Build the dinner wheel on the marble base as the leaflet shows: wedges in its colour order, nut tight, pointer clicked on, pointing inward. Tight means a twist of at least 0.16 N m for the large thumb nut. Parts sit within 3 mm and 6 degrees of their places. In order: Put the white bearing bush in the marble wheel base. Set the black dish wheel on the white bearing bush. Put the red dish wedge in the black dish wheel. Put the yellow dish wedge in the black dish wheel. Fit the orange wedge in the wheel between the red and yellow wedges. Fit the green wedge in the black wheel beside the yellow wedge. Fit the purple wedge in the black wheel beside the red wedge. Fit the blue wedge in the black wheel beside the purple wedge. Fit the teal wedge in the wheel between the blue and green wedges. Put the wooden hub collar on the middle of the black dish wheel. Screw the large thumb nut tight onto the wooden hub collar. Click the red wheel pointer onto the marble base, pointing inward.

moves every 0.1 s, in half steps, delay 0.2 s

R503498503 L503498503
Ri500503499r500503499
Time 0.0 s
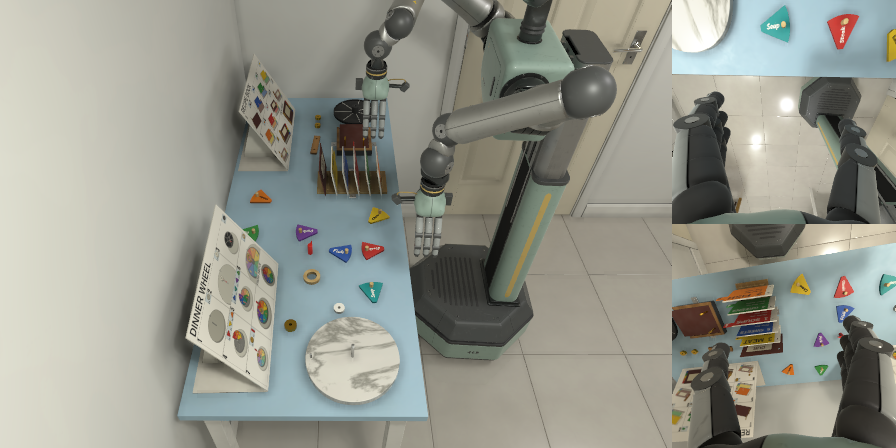C546 R528710566500600500496500400126t500425645i523574647m500574647r477574647e565624631 L560737474501600500505500600126t500576645i523426647m500426647r477426647e620623457

Ri500511495r500511495 L502498501
Ri500517491r500517491
Ri500519489r500519489
Ri500516489r500516489
Ri500512491r500512491
Ri500508493r500508493
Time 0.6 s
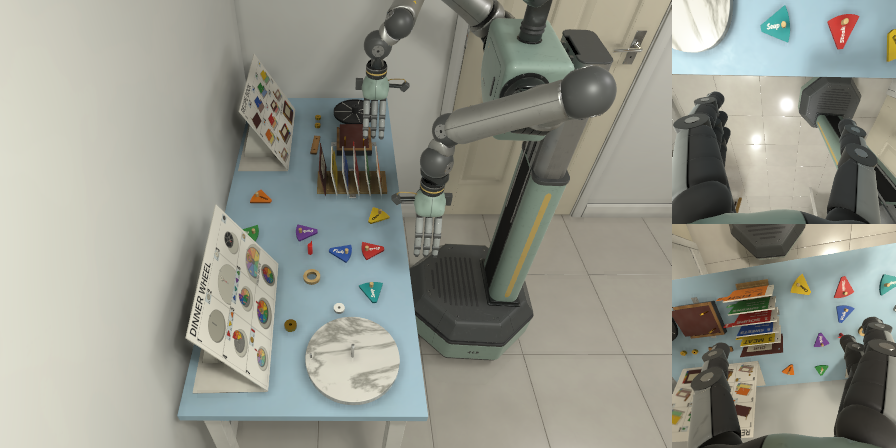C546 R528709566500600500496500400126t500424645i523594636m500574647r477594636e565624631 L560737474501600500505500600126t500576645i523426647m500426647r477426647e620623457

Ri500505496r500505496
hold
R502494501 L503492503
R502480501e500484496 L503478503e498482499
R503464503e499466497 L504464501e494466498
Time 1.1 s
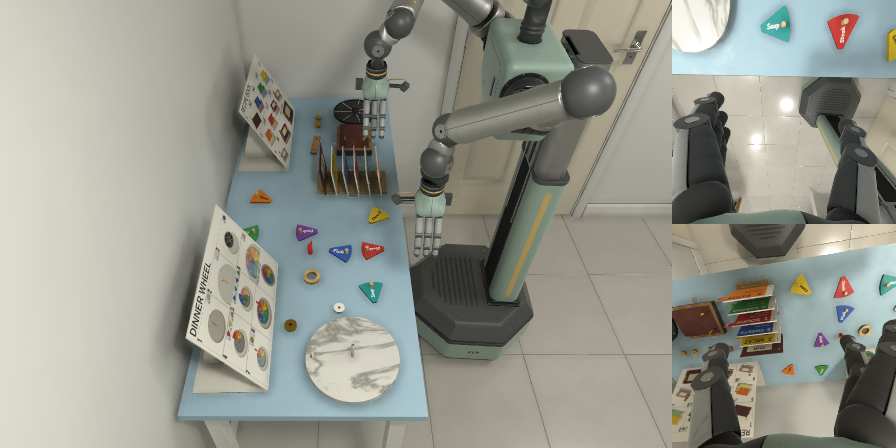C546 R528709566501600500496500400126t500424645i523603629m500574647r477603629e565624631 L560737474501600500505500600126t500576645i523426647m500426647r477426647e620623457

R503460503e497460497 L502460501e493460497
R503468503e497470497 L503468503e494468498
R504482501e500484496 L501482503e496484499
hold
hold
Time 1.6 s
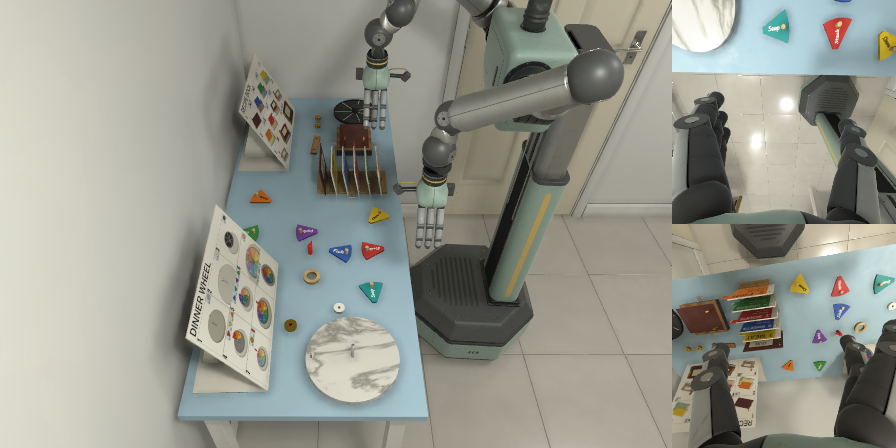C546 R528701566500600500496500400126t500424645i523603629m500574647r477603629e565616631 L560729474500600500505500600126t500576645i523426647m500426647r477426647e620614457

hold
L504496501
R503498503
B502502504
B506506513
B512512525
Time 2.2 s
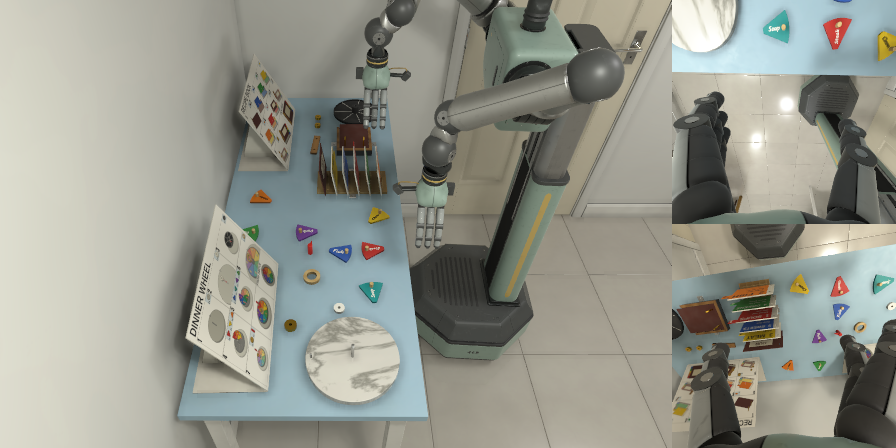C546 R528701566500600500496500400126t500424645i523603629m500574647r477603629e564616631 L560729474501600500505500600126t500576645i523426647m500426647r477426647e621614457

B517517536
B522523546
B526528556
B530531563
B532534569
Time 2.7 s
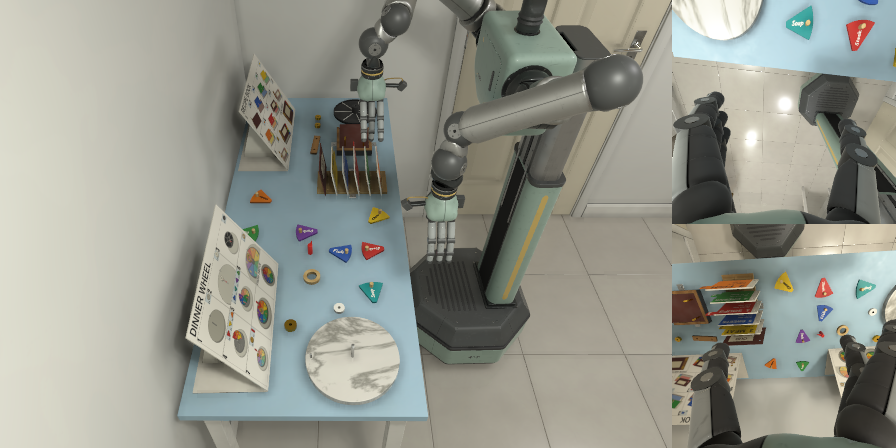C546 R523701547501600500507500400126t500424645i523603629m500574647r477603629e553616614 L564729459501600500494500600126t500576645i523426647m500426647r477426647e626615448

B533536573
B534537576
B535538577
B534537575
B532536572
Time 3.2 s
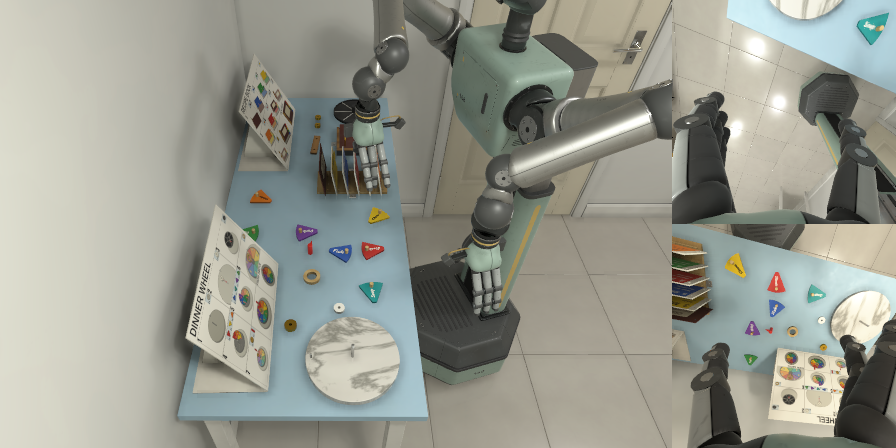C546 R520701495501600500533500406126t500424645i523603629m500574647r477603629e530616569 L583729421500600501468500595126t500576645i523426647m500426647r477426647e646614428

B530533567
B528530560
B524525553
B520520543
B515515533
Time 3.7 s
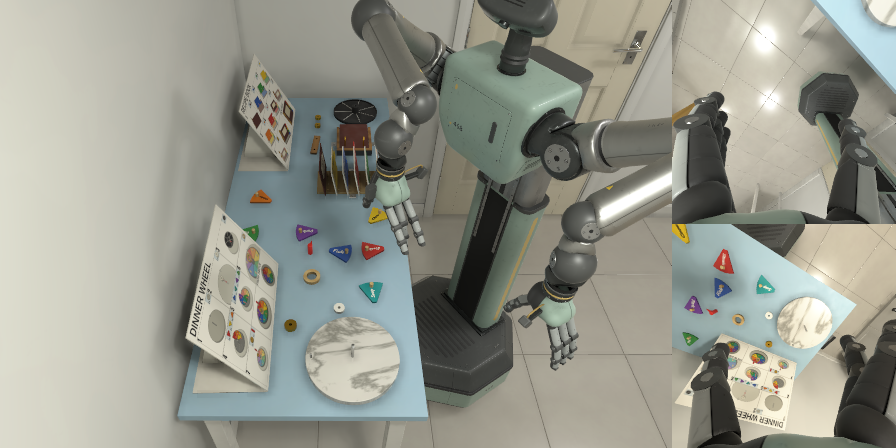C546 R532701441500600500558500419126t500424645i523603629m500574647r477603629e521616512 L614729388500600501442499581126t500576645i523426647m500426647r477426647e674614413

B510510521
B505505510
L500496506
hold
hold
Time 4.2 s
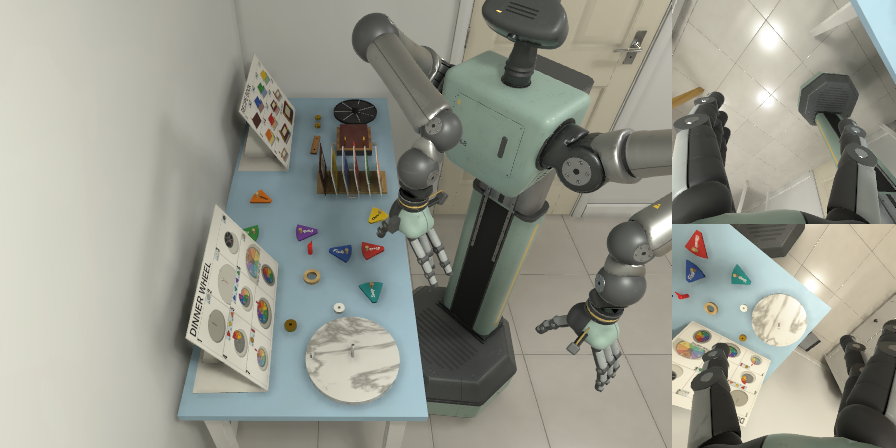C546 R539701425500600500565500424126t500424645i523603629m500574647r477603629e521616499 L625729380500600501435499576126t500576645i523426647m500426647r477426647e681614410

hold
hold
R499500502500498500500t500503500m500498500 L499498502
R497498507500492500500t500506500m500494500 L494492504
R493496512500482500500t500509500m500491500 L483482506
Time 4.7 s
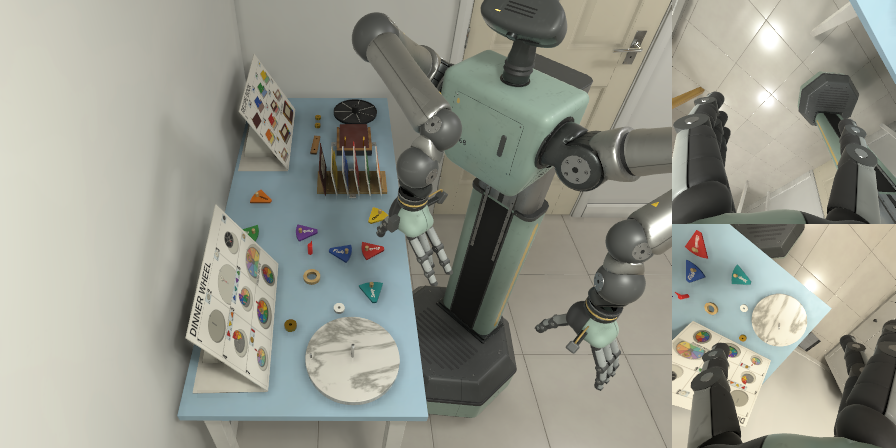C546 R539701426500600500565500424126t500424645i523603629m500574647r477603629e521616498 L625729381500600501435500576126t500576645i523426647m500426647r477426647e681614410

R488496515500468500500t500510500m500490500 L469472507
R480498518500450500500t500510500m500490500 L455462506
R474500522500434500500t500508499m500490499 L444454506
R471498525500422500500t500506499m500489499 L437448508e466492487
R468498528500414500500t500506500m500489500 L435446507e467496485
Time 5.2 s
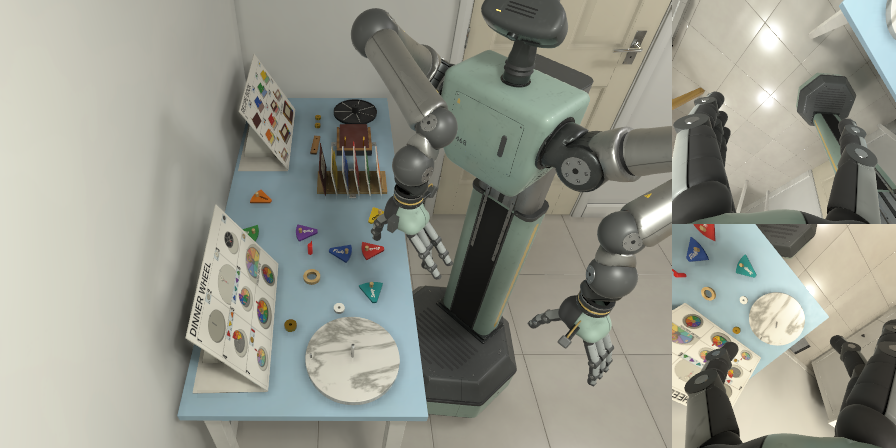C546 R536701428500600501582500443107t500437646i523603629m500561647r477603629e520614501 L619724381500600500435500576126t500576645i523426647m500426647r477426647e677612410

R468498528500410500500t500507500m500489500 L435446507e462492488
R468498528500410500500t500508500m500489500 L435444507e459494484
R467498530500410500500t500508500m500489500 L435444507e458500480
R467502530500410500500t500509500m500489500 L435446507e453496484
R468518528500410500500t500509500m500489500 L433446506e449492489
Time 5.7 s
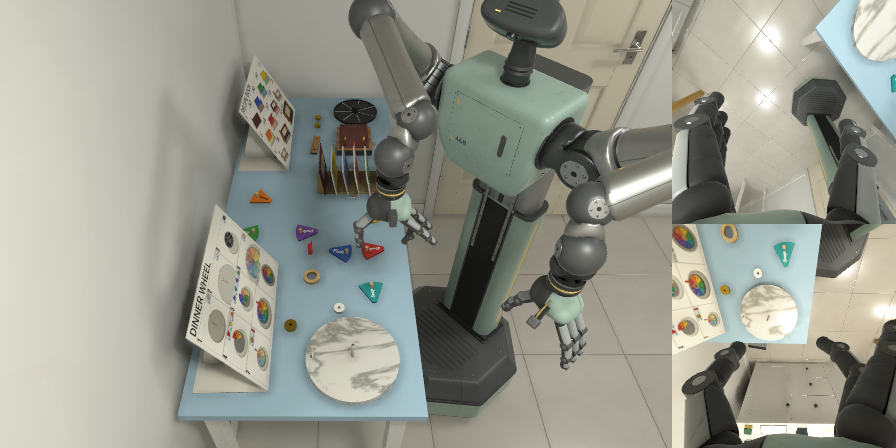C546 R527701435500600500596500528078t500447645i523603629m500543646r477603629e520607511 L599708382500600500435500576126t500576645i523426647m500426647r477426647e665609406

R468538528500410500500t500509500m500495500 L435446507e444486496
R467564530500412500500t500509500m500495500e476516501 L435446507e442484501
R469588531500412500500t500509500e451542494 L435446507e441488499
R470604529500410500500t500510500e436562488 L437450508e440486505
R468610528500410500500t500503499i500499501m500494499r500499501e430576488 L440452507e441480514
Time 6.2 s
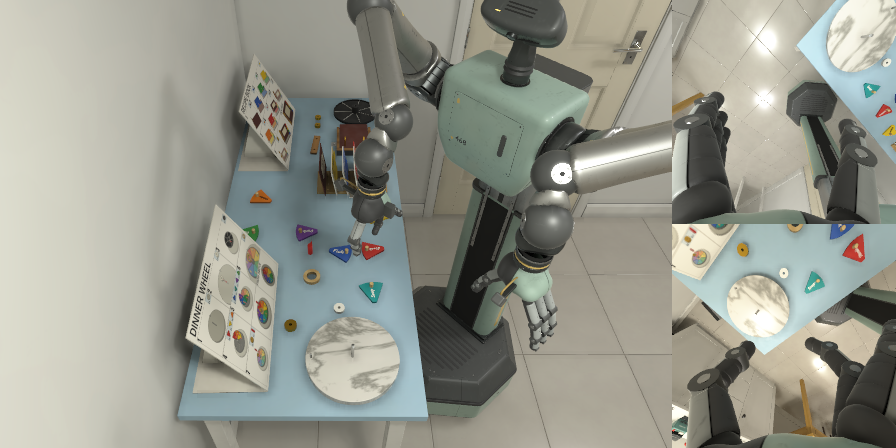C546 R518710441500600500549500587057t500458645i523603629m500532647r477603629e517606514 L583694383500600500435500576126t500576645i523426647m500426647r477426647e654606405

R470610529500410500500t500514497i500496504m500477493r500496504e428588492 L452460507e449484515
R470608527498412499500t500502500i500499500m500501500r500499500e431596495 L467470507e463498501
R473610526500416500500t500503500m500502501e442596495 L481480504e475506493
R475608525499422502500t500499501i500502498m500512503r500502498e450600496 L493490502e484506492
R482608519499438502500e459602495 L499496502
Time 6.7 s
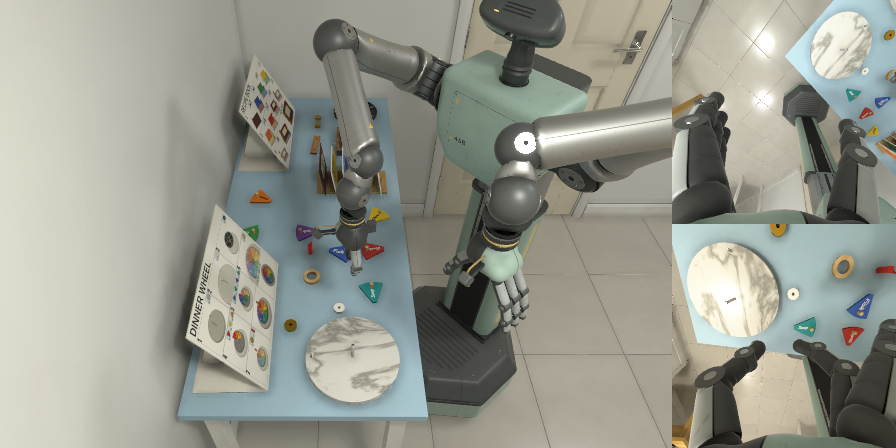C546 R508743449501600500461500592034t500469644i523600631m500521645r477600631e496632512 L567683384500600500435500576126t500576645i523426647m500426647r477426647e640603407

R486608514500456500500e471598493
R491608512500474500500e484590485
R497606507497486501500e491590486
R501592503e496582488
R501574503e502570490
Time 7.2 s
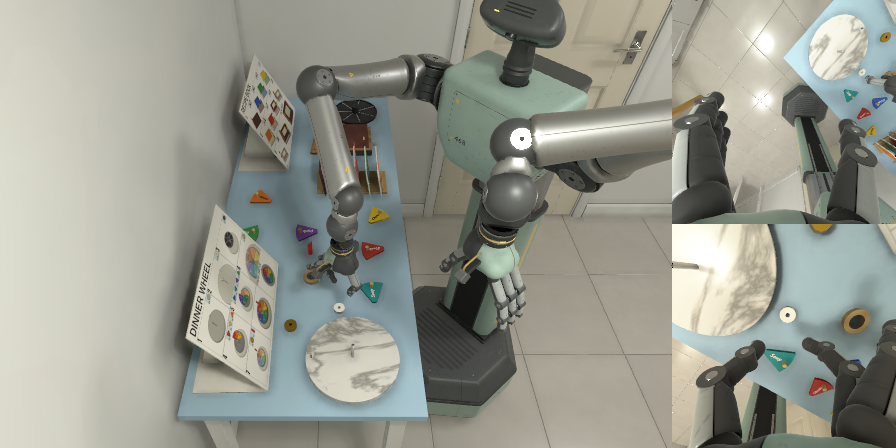C546 R504773453500600501425500566043t500469645i523602629m500529646r477602629e489658509 L567682384500600500435500576126t500576645i523426647m500426647r477426647e639603406

R501544503
R501520503
R502504501
R501500503500500500500
hold
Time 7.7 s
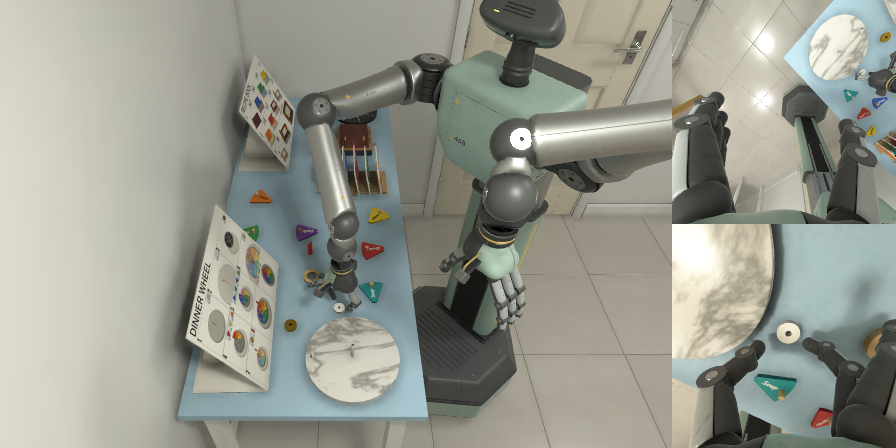C546 R504788453500600500424500565043t500469645i523602629m500529646r477602629e489668508 L567682384500600500435500576126t500576645i523426647m500426647r477426647e640604406

hold
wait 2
L502498505
R502498505 L502496507
hold
R501498503
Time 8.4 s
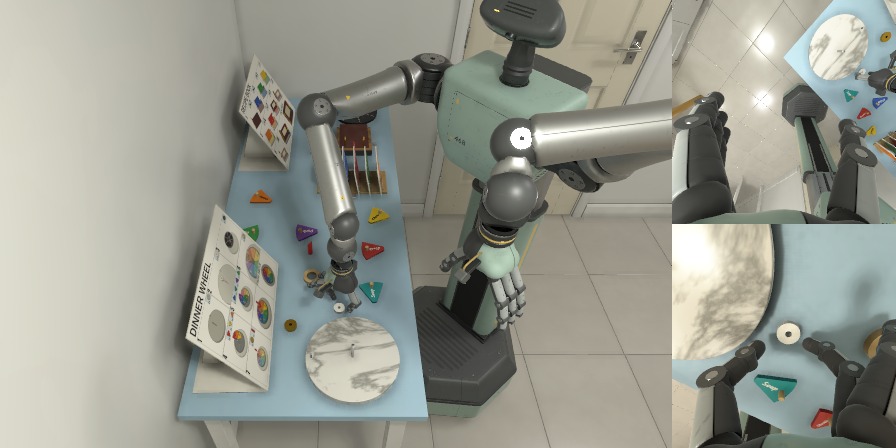C546 R504788453500600500424500565043t500469645i523602629m500529646r477602629e489668508 L567682384500600500435500576126t500576645i523426647m500426647r477426647e640604406

hold
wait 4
R499500504
R497504503
R492512503
R490518505
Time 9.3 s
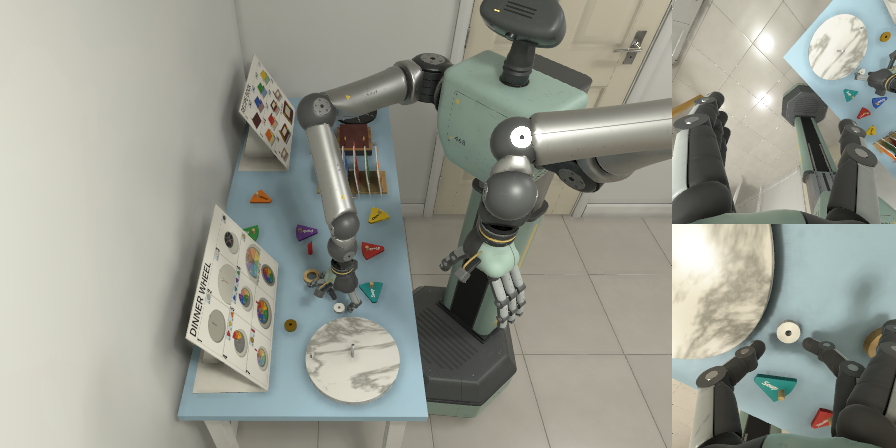C546 R504788453500600500424500565043t500469645i523602629m500529646r477602629e489668508 L567682384500600500435500576126t500576645i523426647m500426647r477426647e640603406

R492522503
R497520503t500502500m500499500e501526498
R499514502t500505500m500495500
R499508502t500509500m500492500
Rt500511500m500489500
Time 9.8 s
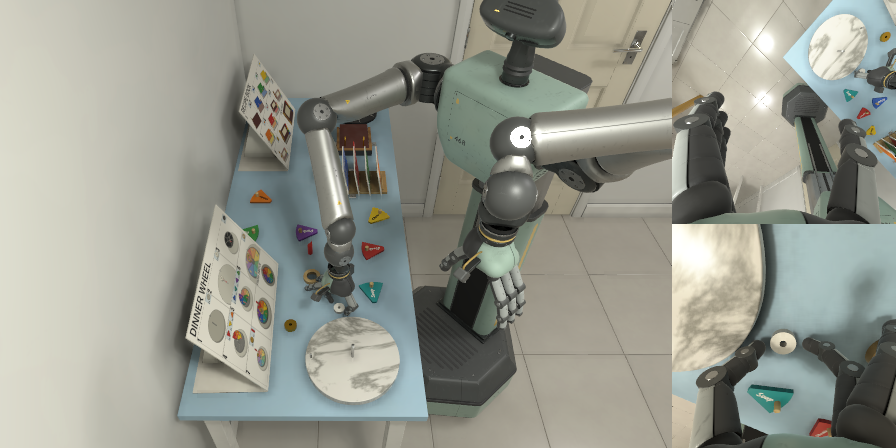C546 R502793454500600500424500565042t500470645i523602629m500529646r477602629e489673508 L567682384500600500435500576126t500576645i523426647m500426647r477426647e640603407

Rt500504499m500495499
R500502504t500510497i500496504m500487496r500496504
Rt500514495i500494505m500479492r500494505
Rt500515495i500494505m500479492r500494505
Rt500515495i500494505r500494505
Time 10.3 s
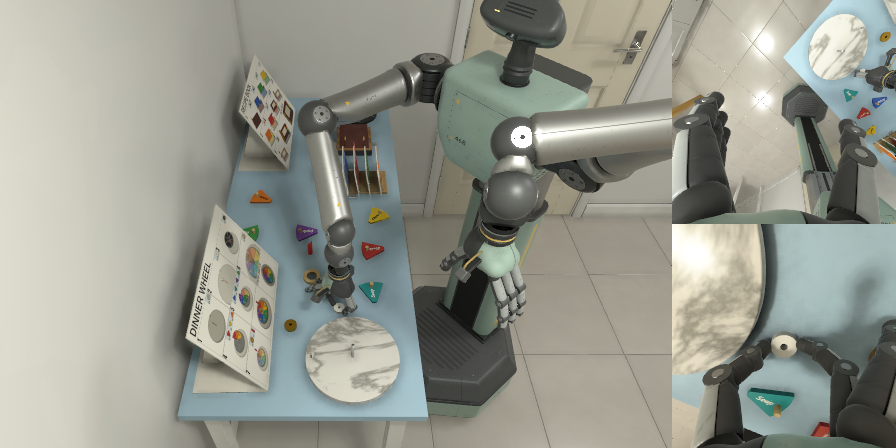C546 R502794453500600500424500565027t500476645i523602630m500521646r477602630e489673508 L567682384500600500435500576126t500576645i523426647m500426647r477426647e640603407

Rt500516495i500494505m500480492r500494505
Ri500493505r500493505
Rt500515495
hold
Ri500496503r500496503
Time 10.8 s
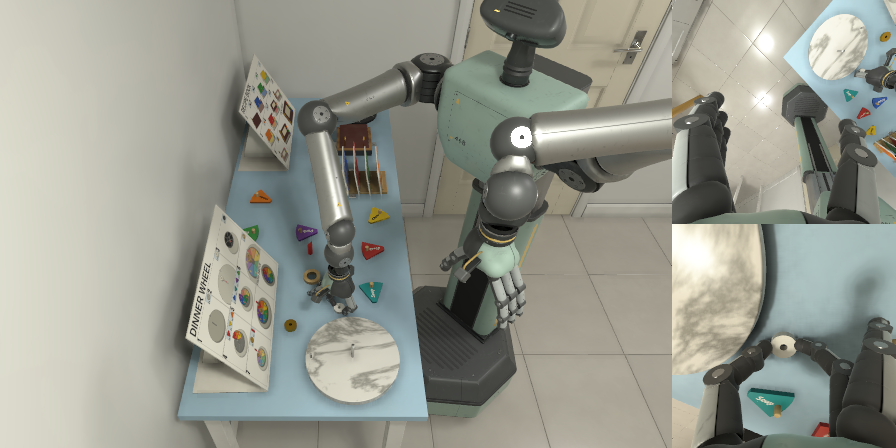C546 R502794453500600500424501565025t500477644i523590639m500520646r477590639e489673508 L567682384500600500435500576126t500576645i523426647m500426647r477426647e640603407

R500496504i500495503r500495503
R500488504i500497502r500497502
R500468500
R502446494
R509424478502502501500
R515412461502506501500
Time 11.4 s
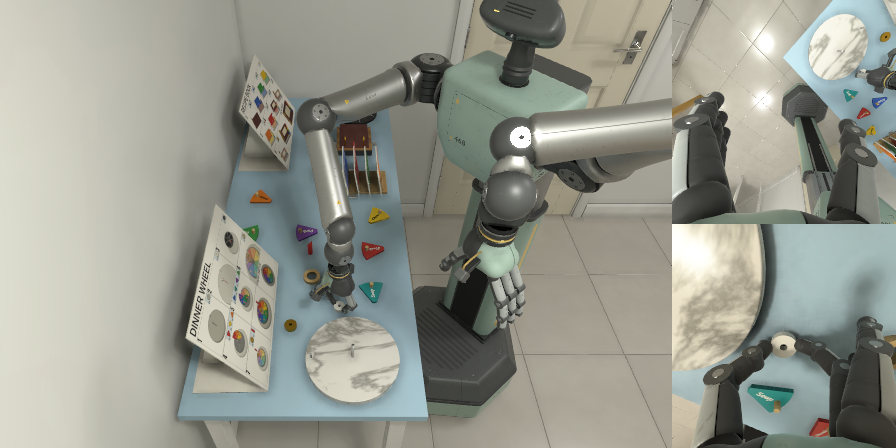C546 R502791453500600500424500565025t500477644i523586642m500520646r477586642e488671509 L567682384500600500435500576126t500576645i523426647m500426647r477426647e640603407

R524412437500510500500
R532420418500512500500
R535442404502512501500
R535464402502512501500
R533486414500512500500
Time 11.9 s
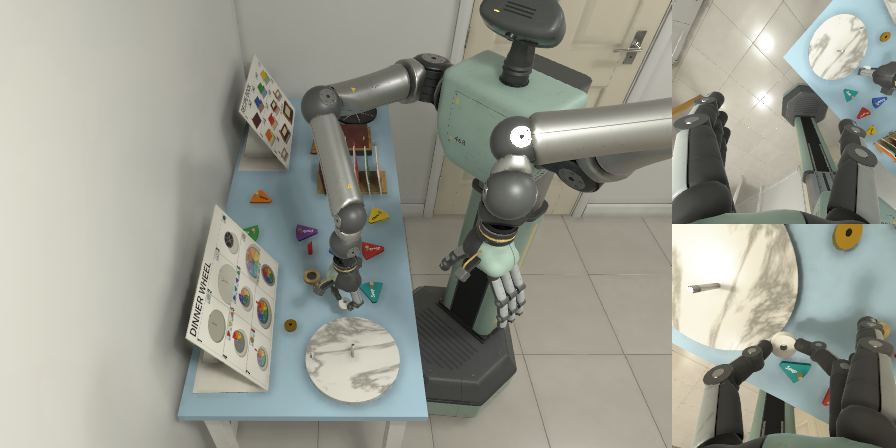C546 R507769440500600500429500570025t500477644i523586642m500520646r477586642e494660502 L567682384500600500435500576126t500576645i523426647m500426647r477426647e640603407

R525498428497510501500
R516508453497506501500
R509516476
R504514491
R501508498
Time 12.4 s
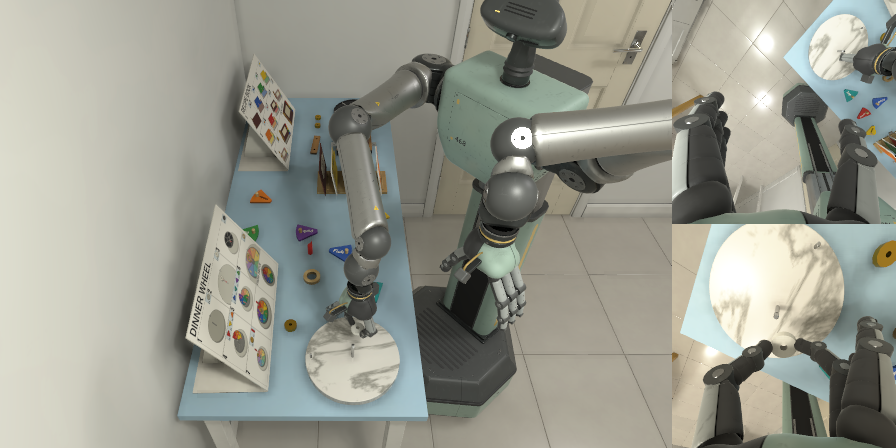C546 R515766417500600501436499577025t500477644i523586642m500520646r477586642e511664484 L567682384500600500435500576126t500576645i523426647m500426647r477426647e640603407

R501504503500502500500
hold
hold
hold
hold
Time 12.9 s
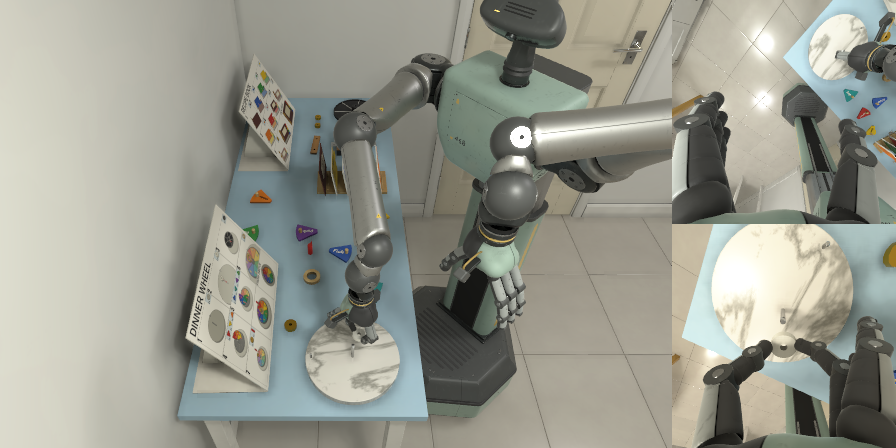C546 R515768416500600501437499577025t500477644i523586642m500520646r477586642e512665483 L567682384500600500435500576126t500576645i523426647m500426647r477426647e640603407

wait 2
R497500501
R496502500
R491508496
R486512492
R486516492
R490516494
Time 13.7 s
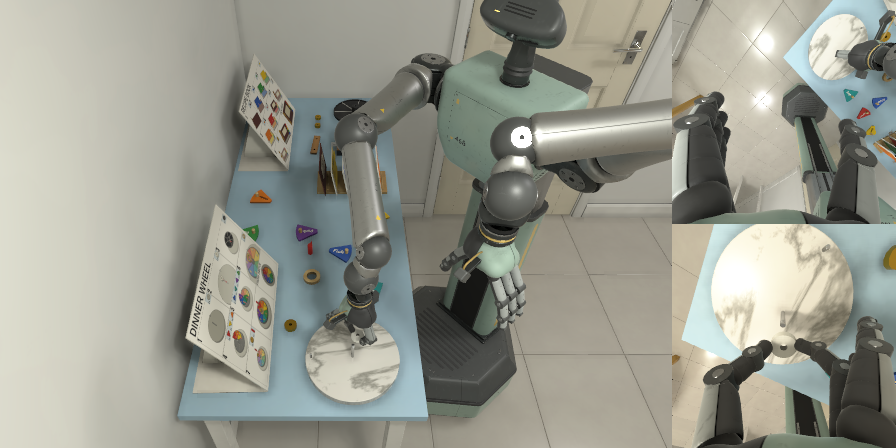C546 R513770415500600501437499577025t500477644i523586642m500520646r477586642e514667482 L567682384500600500435500576126t500576645i523426647m500426647r477426647e640603407

R494514498
R499510502497500501500
R500512504
R500514504
R501520503
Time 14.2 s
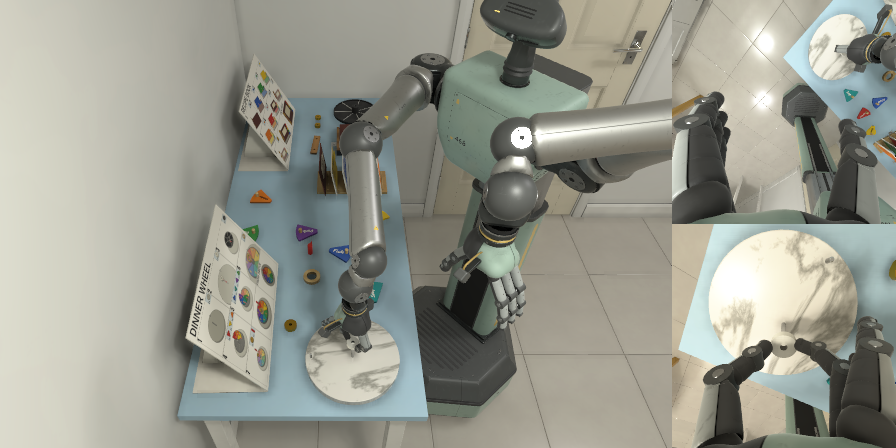C546 R511774413500600501437499577025t500477644i523586642m500520646r477586642e515670481 L567682384500600500435500576126t500576645i523426647m500426647r477426647e640603407

R501526503
R501528503e513536494
R501530503
R500530504
R500528504
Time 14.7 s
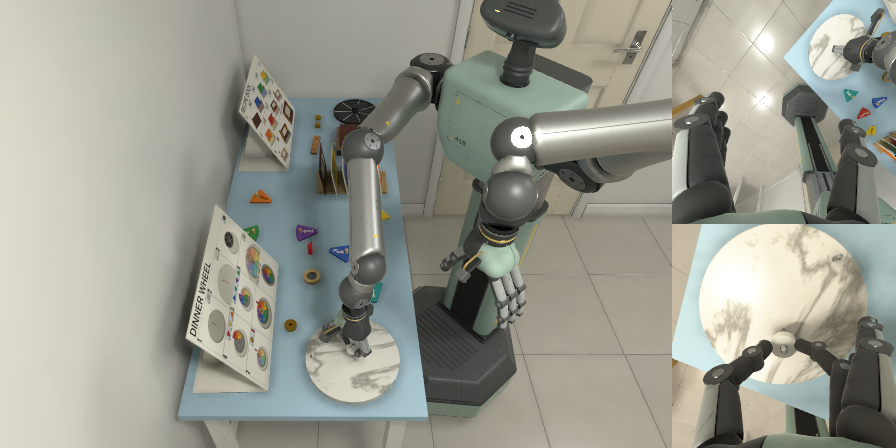C546 R511780413500600500437499577025t500478644i523586642m500520646r477586642e517675480 L567682384500600500435500576126t500576645i523426647m500426647r477426647e640603406

R500524504
R501518503t500511497m500484495
R501510503t500504499m500495499
R500504504t500499500m500500499
Rm500500499
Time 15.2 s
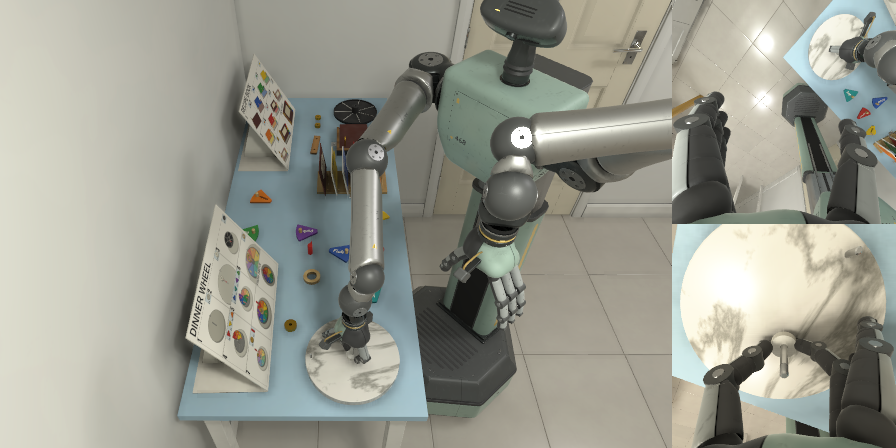C546 R511788413500600500437500577025t500477644i523586642m500520646r477586642e520681479 L567682384500600500435500576126t500576645i523426647m500426647r477426647e640603406

R500498504t500499500m500500499
Rt500499500
Rt500497500m500502500
Rt500494500i500505496m500506501r500505496
Ri500509494r500509494
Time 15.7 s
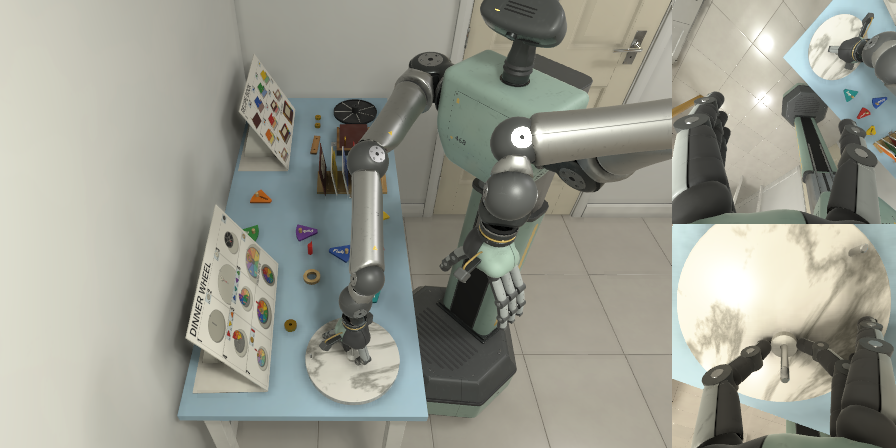C546 R511789413500600500437500577029t500475645i523586642m500522646r477586642e520682479 L567682384500600500435500576126t500576645i523426647m500426647r477426647e640603406

Rt500497500i500513491r500513491
Ri500510492r500510492
hold
Ri500504497r500504497
Ri500506495r500506495
R500498506
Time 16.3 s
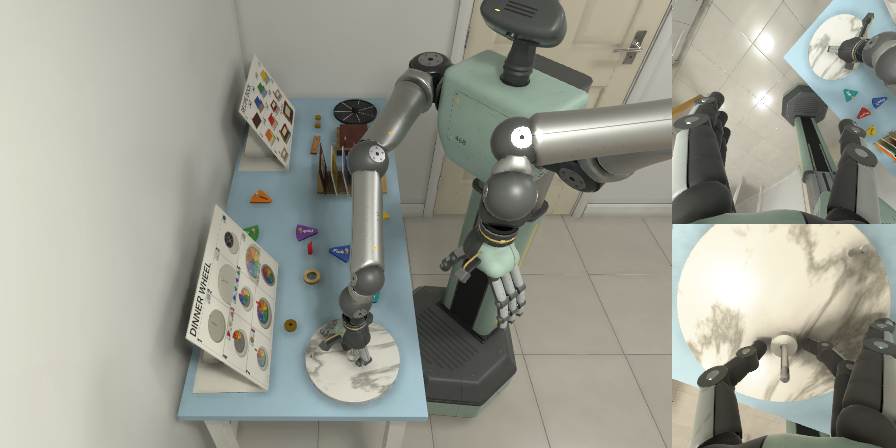C546 R511789413500600500437500577040t500470645i523597634m500528647r477597634e520682479 L567682384500600500435500576126t500576645i523426647m500426647r477426647e640603406

hold
hold
hold
R500492504
R500484504t500498500m500502500
R500464504
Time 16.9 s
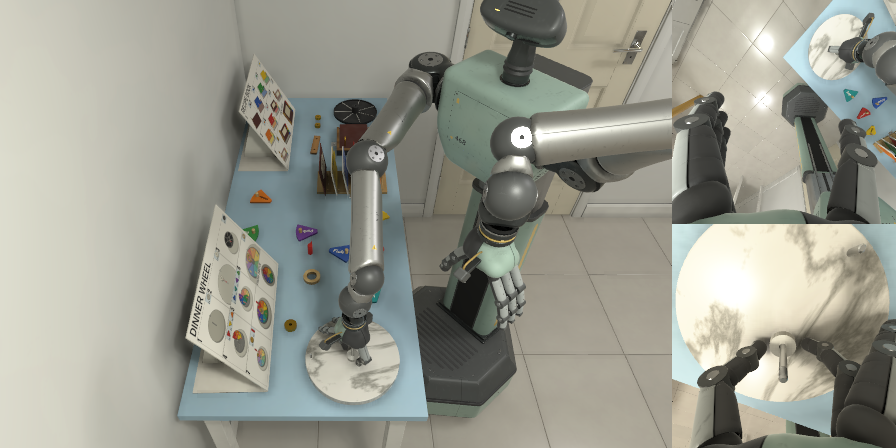C546 R511789413500600500437500577040t500470645i523602629m500528647r477602629e519682479 L567682384500600500435500576126t500576645i523426647m500426647r477426647e640603406

R502442505
R500420504
R500410506
R495416513
R490432522501502498500
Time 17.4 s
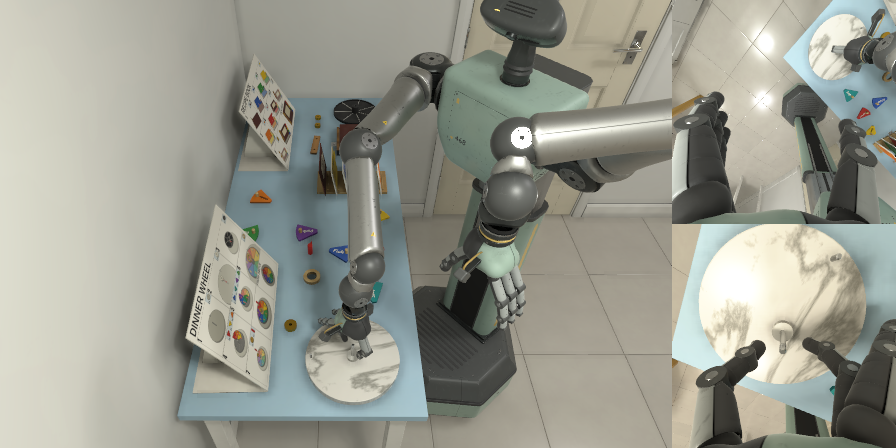C546 R511774413499600500437500577043t500469645i523602629m500529647r477602629e513669482 L567682384500600500435500576126t500576645i523426647m500426647r477426647e640603406

R477454538501506498500
R466476555501510498500
R454492575501512498500
R447498589500514500500
R440498599500514500500
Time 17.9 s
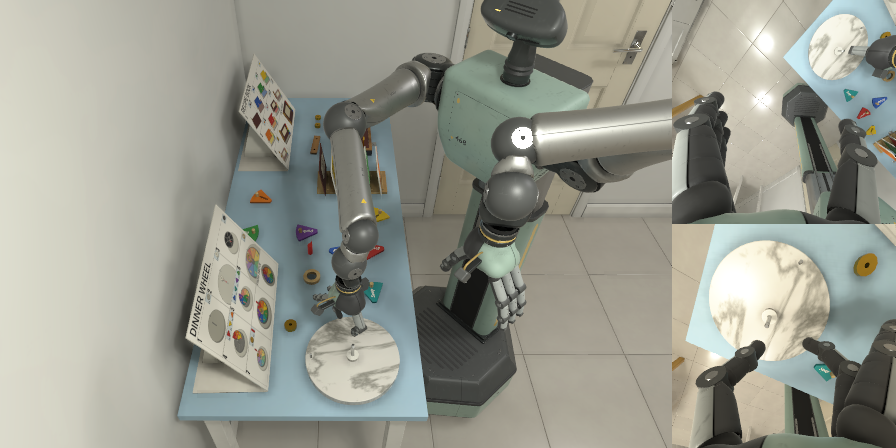C546 R505761423500600500441500581043t500469645i523602629m500529647r477602629e500661494 L567682384500600500435500576126t500576645i523426647m500426647r477426647e640603406

R437498602500516500500
R437500602503516499500
R438500600503516499500
R438498600500516500500
R437498602500516500500
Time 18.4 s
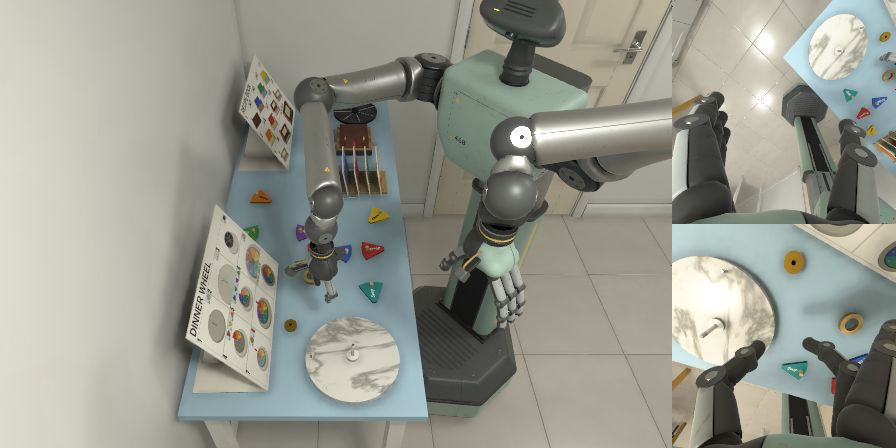C546 R488761449500600500453500588043t500469645i523602629m500530647r477602629e484659519 L567682384500600500435500576126t500576645i523426647m500426647r477426647e640603406

R437498602500516500500
R438498600500516500500
R438498600502516501500
R438498600502516501500
R436498600500516500500e498498577
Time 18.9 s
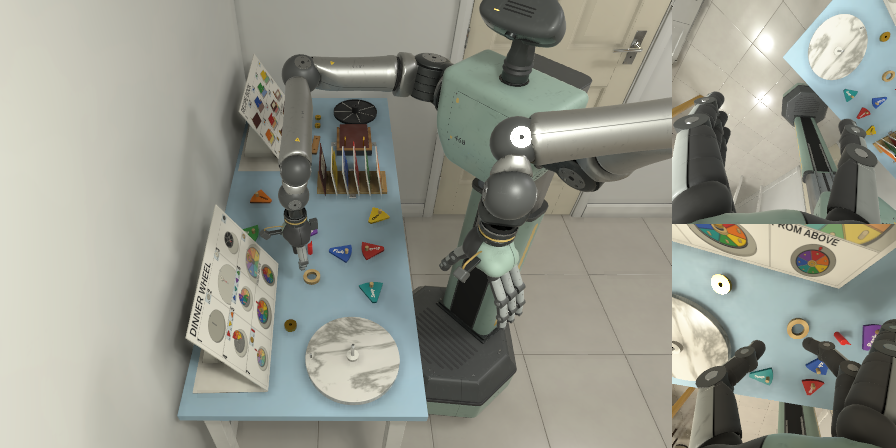C546 R470761477500600500467500595043t500469645i523602629m500530647r477602629e477658546 L567682384500600500435500576126t500576645i523426647m500426647r477426647e640603406

R436500600500516500500e502498578
R439498599500516500500e505504571
R438498600502516501500e507506565
R439498597502514501500e509504555
R446498591500514500500
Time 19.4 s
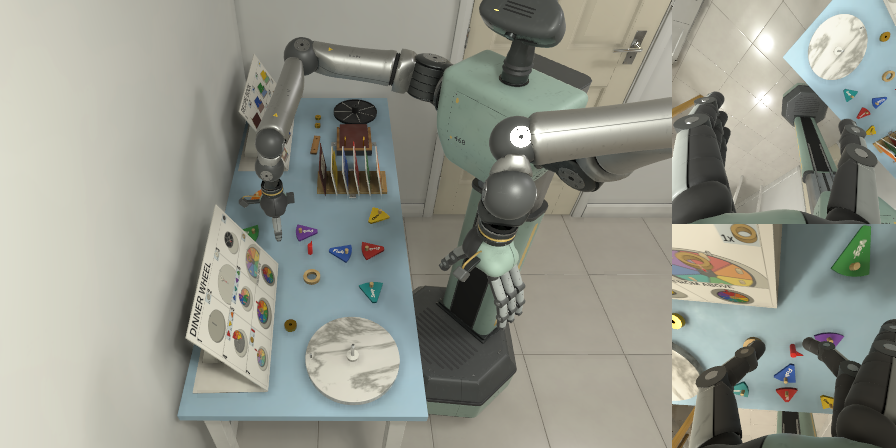C546 R455761502500600500481500598043t500469645i523602629m500530647r477602629e477658564 L567682384500600500435500576126t500576645i523426647m500426647r477426647e640603406

R453498576500512500500
R464502559502510501500
R477508538501506503500
R487516523501504503500
R496514509
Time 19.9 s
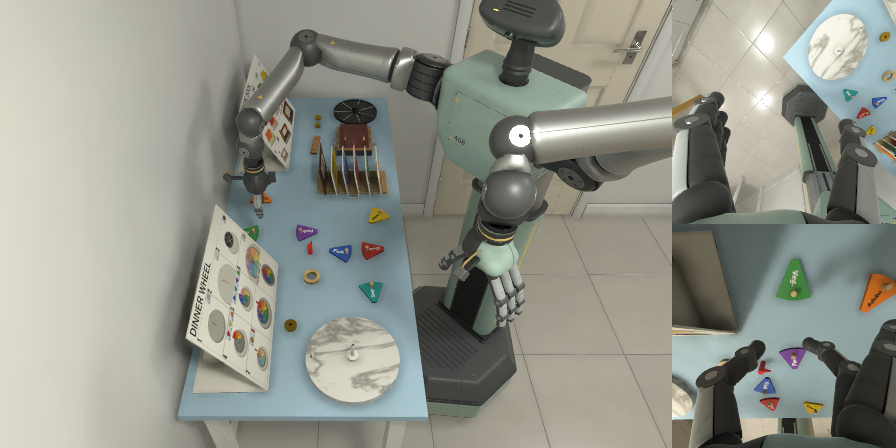C546 R440762525501600500493500600043t500469645i523602629m500530647r477602629e480661579 L567682385500600500435500576126t500576645i523426647m500426647r477426647e639603406

R501508503500500500500
hold
hold
hold
hold
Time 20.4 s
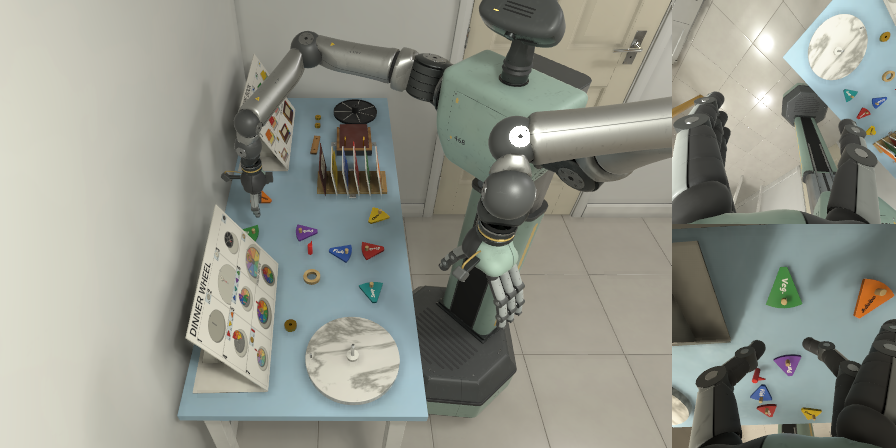C546 R438765527500600500494500600043t500469645i523602629m500530647r477602629e480662579 L567682385500600500435500576126t500576645i523426647m500426647r477426647e639603406

R503498499
R503498497
R504498495
hold
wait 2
B500500498
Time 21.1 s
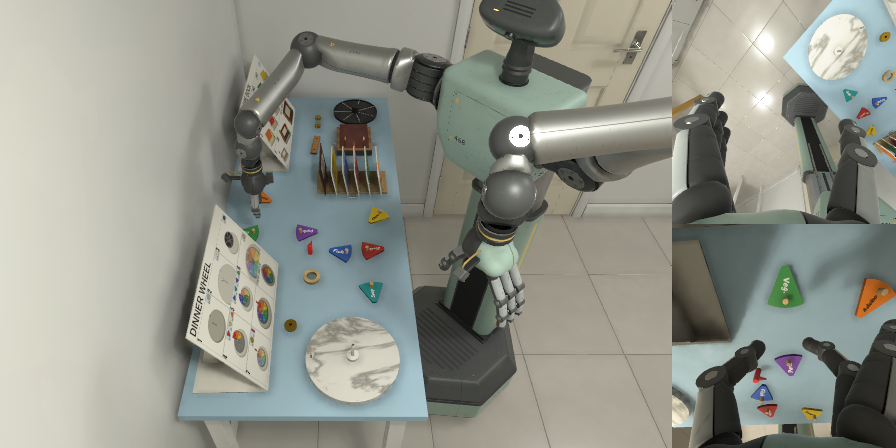C546 R438765526500600500494500600043t500469645i523602629m500530647r477602629e480662578 L567682385500600500435500576126t500576645i523426647m500426647r477426647e639603406

B500499492
B500498482
B499497471
B499496461
B499495452
R503498503 B500494443
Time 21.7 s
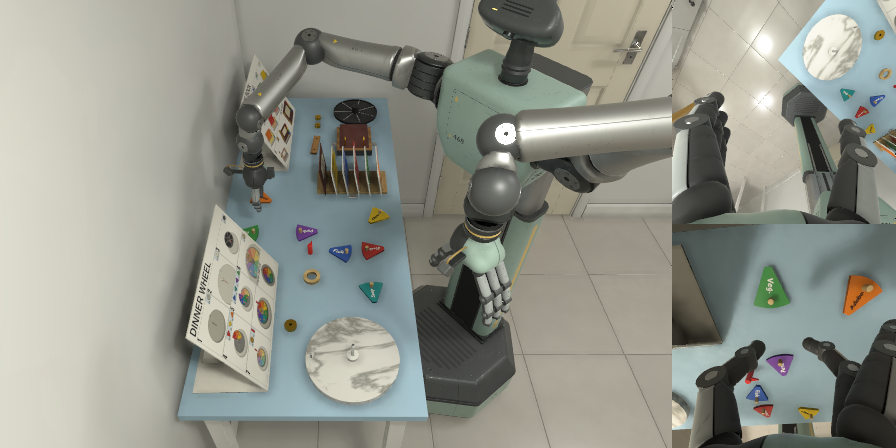C546 R439765539500600501501499600043t500469645i523602629m500530647r477602629e485662590 L557682388500600500440500580126t500576645i523426647m500426647r477426647e629603406

B499494436
B499494431
B499493426
B499492423
B499492422
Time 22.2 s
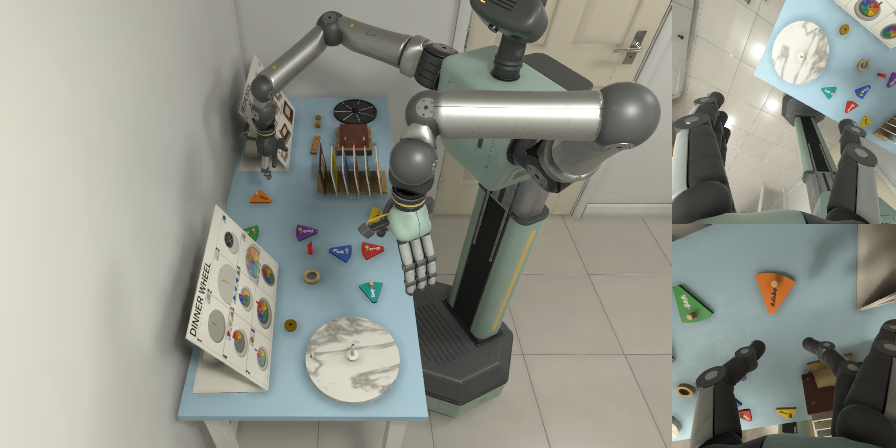C546 R445765578501600500522500598043t500469645i523602629m500530647r477602629e499662616 L530682406501600500458500591126t500576645i523426647m500426647r477426647e606603407

B499493422
B499493424
B499493427
B499493431
B499494437
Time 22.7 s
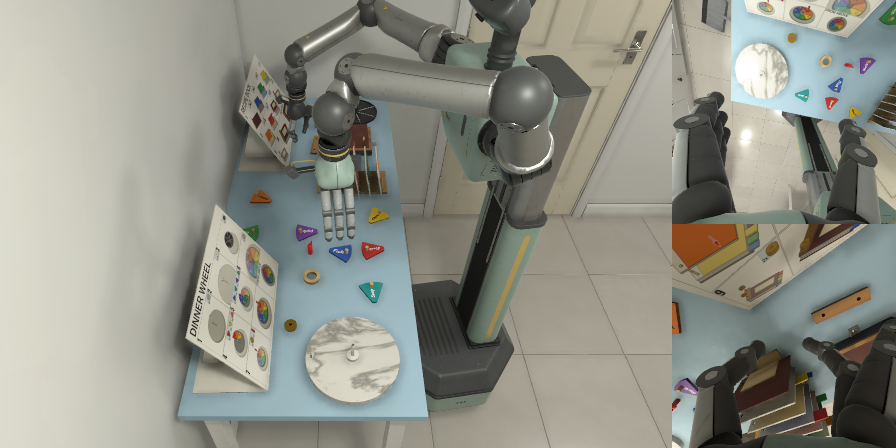C546 R470765633501600500552500585043t500469645i523602629m500530647r477602629e538662655 L495682444501600500489500599126t500576645i523426647m500426647r477426647e565603422

B499494443
B499495452
B499496462
B500497471
B500498482
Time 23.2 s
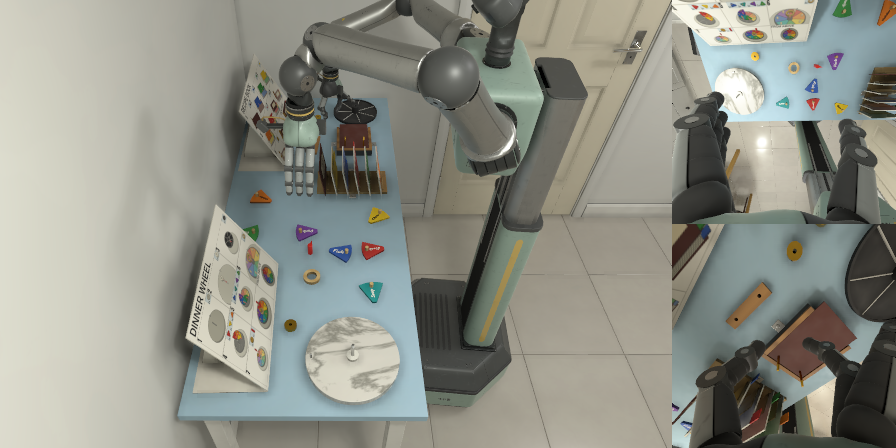C546 R497765665500600500569500572043t500469645i523602629m500530647r477602629e565662670 L480682474501600500511500599126t500576645i523426647m500426647r477426647e545603437

B500500492
hold
hold
hold
hold
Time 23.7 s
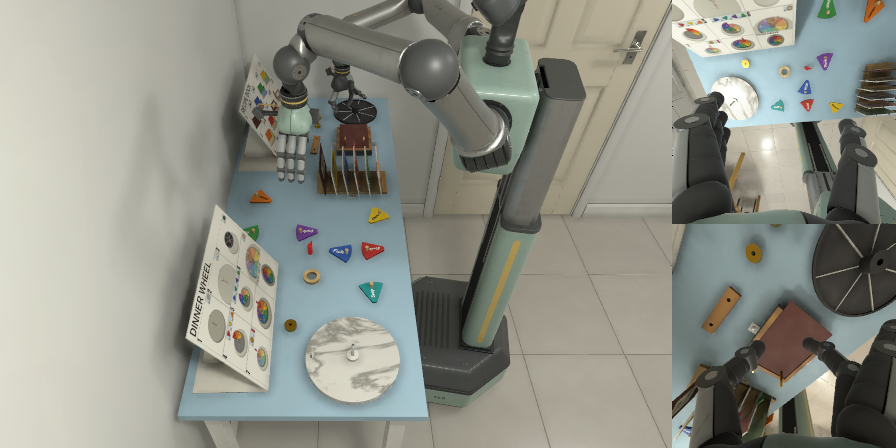C546 R503765670500600500573500569043t500469645i523602629m500530647r477602629e570662672 L478682481500600500516500599126t500576645i523426647m500426647r477426647e542603439

hold
R504498501
R504498506500502500500
R507496520500508500500
R514496537500512500500
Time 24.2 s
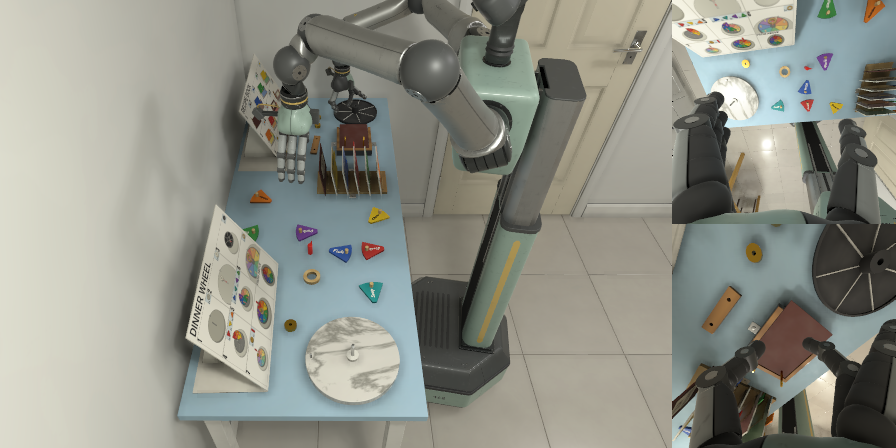C546 R503765670501600500573500569043t500469645i523602629m500530647r477602629e570662672 L478682481500600500516500599126t500576645i523426647m500426647r477426647e542603439

R520498559502518501500
R527498581502524501500
R530498595500528500500
R533500603500532500500
R531506598502530501500
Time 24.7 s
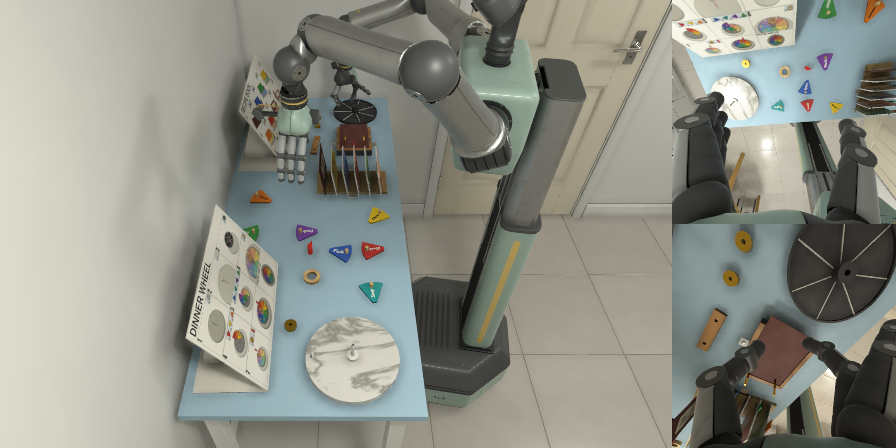C546 R508765686501600500583500556043t500469645i523602629m500530647r477602629e575663674 L478682481500600500516500599126t500576645i523426647m500426647r477426647e542603439

R528516588502528501500
R524534571502522501500
R519552552502516501500
R512556530502510501500
R508550514
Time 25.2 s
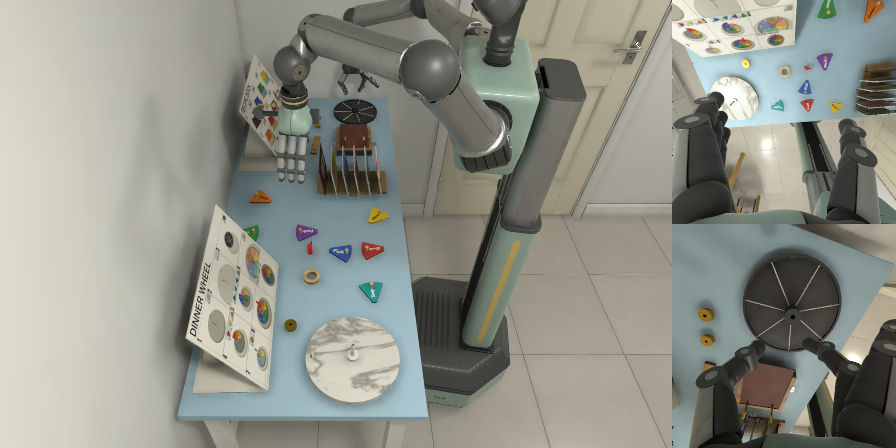C546 R515771710500600500594500533043t500469645i523602629m500530647r477602629e572670673 L478682481500600500516500599126t500576645i523426647m500426647r477426647e542603439

R503532503502502501500
R503516499
R501504496
hold
hold
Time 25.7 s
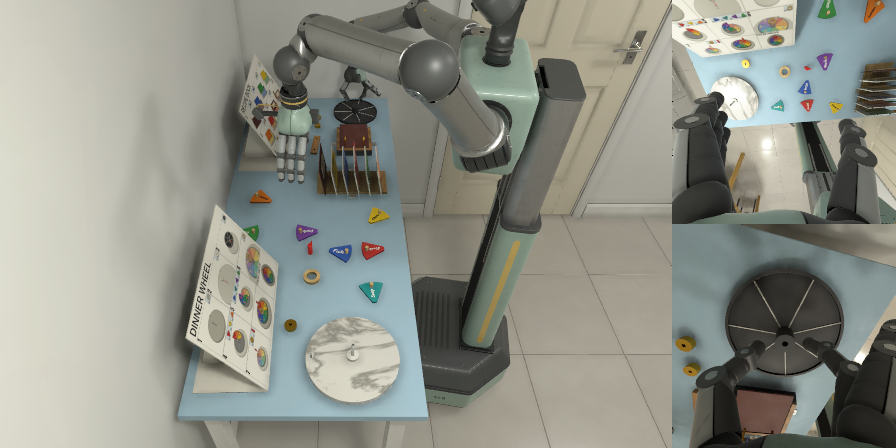C546 R516781714500600500596500529043t500469645i523602629m500530647r477602629e569674672 L478682481500600500516500599126t500576645i523426647m500426647r477426647e542603439

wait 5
R505498493
R507506488
R508514486
R508520486
R507522488
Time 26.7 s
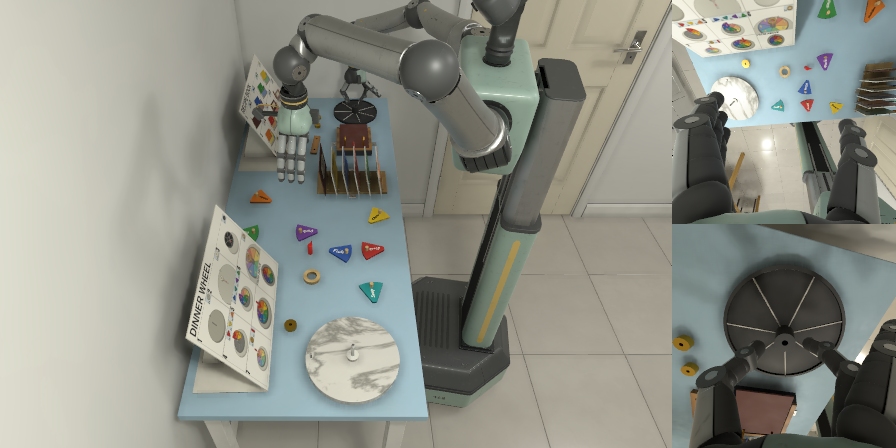C546 R517783712500600500596500529043t500469645i523602629m500530647r477602629e570675673 L478682481500600500516500599126t500576645i523426647m500426647r477426647e542603439

R505522491
R504522495t500502500m500498500
R501514496t500505500m500494500
R501506496t500508500m500491500
Rt500511500m500489500
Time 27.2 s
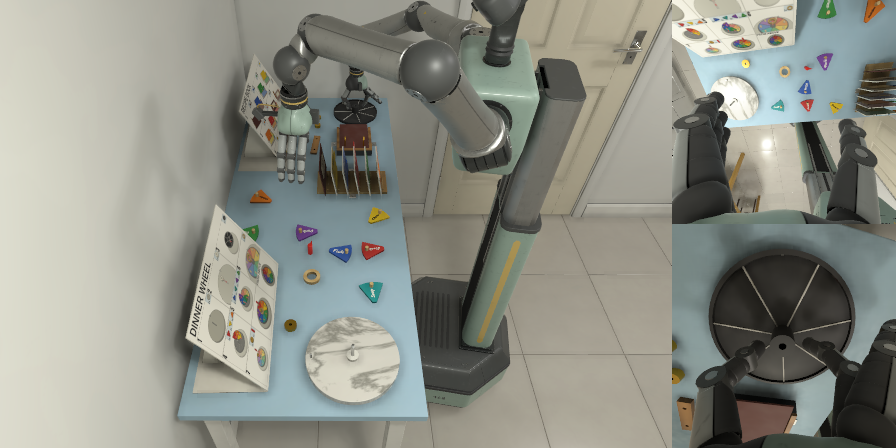C546 R518789711500600500596500529043t500469645i523602629m500529647r477602629e570678672 L478682481500600500516500599126t500576645i523426647m500426647r477426647e542603439

R503498499t500502500m500496499
Rt500509497i500498502m500486495r500498502
Rt500516494i500495504m500476490r500495504
Rt500521492i500492506m500471486r500492506
Rt500520492i500493505r500493505
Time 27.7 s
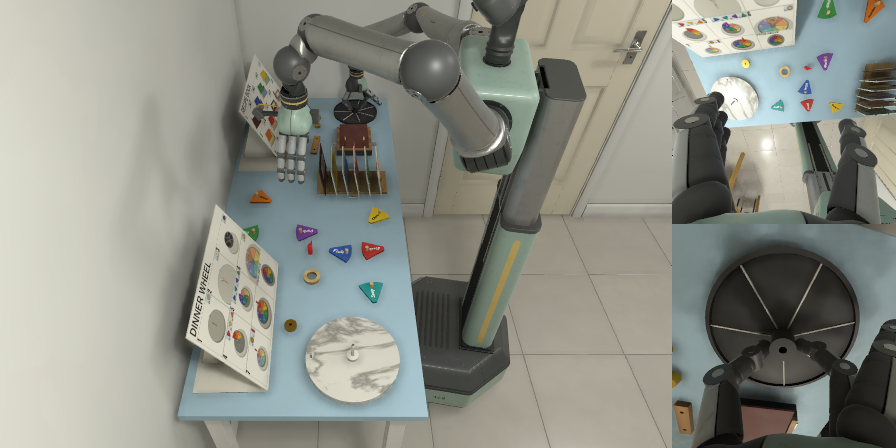C546 R518790711500600500596500529024t500477644i523602630m500518646r477602630e570678672 L478682481500600500516500599126t500576645i523426647m500426647r477426647e542603439

R501496496t500521492i500494505m500471487r500494505
Ri500493504r500493504
Rt500520492i500493504m500471486r500493504
Ri500493504r500493504
Ri500493504r500493504
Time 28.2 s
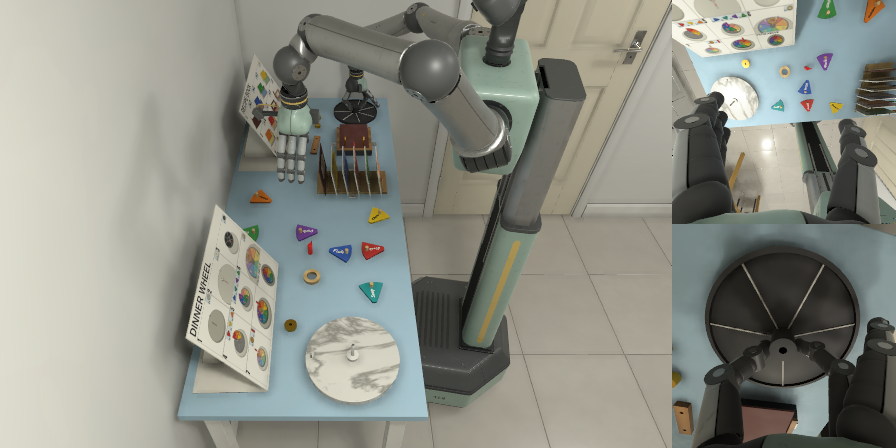C546 R518790711500600500596500529022t500479644i523590639m500518646r477590639e570678672 L478682481500600500516500599126t500576645i523426647m500426647r477426647e542603439

Ri500493504r500493504
Ri500493503r500493503
R501492498
R501482498
R503462497
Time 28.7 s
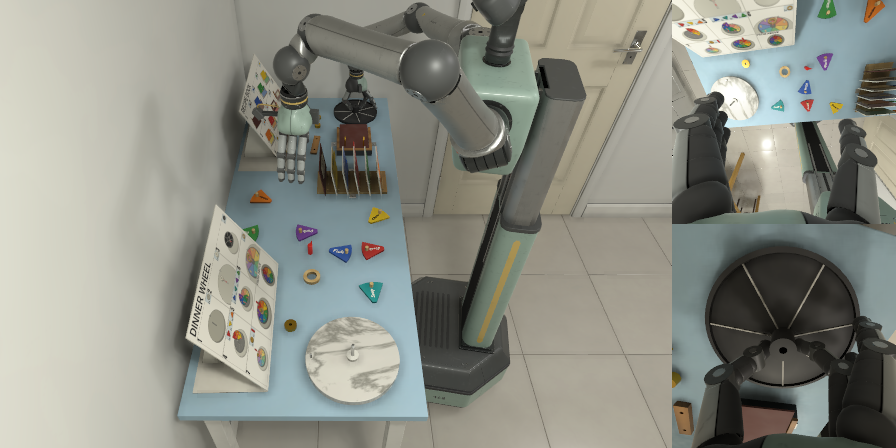C546 R518790711500600500596500529022t500479644i523580644m500518646r477580644e570678672 L478682481500600500516500599126t500576645i523426647m500426647r477426647e542603439

R502440494
R499416485500496500500
R499402470500494500500
R496394449498490499500
R491396428498484499500
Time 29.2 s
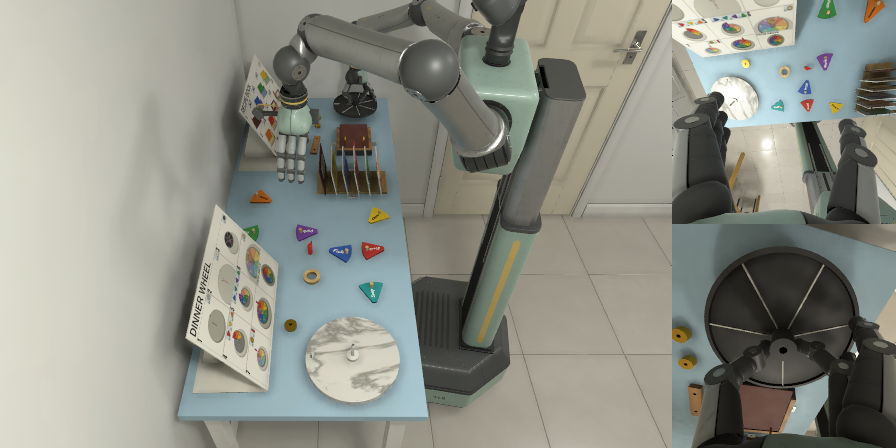C546 R517775709500600500595500531022t500479644i523578645m500518646r477578645e577669675 L478682481500600500516500599126t500576645i523426647m500426647r477426647e542603439

R486400407500480500500
R485412394500476500500
R484432385498474499500
R486456381498474499500e481476493
R485478378498474499500e472470489
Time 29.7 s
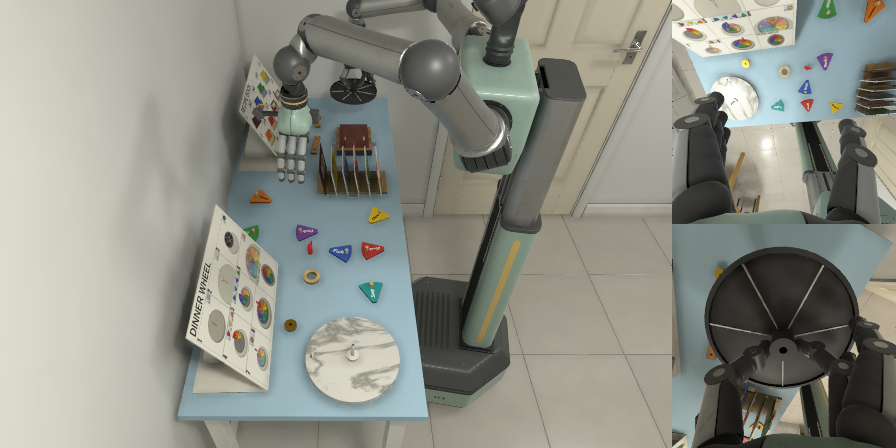C546 R514750686499600501588500548022t500479644i523578645m500518646r477578645e585661677 L478682481500600500516500599126t500576645i523426647m500426647r477426647e542603439

R486492381498474499500e463476486
R486498381498474499500
R486498381498474499500
R485498383498474499500
R487498384498474499500e435476469
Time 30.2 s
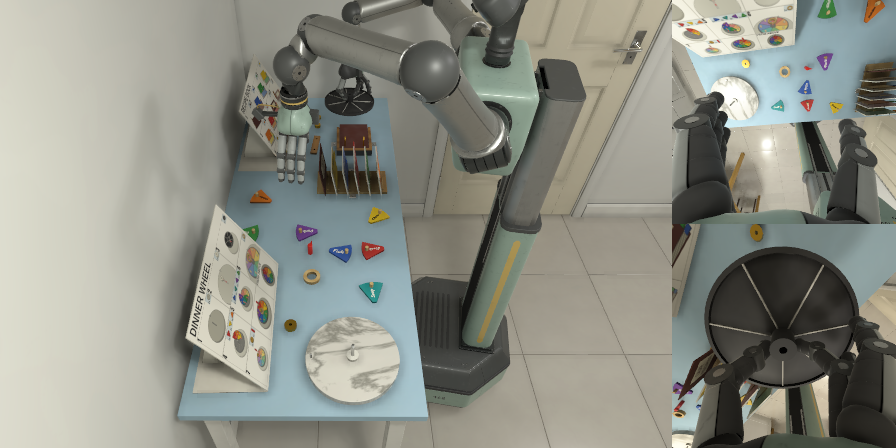C546 R510746657500600500575500566022t500479644i523578645m500518646r477578645e578656675 L478682481500600500516500599126t500576645i523426647m500426647r477426647e542604439

R487498384498474499500e430466460
R488496382499472502500e429472456
R488498386499474502500e432484454
R488498397498478499500e433488451
R490498415498480499500
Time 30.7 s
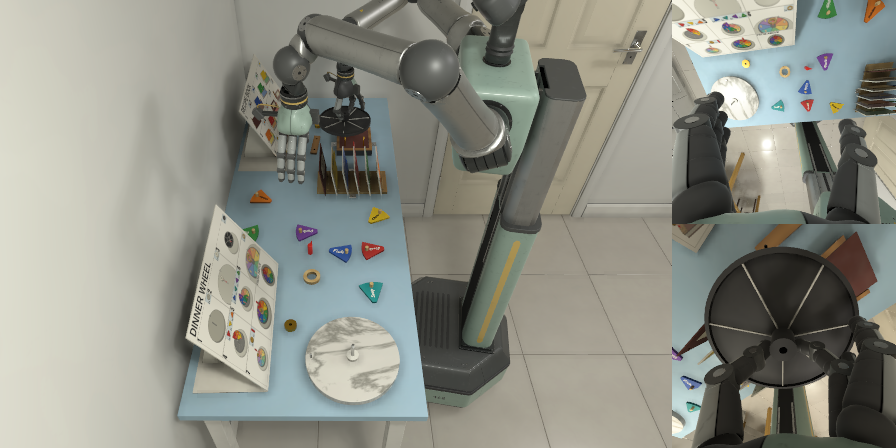C546 R505746622500600501554500584022t500479644i523578645m500518646r477578645e557649663 L478682480500600500516500599126t500576645i523426647m500426647r477426647e542603439

R492502431497484501500
R496510454499490502500
R499514474500494500500
R502514490
R501508498
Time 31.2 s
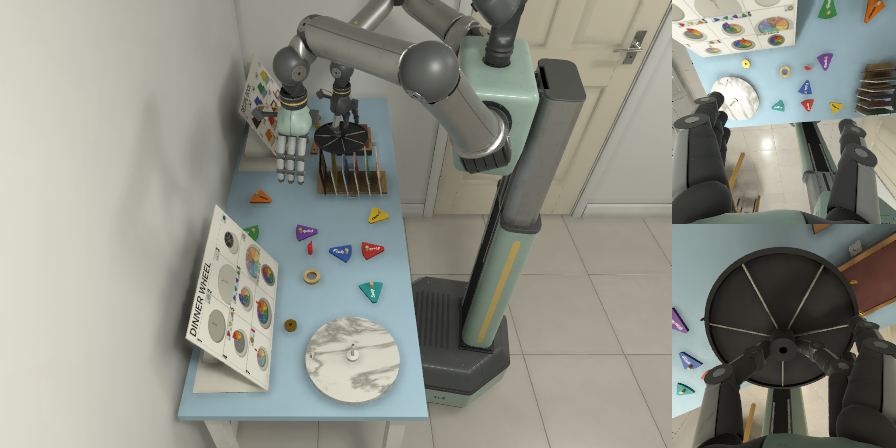C546 R503748603500600500541500591022t500479644i523578645m500518646r477578645e546649654 L478682480500600500516500599126t500576645i523426647m500426647r477426647e542603439

R502502501
hold
hold
hold
B499503503
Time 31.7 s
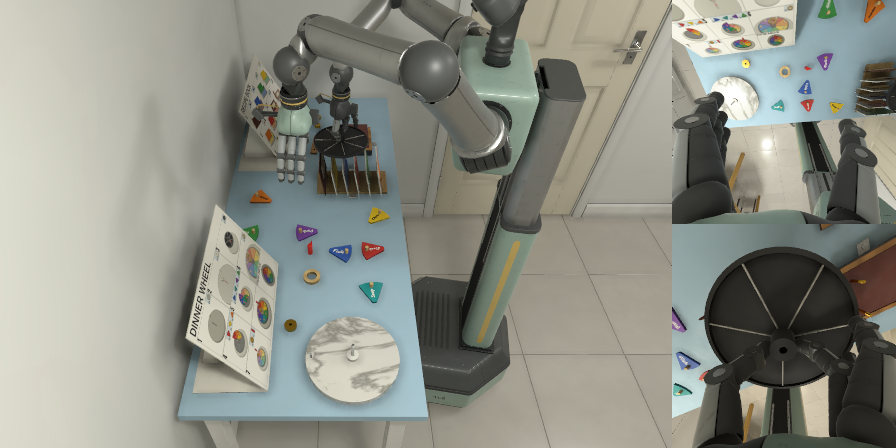C546 R503750602500600500540500592022t500479644i523578645m500518646r477578645e546650654 L478682480500600500516500599126t500576645i523426647m500426647r477426647e542603439

B497510510
B494521521
B490532532
B487542542
R502494488 B484550550
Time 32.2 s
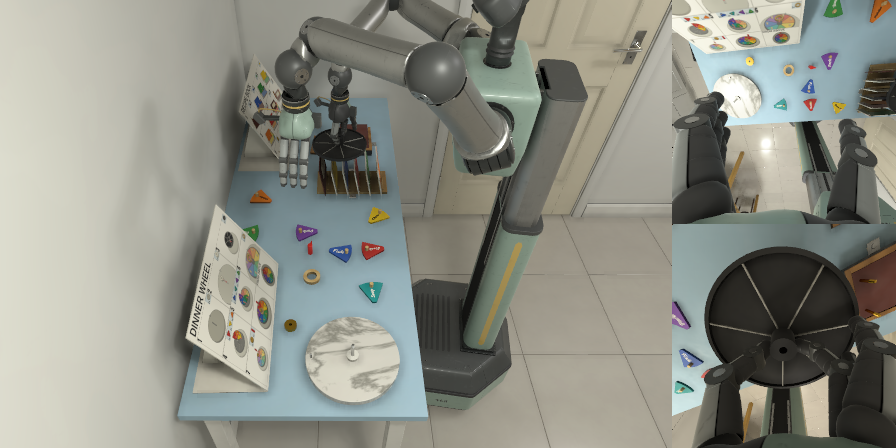C546 R501750596500600499537501593022t500479644i523578645m500518646r477578645e543650648 L480681474501600499513501599126t500576645i523426647m500426647r477426647e545603433

B482556556
B480559560
B479561562
B479560562
B480559561
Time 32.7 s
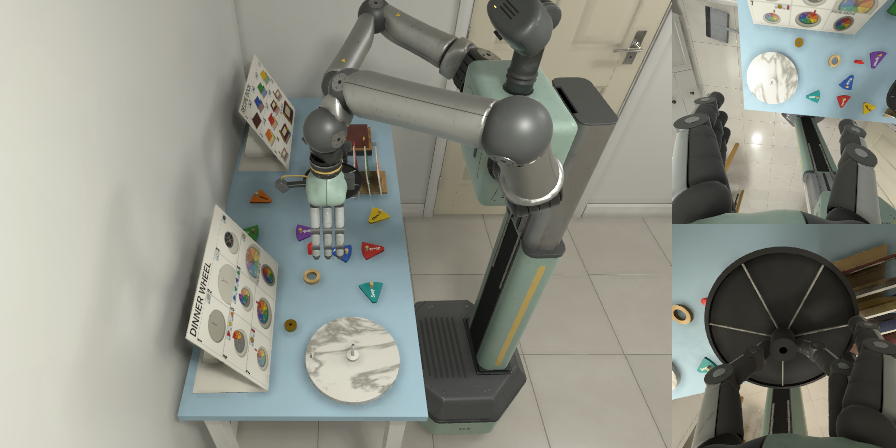C546 R496750543500600500518500598022t500479644i523578645m500518646r477578645e527650603 L500682418501600500493500600126t500576645i523426647m500426647r477426647e572603392

B482555557
B484549551
B486542543
B489534534
B493523523
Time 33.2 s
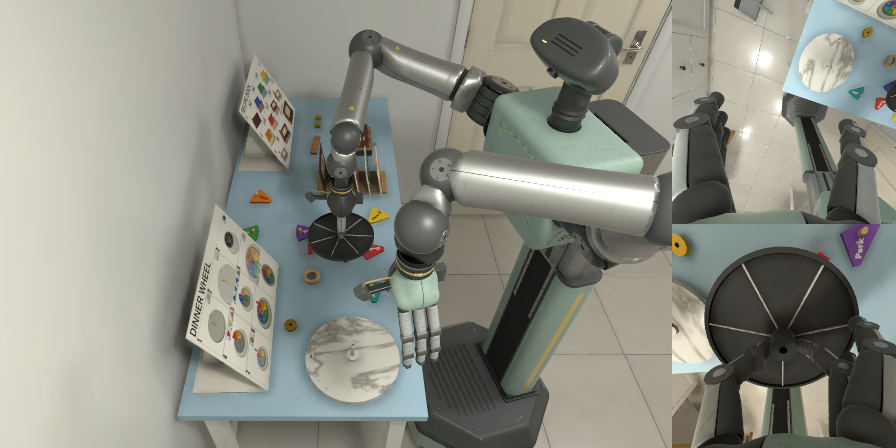C546 R506749480500600501495499600022t500479644i523578645m500518646r477578645e521650543 L539682359500600501469499595126t500576645i523426647m500426647r477426647e617603351

B497512513
hold
hold
hold
hold
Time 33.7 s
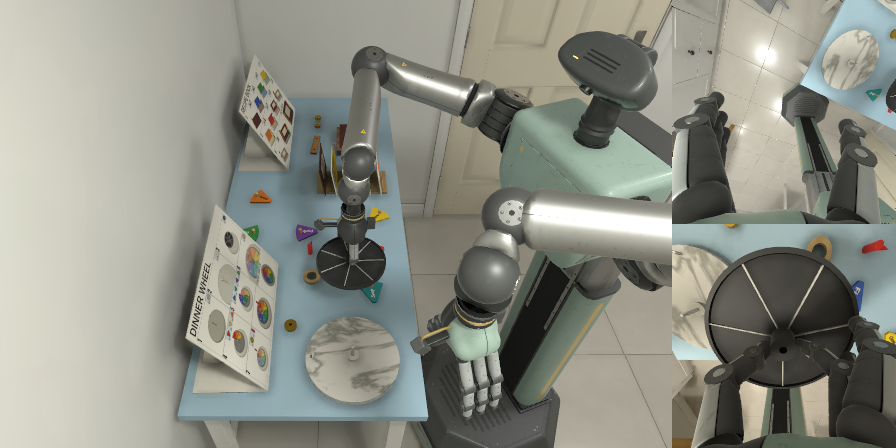C546 R510750465500600500489500599022t500479644i523578645m500518646r477578645e521650532 L550682347500600500464500593126t500576645i523426647m500426647r477426647e626603345

hold
hold
hold
hold
hold
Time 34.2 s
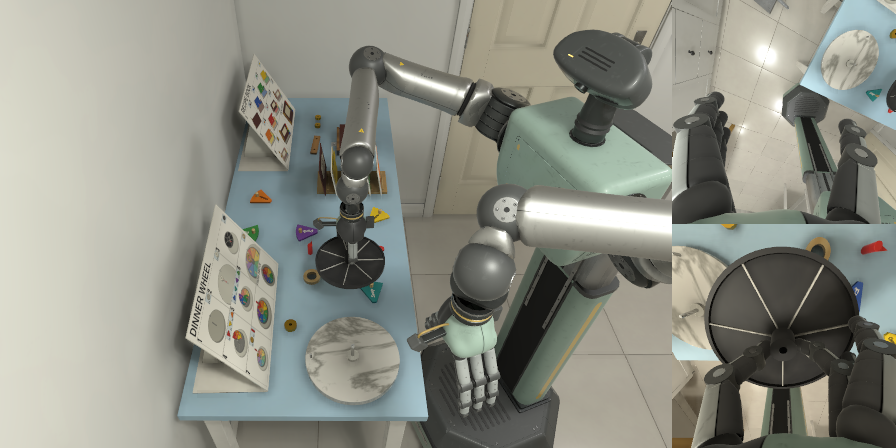C546 R510750465500600500489500599022t500479644i523578645m500518646r477578645e521650532 L550682347500600500464500593126t500576645i523426647m500426647r477426647e626603344

hold
R505498493
R509498482
R518504458
R527516435500502500500
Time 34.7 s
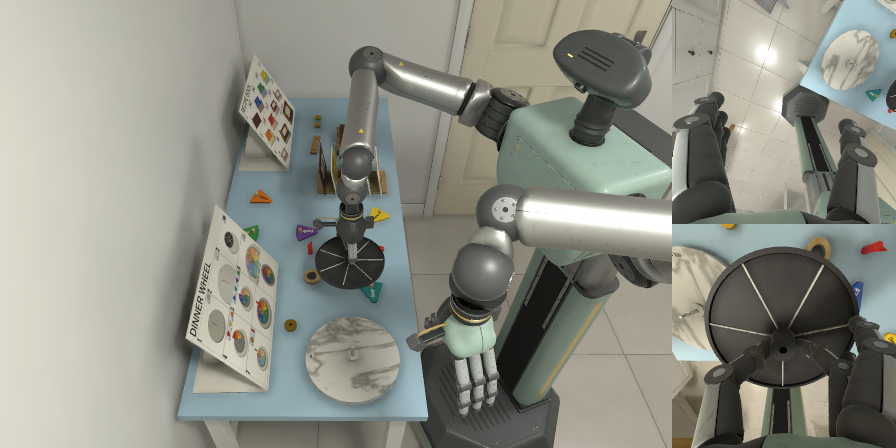C546 R510750464500600500489500599022t500479644i523578645m500518646r477578645e521650530 L550682348500600500464500593126t500576645i523426647m500426647r477426647e626603344

R530538422
R530556422499502502500
R524562443
R515558467
R508540490
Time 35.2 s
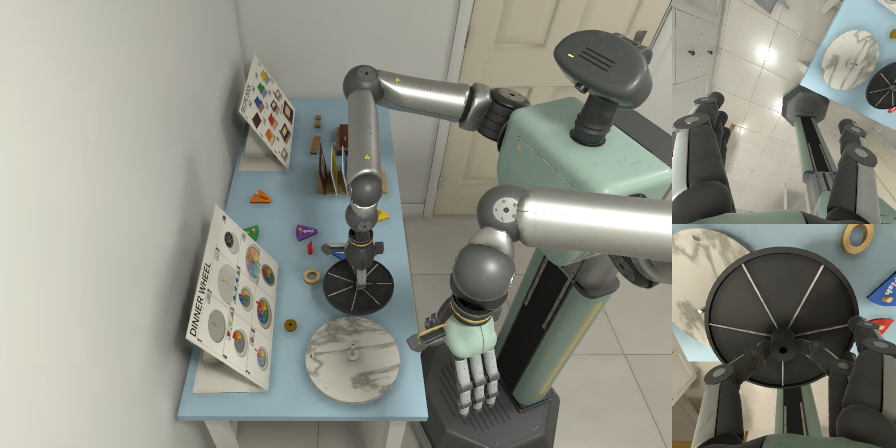C546 R516758448500600500490500600022t500479644i523578645m500518646r477578645e517655514 L550682347500600500464500593126t500576645i523426647m500426647r477426647e626603344

R504520500e499508491
hold
R501498503
hold
hold
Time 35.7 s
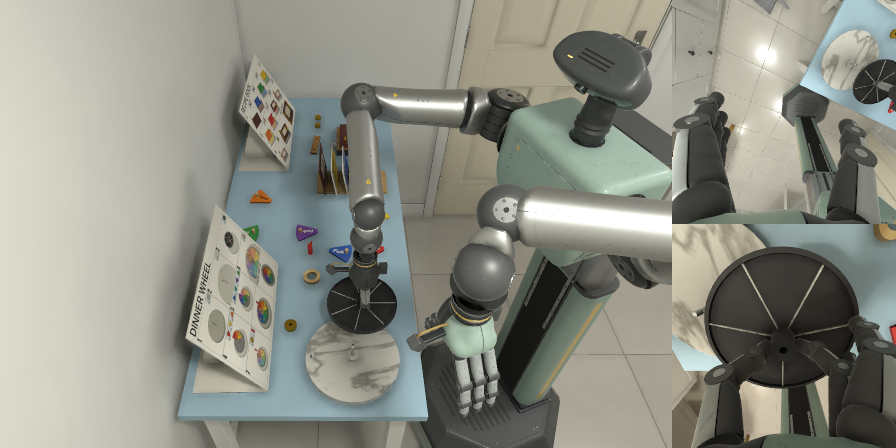C546 R518768443500600500490500600022t500479644i523578645m500518646r477578645e516661507 L550682348500600500464500593126t500576645i523426647m500426647r477426647e626604344

hold
hold
R501498503
hold
R501498503
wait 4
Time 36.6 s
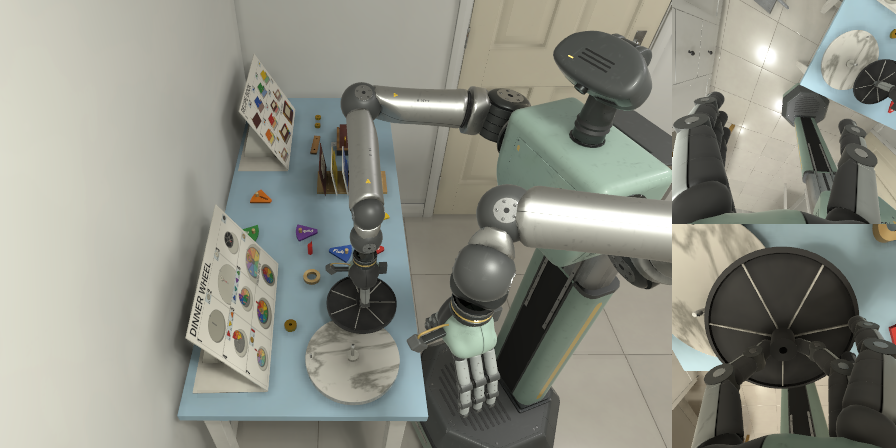C546 R518768443500600500490500600022t500479644i523578645m500518646r477578645e516661508 L550682347500600500464500593126t500576645i523426647m500426647r477426647e626604344

hold
R501498498
R500498496502500501500
R499498485
R497498473
R495498464
R493498457502500501500
R493496450501498503500
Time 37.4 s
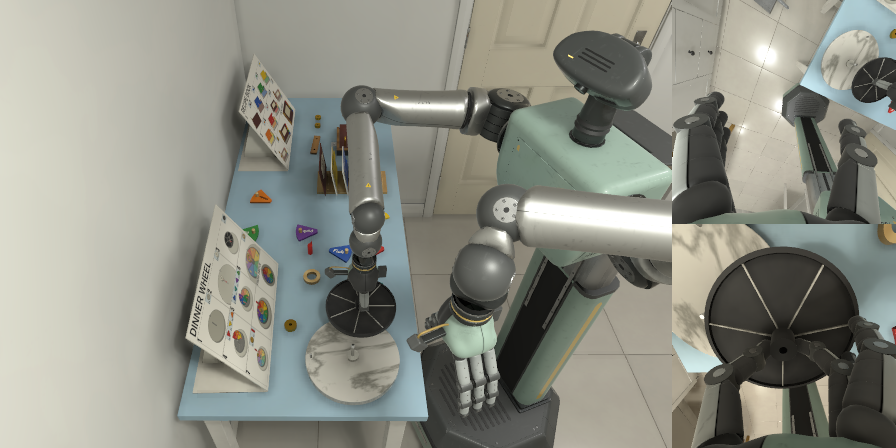C546 R517768440500600501490499600022t500479644i523578645m500518646r477578645e516661503 L550682348500600500464500593126t500576645i523426647m500426647r477426647e626604344

R492496448
R492498450
R492498450
R493498450500498500500
R492498454
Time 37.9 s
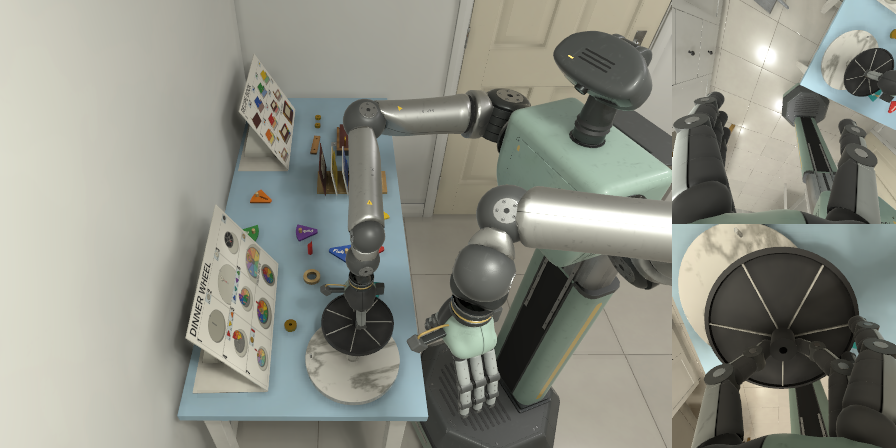C546 R515768426499600502490498599022t500479644i523578645m500518646r477578645e518662490 L550682347500600500464500593126t500576645i523426647m500426647r477426647e626604344

R494498461
R494496470499500502500
R498496484
R500498496i500499501m500472487r500499501
R502498501
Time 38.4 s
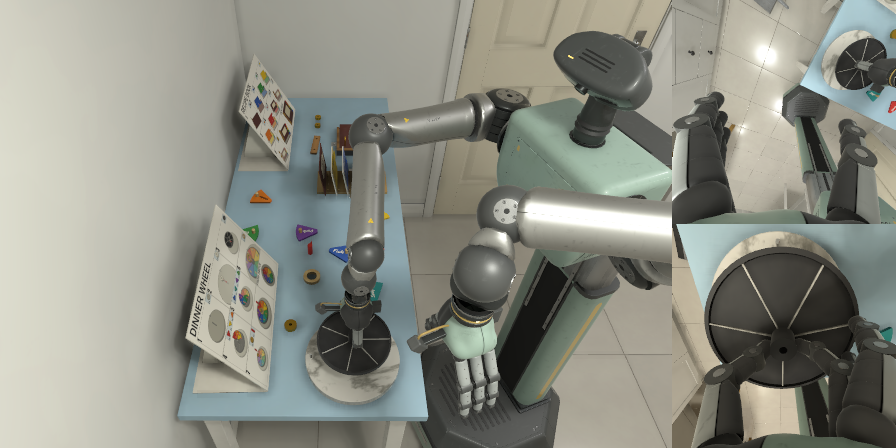C546 R512768413499600502489498599022t500479644i523578645m500518646r477578645e522664477 L550682347500600500464500593126t500576645i523426647m500426647r477426647e626604344

hold
hold
hold
R501500503
R501504503
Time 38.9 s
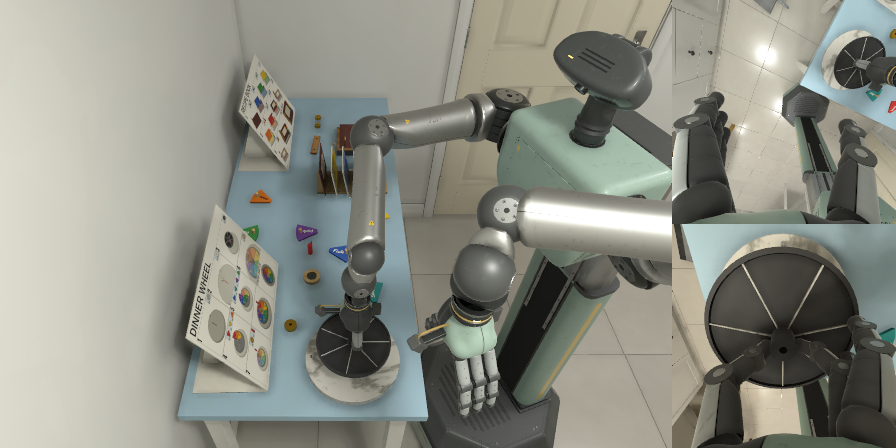C546 R512768413499600502489498599022t500479644i523577645m500518646r477577645e522664477 L550682347500600500464500593126t500576645i523426647m500426647r477426647e626604344

R501508503
R501508503
R501508503
R501508503
R501508503
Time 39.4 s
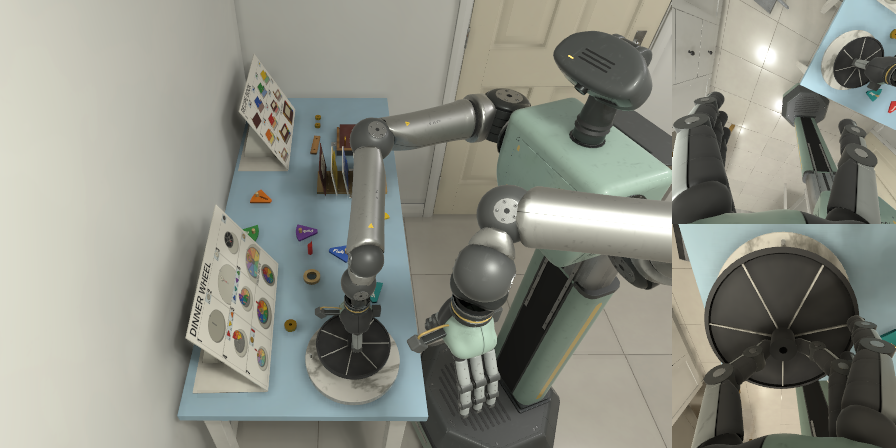C546 R512770413499600502489498599022t500479644i523577645m500518646r477577645e522665477 L550682347500600500464500593126t500576645i523426647m500426647r477426647e626604344

R501510503
R501498503
hold
hold
hold
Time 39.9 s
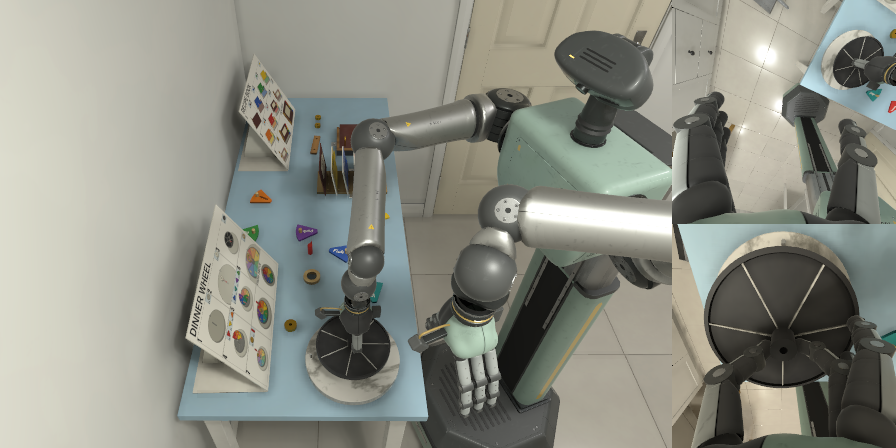C546 R512770413499600502489498599022t500479644i523577645m500518646r477577645e522666476 L550682347500600500464500593126t500576645i523426647m500426647r477426647e626604344

hold
hold
hold
hold
R501502503
R503504503
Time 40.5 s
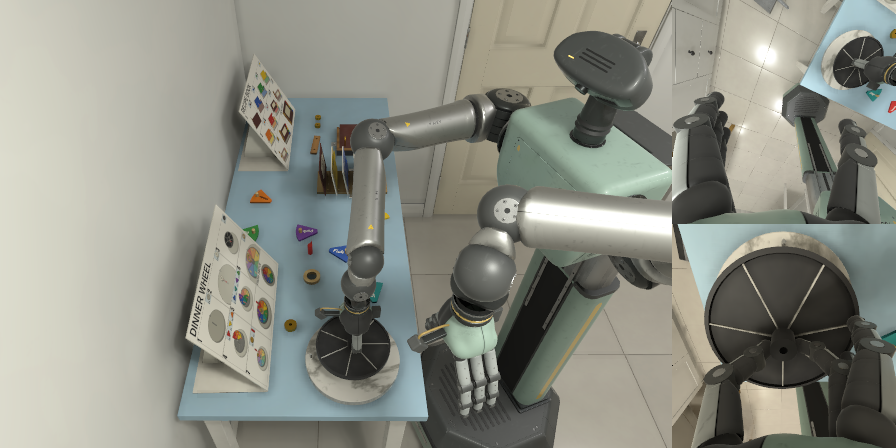C546 R512770413499600502489498599022t500479644i523577645m500518646r477577645e522665477 L550682347500600500464500593126t500576645i523426647m500426647r477426647e626604344

hold
hold
R501502503
R501500503
R501500503
R501498503
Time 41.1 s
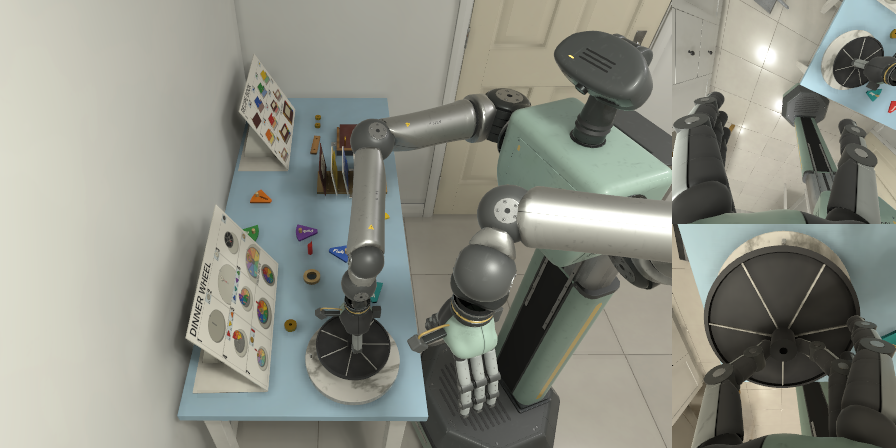C546 R512770413499600502489498599022t500479644i523577645m500518646r477577645e522665476 L550682347500600500464500593126t500576645i523426647m500426647r477426647e626604344

R499496502
R499498502
R500496504
R502496505
R502500505
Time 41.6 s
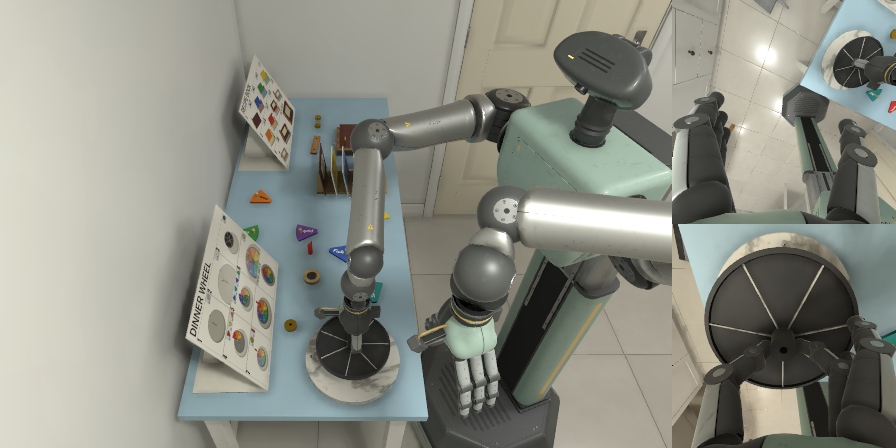C546 R512770413499600502489498599022t500479644i523577645m500518646r477577645e522665477 L550682347500600500464500593126t500576645i523426647m500426647r477426647e626604344

R501502503
R501504503
R502504501
R502504501
R501504503
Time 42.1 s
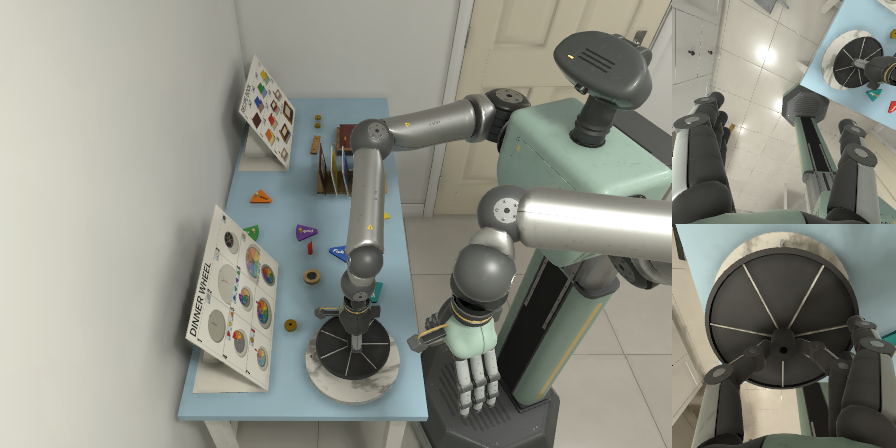C546 R512771413499600502489498599022t500479644i523577645m500518646r477577645e522666477 L550682347500600500464500593126t500576645i523426647m500426647r477426647e626604344

R501504503
R501504503
R501504503
R501504503
R501504503501500498500
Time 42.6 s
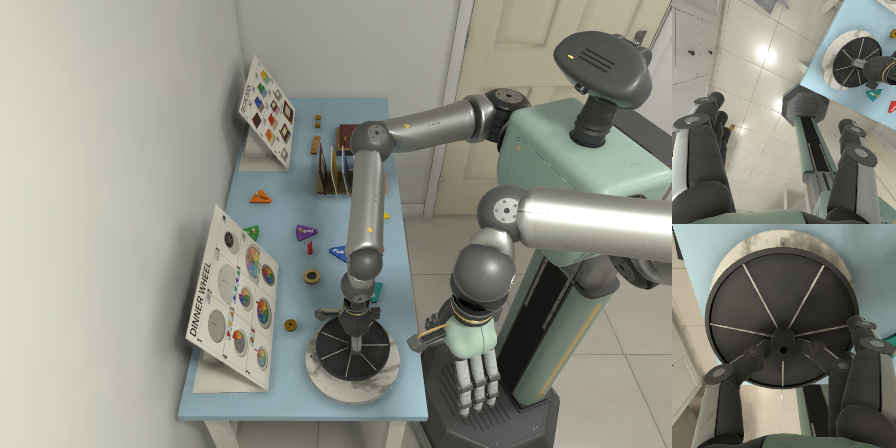C546 R512773413499600502489498599022t500479644i523577645m500518646r477577645e522667476 L550682347500600500464500593126t500576645i523426647m500426647r477426647e626604344

R501506503
hold
R503508503502500501500
hold
R501504503
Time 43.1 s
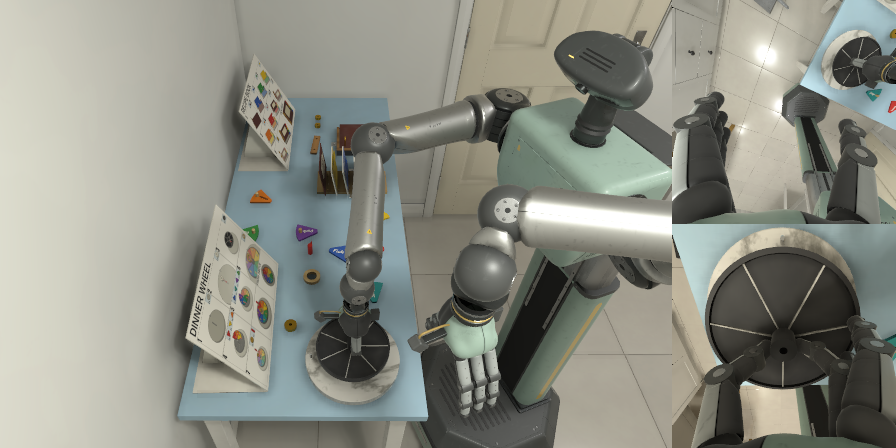C546 R512774413499600503489497599022t500479644i523577645m500518646r477577645e522668475 L550682347500600500464500593126t500576645i523426647m500426647r477426647e626604344

hold
R503498503
R503502503
R501504503
R499504502
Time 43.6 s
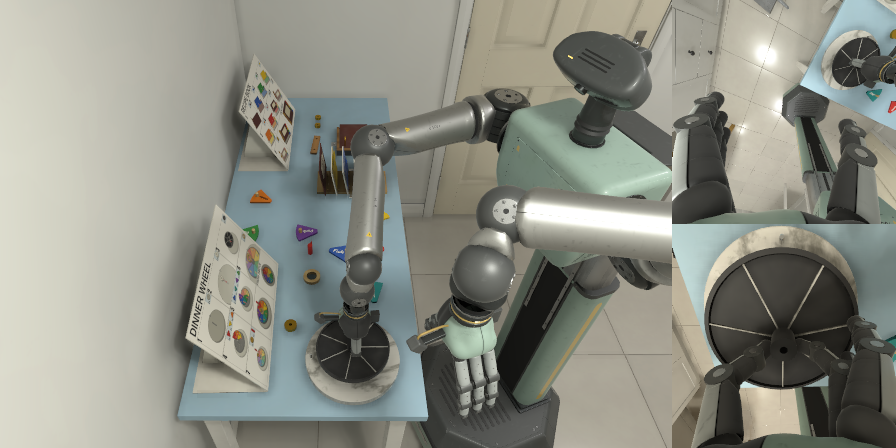C546 R512775413499600503489497599022t500479644i523577645m500518646r477577645e522669475 L550682347500600500464500593126t500576645i523426647m500426647r477426647e626604344

R501504503
R501504503
R501504503
R501504503
R503504503
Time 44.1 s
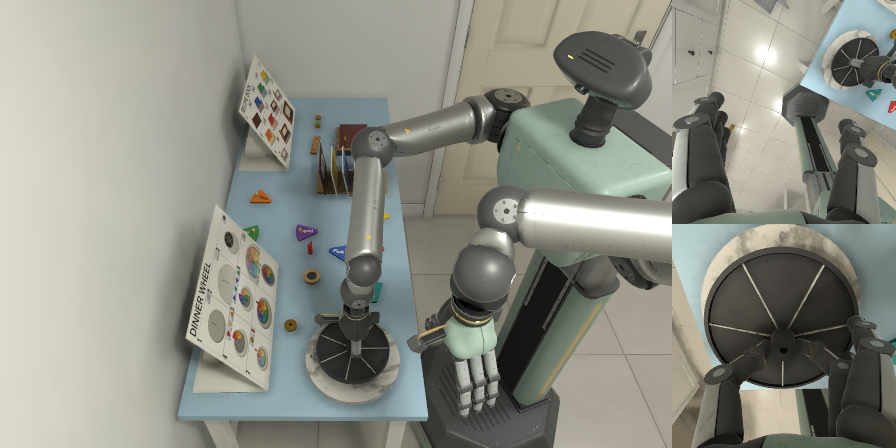C546 R512777413499600504489496599022t500479644i523577645m500518646r477577645e523669475 L550682347500600500464500593126t500576645i523426647m500426647r477426647e626604344

R503504503
R501504503
R502504501
R502504501
R501504503
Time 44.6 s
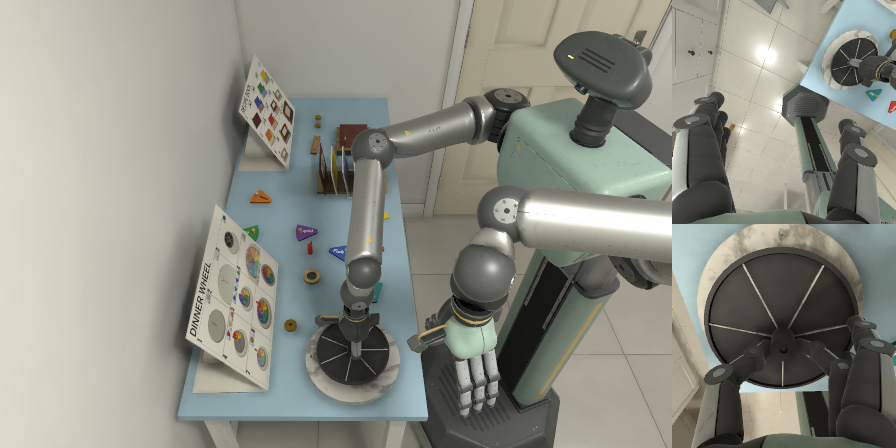C546 R512779413499600504489496599022t500479644i523577645m500518646r477577645e523671474 L550682347500600500464500593126t500576645i523426647m500426647r477426647e626604344

R501504503
R501504503
R501504503
R501504503
R501504503
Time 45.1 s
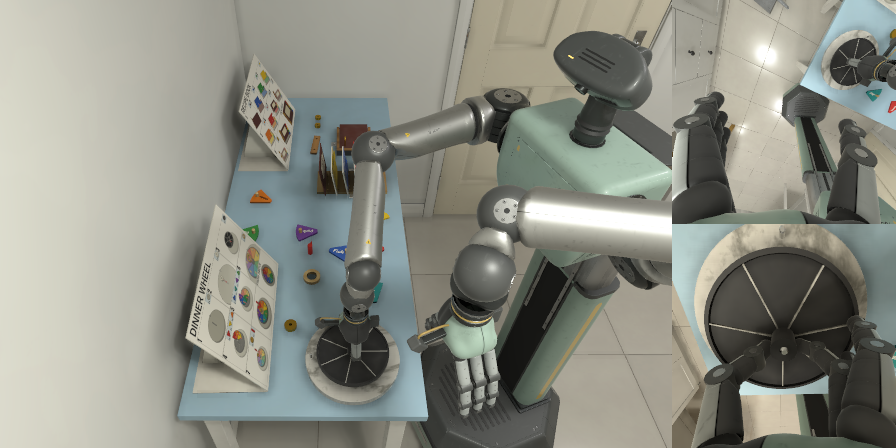C546 R512781413499600503489496599022t500479644i523577645m500518646r477577645e523672474 L550682347500600500464500593126t500576645i523426647m500426647r477426647e626604344

R501504503
R501504503
R501504503
R501504503
R503504503
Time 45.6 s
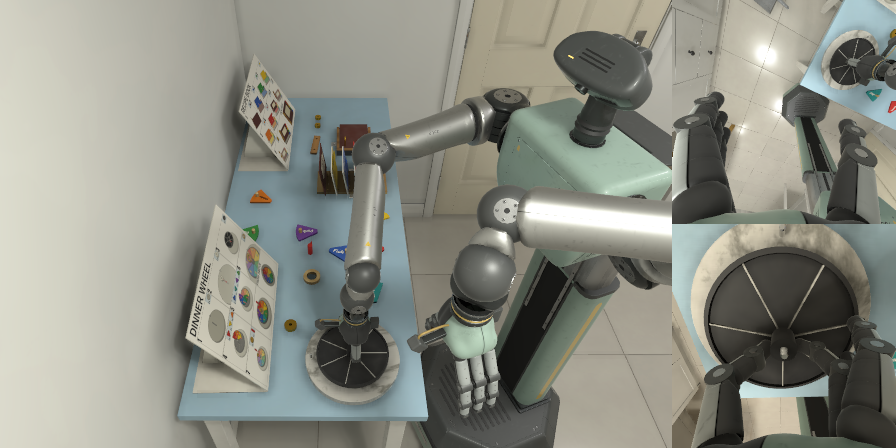C546 R512782413499600503489496599022t500479644i523577645m500518646r477577645e523673474 L550682347500600500464500593126t500576645i523426647m500426647r477426647e626604344

R503506503
hold
R501508503
R501506503
hold
R503504503501500498500
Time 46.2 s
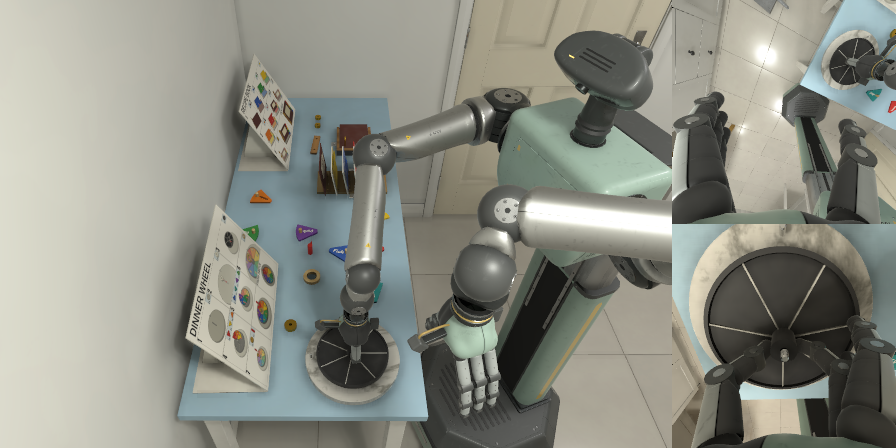C546 R512783413499600503489497599021t500480644i523577645m500519646r477577645e523674473 L550682347500600500464500593126t500576645i523426647m500426647r477426647e626604344

hold
R501498503500500500500
hold
hold
hold
hold
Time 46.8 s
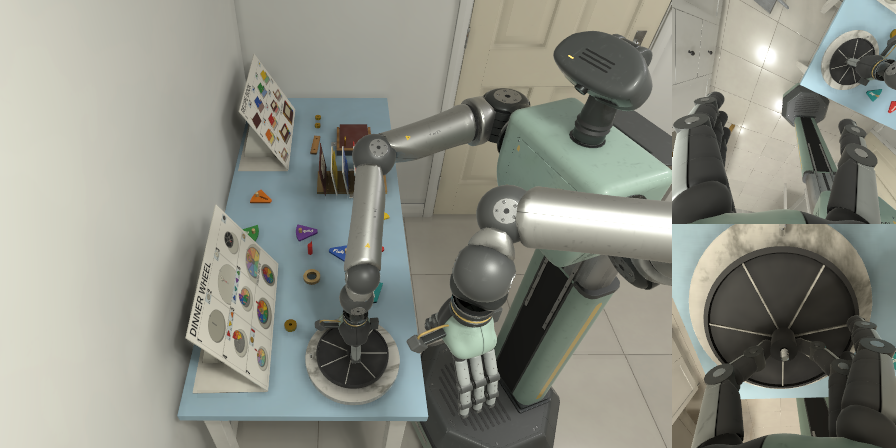C546 R512783413499600504489496599022t500479644i523577645m500519646r477577645e523673473 L550682347500600500464500593126t500576645i523426647m500426647r477426647e626604344

Rt500516494m500476490
R501498503t500506498m500490497
Rt500499500m500500501
Rm500501500
Rt500499500
Rm500500499
Rt500498500m500502500
Rt500493500i500507496m500507499r500507496
Rt500492501i500514492m500507500r500514492
Rt500495500i500514492m500504500r500514492
Rt500498500i500513492r500513492
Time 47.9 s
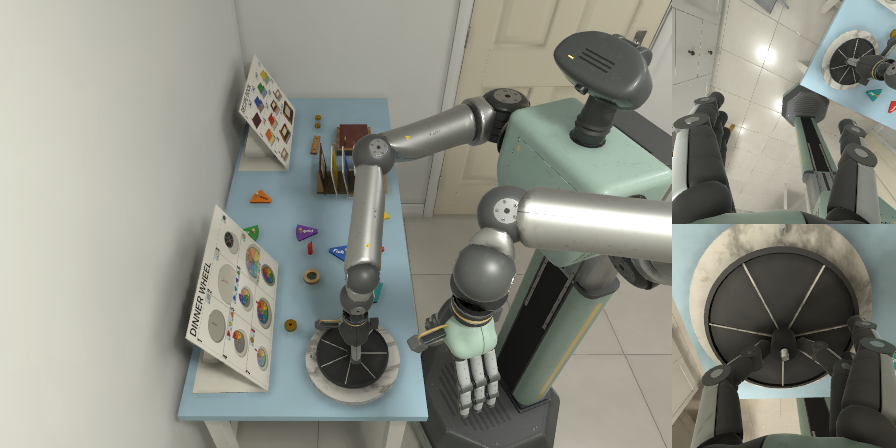C546 R512783413500600504489496599030t500475644i523579645m500523646r477579645e523673473 L550682347500600500464500593126t500576645i523426647m500426647r477426647e626604344

R501492503i500511493r500510493
R501484503497500501500t500501500i500511492m500499500r500511492
R501466503496500500500t500504500m500495500
R500450504
R502444507498502499500t500504500m500495500
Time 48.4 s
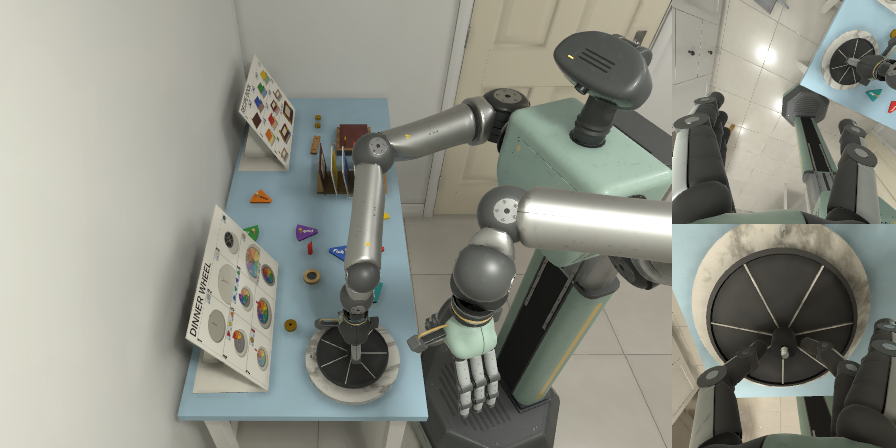C546 R512781413499600503489497599039t500471644i523600632m500527646r477598633e523672474 L550682347500600500464500593126t500576645i523426647m500426647r477426647e626604344

R505448510498506499500t500504500m500496500
R503464525498518499500t500504500
R505482543498530499500t500502500m500496499
R509492566498544499500t500508498i500498501m500486496r500497502
R512498586498558499500t500501500i500501499m500500501r500499500
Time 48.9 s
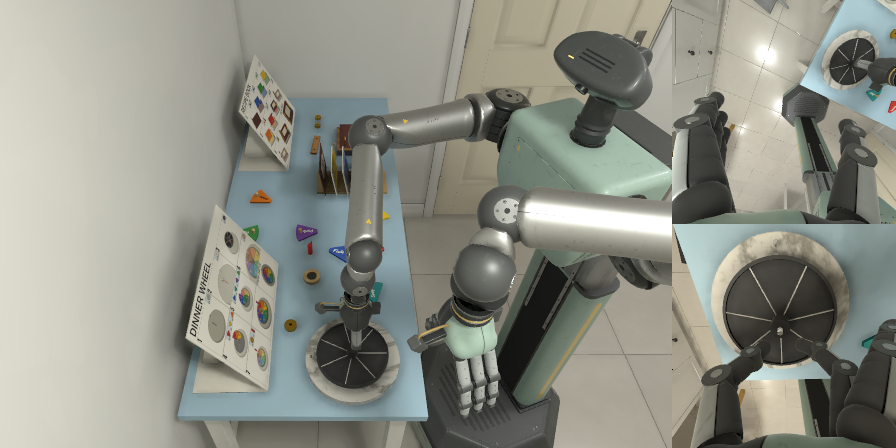C546 R512768417499600501498499600026t500477644i523602630m500520646r477603629e519665484 L550682347500600500464500593126t500576645i523426647m500426647r477426647e626604344

R514500602498570499500t500504499i500501499m500495499r500499501
R516498613500578500500t500498501m500507502r500502498
R518498616501582498500i500504497
R518498616501582498500e507506610 Le495500502
R516500615501582498500i500502498e513502610
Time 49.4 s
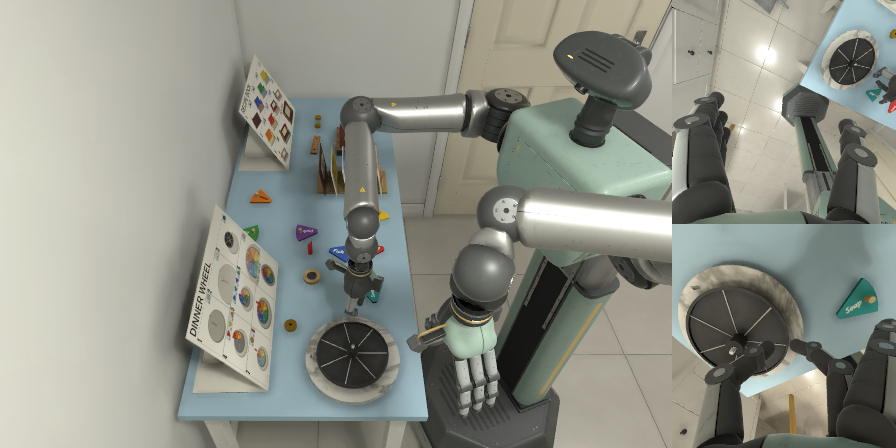C546 R515768439499600500551501586017t500480644i523600632m500515645r477602630e516668506 L550682347500600500464500593126t500576645i523426647m500426647r477426647e626604344

R516500615500582500500
R517498618502584501500
R518498616501584498500
R516500615501582498500
R516500615501580498500
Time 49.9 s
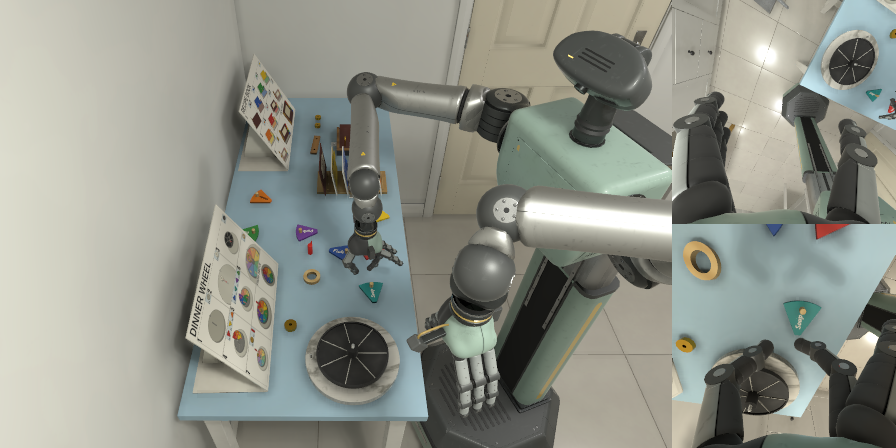C546 R519768471499600500597501524024t500479645i523602629m500520647r477602629e521669539 L550682348500600500464500593126t500576645i523426647m500426647r477426647e626603345

R515502606500576500500
R513510595502570501500
R512528575503554499500
R510546557501540498500e534512534
R506554534500526500500e515512512
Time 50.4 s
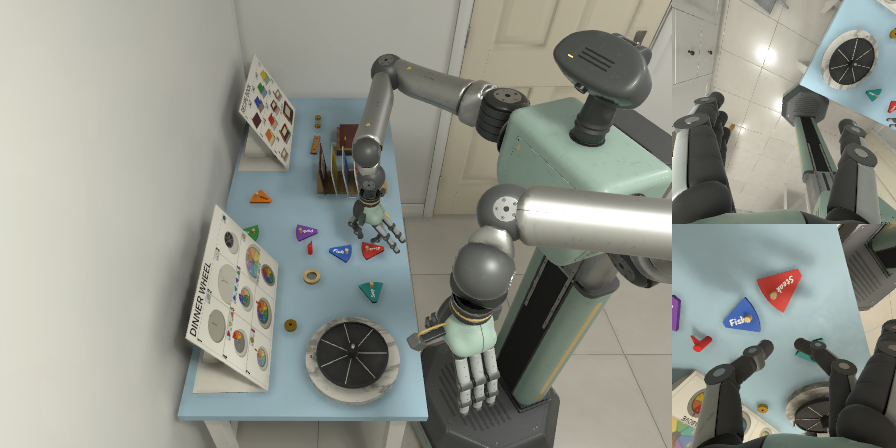C546 R523769501500600500588500453024t500479645i523602629m500520647r477602629e538672567 L550682348500600500464500593126t500576645i523426647m500426647r477426647e626604345

R504552519501514503500
R502536505
R502518501500500500500
R503504499
hold
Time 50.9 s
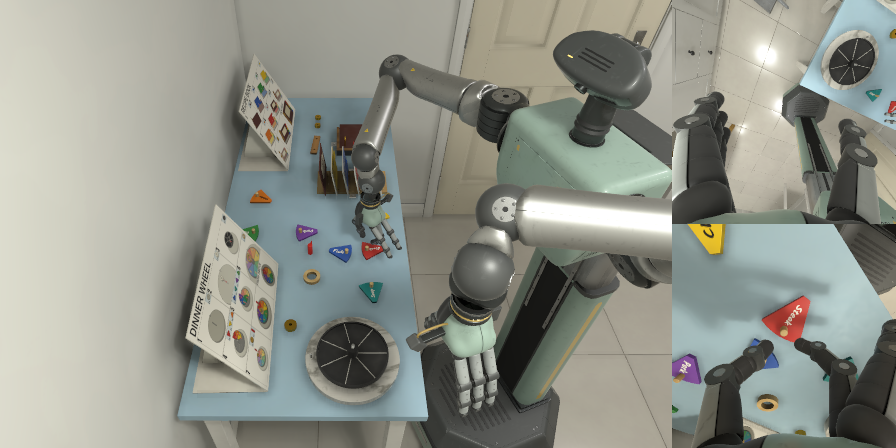C546 R524782510500600501576500434024t500479645i523602629m500520647r477602629e543675571 L550682348500600500464500593126t500576645i523426647m500426647r477426647e626604345

hold
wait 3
R501498498
hold
hold
R503498499
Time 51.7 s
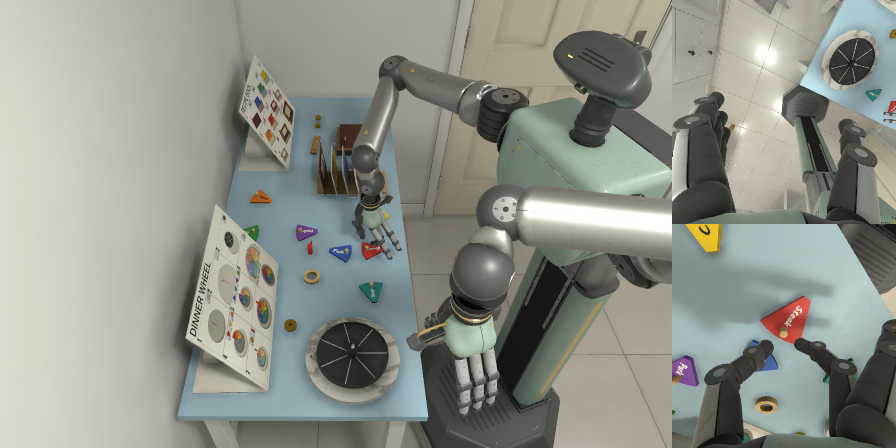C546 R524783510500600500576500435024t500479645i523602629m500520647r477602629e543676571 L550682348500600500464500593126t500576645i523426647m500426647r477426647e626604345

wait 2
R503504499
R503508499
R502518501
R500526500
R503530499
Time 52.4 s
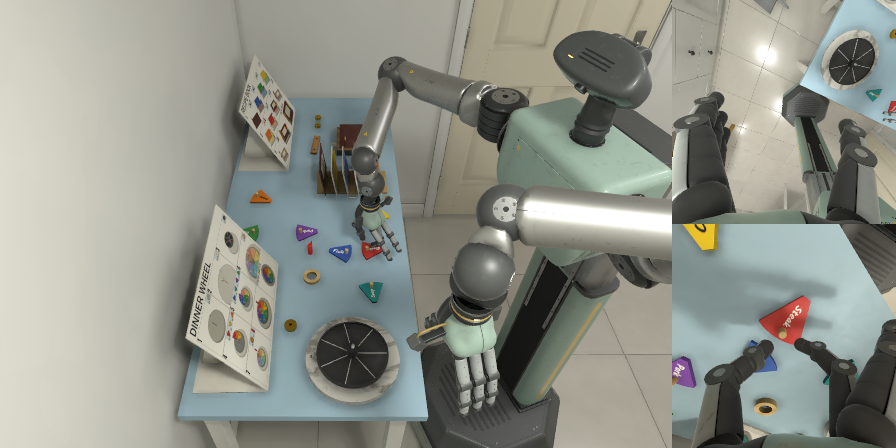C546 R524785510500600500576500435024t500479645i523602629m500520647r477602629e542677570 L550682348500600500464500593126t500576645i523426647m500426647r477426647e626604345

R503528499t500501500m500498500
R502520501t500504500m500495500
R502512501m500495500
R502504501t500504500m500495500
Rt500504500m500495500
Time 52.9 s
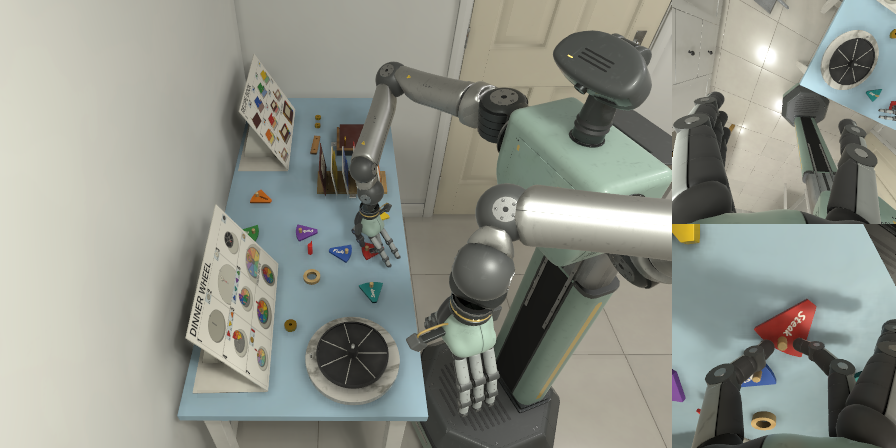C546 R524792510500600500576500435018t500481645i523602629m500516647r477602629e541679569 L550682348500600500464500593126t500576645i523426647m500426647r477426647e626604345

Rt500504500m500495500
Rt500502500
Rt500502499i500499501m500496498r500500501
Rt500505498i500495504m500491496r500498502
Rt500508497i500494505m500487494r500494505
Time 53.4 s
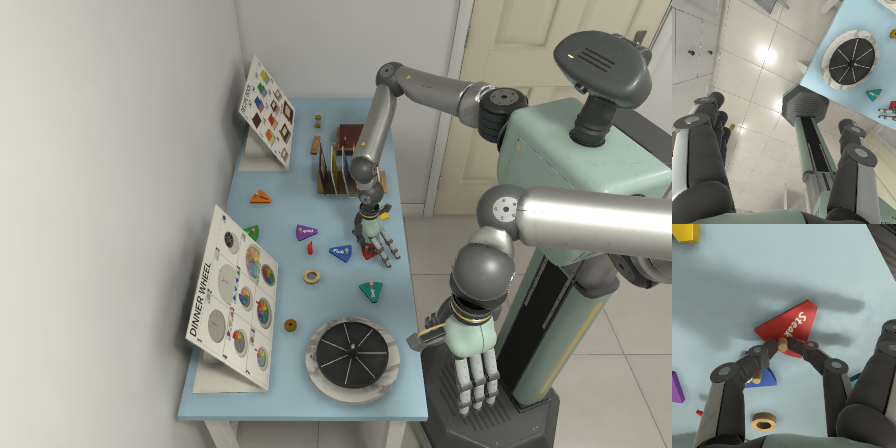C546 R524792510500600500576500435010t500484645i523602629m500512647r477603629e541679569 L550682348500600500464500593126t500576645i523426647m500426647r477426647e626604345

Ri500494505m500488495r500494505
Rt500509497i500494505m500488495r500494505
Ri500494505r500494505
R503498499i500493505r500493505
R501494496i500494504r500493504
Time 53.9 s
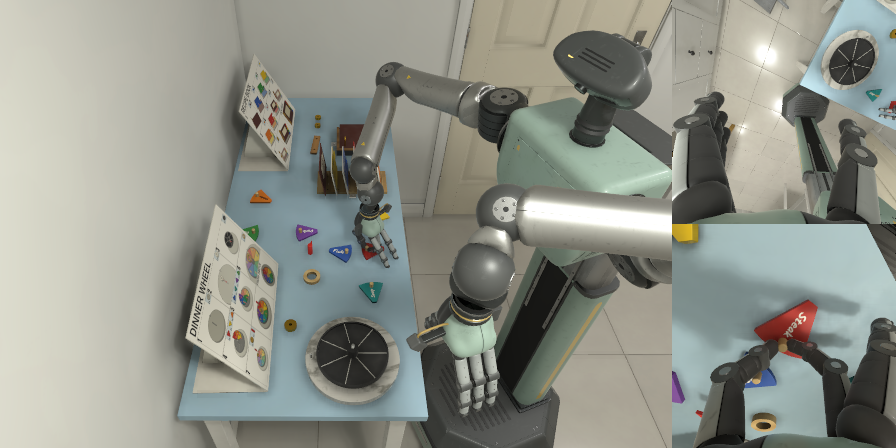C546 R524792510500600500576500435007t500485644i523595636m500510646r477596635e541679569 L550682348500600500464500593126t500576645i523426647m500426647r477426647e626604345

R499484491r500493504
R494462476i500496502r500493504
R488440459500502500500i500496502r500493504
R480422435500504500500i500496502r500493504e461474457
R473416415i500496502r500493503e446464439
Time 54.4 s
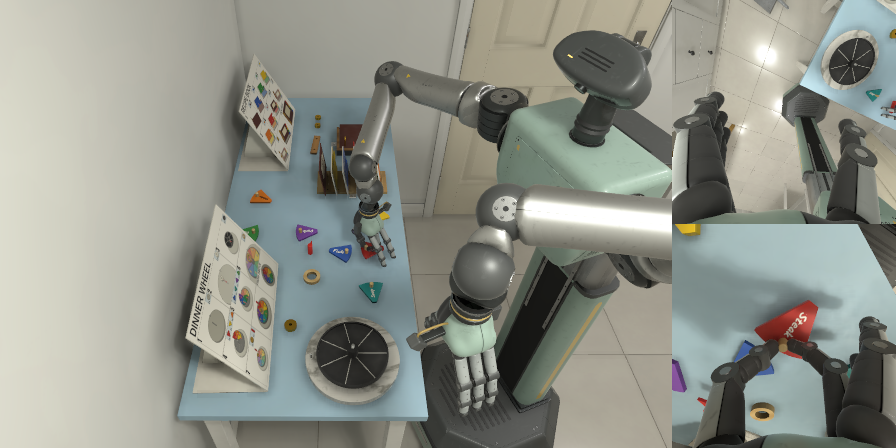C546 R522784505500600500575500434007t500486644i523586642m500510646r477584642e538677567 L550682348500600500464500593126t500576645i523426647m500426647r477426647e626604345

R468428400500504500500i500496502
R465446390
R465468386502504501500i500496502e439470385
R465486386502504501500e447474377
R463496385500504500500e460494382
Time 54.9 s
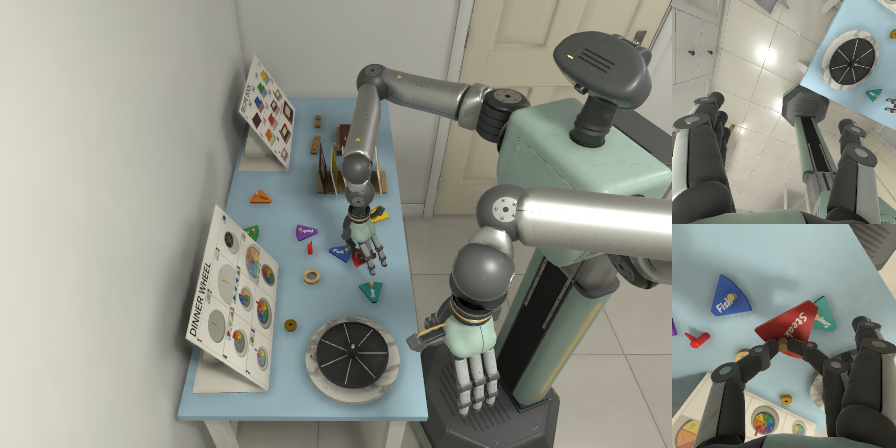C546 R513768477500600500573500432007t500486644i523581644m500510646r477577645e523669543 L550682348500600500464500593126t500576645i523426647m500426647r477426647e626604345

R465500386497504501500e473502387
R464500388499504502500e478496384
R464498388499504502500e489488378
R464498388499504502500e498492377 Le494502500
R462496387499504502500e506502378
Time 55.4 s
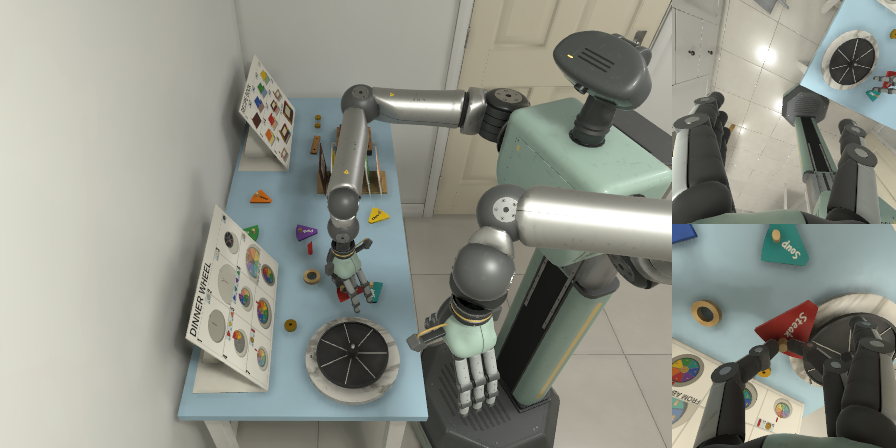C546 R504768449500600500570500429007t500486644i523579645m500510646r477577645e516668517 L550682348500600500464500593126t500576645i523426647m500426647r477426647e626603345

R464496392499504502500
R469502402500504500500
R473498421499504502500
R478500440
R488512465
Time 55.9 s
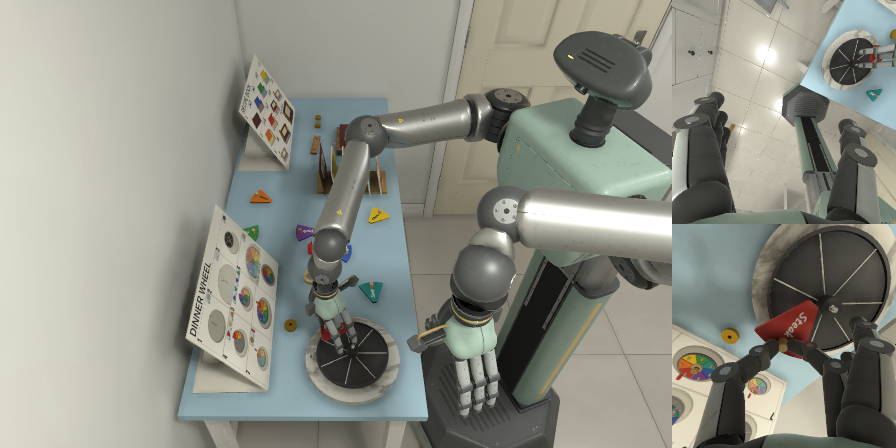C546 R493768417500600501567500426007t500486644i523579645m500510646r477577645e521669479 L550682347500600500464500593126t500576645i523426647m500426647r477426647e626604344

R494526483
R498540495
R500544500
R500534504
R501520503
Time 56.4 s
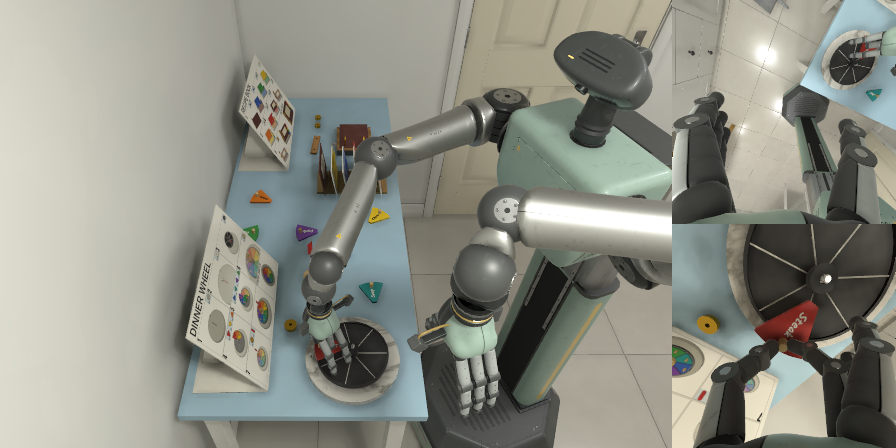C546 R491776411500600501567501426007t500486644i523579645m500510646r477577645e525675470 L550682347500600500464500593126t500576645i523426647m500426647r477426647e626604344

hold
R503500503
hold
hold
hold
hold
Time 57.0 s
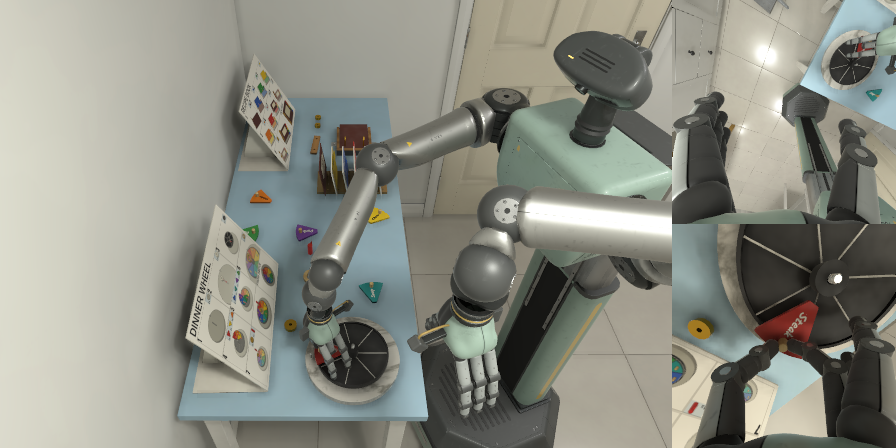C546 R491779411500600501567501426007t500486644i523579645m500510646r477577645e525677470 L550682347500600500464500593126t500576645i523426647m500426647r477426647e626604344

R502498505
R503498508
hold
hold
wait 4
R503498503498502499500
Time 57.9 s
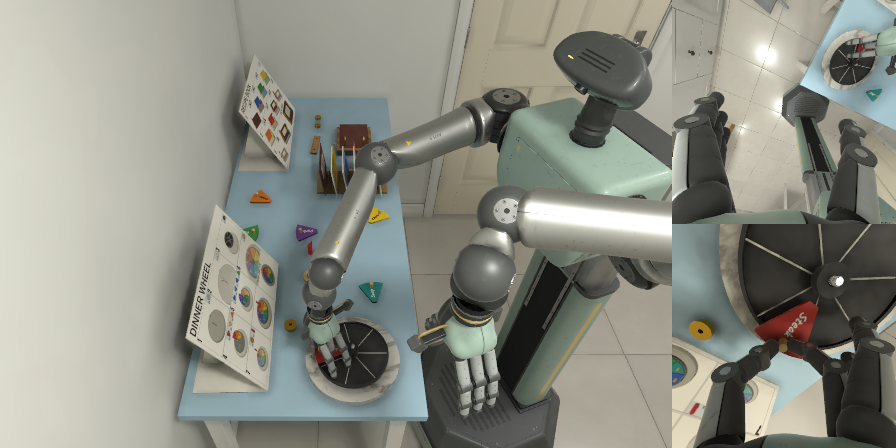C546 R491779412500600501567501426007t500486644i523579645m500510646r477577645e525677471 L550682347500600500464500593126t500576645i523426647m500426647r477426647e626604344

R505498504
R508500507
R512502509
R510504506500502500500
R507506505
R506508502
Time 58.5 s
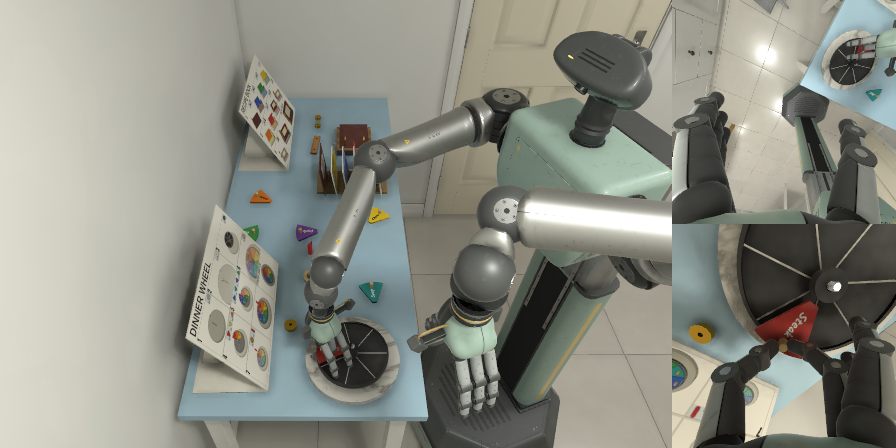C546 R493780413500600500566500425007t500486644i523579645m500510646r477577645e524677473 L550682347500600500464500593126t500576645i523426647m500426647r477426647e626604344

R503508503
R501506503
R501506503t500506498m500491497
R501504503t500502499m500497499
R501502503t500499500m500500499
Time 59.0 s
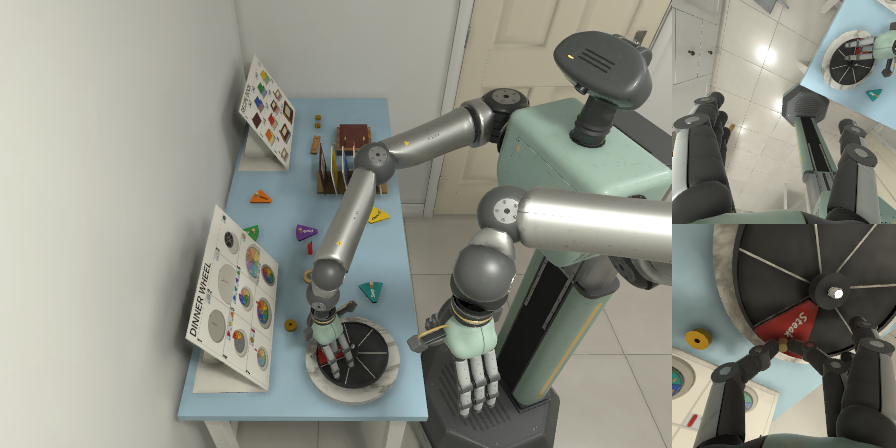C546 R493782413500600500566500424007t500486644i523579645m500510646r477577645e524679472 L550682347500600500464500593126t500576645i523426647m500426647r477426647e626604344

R501500503m500500499
Rt500499500m500501500
Rt500499500
Rt500497500i500502499m500503500r500502499
Rt500496500m500503500
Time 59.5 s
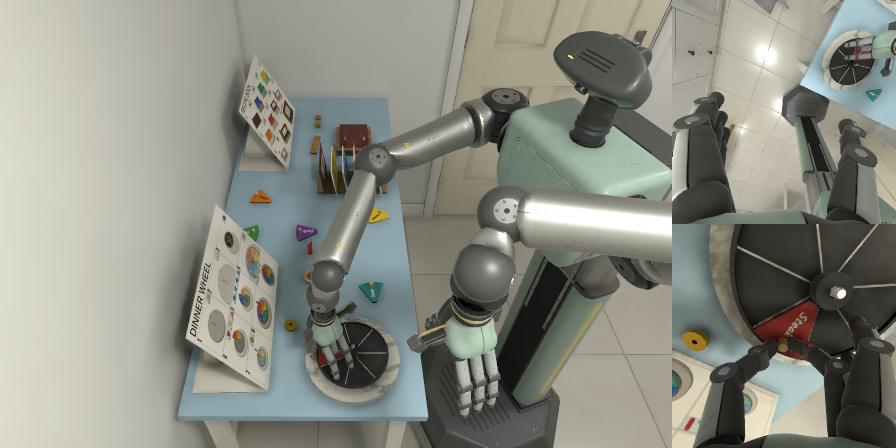C546 R493783413500600500566500424010t500484644i523579645m500512646r477577645e524679472 L550682347500600500464500593126t500576645i523426647m500426647r477426647e626604344

Rt500497500i500505497m500504500r500506497
Rt500499500i500513492m500503500r500514492
Ri500514492m500503500r500516491
Ri500513491
R503492503i500511492r500511492
R503484503t500498500i500505496m500503500r500508494
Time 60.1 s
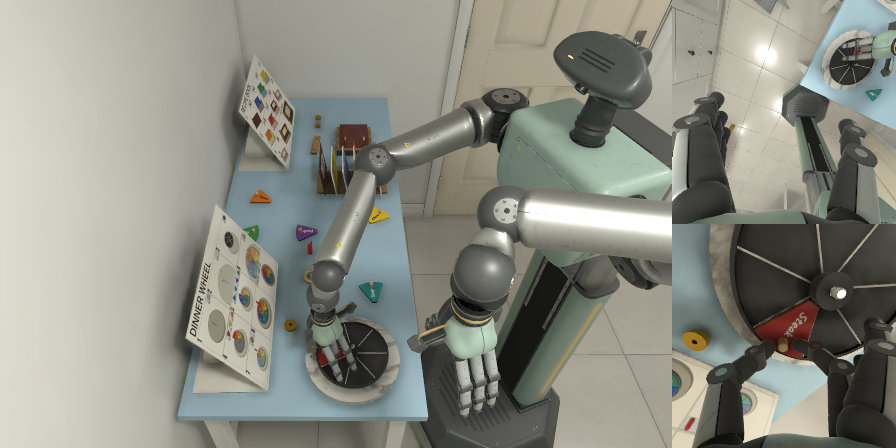C546 R493783413500600500566500424019t500481645i523595635m500517646r477594636e524679472 L550682347500600500464500593126t500576645i523426647m500426647r477426647e626604344

R503466508r500506495
R507450516i500504496
R516444532r500501499e482456540
R524450548i500503497r500501499e478460558
R536466567
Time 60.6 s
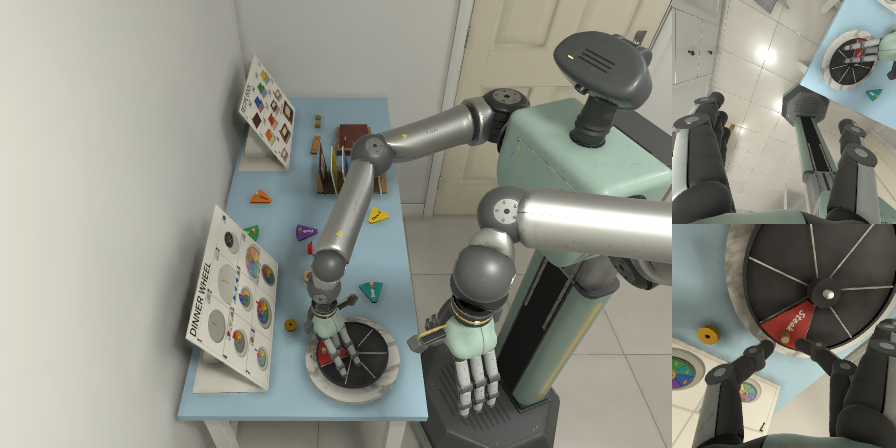C546 R495773416500600500566500425024t500479645i523599632m500520646r477602630e521672479 L550682347500600500464500593126t500576645i523426647m500426647r477426647e626603344

R547484584501502498500
R551494597
R554498604501502498500i500504496
R557498608
R556498605e502494600
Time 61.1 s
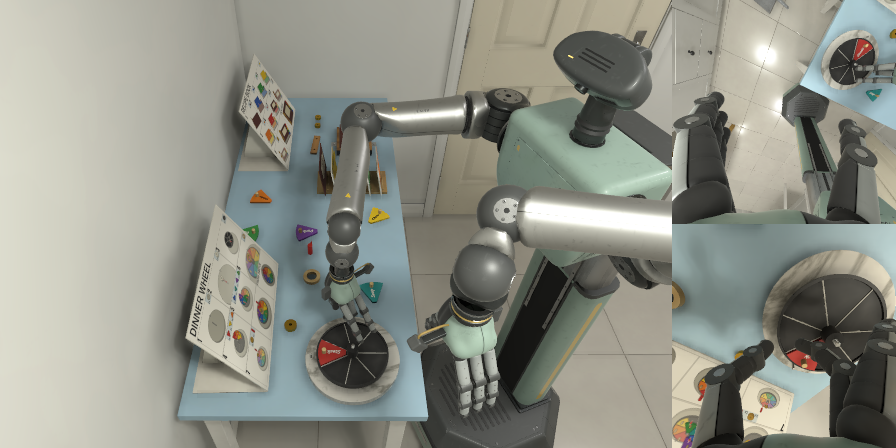C546 R505768436499600500565500424024t500479645i523600632m500520646r477602629e516668499 L550682347500600500464500593126t500576645i523426647m500426647r477426647e626604344

R554498600500502500500e509492593
R551500595
R543502579
R534504562
R523510541501500498500
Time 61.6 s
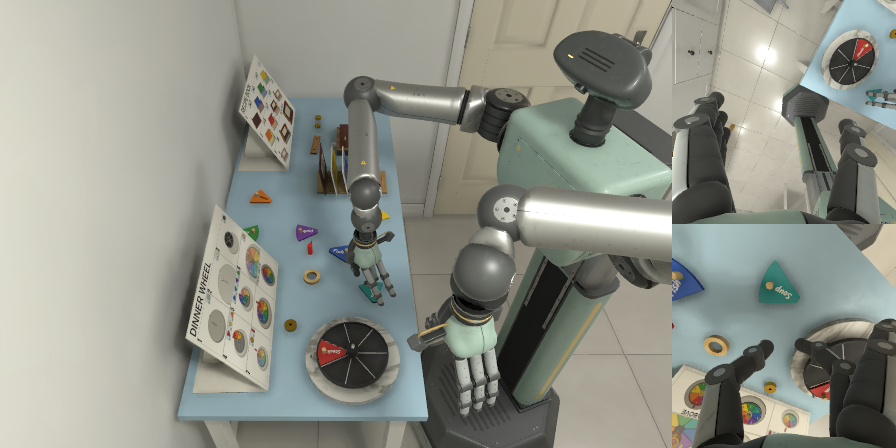C546 R520769465499600500564500423024t500479645i523600632m500520646r477602629e519668531 L550682348500600500464500593126t500576645i523426647m500426647r477426647e626604344

R514516525
R506514511
R503510503
hold
hold
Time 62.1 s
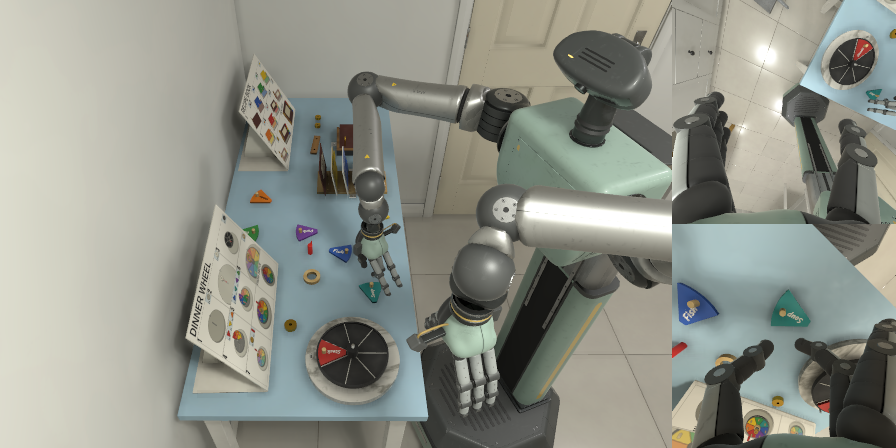C546 R523772471500600500564500423024t500479645i523600632m500520646r477602629e520670537 L550682348500600500464500593126t500576645i523426647m500426647r477426647e626604344

hold
hold
hold
R501498498
hold
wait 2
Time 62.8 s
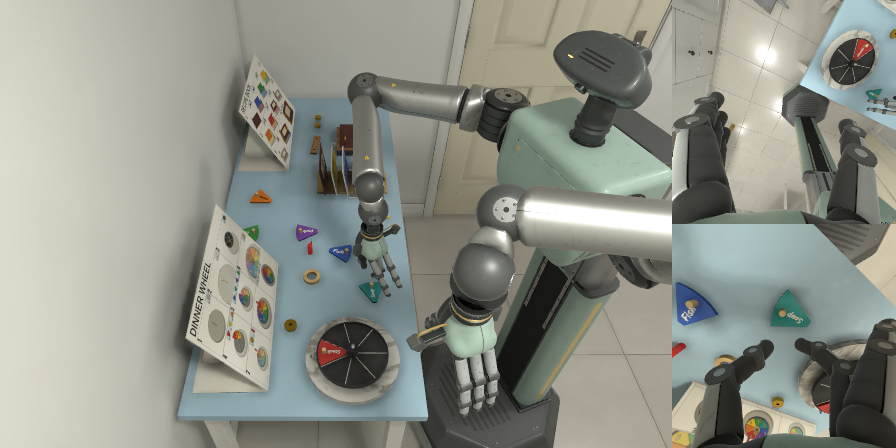C546 R523772471500600500564500423024t500479645i523600632m500520646r477602629e520670536 L550682348500600500464500593126t500576645i523426647m500426647r477426647e626604344

B501497496
B502489484
R501500503 B504477467
B505467452
B506459441
B506455435
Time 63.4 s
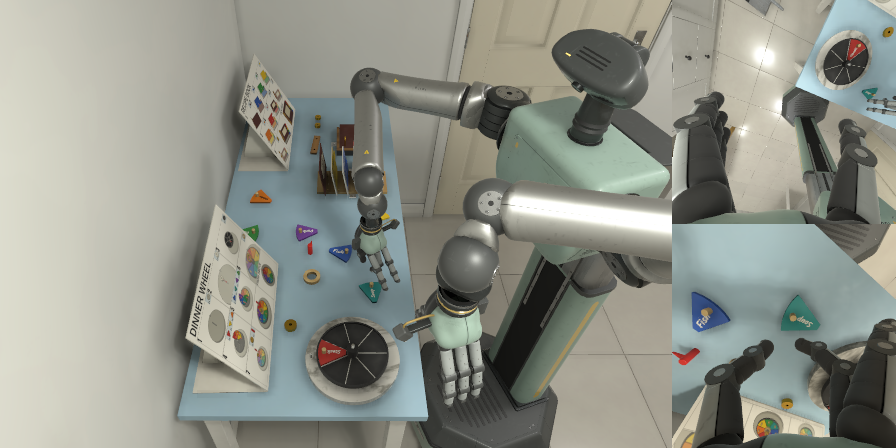C546 R521772483499600501559501419024t500479645i523600632m500520646r477602629e523670555 L540682358500600501470499595126t500576645i523426647m500426647r477426647e611604354

B506455435
B505460441
B504467451
B503476464
B502488482
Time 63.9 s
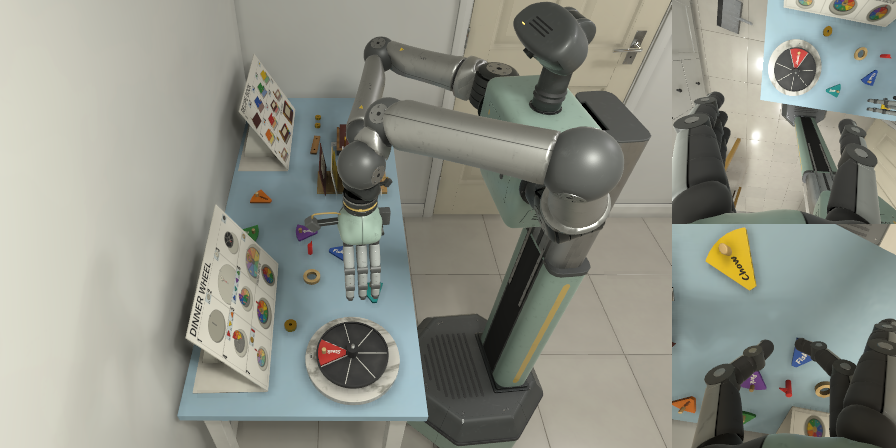C546 R519773530500600500540500408024t500479645i523600632m500520646r477602629e535670592 L510682405501600499491501600126t500576645i523426647m500426647r477426647e583604379

hold
hold
hold
hold
hold
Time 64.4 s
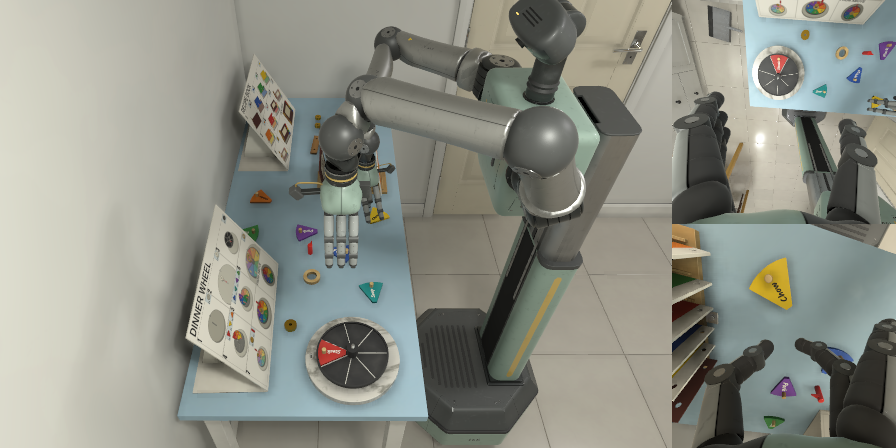C546 R521772542500600500534500406024t500479645i523600632m500520646r477602629e541670605 L504682417500600500498500600126t500576645i523426647m500426647r477426647e574604388

hold
hold
hold
hold
R504498500
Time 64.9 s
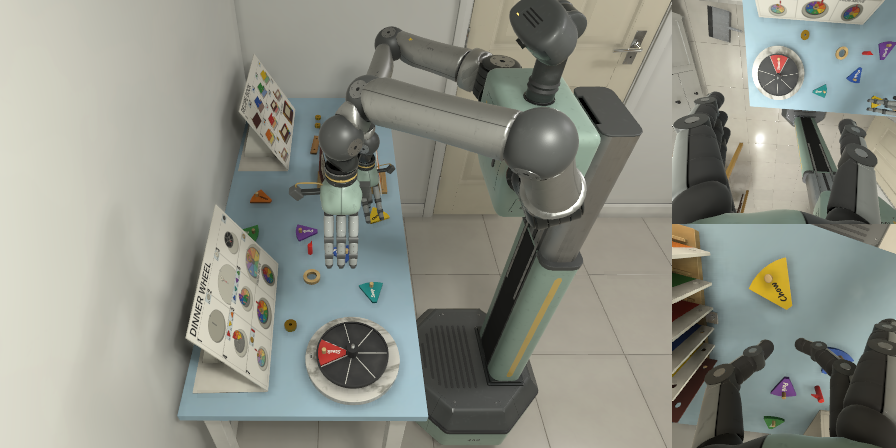C546 R521772543500600500533500406024t500479645i523600632m500520646r477602629e541670605 L504682418500600500498500600126t500576645i523426647m500426647r477426647e574604389

R510498506500502500500
R522500515
R545510528500506500500
R565520538500510500500
R565534538500508500500
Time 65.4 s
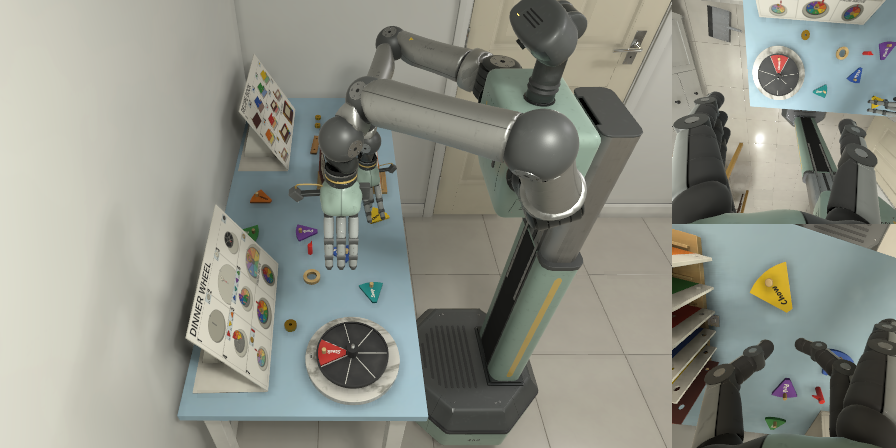C546 R524773545500600500532500405024t500479645i523600632m500520646r477602629e544671609 L504682418500600500498500600126t500576645i523426647m500426647r477426647e574604389

R549544529500506500500
R528538517500504500500
R509522505
R503508499
hold
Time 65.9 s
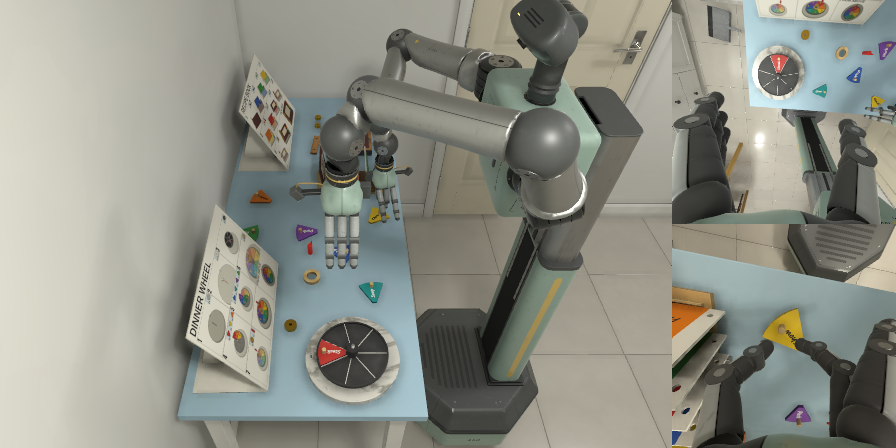C546 R537782552500600500526500403024t500479645i523600632m500520646r477602629e551677615 L504682418500600500498500600126t500576645i523426647m500426647r477426647e574604389

R503498499
hold
hold
hold
hold
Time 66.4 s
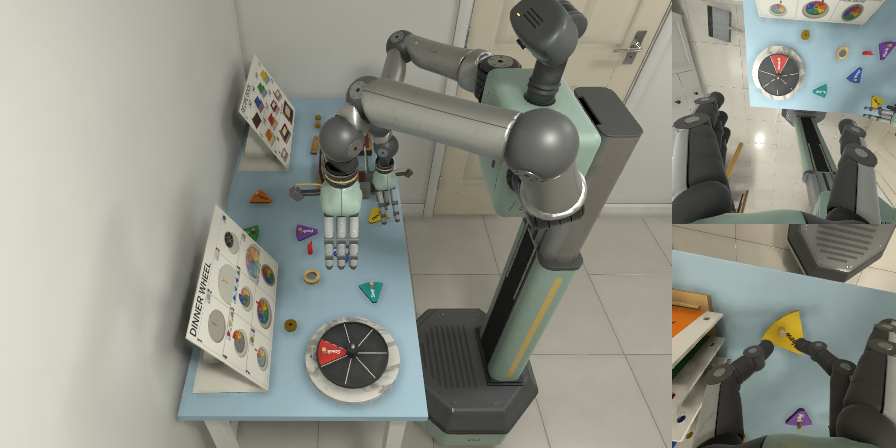C546 R537783552500600500526500403024t500479645i523600632m500520646r477602629e551677615 L504682418500600500498500600126t500576645i523426647m500426647r477426647e574604389

hold
R502502501
R502508501
R501518503
R501526503e495508496
R502530501
R500528500t500501500i500503497m500499500
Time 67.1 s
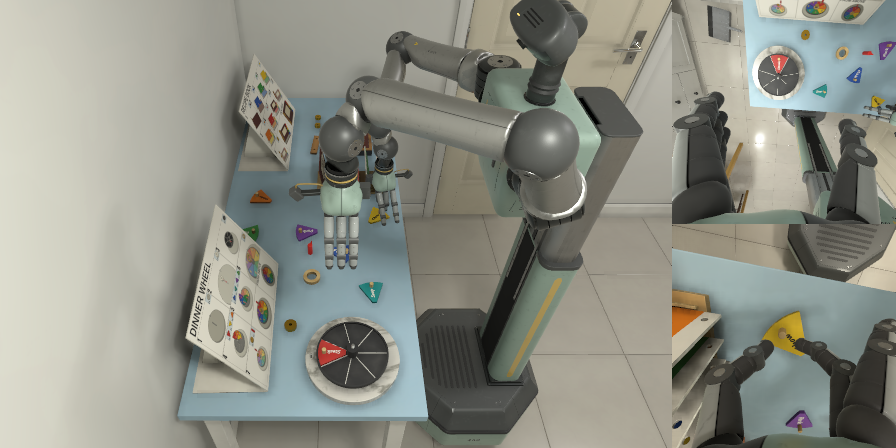C546 R536786553500600500526500403024t500479645i523600632m500520646r477602629e550679614 L504682418500600500498500600126t500576645i523426647m500426647r477426647e574604389

R502522501t500504500m500496500
R502512501
R503504499t500504500m500496500
Rt500504500m500496500
Rt500504500m500496500
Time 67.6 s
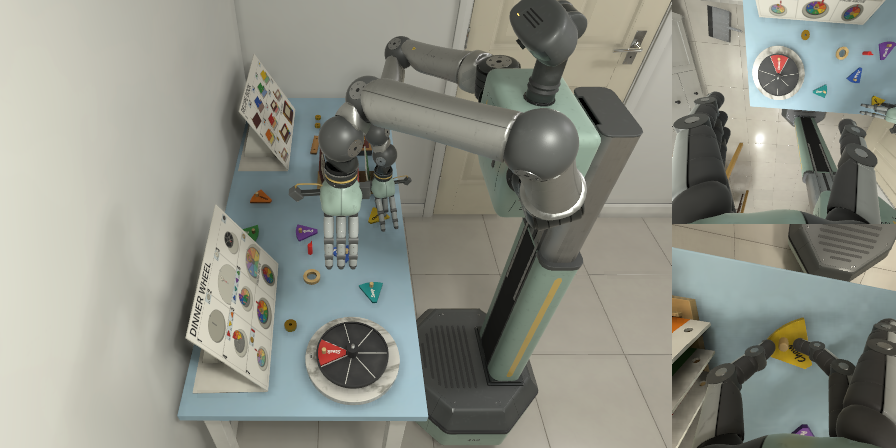C546 R536792553500600500526500404018t500482645i523599632m500517646r477602629e550681613 L504682418500600500498500600126t500576645i523426647m500426647r477426647e574604389

Rt500504500m500496500
Rt500504500m500496500
Rt500502500i500503497m500497499
Rt500505498i500501499m500492496r500496504
Rt500508496i500497502m500486494r500494505
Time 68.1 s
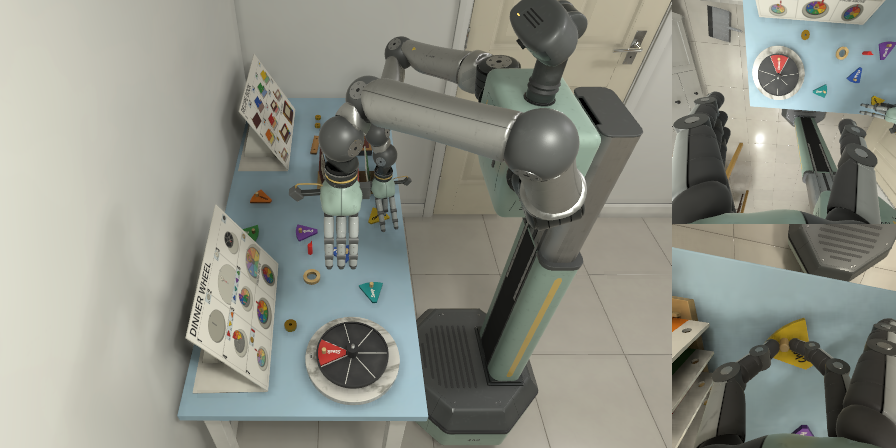C546 R536792553500600500526500403009t500486645i523599632m500513647r477602629e550681613 L504682418500600500498500600126t500576645i523426647m500426647r477426647e574604389

Ri500495504r500494505
Rt500509497i500495504r500494505
Rt500508497i500497502r500494505
R501492496i500498501r500493505
R502482490i500498501
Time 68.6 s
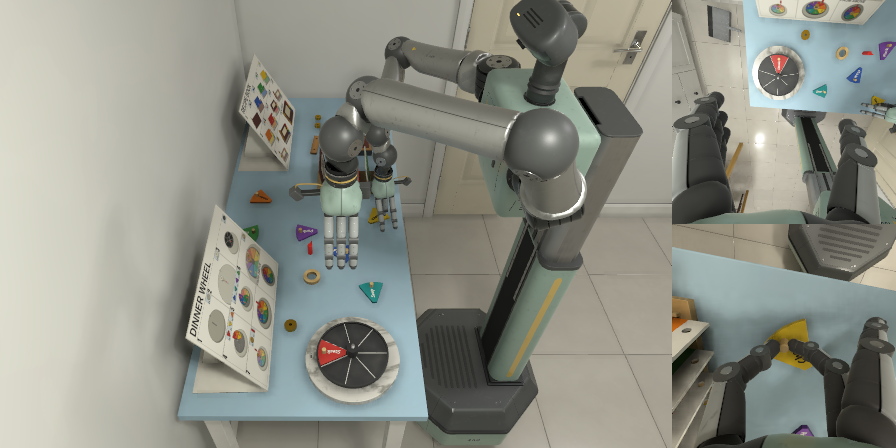C546 R536792553500600500526500403007t500487644i523591639m500512646r477595636e550681613 L504682418500600500498500600126t500576645i523426647m500426647r477426647e574604389

R500460472500498500500i500496502
R499436452500496500500i500495503r500496503
R496420428500496500500i500495503r500495503e449464448
R495418406500494500500i500495503r500497502e434458425
R494434388500494500500e425456400
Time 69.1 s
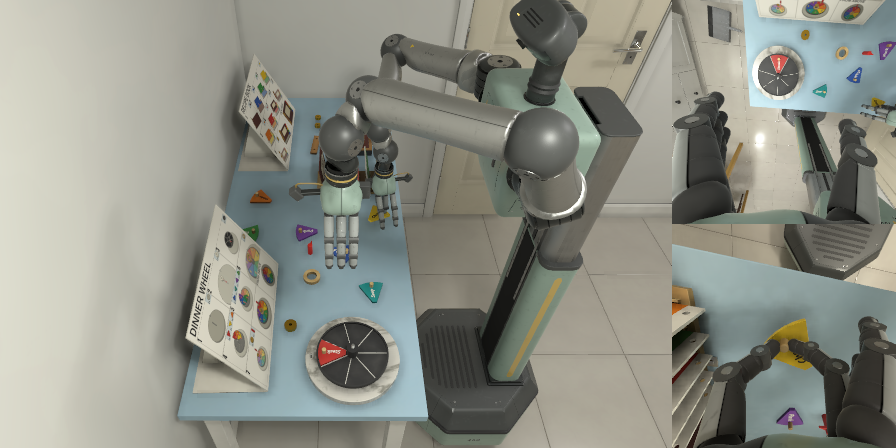C546 R536779542500600500528500404007t500487644i523585642m500512646r477587641e543676607 L504682418500600500498500600126t500576645i523426647m500426647r477426647e574604389

R494454378500494500500e426454375
R493478379501492498500e438472371
R493492384500492500500e453494381
R495500402500494500500e469508402
R496502421498496499500e483510423
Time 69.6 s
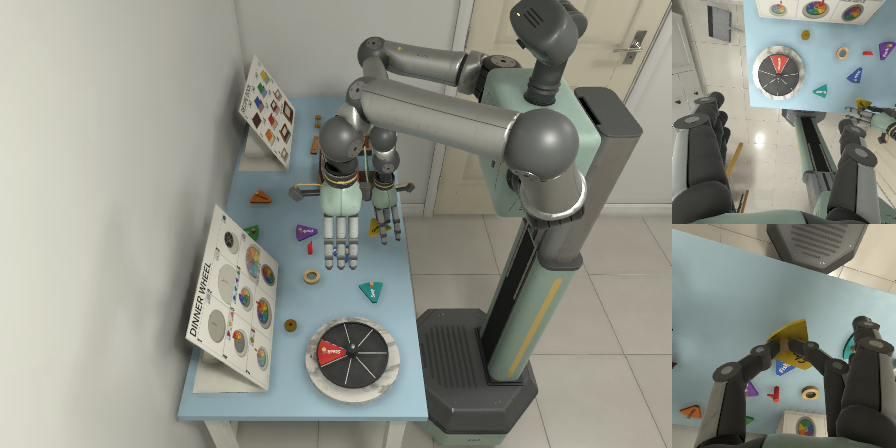C546 R533769510500600500534500406007t500487644i523582644m500512646r477586642e525667575 L504682417501600500498500600126t500576645i523426647m500426647r477426647e574604389

R499510446497496501500
R499514470
R501514487
R501512498
hold
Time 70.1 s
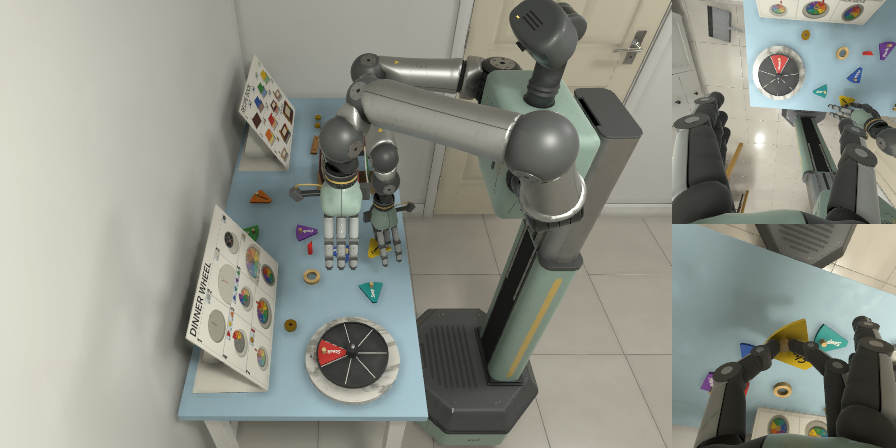C546 R532771496500600500537500407007t500487644i523582644m500512646r477586642e523670562 L504682418500600500498500600126t500576645i523426647m500426647r477426647e574604389

hold
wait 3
R503498503
hold
hold
hold
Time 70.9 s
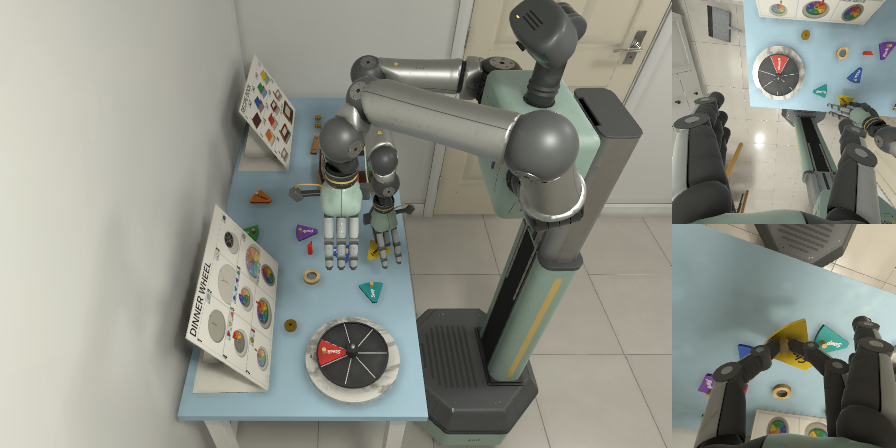C546 R532772497500600500537500407007t500487644i523582644m500512646r477586642e523671562 L504682418500600500498500600126t500576645i523426647m500426647r477426647e574604389

B502500504
B509502516
B518505533
B526507548
B532509559
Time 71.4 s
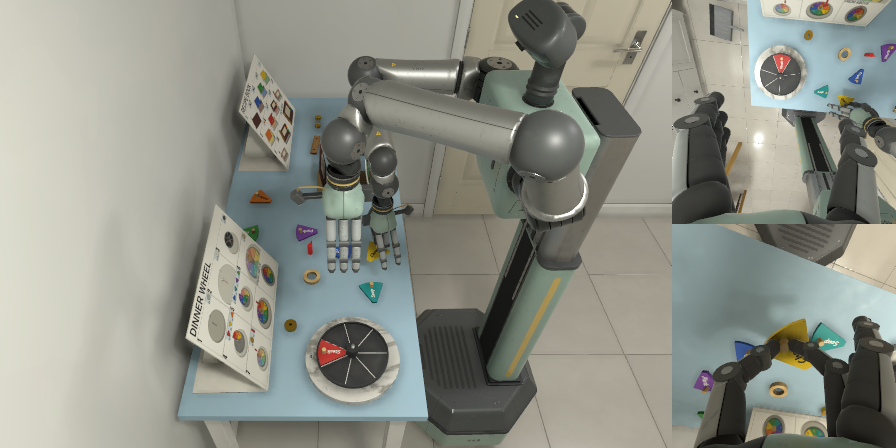C546 R529772492499600499542500409007t500487644i523582644m500512646r477586642e516671556 L505681412500600500493500600126t500576645i523426647m500426647r477426647e576604386

B536510565
B536511565
B532510561
B526508551
B519505537
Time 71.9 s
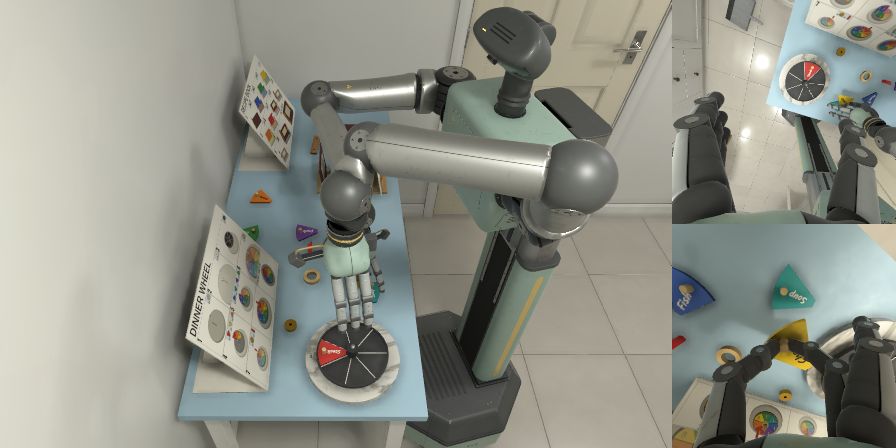C546 R514773464500600500560500420007t500487644i523582644m500512646r477586642e491671528 L507682380501600500472500596126t500576645i523426647m500426647r477426647e582604373

B511503520
R500498506500500500500
hold
hold
hold
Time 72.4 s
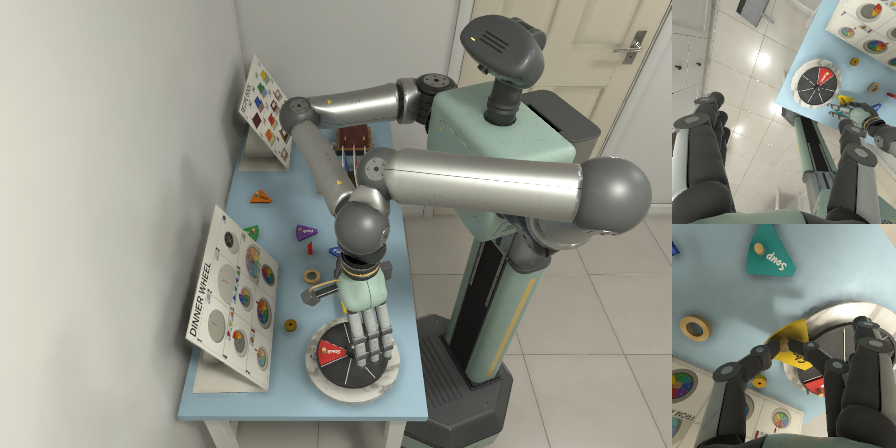C546 R510772452500600500567500426007t500487644i523582644m500512646r477586642e479671509 L512682368500600500463500593126t500576645i523426647m500426647r477426647e588604365

hold
R500500500
hold
hold
hold
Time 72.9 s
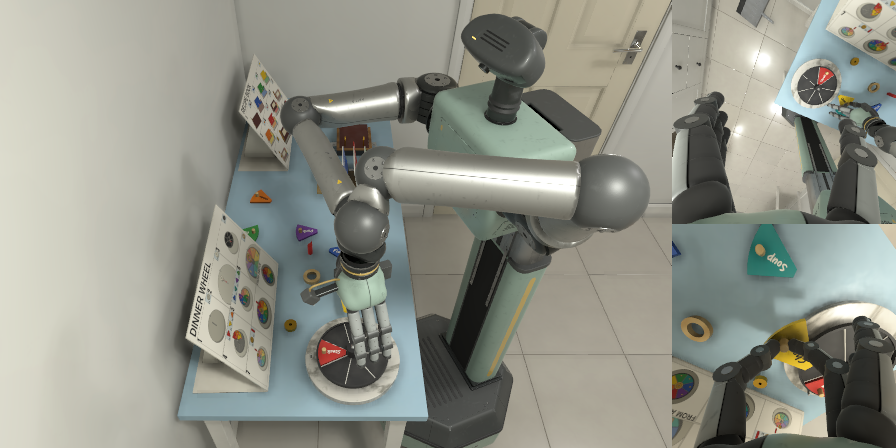C546 R510772451500600500567500426007t500487644i523582644m500512646r477586642e479671509 L512682367500600500463500593126t500576645i523426647m500426647r477426647e588604365

R504496495
R506494483
R514490463
R520488443
R524492438
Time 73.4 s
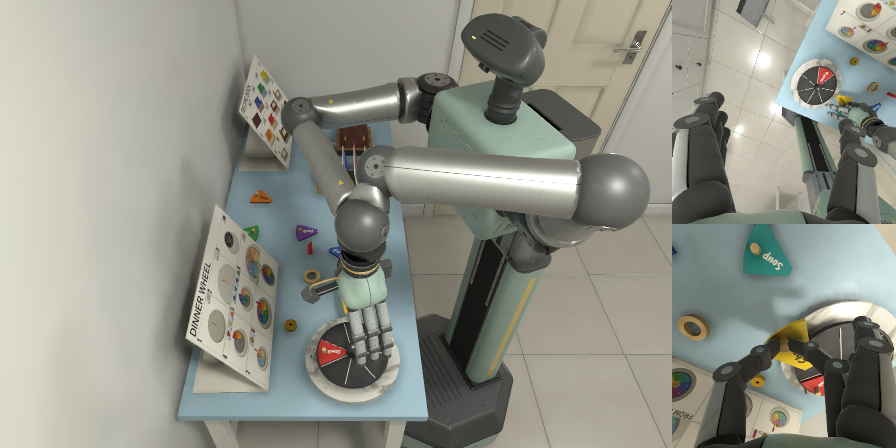C546 R512771447500600500567500426007t500487644i523582644m500512646r477586642e480671505 L512682368500600500463500593126t500576645i523426647m500426647r477426647e588604365

R522498442500498500500
R514510463
R506516485
R503514499497500501500
R501508503
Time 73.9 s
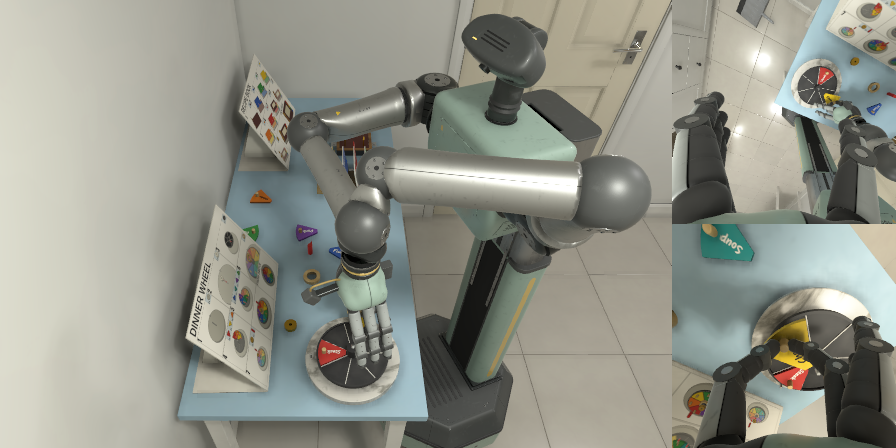C546 R516772434500600501568500426007t500487644i523582644m500512646r477586642e484673493 L512682367500600500463500593126t500576645i523426647m500426647r477426647e588604365

hold
hold
hold
hold
hold
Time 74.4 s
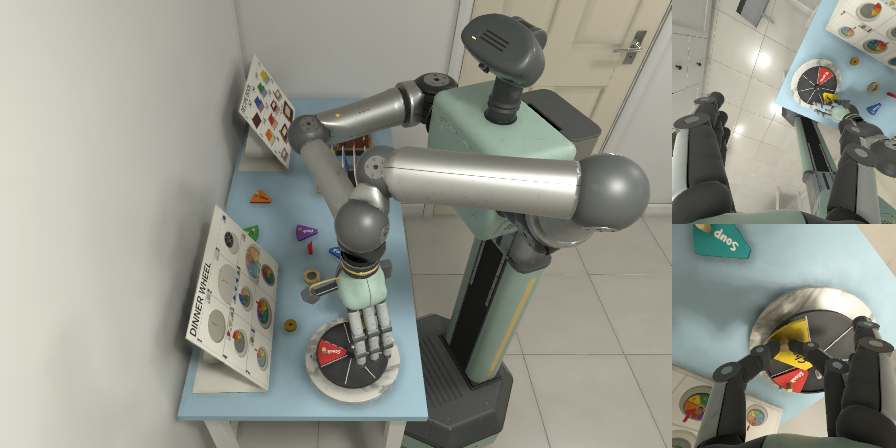C546 R516774434500600500568500426007t500487644i523582644m500512646r477586642e484674493 L512682367500600500463500593126t500576645i523426647m500426647r477426647e588604365

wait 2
R502500501
R501500498500498500500
R498500495500496500500
R497500492500496500500
R497504492500496500500
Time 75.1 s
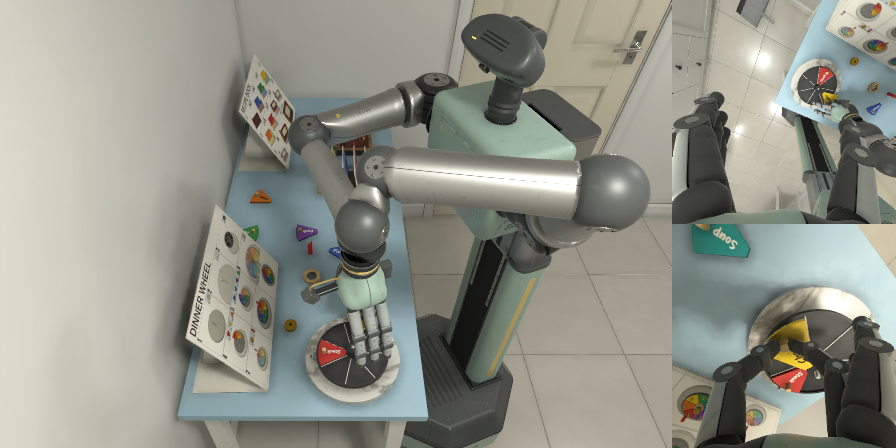C546 R516774433500600500569500428007t500487644i523582644m500512646r477586642e485674492 L512682367500600500463500593126t500576645i523426647m500426647r477426647e588604365

R497510492500496500500
R499514497
R500514500
R501514503
R503514503e501506496
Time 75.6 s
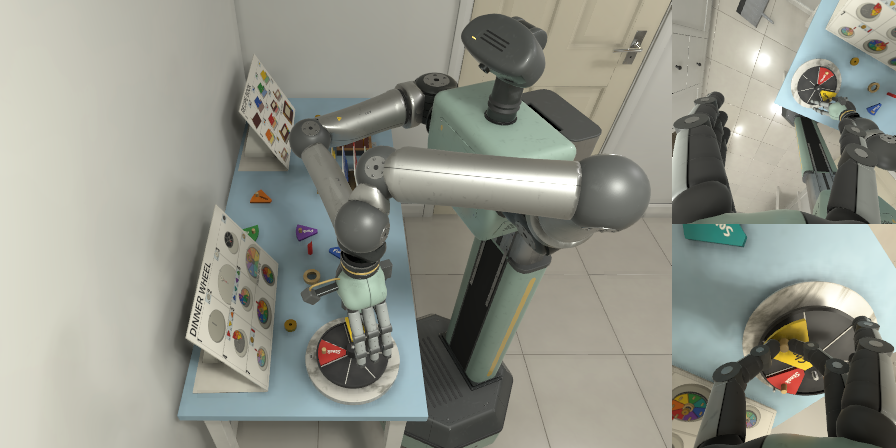C546 R515777431500600500571500429007t500487644i523582644m500512646r477586642e485675490 L512682367500600500463500593126t500576645i523426647m500426647r477426647e588604365

R503514503e503502493
R501512503e504508495
R499512502e503512497
R501516503t500507497m500491497e503512497
R501512503t500502499m500497499
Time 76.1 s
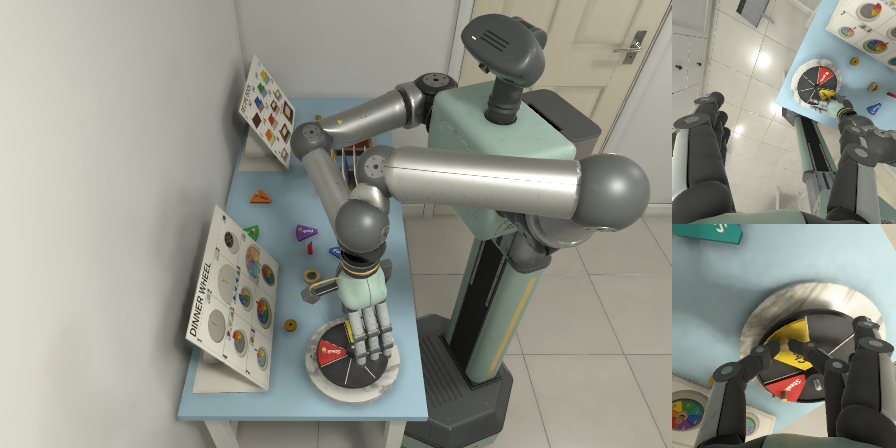C546 R515781431500600500571500429007t500487644i523582644m500512646r477586642e486677490 L512681367500600500463500593126t500576645i523426647m500426647r477426647e588603365

R501504503t500499500m500500499
Rm500500499
R501498503t500499500m500501500
Rt500499500
Rt500497500m500503500
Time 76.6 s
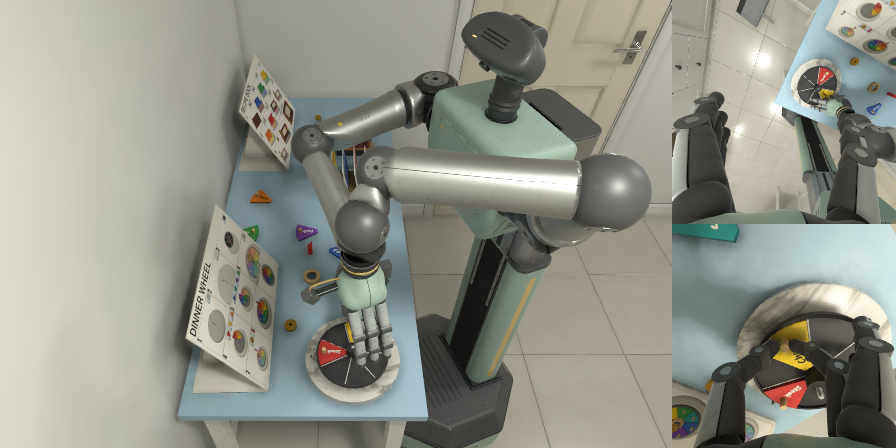C546 R515783432500600500571500429011t500485644i523582644m500514646r477586642e486678490 L512682367500600500463500593126t500576645i523426647m500426647r477426647e588604365

Rt500496500
hold
Rt500498500
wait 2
R501492503i500507496r500505496
R500484504t500498500i500512493m500503500r500509494
R496466509t500497500i500515490r500513491
R491452518500502500500i500512491m500503501r500510492
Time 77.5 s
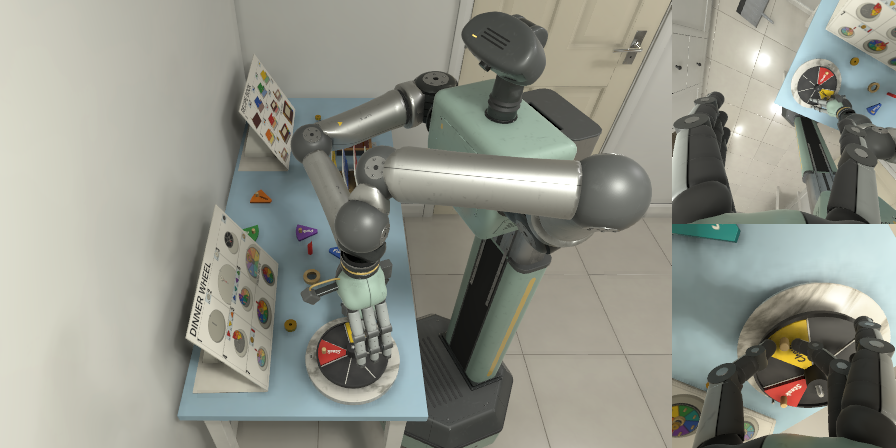C546 R515781432500600500571500429018t500481645i523588641m500517646r477590639e486677490 L512682367500600500463500593126t500576645i523426647m500426647r477426647e588604365

R480454535500506500500i500509493
R468466554500508500500i500504496r500504497
R454482575500510500500i500504496r500506495
R444494590500514500500e472486594 Le493502502
R436498600500516500500
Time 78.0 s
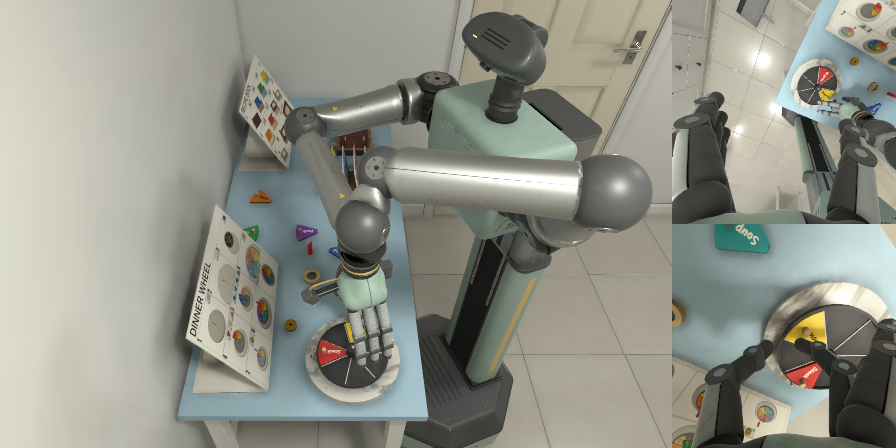C546 R509772440500600500567500426023t500479645i523600632m500520647r477597634e482672499 L512682367500600500463500593126t500576645i523426647m500426647r477426647e588604365

R435498603500516500500
R433500607500516500500
R433500607502516501500
R434498605502516501500e510488609
R435498603500516500500e516486605 Le493504506
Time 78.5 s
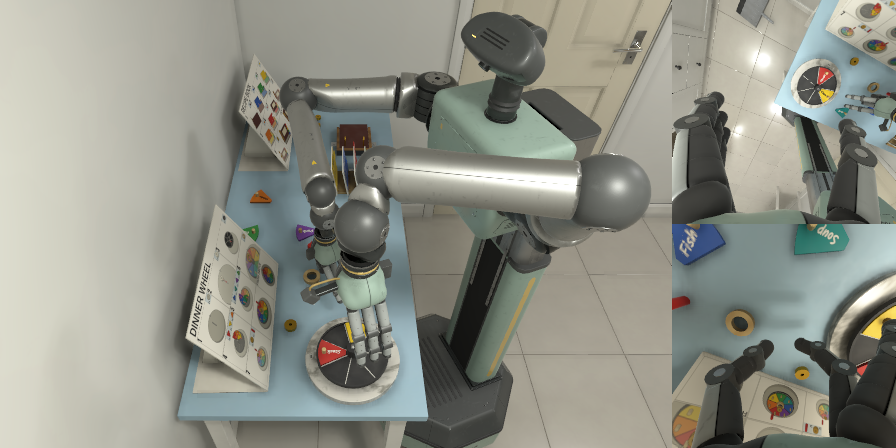C546 R489772471500600500554500416024t500479645i523602629m500520647r477602629e477669535 L512682368500600500463500593126t500576645i523426647m500426647r477426647e588604365

R435498603500516500500
R433498603502516501500
R435502603502516501500
R434498605500516500500
R434498605500516500500e534496567
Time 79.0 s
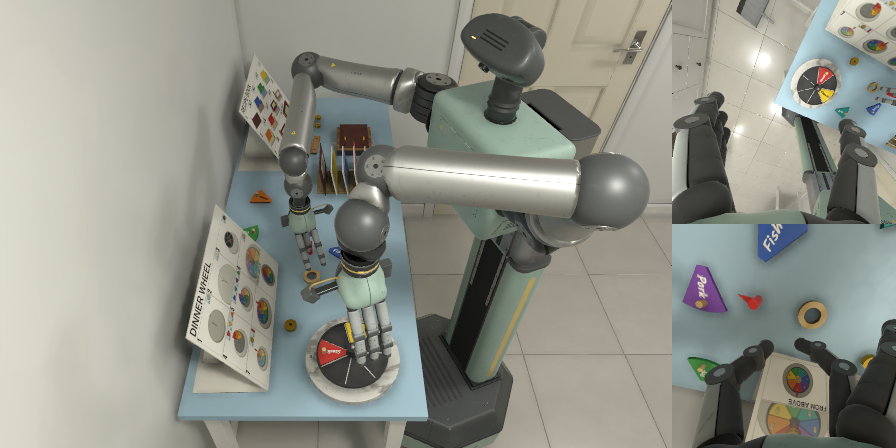C546 R471772499500600500541500409024t500479645i523602629m500520647r477602629e484667563 L512682368500600500463500593126t500576645i523426647m500426647r477426647e588604365

R432498605502516501500e530496555
R433498603502516501500e527498542
R435498603502516501500e524500537 L503500499
R433498603501516503500e520502527
R435500603501516503500e514504518
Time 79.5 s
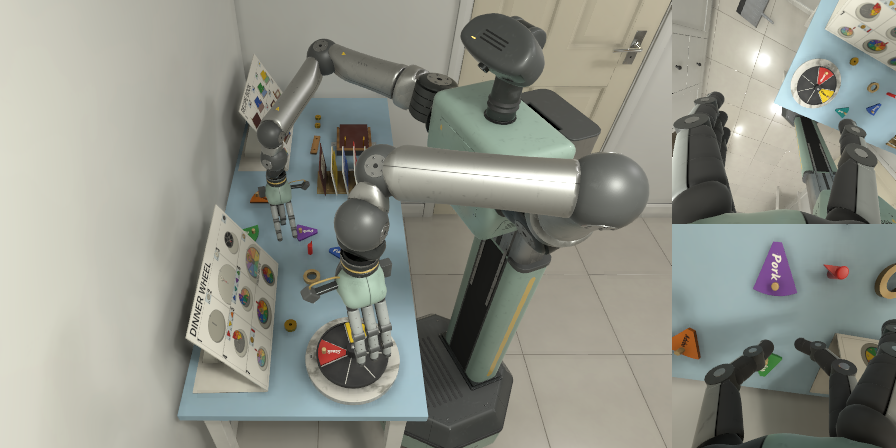C546 R452772528500600500526500404024t500479645i523602629m500520647r477602629e493667579 L512682368500600500463500593126t500576645i523426647m500426647r477426647e588604365

R435498603502516501500e506500511
R435496602502514501500
R437498598502514501500
R441502591502514501500
R451510578501512503500
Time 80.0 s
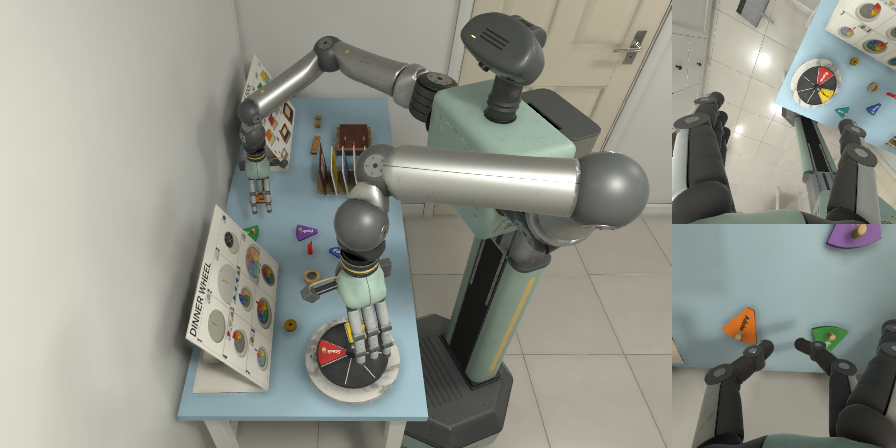C546 R434772557501600500512500401024t500479645i523602629m500520647r477602629e495668582 L512682368500600500463500593126t500576645i523426647m500426647r477426647e588604365

R462522560501510503500
R479538539
R488546519502504501500
R497534507
R502518501
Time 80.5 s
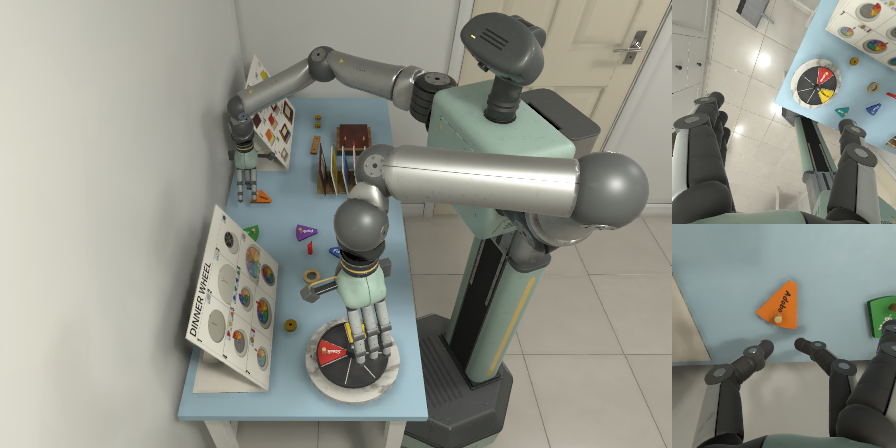C546 R424780571500600500504500400024t500479645i523602629m500520647r477602629e490674576 L511682368500600500463500593126t500576645i523426647m500426647r477426647e588604365

R503506499499500502500
hold
hold
hold
hold
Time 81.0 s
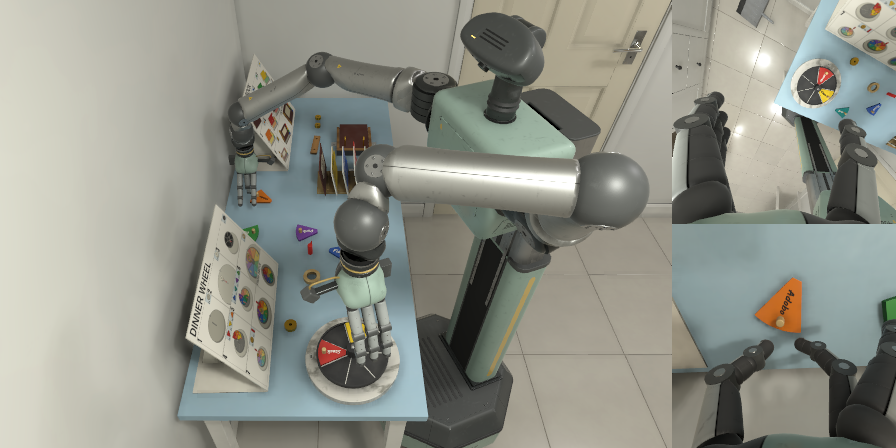C546 R424783572500600500503500400024t500479645i523602629m500520647r477602629e490675575 L512682368500600500463500593126t500576645i523426647m500426647r477426647e588604365

hold
R503496497
R504496495
hold
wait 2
R507498498
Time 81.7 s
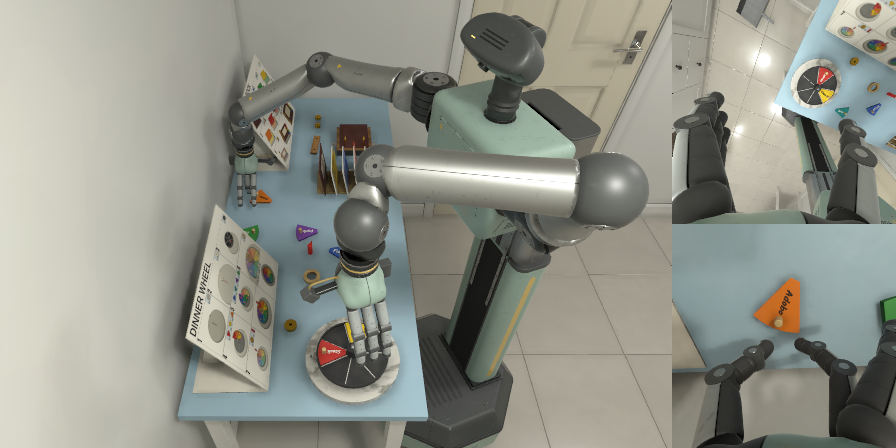C546 R424783571500600500503500400024t500479645i523602629m500520647r477602629e490675575 L512682368500600500463500593126t500576645i523426647m500426647r477426647e588604365

R509498499
R512504502
R518510503
R520518503
R516524502
R512526502
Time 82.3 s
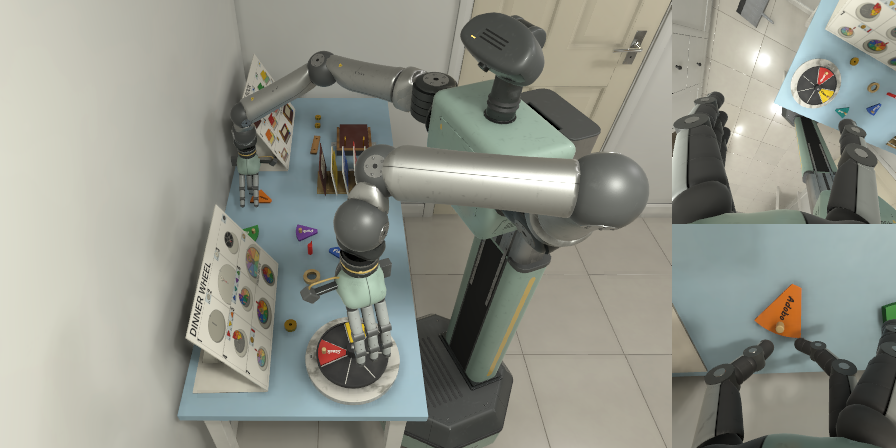C546 R427785571500600500504500400024t500479645i523602629m500520647r477602629e492676578 L512682368500600500463500593126t500576645i523426647m500426647r477426647e588604365

R506524500t500501501m500498500
R503516499t500504501m500494500
R503506499
R503502499t500506500m500494500
Rt500506500m500494500
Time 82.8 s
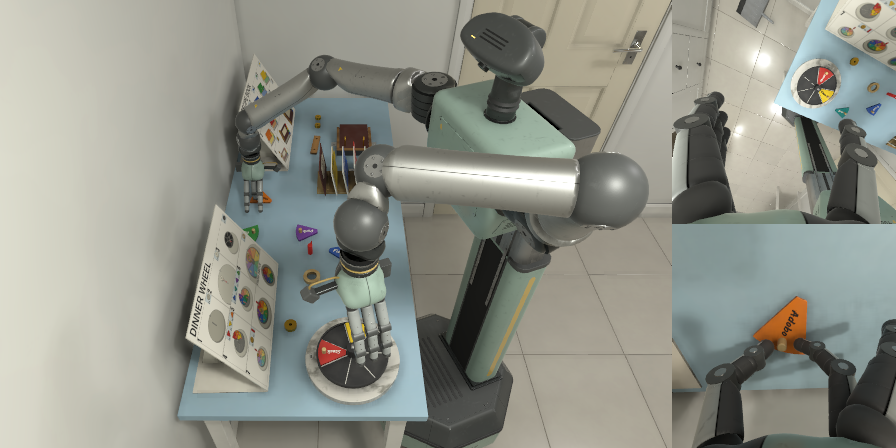C546 R428791572500600500503500400019t500480645i523602629m500517647r477602629e492679577 L511682368500600500463500593126t500576645i523426647m500426647r477426647e588604365

R503498497t500502499m500498499
Rt500505498i500499501m500493497r500499501
Rt500508497i500496504m500488495r500496503
Rt500510496i500494505m500486494r500493506
Ri500494505r500494505
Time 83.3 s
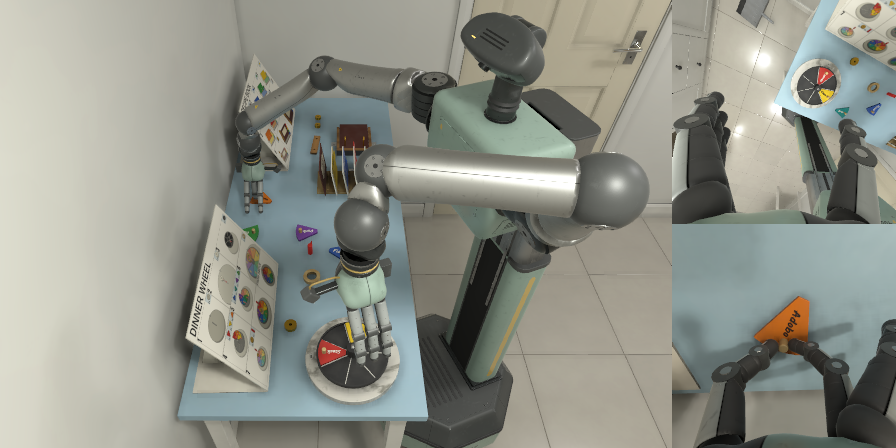C546 R428792572500600500503500400009t500485645i523602630m500511646r477602630e492679577 L511682368500600500463500593126t500576645i523426647m500426647r477426647e588604365

Ri500494505r500494505
Ri500493505r500494505
Rr500494504
R503496499i500494504
R503490497i500493504r500496502
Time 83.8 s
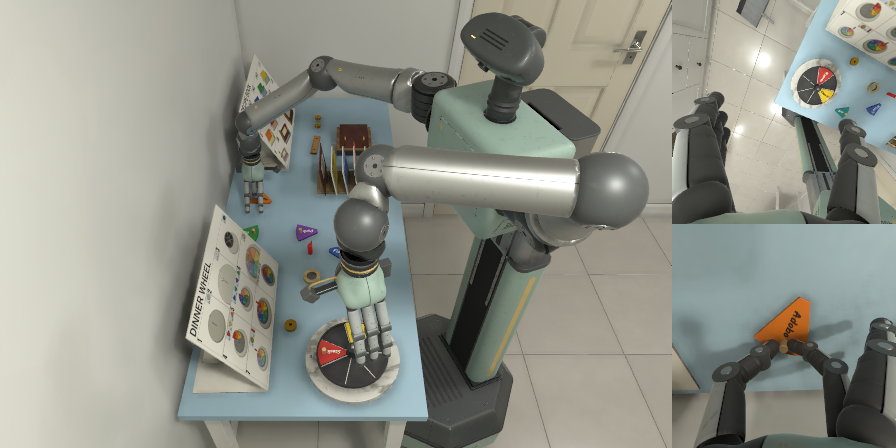C546 R428792572500600500503500400007t500486644i523592638m500511646r477592638e492679577 L512682368500600500463500593126t500576645i523426647m500426647r477426647e588604365

R507482492t500507497i500493504m500489495r500495503
R519460479500502500500t500504499m500493498r500495503
R533438465500504500500m500495498
R548426443500506500500i500499500m500494498r500499500
R560426427500508500500t500505498m500493497r500501499
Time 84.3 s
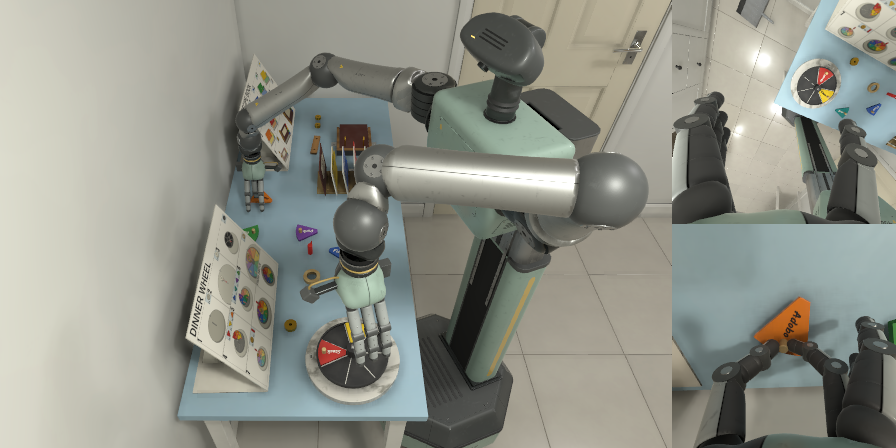C546 R430788570500600500503500400007t500486645i523584642m500511646r477586642e493676580 L511682368500600500463500593126t500576645i523426647m500426647r477426647e588604365

R568442413500508500500t500506498i500499500m500491497r500499500
R572462401499510497500t500507497i500498501m500490496r500497502
R572482397499510497500t500508497i500497502m500488495r500495502
R572492397501510498500t500509496i500497502m500487494r500496502e482494480
R570498396500510500500i500497501r500497501
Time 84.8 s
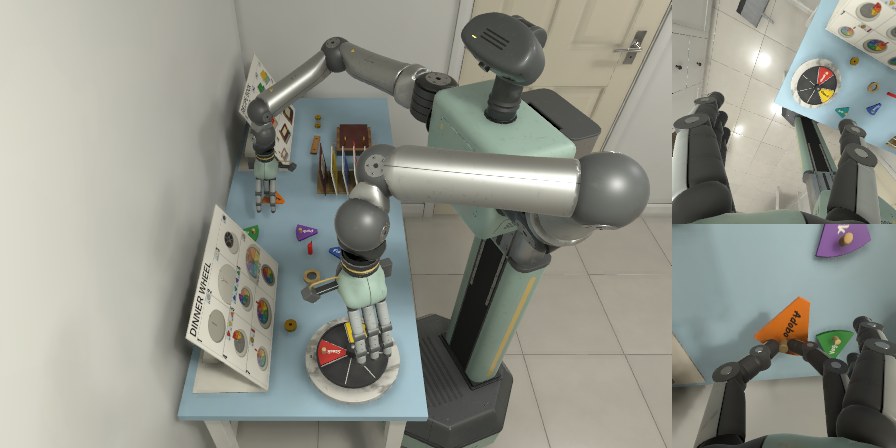C546 R446772549499600500496500400007t500486645i523582643m500511646r477583643e500670588 L512682368500600500463500593126t500576645i523426647m500426647r477426647e588604365

R566498395498510499500t500508497m500489495r500498501
R566498395499510497500t500506498m500490496
R562498393498510499500t500505498m500492497e455502440
R559498392498510499500t500503499i500502499m500495498r500502499e453502428
R557498391498510499500t500505498i500504499m500493497r500503498e451504417
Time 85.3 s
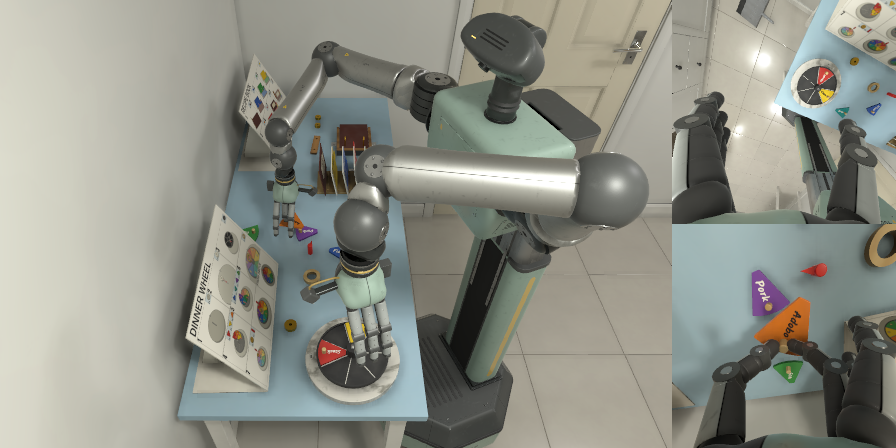C546 R465771518500600501486501401007t500486645i523578645m500511646r477578645e491671577 L512682368500600500463500593126t500576645i523426647m500426647r477426647e588604365

R555500390500510500500t500504499i500505498m500494498r500505498e454506407
R553498390498510499500i500504498r500504498e459508401
R549496390498510499500e464502392
R548498388498510499500i500502499r500502499e469490381
R546500387500510500500m500493497r500502499e479494376
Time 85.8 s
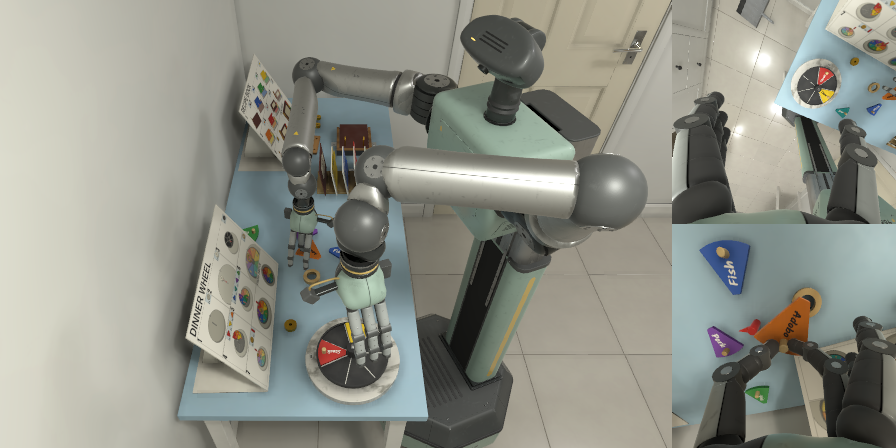C546 R480771488500600500476500403008t500486645i523583643m500511646r477583643e479671551 L511682368500600500463500593126t500576645i523426647m500426647r477426647e588604365

R542498385500510500500i500502499m500494497r500502499e489504378
R539498387498508499500e498506383
R537498386498508499500m500494498e508490379
R534498389499510502500r500501499e517486378
R530498394499510502500
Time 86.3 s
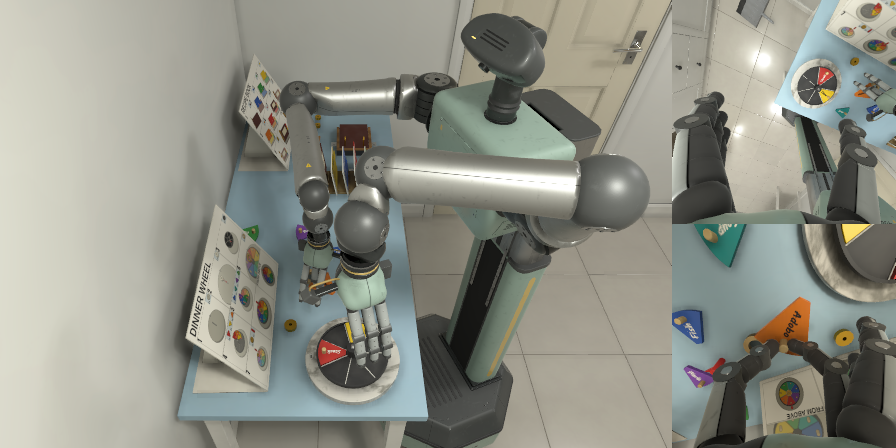C546 R491771456501600500468501405008t500486645i523585641m500511646r477585642e477670517 L512682367500600500463500593126t500576645i523426647m500426647r477426647e588604365

R524504411498506499500
R518512432498506499500
R510524457
R507532477
R504528491
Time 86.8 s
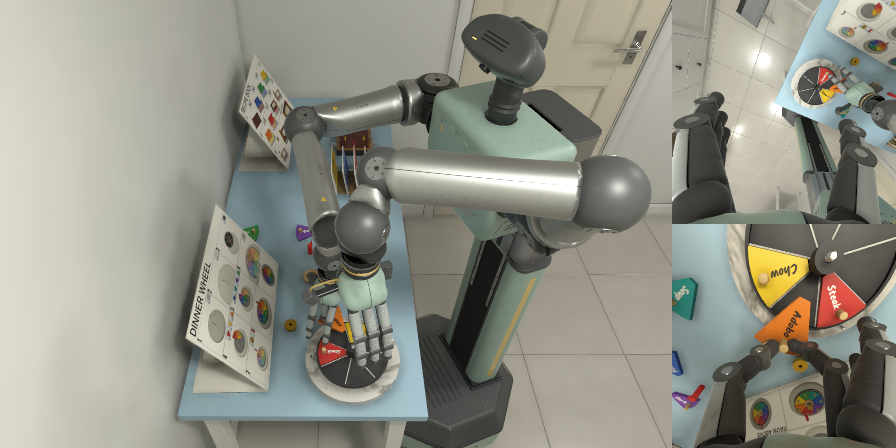C546 R497773431500600501461501408008t500486645i523585641m500511646r477586641e483673495 L512682367500600500463500593126t500576645i523426647m500426647r477426647e588604365

R501516498
hold
hold
hold
R501498503
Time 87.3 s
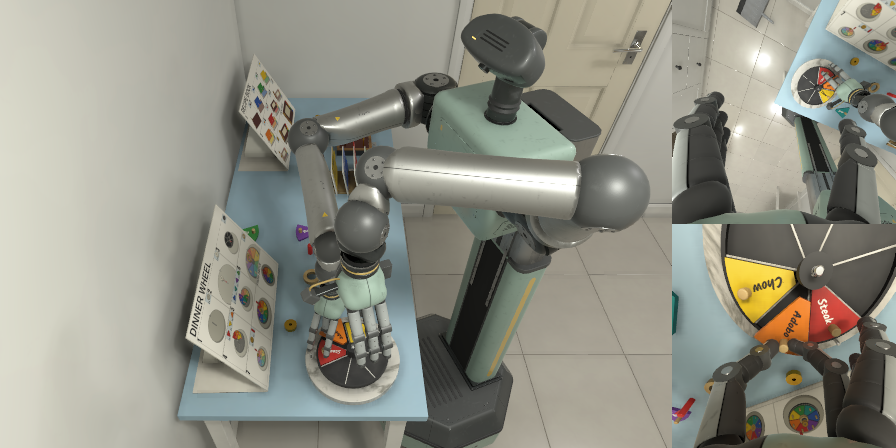C546 R498778428500600500461500408008t500486645i523585641m500511646r477586641e484676493 L512682367500600500463500593126t500576645i523426647m500426647r477426647e588604365

hold
R500500506
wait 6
R504498501
R504498500
R508500497
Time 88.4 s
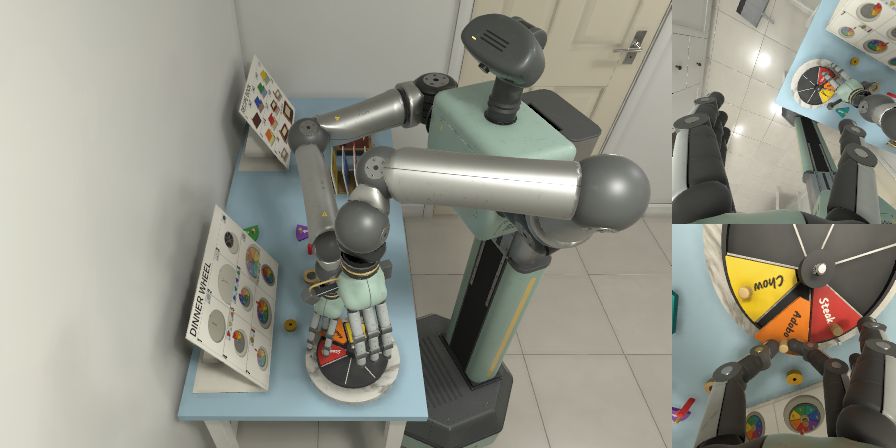C546 R498779429500600500461500408008t500486645i523585641m500511646r477586641e484676493 L512682367500600500463500593126t500576645i523426647m500426647r477426647e588604365

R510502495
R510504495
R507506498
R504508501
R503508503e503498493
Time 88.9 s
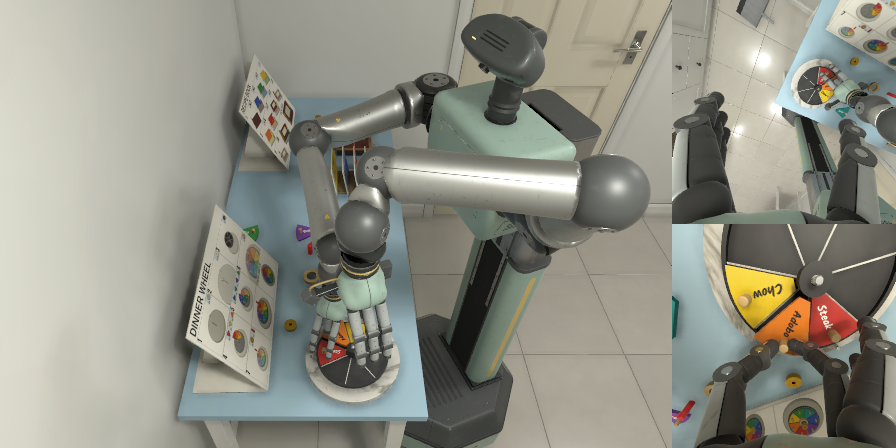C546 R500780427500600500461500408008t500486645i523585641m500511646r477586641e485677491 L512682367500600500463500593126t500576645i523426647m500426647r477426647e588604365

R501508503e503500493
R501508503t500503499m500495499
R501506503500498500500t500501500m500498500
R501504503t500499500m500500499
Rm500501500
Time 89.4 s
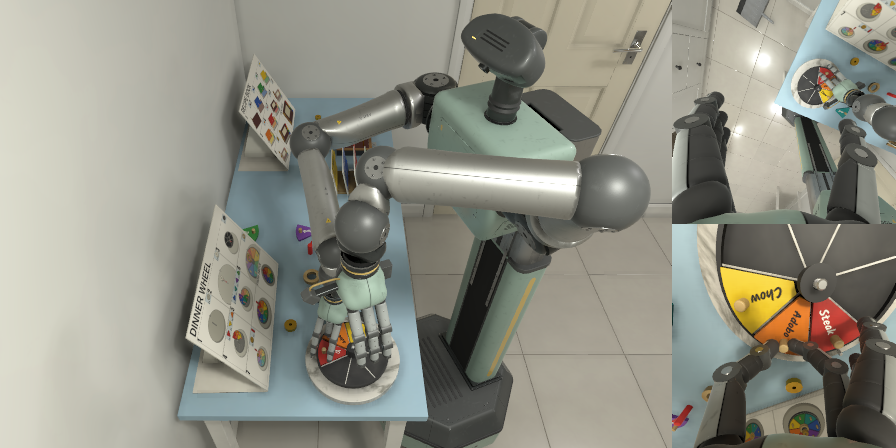C546 R500782427500600500461500408008t500486645i523585641m500512647r477586641e486678491 L512682367500600500463500593126t500576645i523426647m500426647r477426647e588604365

Rt500499500
Rt500499500m500501500
Rt500496500m500503500
Rt500495500m500505500
Rt500496500m500504500
hold
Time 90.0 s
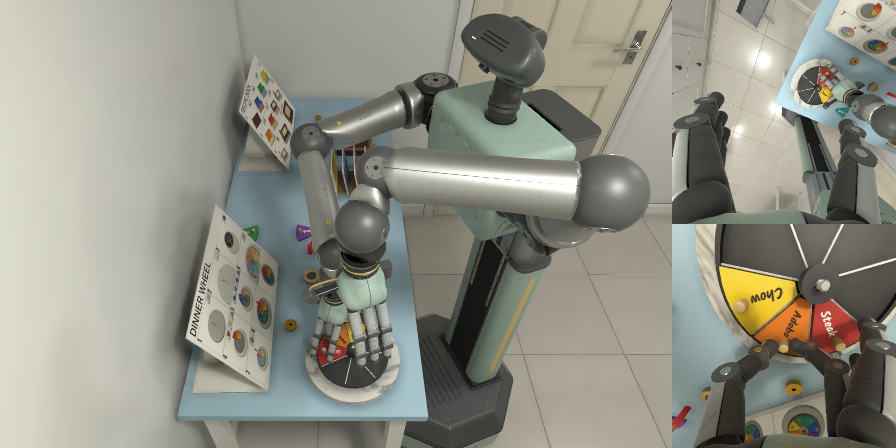C546 R500783427500600500462500408014t500483645i523585641m500514647r477586641e486678491 L512682367500600500463500593126t500576645i523426647m500426647r477426647e588604365

hold
R501492503
R500482504i500503498m500501500r500503498
R498466510499496502500t500498500i500510494m500502500r500509494
R495454519499490502500i500512492m500502500r500512492
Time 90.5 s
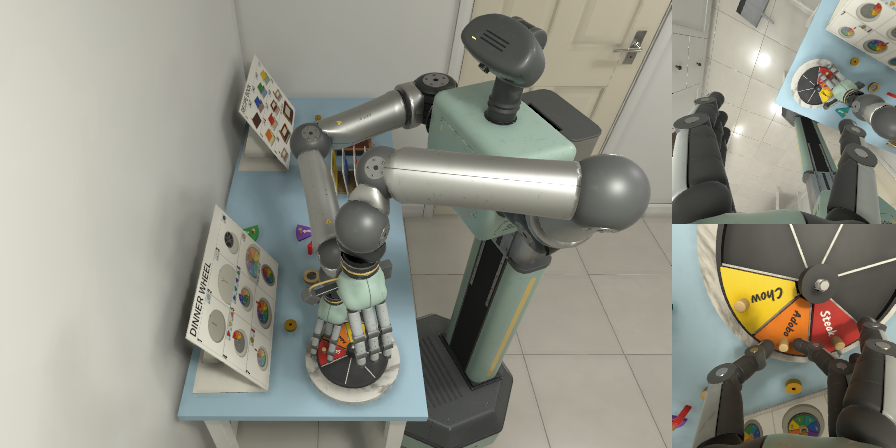C546 R500782427500600500462500408020t500480645i523586641m500518647r477586641e486678491 L512682367500600500463500593126t500576645i523426647m500426647r477426647e588604365

R487454540500482500500i500511492r500512492
R481464561500470500500i500507494r500508494
R470482583500456500500i500505496
R461492601500446500500i500503497r500501499e477472588
R453498611501440498500e479466599
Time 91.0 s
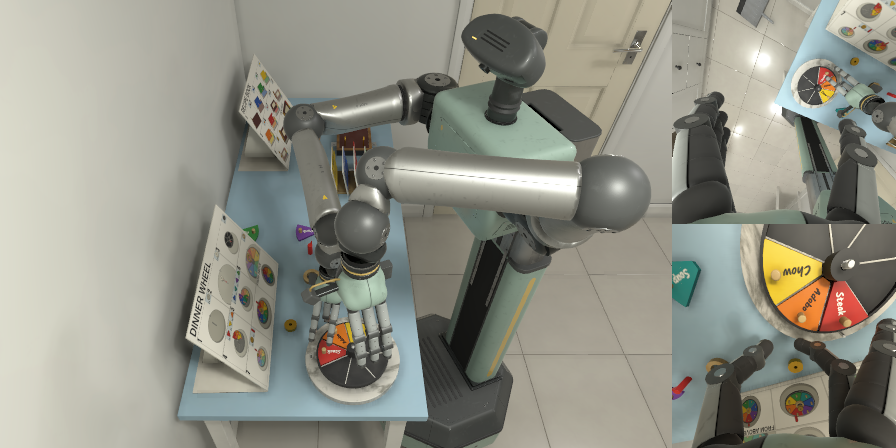C546 R495772440499600500485500401024t500478645i523601631m500520647r477600632e480669504 L512682367500600500463500593126t500576645i523426647m500426647r477426647e588604365

R449498611501438498500
R445498610500436500500i500501499r500504496
R443500609500436500500
R436498604500436500500
R433500603502434501500r500503498e512476580
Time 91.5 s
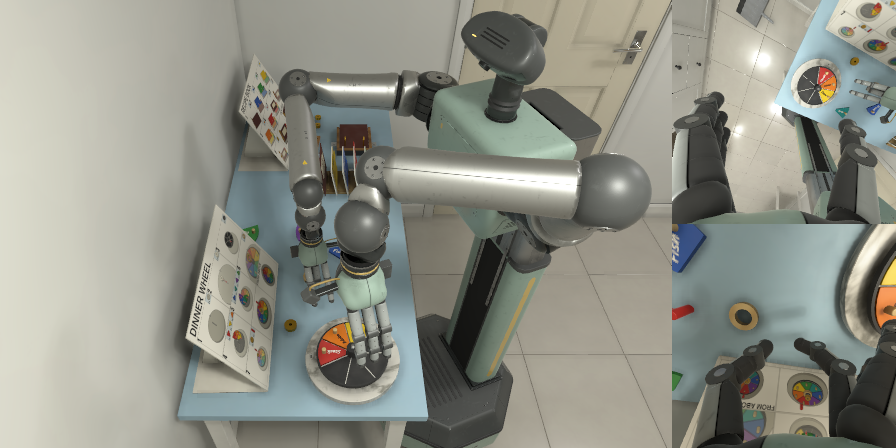C546 R481772470500600499542499409024t500478645i523602629m500520647r477600631e477662533 L512682367500600500463500593126t500576645i523426647m500426647r477426647e588604365

R430498599502434501500e515492583
R427498596502434501500e517510579
R424500593500436500500e518516571
R420500591500436500500e517510556
R417498588502436501500e514514542
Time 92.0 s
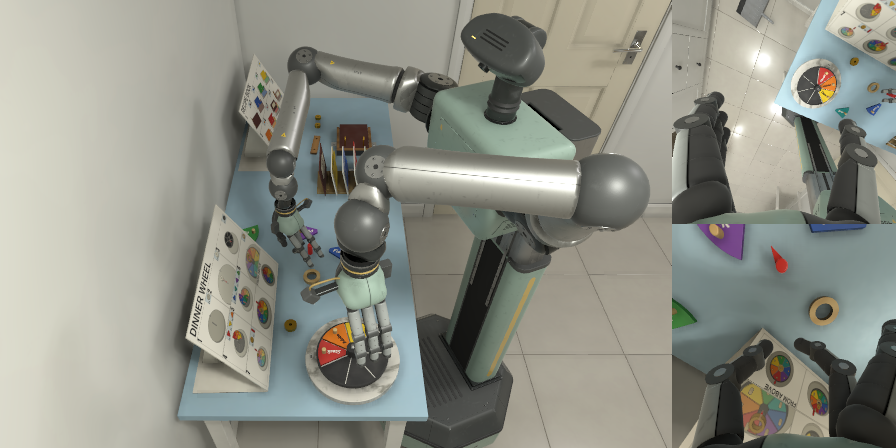C546 R461772497501600499587499450024t500478645i523602629m500520647r477602629e481661556 L512682368500600500463500593126t500576645i523426647m500426647r477426647e588604365

R415498583501436503500e510516530
R416498579501438503500e506514517
R419500572502442501500e499510502
R430512561502450501500e492512486
R445524543501460503500e491526479
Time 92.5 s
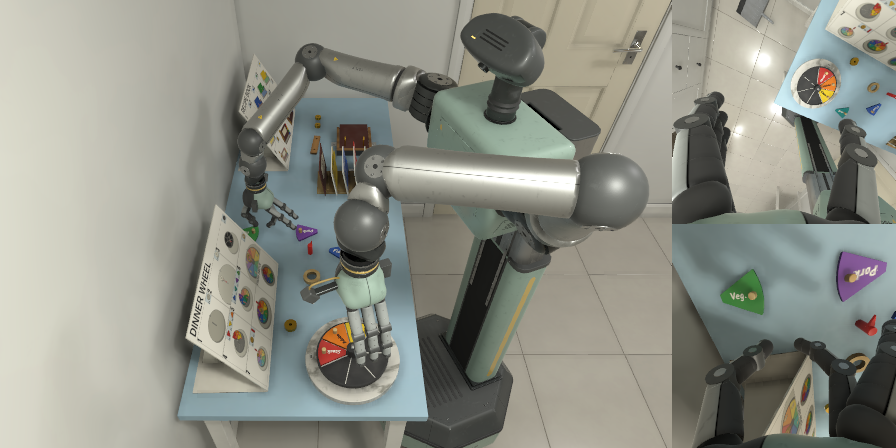C546 R437772519501600500600499506024t500478645i523602629m500520647r477603629e484664564 L512682368500600500463500593126t500576645i523426647m500426647r477426647e588604365

R466540528501474503500
R482546512500486500500
R493534506
R500518500
R503506499
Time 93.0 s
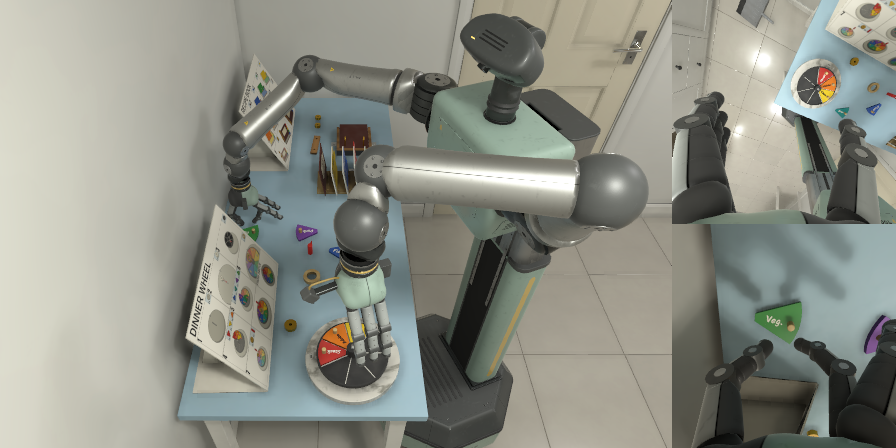C546 R428781526501600500596499527024t500478645i523602629m500520647r477603629e482670560 L511682368500600500463500593126t500576645i523426647m500426647r477426647e588604365

hold
hold
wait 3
R503498499
R503496497
hold
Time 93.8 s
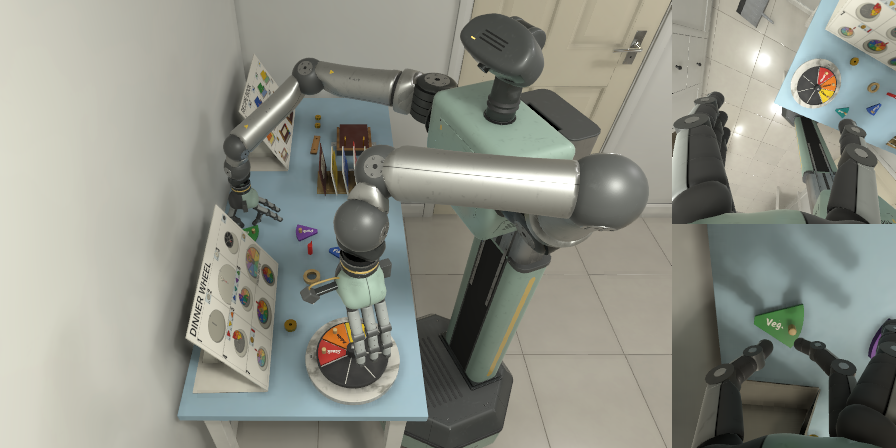C546 R428783526501600500596499527024t500478645i523602629m500520647r477603629e482672559 L512682368500600500463500593126t500576645i523426647m500426647r477426647e588604365

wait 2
R504500500
R508502501
R511506504
R515512506
R515520506
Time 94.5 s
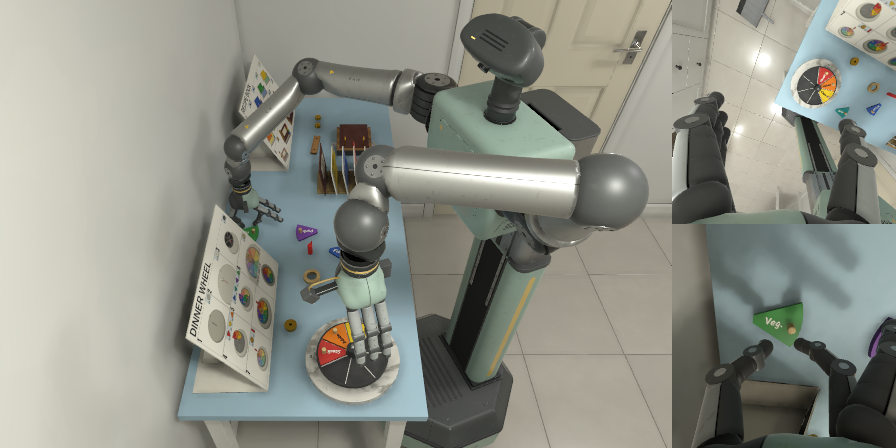C546 R429783526501600500596499527024t500478645i523602629m500520647r477603629e482672560 L512682368500600500463500593126t500576645i523426647m500426647r477426647e588604365

R513526505
R509526504
R504522501t500503500m500498500
R503516499t500506500m500494500
R503508499
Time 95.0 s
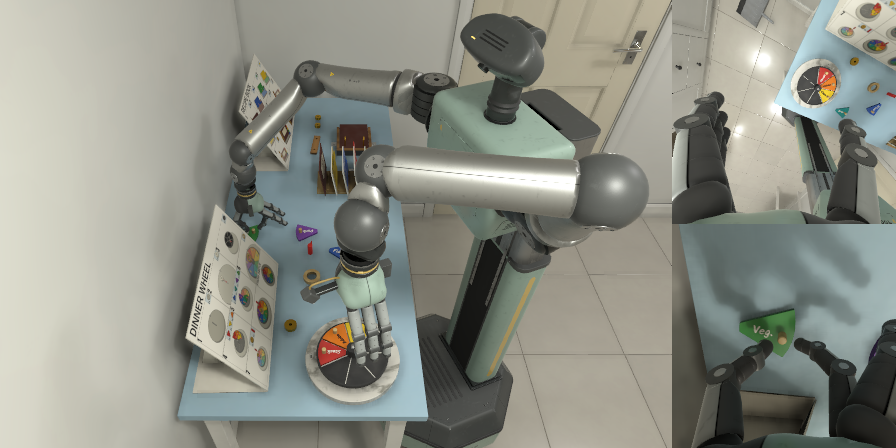C546 R431790528501600500596499527024t500478645i523602629m500519647r477603629e483675560 L512682368500600500463500593126t500576645i523426647m500426647r477426647e588604365

Rt500506500m500494500
Rt500506500m500495500
Rt500504498i500500501m500495498r500499501
Rt500507497i500496503m500490496r500496504
Rt500510496i500494505m500485494r500494505
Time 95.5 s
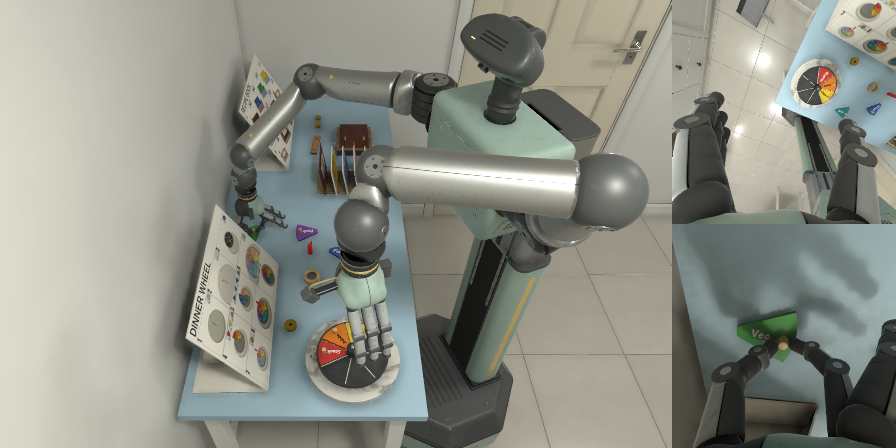C546 R431792527501600500596500527010t500485645i523602629m500512647r477603629e482676560 L512682368500600500463500593126t500576645i523426647m500426647r477426647e588604365

Rt500507498i500492507m500490496r500494505
Rt500504499i500496503m500494498r500494505
Rr500494505
hold
Ri500498501r500499501
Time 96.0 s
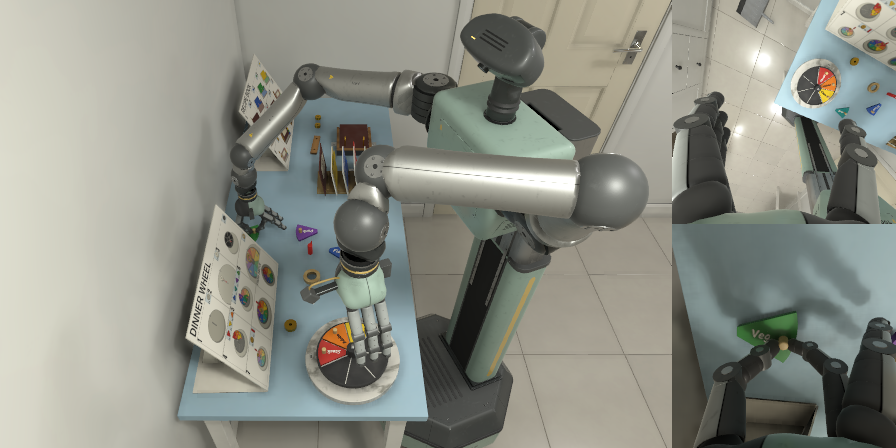C546 R431792527501600500596499527007t500486645i523593637m500511647r477596635e482676560 L512682368500600500463500593126t500576645i523426647m500426647r477426647e588604365

hold
Ri500497502
Ri500497502
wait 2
R505492498
R511484498499498502500
R526464495499496502500
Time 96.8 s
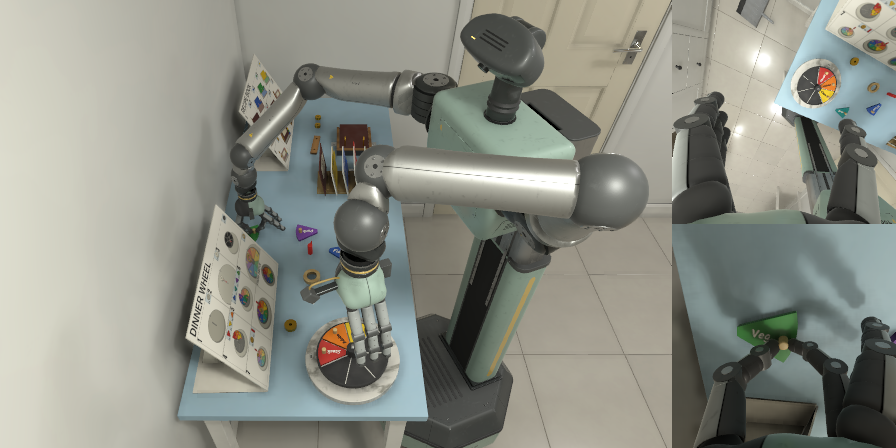C546 R431792527501600500596499527007t500486645i523589640m500511647r477593637e482676560 L512682368500600500463500593126t500576645i523426647m500426647r477426647e588604365

R545444489500492500500
R564426478502488501500
R581420467500484500500i500499500m500493497
R589430453500480500500
R589448442501478498500t500506498i500497501m500492497r500499500e502472501
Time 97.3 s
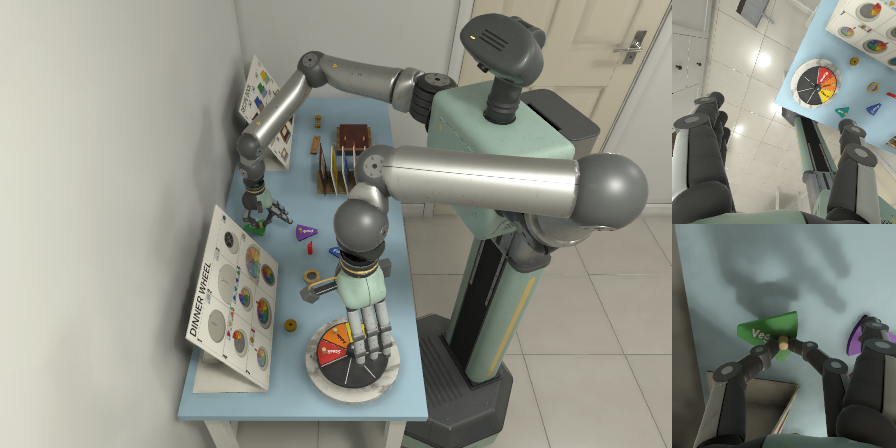C546 R443778524499600500594501535007t500486645i523588640m500511647r477593637e487667571 L512682368500600500463500593126t500576645i523426647m500426647r477426647e588604365

R584470427501478498500t500507497i500495503m500490496r500498501e488478476
R573488417501478498500i500494503m500489495r500498501
R560496410501478498500i500494503m500490496
R549498407500480500500t500504499i500497501m500494498
R536502417498484499500i500502499r500505496
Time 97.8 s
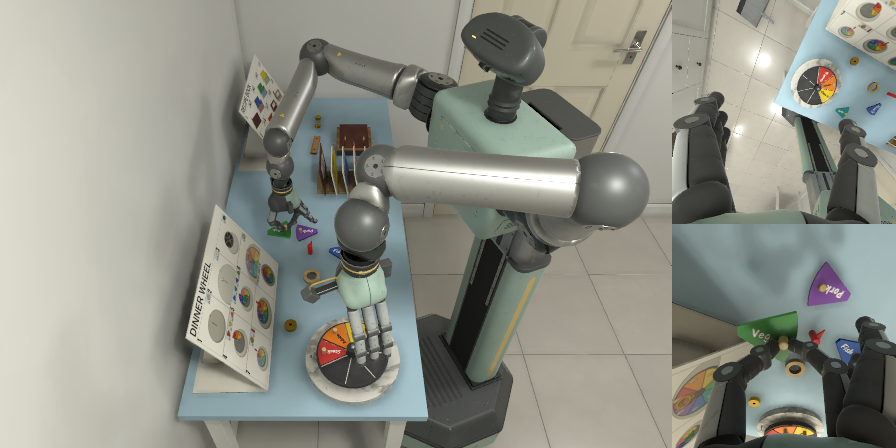C546 R464769505499600500585500553007t500486645i523582643m500511646r477587642e484663564 L512682368500600500463500593126t500576645i523426647m500426647r477426647e587604365

R524502432498486499500i500504498r500507496e479500436
R514510452500490500500i500504498e484502447
R506516472e490510464
R504514489498498499500e496508483
R501508498t500504498i500502499r500499500e498504493
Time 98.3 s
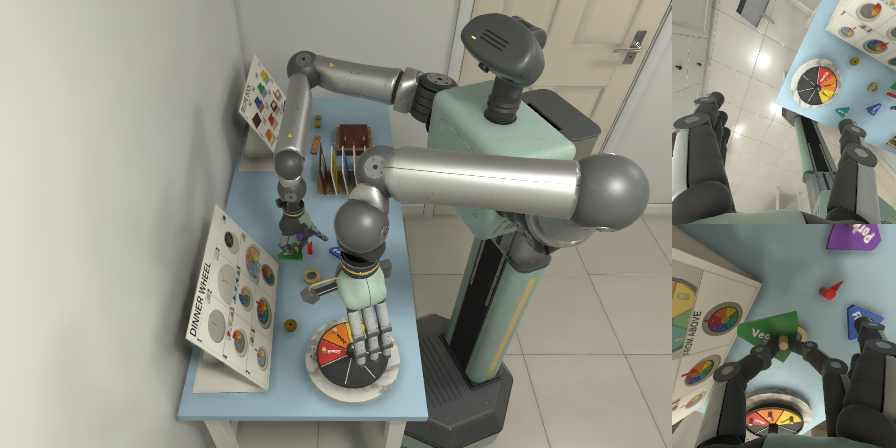C546 R471770486499600501577500564007t500486645i523584642m500511647r477591639e479664549 L512682367500600500463500593126t500576645i523426647m500426647r477426647e588604365

Re500502496
Rr500497501
R502498501r500496502
hold
hold
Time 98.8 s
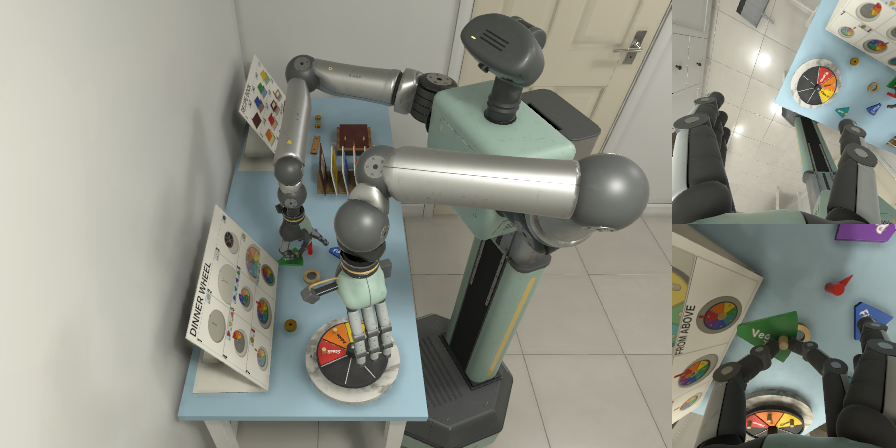C546 R471772485500600500577501564008t500486645i523586641m500511647r477588640e479664548 L512682368500600500463500593126t500576645i523426647m500426647r477426647e588604365

hold
hold
R501500503
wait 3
B499503500
B494512500
B488525501
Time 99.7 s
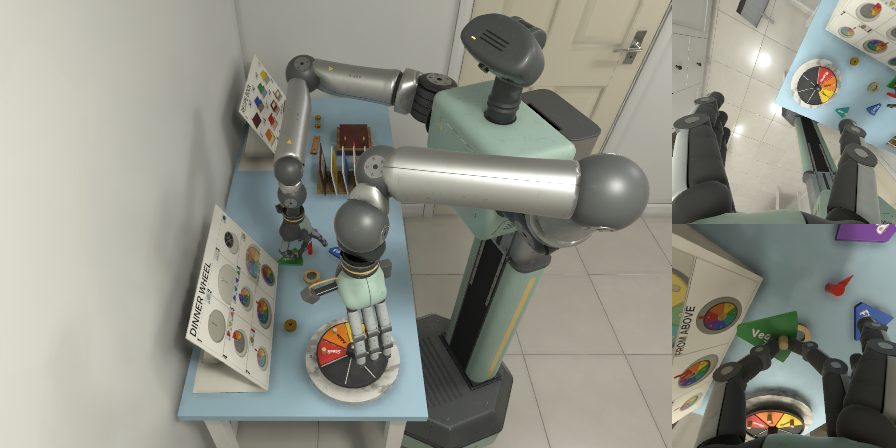C546 R471773485500600500577501564008t500486645i523586641m500511647r477587640e479664548 L512682368500600500463500593126t500576645i523426647m500426647r477426647e588604365

R508494495502500501500 B483536501
B479546502
B476552502
B475555502
B476553502
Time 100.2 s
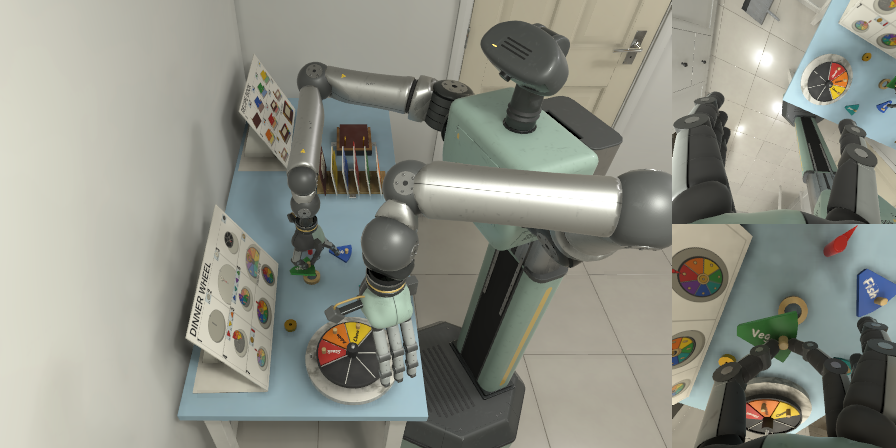C546 R483772474500600500576500564008t500486645i523586641m500511647r477587640e490664536 L524682356501600500463500593126t500576645i523426647m500426647r477426647e601604354

B478548502
B481540502
B485531501
B491520501
hold
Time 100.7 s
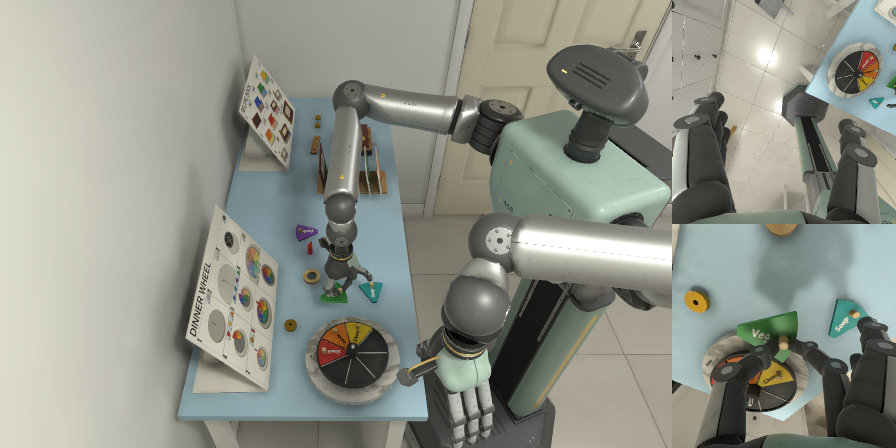C546 R505772451500600500576500565008t500486645i523586641m500511647r477587640e512664515 L547682334500600500462500593126t500576645i523426647m500426647r477426647e623604333

hold
hold
hold
hold
R508494497
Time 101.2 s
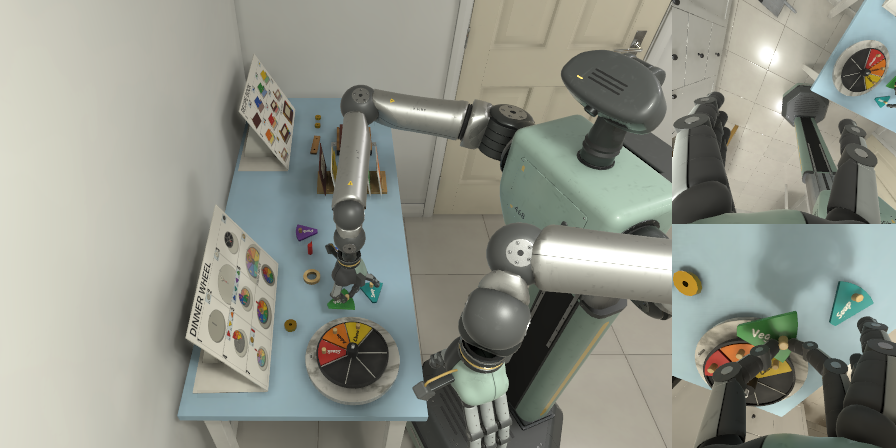C546 R508773448500600500576500565008t500486645i523586641m500511647r477587640e516664511 L550682331501600500462500593126t500576645i523426647m500426647r477426647e626604329

hold
hold
hold
hold
R506492496
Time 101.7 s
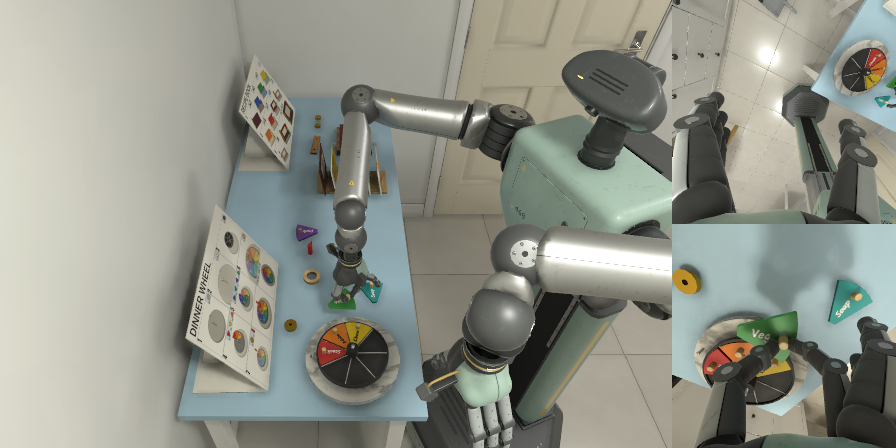C546 R509772448500600500576500565008t500486645i523586641m500511647r477587640e516664511 L551682330500600500462500593126t500576645i523426647m500426647r477426647e627604329

R513484488
R531476469500498500500
R547470450
R563476432500496500500
R571488422
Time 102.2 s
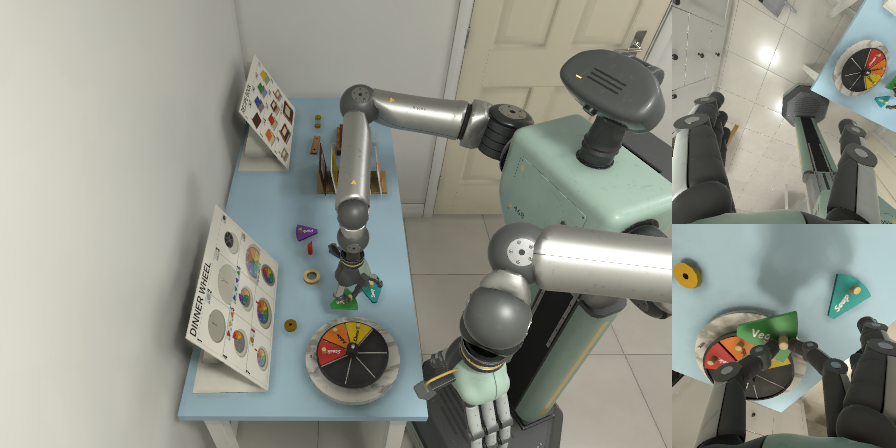C546 R512770444500600500576500565008t500486645i523586641m500511647r477587640e515663508 L551682331500600500462500593126t500576645i523426647m500426647r477426647e627604329

R566500429500498500500e496502417
R555510442500498500500
R534524466
R516532487499498497500
R505528498
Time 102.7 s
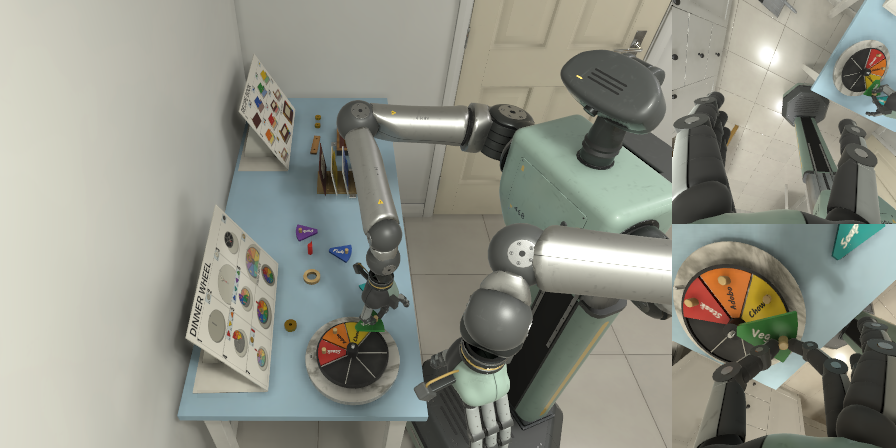C546 R528768426499600500574500567008t500486645i523586641m500511647r477587640e514663489 L551682330500600500462500593126t500576645i523426647m500426647r477426647e627604329

R502518501
R501508503499500502500
R501500503
hold
hold
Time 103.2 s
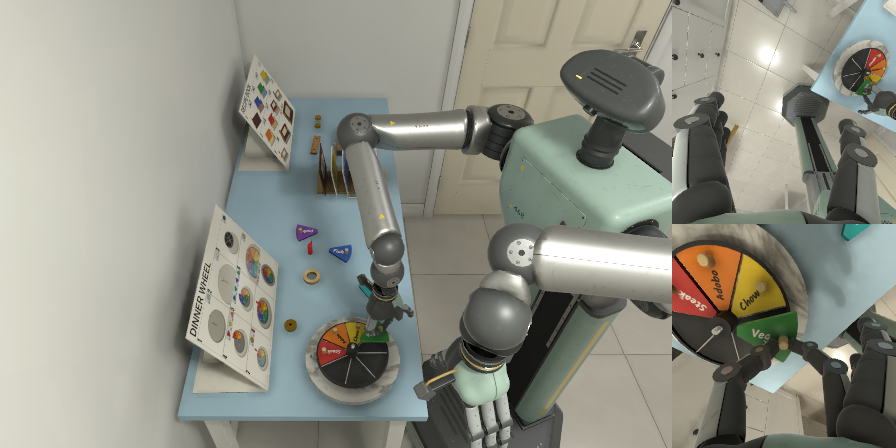C546 R530774424500600500573500568008t500486645i523586641m500511647r477587640e514667485 L551682330500600500462500593126t500576645i523426647m500426647r477426647e627604329

hold
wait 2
R500498500
R501498498
R498500495
R495502492
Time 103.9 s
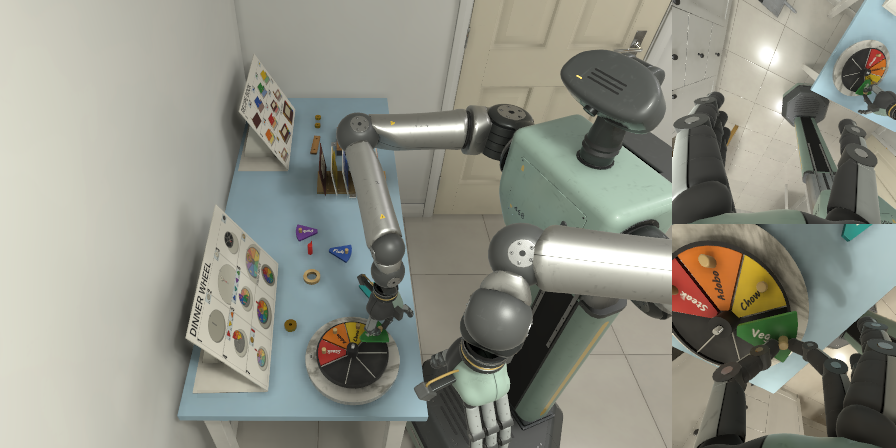C546 R530774423500600500573500568008t500486645i523586641m500511647r477587640e514667485 L551682330500600500462500593126t500576645i523426647m500426647r477426647e627604329

R495506490
R498510493
R501512498
R502512501
R502512501
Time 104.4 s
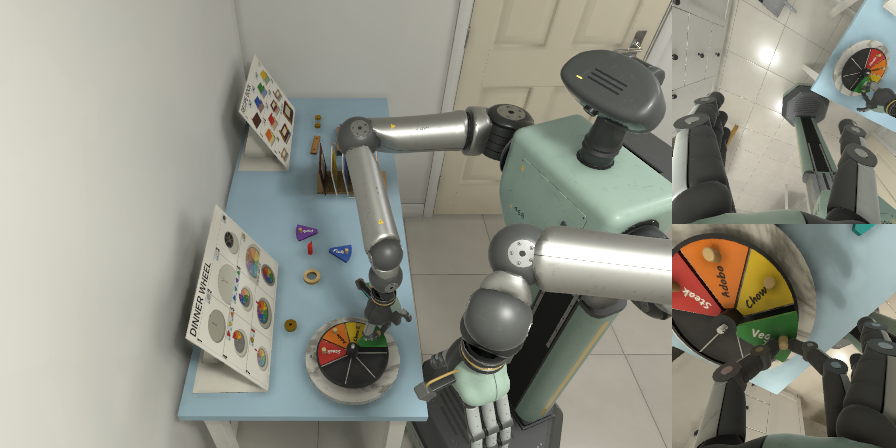C546 R528776421500600500573500568008t500486645i523586641m500511647r477587640e514669483 L551682330500600500462500593126t500576645i523426647m500426647r477426647e627604329

R501514503
R501514503
R502514501
R502514501
R501512503t500503499m500495498
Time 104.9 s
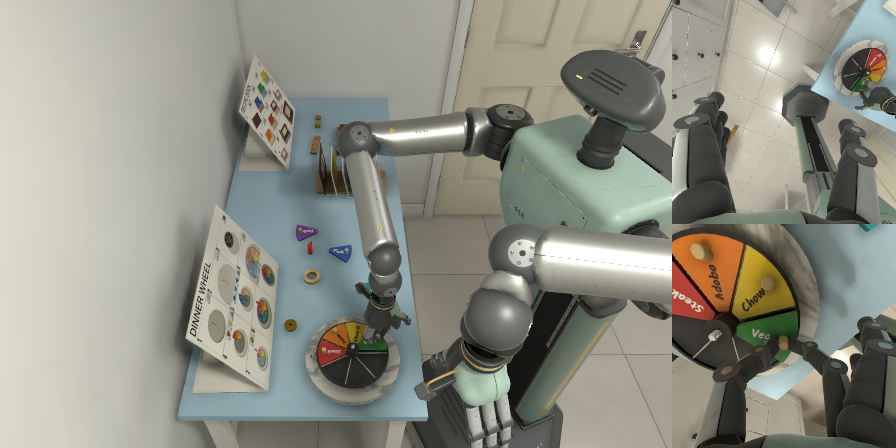C546 R528780421500600500573500568008t500486645i523586641m500511647r477587640e514671482 L551682330500600500462500593126t500576645i523426647m500426647r477426647e627604329

R501508503t500501500m500498500
R501504503t500499500m500501500
R502502501
Rt500499500m500501500
Rt500499500m500501500
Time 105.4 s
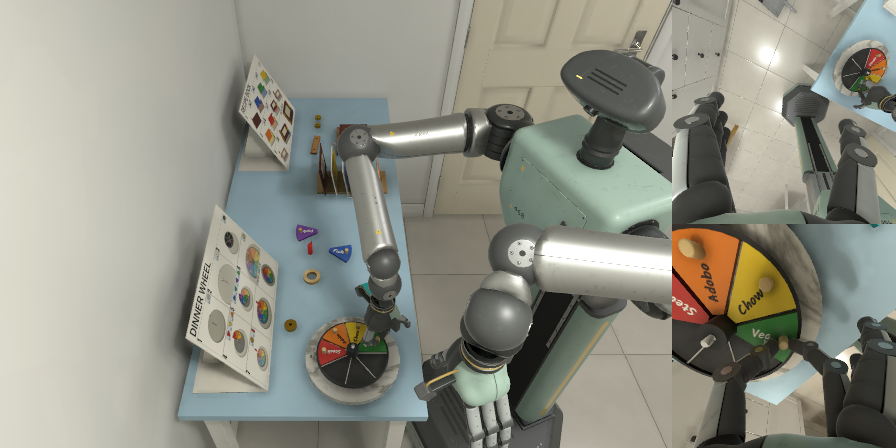C546 R528783421500600500573500568010t500485645i523586641m500513647r477587640e514673482 L551682330500600500462500593126t500576645i523426647m500426647r477426647e627604329

Rt500496500m500503500
Rt500494500i500506497m500505500r500505497
Rt500493500i500510493r500510494
Ri500512492r500511493
Rt500496500i500510492r500510493
R501498503i500507494r500506495
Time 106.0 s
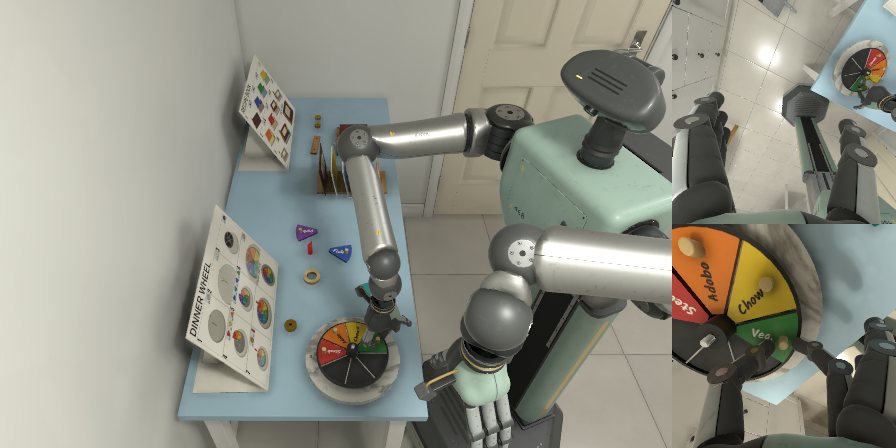C546 R529783421500600500573500568020t500480645i523593637m500517647r477594636e514673482 L551682330500600500462500593126t500576645i523426647m500426647r477426647e627604329

R501492503r500504496
R499484504i500502498m500502500
R496468509500504500500t500501500i500502498r500504496
R494454517500512500500i500505496r500502498
R483454534500524500500
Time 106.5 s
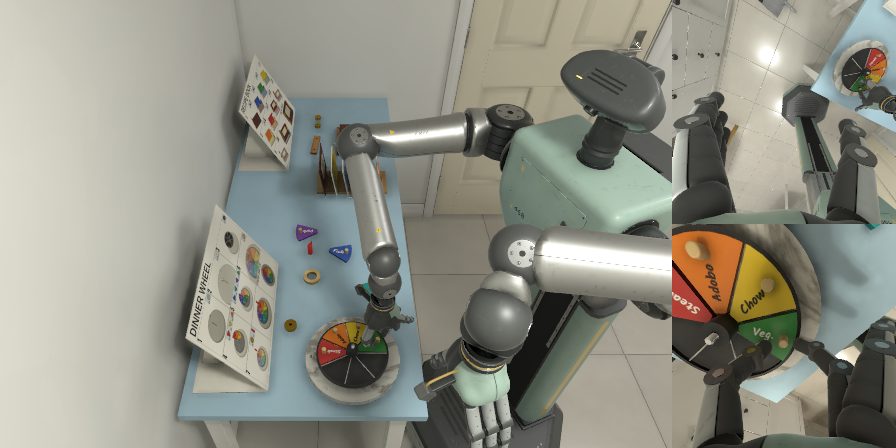C546 R528780421500600500574500568024t500477645i523597634m500519647r477598633e514672482 L551682330500600500462500593126t500576645i523426647m500426647r477426647e627604329

R471464553500536500500t500501500i500506494
R459482574500552500500i500503497r500502498e501486575
R450494590500564500500i500503497r500505495 Le493500502
R442498600500572500500
R442500606500576500500
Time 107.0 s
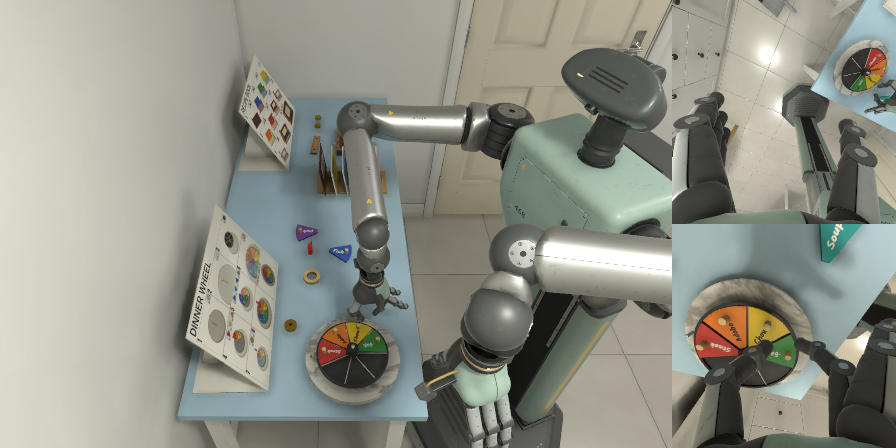C546 R519772437500600500595500532024t500478645i523600632m500520647r477597634e514667502 L551682330500600500462500593126t500576645i523426647m500426647r477426647e627604329

R439496607500576500500e526500600
R439500607500576500500e530502589
R440498606502576501500e531502581
R440498606502576501500e532502572
R438498605500576500500
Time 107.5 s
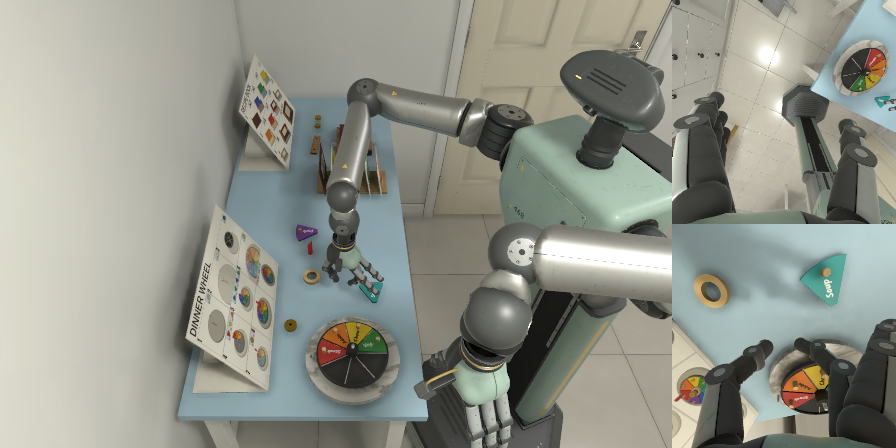C546 R502772467500600500592500461024t500478645i523600631m500520647r477598633e522668529 L551682331500600500462500593126t500576645i523426647m500426647r477426647e627604329

R440500606500576500500
R440500606502576501500
R440498606502576501500
R440498606502576501500
R442498602501574503500e511500517
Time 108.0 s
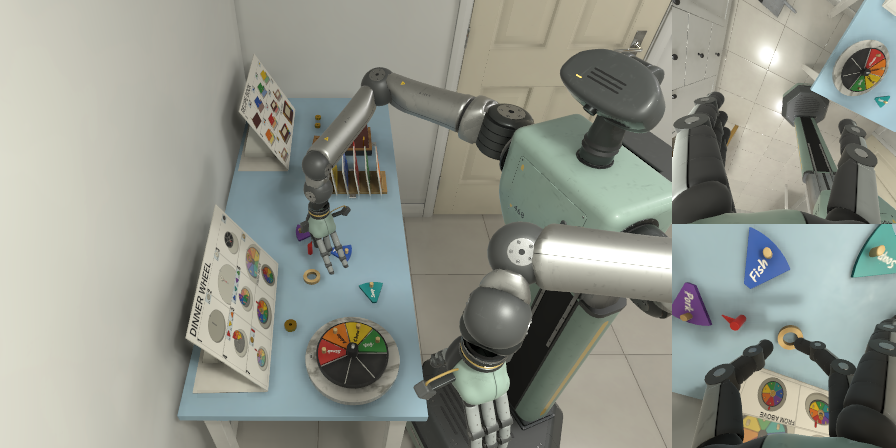C546 R485772496501600500541499409024t500478645i523600631m500520647r477598633e531670544 L551682331500600500462500593126t500576645i523426647m500426647r477426647e627604329

R444498601501572503500
R447500593502568501500
R457512578502556501500
R466524560501544503500
R479538537501528503500
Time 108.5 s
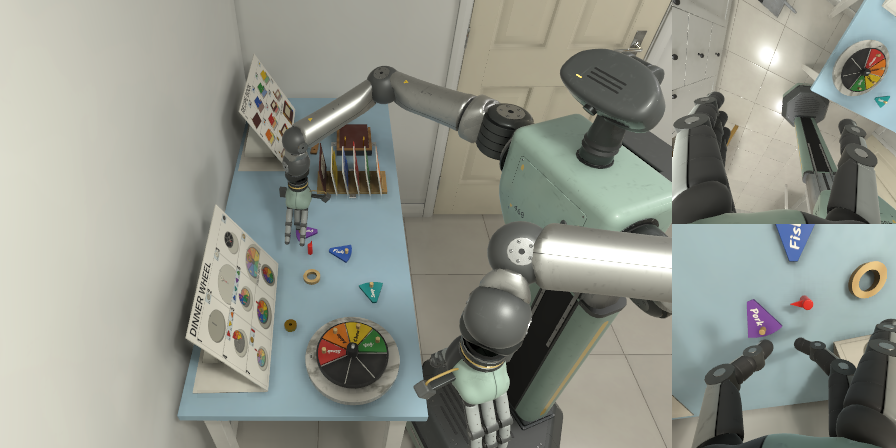C546 R470773522501600500477500403024t500478645i523600631m500520647r477598633e532672546 L551682331500600500462500593126t500576645i523426647m500426647r477426647e627604329

R491546518500514500500
R499534508500506500500
R502518501
hold
hold
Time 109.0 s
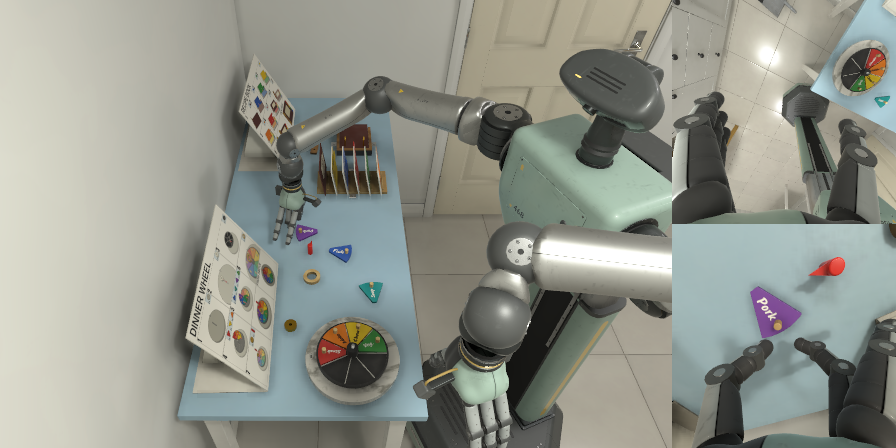C546 R467783528501600499463500407024t500478645i523600631m500520647r477598633e530677543 L551682331500600500462500593126t500576645i523426647m500426647r477426647e627604329

hold
hold
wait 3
R503496497
hold
hold
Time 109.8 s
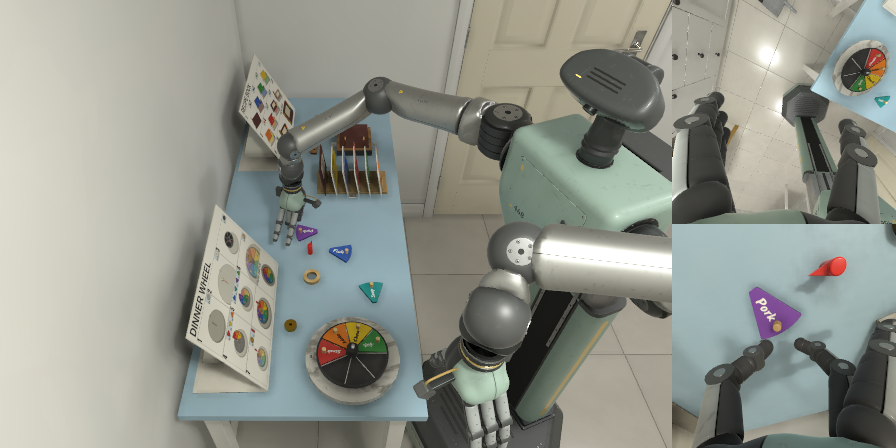C546 R467783528500600500463500407024t500478645i523600631m500520647r477598633e530677543 L551682331500600500462500593126t500576645i523426647m500426647r477426647e627604329

hold
R504498500
R507500498
R511508500
R515514501
R516520504
R512524502
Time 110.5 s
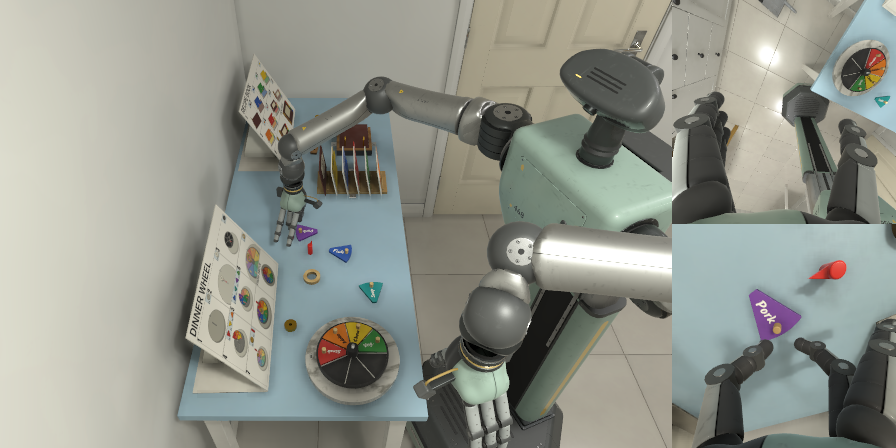C546 R468784528500600500463500407024t500478645i523600631m500520647r477598633e531677544 L551682331500600500462500593126t500576645i523426647m500426647r477426647e627604329

R508524501
R504520500t500502500i500502498m500497499
R503514499t500505500m500494499
R503506499t500505500
Rt500505500m500495500
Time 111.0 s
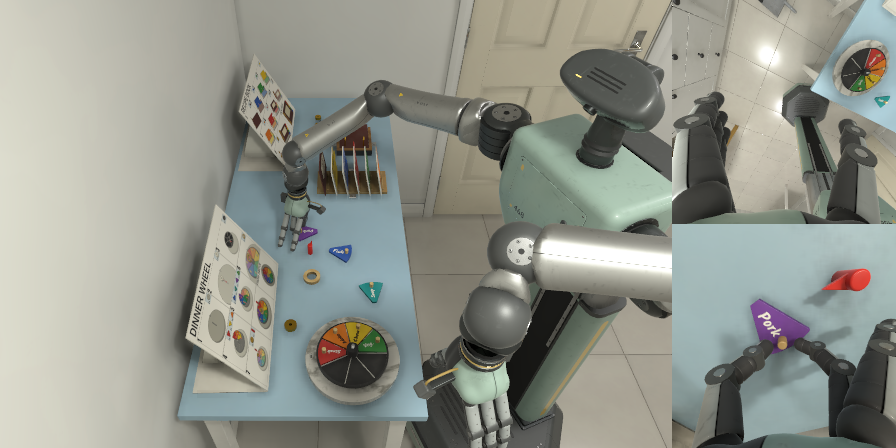C546 R470791528500600500463500407022t500479645i523600631m500518647r477598633e531680544 L551682331500600500462500593126t500576645i523426647m500426647r477426647e627604329

R503498499t500505500m500496500
Rt500505500m500496500
Rt500502499m500498499
Rt500505498i500501499m500493497r500503497
Rt500508497i500498502m500487495r500499500
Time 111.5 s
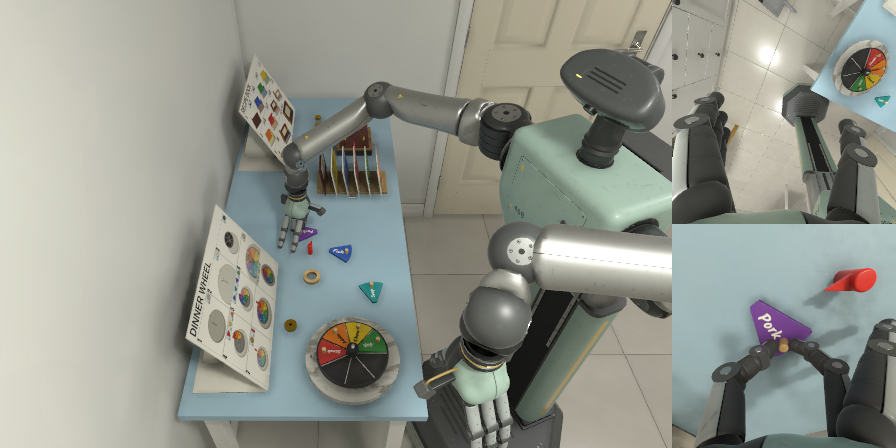C546 R470792528500600500463500407009t500485645i523600632m500512646r477598633e531681543 L551682331500600500462500593126t500576645i523426647m500426647r477426647e627604329

Rt500509496i500495504m500486494r500497503
Ri500494505r500496503
Ri500494505r500496502
Ri500494504r500496502
R503496499r500494504
R502492494r500493504
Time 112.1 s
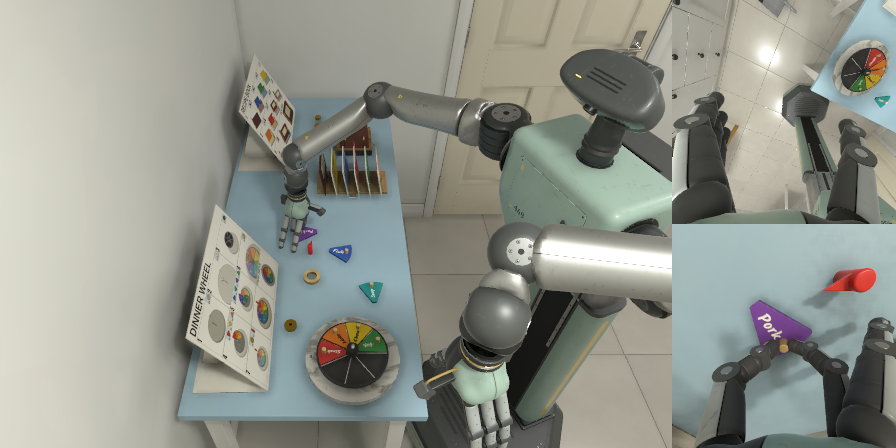C546 R470792528500600500463500407007t500486644i523593637m500511646r477592638e531681543 L551682331500600500462500593126t500576645i523426647m500426647r477426647e627604329

R502482490
R501460475502496501500e495476496
R500438455502492501500r500496502
R499420429500488500500r500495502
R501414408500486500500
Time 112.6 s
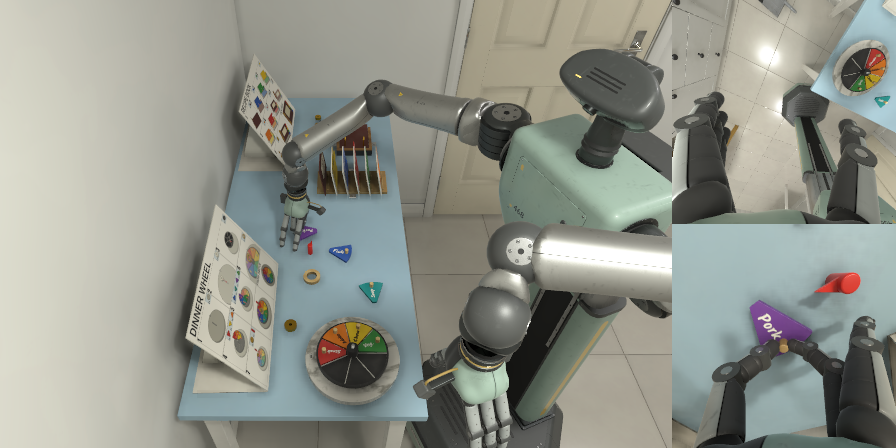C546 R469786524500600500465500406007t500486644i523585643m500511646r477583643e531676544 L551682331500600500462500593126t500576645i523426647m500426647r477426647e627604329

R502426389500484500500
R505446380500482500500
R508470379500480500500e463484441
R511486378500480500500
R514494379500480500500
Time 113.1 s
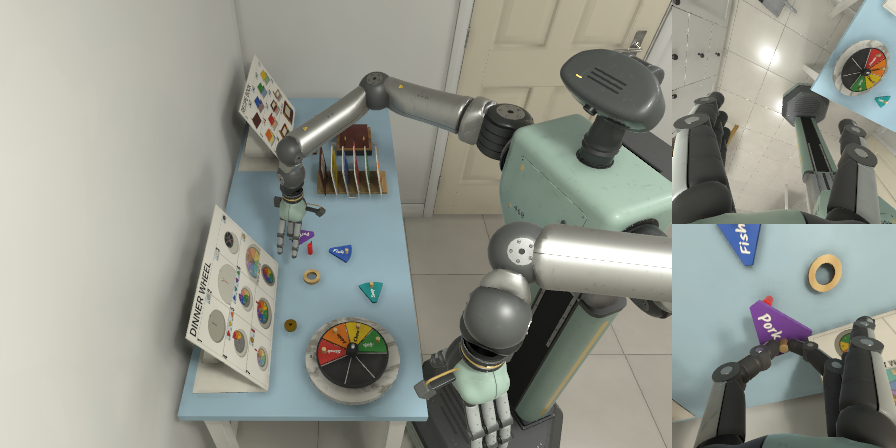C546 R469768497499600500480500402007t500486644i523584643m500511646r477578645e525670535 L551682331500600500462500593126t500576645i523426647m500426647r477426647e627604329

R521498379500480500500
R524498383498480499500
R526498382498480499500e474498417
R527498384500480500500e478486408
R532498384500480500500e480484407
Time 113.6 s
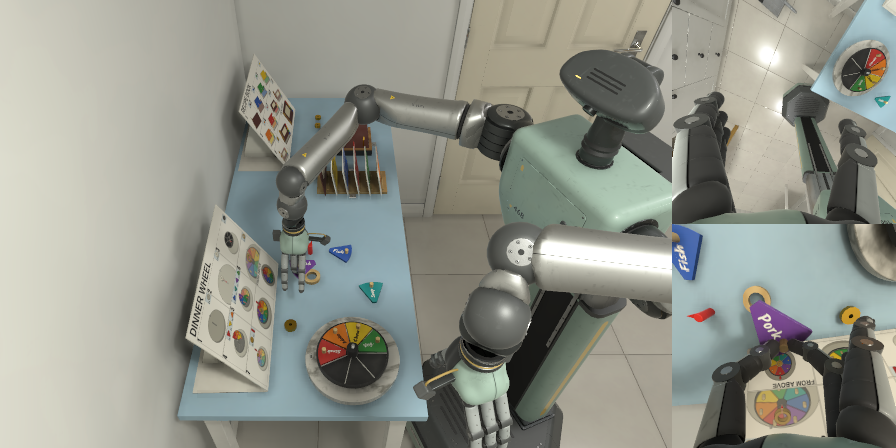C546 R473767467499600500497500400007t500486644i523584643m500511646r477578645e518670519 L551682331500600500462500593126t500576645i523426647m500426647r477426647e627604329

R535498387500480500500e488498408
R539498387498480499500e492500409
R541498387498482499500
R543498388499482502500
R548500392499480502500
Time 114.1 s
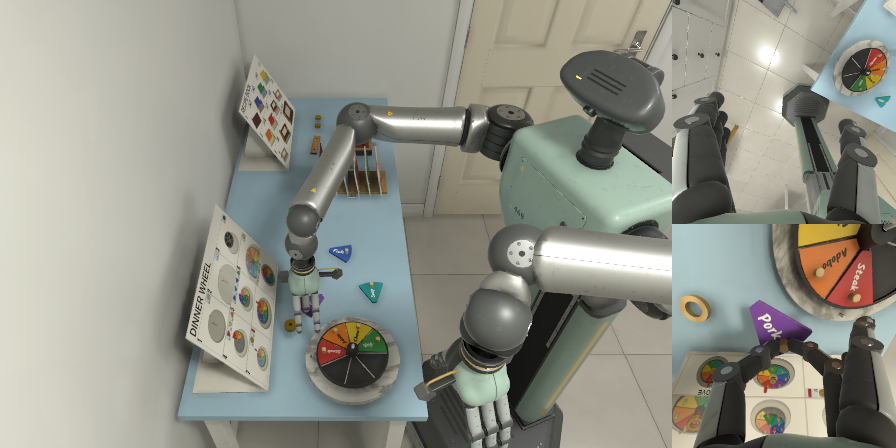C546 R482767432500600500518500402007t500486644i523584643m500511646r477578645e514667490 L551682330500600500462500593126t500576645i523426647m500426647r477426647e627603329

R549496395499480502500
R547498407500482500500
R541498421500486500500
R533498442498490499500
R523502464498492499500
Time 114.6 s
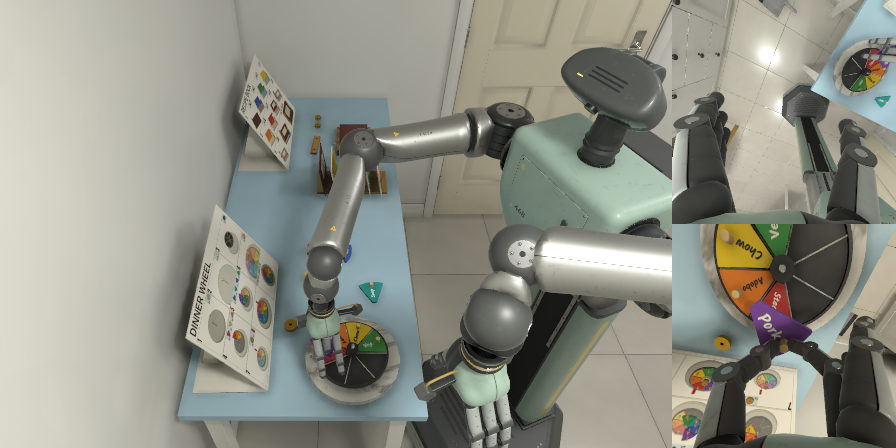C546 R495767403500600500535501406007t500486644i523584643m500511646r477578645e518670466 L551682330500600500462500593126t500576645i523426647m500426647r477426647e627604329

R513512483
R506526496e505512482
R502540501
R501544503
R501534503
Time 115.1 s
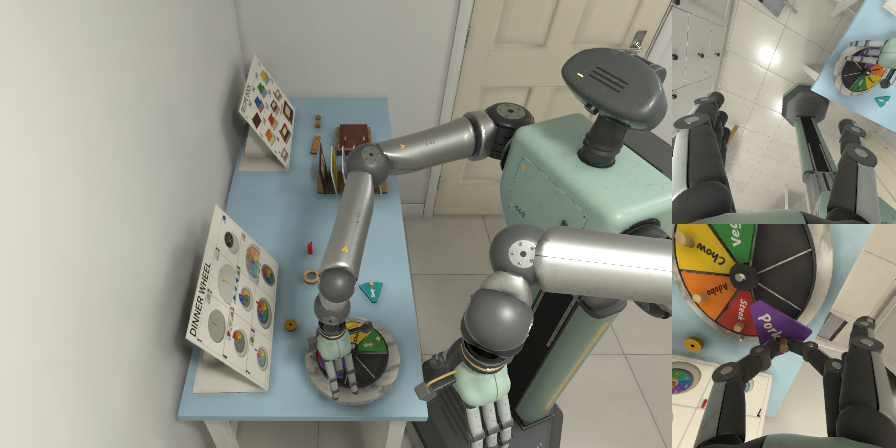C546 R499771396500600500539500408007t500486644i523584643m500511646r477578645e519671461 L551682330500600500462500593126t500576645i523426647m500426647r477426647e627604329

R501520503
hold
hold
hold
hold
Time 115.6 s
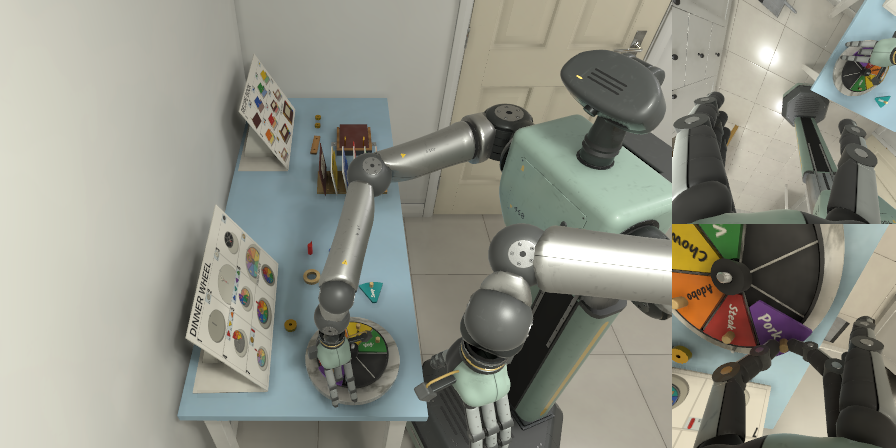C546 R499778396500600500539500408007t500486644i523584643m500511646r477578645e520676459 L551682330500600500462500593126t500576645i523426647m500426647r477426647e627604329

hold
R502500507
hold
hold
hold
R501498503
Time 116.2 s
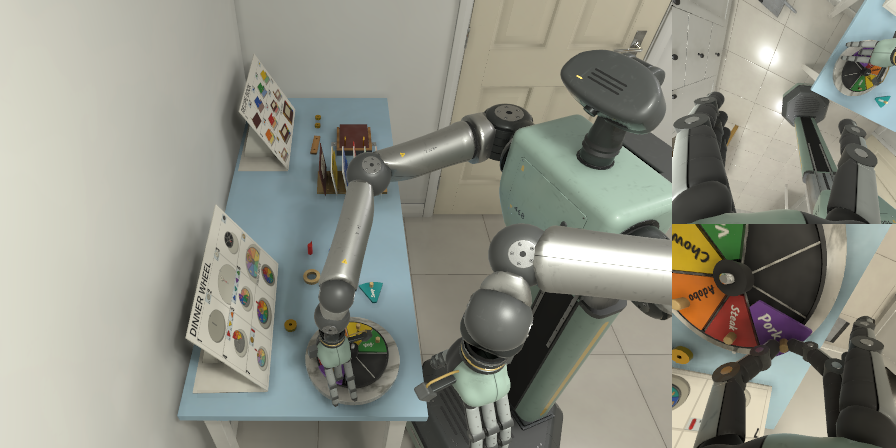C546 R499779396500600500539500408007t500486644i523584643m500511646r477578645e520676460 L551682330500600500462500593126t500576645i523426647m500426647r477426647e627604329

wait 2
R502498505
R504498506
R505498508
R506498511
R508502514
R506504513
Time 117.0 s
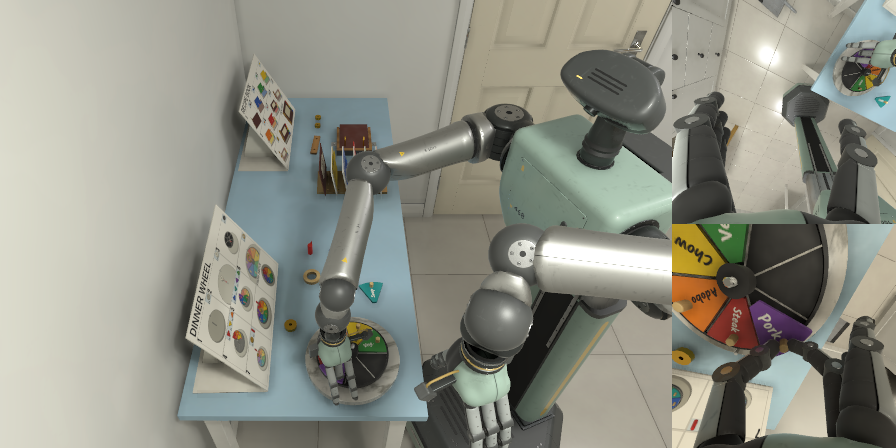C546 R500779397500600500539500408007t500486644i523584643m500511646r477578645e519676462 L551682330500600500462500593126t500576645i523426647m500426647r477426647e627604329

R505506508
R503506503
R501508503
R501508503
R503506503
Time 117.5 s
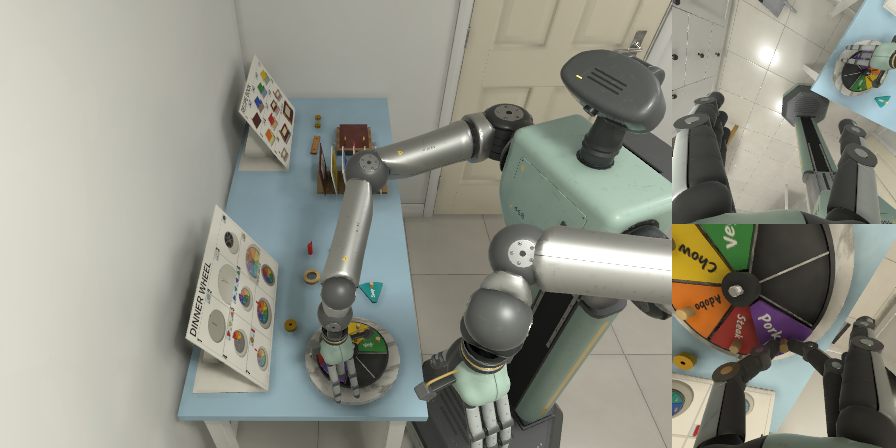C546 R500781399500600500539500408007t500486644i523584643m500511646r477578645e519677463 L551682330500600500462500593126t500576645i523426647m500426647r477426647e627604329

R504506501
R501504503
R501502503
hold
hold
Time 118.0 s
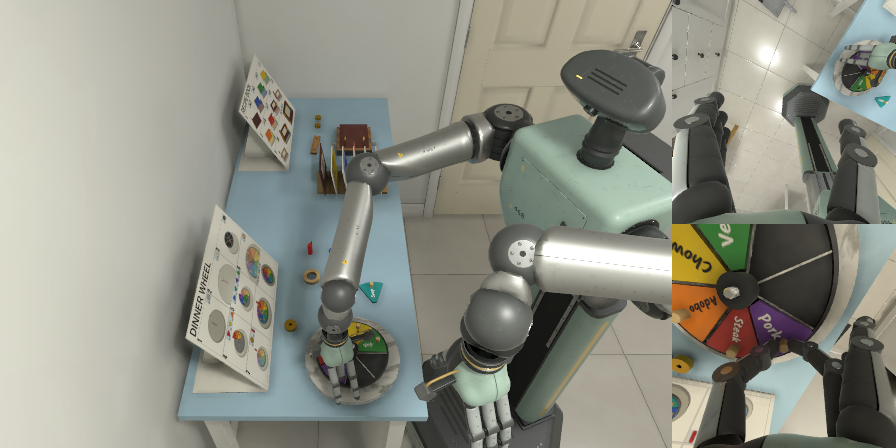C546 R500783399500600500539500408007t500486644i523584643m500511646r477578645e519678462 L551682330500600500462500593126t500576645i523426647m500426647r477426647e627604329

R504498500500496500500
R504498500500494500500
R504498500500494500500
Rt500506498i500503498m500489496
Rt500502500i500501499m500496499
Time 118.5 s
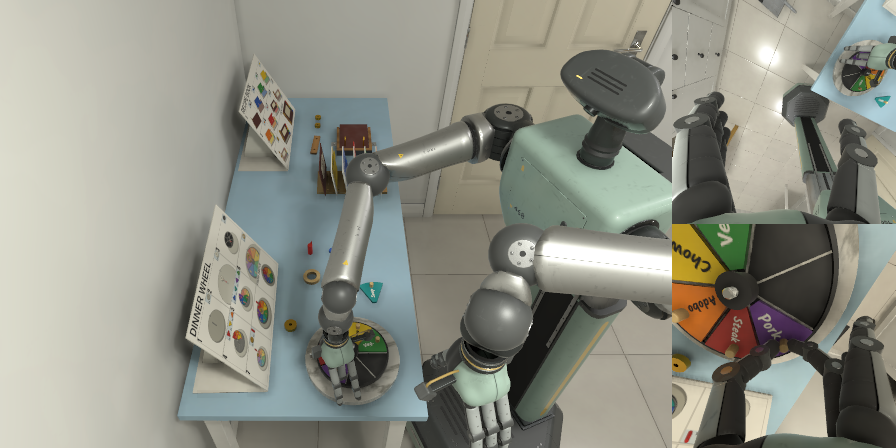C546 R501783398500600500542500409007t500486644i523584643m500511646r477578645e519678462 L551682330500600500462500593126t500576645i523426647m500426647r477426647e627604329

Rt500499500i500501500m500501500
hold
Rt500499499i500502499
Rm500501500
Rt500497500i500503498m500504500r500504498
Rt500496500i500503498m500505500
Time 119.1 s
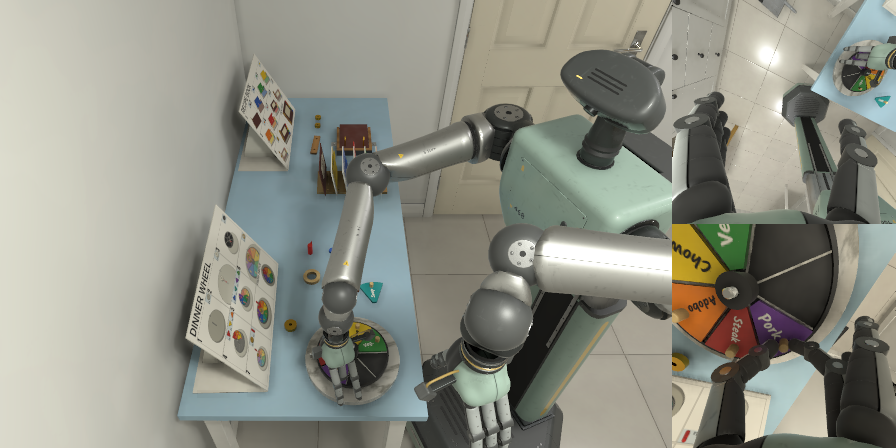C546 R501783398500600500542500409011t500484644i523585643m500513646r477578645e520678462 L551682330500600500462500593126t500576645i523426647m500426647r477426647e627604329

Rt500497500i500506496r500508496
Rt500498500i500509494r500514492
Ri500513490r500516490
Ri500510493r500513491
Ri500505496r500509493
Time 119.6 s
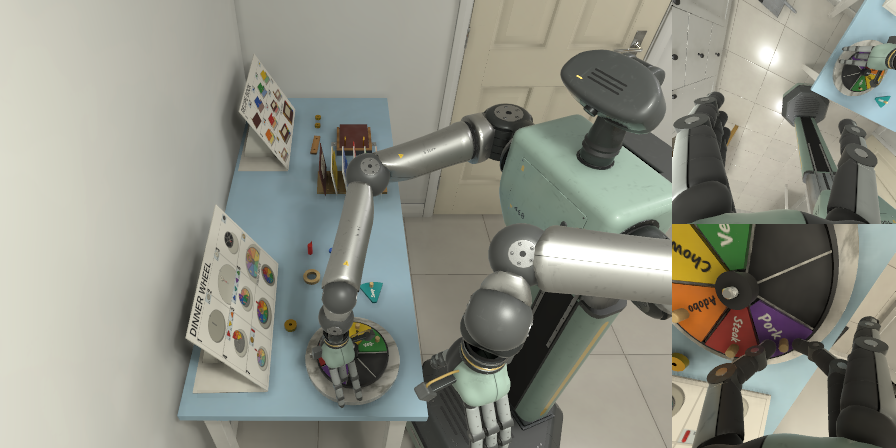C546 R501783398500600500542500409019t500481644i523591639m500517646r477590639e520678462 L551682330500600500462500593126t500576645i523426647m500426647r477426647e627604329

Ri500504497
Ri500506495r500503497
hold
hold
R501492503i500502498
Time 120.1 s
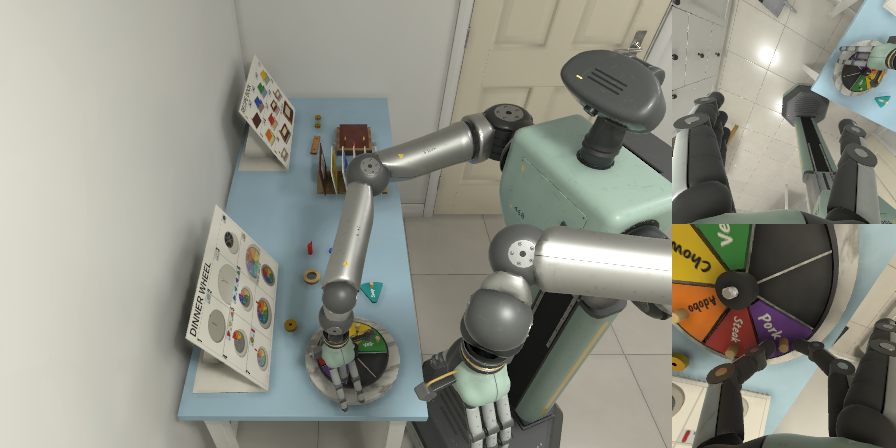C546 R501783398500600500542500409019t500481644i523599633m500518646r477601630e520678462 L551682330500600500462500593126t500576645i523426647m500426647r477426647e627604329

R502482505t500498500m500502500
R503464510500498500500
R502446518500494500500i500502498
R503442537500488500500m500501500
R503448559500482500500e481458559
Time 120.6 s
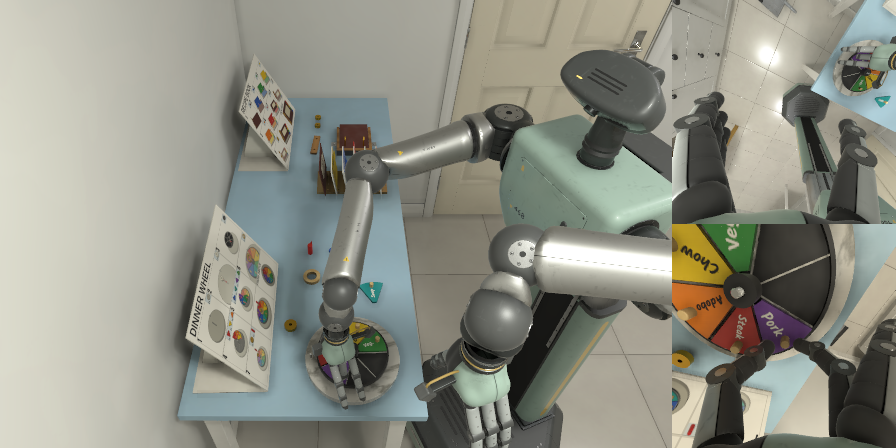C546 R501777399500600500544500410022t500479644i523601631m500519646r477602629e518674465 L551682330500600500462500593126t500576645i523426647m500426647r477426647e627604329

R504468583500476500500e484464575
R507484604500468500500
R508496619501464498500
R506498622501462498500
R508500625501462498500
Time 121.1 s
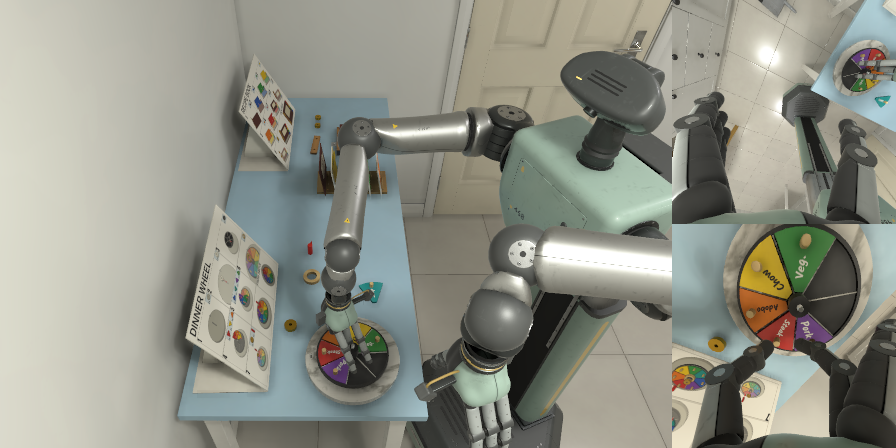C546 R502768420499600499563500422023t500479644i523601631m500520646r477602629e514665489 L551682330500600500462500593126t500576645i523426647m500426647r477426647e627605329

R506498622500462500500e514482604
R506498622500462500500
R506498622500462500500
R508498623503462499500
R508498623503460499500
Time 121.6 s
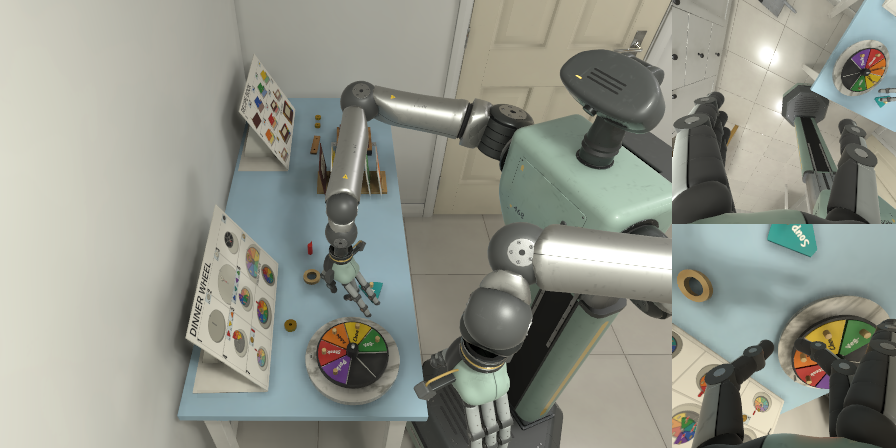C546 R503768450499600499585500447023t500479644i523601631m500520646r477602629e517662514 L551682330500600500462500593126t500576645i523426647m500426647r477426647e627604329

R507498621500460500500e555518603
R506500622500462500500
R507502616502464501500
R506506607502464501500
R507524586500470500500
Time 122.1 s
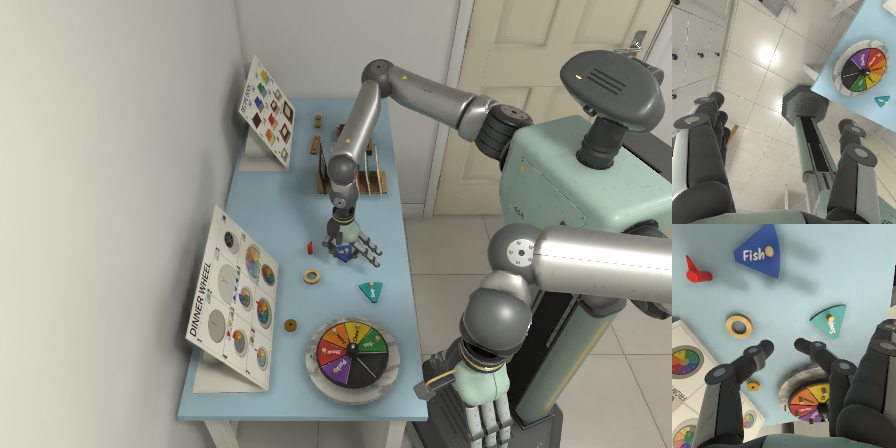C546 R505768487500600499599500484023t500479644i523601631m500520646r477602629e535665549 L551682331500600500462500593126t500576645i523426647m500426647r477426647e627604329

R505542564500478500500
R504554540502486501500e510526512
R502556522e500530500 Le495500502
R502540507502498501500e494522493
R504520501
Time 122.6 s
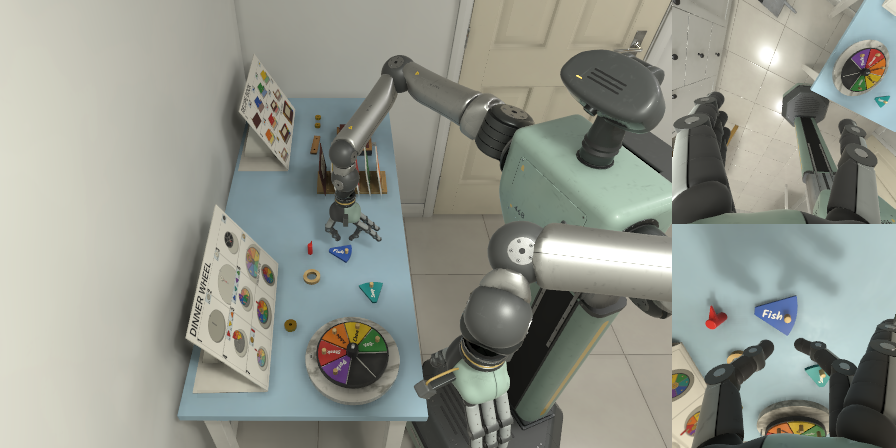C546 R506777505500600499600500506023t500479644i523601631m500520646r477602629e543670558 L551682331500600500462500593126t500576645i523426647m500426647r477426647e627605329

R503506499
hold
hold
hold
hold
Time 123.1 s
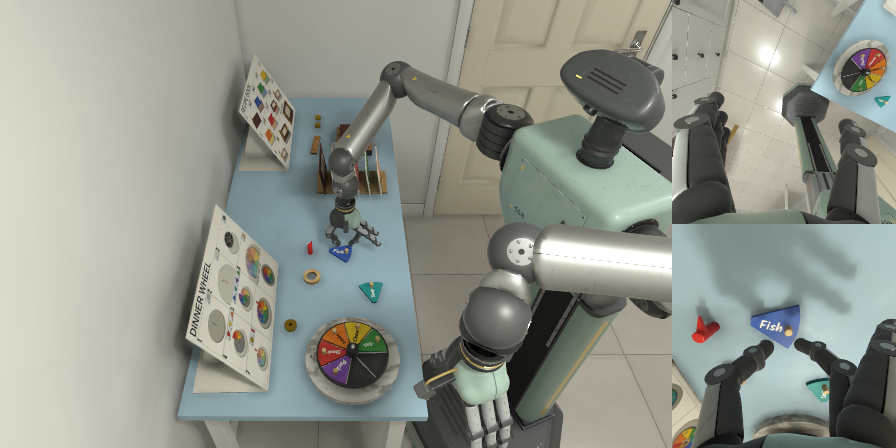C546 R506783507500600500600500507023t500479644i523601631m500520646r477602629e543673557 L551682331500600500462500593126t500576645i523426647m500426647r477426647e627604329

hold
R503498497
hold
R503498497
hold
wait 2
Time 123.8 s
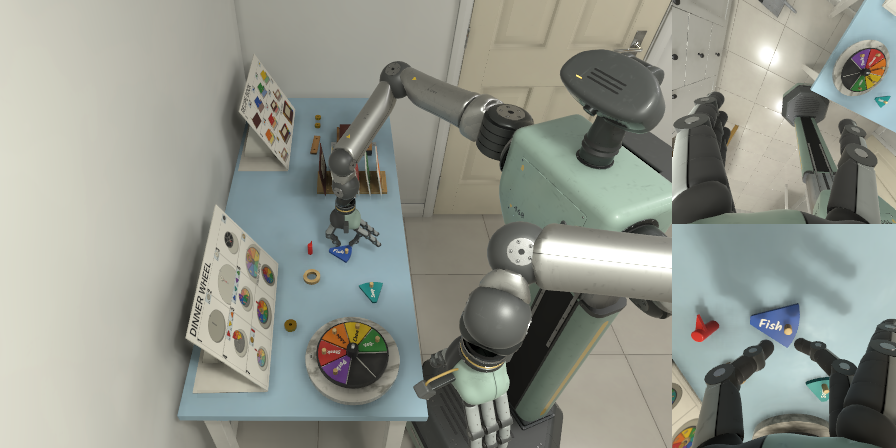C546 R506783506500600500600500506023t500479644i523601631m500520646r477602629e543673557 L551682331500600500462500593126t500576645i523426647m500426647r477426647e627604329

R502502501
R506508500
R510516502
R512524502
R509530504
R506528502t500501500i500502498m500499500
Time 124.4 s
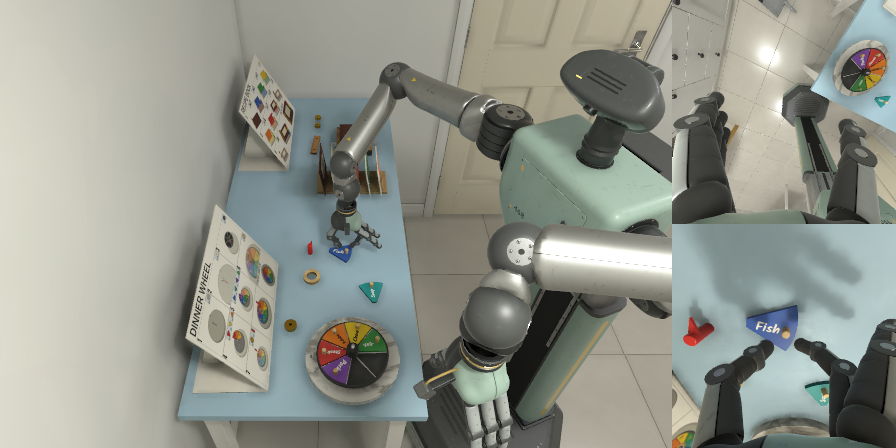C546 R508787506500600500600500506023t500479644i523601631m500520646r477602629e542674557 L551682331500600500462500593126t500576645i523426647m500426647r477426647e627604329

R504520500t500504500m500495500
R503510499
R503504499t500504500m500495500
Rt500504500m500495500
Rt500504500m500495500
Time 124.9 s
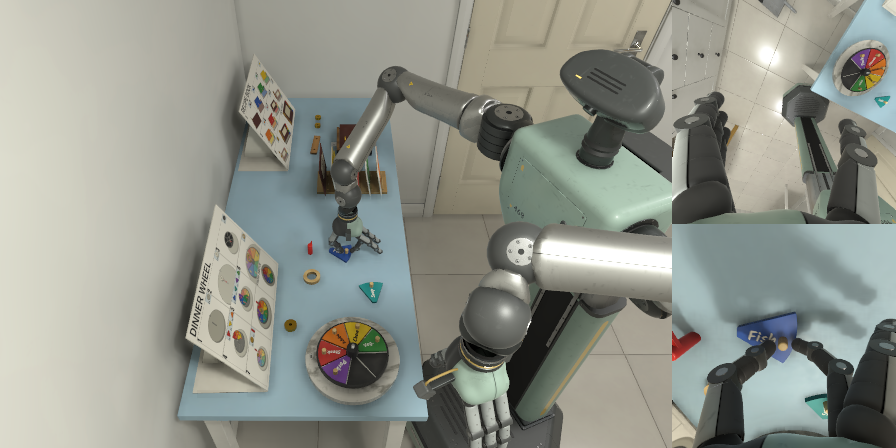C546 R508792506500600500600500506015t500482644i523600631m500515646r477602629e541676556 L551682331500600500462500593126t500576645i523426647m500426647r477426647e627604329

Rt500504500
Rt500501500i500502498m500497499
Rt500504498i500500499m500493496r500498502
Rt500507497i500497503m500487494r500495504
Rt500508497i500494504r500494505
Ri500494504m500490496r500494505
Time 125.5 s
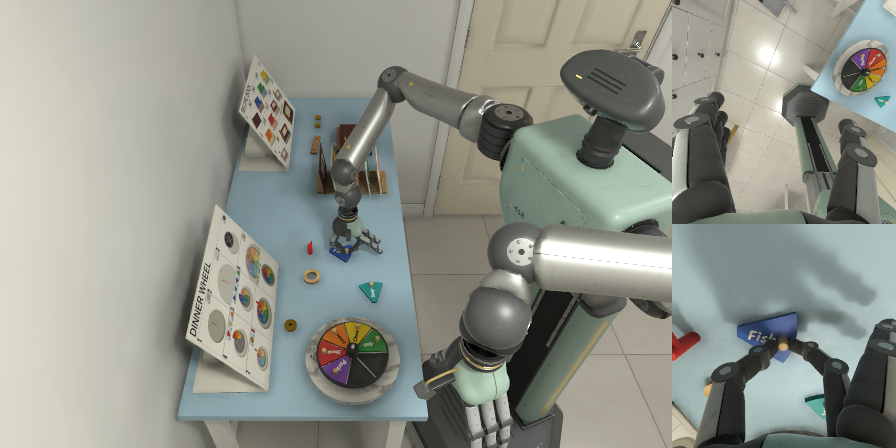C546 R508792506500600500600500506009t500485645i523599632m500511646r477602629e541676556 L551682331500600500462500593126t500576645i523426647m500426647r477426647e627604329

Rt500504499i500494505m500495498r500494505
Rt500503499i500493504m500496499r500493505
Ri500495503r500493504
Rr500494504
Ri500498501m500495498r500495503
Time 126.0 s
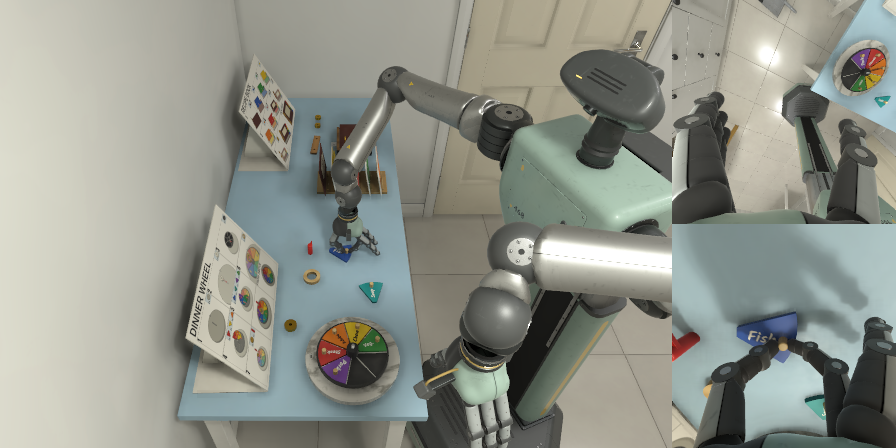C546 R508792507500600500600500506008t500486644i523588640m500511646r477592638e541676556 L551682331500600500462500593126t500576645i523426647m500426647r477426647e627604329

hold
hold
R501492496
R504484491500502500500
R503462475500508500500
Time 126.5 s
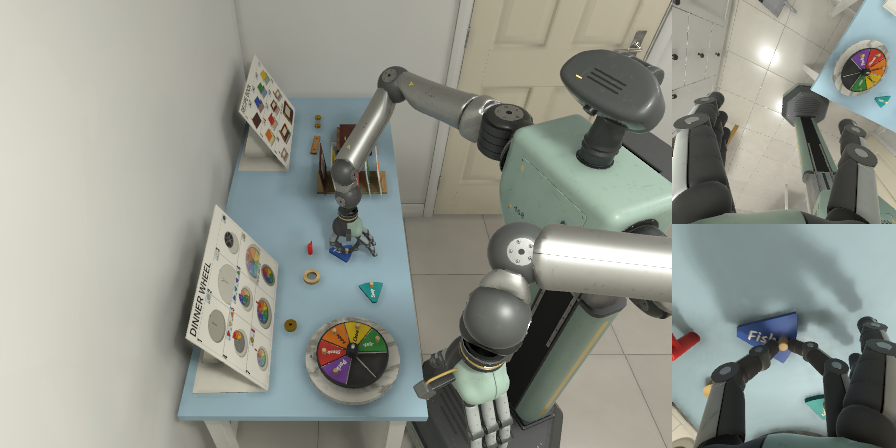C546 R508792506500600500600500506008t500486644i523586641m500511646r477586641e541676556 L551682331500600500462500593126t500576645i523426647m500426647r477426647e627604329

R504438456500512500500
R506416429500518500500
R508408411500524500500m500494498e460468459 Le496500500
R511412393500528500500t500504498i500499501m500493497r500499501e446466439
R513428383500532500500t500505498i500496502m500491497r500496502e438472421
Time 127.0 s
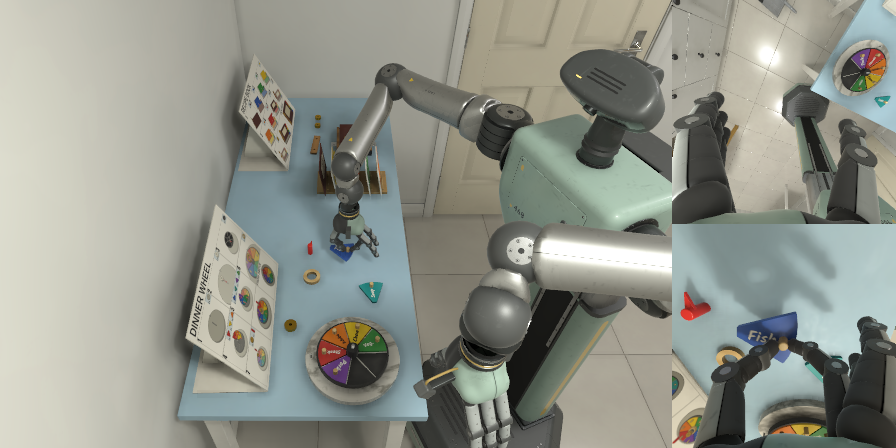C546 R509777495500600500600500495008t500486644i523586641m500511646r477586641e539673554 L551682331500600500462500593126t500576645i523426647m500426647r477426647e627604329

R512456380501534498500t500506498i500495503m500490496r500495502e434480404
R512478378501534498500t500507497m500489495r500496502e436486394
R512492378500534500500t500508497i500496502m500488495r500496502e444496390
R512498378500534500500e452486379
R514500381500534500500e462484381
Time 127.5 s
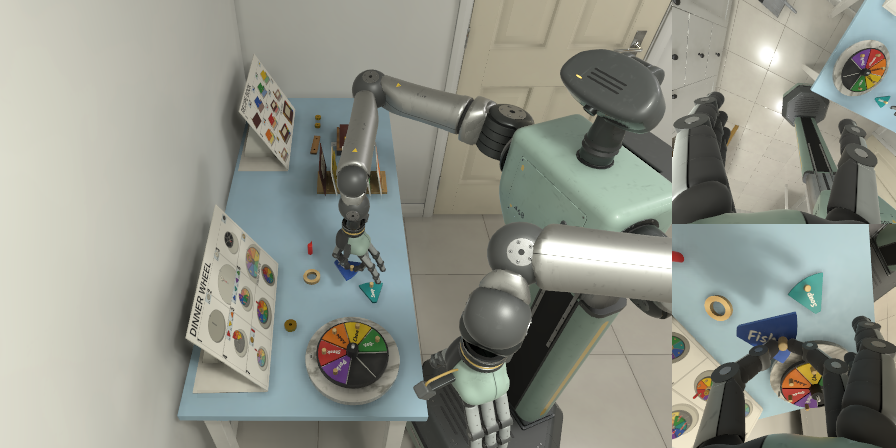C546 R512763459500600500593500462007t500486644i523581644m500510646r477580644e520666526 L551682330500600500462500593126t500576645i523426647m500426647r477426647e627604329

R511496382499534502500i500498500m500488495e473494380
R512498380497532501500e483490382
R512500380498532499500e493486379
R511500382500534500500
R511496382499534502500
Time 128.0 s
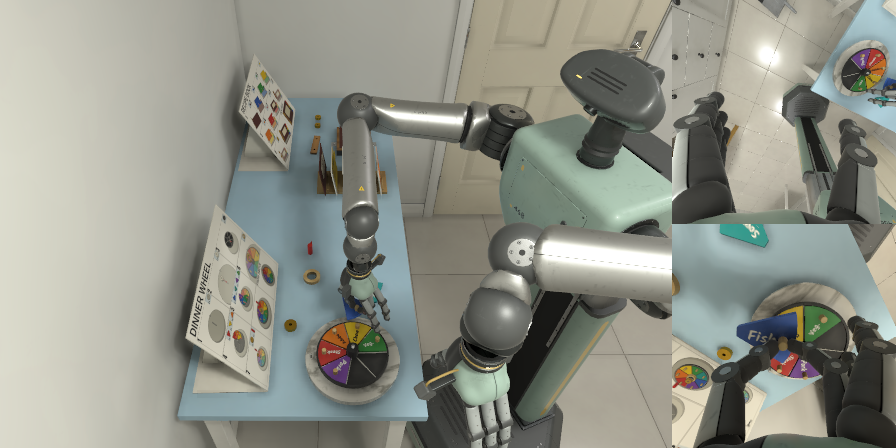C546 R515764426500600500576500435007t500486644i523577645m500510646r477578645e514662492 L551682330500600500462500593126t500576645i523426647m500426647r477426647e627604329

R511498393499530502500e513514398
R509500405497526501500e523494402
R508502424497522501500t500507497m500490496r500499500e525490419
R506506445499516502500t500506498m500492497e517510444
R503524469500508500500t500505498m500493497e509524465
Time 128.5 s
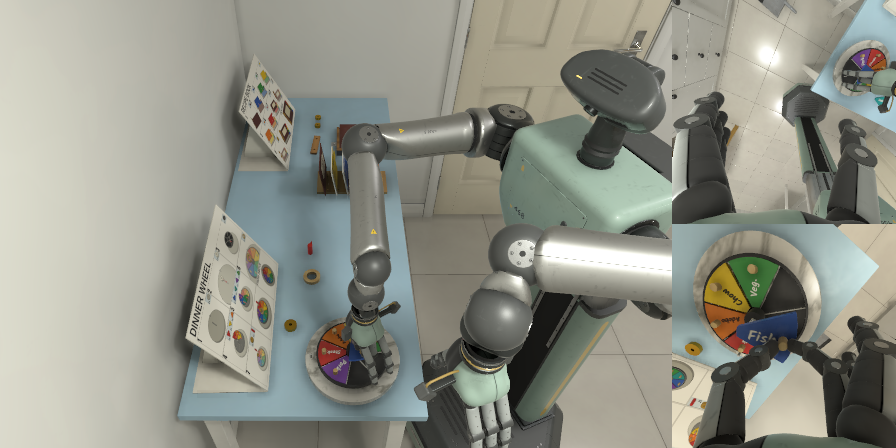C546 R517764399500600500557500418007t500486644i523577645m500510646r477578645e517663468 L551682330500600500462500593126t500576645i523426647m500426647r477426647e627604329

R501542487498504499500t500503499i500503499m500496499r500503499e506532479
R501556498i500505498r500505498e503536486
R501554503i500506498r500506497
R503538503i500505498m500495498r500505498
R501520503
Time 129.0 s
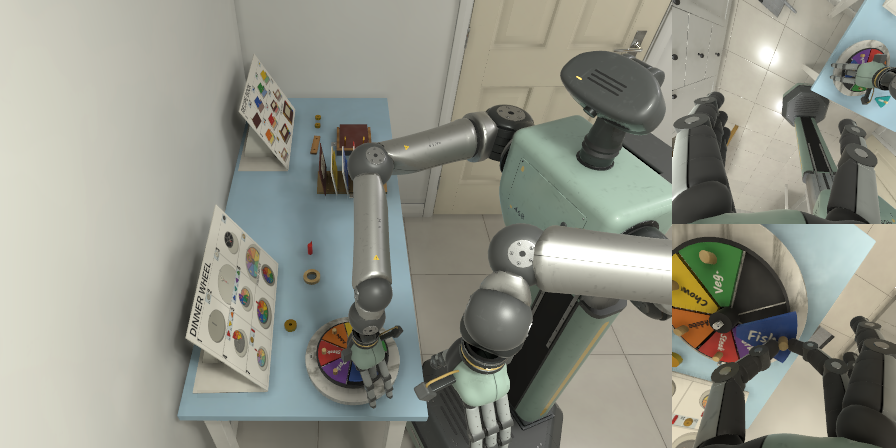C546 R517776393500600500552500415008t500486644i523582643m500511646r477582643e521670458 L551682330500600500462500593126t500576645i523426647m500426647r477426647e627604329

hold
Ri500502499m500494498r500501499
hold
hold
hold
hold
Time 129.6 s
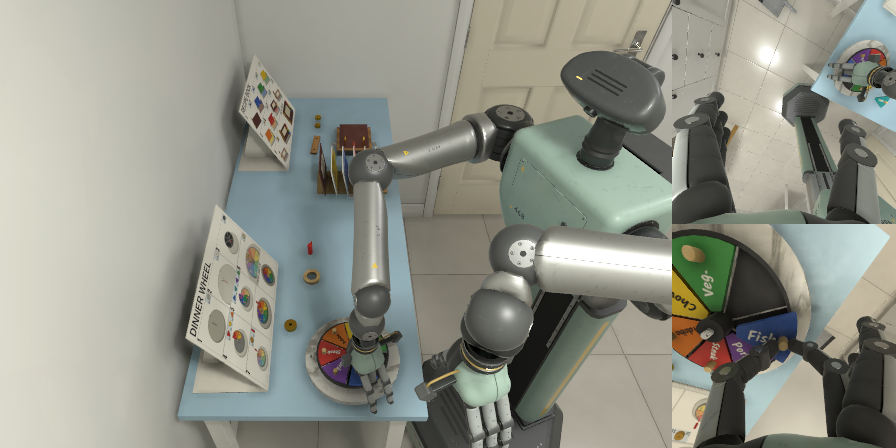C546 R517778392500600500552500415008t500486644i523586641m500511646r477586641e521672458 L551682330500600500462500593126t500576645i523426647m500426647r477426647e627604329

R502498505
hold
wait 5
R500498504
R500500506
R496500509
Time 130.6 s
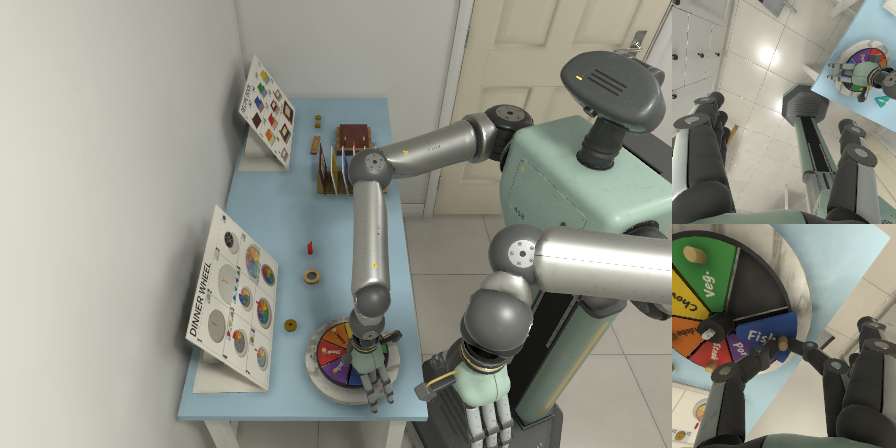C546 R517778393500600500552500415008t500486644i523586641m500511646r477586641e521672458 L551682330500600500462500593126t500576645i523426647m500426647r477426647e627604329

R496502511
R496504511
R497508507
R499508504
R501508503
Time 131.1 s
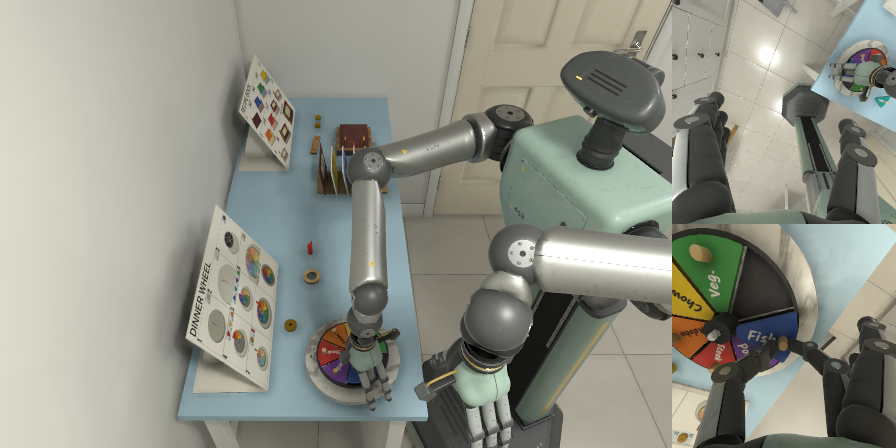C546 R516780395500600500552500415008t500486644i523586641m500511646r477586641e520673459 L551682330500600500462500593126t500576645i523426647m500426647r477426647e627604329

R501508503
R501508503t500503499m500496498
R501506503t500501500m500499500
R501504503t500499500m500501500
hold
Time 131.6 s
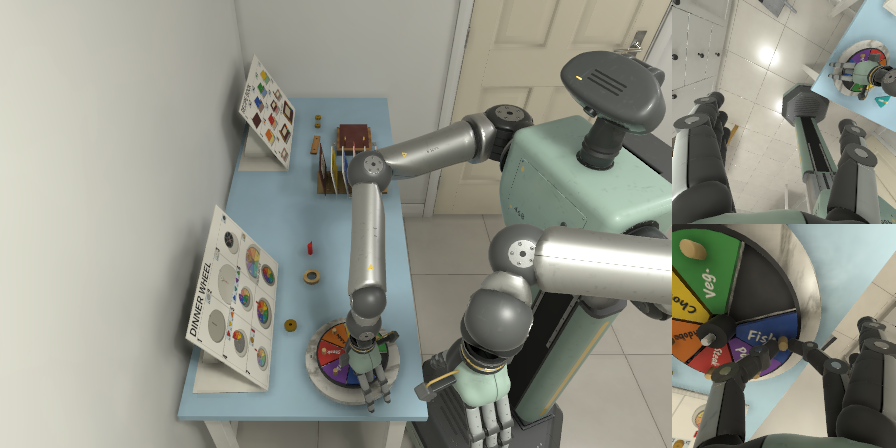C546 R516782395500600500552500415008t500485644i523586641m500511646r477586641e520675459 L551682330500600500462500593126t500576645i523426647m500426647r477426647e627604329

Rt500499500m500501500
Rt500499500m500501500
Rt500496500m500503500
Rt500495500m500504500
Rt500496500m500503500
Rt500499500
hold
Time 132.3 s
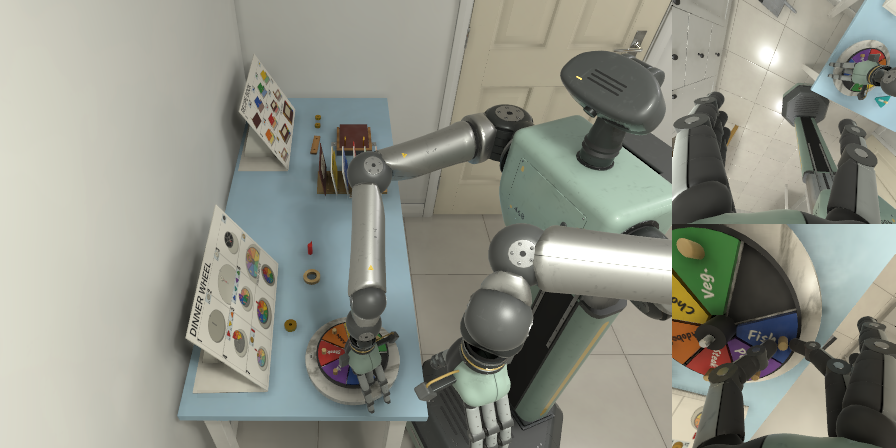C546 R516783395500600500552500415017t500481645i523586641m500515646r477586641e520675459 L551682330500600500462500593126t500576645i523426647m500426647r477426647e627604329

hold
R501492503t500501500
R503484503t500500499i500501499m500502500r500501499
R503466503t500499500i500509494m500504500r500509495
R502450507500496500500t500498500i500512492r500511493
R501444515500490500500i500512491r500512492
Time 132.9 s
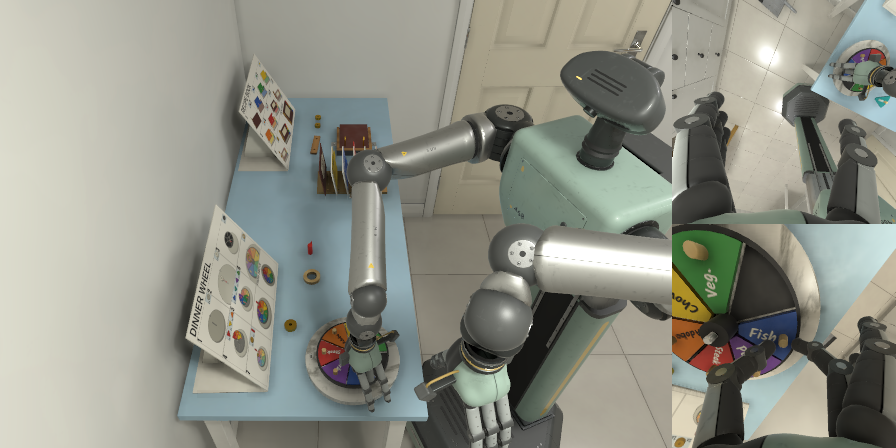C546 R516779395500600500552500415019t500481644i523588640m500518647r477589639e520673460 L551682330500600500462500593126t500576645i523426647m500426647r477426647e627604329

R504448527500482500500i500508493r500505496
R507464548500470500500i500505496e490460537
R510480568502454501500i500504497r500504497e487466551
R511492588500438500500r500504496e485476567
R513498606501428498500e486472587
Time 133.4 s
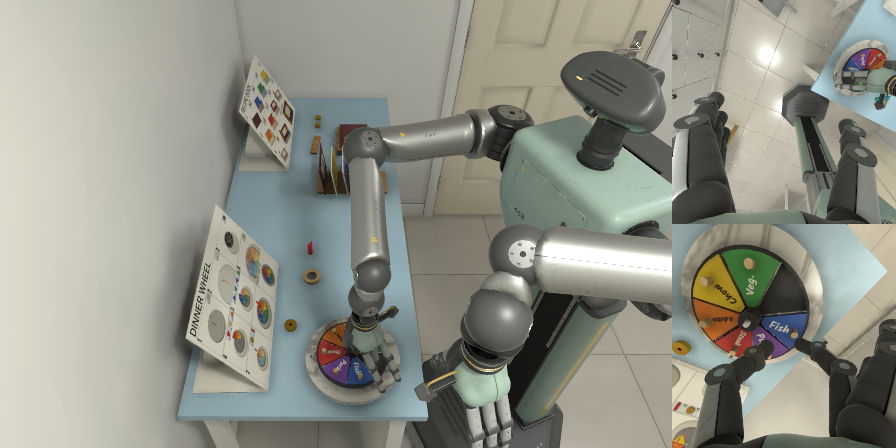C546 R517768402500600500567500426023t500479644i523602630m500520647r477599633e518664467 L551682330500600500462500593126t500576645i523426647m500426647r477426647e627604329

R514500615501422498500r500504496
R517498618500418500500r500504496
R516496615500418500500r500504496
R517498618501418498500e507498605
R518498616501418498500e512522625
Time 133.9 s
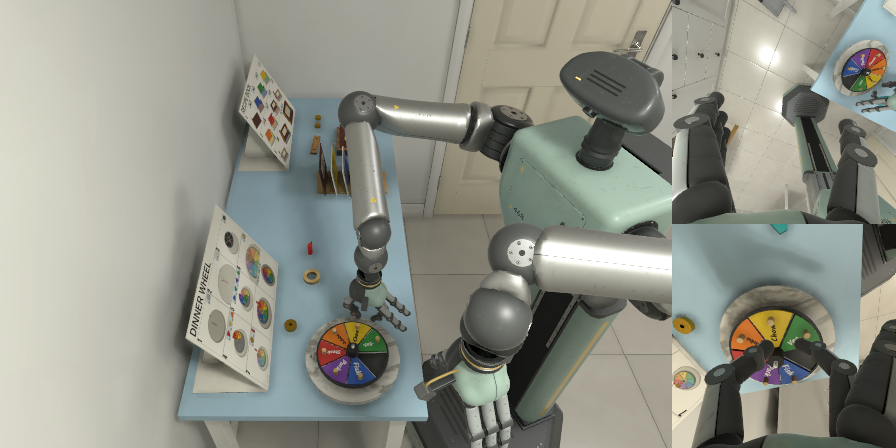C546 R520768431499600499599501489023t500479644i523603629m500520647r477599632e515656491 L551682330500600500462500593126t500576645i523426647m500426647r477426647e627605330

R516500615500418500500e522528620
R514506608500424500500r500504496e531530615
R513510595500432500500e535528599
R511528577502444501500e531540576
R508546557502458501500e523546552
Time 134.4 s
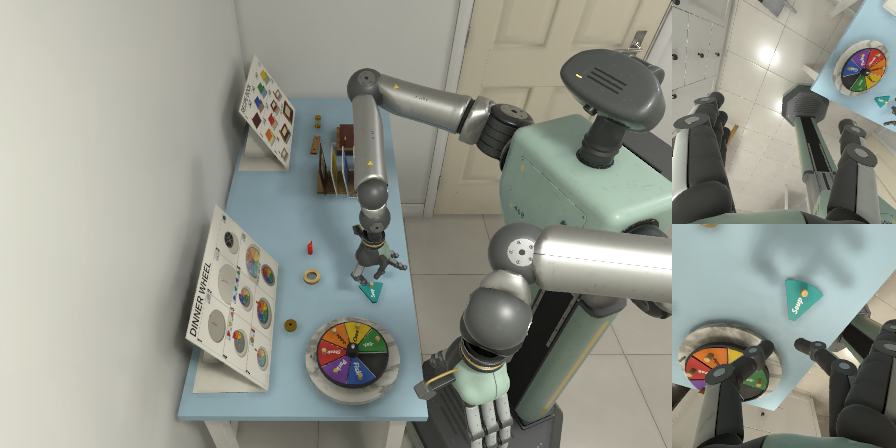C546 R524769462500600499581500559023t500479644i523603629m500520647r477598633e520660523 L551682331500600500462500593126t500576645i523426647m500426647r477426647e627604329

R506554534502474501500r500504496e509538521
R502552516500486500500
R503538508500494500500
R503518503
R503504499r500504496
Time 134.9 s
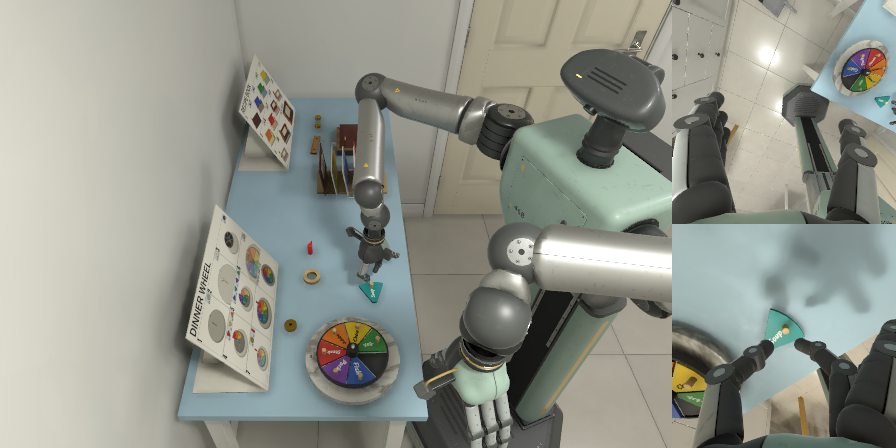C546 R525782474501600500560500580023t500479644i523603629m500520647r477598633e525671536 L551682330500600500462500593126t500576645i523426647m500426647r477426647e627604329

R503500499r500506494
hold
Rr500504496
Rr500504496
hold
R501498498r500504496
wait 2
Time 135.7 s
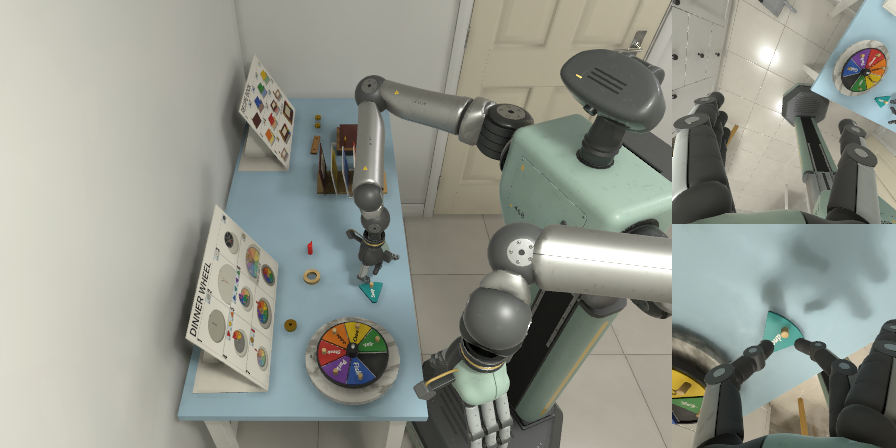C546 R526783474500600500560500580023t500479644i523603629m500520647r477598633e525672535 L551682331500600500462500593126t500576645i523426647m500426647r477426647e627604329

R503498499
Rr500504496
hold
R502502501
R504506501r500506494
R506512502
R506522502r500504496e501524503
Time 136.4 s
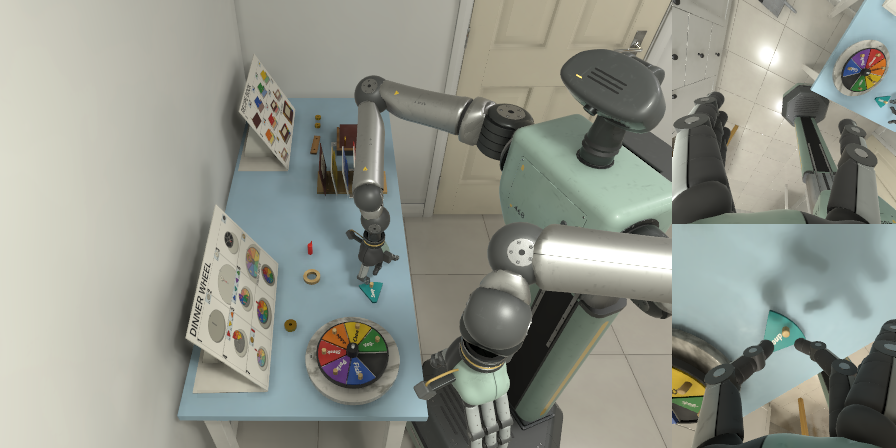C546 R526783473500600500560500580023t500479644i523603629m500520647r477598633e525672535 L551682331500600500462500593126t500576645i523426647m500426647r477426647e627604329

R506528502r500504496e502530501
R506530502e500526496
R502524501t500502501m500497500r500504496
R503516499t500504501m500495500
R503508499m500495500
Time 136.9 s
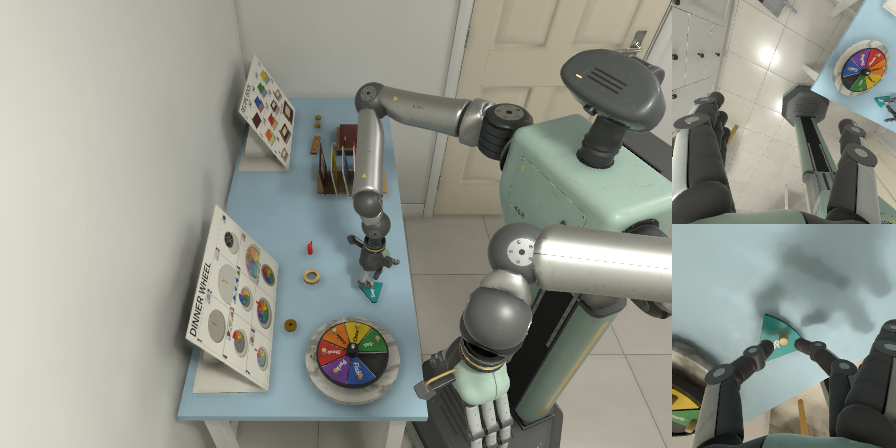C546 R526790474500600500560500580023t500479644i523603629m500520647r477598633e525678535 L551682331500600500462500593126t500576645i523426647m500426647r477426647e627604329

Rt500505500m500495500
Rt500505500m500495500
Rt500506500m500495500
Rt500503499m500496499r500504496
Rt500505497i500497502m500491496r500502498
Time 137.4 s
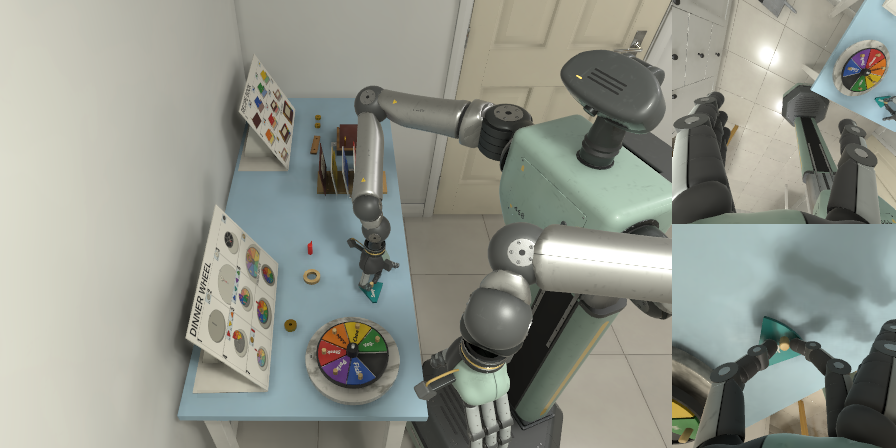C546 R526792473500600500560500580011t500484645i523603629m500513647r477598633e525678535 L551682330500600500462500593126t500576645i523426647m500426647r477426647e627604329

Rt500508496i500494505m500486493r500498501
Ri500494505m500487494r500496503
Rt500509497i500494505m500487495r500496503
Ri500494505r500497502
Ri500493505
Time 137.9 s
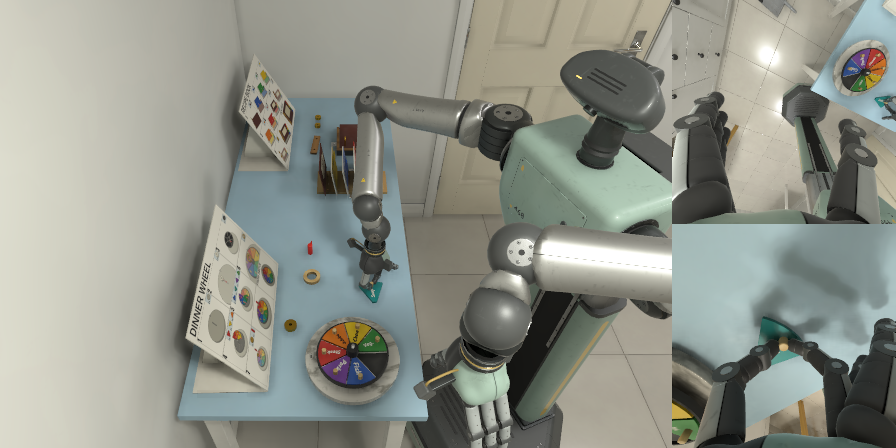C546 R526792474500600500560500580007t500486644i523596635m500511646r477591639e525679535 L551682331500600500462500593126t500576645i523426647m500426647r477426647e627604329

R503496499t500505498i500493505m500491496r500499500
R503490497500504500500t500503499i500497502m500495498r500502498
R509476488500512500500r500505497
R518454477500522500500i500502499r500507495
R527434459500536500500r500507495
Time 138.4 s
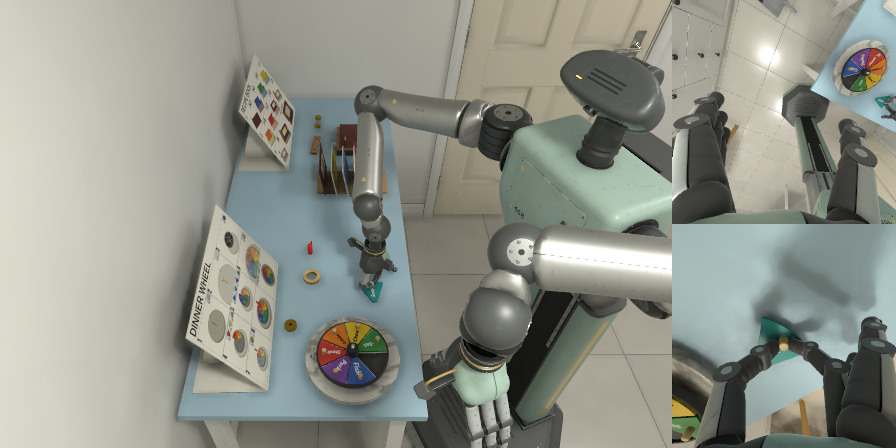C546 R527791473500600500562500578008t500486645i523589640m500512646r477585642e525678535 L551682331500600500462500593126t500576645i523426647m500426647r477426647e627604329

R533418442502552501500m500493498
R536422428502564501500t500505498i500501499m500492497r500504497e467468425
R535434415500576500500t500506498i500499500m500490496r500503498e464470409
R531454409501582498500t500507497i500498501m500489495r500502499e466466393 Le496502500
R523476406501586498500t500508497i500495503m500488495e474470385
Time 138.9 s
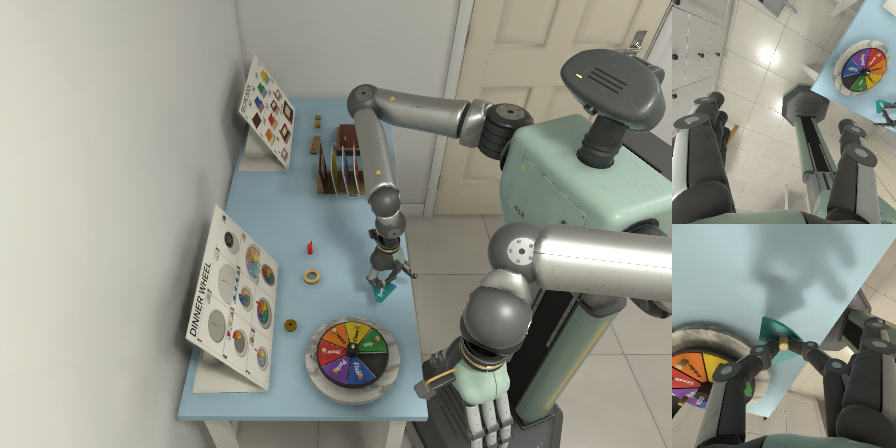C546 R535771456499600500593501536008t500486645i523590639m500511646r477588641e518670519 L551682331500600500462500593126t500576645i523426647m500426647r477426647e627604329

R515490405500588500500t500509496i500493504m500487494r500501499e483488388
R508496407500586500500e490494398
R499500408500586500500i500495502r500499500e497492402 Le496500500
R490500404500586500500i500496502r500497502e502500411
R482500407498582499500i500496502r500495503e509512422
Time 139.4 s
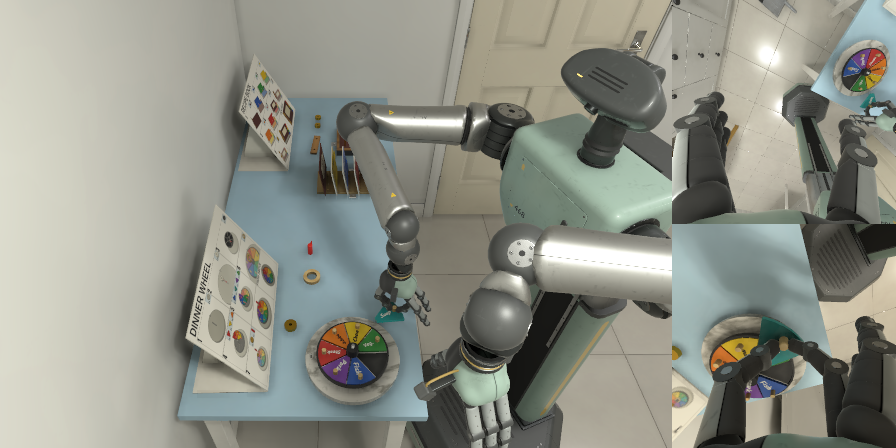C546 R538767429500600501590500457007t500487644i523583643m500511646r477589640e514665490 L551682330500600500462500593126t500576645i523426647m500426647r477426647e627604329

R477498414497576501500 Le495500502
R476498429499566502500
R478500446500552500500e510498452
R484510464498536499500e509496465
R491520479497518501500
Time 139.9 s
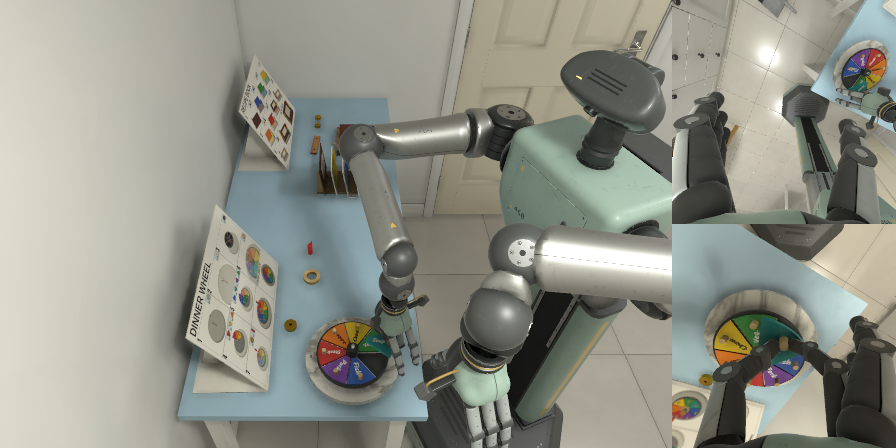C546 R532768408501600501544500410007t500487644i523579645m500511646r477584643e516667472 L551682330500600500462500593126t500576645i523426647m500426647r477426647e627604329

R497534492499508502500t500506498i500498501m500491497r500498501
R497544501t500503499i500500499m500495498r500499500
R501540503i500503498r500501499
R501526503i500506497m500494498
R501510503i500506497
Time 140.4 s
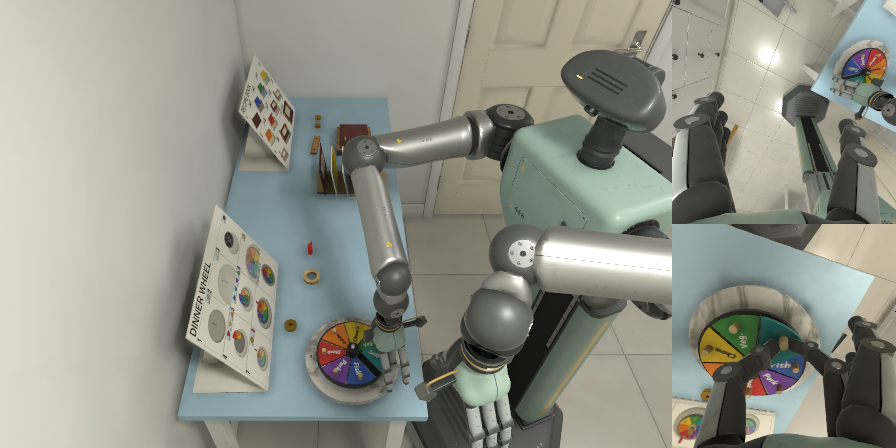C546 R531776404501600501536501407008t500486645i523578645m500512646r477583643e517671468 L551682330500600500462500593126t500576645i523426647m500426647r477426647e627604329

hold
hold
R501500503i500502499r500501499
hold
R500500504
hold
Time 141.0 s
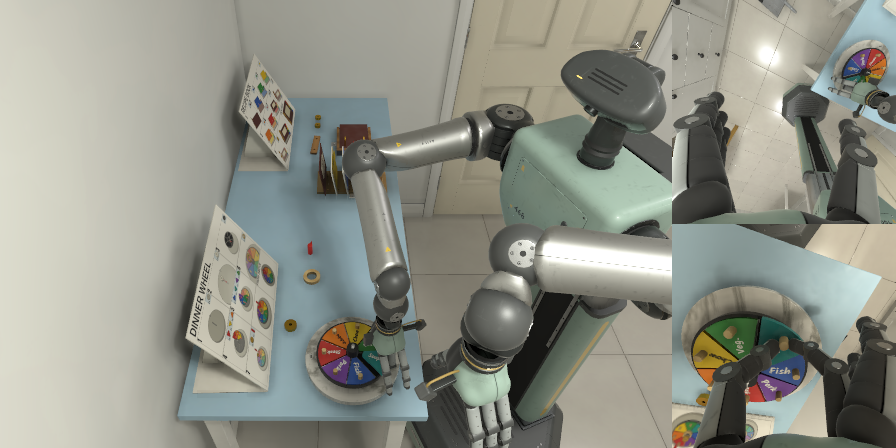C546 R531779404500600501536500407008t500486645i523585641m500512646r477585642e517673467 L551682330500600500462500593126t500576645i523426647m500426647r477426647e627604329

hold
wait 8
R500498504
R499498504500502500500
R492498505500504500500
R489500506500506500500
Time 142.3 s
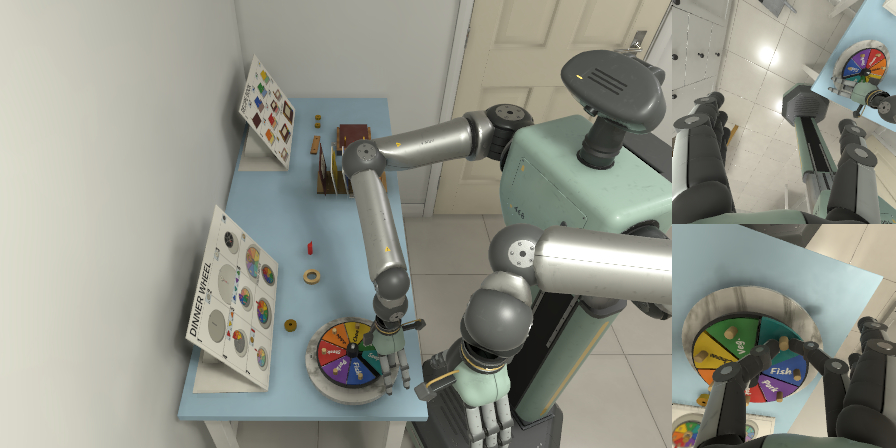C546 R530779405500600501535500407008t500486645i523586641m500512646r477585641e517673468 L551682330500600500462500593126t500576645i523426647m500426647r477426647e627604329

R490504505
R494508504
R499508504497502501500
R501508503
R501508503500500500500
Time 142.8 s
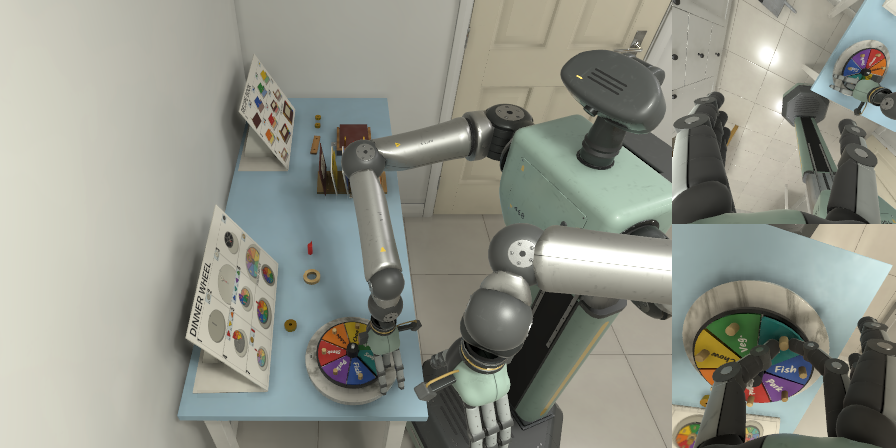C546 R528781405500600500532500405008t500486645i523586641m500512646r477585641e517674469 L551682330500600500462500593126t500576645i523426647m500426647r477426647e627604329

R501508503t500503499m500495498r500501500
Rt500501500m500498500r500501500
R502502501t500499500m500501500r500499500
Rr500499500
R501500503t500499500m500501500
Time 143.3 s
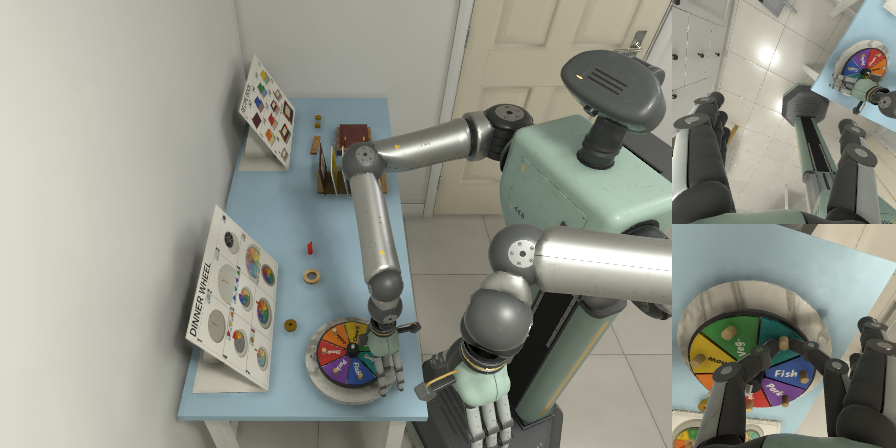C546 R528782405500600500532500405009t500486645i523586641m500512647r477586641e517676469 L551682330500600500462500593126t500576645i523426647m500426647r477426647e627604329

Rt500499500m500501500
Rt500497500m500503500
Rt500496500m500504500
Ri500506496r500506496
Ri500511493r500512493
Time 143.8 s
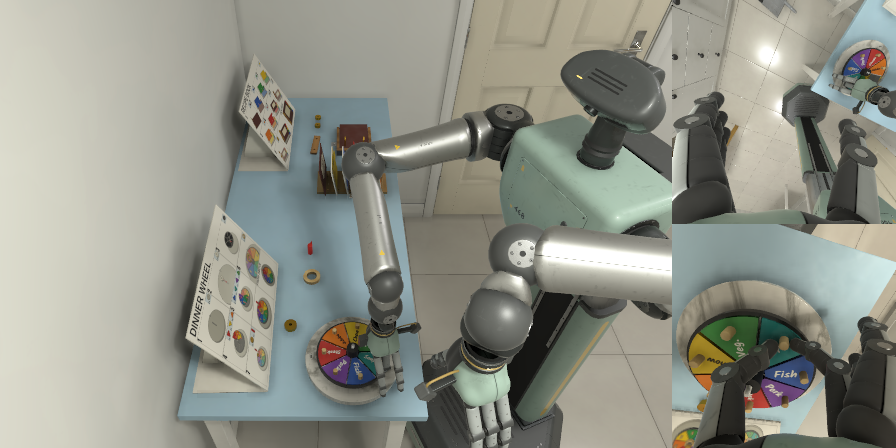C546 R528783405500600500532500405015t500483645i523586641m500516647r477585641e517676469 L551682330500600500462500593126t500576645i523426647m500426647r477426647e627604329

Ri500511492r500513491
Rt500499500i500509493r500509493
R501492503i500507495r500505496
R501484503t500499500m500501500
R497464507t500495500i500503498m500505500r500505495
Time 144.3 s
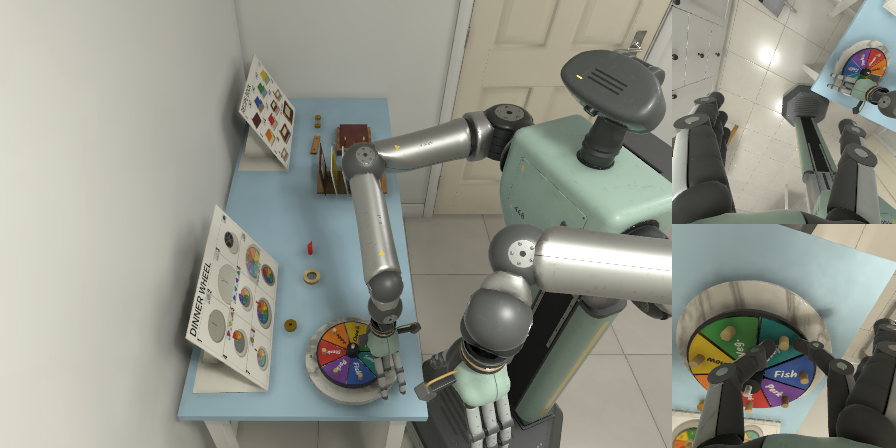C546 R528782405500600500532500405019t500481645i523600631m500517647r477597634e517676469 L551682330500600500462500593126t500576645i523426647m500426647r477426647e627604329

R492446514t500492500m500508500e494462517
R483438528t500490500m500510500r500504496e492456533
R475442544t500489500m500511500r500502498e490458550
R462462565t500488500m500512500
R449480583t500488500m500512500
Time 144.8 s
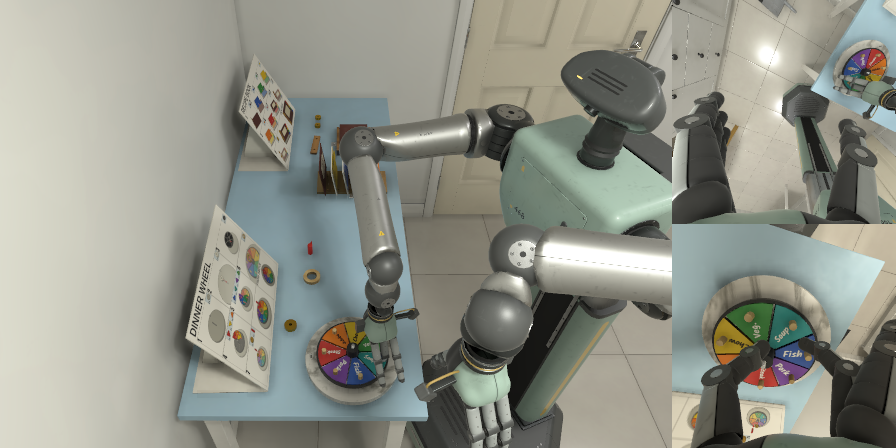C546 R524769411500600500532500405039t500471645i523603629m500528647r477599632e515666476 L551682330500600500462500593126t500576645i523426647m500426647r477426647e627604329

R442494595r500502498
R439496599
R438498600e506490590
R437498602r500503498e511488583
R437498602e514492580
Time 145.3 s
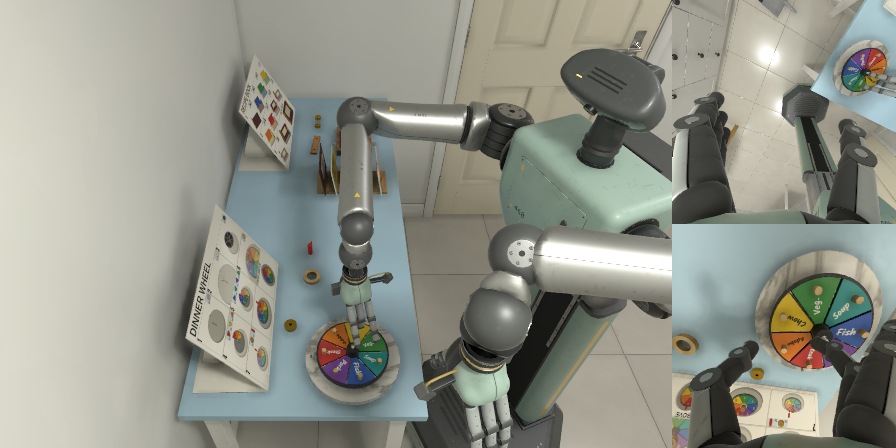C546 R508767436500600500532499405062t500460645i523603629m500539647r477596634e514663502 L551682330500600500462500593126t500576645i523426647m500426647r477426647e627604329

R435498602r500504497
R437500602r500504496
R437500598501500503500
R441508593r500504497
R449520583e512506530
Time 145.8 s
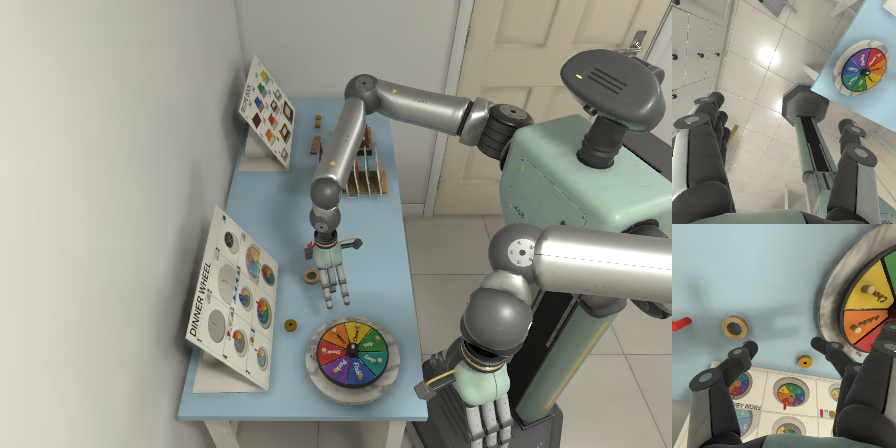C546 R490767464500600500533499405062t500460645i523603629m500539647r477599632e520662523 L551682331500600500462500593126t500576645i523426647m500426647r477426647e627604329

R461542568
R471558549r500501499
R485566528
R492560514
R498540506
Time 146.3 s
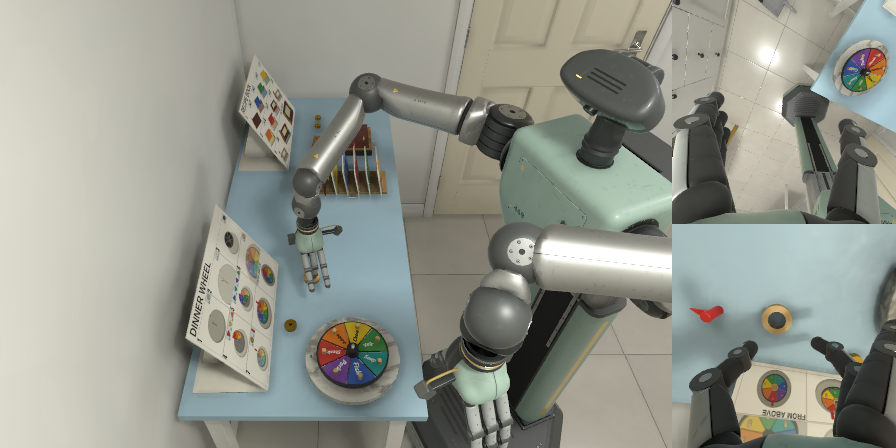C546 R480779480500600500532500405062t500460645i523603629m500539647r477603629e521668528 L551682331500600500462500593126t500576645i523426647m500426647r477426647e627604329

R502518501
R504504500
hold
R503498499
hold
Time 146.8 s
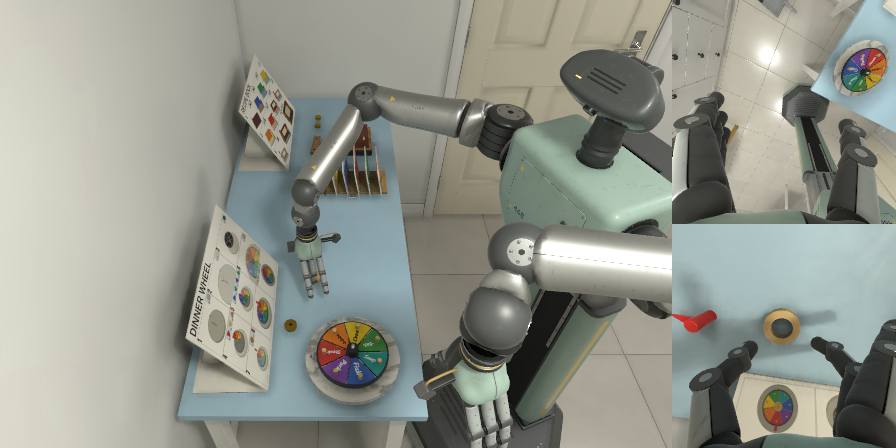C546 R480785481500600500532500405062t500460645i523603629m500539647r477603629e521671526 L551682331500600500462500593126t500576645i523426647m500426647r477426647e627604329

hold
R502498501
hold
R503498499
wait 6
R504502501
R506506502
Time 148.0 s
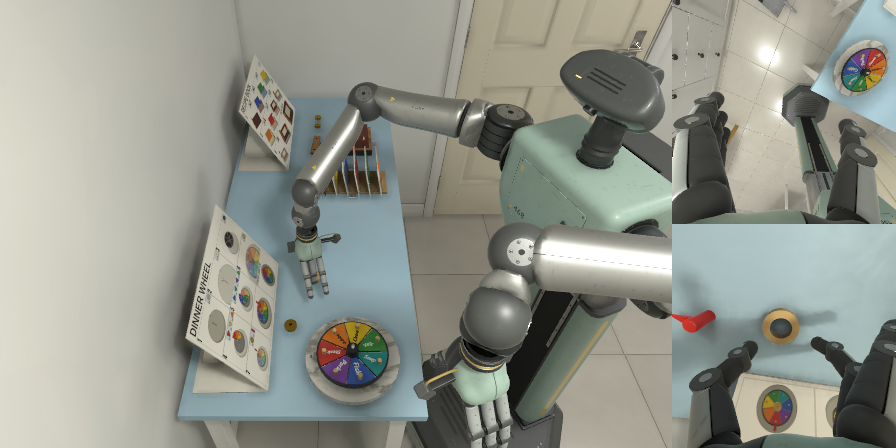C546 R480785481500600500532500405062t500460645i523603629m500539647r477603629e521671526 L551682331500600500462500593126t500576645i523426647m500426647r477426647e627604329

R509516505
R510524506
R509528505
R506528502t500502500m500498500
R504518500t500505500m500495500
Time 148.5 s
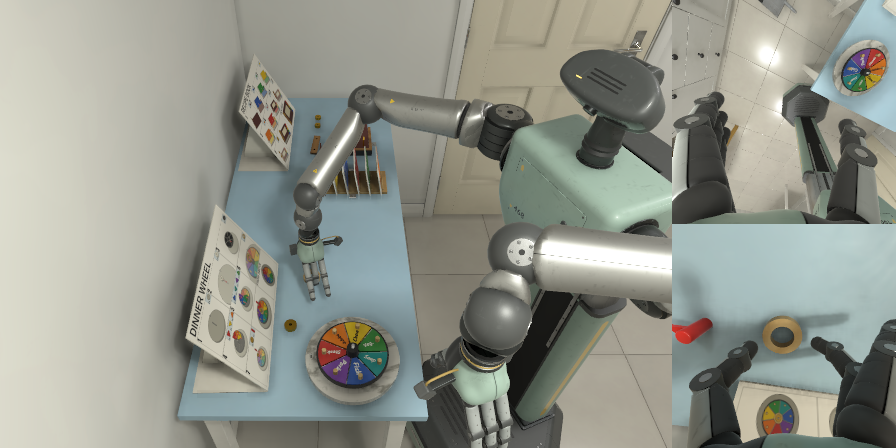C546 R481791482500600500532500405062t500460645i523603629m500539647r477603629e521674526 L551682331500600500462500593126t500576645i523426647m500426647r477426647e627604329

R504510500t500509500m500491500
Rt500511500m500489500
R502502501t500502499m500496499
R501502503t500506499i500498502m500489498r500497503
Rt500510497i500495504m500482495r500494505
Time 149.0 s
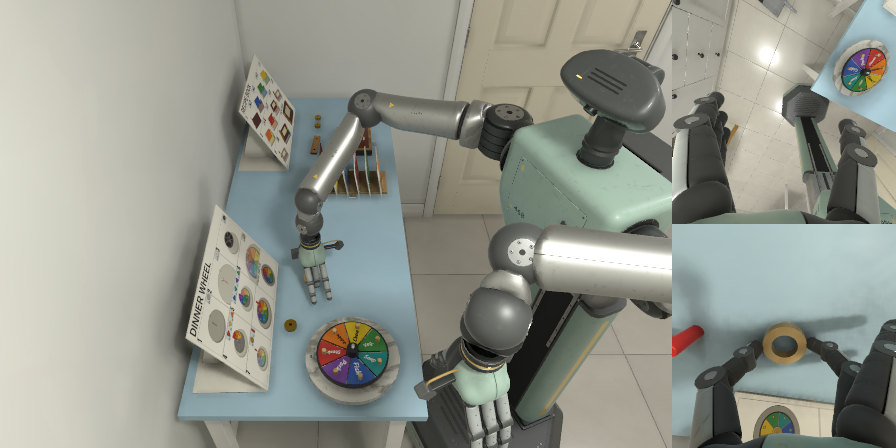C546 R482794481500600500532500405047t500468645i523603629m500532647r477603629e520676526 L551682330500600500462500593126t500576645i523426647m500426647r477426647e627604329

Rt500514497i500492507m500479495r500494505
Rm500481495r500494505
Rt500514497i500494505m500481495r500494505
Ri500494505r500494505
Rr500494504
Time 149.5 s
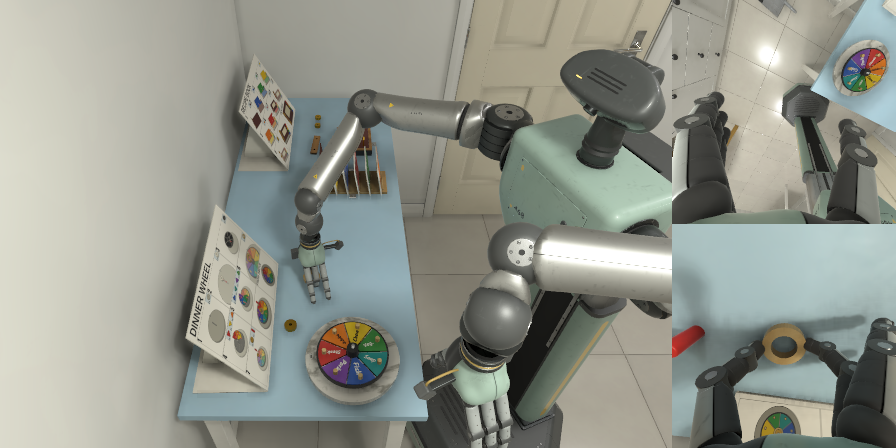C546 R481794482500600500532500405043t500469645i523595635m500530646r477596635e520676526 L551682331500600500462500593126t500576645i523426647m500426647r477426647e627604329

hold
R503498499i500497502r500497502
R503494497i500497502r500496502
R505486491
R510464478
R519440462r500496502
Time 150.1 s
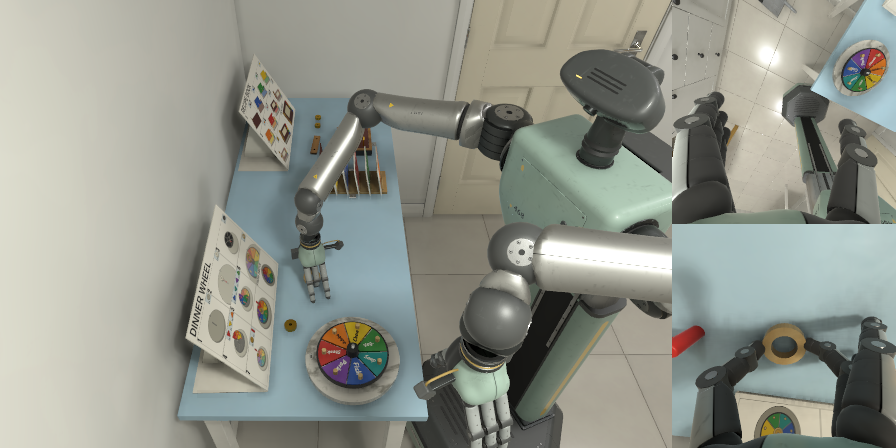C546 R482793481500600500532500405043t500469645i523588641m500530646r477587641e520675526 L551682331500600500462500593126t500576645i523426647m500426647r477426647e627604329

R527418440r500495502
R535406421
R542410407r500496502e485458456
R546424398e481464439
R548448392501500498500e479476421
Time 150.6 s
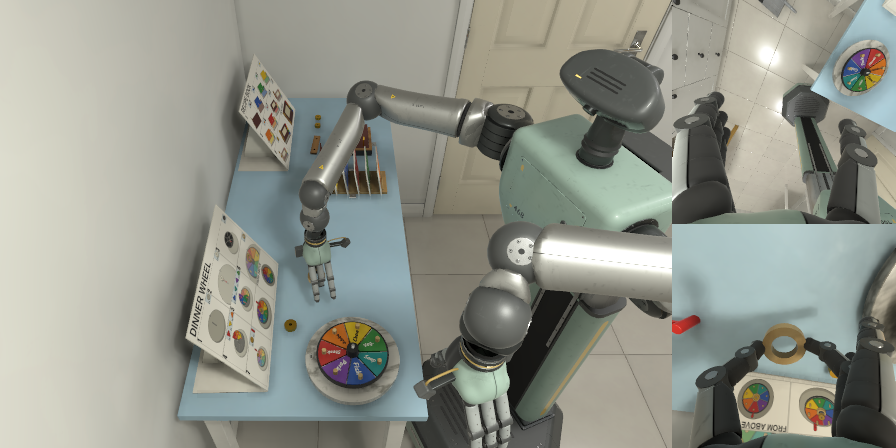C546 R488774466499600500532500405043t500469645i523587641m500530646r477580644e519666522 L551682331500600500462500593126t500576645i523426647m500426647r477426647e627604329

R551470389
R551488391
R547496394
R546500398
R546500404e498502409
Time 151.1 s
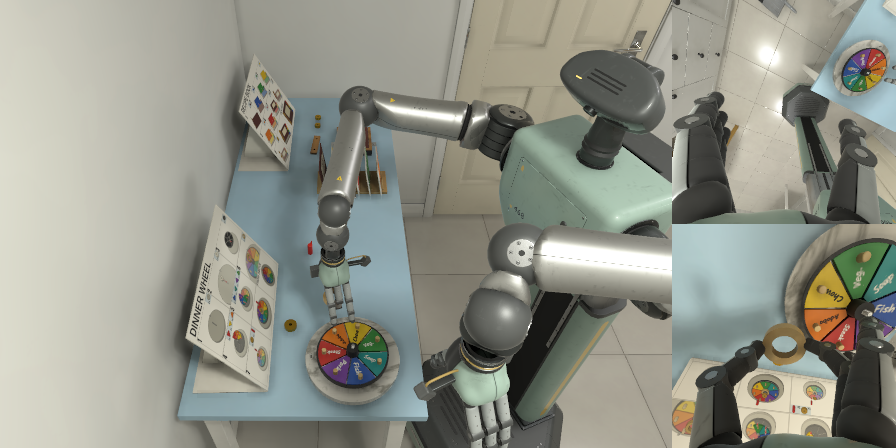C546 R501764436500600500533500405043t500469645i523587641m500530646r477579645e514663499 L551682330500600500462500593126t500576645i523426647m500426647r477426647e627604329

R539504421
R529512441
R519526462
R510532480
R505526493
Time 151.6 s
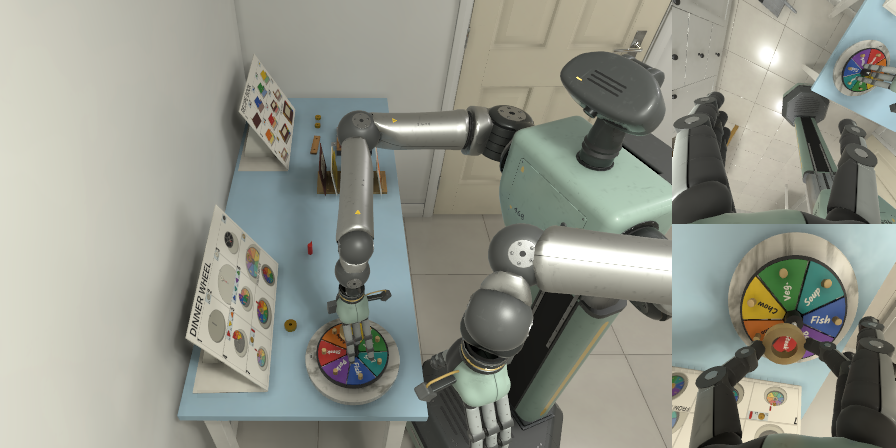C546 R511767414500600501533501405043t500469645i523587641m500530646r477579645e515666480 L551682330500600500462500593126t500576645i523426647m500426647r477426647e627605329

R502516501
hold
hold
hold
hold
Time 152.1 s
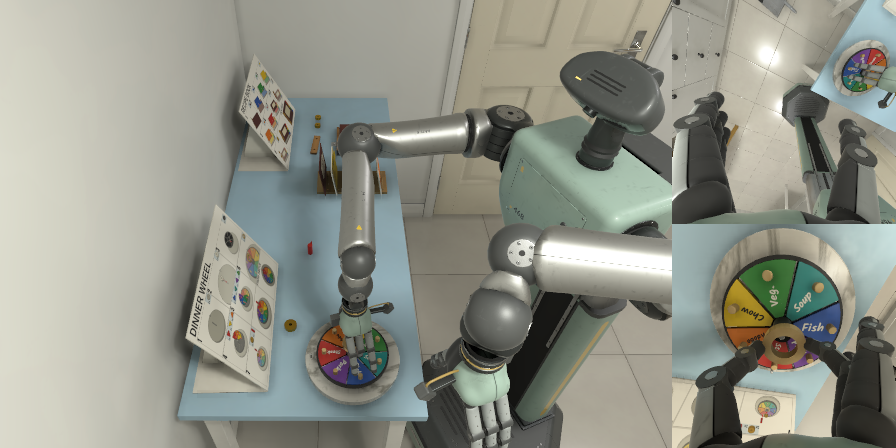C546 R511772412500600500532500405043t500469645i523587641m500530646r477579645e515669478 L551682330500600500462500593126t500576645i523426647m500426647r477426647e627605329

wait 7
R500502504
R502506507
R502508507
R502508505
R502508505
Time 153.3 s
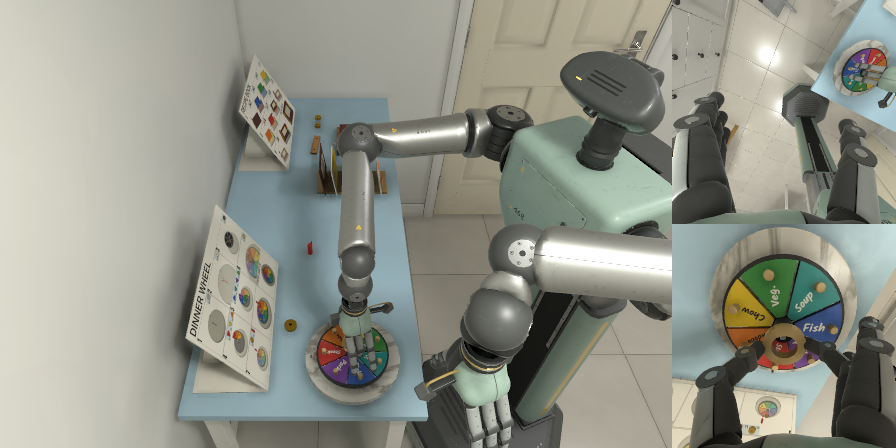C546 R511773413500600500532500405043t500469645i523587641m500530646r477579645e515670479 L551682330500600500462500593126t500576645i523426647m500426647r477426647e627605329

R503510503
R503510503
R501510503
R501510503
R502510501
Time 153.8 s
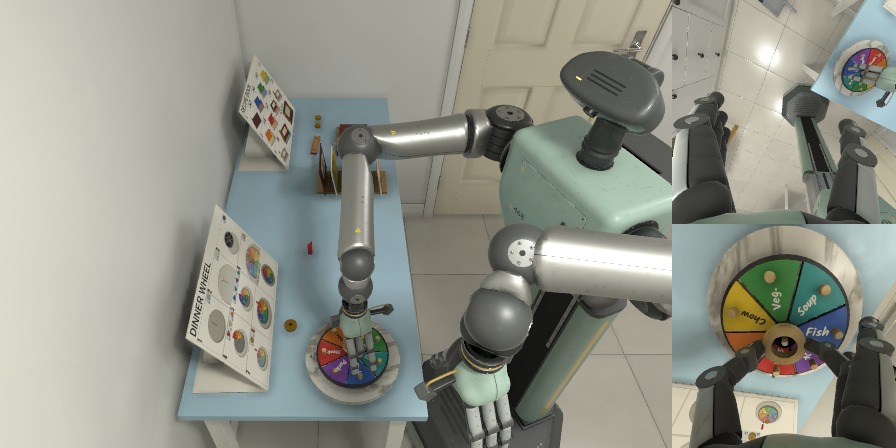C546 R512776414500600500532500405043t500469645i523587641m500530646r477579645e515671479 L551682330500600500462500593126t500576645i523426647m500426647r477426647e627605329

R502508501
R501508503
R501512503
R501510503
R501510503
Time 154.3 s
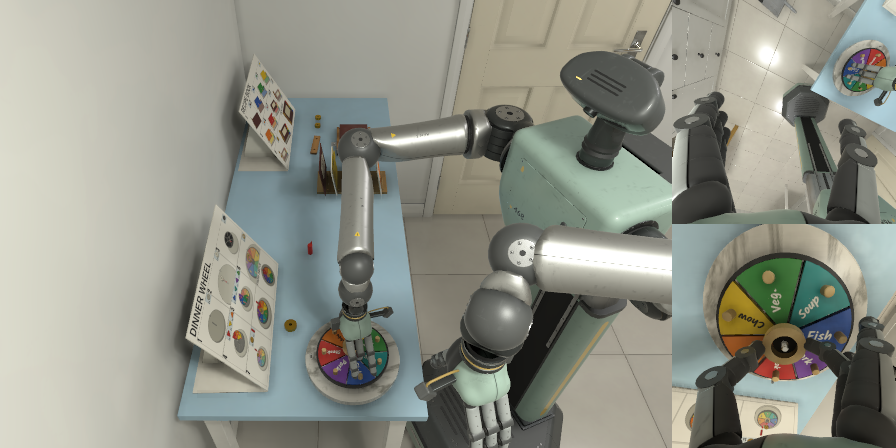C546 R512778414500600500533500405043t500469645i523587641m500530646r477579645e515673478 L551682330500600500462500593126t500576645i523426647m500426647r477426647e627605329

R501510503
R501510503t500508498m500488498r500499500
R501508503t500501500m500498500r500499500
R502506501t500499500m500501500r500501500
Rr500501500
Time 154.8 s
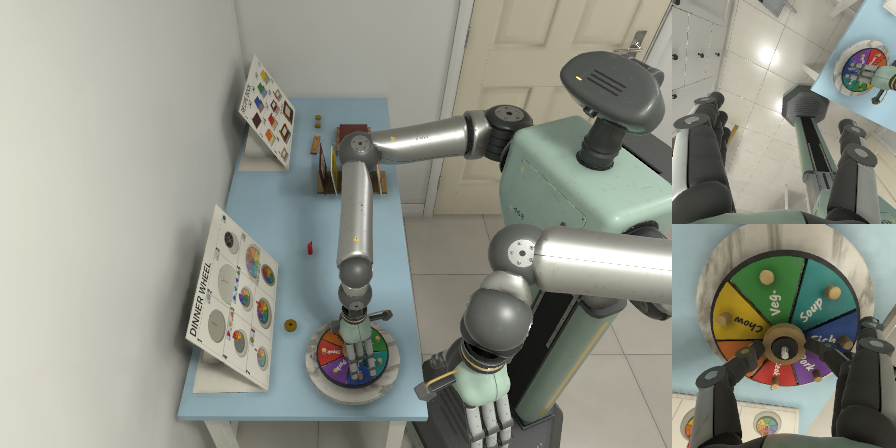C546 R511782414500600500532500405044t500469645i523587641m500530646r477578645e515675478 L551682330500600500462500593126t500576645i523426647m500426647r477426647e627605329

R501500503t500499500
Rt500499500m500501500
Rt500496500m500504500
Rt500493500i500507495m500506500r500511494
Rt500494500i500511492m500507500r500516490
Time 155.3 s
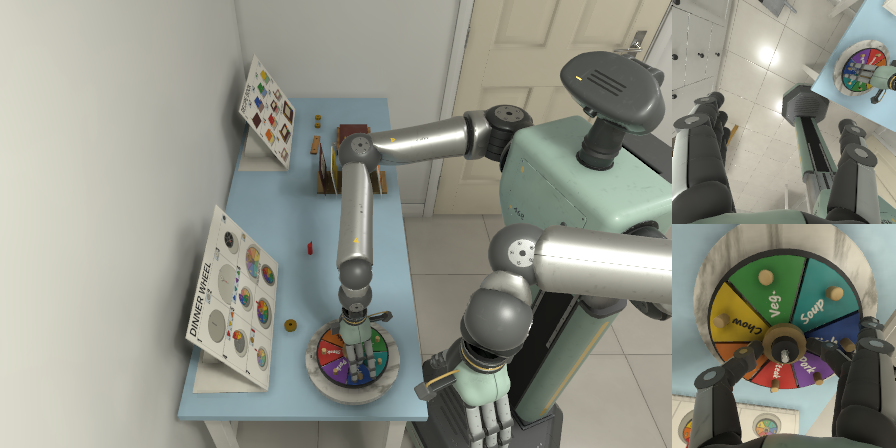C546 R511783414500600500532500405048t500467645i523587641m500532646r477579645e515676478 L551682330500600500462500593126t500576645i523426647m500426647r477426647e627605329

Ri500511491m500506500r500517489
Ri500508494m500505500r500513491
R502496501i500506495r500509493
R502492501
R501480503t500503500i500502498m500498500r500502498
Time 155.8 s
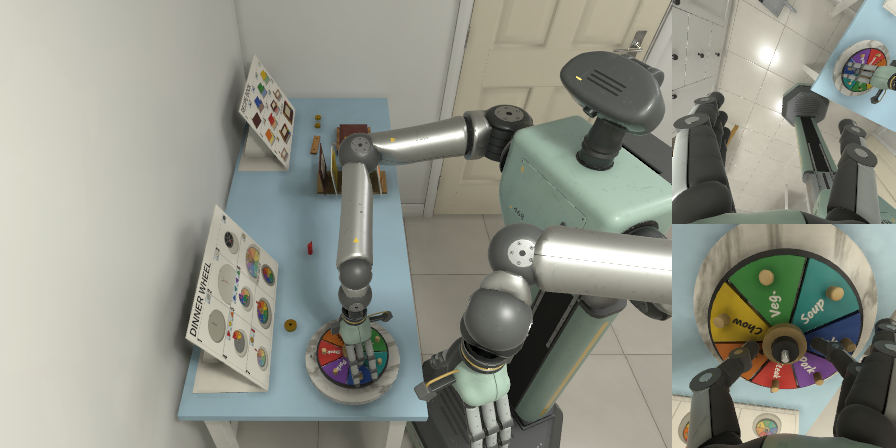C546 R512783414500600500532500405062t500461645i523601631m500540646r477600631e515676478 L551682330500600500462500593126t500576645i523426647m500426647r477426647e627605329

R501460503t500505500m500495500e499470502
R499444504500496500500r500503497
R496438505500490500500t500504500m500495500
R488444508500480500500m500495500
R477460515500466500500m500495500
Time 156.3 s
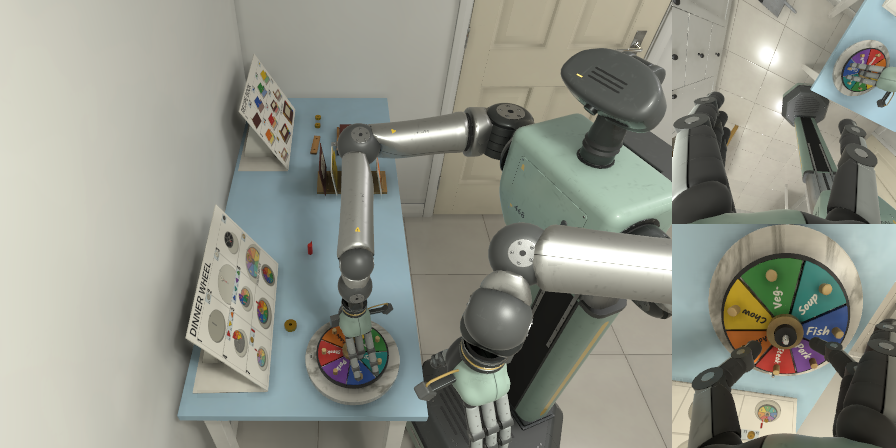C546 R511772414500600500536500407054t500465645i523600632m500536646r477599632e515668480 L551682330500600500462500593126t500576645i523426647m500426647r477426647e627604329

R467478519500450500500t500504500i500502498m500495500r500503497
R456490524500434500500t500501500i500503497m500500501
R451498528500424500500i500504496m500499500r500503498
R447500531500418500500i500504496e502478505
R445498532500416500500r500504496e503476503
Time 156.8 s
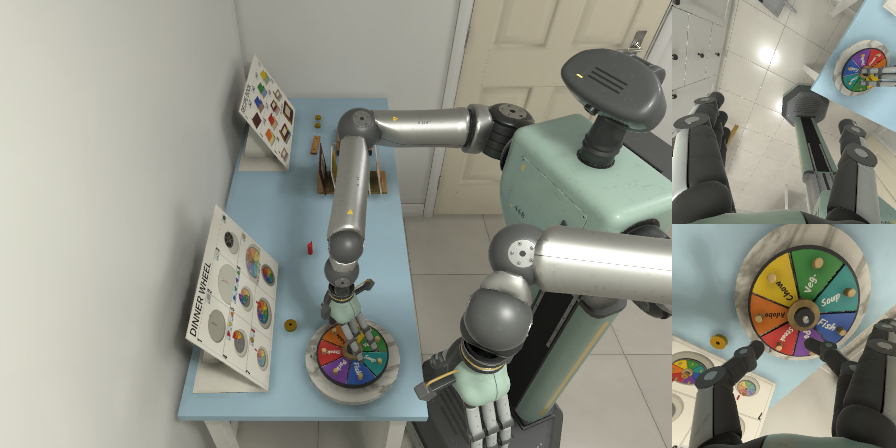C546 R501766419500600500577500436047t500467645i523599632m500532647r477599633e514662484 L551682330500600500462500593126t500576645i523426647m500426647r477426647e627604329

R445496532500416500500e503482499
R443498532500414500500e501490503
R445498530499414502500e499502502
R445498530499414502500e498512506
R445500530500414500500e497522503
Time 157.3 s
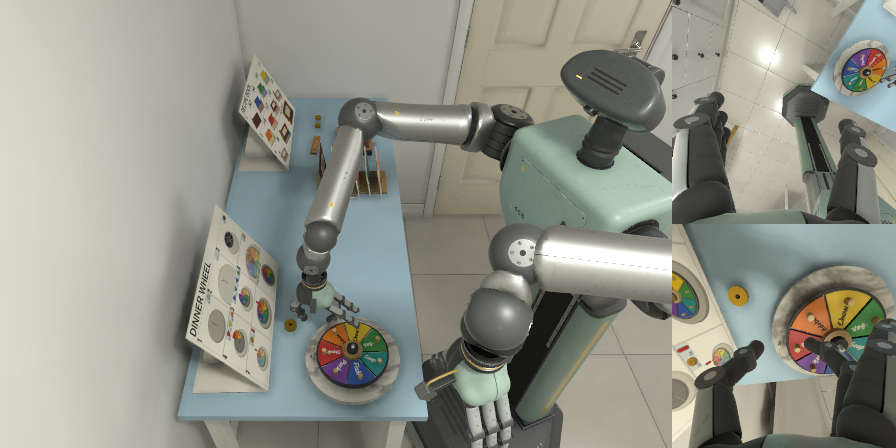C546 R487766426501600500600499504046t500467645i523599632m500531646r477603629e515657485 L551682330500600500462500593126t500576645i523426647m500426647r477426647e627604329

R447504531502418501500e498520495
R453512527502424501500e498522489
R459528523499432502500e498532489
R469550518499448502500e500548483
R480562514500464500500e498554478
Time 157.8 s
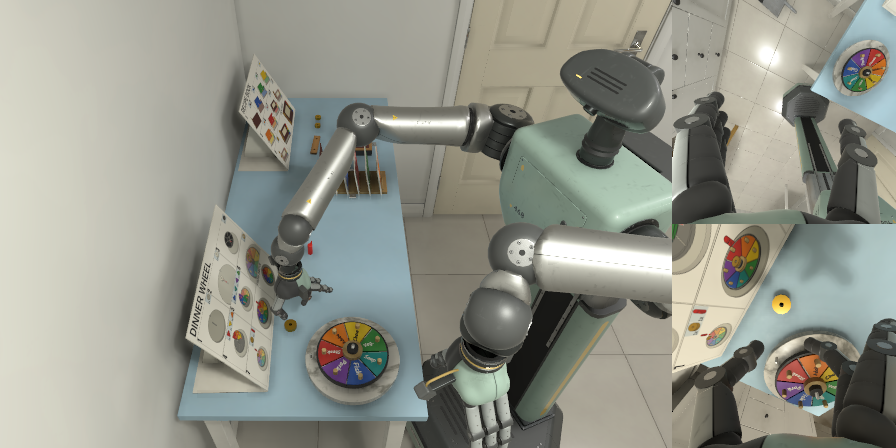C546 R472768434501600500570500571047t500467645i523599632m500531646r477603629e514661486 L551682330500600500462500593126t500576645i523426647m500426647r477426647e627604329

R491562507500480500500e502552477
R497552503499490502500e504552489
R501532503
R503514503
hold
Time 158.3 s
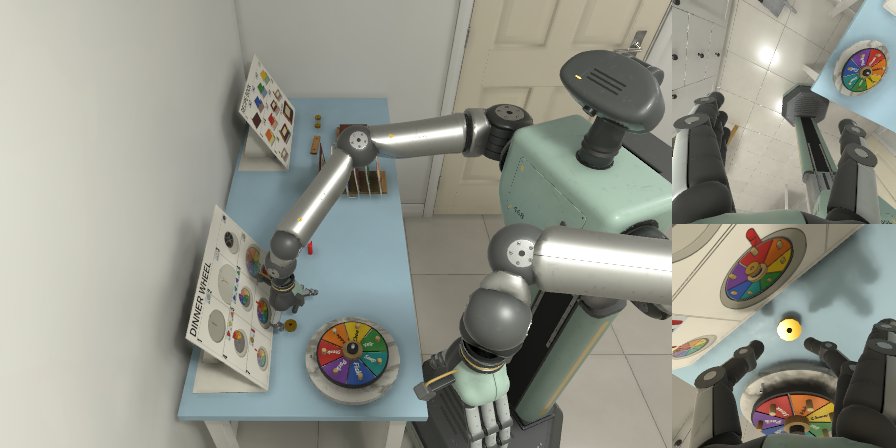C546 R468784436500600500550500586047t500467645i523599632m500531646r477603629e514675483 L551682330500600500462500593126t500576645i523426647m500426647r477426647e627605329

hold
R502498501
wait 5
R503502503
R504506506500502500500
R507516509
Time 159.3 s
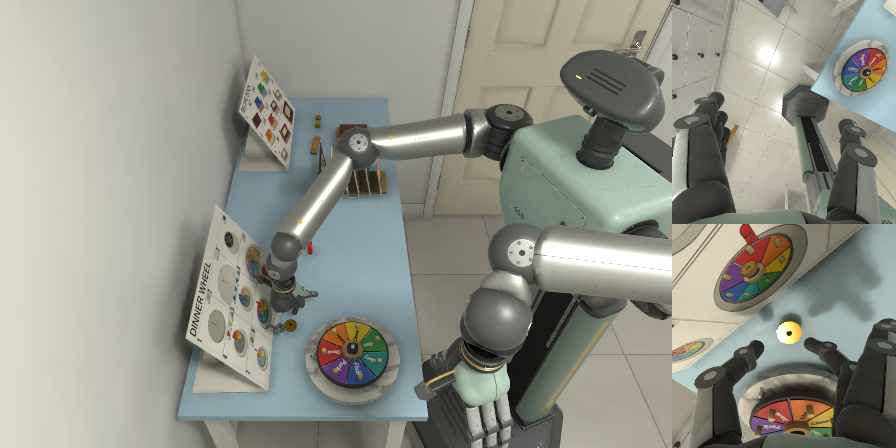C546 R468785436500600500551500586047t500467645i523599632m500531646r477603629e514676483 L551682330500600500462500593126t500576645i523426647m500426647r477426647e627604329

R506524511500502500500
R507530509
R504528506t500502500i500503497m500499500
R501520503t500505500m500495500
R502510501t500508500m500492500
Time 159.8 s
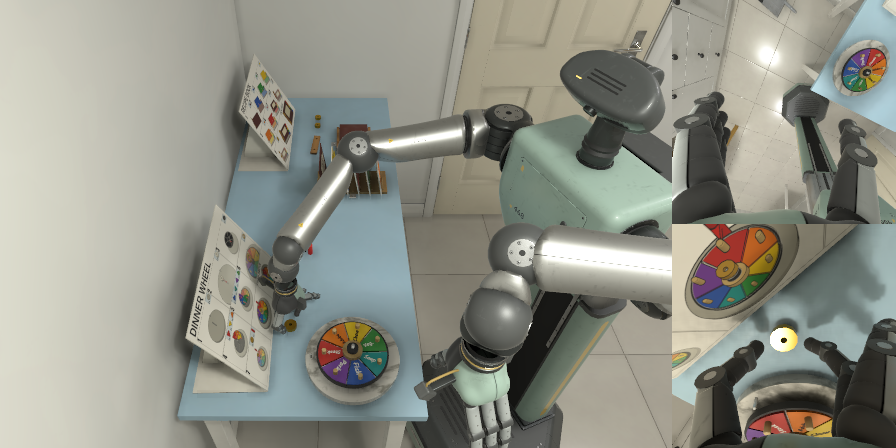C546 R469791438500600500552500586046t500467645i523599632m500531646r477603629e515680483 L551682330500600500462500593126t500576645i523426647m500426647r477426647e627604329

R504502501t500510500m500490500
Rt500503499m500496499r500499501
Rt500507498i500501499m500490497r500496503
R502498501t500511496i500498501m500484494r500494505
Rt500512496i500496504m500483494r500494505
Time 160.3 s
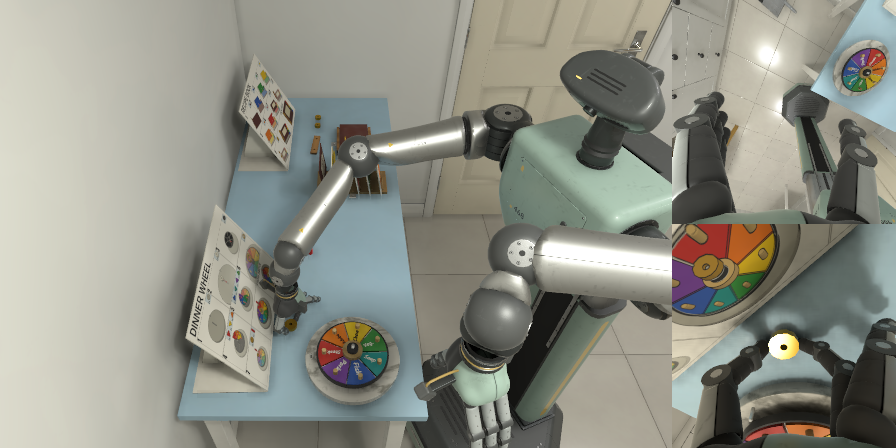C546 R469793438500600500552500586032t500474645i523598633m500523646r477602629e515681482 L551682330500600500462500593126t500576645i523426647m500426647r477426647e627604329

Rt500513496i500495503m500483494r500494505
Ri500496503r500494505
Rt500512497i500494504r500493505
Ri500493504r500493504
Ri500497502r500493504
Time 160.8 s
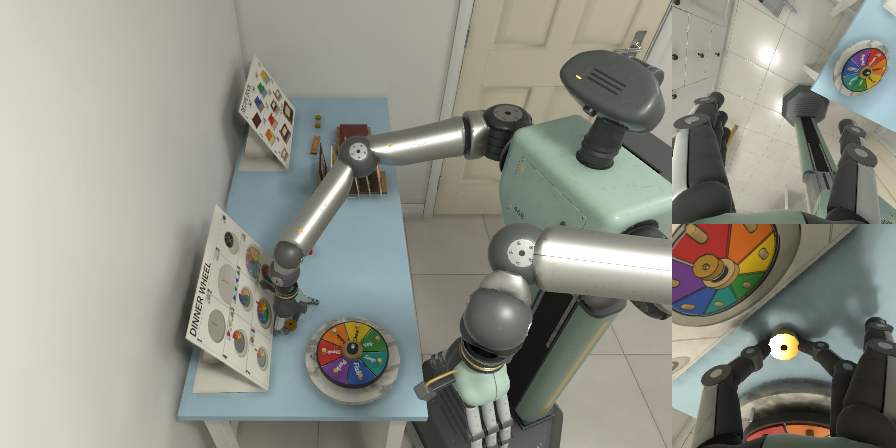C546 R469794438500600500552500586028t500476644i523591638m500522645r477593636e515681482 L551682330500600500462500593126t500576645i523426647m500426647r477426647e627604329

Ri500497501m500482494r500493504
R504492500500498500500i500497502r500493504
R510484497500494500500i500497501r500493504
R524464492500484500500i500497502r500494503
R543442484500472500500
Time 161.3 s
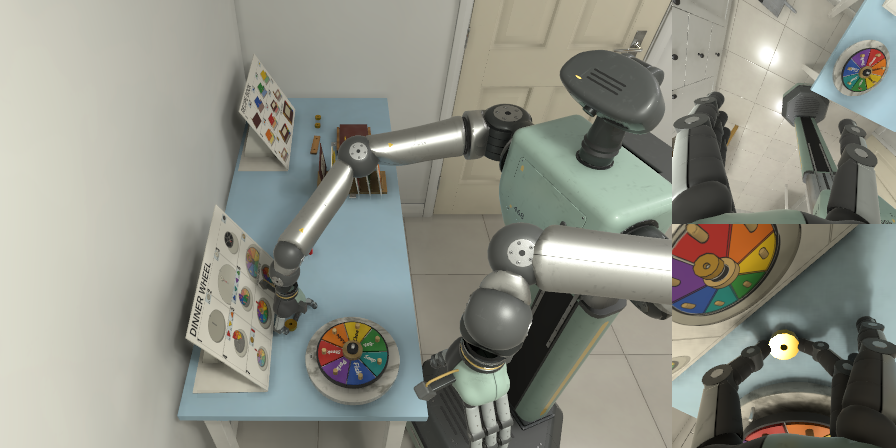C546 R469793438500600500551500586028t500476644i523585642m500522646r477584642e515681482 L551682330500600500462500593126t500576645i523426647m500426647r477426647e627604329

R561420474500456500500
R580408464500442500500
R594412457502430501500i500501499
R604424452501422498500
R604448452501422498500
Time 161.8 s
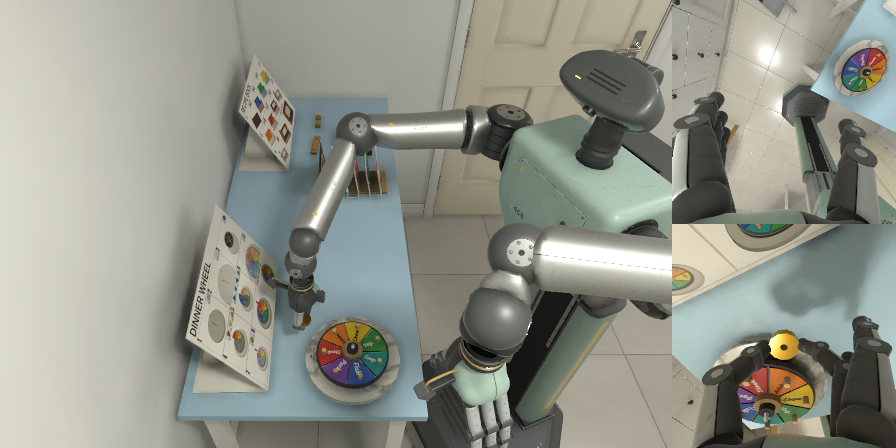C546 R482776432500600500520500598028t500476644i523582644m500522646r477578645e514666488 L551682330500600500462500593126t500576645i523426647m500426647r477426647e627604329

R599470454501426498500i500499500
R583490461501438498500e508476462
R567500470501450498500i500497501
R546510481500466500500i500496501
R528516489498482499500
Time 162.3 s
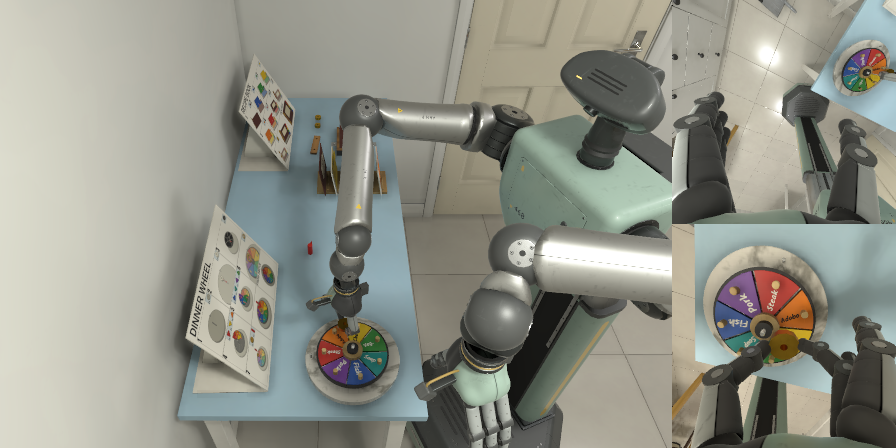C546 R510764419499600500448499586028t500476644i523581644m500522646r477578645e516653480 L551682330500600500462500593126t500576645i523426647m500426647r477426647e627605329

R514514497499492497500
R504510501
hold
hold
hold
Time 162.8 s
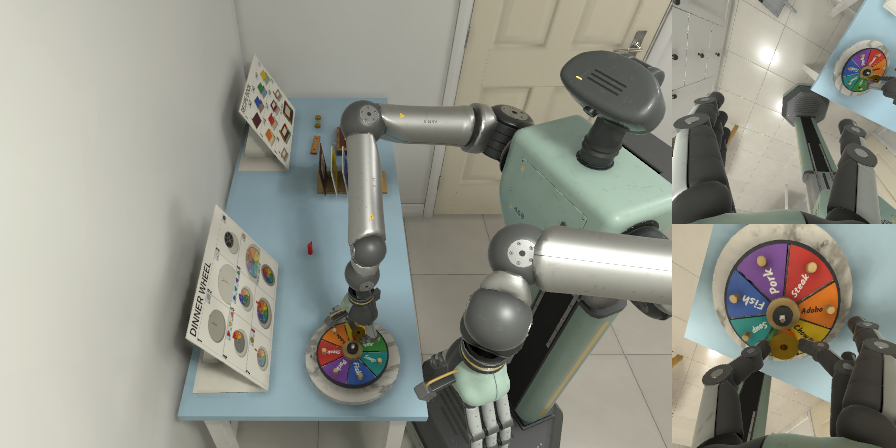C546 R515768416500600500437500578028t500476644i523577645m500522646r477578645e516655478 L551682330500600500462500593126t500576645i523426647m500426647r477426647e627605329

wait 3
R500500500
R498502499
R497506497
R495506496
R497506497
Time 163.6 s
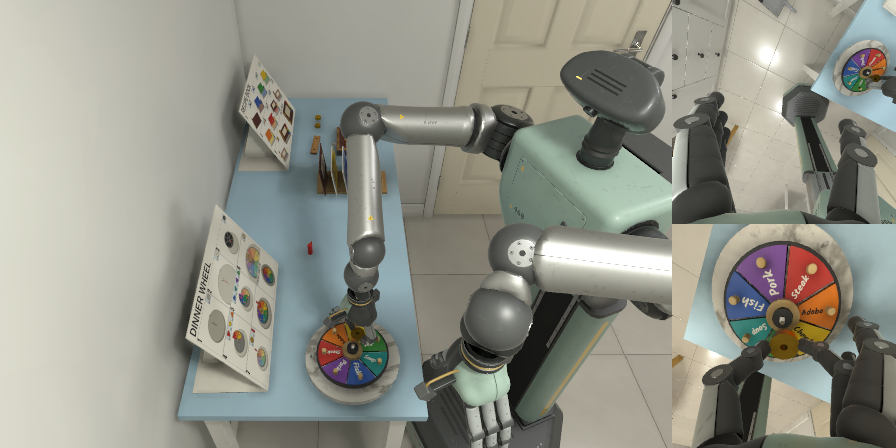C546 R515768416500600500438500578028t500476644i523577645m500522646r477578645e516655477 L551682330500600500462500593126t500576645i523426647m500426647r477426647e627605329

R497506497499500502500
R495506496
R495506496
R497506497
R497506497
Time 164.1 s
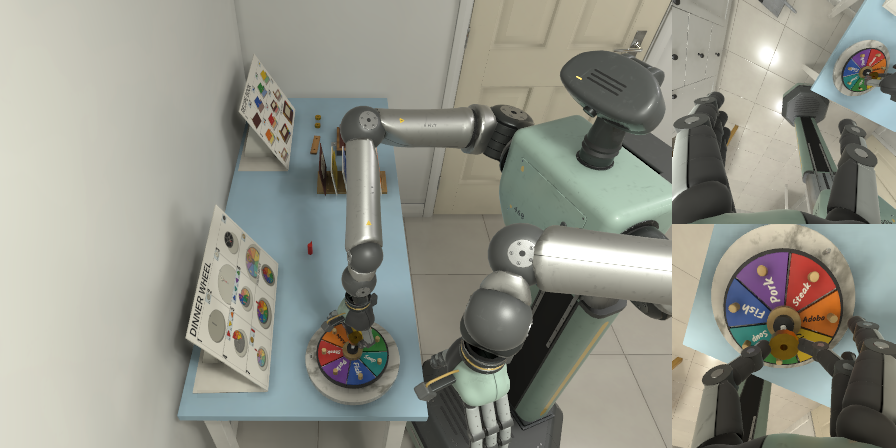C546 R513771414500600500438500578028t500476644i523577645m500522646r477578645e516657475 L551682330500600500462500593126t500576645i523426647m500426647r477426647e627605329

R496506499
R500508500
R501508503
R501508503
R501508503
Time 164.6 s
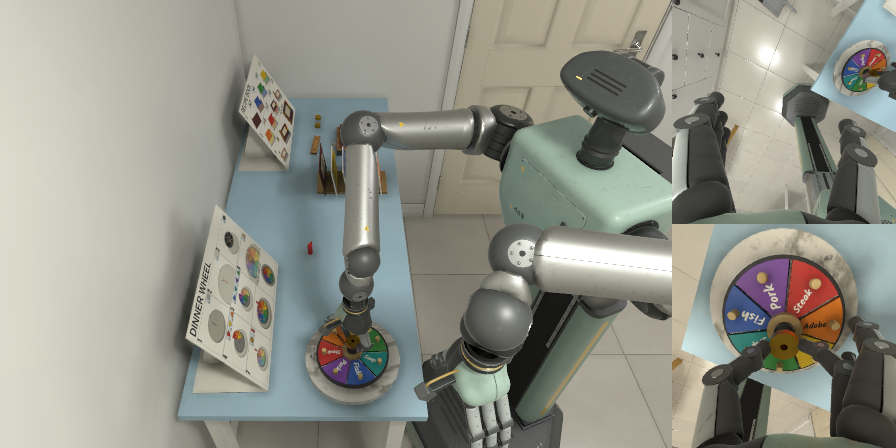C546 R512773413500600500438500578028t500476644i523577645m500522646r477578645e516659474 L551682330500600500462500593126t500576645i523426647m500426647r477426647e627605329

R502508501
R502504501
R501500503
hold
hold
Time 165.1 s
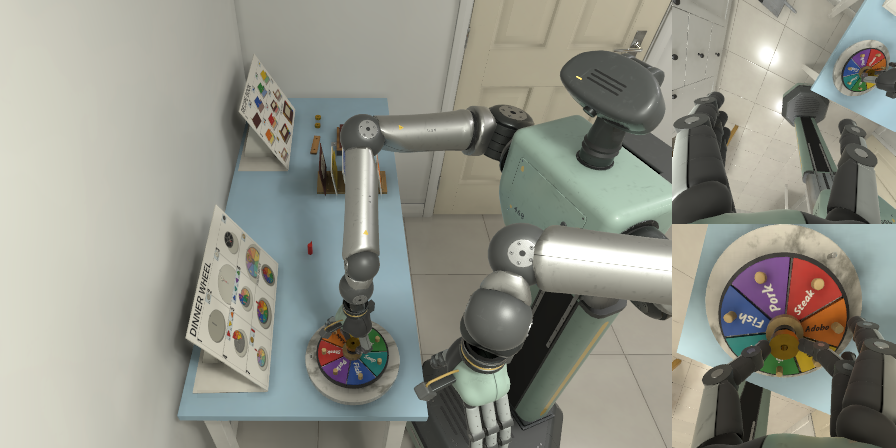C546 R512776413500600500438500578028t500477644i523577645m500522646r477578645e516660473 L551682330500600500462500593126t500576645i523426647m500426647r477426647e627605329

R502500501500522500500t500516494m500476491
R502500501500548500500m500475491
R504500501500576500500t500517494m500474490
R504500501500596500500
R504500501500606500500e497528507
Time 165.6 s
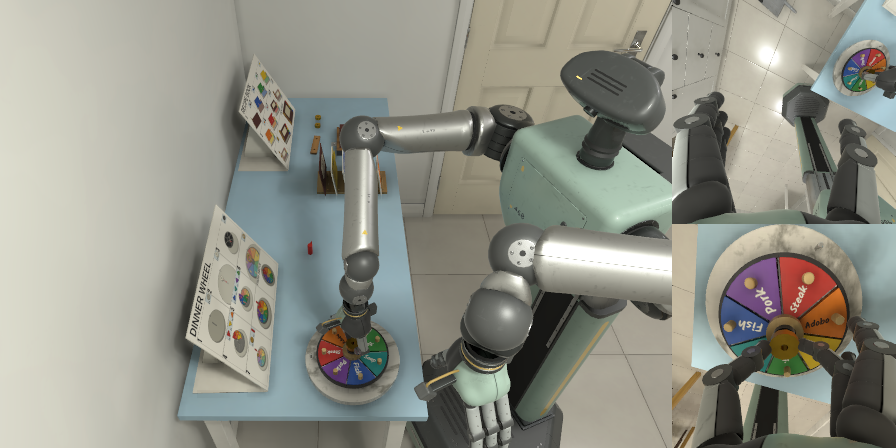C546 R512776413500600500468500595028t500477644i523577645m500522646r477578645e516663475 L551682330500600500462500593126t500576645i523426647m500426647r477426647e627605329

R504500501500608500500
R504500501500608500500
R506500502498608499500
R506500502497610501500
R506500502500608500500e500524504
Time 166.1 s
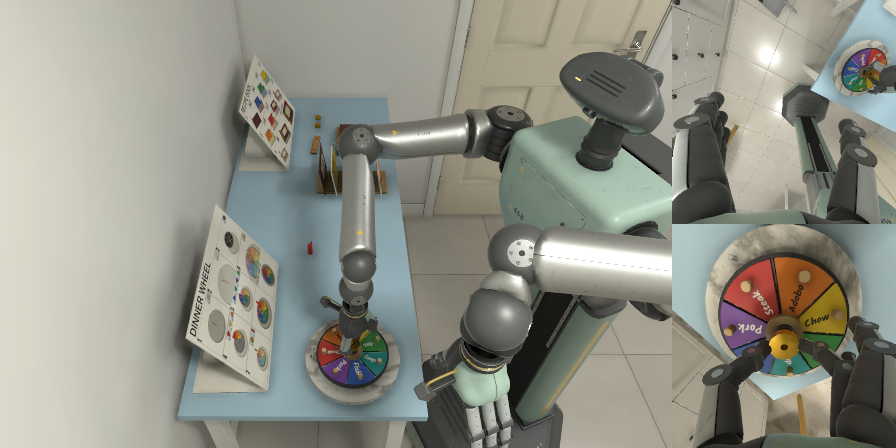C546 R512776413500600500564500577027t500477644i523577645m500522646r477578645e515671478 L551682330500600500462500593126t500576645i523426647m500426647r477426647e627605329

R506500500500608500500
R506500500500608500500
R506500500500608500500e501508496
R504500500498608499500
R504500500498608499500e499498491
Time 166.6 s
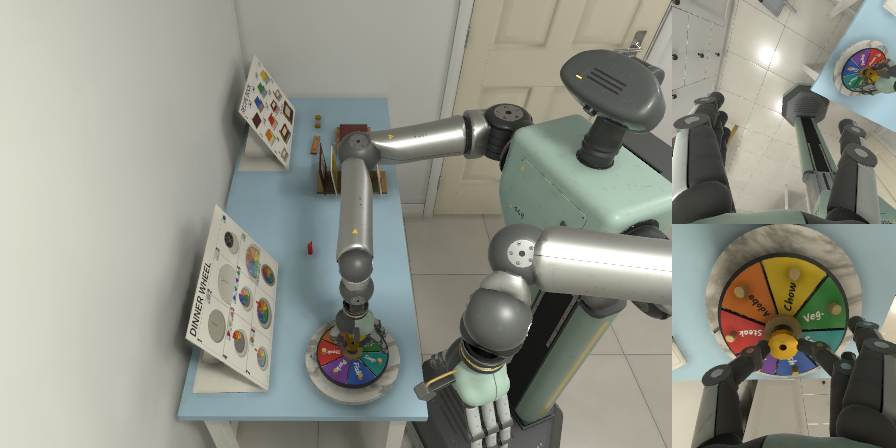C546 R512776413500600500599500486027t500476645i523577645m500521646r477578645e515676480 L551682330500600500462500593126t500576645i523426647m500426647r477426647e627604329

R504500500498608499500
R504500500500608500500e501500496
R504500500499608497500e500498494
R504500500498606499500e501504498
R504500500500608500500e501500496
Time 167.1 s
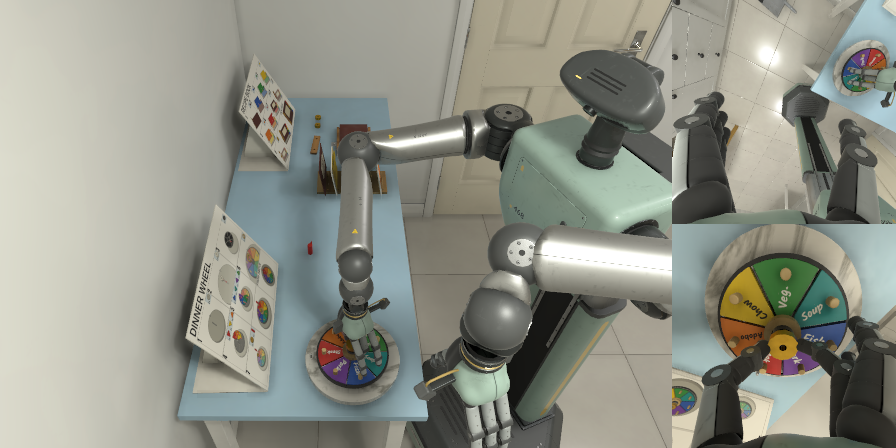C546 R512776413500600500548500412027t500476645i523577645m500521646r477578645e515677480 L551682330500600500462500593126t500576645i523426647m500426647r477426647e627604329

R504500500500608500500
R504500500498608499500e500502500
R504500500498610499500
R505500498498604499500t500515495m500482494e501514498
R505500498500584500500t500505499m500494499
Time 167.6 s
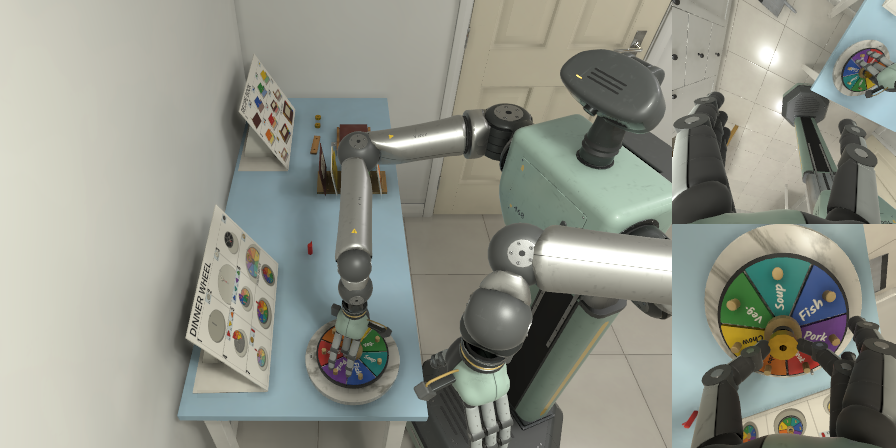C546 R511776413500600500450500413027t500476645i523577645m500521646r477578645e515677480 L551682330500600500462500593126t500576645i523426647m500426647r477426647e627604329

R505500498500558500500t500499500m500499500
R505500498498510499500m500500499
R504500500500464500500t500499500
R504500501500426500500t500499500m500500499
R502498501500402500500t500496500i500503499m500502500r500503499e500474489
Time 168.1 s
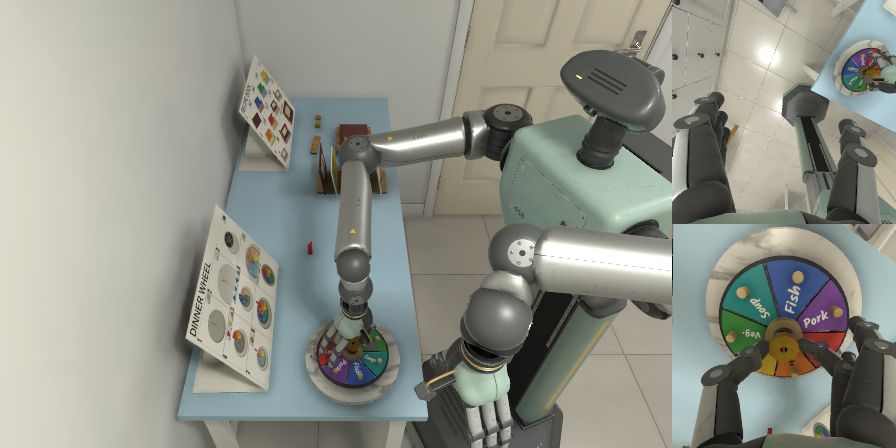C546 R512776413500600500420500440032t500474645i523577645m500524646r477578645e515679481 L551682330500600500462500593126t500576645i523426647m500426647r477426647e627604329

R501498503500392500500t500495500m500503500
R501498503500390500500t500495500
R501498503500392500500t500498500i500505497r500505497e501474487
R501498503500392500500i500512493m500502501r500512493
R502498501500392500500t500501500i500516490r500513492
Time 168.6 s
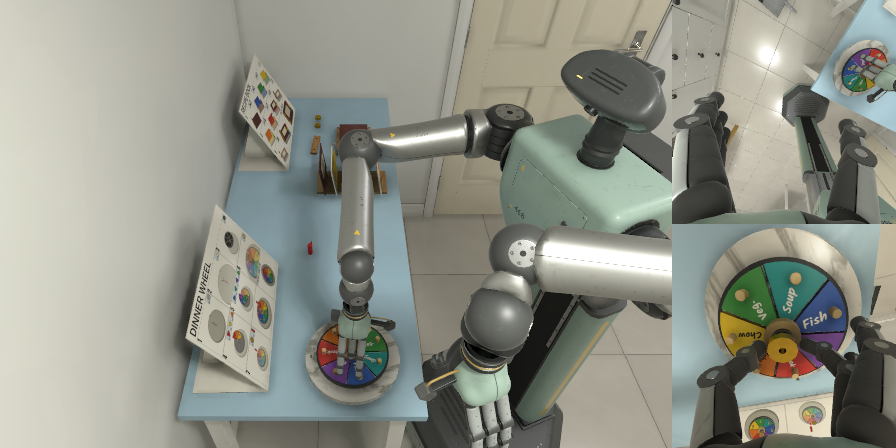C546 R512776413500600500506500400040t500469645i523581643m500526646r477582644e515672478 L551682330500600500462500593126t500576645i523426647m500426647r477426647e627605329

R503498503500394500500r500513491e504474484
R503498503500392500500i500508494r500510492
R501498503500392500500i500506496r500508494
R500498504500392500500r500505496e506468485
R501498503500392500500i500504497
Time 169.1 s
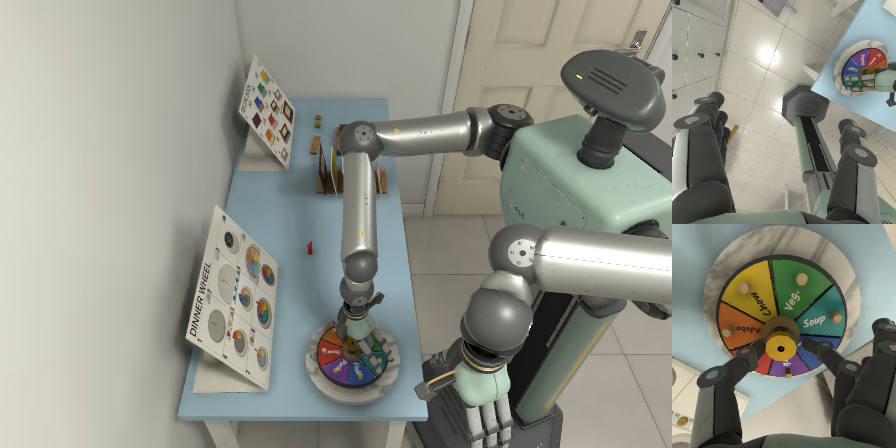C546 R512776413500600501588500453041t500470645i523598632m500528647r477600632e516665475 L551682330500600500462500593126t500576645i523426647m500426647r477426647e627604329

R501498503500392500500r500501499
R501498503500392500500
R500498504500392500500i500501499e503488493
R500498504500394500500r500502498e498508499
R501500503500392500500e499508497
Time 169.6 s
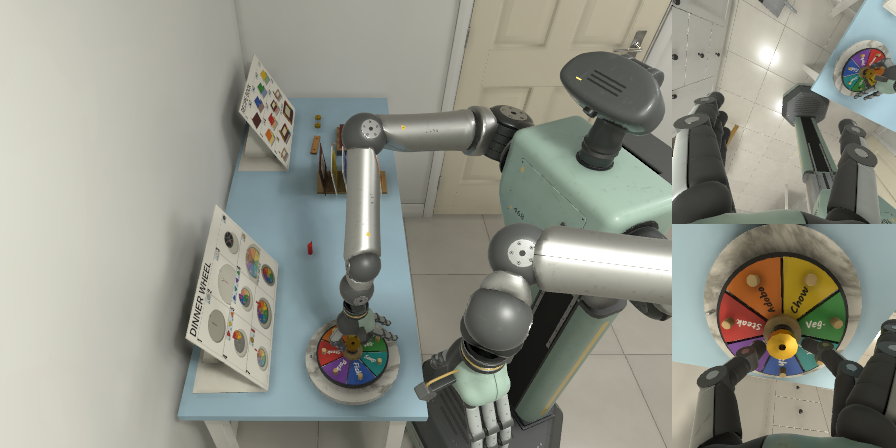C546 R512776413500600500590500543041t500470645i523602630m500528647r477601631e517658471 L551682330500600500462500593126t500576645i523426647m500426647r477426647e627605329

R501500503500390500500e500502500
R501498503500390500500e500504500
R499498502500392500500e501500498
R499498502500392500500e500502500
R501498503500392500500e500500500
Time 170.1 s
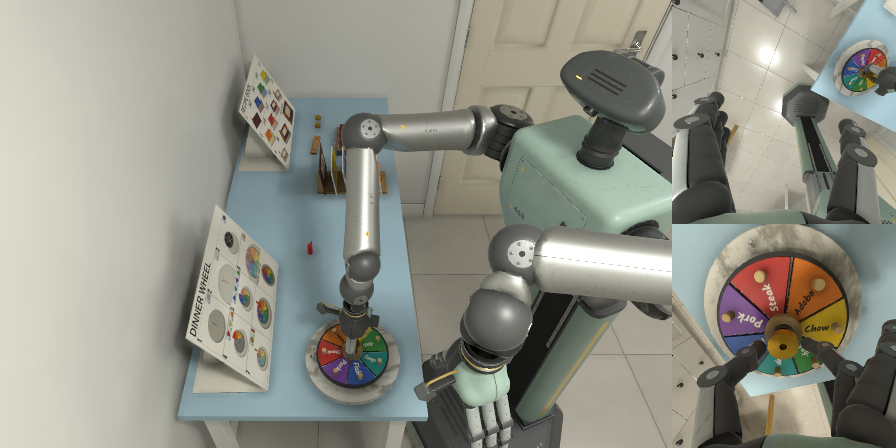C546 R512776413500600500500500600041t500470645i523602629m500528647r477601631e517658472 L551682330500600500462500593126t500576645i523426647m500426647r477426647e627605329

R501498503500392500500e500500500
R500498500500392500500t500502500m500498500r500502498e500502494
R500500500500392500500t500505500m500495500
R502500501500396500500t500505500m500495500
R503498503500416500500t500505500m500495500
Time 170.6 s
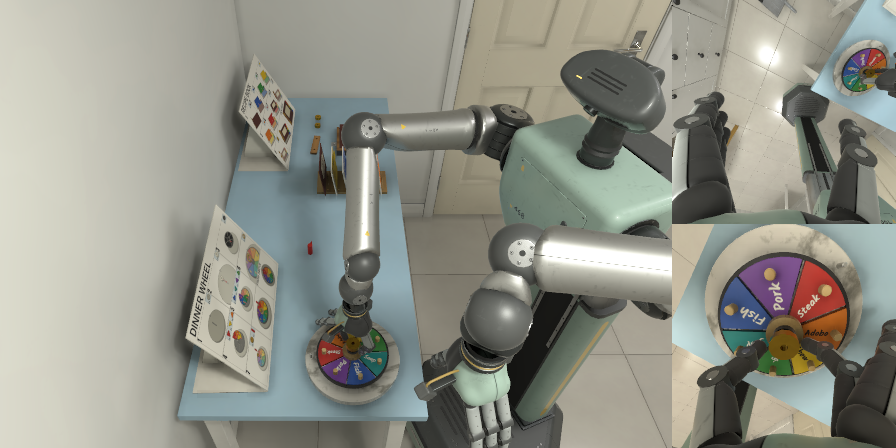C546 R512776413500600500414500552037t500471645i523602629m500526647r477600631e517657471 L551682330500600500462500593126t500576645i523426647m500426647r477426647e627604329

R501496503500438500500t500505500m500495500
R501498503500466500500t500502500m500496499
Rt500508497i500497503m500487495r500500499
Rt500514495i500494505m500477491r500497502
Rt500518493i500494505m500473488r500495504
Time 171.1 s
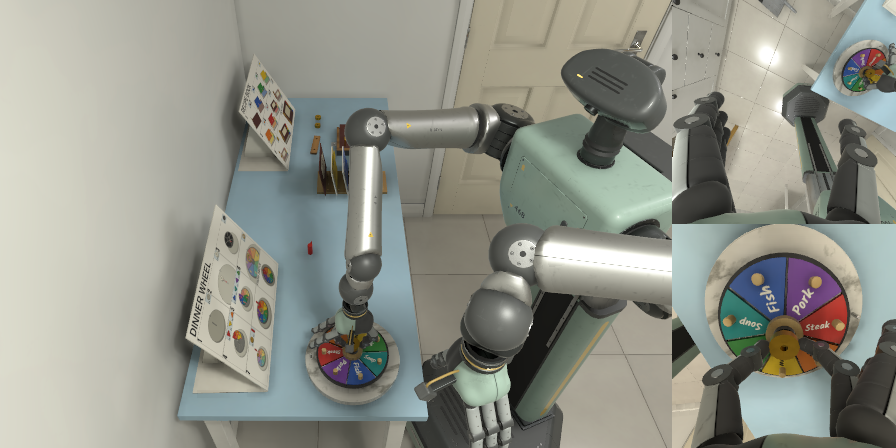C546 R512776413500600500400500506031t500475645i523602629m500523647r477600631e519653468 L551682330500600500462500593126t500576645i523426647m500426647r477426647e627604329

R502498501498504499500i500494505r500495504
R502498501498524499500t500518494i500494505m500473489r500496503
R501496503500550500500i500493505
R501498503500582500500i500494504r500498501
R502498501499604502500
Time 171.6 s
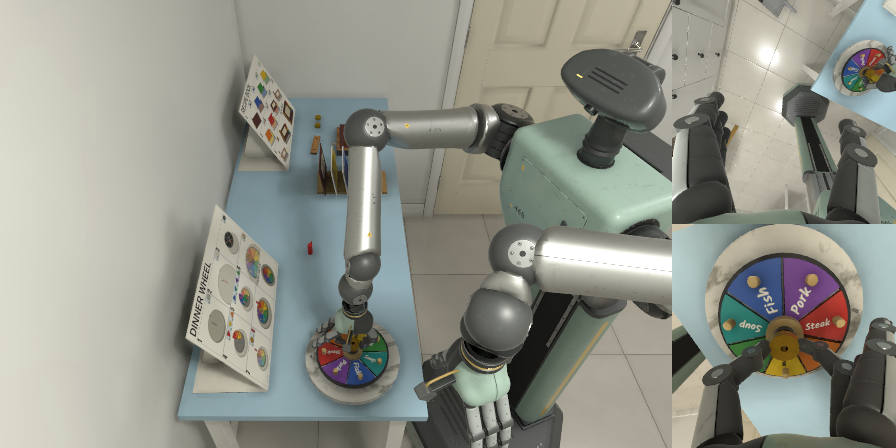C546 R512776413500600500403500525028t500477644i523593637m500522646r477591639e518655469 L551682330500600500462500593126t500576645i523426647m500426647r477426647e627604329

R504498501499612502500i500495503r500499501
R503498503500614500500i500495503r500496502
R503498503500616500500
R504498501500616500500i500496502
R504498501500616500500r500496502e497526507
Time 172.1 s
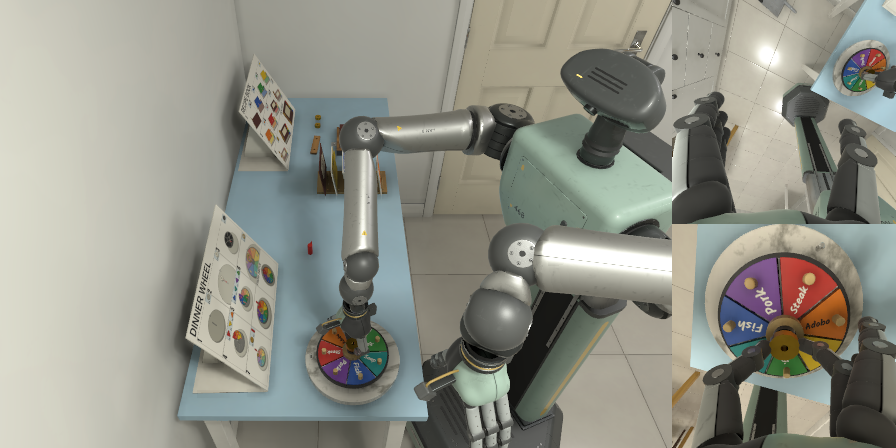C546 R512776413500600500472500596028t500477645i523585642m500522646r477586642e516664475 L551682330500600500462500593126t500576645i523426647m500426647r477426647e627604329

R506498502498616499500i500497501r500495502
R506498502500616500500
R506498500500614500500i500497501r500496502
R506498500500614500500i500496502r500497501
R506498500500614500500
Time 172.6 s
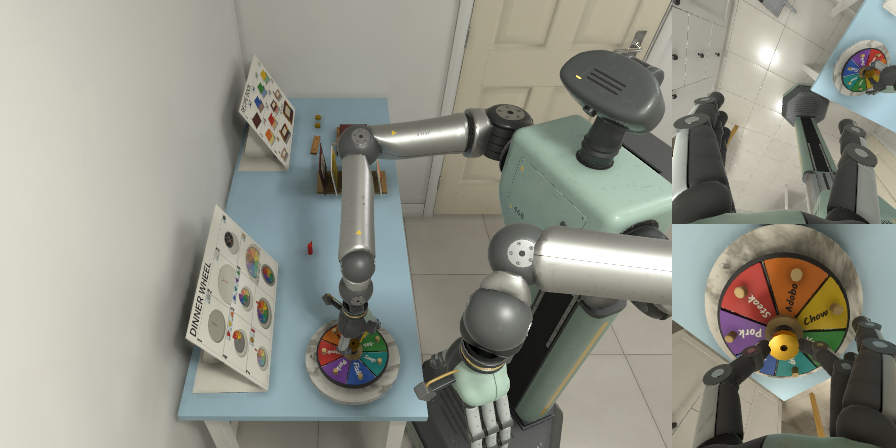C546 R512776413500600501565500576028t500476645i523581644m500522646r477580644e515670478 L551682330500600500462500593126t500576645i523426647m500426647r477426647e627604329

R507498498500616500500e502524501
R507498498498616499500e501504498
R505498498498616499500
R505498498500614500500e501504496
R505498498500614500500e501500492
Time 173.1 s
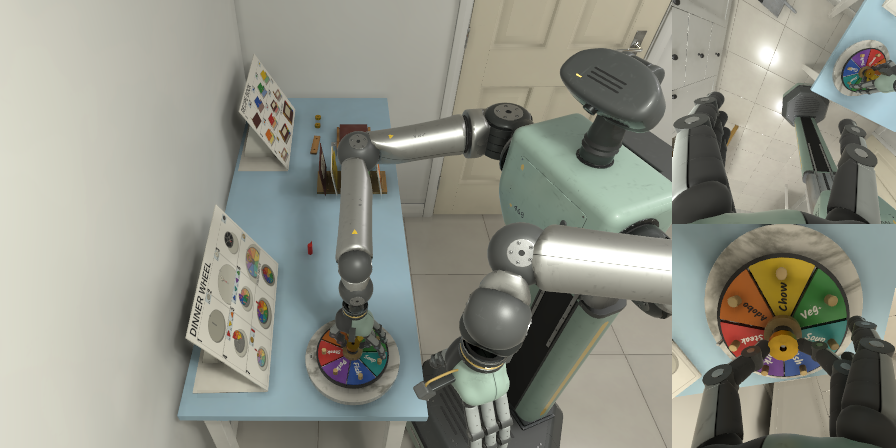C546 R512776413500600500594500467028t500476645i523578645m500521646r477578645e515677480 L551682330500600500462500593126t500576645i523426647m500426647r477426647e627604329

R505498498500616500500e501494496
R505498498498616499500e500500496
R505498498498616499500e500506500
R505498498498614499500e500504496
R505498498498616499500e501502498
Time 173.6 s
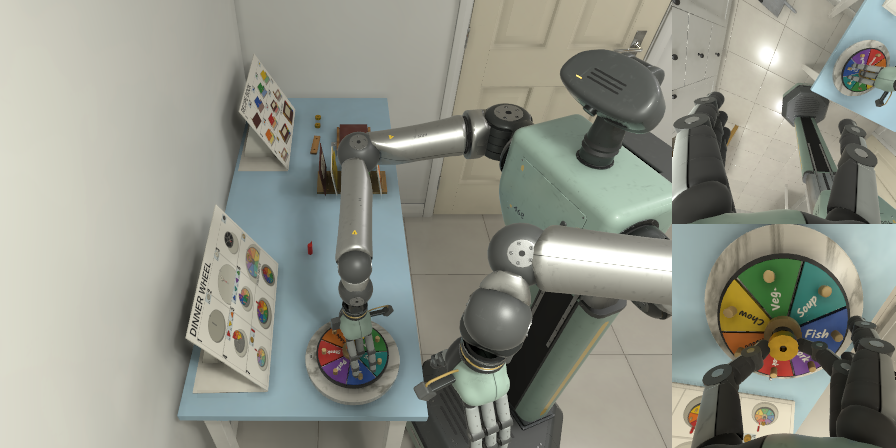C546 R512776413500600500525500403027t500476645i523577645m500521646r477578645e515677480 L551682330500600500462500593126t500576645i523426647m500426647r477426647e627604329

R504498500500616500500e500500494
R504498500500612500500t500514495m500480493
R505498498499592502500t500505499m500493498e502516501
R505498498497560501500t500499500m500499500
R505498498498512499500m500500499
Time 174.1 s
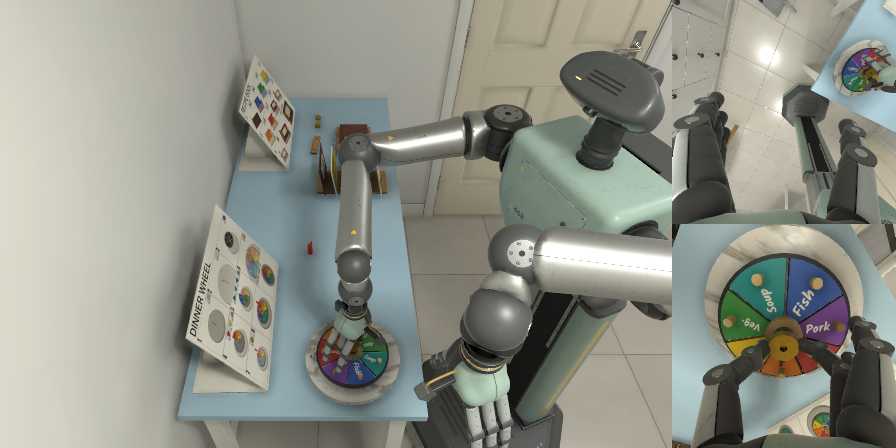C546 R511776413500600500423500436028t500476645i523577645m500522647r477578645e515679480 L551682330500600500462500593126t500576645i523426647m500426647r477426647e627604329

R504500500500464500500t500499500
R503498499500426500500t500499500m500500499
R502498501500402500500t500497500i500502499m500502500r500502499e499474487
R501498503500392500500t500494499i500509495m500505500r500509495
R499498504500390500500i500514492r500513493
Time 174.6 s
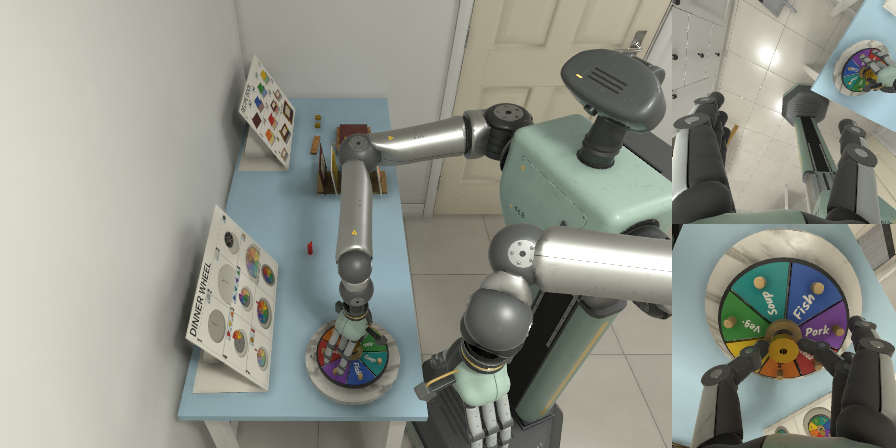C546 R512776412500600500452500412034t500473645i523578645m500524646r477578645e515676479 L551682330500600500462500593126t500576645i523426647m500426647r477426647e627605329

R501498503500392500500i500518489m500503500r500518489e501472485
R501498503500392500500t500499500i500515490r500514491
R501498503500392500500t500501500i500511492
R503500503500392500500i500506495r500506495e504474484
R503498503500390500500r500504496
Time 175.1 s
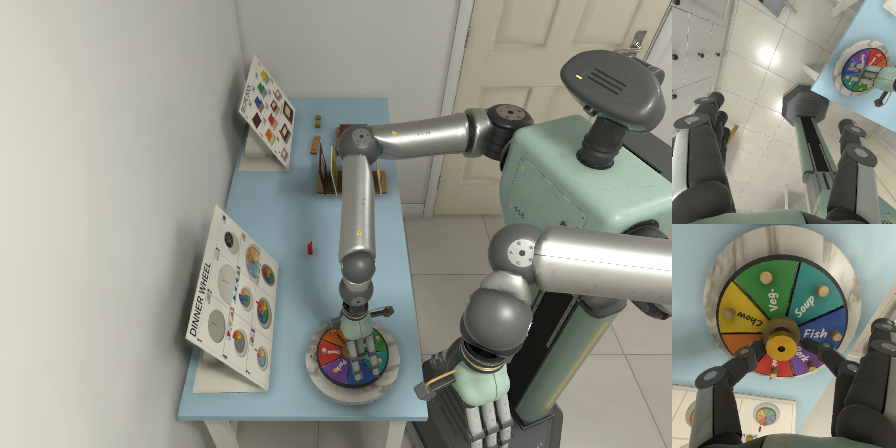C546 R512776413500600500551500414042t500469644i523599632m500528646r477598633e515669477 L551682330500600500462500593126t500576645i523426647m500426647r477426647e627604329

R503498503500392500500i500501499r500503497
R501498503500392500500i500502498e506468485
R501498503500392500500r500501500
R501498503500392500500r500500501
R501498503500392500500r500500501e502488494
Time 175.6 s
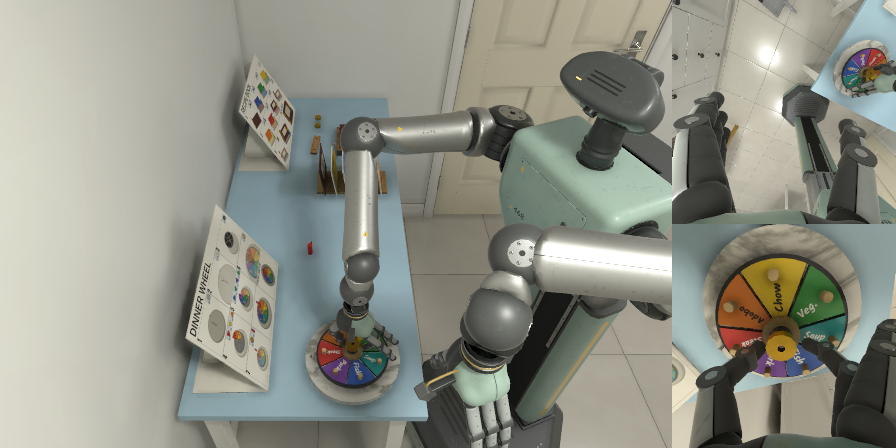C546 R512776413500600500599500489041t500470644i523601631m500528646r477602629e516662473 L551682330500600500462500593126t500576645i523426647m500426647r477426647e627605329

R501498503500392500500e498504499
R499498504500390500500
R499500504500390500500r500501499e500500500
R501498503500392500500r500502498e499506502
R501498503500394500500e499504502
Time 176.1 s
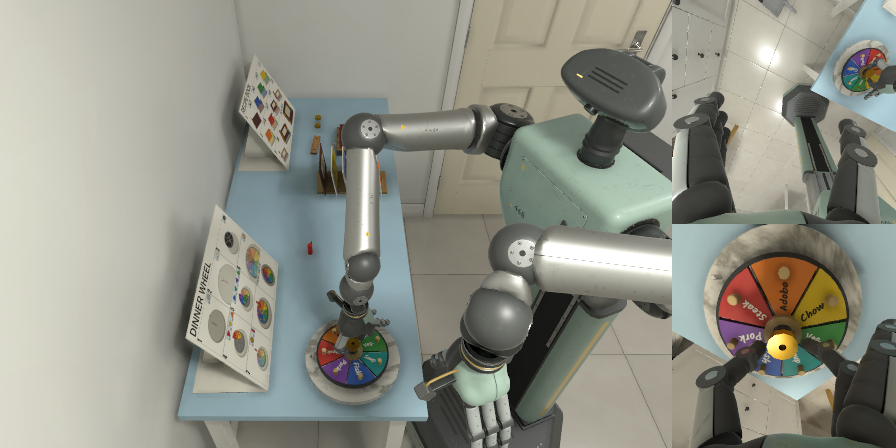C546 R512776413500600500552500586041t500470644i523601631m500528646r477601631e517658471 L551682330500600500462500593126t500576645i523426647m500426647r477426647e627604329

R501498503500392500500e499502502
R501500503500390500500e500500500
R500498500500390500500r500503497e500502500
R500498500500392500500e500500500
R501498503500392500500i500502498m500499500r500502498e500506496
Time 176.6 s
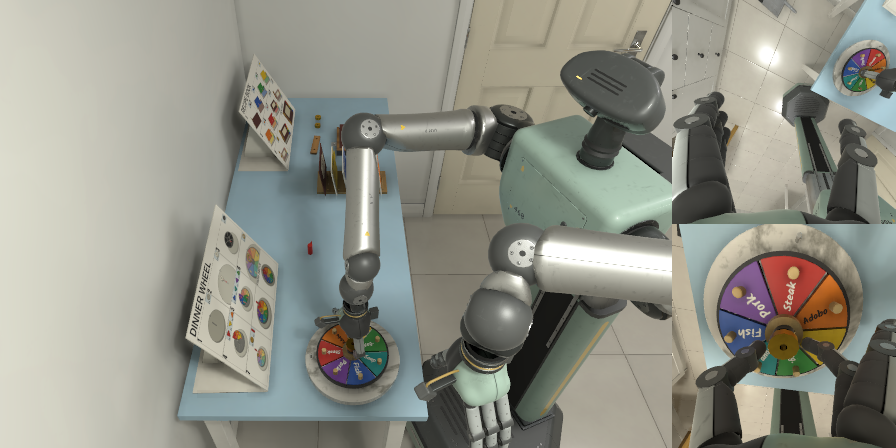C546 R512776413500600500454500589041t500470644i523601631m500528646r477601631e517659472 L551682330500600500462500593126t500576645i523426647m500426647r477426647e627605329

R501498503500392500500t500504500m500496500
R501500503500396500500t500508500
R502500501500414500500t500504500m500496500
R500496500500438500500t500504500m500496500
R501498503500466500500t500504500m500496500
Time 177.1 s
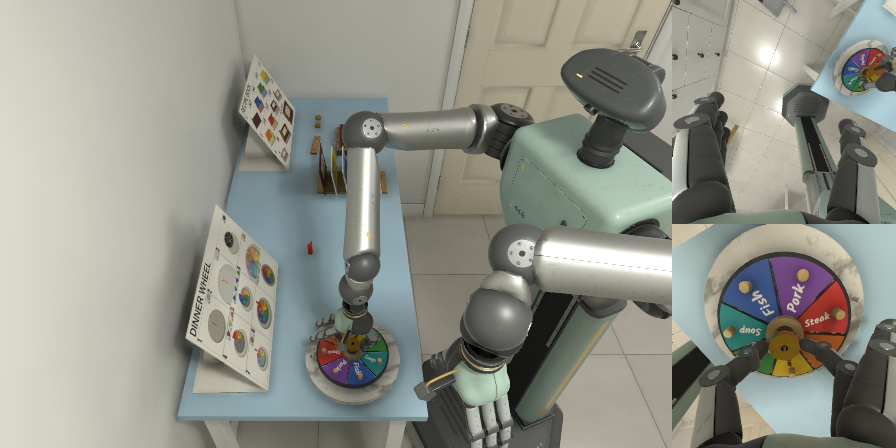C546 R512776413500600500401500514033t500474644i523600631m500525646r477600631e518655469 L551682330500600500462500593126t500576645i523426647m500426647r477426647e627604329

R501498503t500503500i500502498m500495499
Rt500509497i500499500m500485495r500499500
Rt500515494i500497503m500475490r500497503
R501498503500504500500t500517493i500495504m500474489r500494504
R501498503500522500500t500518494i500495504m500473489r500495504
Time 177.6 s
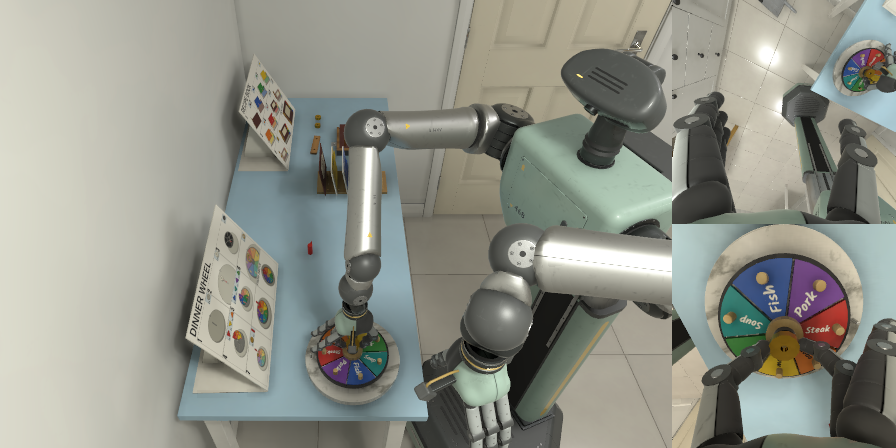C546 R512776413500600500400500499029t500476644i523597634m500523646r477597634e518654468 L551682330500600500462500593126t500576645i523426647m500426647r477426647e627604329

R501498503499548502500t500517494i500494504r500494504
R501498503499576502500r500493504
R503498503498596499500i500496503
R503498503498606499500i500495503r500494504
R503498503500608500500r500493504
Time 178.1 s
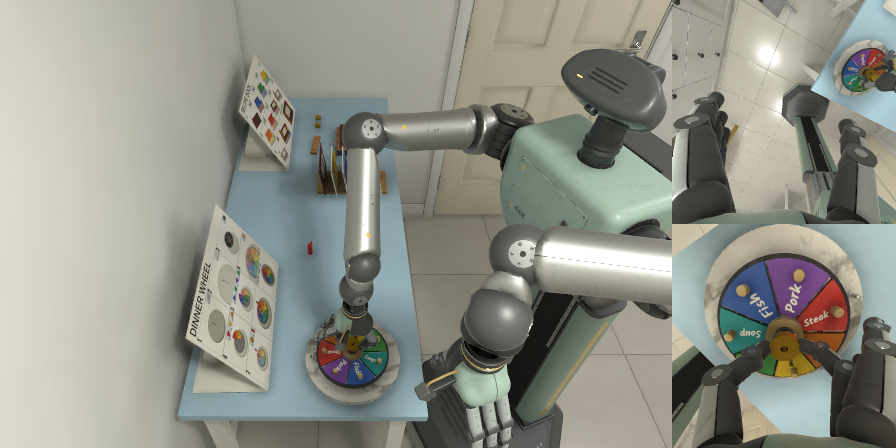C546 R512776413500600500409500542028t500477644i523590639m500522646r477588640e517657470 L551682330500600500462500593126t500576645i523426647m500426647r477426647e627604329

R503498503500608500500i500498501
R506498502500610500500i500497501r500498501
R506498502500610500500i500497502r500498501e497524507
R506498502500608500500
R506498500500608500500i500497502
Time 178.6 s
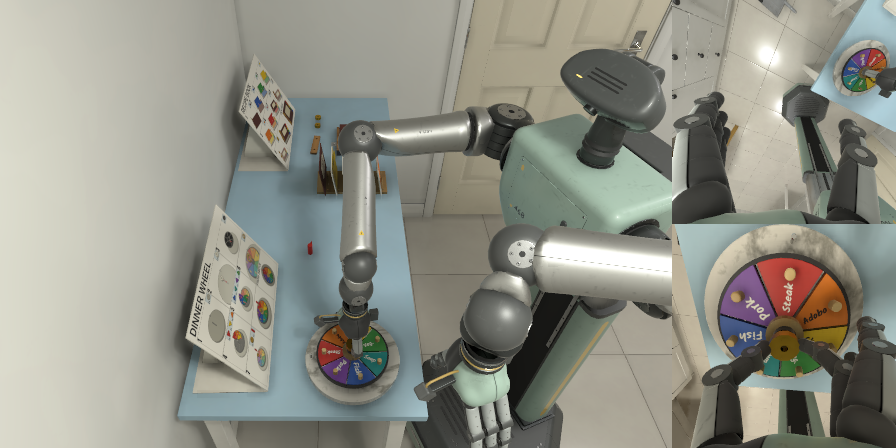C546 R512777413500600500499500600028t500477644i523584642m500522646r477582644e515667476 L551682330500600500462500593126t500576645i523426647m500426647r477426647e627604329

R506498500500608500500i500499500m500474490
R506498500498608499500
R506498500498606499500
R507498498500608500500i500498501r500499500
R507498498500608500500e501516496
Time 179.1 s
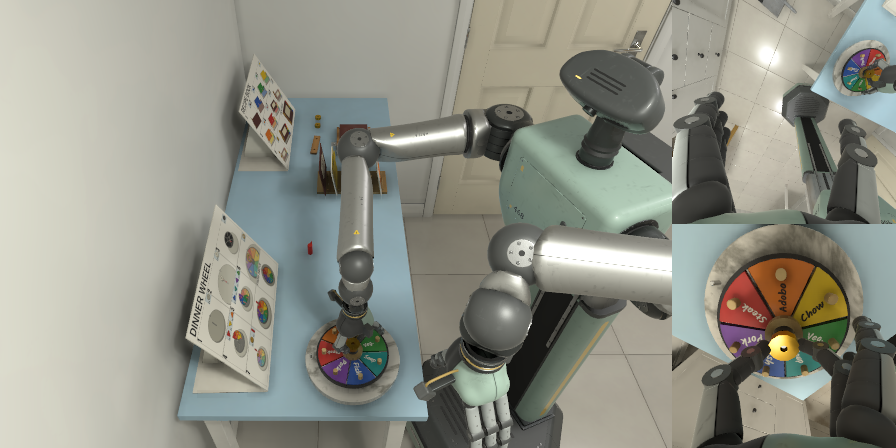C546 R512776413500600500585500552028t500476644i523582643m500522646r477580644e515675480 L551682330500600500462500593126t500576645i523426647m500426647r477426647e627604329

R507498498500608500500e501500496
R505498498498608499500i500498501m500475490r500498500
R505498498498610499500e500500496
R505498498500610500500
R505498498500606500500e501500492
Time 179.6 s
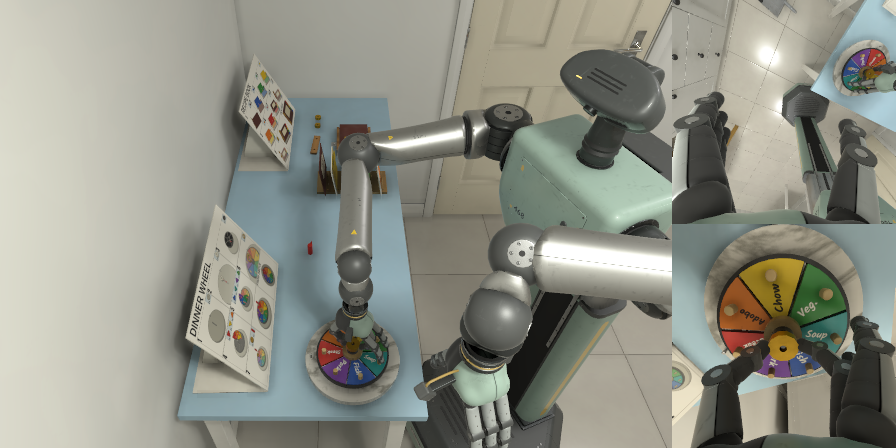C546 R512777413500600500588500453028t500476644i523580645m500521646r477577645e515677480 L551682330500600500462500593126t500576645i523426647m500426647r477426647e627605329

R503498497498608499500e501498498
R503498497498608499500e501506498
R503498497500608500500e501500496
R503498499500608500500e500496494
R503498499499610502500e500496494
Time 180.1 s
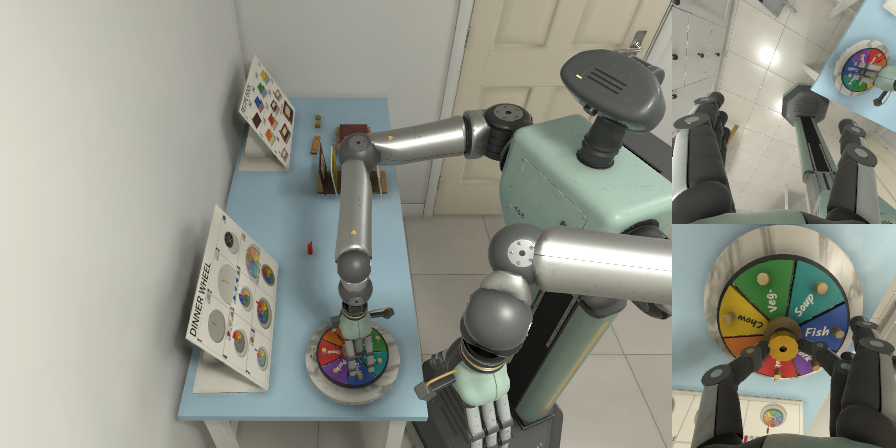C546 R512777413501600500507500400028t500476644i523579645m500521646r477577645e515678480 L551682330500600500462500593126t500576645i523426647m500426647r477426647e627604329

R503498499499608502500
R504498500498604499500t500514495m500481493e501520503
R504498500498586499500t500505499m500493498
R504498500500558500500t500499500m500499500
R504498500500510500500m500500499
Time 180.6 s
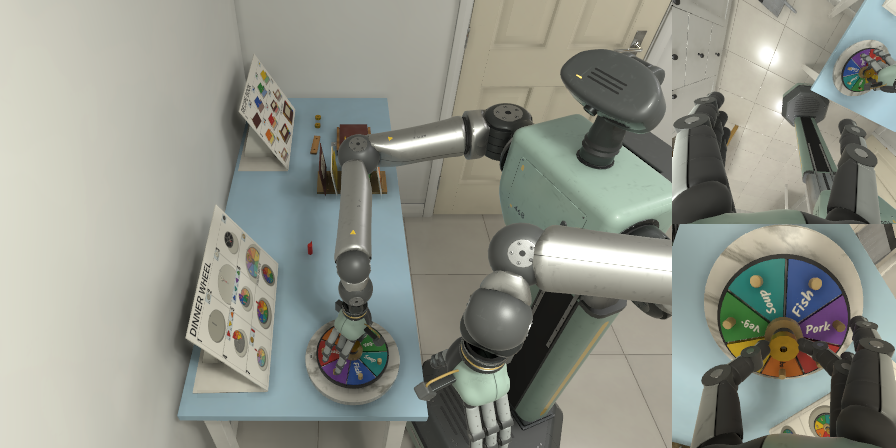C546 R512777413500600500422500437029t500476644i523579645m500522646r477577645e515680481 L551682330500600500462500593126t500576645i523426647m500426647r477426647e627604329

R503498499500464500500t500499500m500500499
R502498501500426500500t500498500e499480491
R501498503500402500500t500496500i500504498m500503500r500505498
R501498503500392500500t500495500m500504501
R501498503500392500500e501474492
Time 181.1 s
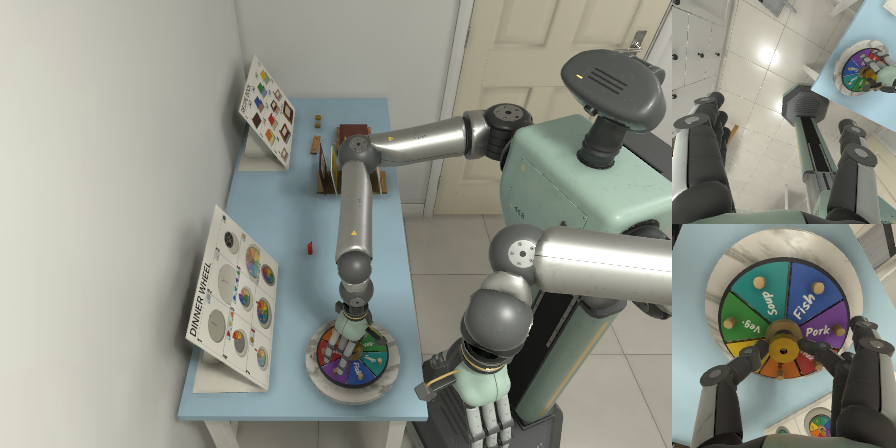C546 R512777413500600500452500412034t500472645i523580645m500524646r477578644e515677480 L551682330500600500462500593126t500576645i523426647m500426647r477426647e627604329

R501498503500392500500t500499500i500509495m500502500r500509495
R502498501500392500500i500513492m500501500r500512493
R502500501500392500500i500512492m500501500r500513492e499474485
R503500503500392500500i500508494r500510493
R501498503500394500500i500506495r500508494
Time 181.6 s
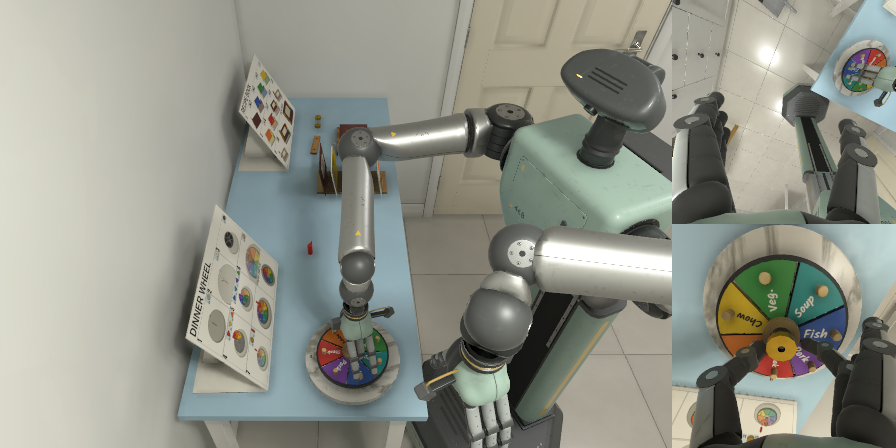C546 R512777413500600500542500409040t500470645i523592638m500528646r477590638e515672478 L551682330500600500462500593126t500576645i523426647m500426647r477426647e627604329

R501496503500392500500i500506495r500507495e505468482
R503498503500390500500i500505496
R500498504500390500500r500503498
R501498503500392500500e507472481
R501498503500394500500e506480485
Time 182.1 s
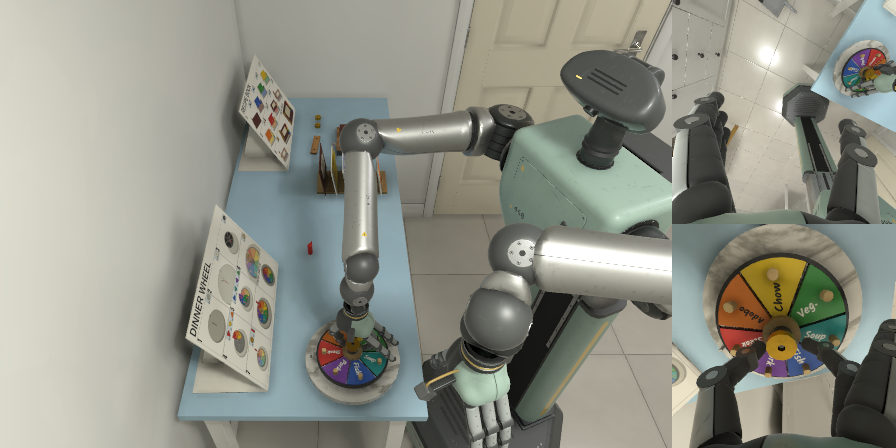C546 R512777413500600500600500499041t500470645i523602630m500528646r477602629e516662473 L551682330500600500462500593126t500576645i523426647m500426647r477426647e627605329

R501498503500392500500i500501499e503490493
R501498503500390500500e499500502
R500498504500390500500e499502502
R500500504500392500500e500502500
R499498502500392500500e500504500
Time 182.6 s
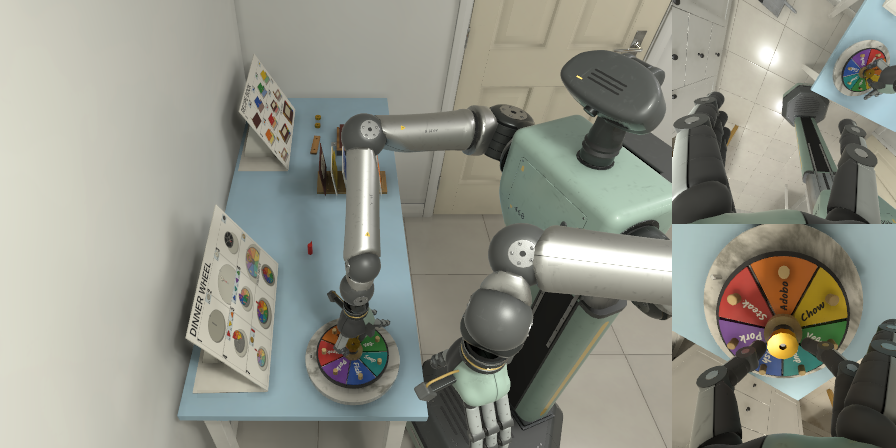C546 R512777413500600500553500585041t500470645i523601630m500528646r477602630e517659472 L551682330500600500462500593126t500576645i523426647m500426647r477426647e627605329

R502498501500392500500i500502498e500504494
R501498503500392500500e500502494
R499500502500392500500e501496496
R501500503500392500500e501504498
R502496501500392500500t500501500i500502498m500498500
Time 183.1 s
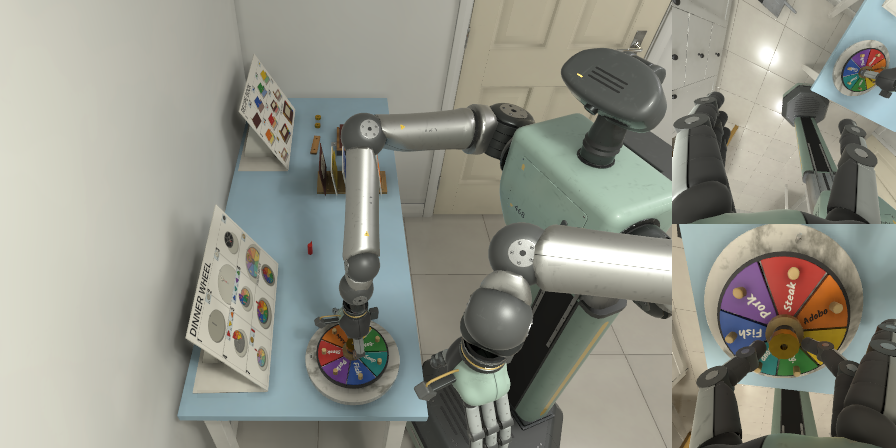C546 R512777413500600500454500589041t500470645i523601631m500528646r477602630e517659472 L551682330500600500462500593126t500576645i523426647m500426647r477426647e627604329

R501498503500392500500t500505500m500495500
R500498500500394500500
R500498500500414500500t500505500i500502498m500495500
R501498503500438500500t500504500m500495500
R501498503498468499500t500500501m500499500
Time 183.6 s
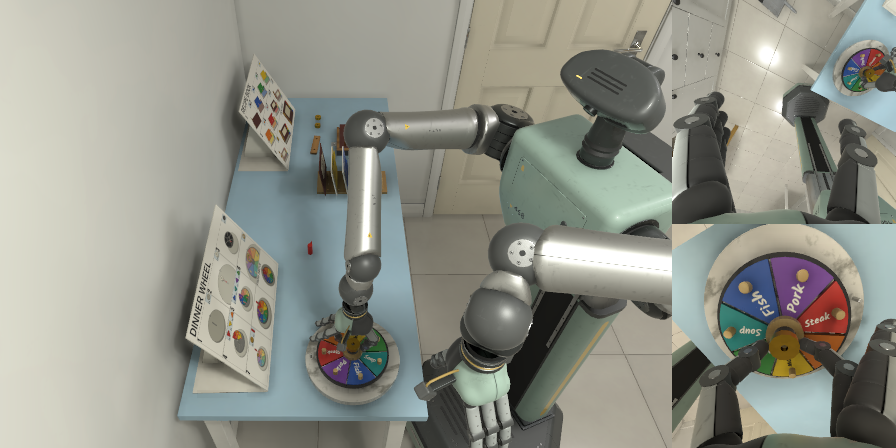C546 R512777413500600500402500520033t500473645i523601631m500524647r477602630e518655469 L551682330500600500462500593126t500576645i523426647m500426647r477426647e627604329

Rt500506498i500501499m500489496r500499500
R501498503500500500500t500513495i500498501m500479492r500497503
Rt500518493i500495504m500473488r500494505
R502498501500504500500i500494505m500474489r500494505
R502498501500522500500t500517494i500496503m500473489r500493505
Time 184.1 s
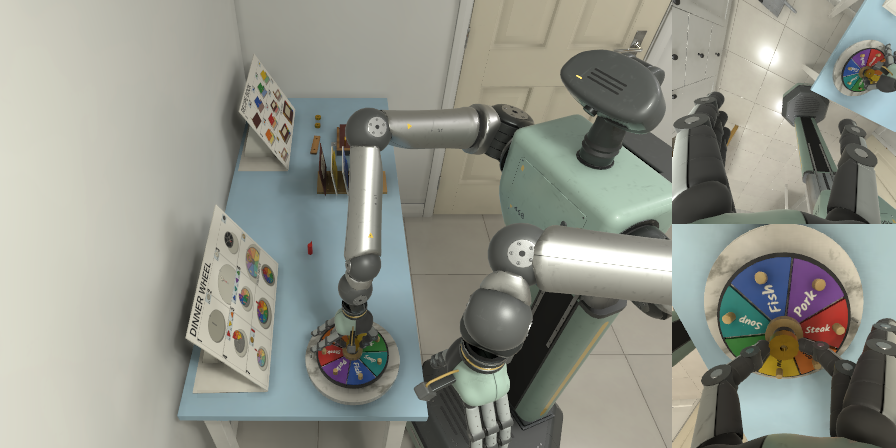C546 R512777413500600500400500500029t500476644i523595635m500522646r477598634e519653467 L551682330500600500462500593126t500576645i523426647m500426647r477426647e627604329

R501498503499546502500i500497502r500494504
R503498503499574502500i500497502r500496503
R504498501500598500500i500497502m500474490r500495503
R504498501498606499500
R504498501498608499500
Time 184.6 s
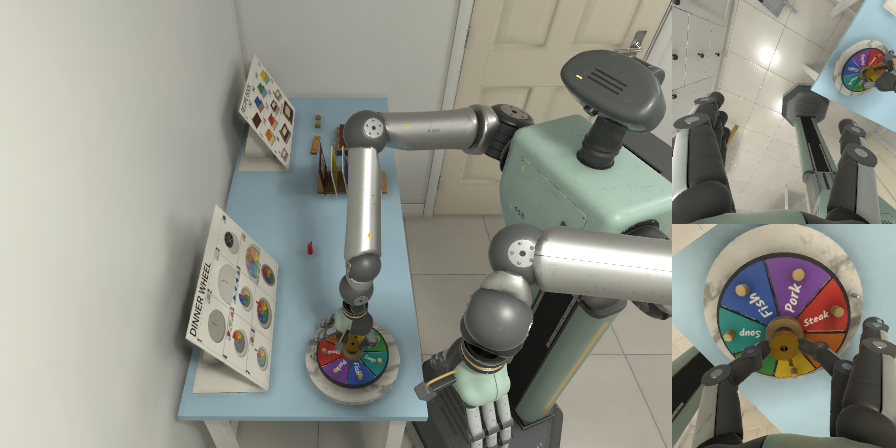C546 R512777413500600500414500551028t500476644i523589640m500522646r477589640e517657470 L551682330500600500462500593126t500576645i523426647m500426647r477426647e627604329

R504498501500608500500i500498501m500473489r500497501
R504498501500606500500r500497502
R504498501500608500500r500496502
R506498502500608500500i500498501r500496502
R506498502500608500500i500497502r500498501e499526508
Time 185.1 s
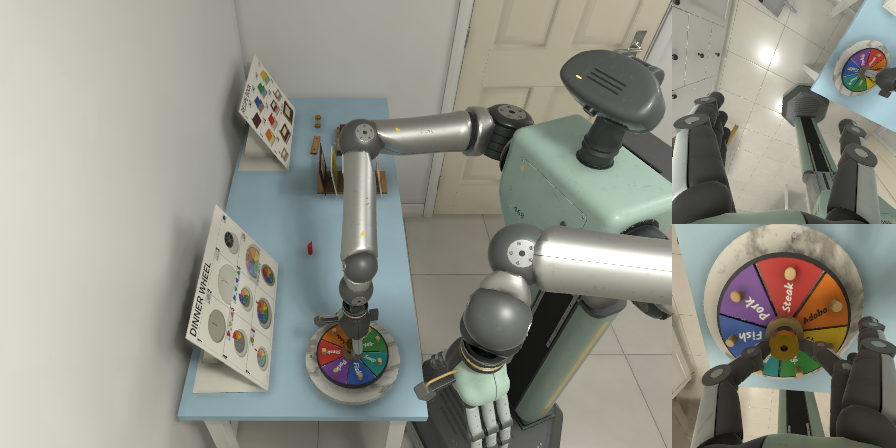C546 R512777413500600500499500600028t500476644i523587641m500522646r477583643e515666476 L551682330500600500462500593126t500576645i523426647m500426647r477426647e627604329

R506498500500608500500r500498501
R506498500500606500500
R506498500498606499500i500500499
R506498500498608499500
R507498498500608500500i500500499m500475490e501522498
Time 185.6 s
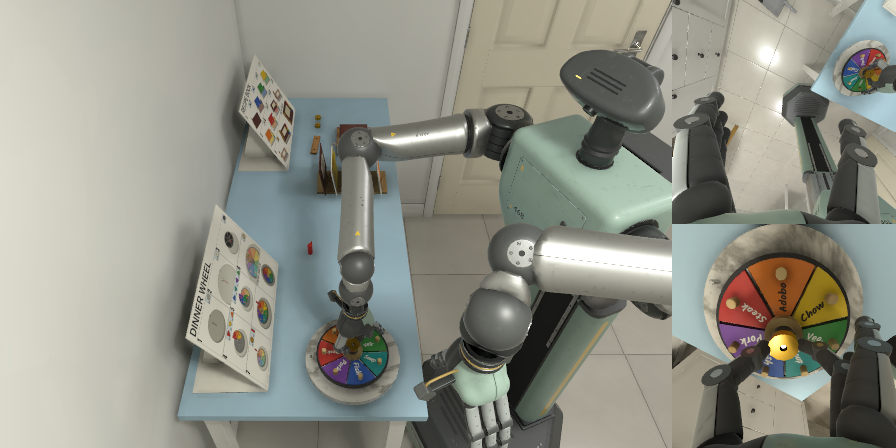C546 R512777413500600500585500553028t500476644i523584643m500521646r477580645e515674479 L551682330500600500462500593126t500576645i523426647m500426647r477426647e627604329

R505498498500608500500i500496502
R505498498500608500500i500494503e501504496
R505498498500608500500
R505498498500608500500e501498496
R504498500498608499500e500502500
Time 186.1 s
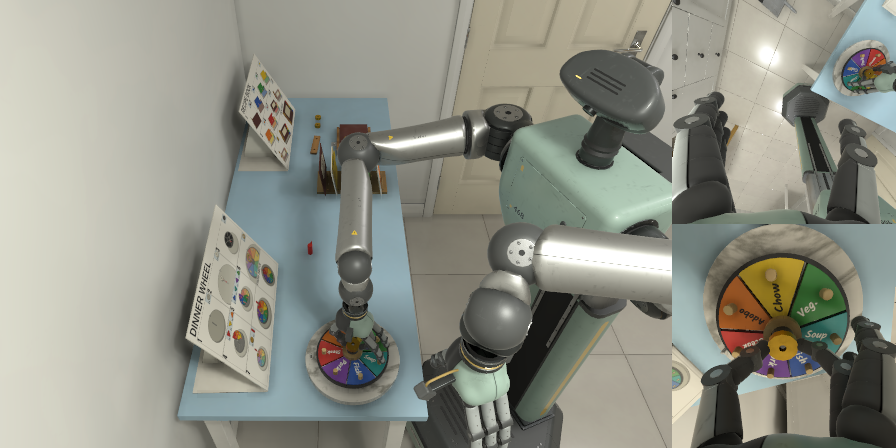C546 R512777413500600501593500465028t500475644i523580644m500521646r477580645e515677480 L551682330500600500462500593126t500576645i523426647m500426647r477426647e627604329

R504498500500606500500e500500494
R504498500500608500500e500500494
R504498500500608500500e501504498
R504498500498608499500e500500496
R504498500500608500500
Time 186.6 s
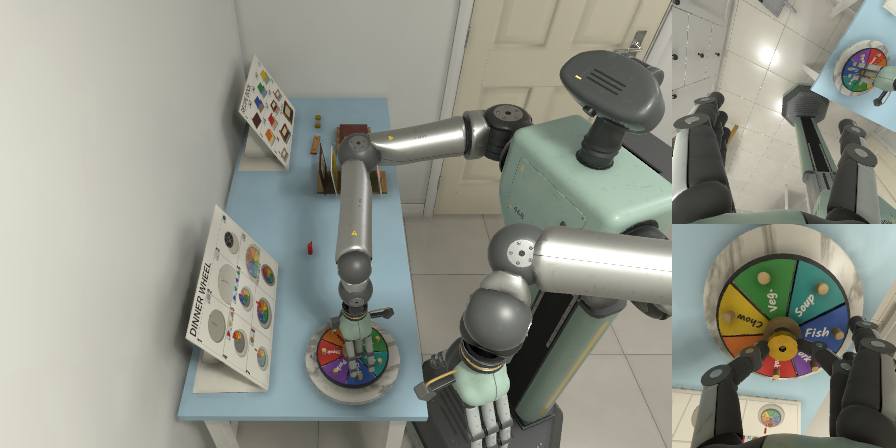C546 R512777413500600500518500402028t500475644i523578645m500521646r477580645e515677480 L551682330500600500462500593126t500576645i523426647m500426647r477426647e627605329

R504498500500608500500e501500496
R504498500499604502500t500514495m500481493e501498498
R504498500499584502500t500505499m500493498
R504498500498558499500t500499500m500500501
R504498500498508499500m500500499
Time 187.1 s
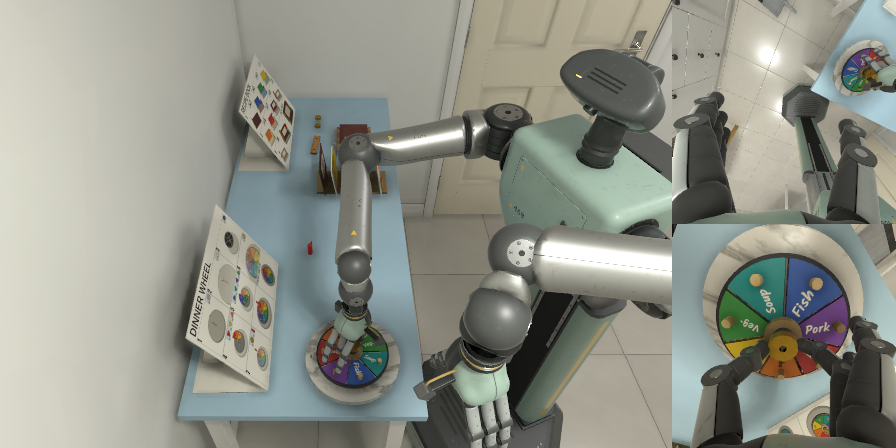C546 R511777413500600500423500436029t500475644i523578645m500522646r477580645e515679480 L551682330500600500462500593126t500576645i523426647m500426647r477426647e627605329

R504500501500462500500t500498500m500500499
R504500501500422500500m500500499e500476489
R502498501500398500500t500496500m500501500
R502498501500388500500t500495500m500502500
R501498503500388500500t500496500
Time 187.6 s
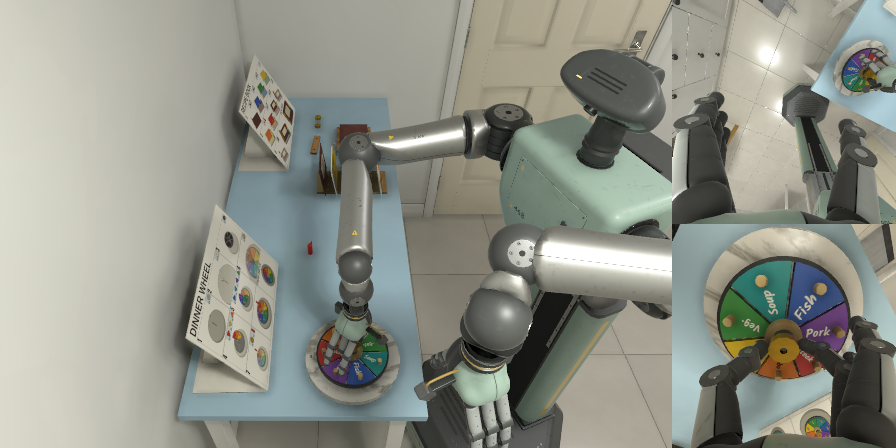C546 R512777413500600500456500410034t500472645i523578645m500524646r477580645e515676479 L551682330500600500462500593126t500576645i523426647m500426647r477426647e627604329

R501498503500388500500t500499500i500509495m500503500r500508495e501472485
R501498503500386500500i500515491m500503500r500513492
R503498503500388500500i500517490r500516489
R503498503500388500500i500515490r500513491e505472481
R501498503500388500500r500509493
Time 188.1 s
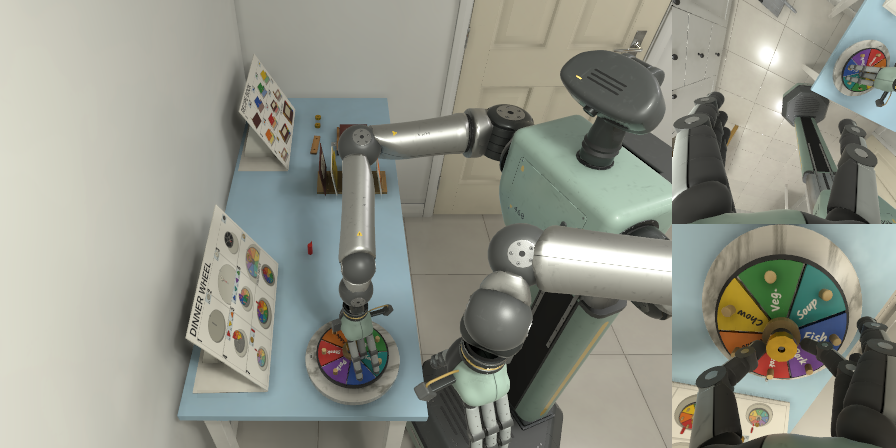C546 R512777413501600500558500419041t500469645i523591638m500528646r477591638e515668476 L551682330500600500462500593126t500576645i523426647m500426647r477426647e627605329

R501498503500386500500i500506495r500506495
R500498504500388500500r500504497e507466481
R500498504500386500500i500503498r500503498
R501498503500386500500e504484491
R501498503500388500500e501496498
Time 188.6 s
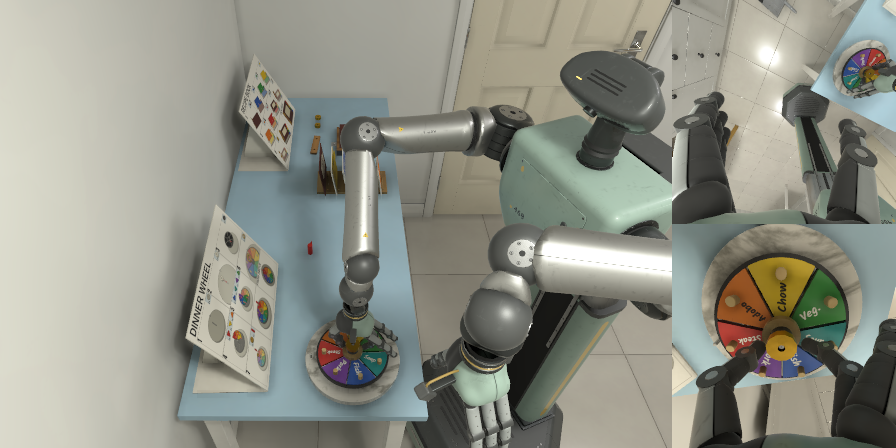C546 R512777413500600501599499512041t500469645i523602630m500528646r477602629e517659471 L551682330500600500462500593126t500576645i523426647m500426647r477426647e627605329

R500500504500388500500e500500500
R501498503500388500500e499500502
R501498503500386500500i500502498e501496498
R501498503500386500500t500501500i500502498m500499500e500500500
R500498500500388500500t500505500m500496500e501498498
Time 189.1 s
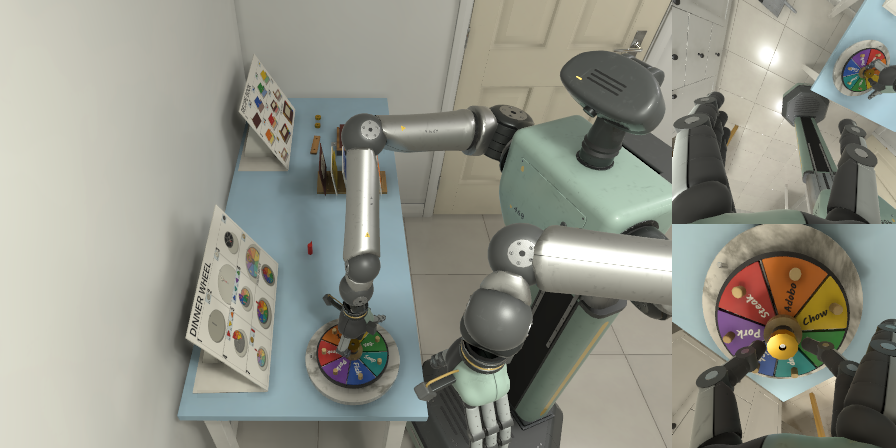C546 R512777413500600501537500593041t500469645i523601631m500528646r477603629e517658471 L551682330500600500462500593126t500576645i523426647m500426647r477426647e627605329

R499500502500392500500e500500500
R499498502500412500500i500502498m500496500e497512501
R501498503500436500500t500504500m500496500e495516507
R501498503500466500500t500504500m500496500
R503500503500488500500t500504500m500501500
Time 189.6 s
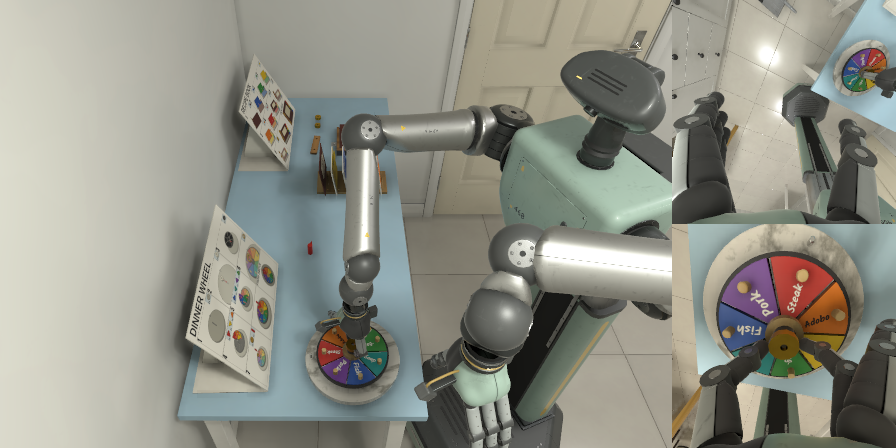C546 R512777413500600500456500590033t500474645i523600631m500524646r477603629e517659471 L551682330500600500462500593126t500576645i523426647m500426647r477426647e627605329

Rt500505499i500501499m500491498r500499501
Rt500512496i500499501m500481493r500496503
R501500503500502500500t500517494i500495504m500472489r500493506
R502498501498514499500i500494505m500474489r500494505
R502498501497528501500t500518493i500493505m500474489r500494505
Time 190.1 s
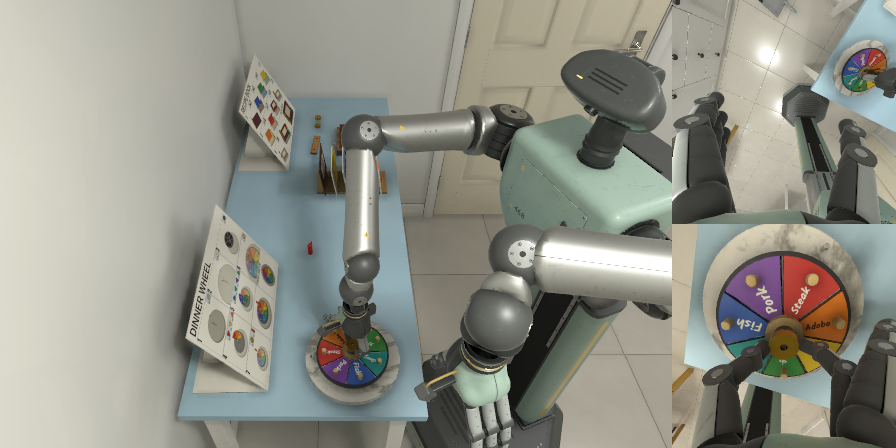C546 R512777413500600501448499585028t500476645i523598633m500522646r477599632e517660472 L551682330500600500462500593126t500576645i523426647m500426647r477426647e627604329

R502498501499544502500i500494504r500494505
R502498501500556500500i500495503r500494504
R502498501500562500500i500494503
R504498501500564500500t500517494i500494504m500473489r500496502
R504498501500564500500i500493504r500495503
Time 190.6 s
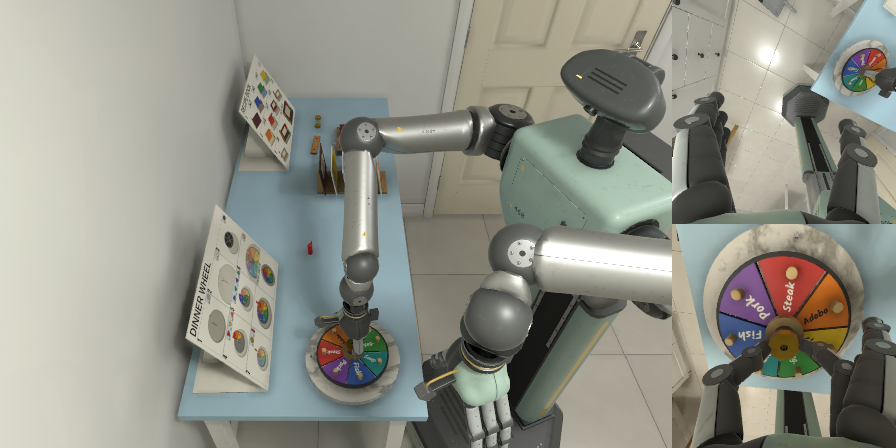C546 R512777413500600500488500599027t500477644i523588640m500522646r477590639e516663474 L551682330500600500462500593126t500576645i523426647m500426647r477426647e627604329

R503498503500562500500r500494503
R503498503500562500500i500498501r500494503
R504498501498564499500i500498501e499514504 Le493502502
R504498501500564500500m500474489r500495502
R504498501500562500500
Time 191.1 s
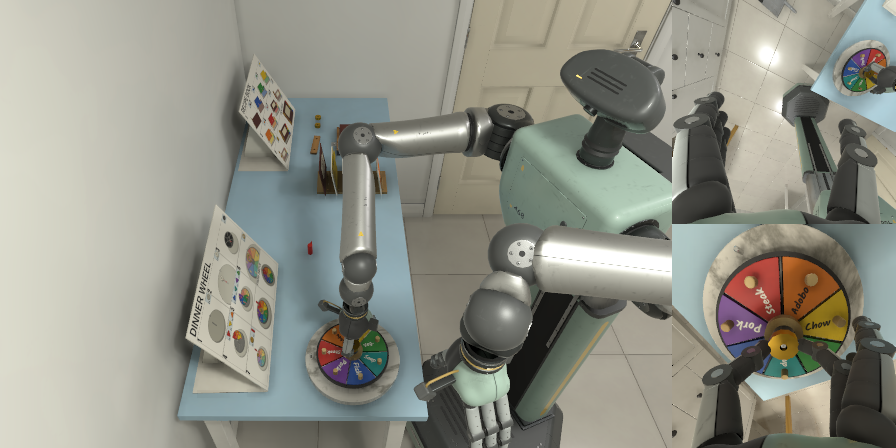C546 R512777413500600501541499591027t500476644i523582644m500521646r477583643e515668476 L551682330500600500462500593126t500576645i523426647m500426647r477426647e627604329

R504498501500562500500
R504498501500562500500
R506498502500562500500
R506498502499564502500
R506498502500564500500
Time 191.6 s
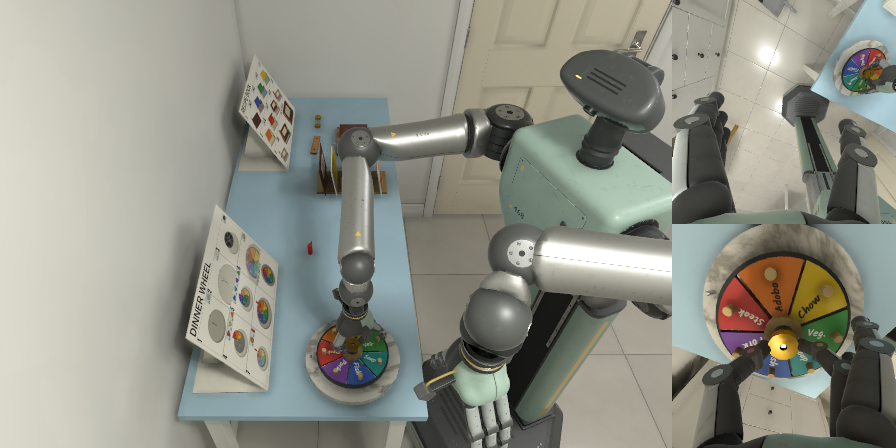C546 R512777413500600501588500547027t500476645i523581644m500521646r477579644e515673478 L551682330500600500462500593126t500576645i523426647m500426647r477426647e627604329

R504498500500562500500
R504500500500562500500e502510501
R506498500498562499500
R506498500498562499500
R504498500500562500500
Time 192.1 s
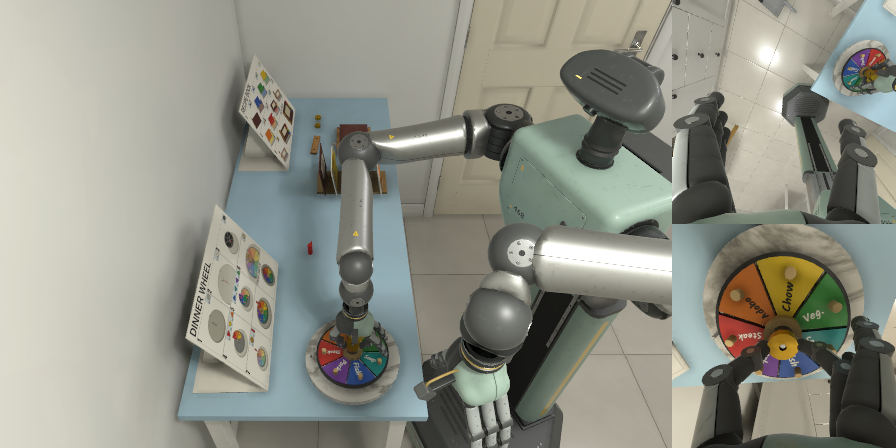C546 R512777413500600500599500489027t500475645i523581644m500520646r477579644e515676480 L551682330500600500462500593126t500576645i523426647m500426647r477426647e627604329

R504498500500562500500e501496492
R506498500500562500500
R506498500500562500500
R506498500498564499500t500519493i500499500m500476490r500499501e500508500
R504498500498564499500e500494496
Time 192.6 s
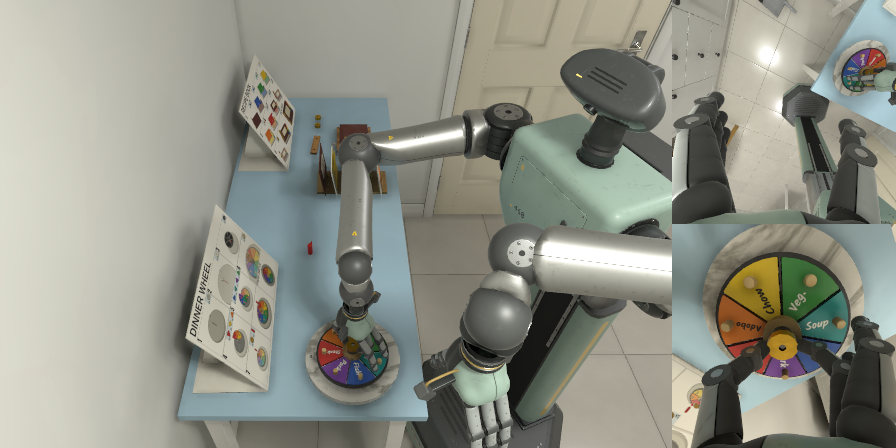C546 R512777413500600501576500435027t500475645i523581644m500520646r477579644e515678480 L551682330500600500462500593126t500576645i523426647m500426647r477426647e627604328

R506498500500562500500e500494494
R506498500500562500500i500498501
R506498500499562497500e501512498
R506498500499562497500e500496494
R506498500500562500500
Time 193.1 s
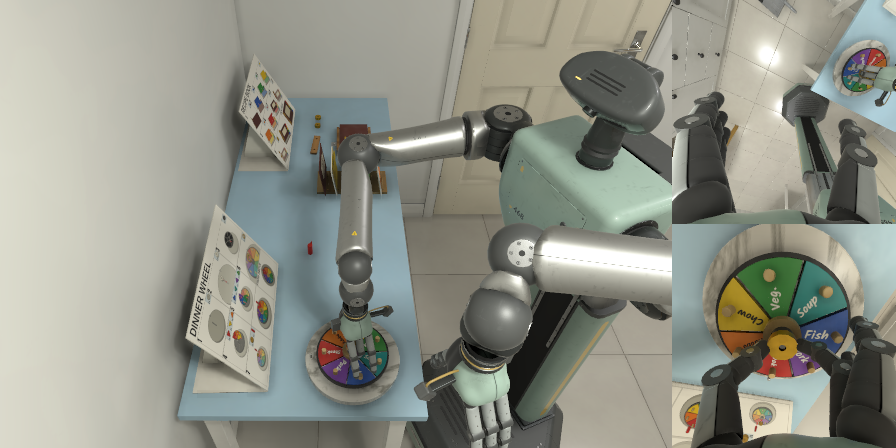C546 R511777413500600500526500403027t500475645i523578645m500520646r477578645e515679480 L551682330500600500462500593126t500576645i523426647m500426647r477426647e627605329

R506498500500562500500e501506498
R506498500498560499500e500502500
R502498501500498500500e501504496
Re501502496
hold
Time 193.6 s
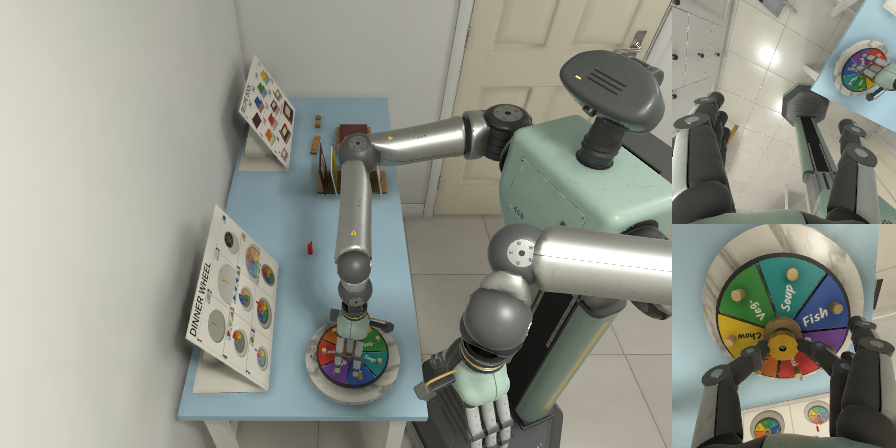C546 R511777413500600500486500401027t500475645i523578645m500520646r477578645e515678480 L551682330500600500462500593126t500576645i523426647m500426647r477426647e627604329

hold
hold
R502498501500506500500
R502498501500514500500
R502498501500518500500e500496494
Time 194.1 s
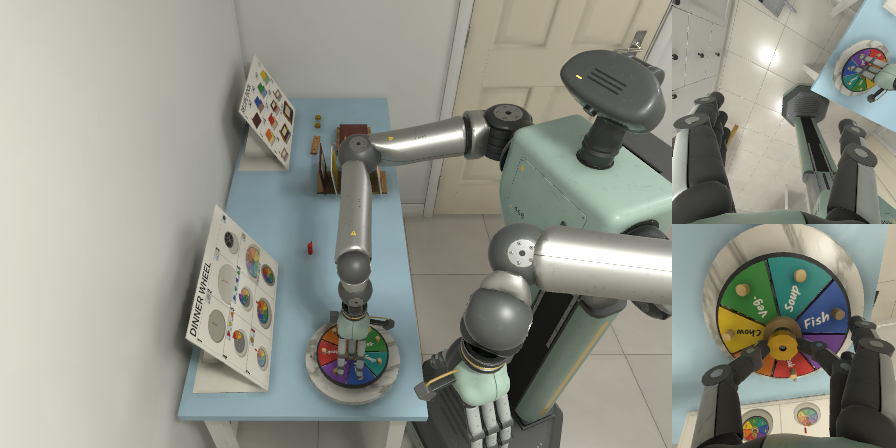C546 R511777413500600500489500401027t500475645i523578645m500520646r477578645e515678480 L551682330500600500462500593126t500576645i523426647m500426647r477426647e627605329

R502498501500516500500e500484494
R502498501500510500500
hold
hold
Rt500515495m500482493
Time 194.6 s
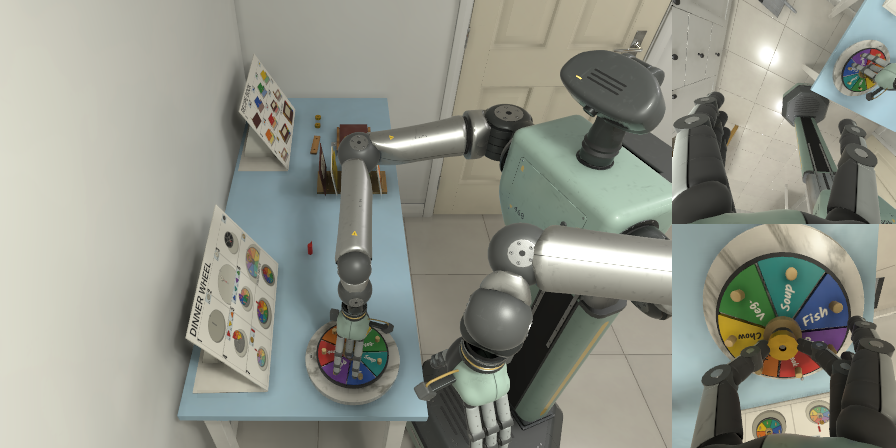C546 R511777413500600500478501402027t500475645i523578645m500520646r477578645e515677479 L551682330500600500462500593126t500576645i523426647m500426647r477426647e627605329

R502498501499500502500t500505499m500493499
Rt500499500m500500501
R502498501500500500500m500501500
hold
Rt500500499m500501499
Rt500498500m500503500
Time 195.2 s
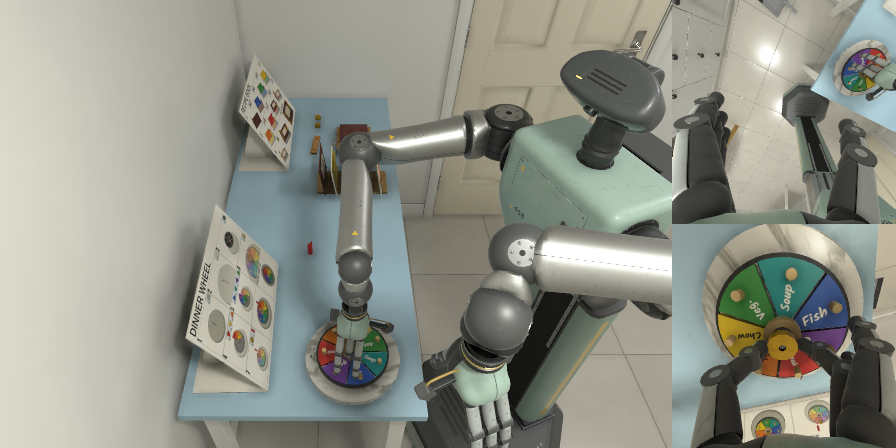C546 R511777413500600500479500402032t500473645i523578645m500522646r477578645e515677479 L551682330500600500462500593126t500576645i523426647m500426647r477426647e627605329

Rt500494500i500508496m500507500r500508496
Rt500494500i500514492r500514492
Rt500496500i500515491r500515491
Rt500499500i500513491r500513491
R501494503t500501500i500512491r500512491
R500484504i500510492m500499500r500510492
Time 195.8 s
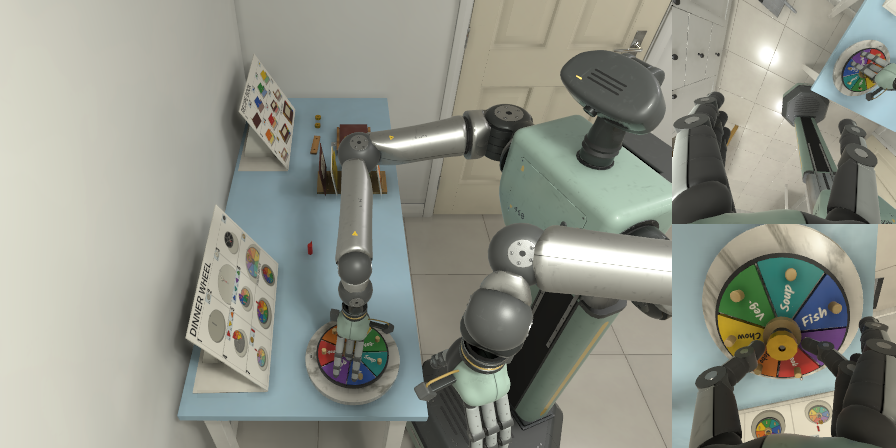C546 R511777413500600500479500402044t500468645i523591638m500529646r477591638e515677479 L551682330500600500462500593126t500576645i523426647m500426647r477426647e627605329

R499468508500498500500t500505500i500506495m500495500r500506495
R497454514500494500500e496458509
R490450531500488500500t500505500m500495500e494440526
R483454549500482500500t500505500m500496500e497448542
R476470572500472500500t500502500
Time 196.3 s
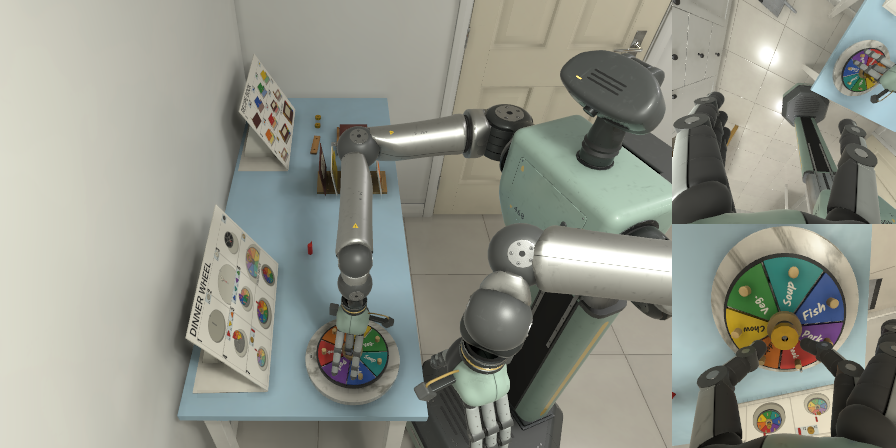C546 R511769415500600500482500402036t500472645i523602629m500525646r477602629e514668483 L551682330500600500462500593126t500576645i523426647m500426647r477426647e627604329

R471488587500464500500t500508498i500497503m500488497r500497503
R463496602500460500500t500502500i500501500m500499500r500501500
R460498609500458500500t500506499i500499501m500493498r500498501
R462498610501456498500t500499501i500501499m500505502r500501499e515486589
R462498610501454498500r500502498
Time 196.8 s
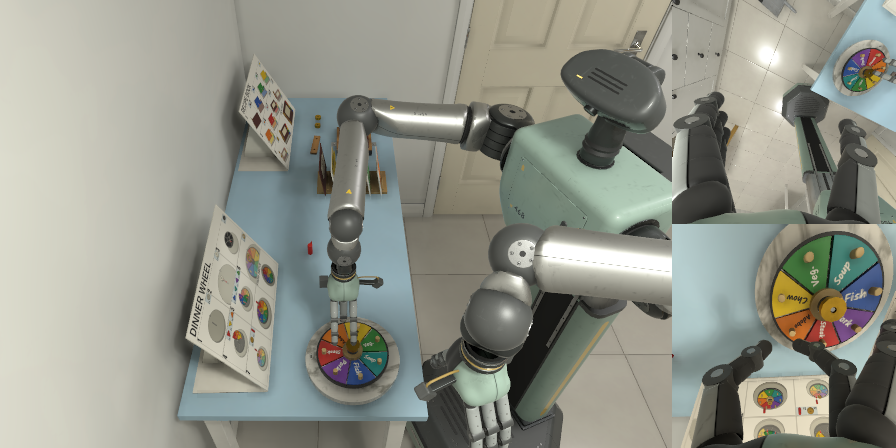C546 R502764437499600500513500401023t500477644i523602629m500518645r477602629e515662505 L551682330500600500462500593126t500576645i523426647m500426647r477426647e627604329

R460498609502454501500i500503497r500503497
R460498609502454501500m500502500r500503497
R461498612500454500500r500503497
R461498612500454500500i500503497
R460498609502454501500
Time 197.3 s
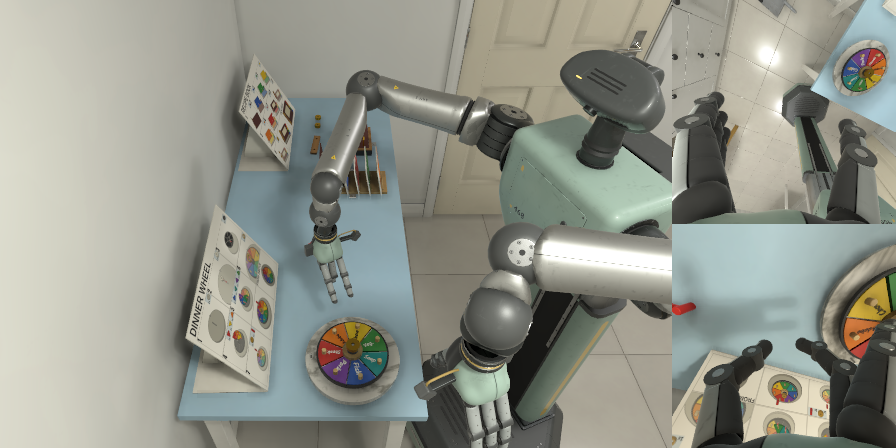C546 R491764467500600500553500415027t500477645i523600631m500521647r477600632e522660528 L551682330500600500462500593126t500576645i523426647m500426647r477426647e627605329

R462500605502456501500
R464504600502458501500
R468510588502462501500
R475526570502470501500e510524519
R484544554500478500500e504534512
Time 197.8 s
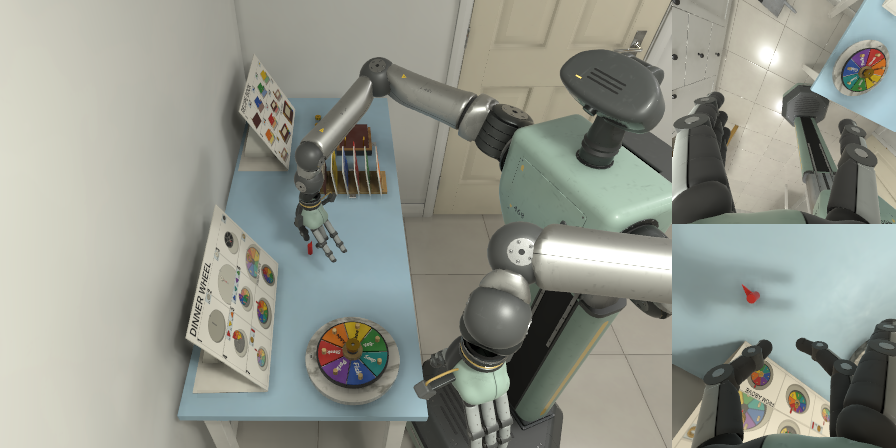C546 R481765496500600500583499444027t500477645i523600631m500522646r477600632e530662542 L551682331500600500462500593126t500576645i523426647m500426647r477426647e627605329

R492554533500486500500
R495552518501492503500
R499536504501496503500
R503518499
hold
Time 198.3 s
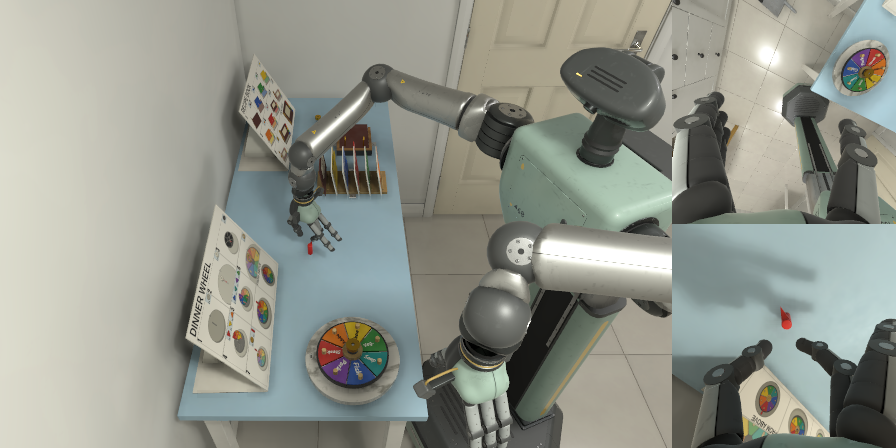C546 R477778507500600500591500457027t500477645i523600631m500522646r477600632e529669542 L551682331500600500462500593126t500576645i523426647m500426647r477426647e627604328

hold
hold
hold
hold
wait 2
R503498497
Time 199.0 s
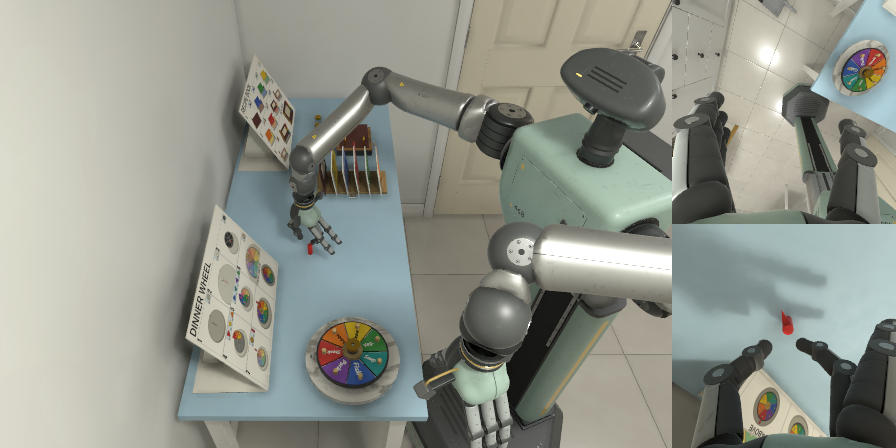C546 R477779507500600500591500458027t500477645i523600631m500522646r477600632e529669542 L551682331500600500462500593126t500576645i523426647m500426647r477426647e627604329

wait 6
R504500501
R506504502
R512516502
R514526503e502522501
R511530504e498526499
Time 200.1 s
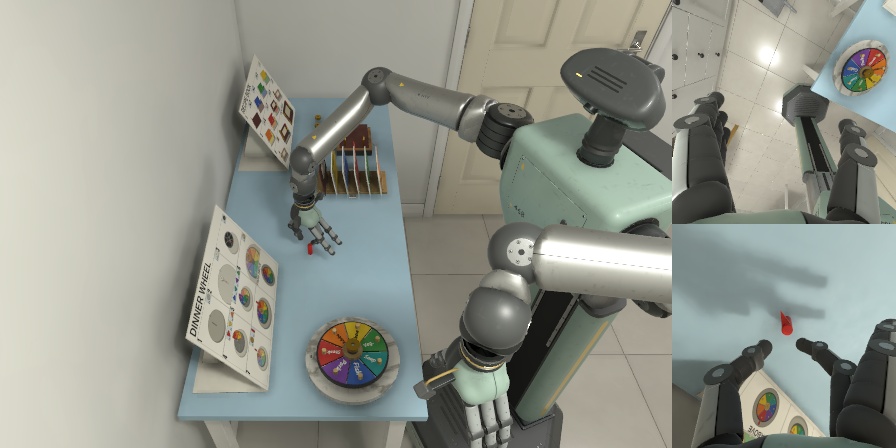C546 R477780507500600500591500458027t500477645i523600631m500522646r477600632e529669542 L551682331500600500462500593126t500576645i523426647m500426647r477426647e627604329

R507526503t500502500i500502498m500499500r500503497
R504518501t500505500m500495500
R503510499
R503504499t500505500m500495500
R503500499t500505500m500495500
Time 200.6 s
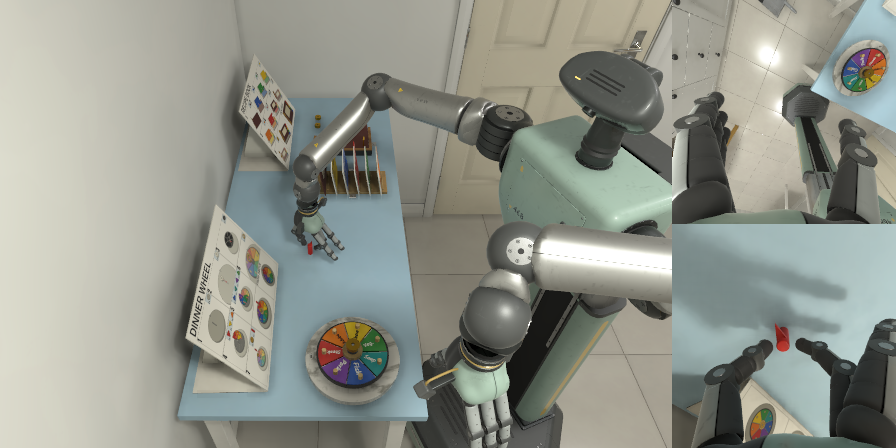C546 R479788507500600500591500458022t500479645i523600632m500519647r477599632e529674542 L551682331500600500462500593126t500576645i523426647m500426647r477426647e627605329

Rt500505500m500495500
Rt500505500m500495500
Rt500506497m500490496r500503497
Rt500519491i500500499m500471484r500501499
Rt500530482i500497502m500456468r500498502
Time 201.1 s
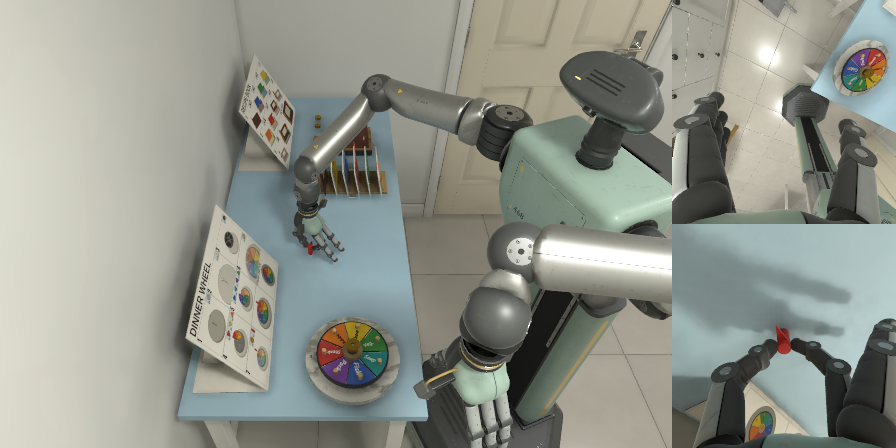C546 R479788507500600500591500458012t500485645i523600632m500515647r477599632e529674542 L551682331500600500462500593126t500576645i523426647m500426647r477426647e627605329

Rt500533479i500495504m500454463r500495504
Rt500533479i500495503m500453463r500494504
Ri500497502r500494504
R503496499i500498501r500494504
R501490496499502497500r500493504
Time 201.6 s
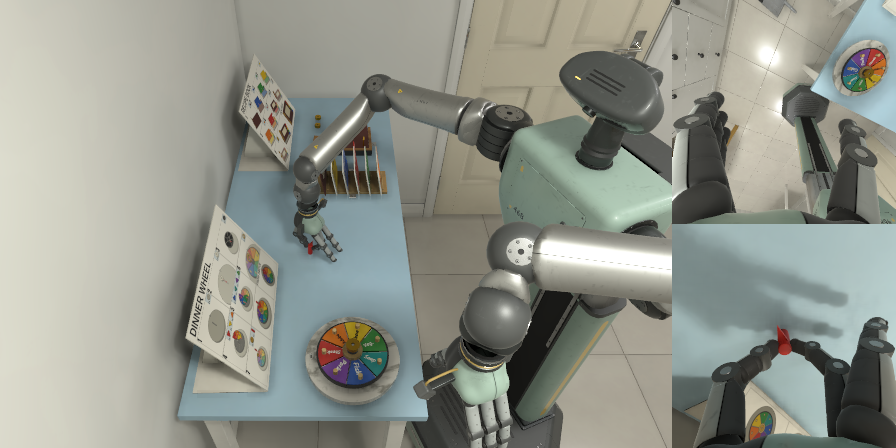C546 R479788507500600500591500458008t500487644i523591638m500513646r477594637e529674542 L551682331500600500462500593126t500576645i523426647m500426647r477426647e627605329

R502482490498504495500
R503462475498510495500t500531480i500503498r500495503
R502442456497518497500r500495503
R504434429497528497500
R505438408498538495500
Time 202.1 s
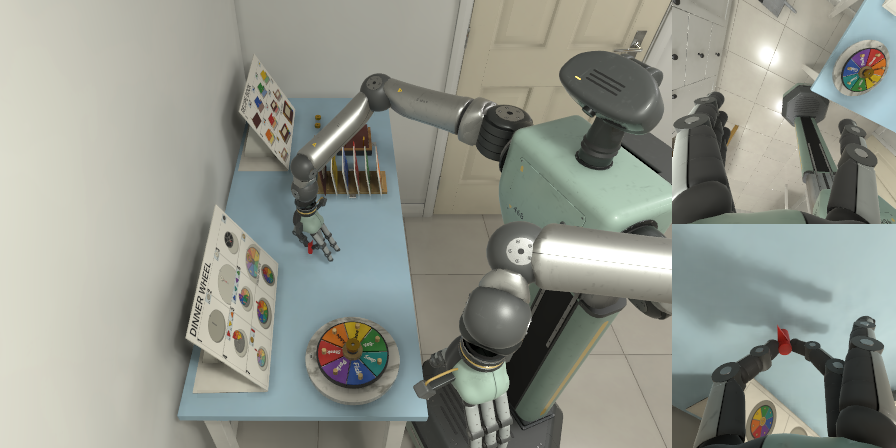C546 R479782503503600498588496452008t500487643i523585643m500513646r477584642e529672541 L551682331500600500462500593126t500576645i523426647m500426647r477426647e627605329

R506456389496544494500
R505476380495548496500e466498438
R506492378497550497500e465504429
R507496376498552499500e466510422
R509498377500552500500 Le495502502
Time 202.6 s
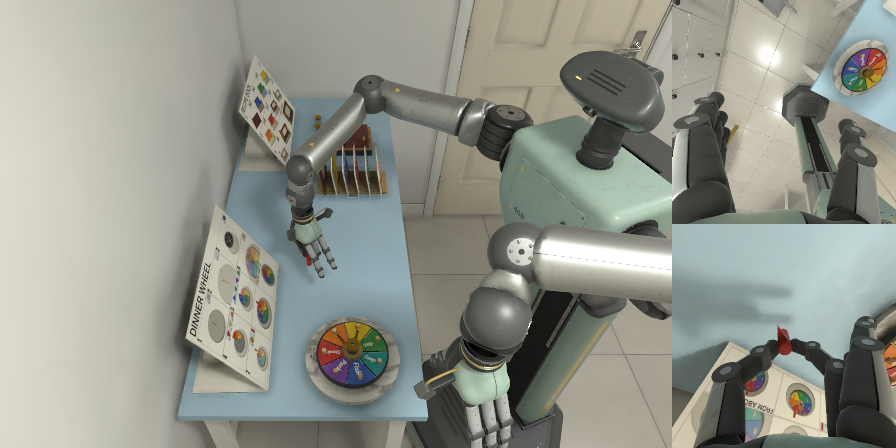C546 R480771476505600493563491423008t500487643i523585642m500513646r477581644e521670528 L551682331500600500462500593126t500576645i523426647m500426647r477426647e627604329

R508498374499552502500
R508500379500550500500e476516405
R504496377499550502500e481508398
R505498380499550502500
R506498389497546501500
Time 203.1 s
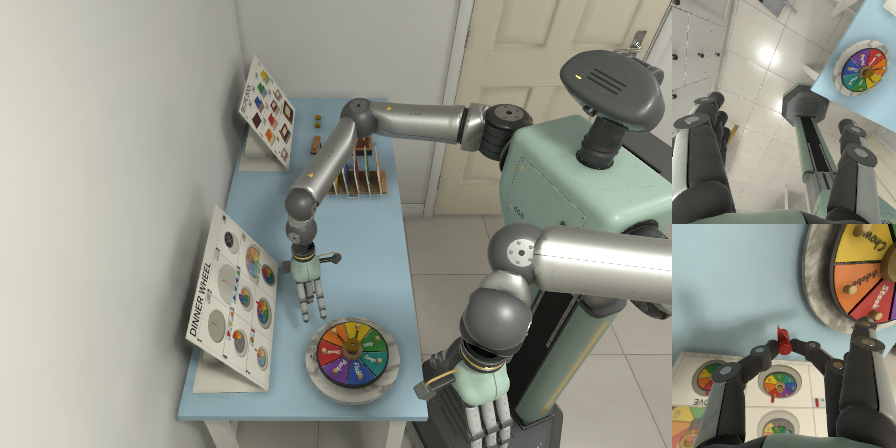C546 R481771445503600492524491403008t500487643i523585642m500513646r477581644e515674509 L551682330500600500462500593126t500576645i523426647m500426647r477426647e627605329

R507498404497540501500
R505502425500532500500
R505510448500522500500
R503514471499514502500
R502514490
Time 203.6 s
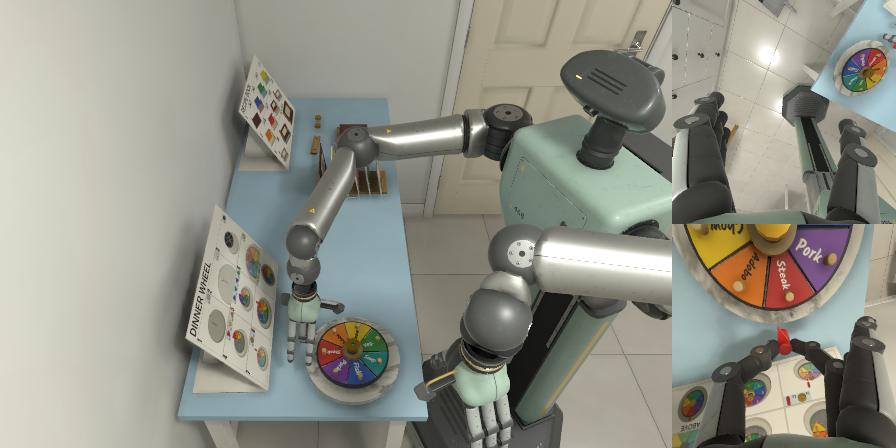C546 R482771416499600492484492402008t500487643i523585642m500513646r477581644e514678485 L551682330500600500462500593126t500576645i523426647m500426647r477426647e627604329

R501510498
R501504503
hold
hold
hold
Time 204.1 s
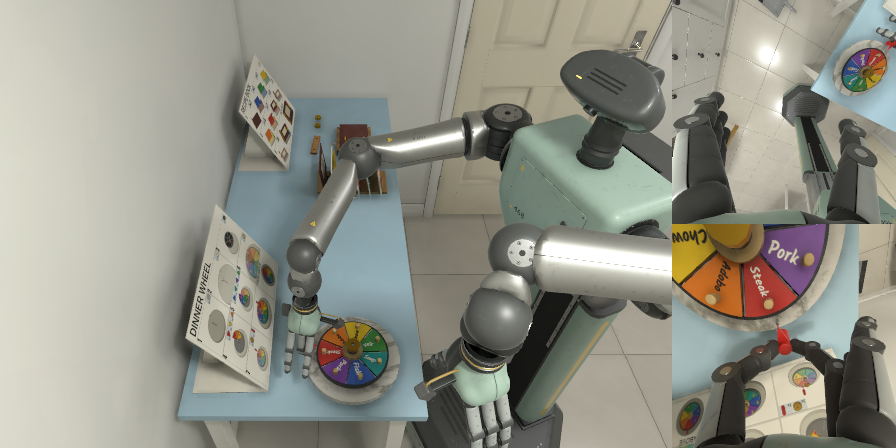C546 R482775412498600492478491403008t500487643i523585642m500513646r477581644e515681480 L551682330500600500462500593126t500576645i523426647m500426647r477426647e627604329

hold
hold
R500498504
hold
hold
R503498503
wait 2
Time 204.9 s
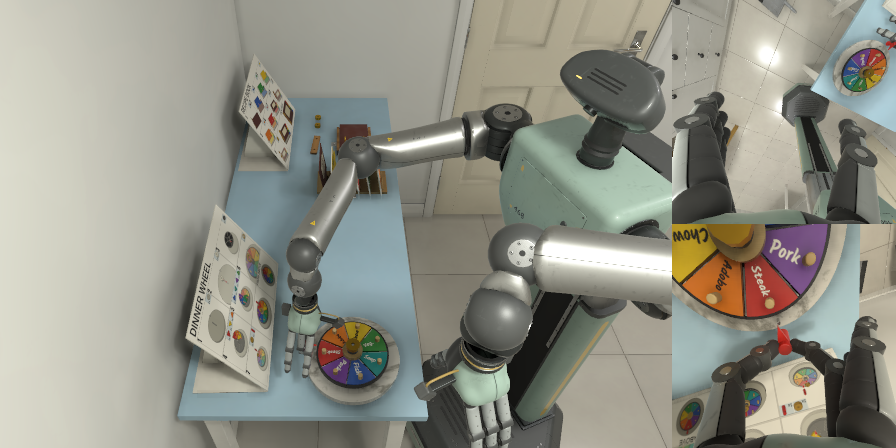C546 R482775412498600491478491403008t500487643i523586642m500513646r477581644e515681481 L551682330500600500462500593126t500576645i523426647m500426647r477426647e627604329

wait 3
R504500501t500531481m500453462
R506502502
R506506502501498498500
R506506502501496498500
R507506503
R507506503500498500500
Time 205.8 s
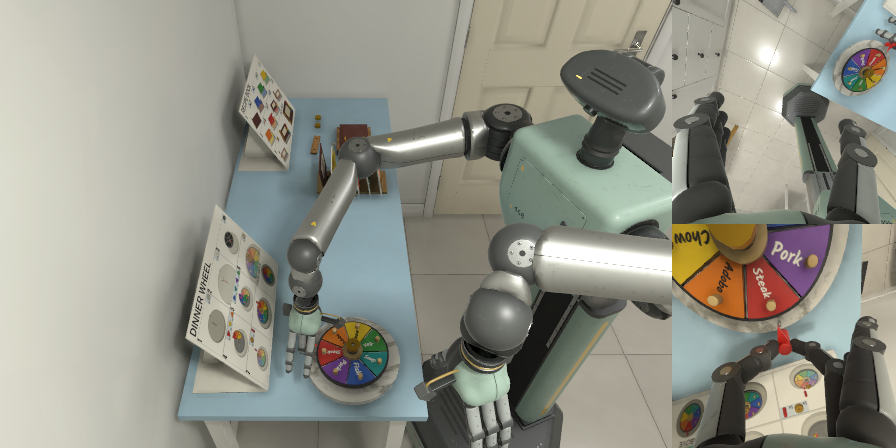C546 R483776413499600492479492403008t500487643i523586642m500513646r477581644e515681480 L551682330500600500462500593126t500576645i523426647m500426647r477426647e627604329

R507506503501498498500
R507506503501496498500
R506506502
R504506501
R503508503
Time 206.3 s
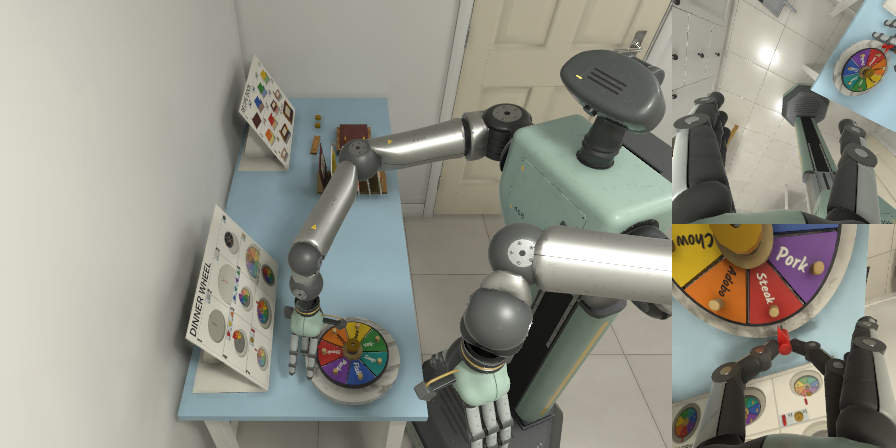C546 R484778413500600492482492402008t500487643i523586642m500513646r477581644e515682480 L551682330500600500462500593126t500576645i523426647m500426647r477426647e627604329

R503508503
R501508503
R502508501
R502508501
R501508503
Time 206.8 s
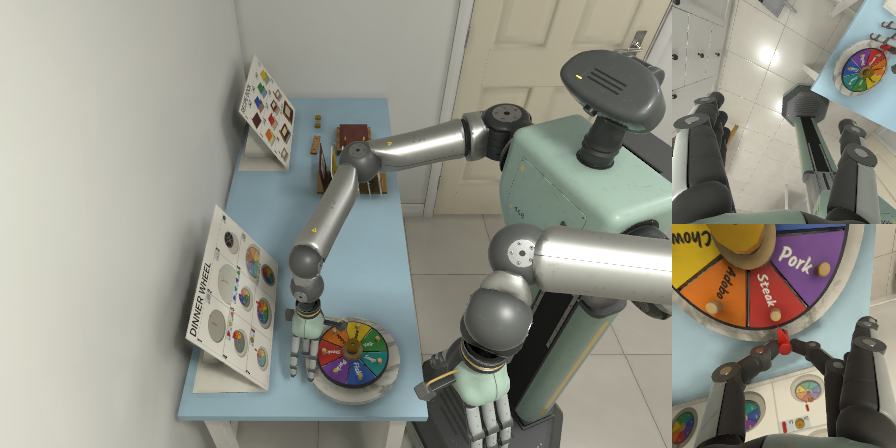C546 R484780413500600492482492402008t500487643i523586642m500513646r477581644e516684480 L551682330500600500462500593126t500576645i523426647m500426647r477426647e627604329

R501508503
R502508501
R504506501
hold
hold
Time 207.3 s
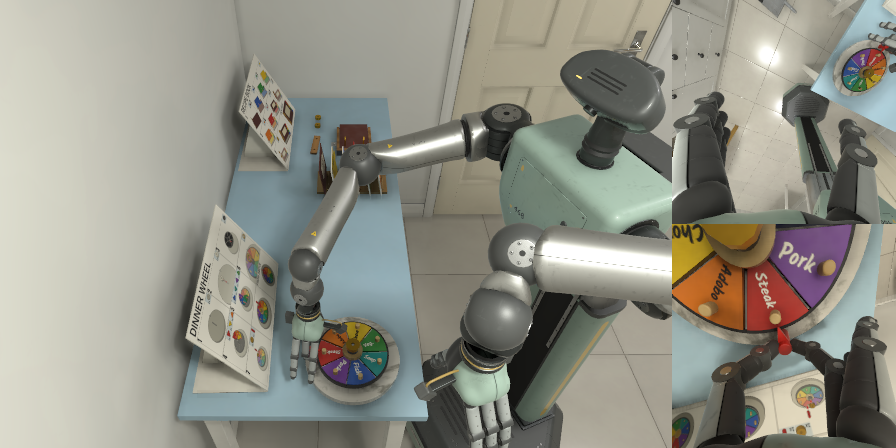C546 R484783413500600492482493402008t500487643i523586642m500513646r477581644e516685479 L551682330500600500462500593126t500576645i523426647m500426647r477426647e627604329

R502502501
R502506501
R501510503
R501516503
R504520501t500530482
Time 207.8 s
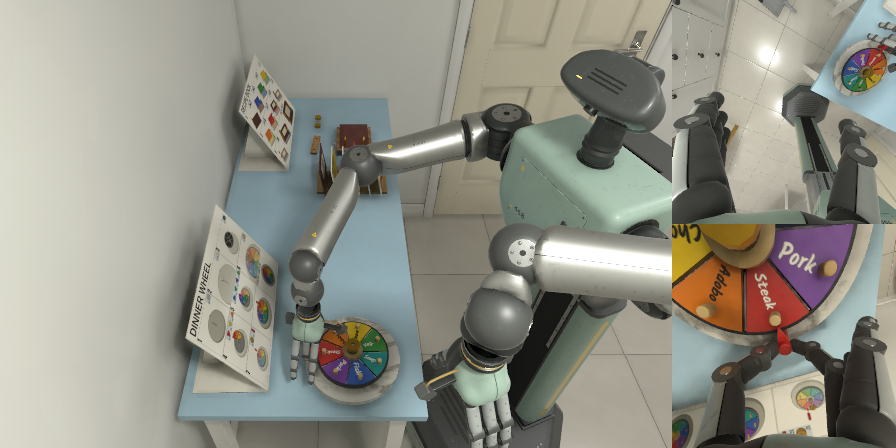C546 R484783413500600492482492402008t500487643i523586642m500513646r477581644e516685479 L551682330500600500462500593126t500576645i523426647m500426647r477426647e627604329

R503524503t500531480m500453464
R503528503
R503528503
hold
R504526501
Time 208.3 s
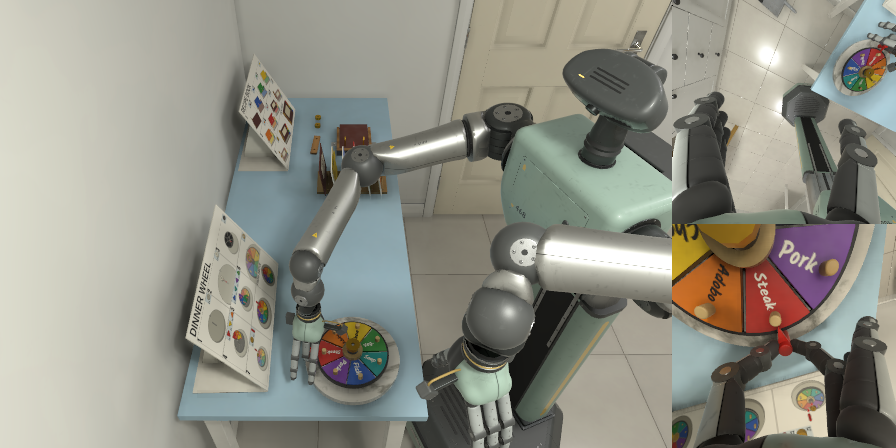C546 R484784413499600492482492402008t500488643i523586642m500513645r477581644e516686478 L551682331500600500462500593126t500576645i523426647m500426647r477426647e626605329

hold
hold
R504522501e503504493
R504518501
R504514501
R504508501
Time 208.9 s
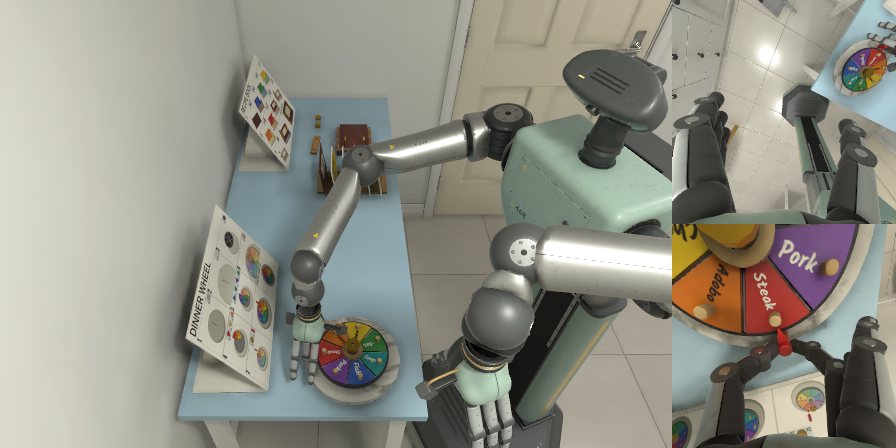C546 R484784413499600492482492402008t500487642i523586642m500513645r477581644e516685478 L551682330500600500462500593126t500576645i523426647m500426647r477426647e626605329

R504504501
R504500501
R504496501
R504494501
hold
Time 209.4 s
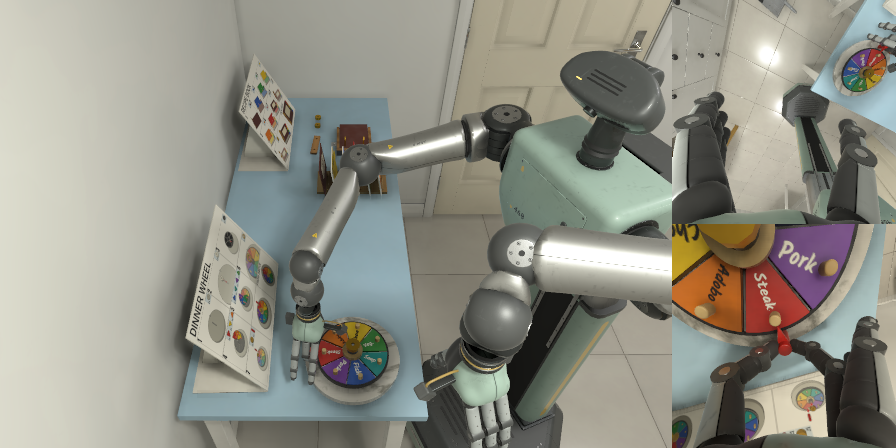C546 R484784413500600492482492402008t500487643i523586642m500513645r477581644e516685479 L551682330500600500462500593126t500576645i523426647m500426647r477426647e627605329

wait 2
Rt500517492i500501499m500473486
R502498501t500500499i500501500m500499500
Rt500499500m500500501
Ri500501499m500500499
Rt500500499m500500499
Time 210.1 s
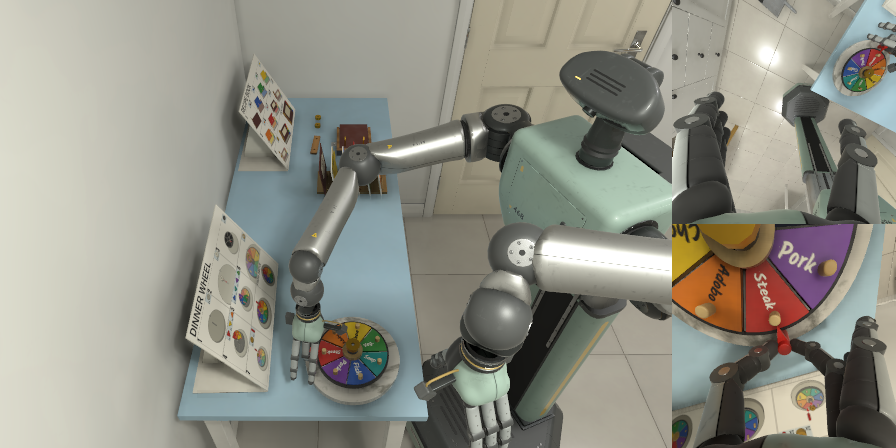C546 R484783413500600492482492402012t500484643i523586642m500514646r477581644e516685479 L551682330500600500462500593126t500576645i523426647m500426647r477426647e627605329

Rm500501499r500501499
R503498503t500497500i500499501m500503500
R503498503t500497500m500504500
Ri500500501m500502500
Rt500498501i500508494m500502500r500510495
Rt500498501i500507495r500514492
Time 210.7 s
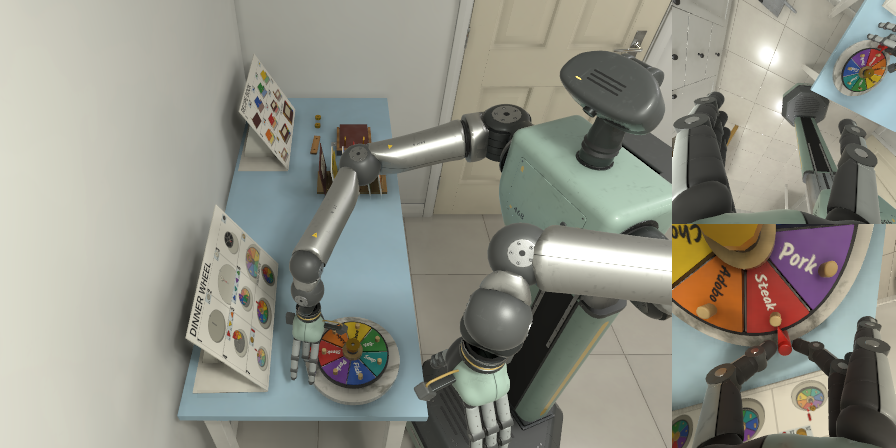C546 R484783413500600492482492402019t500482643i523586642m500518646r477582643e516685479 L551682330500600500462500593126t500576645i523426647m500426647r477426647e627605329

R502494501t500498501i500512491m500502500r500515490
R501484503504500500500t500496501i500510493m500503501r500509492
R504460506t500493501m500506501r500507494
R510436512504498501500t500490501m500509501e493452508
R524414533506492500500t500488500i500505495m500511500r500504497e489418528
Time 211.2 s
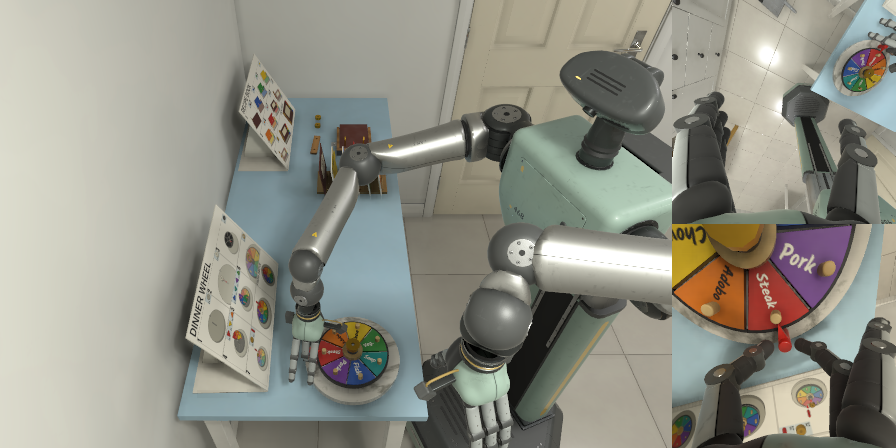C546 R484781413500600494482494402025t500478644i523595635m500521646r477598633e516684478 L551682330500600500462500593126t500576645i523426647m500426647r477426647e627605329

R538398551506488500500t500488500i500505495m500512500e492398544 Le491502501
R539396556506490500500t500489500m500510500e501392541
R530396544504492500500e508398529
R522416528e511430517
R507432509e512444502
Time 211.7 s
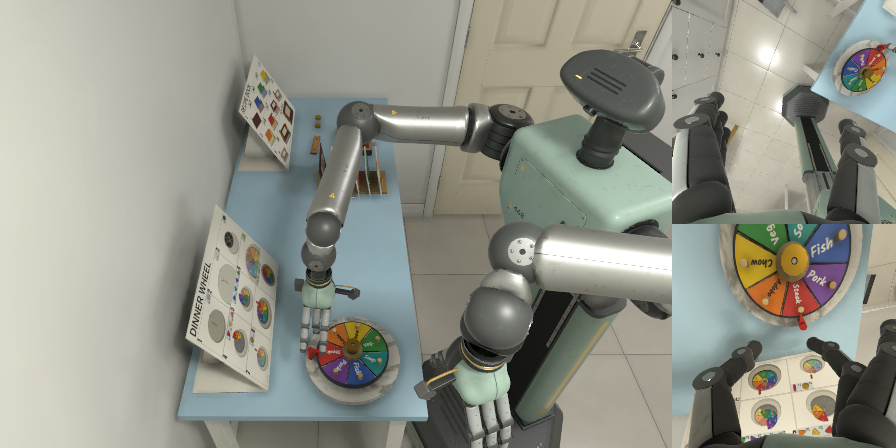C546 R492754424499600499490499400056t500462645i523602629m500536647r477603629e515656490 L551682331500600500462500593126t500576645i523426647m500426647r477426647e627605329

R501460503e508464490
R500484500501500498500
R502504501
R503516503
R501514503
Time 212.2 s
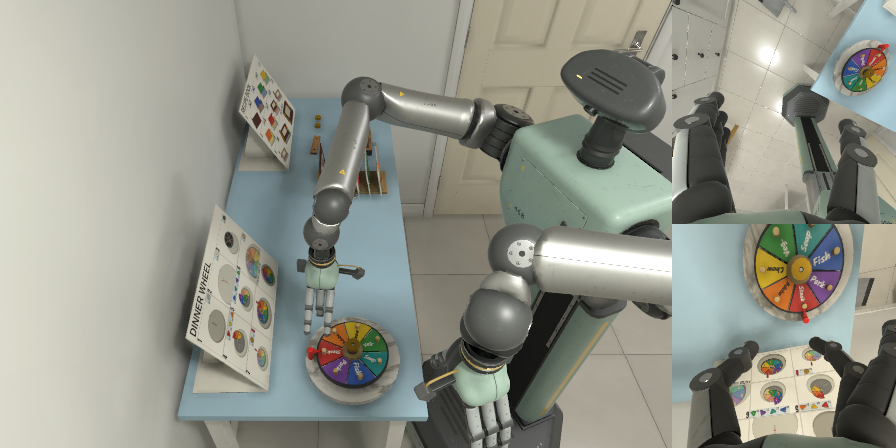C546 R493744425500600499491499400059t500461645i523602629m500537647r477603629e517648491 L551682330500600500462500593126t500576645i523426647m500426647r477426647e627605329

R502508501
R502504501
hold
hold
hold
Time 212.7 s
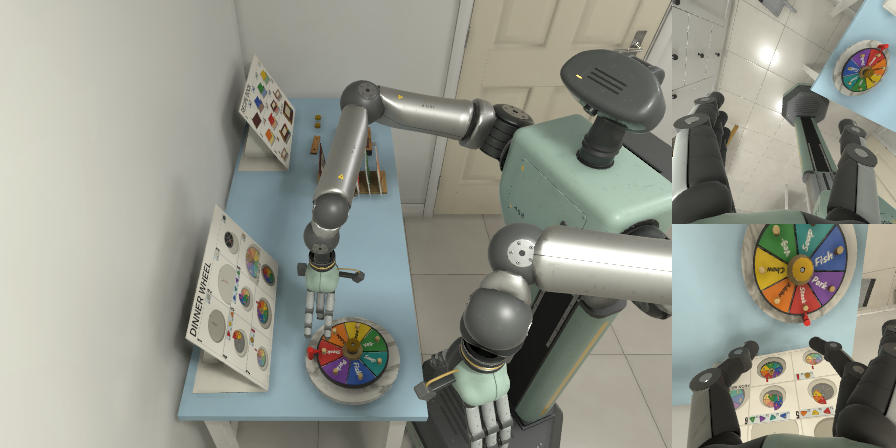C546 R493747425500600500491500400059t500461645i523602629m500537647r477603629e516650490 L551682330500600500462500593126t500576645i523426647m500426647r477426647e627605329

hold
hold
hold
hold
hold
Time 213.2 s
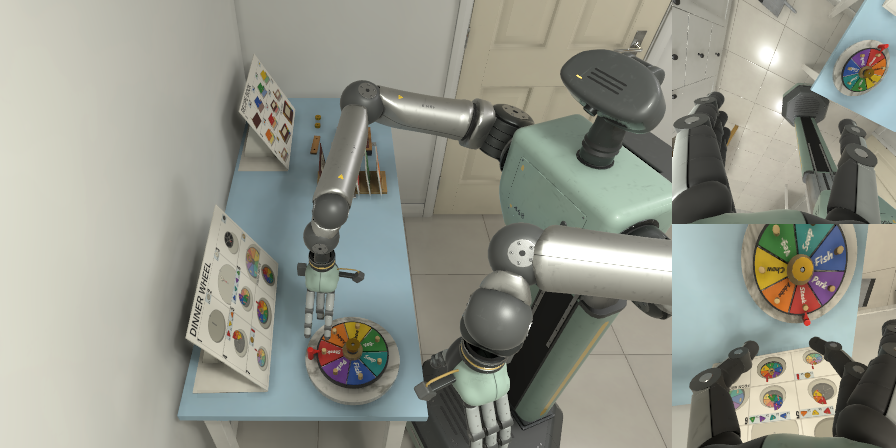C546 R493747425500600499491499400059t500461645i523602629m500537647r477603629e516650490 L551682330500600500462500593126t500576645i523426647m500426647r477426647e627605329

hold
hold
hold
hold
hold
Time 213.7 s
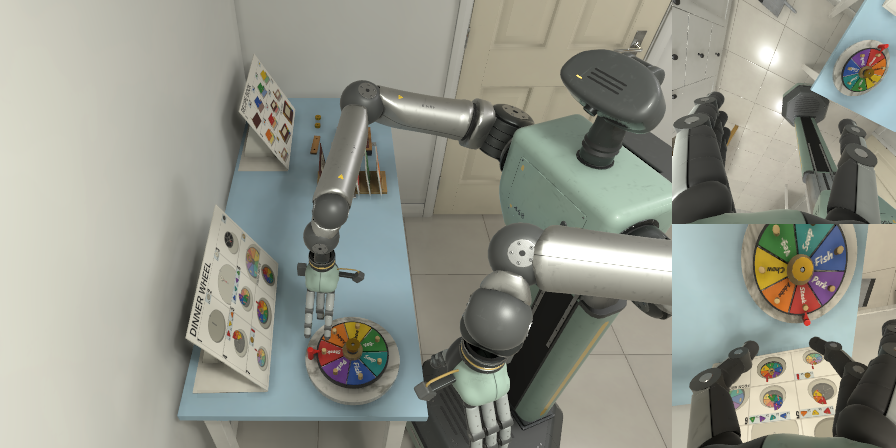C546 R493747425500600499491499400059t500461645i523602629m500537647r477603629e516650490 L551682330500600500462500593126t500576645i523426647m500426647r477426647e627605329

done
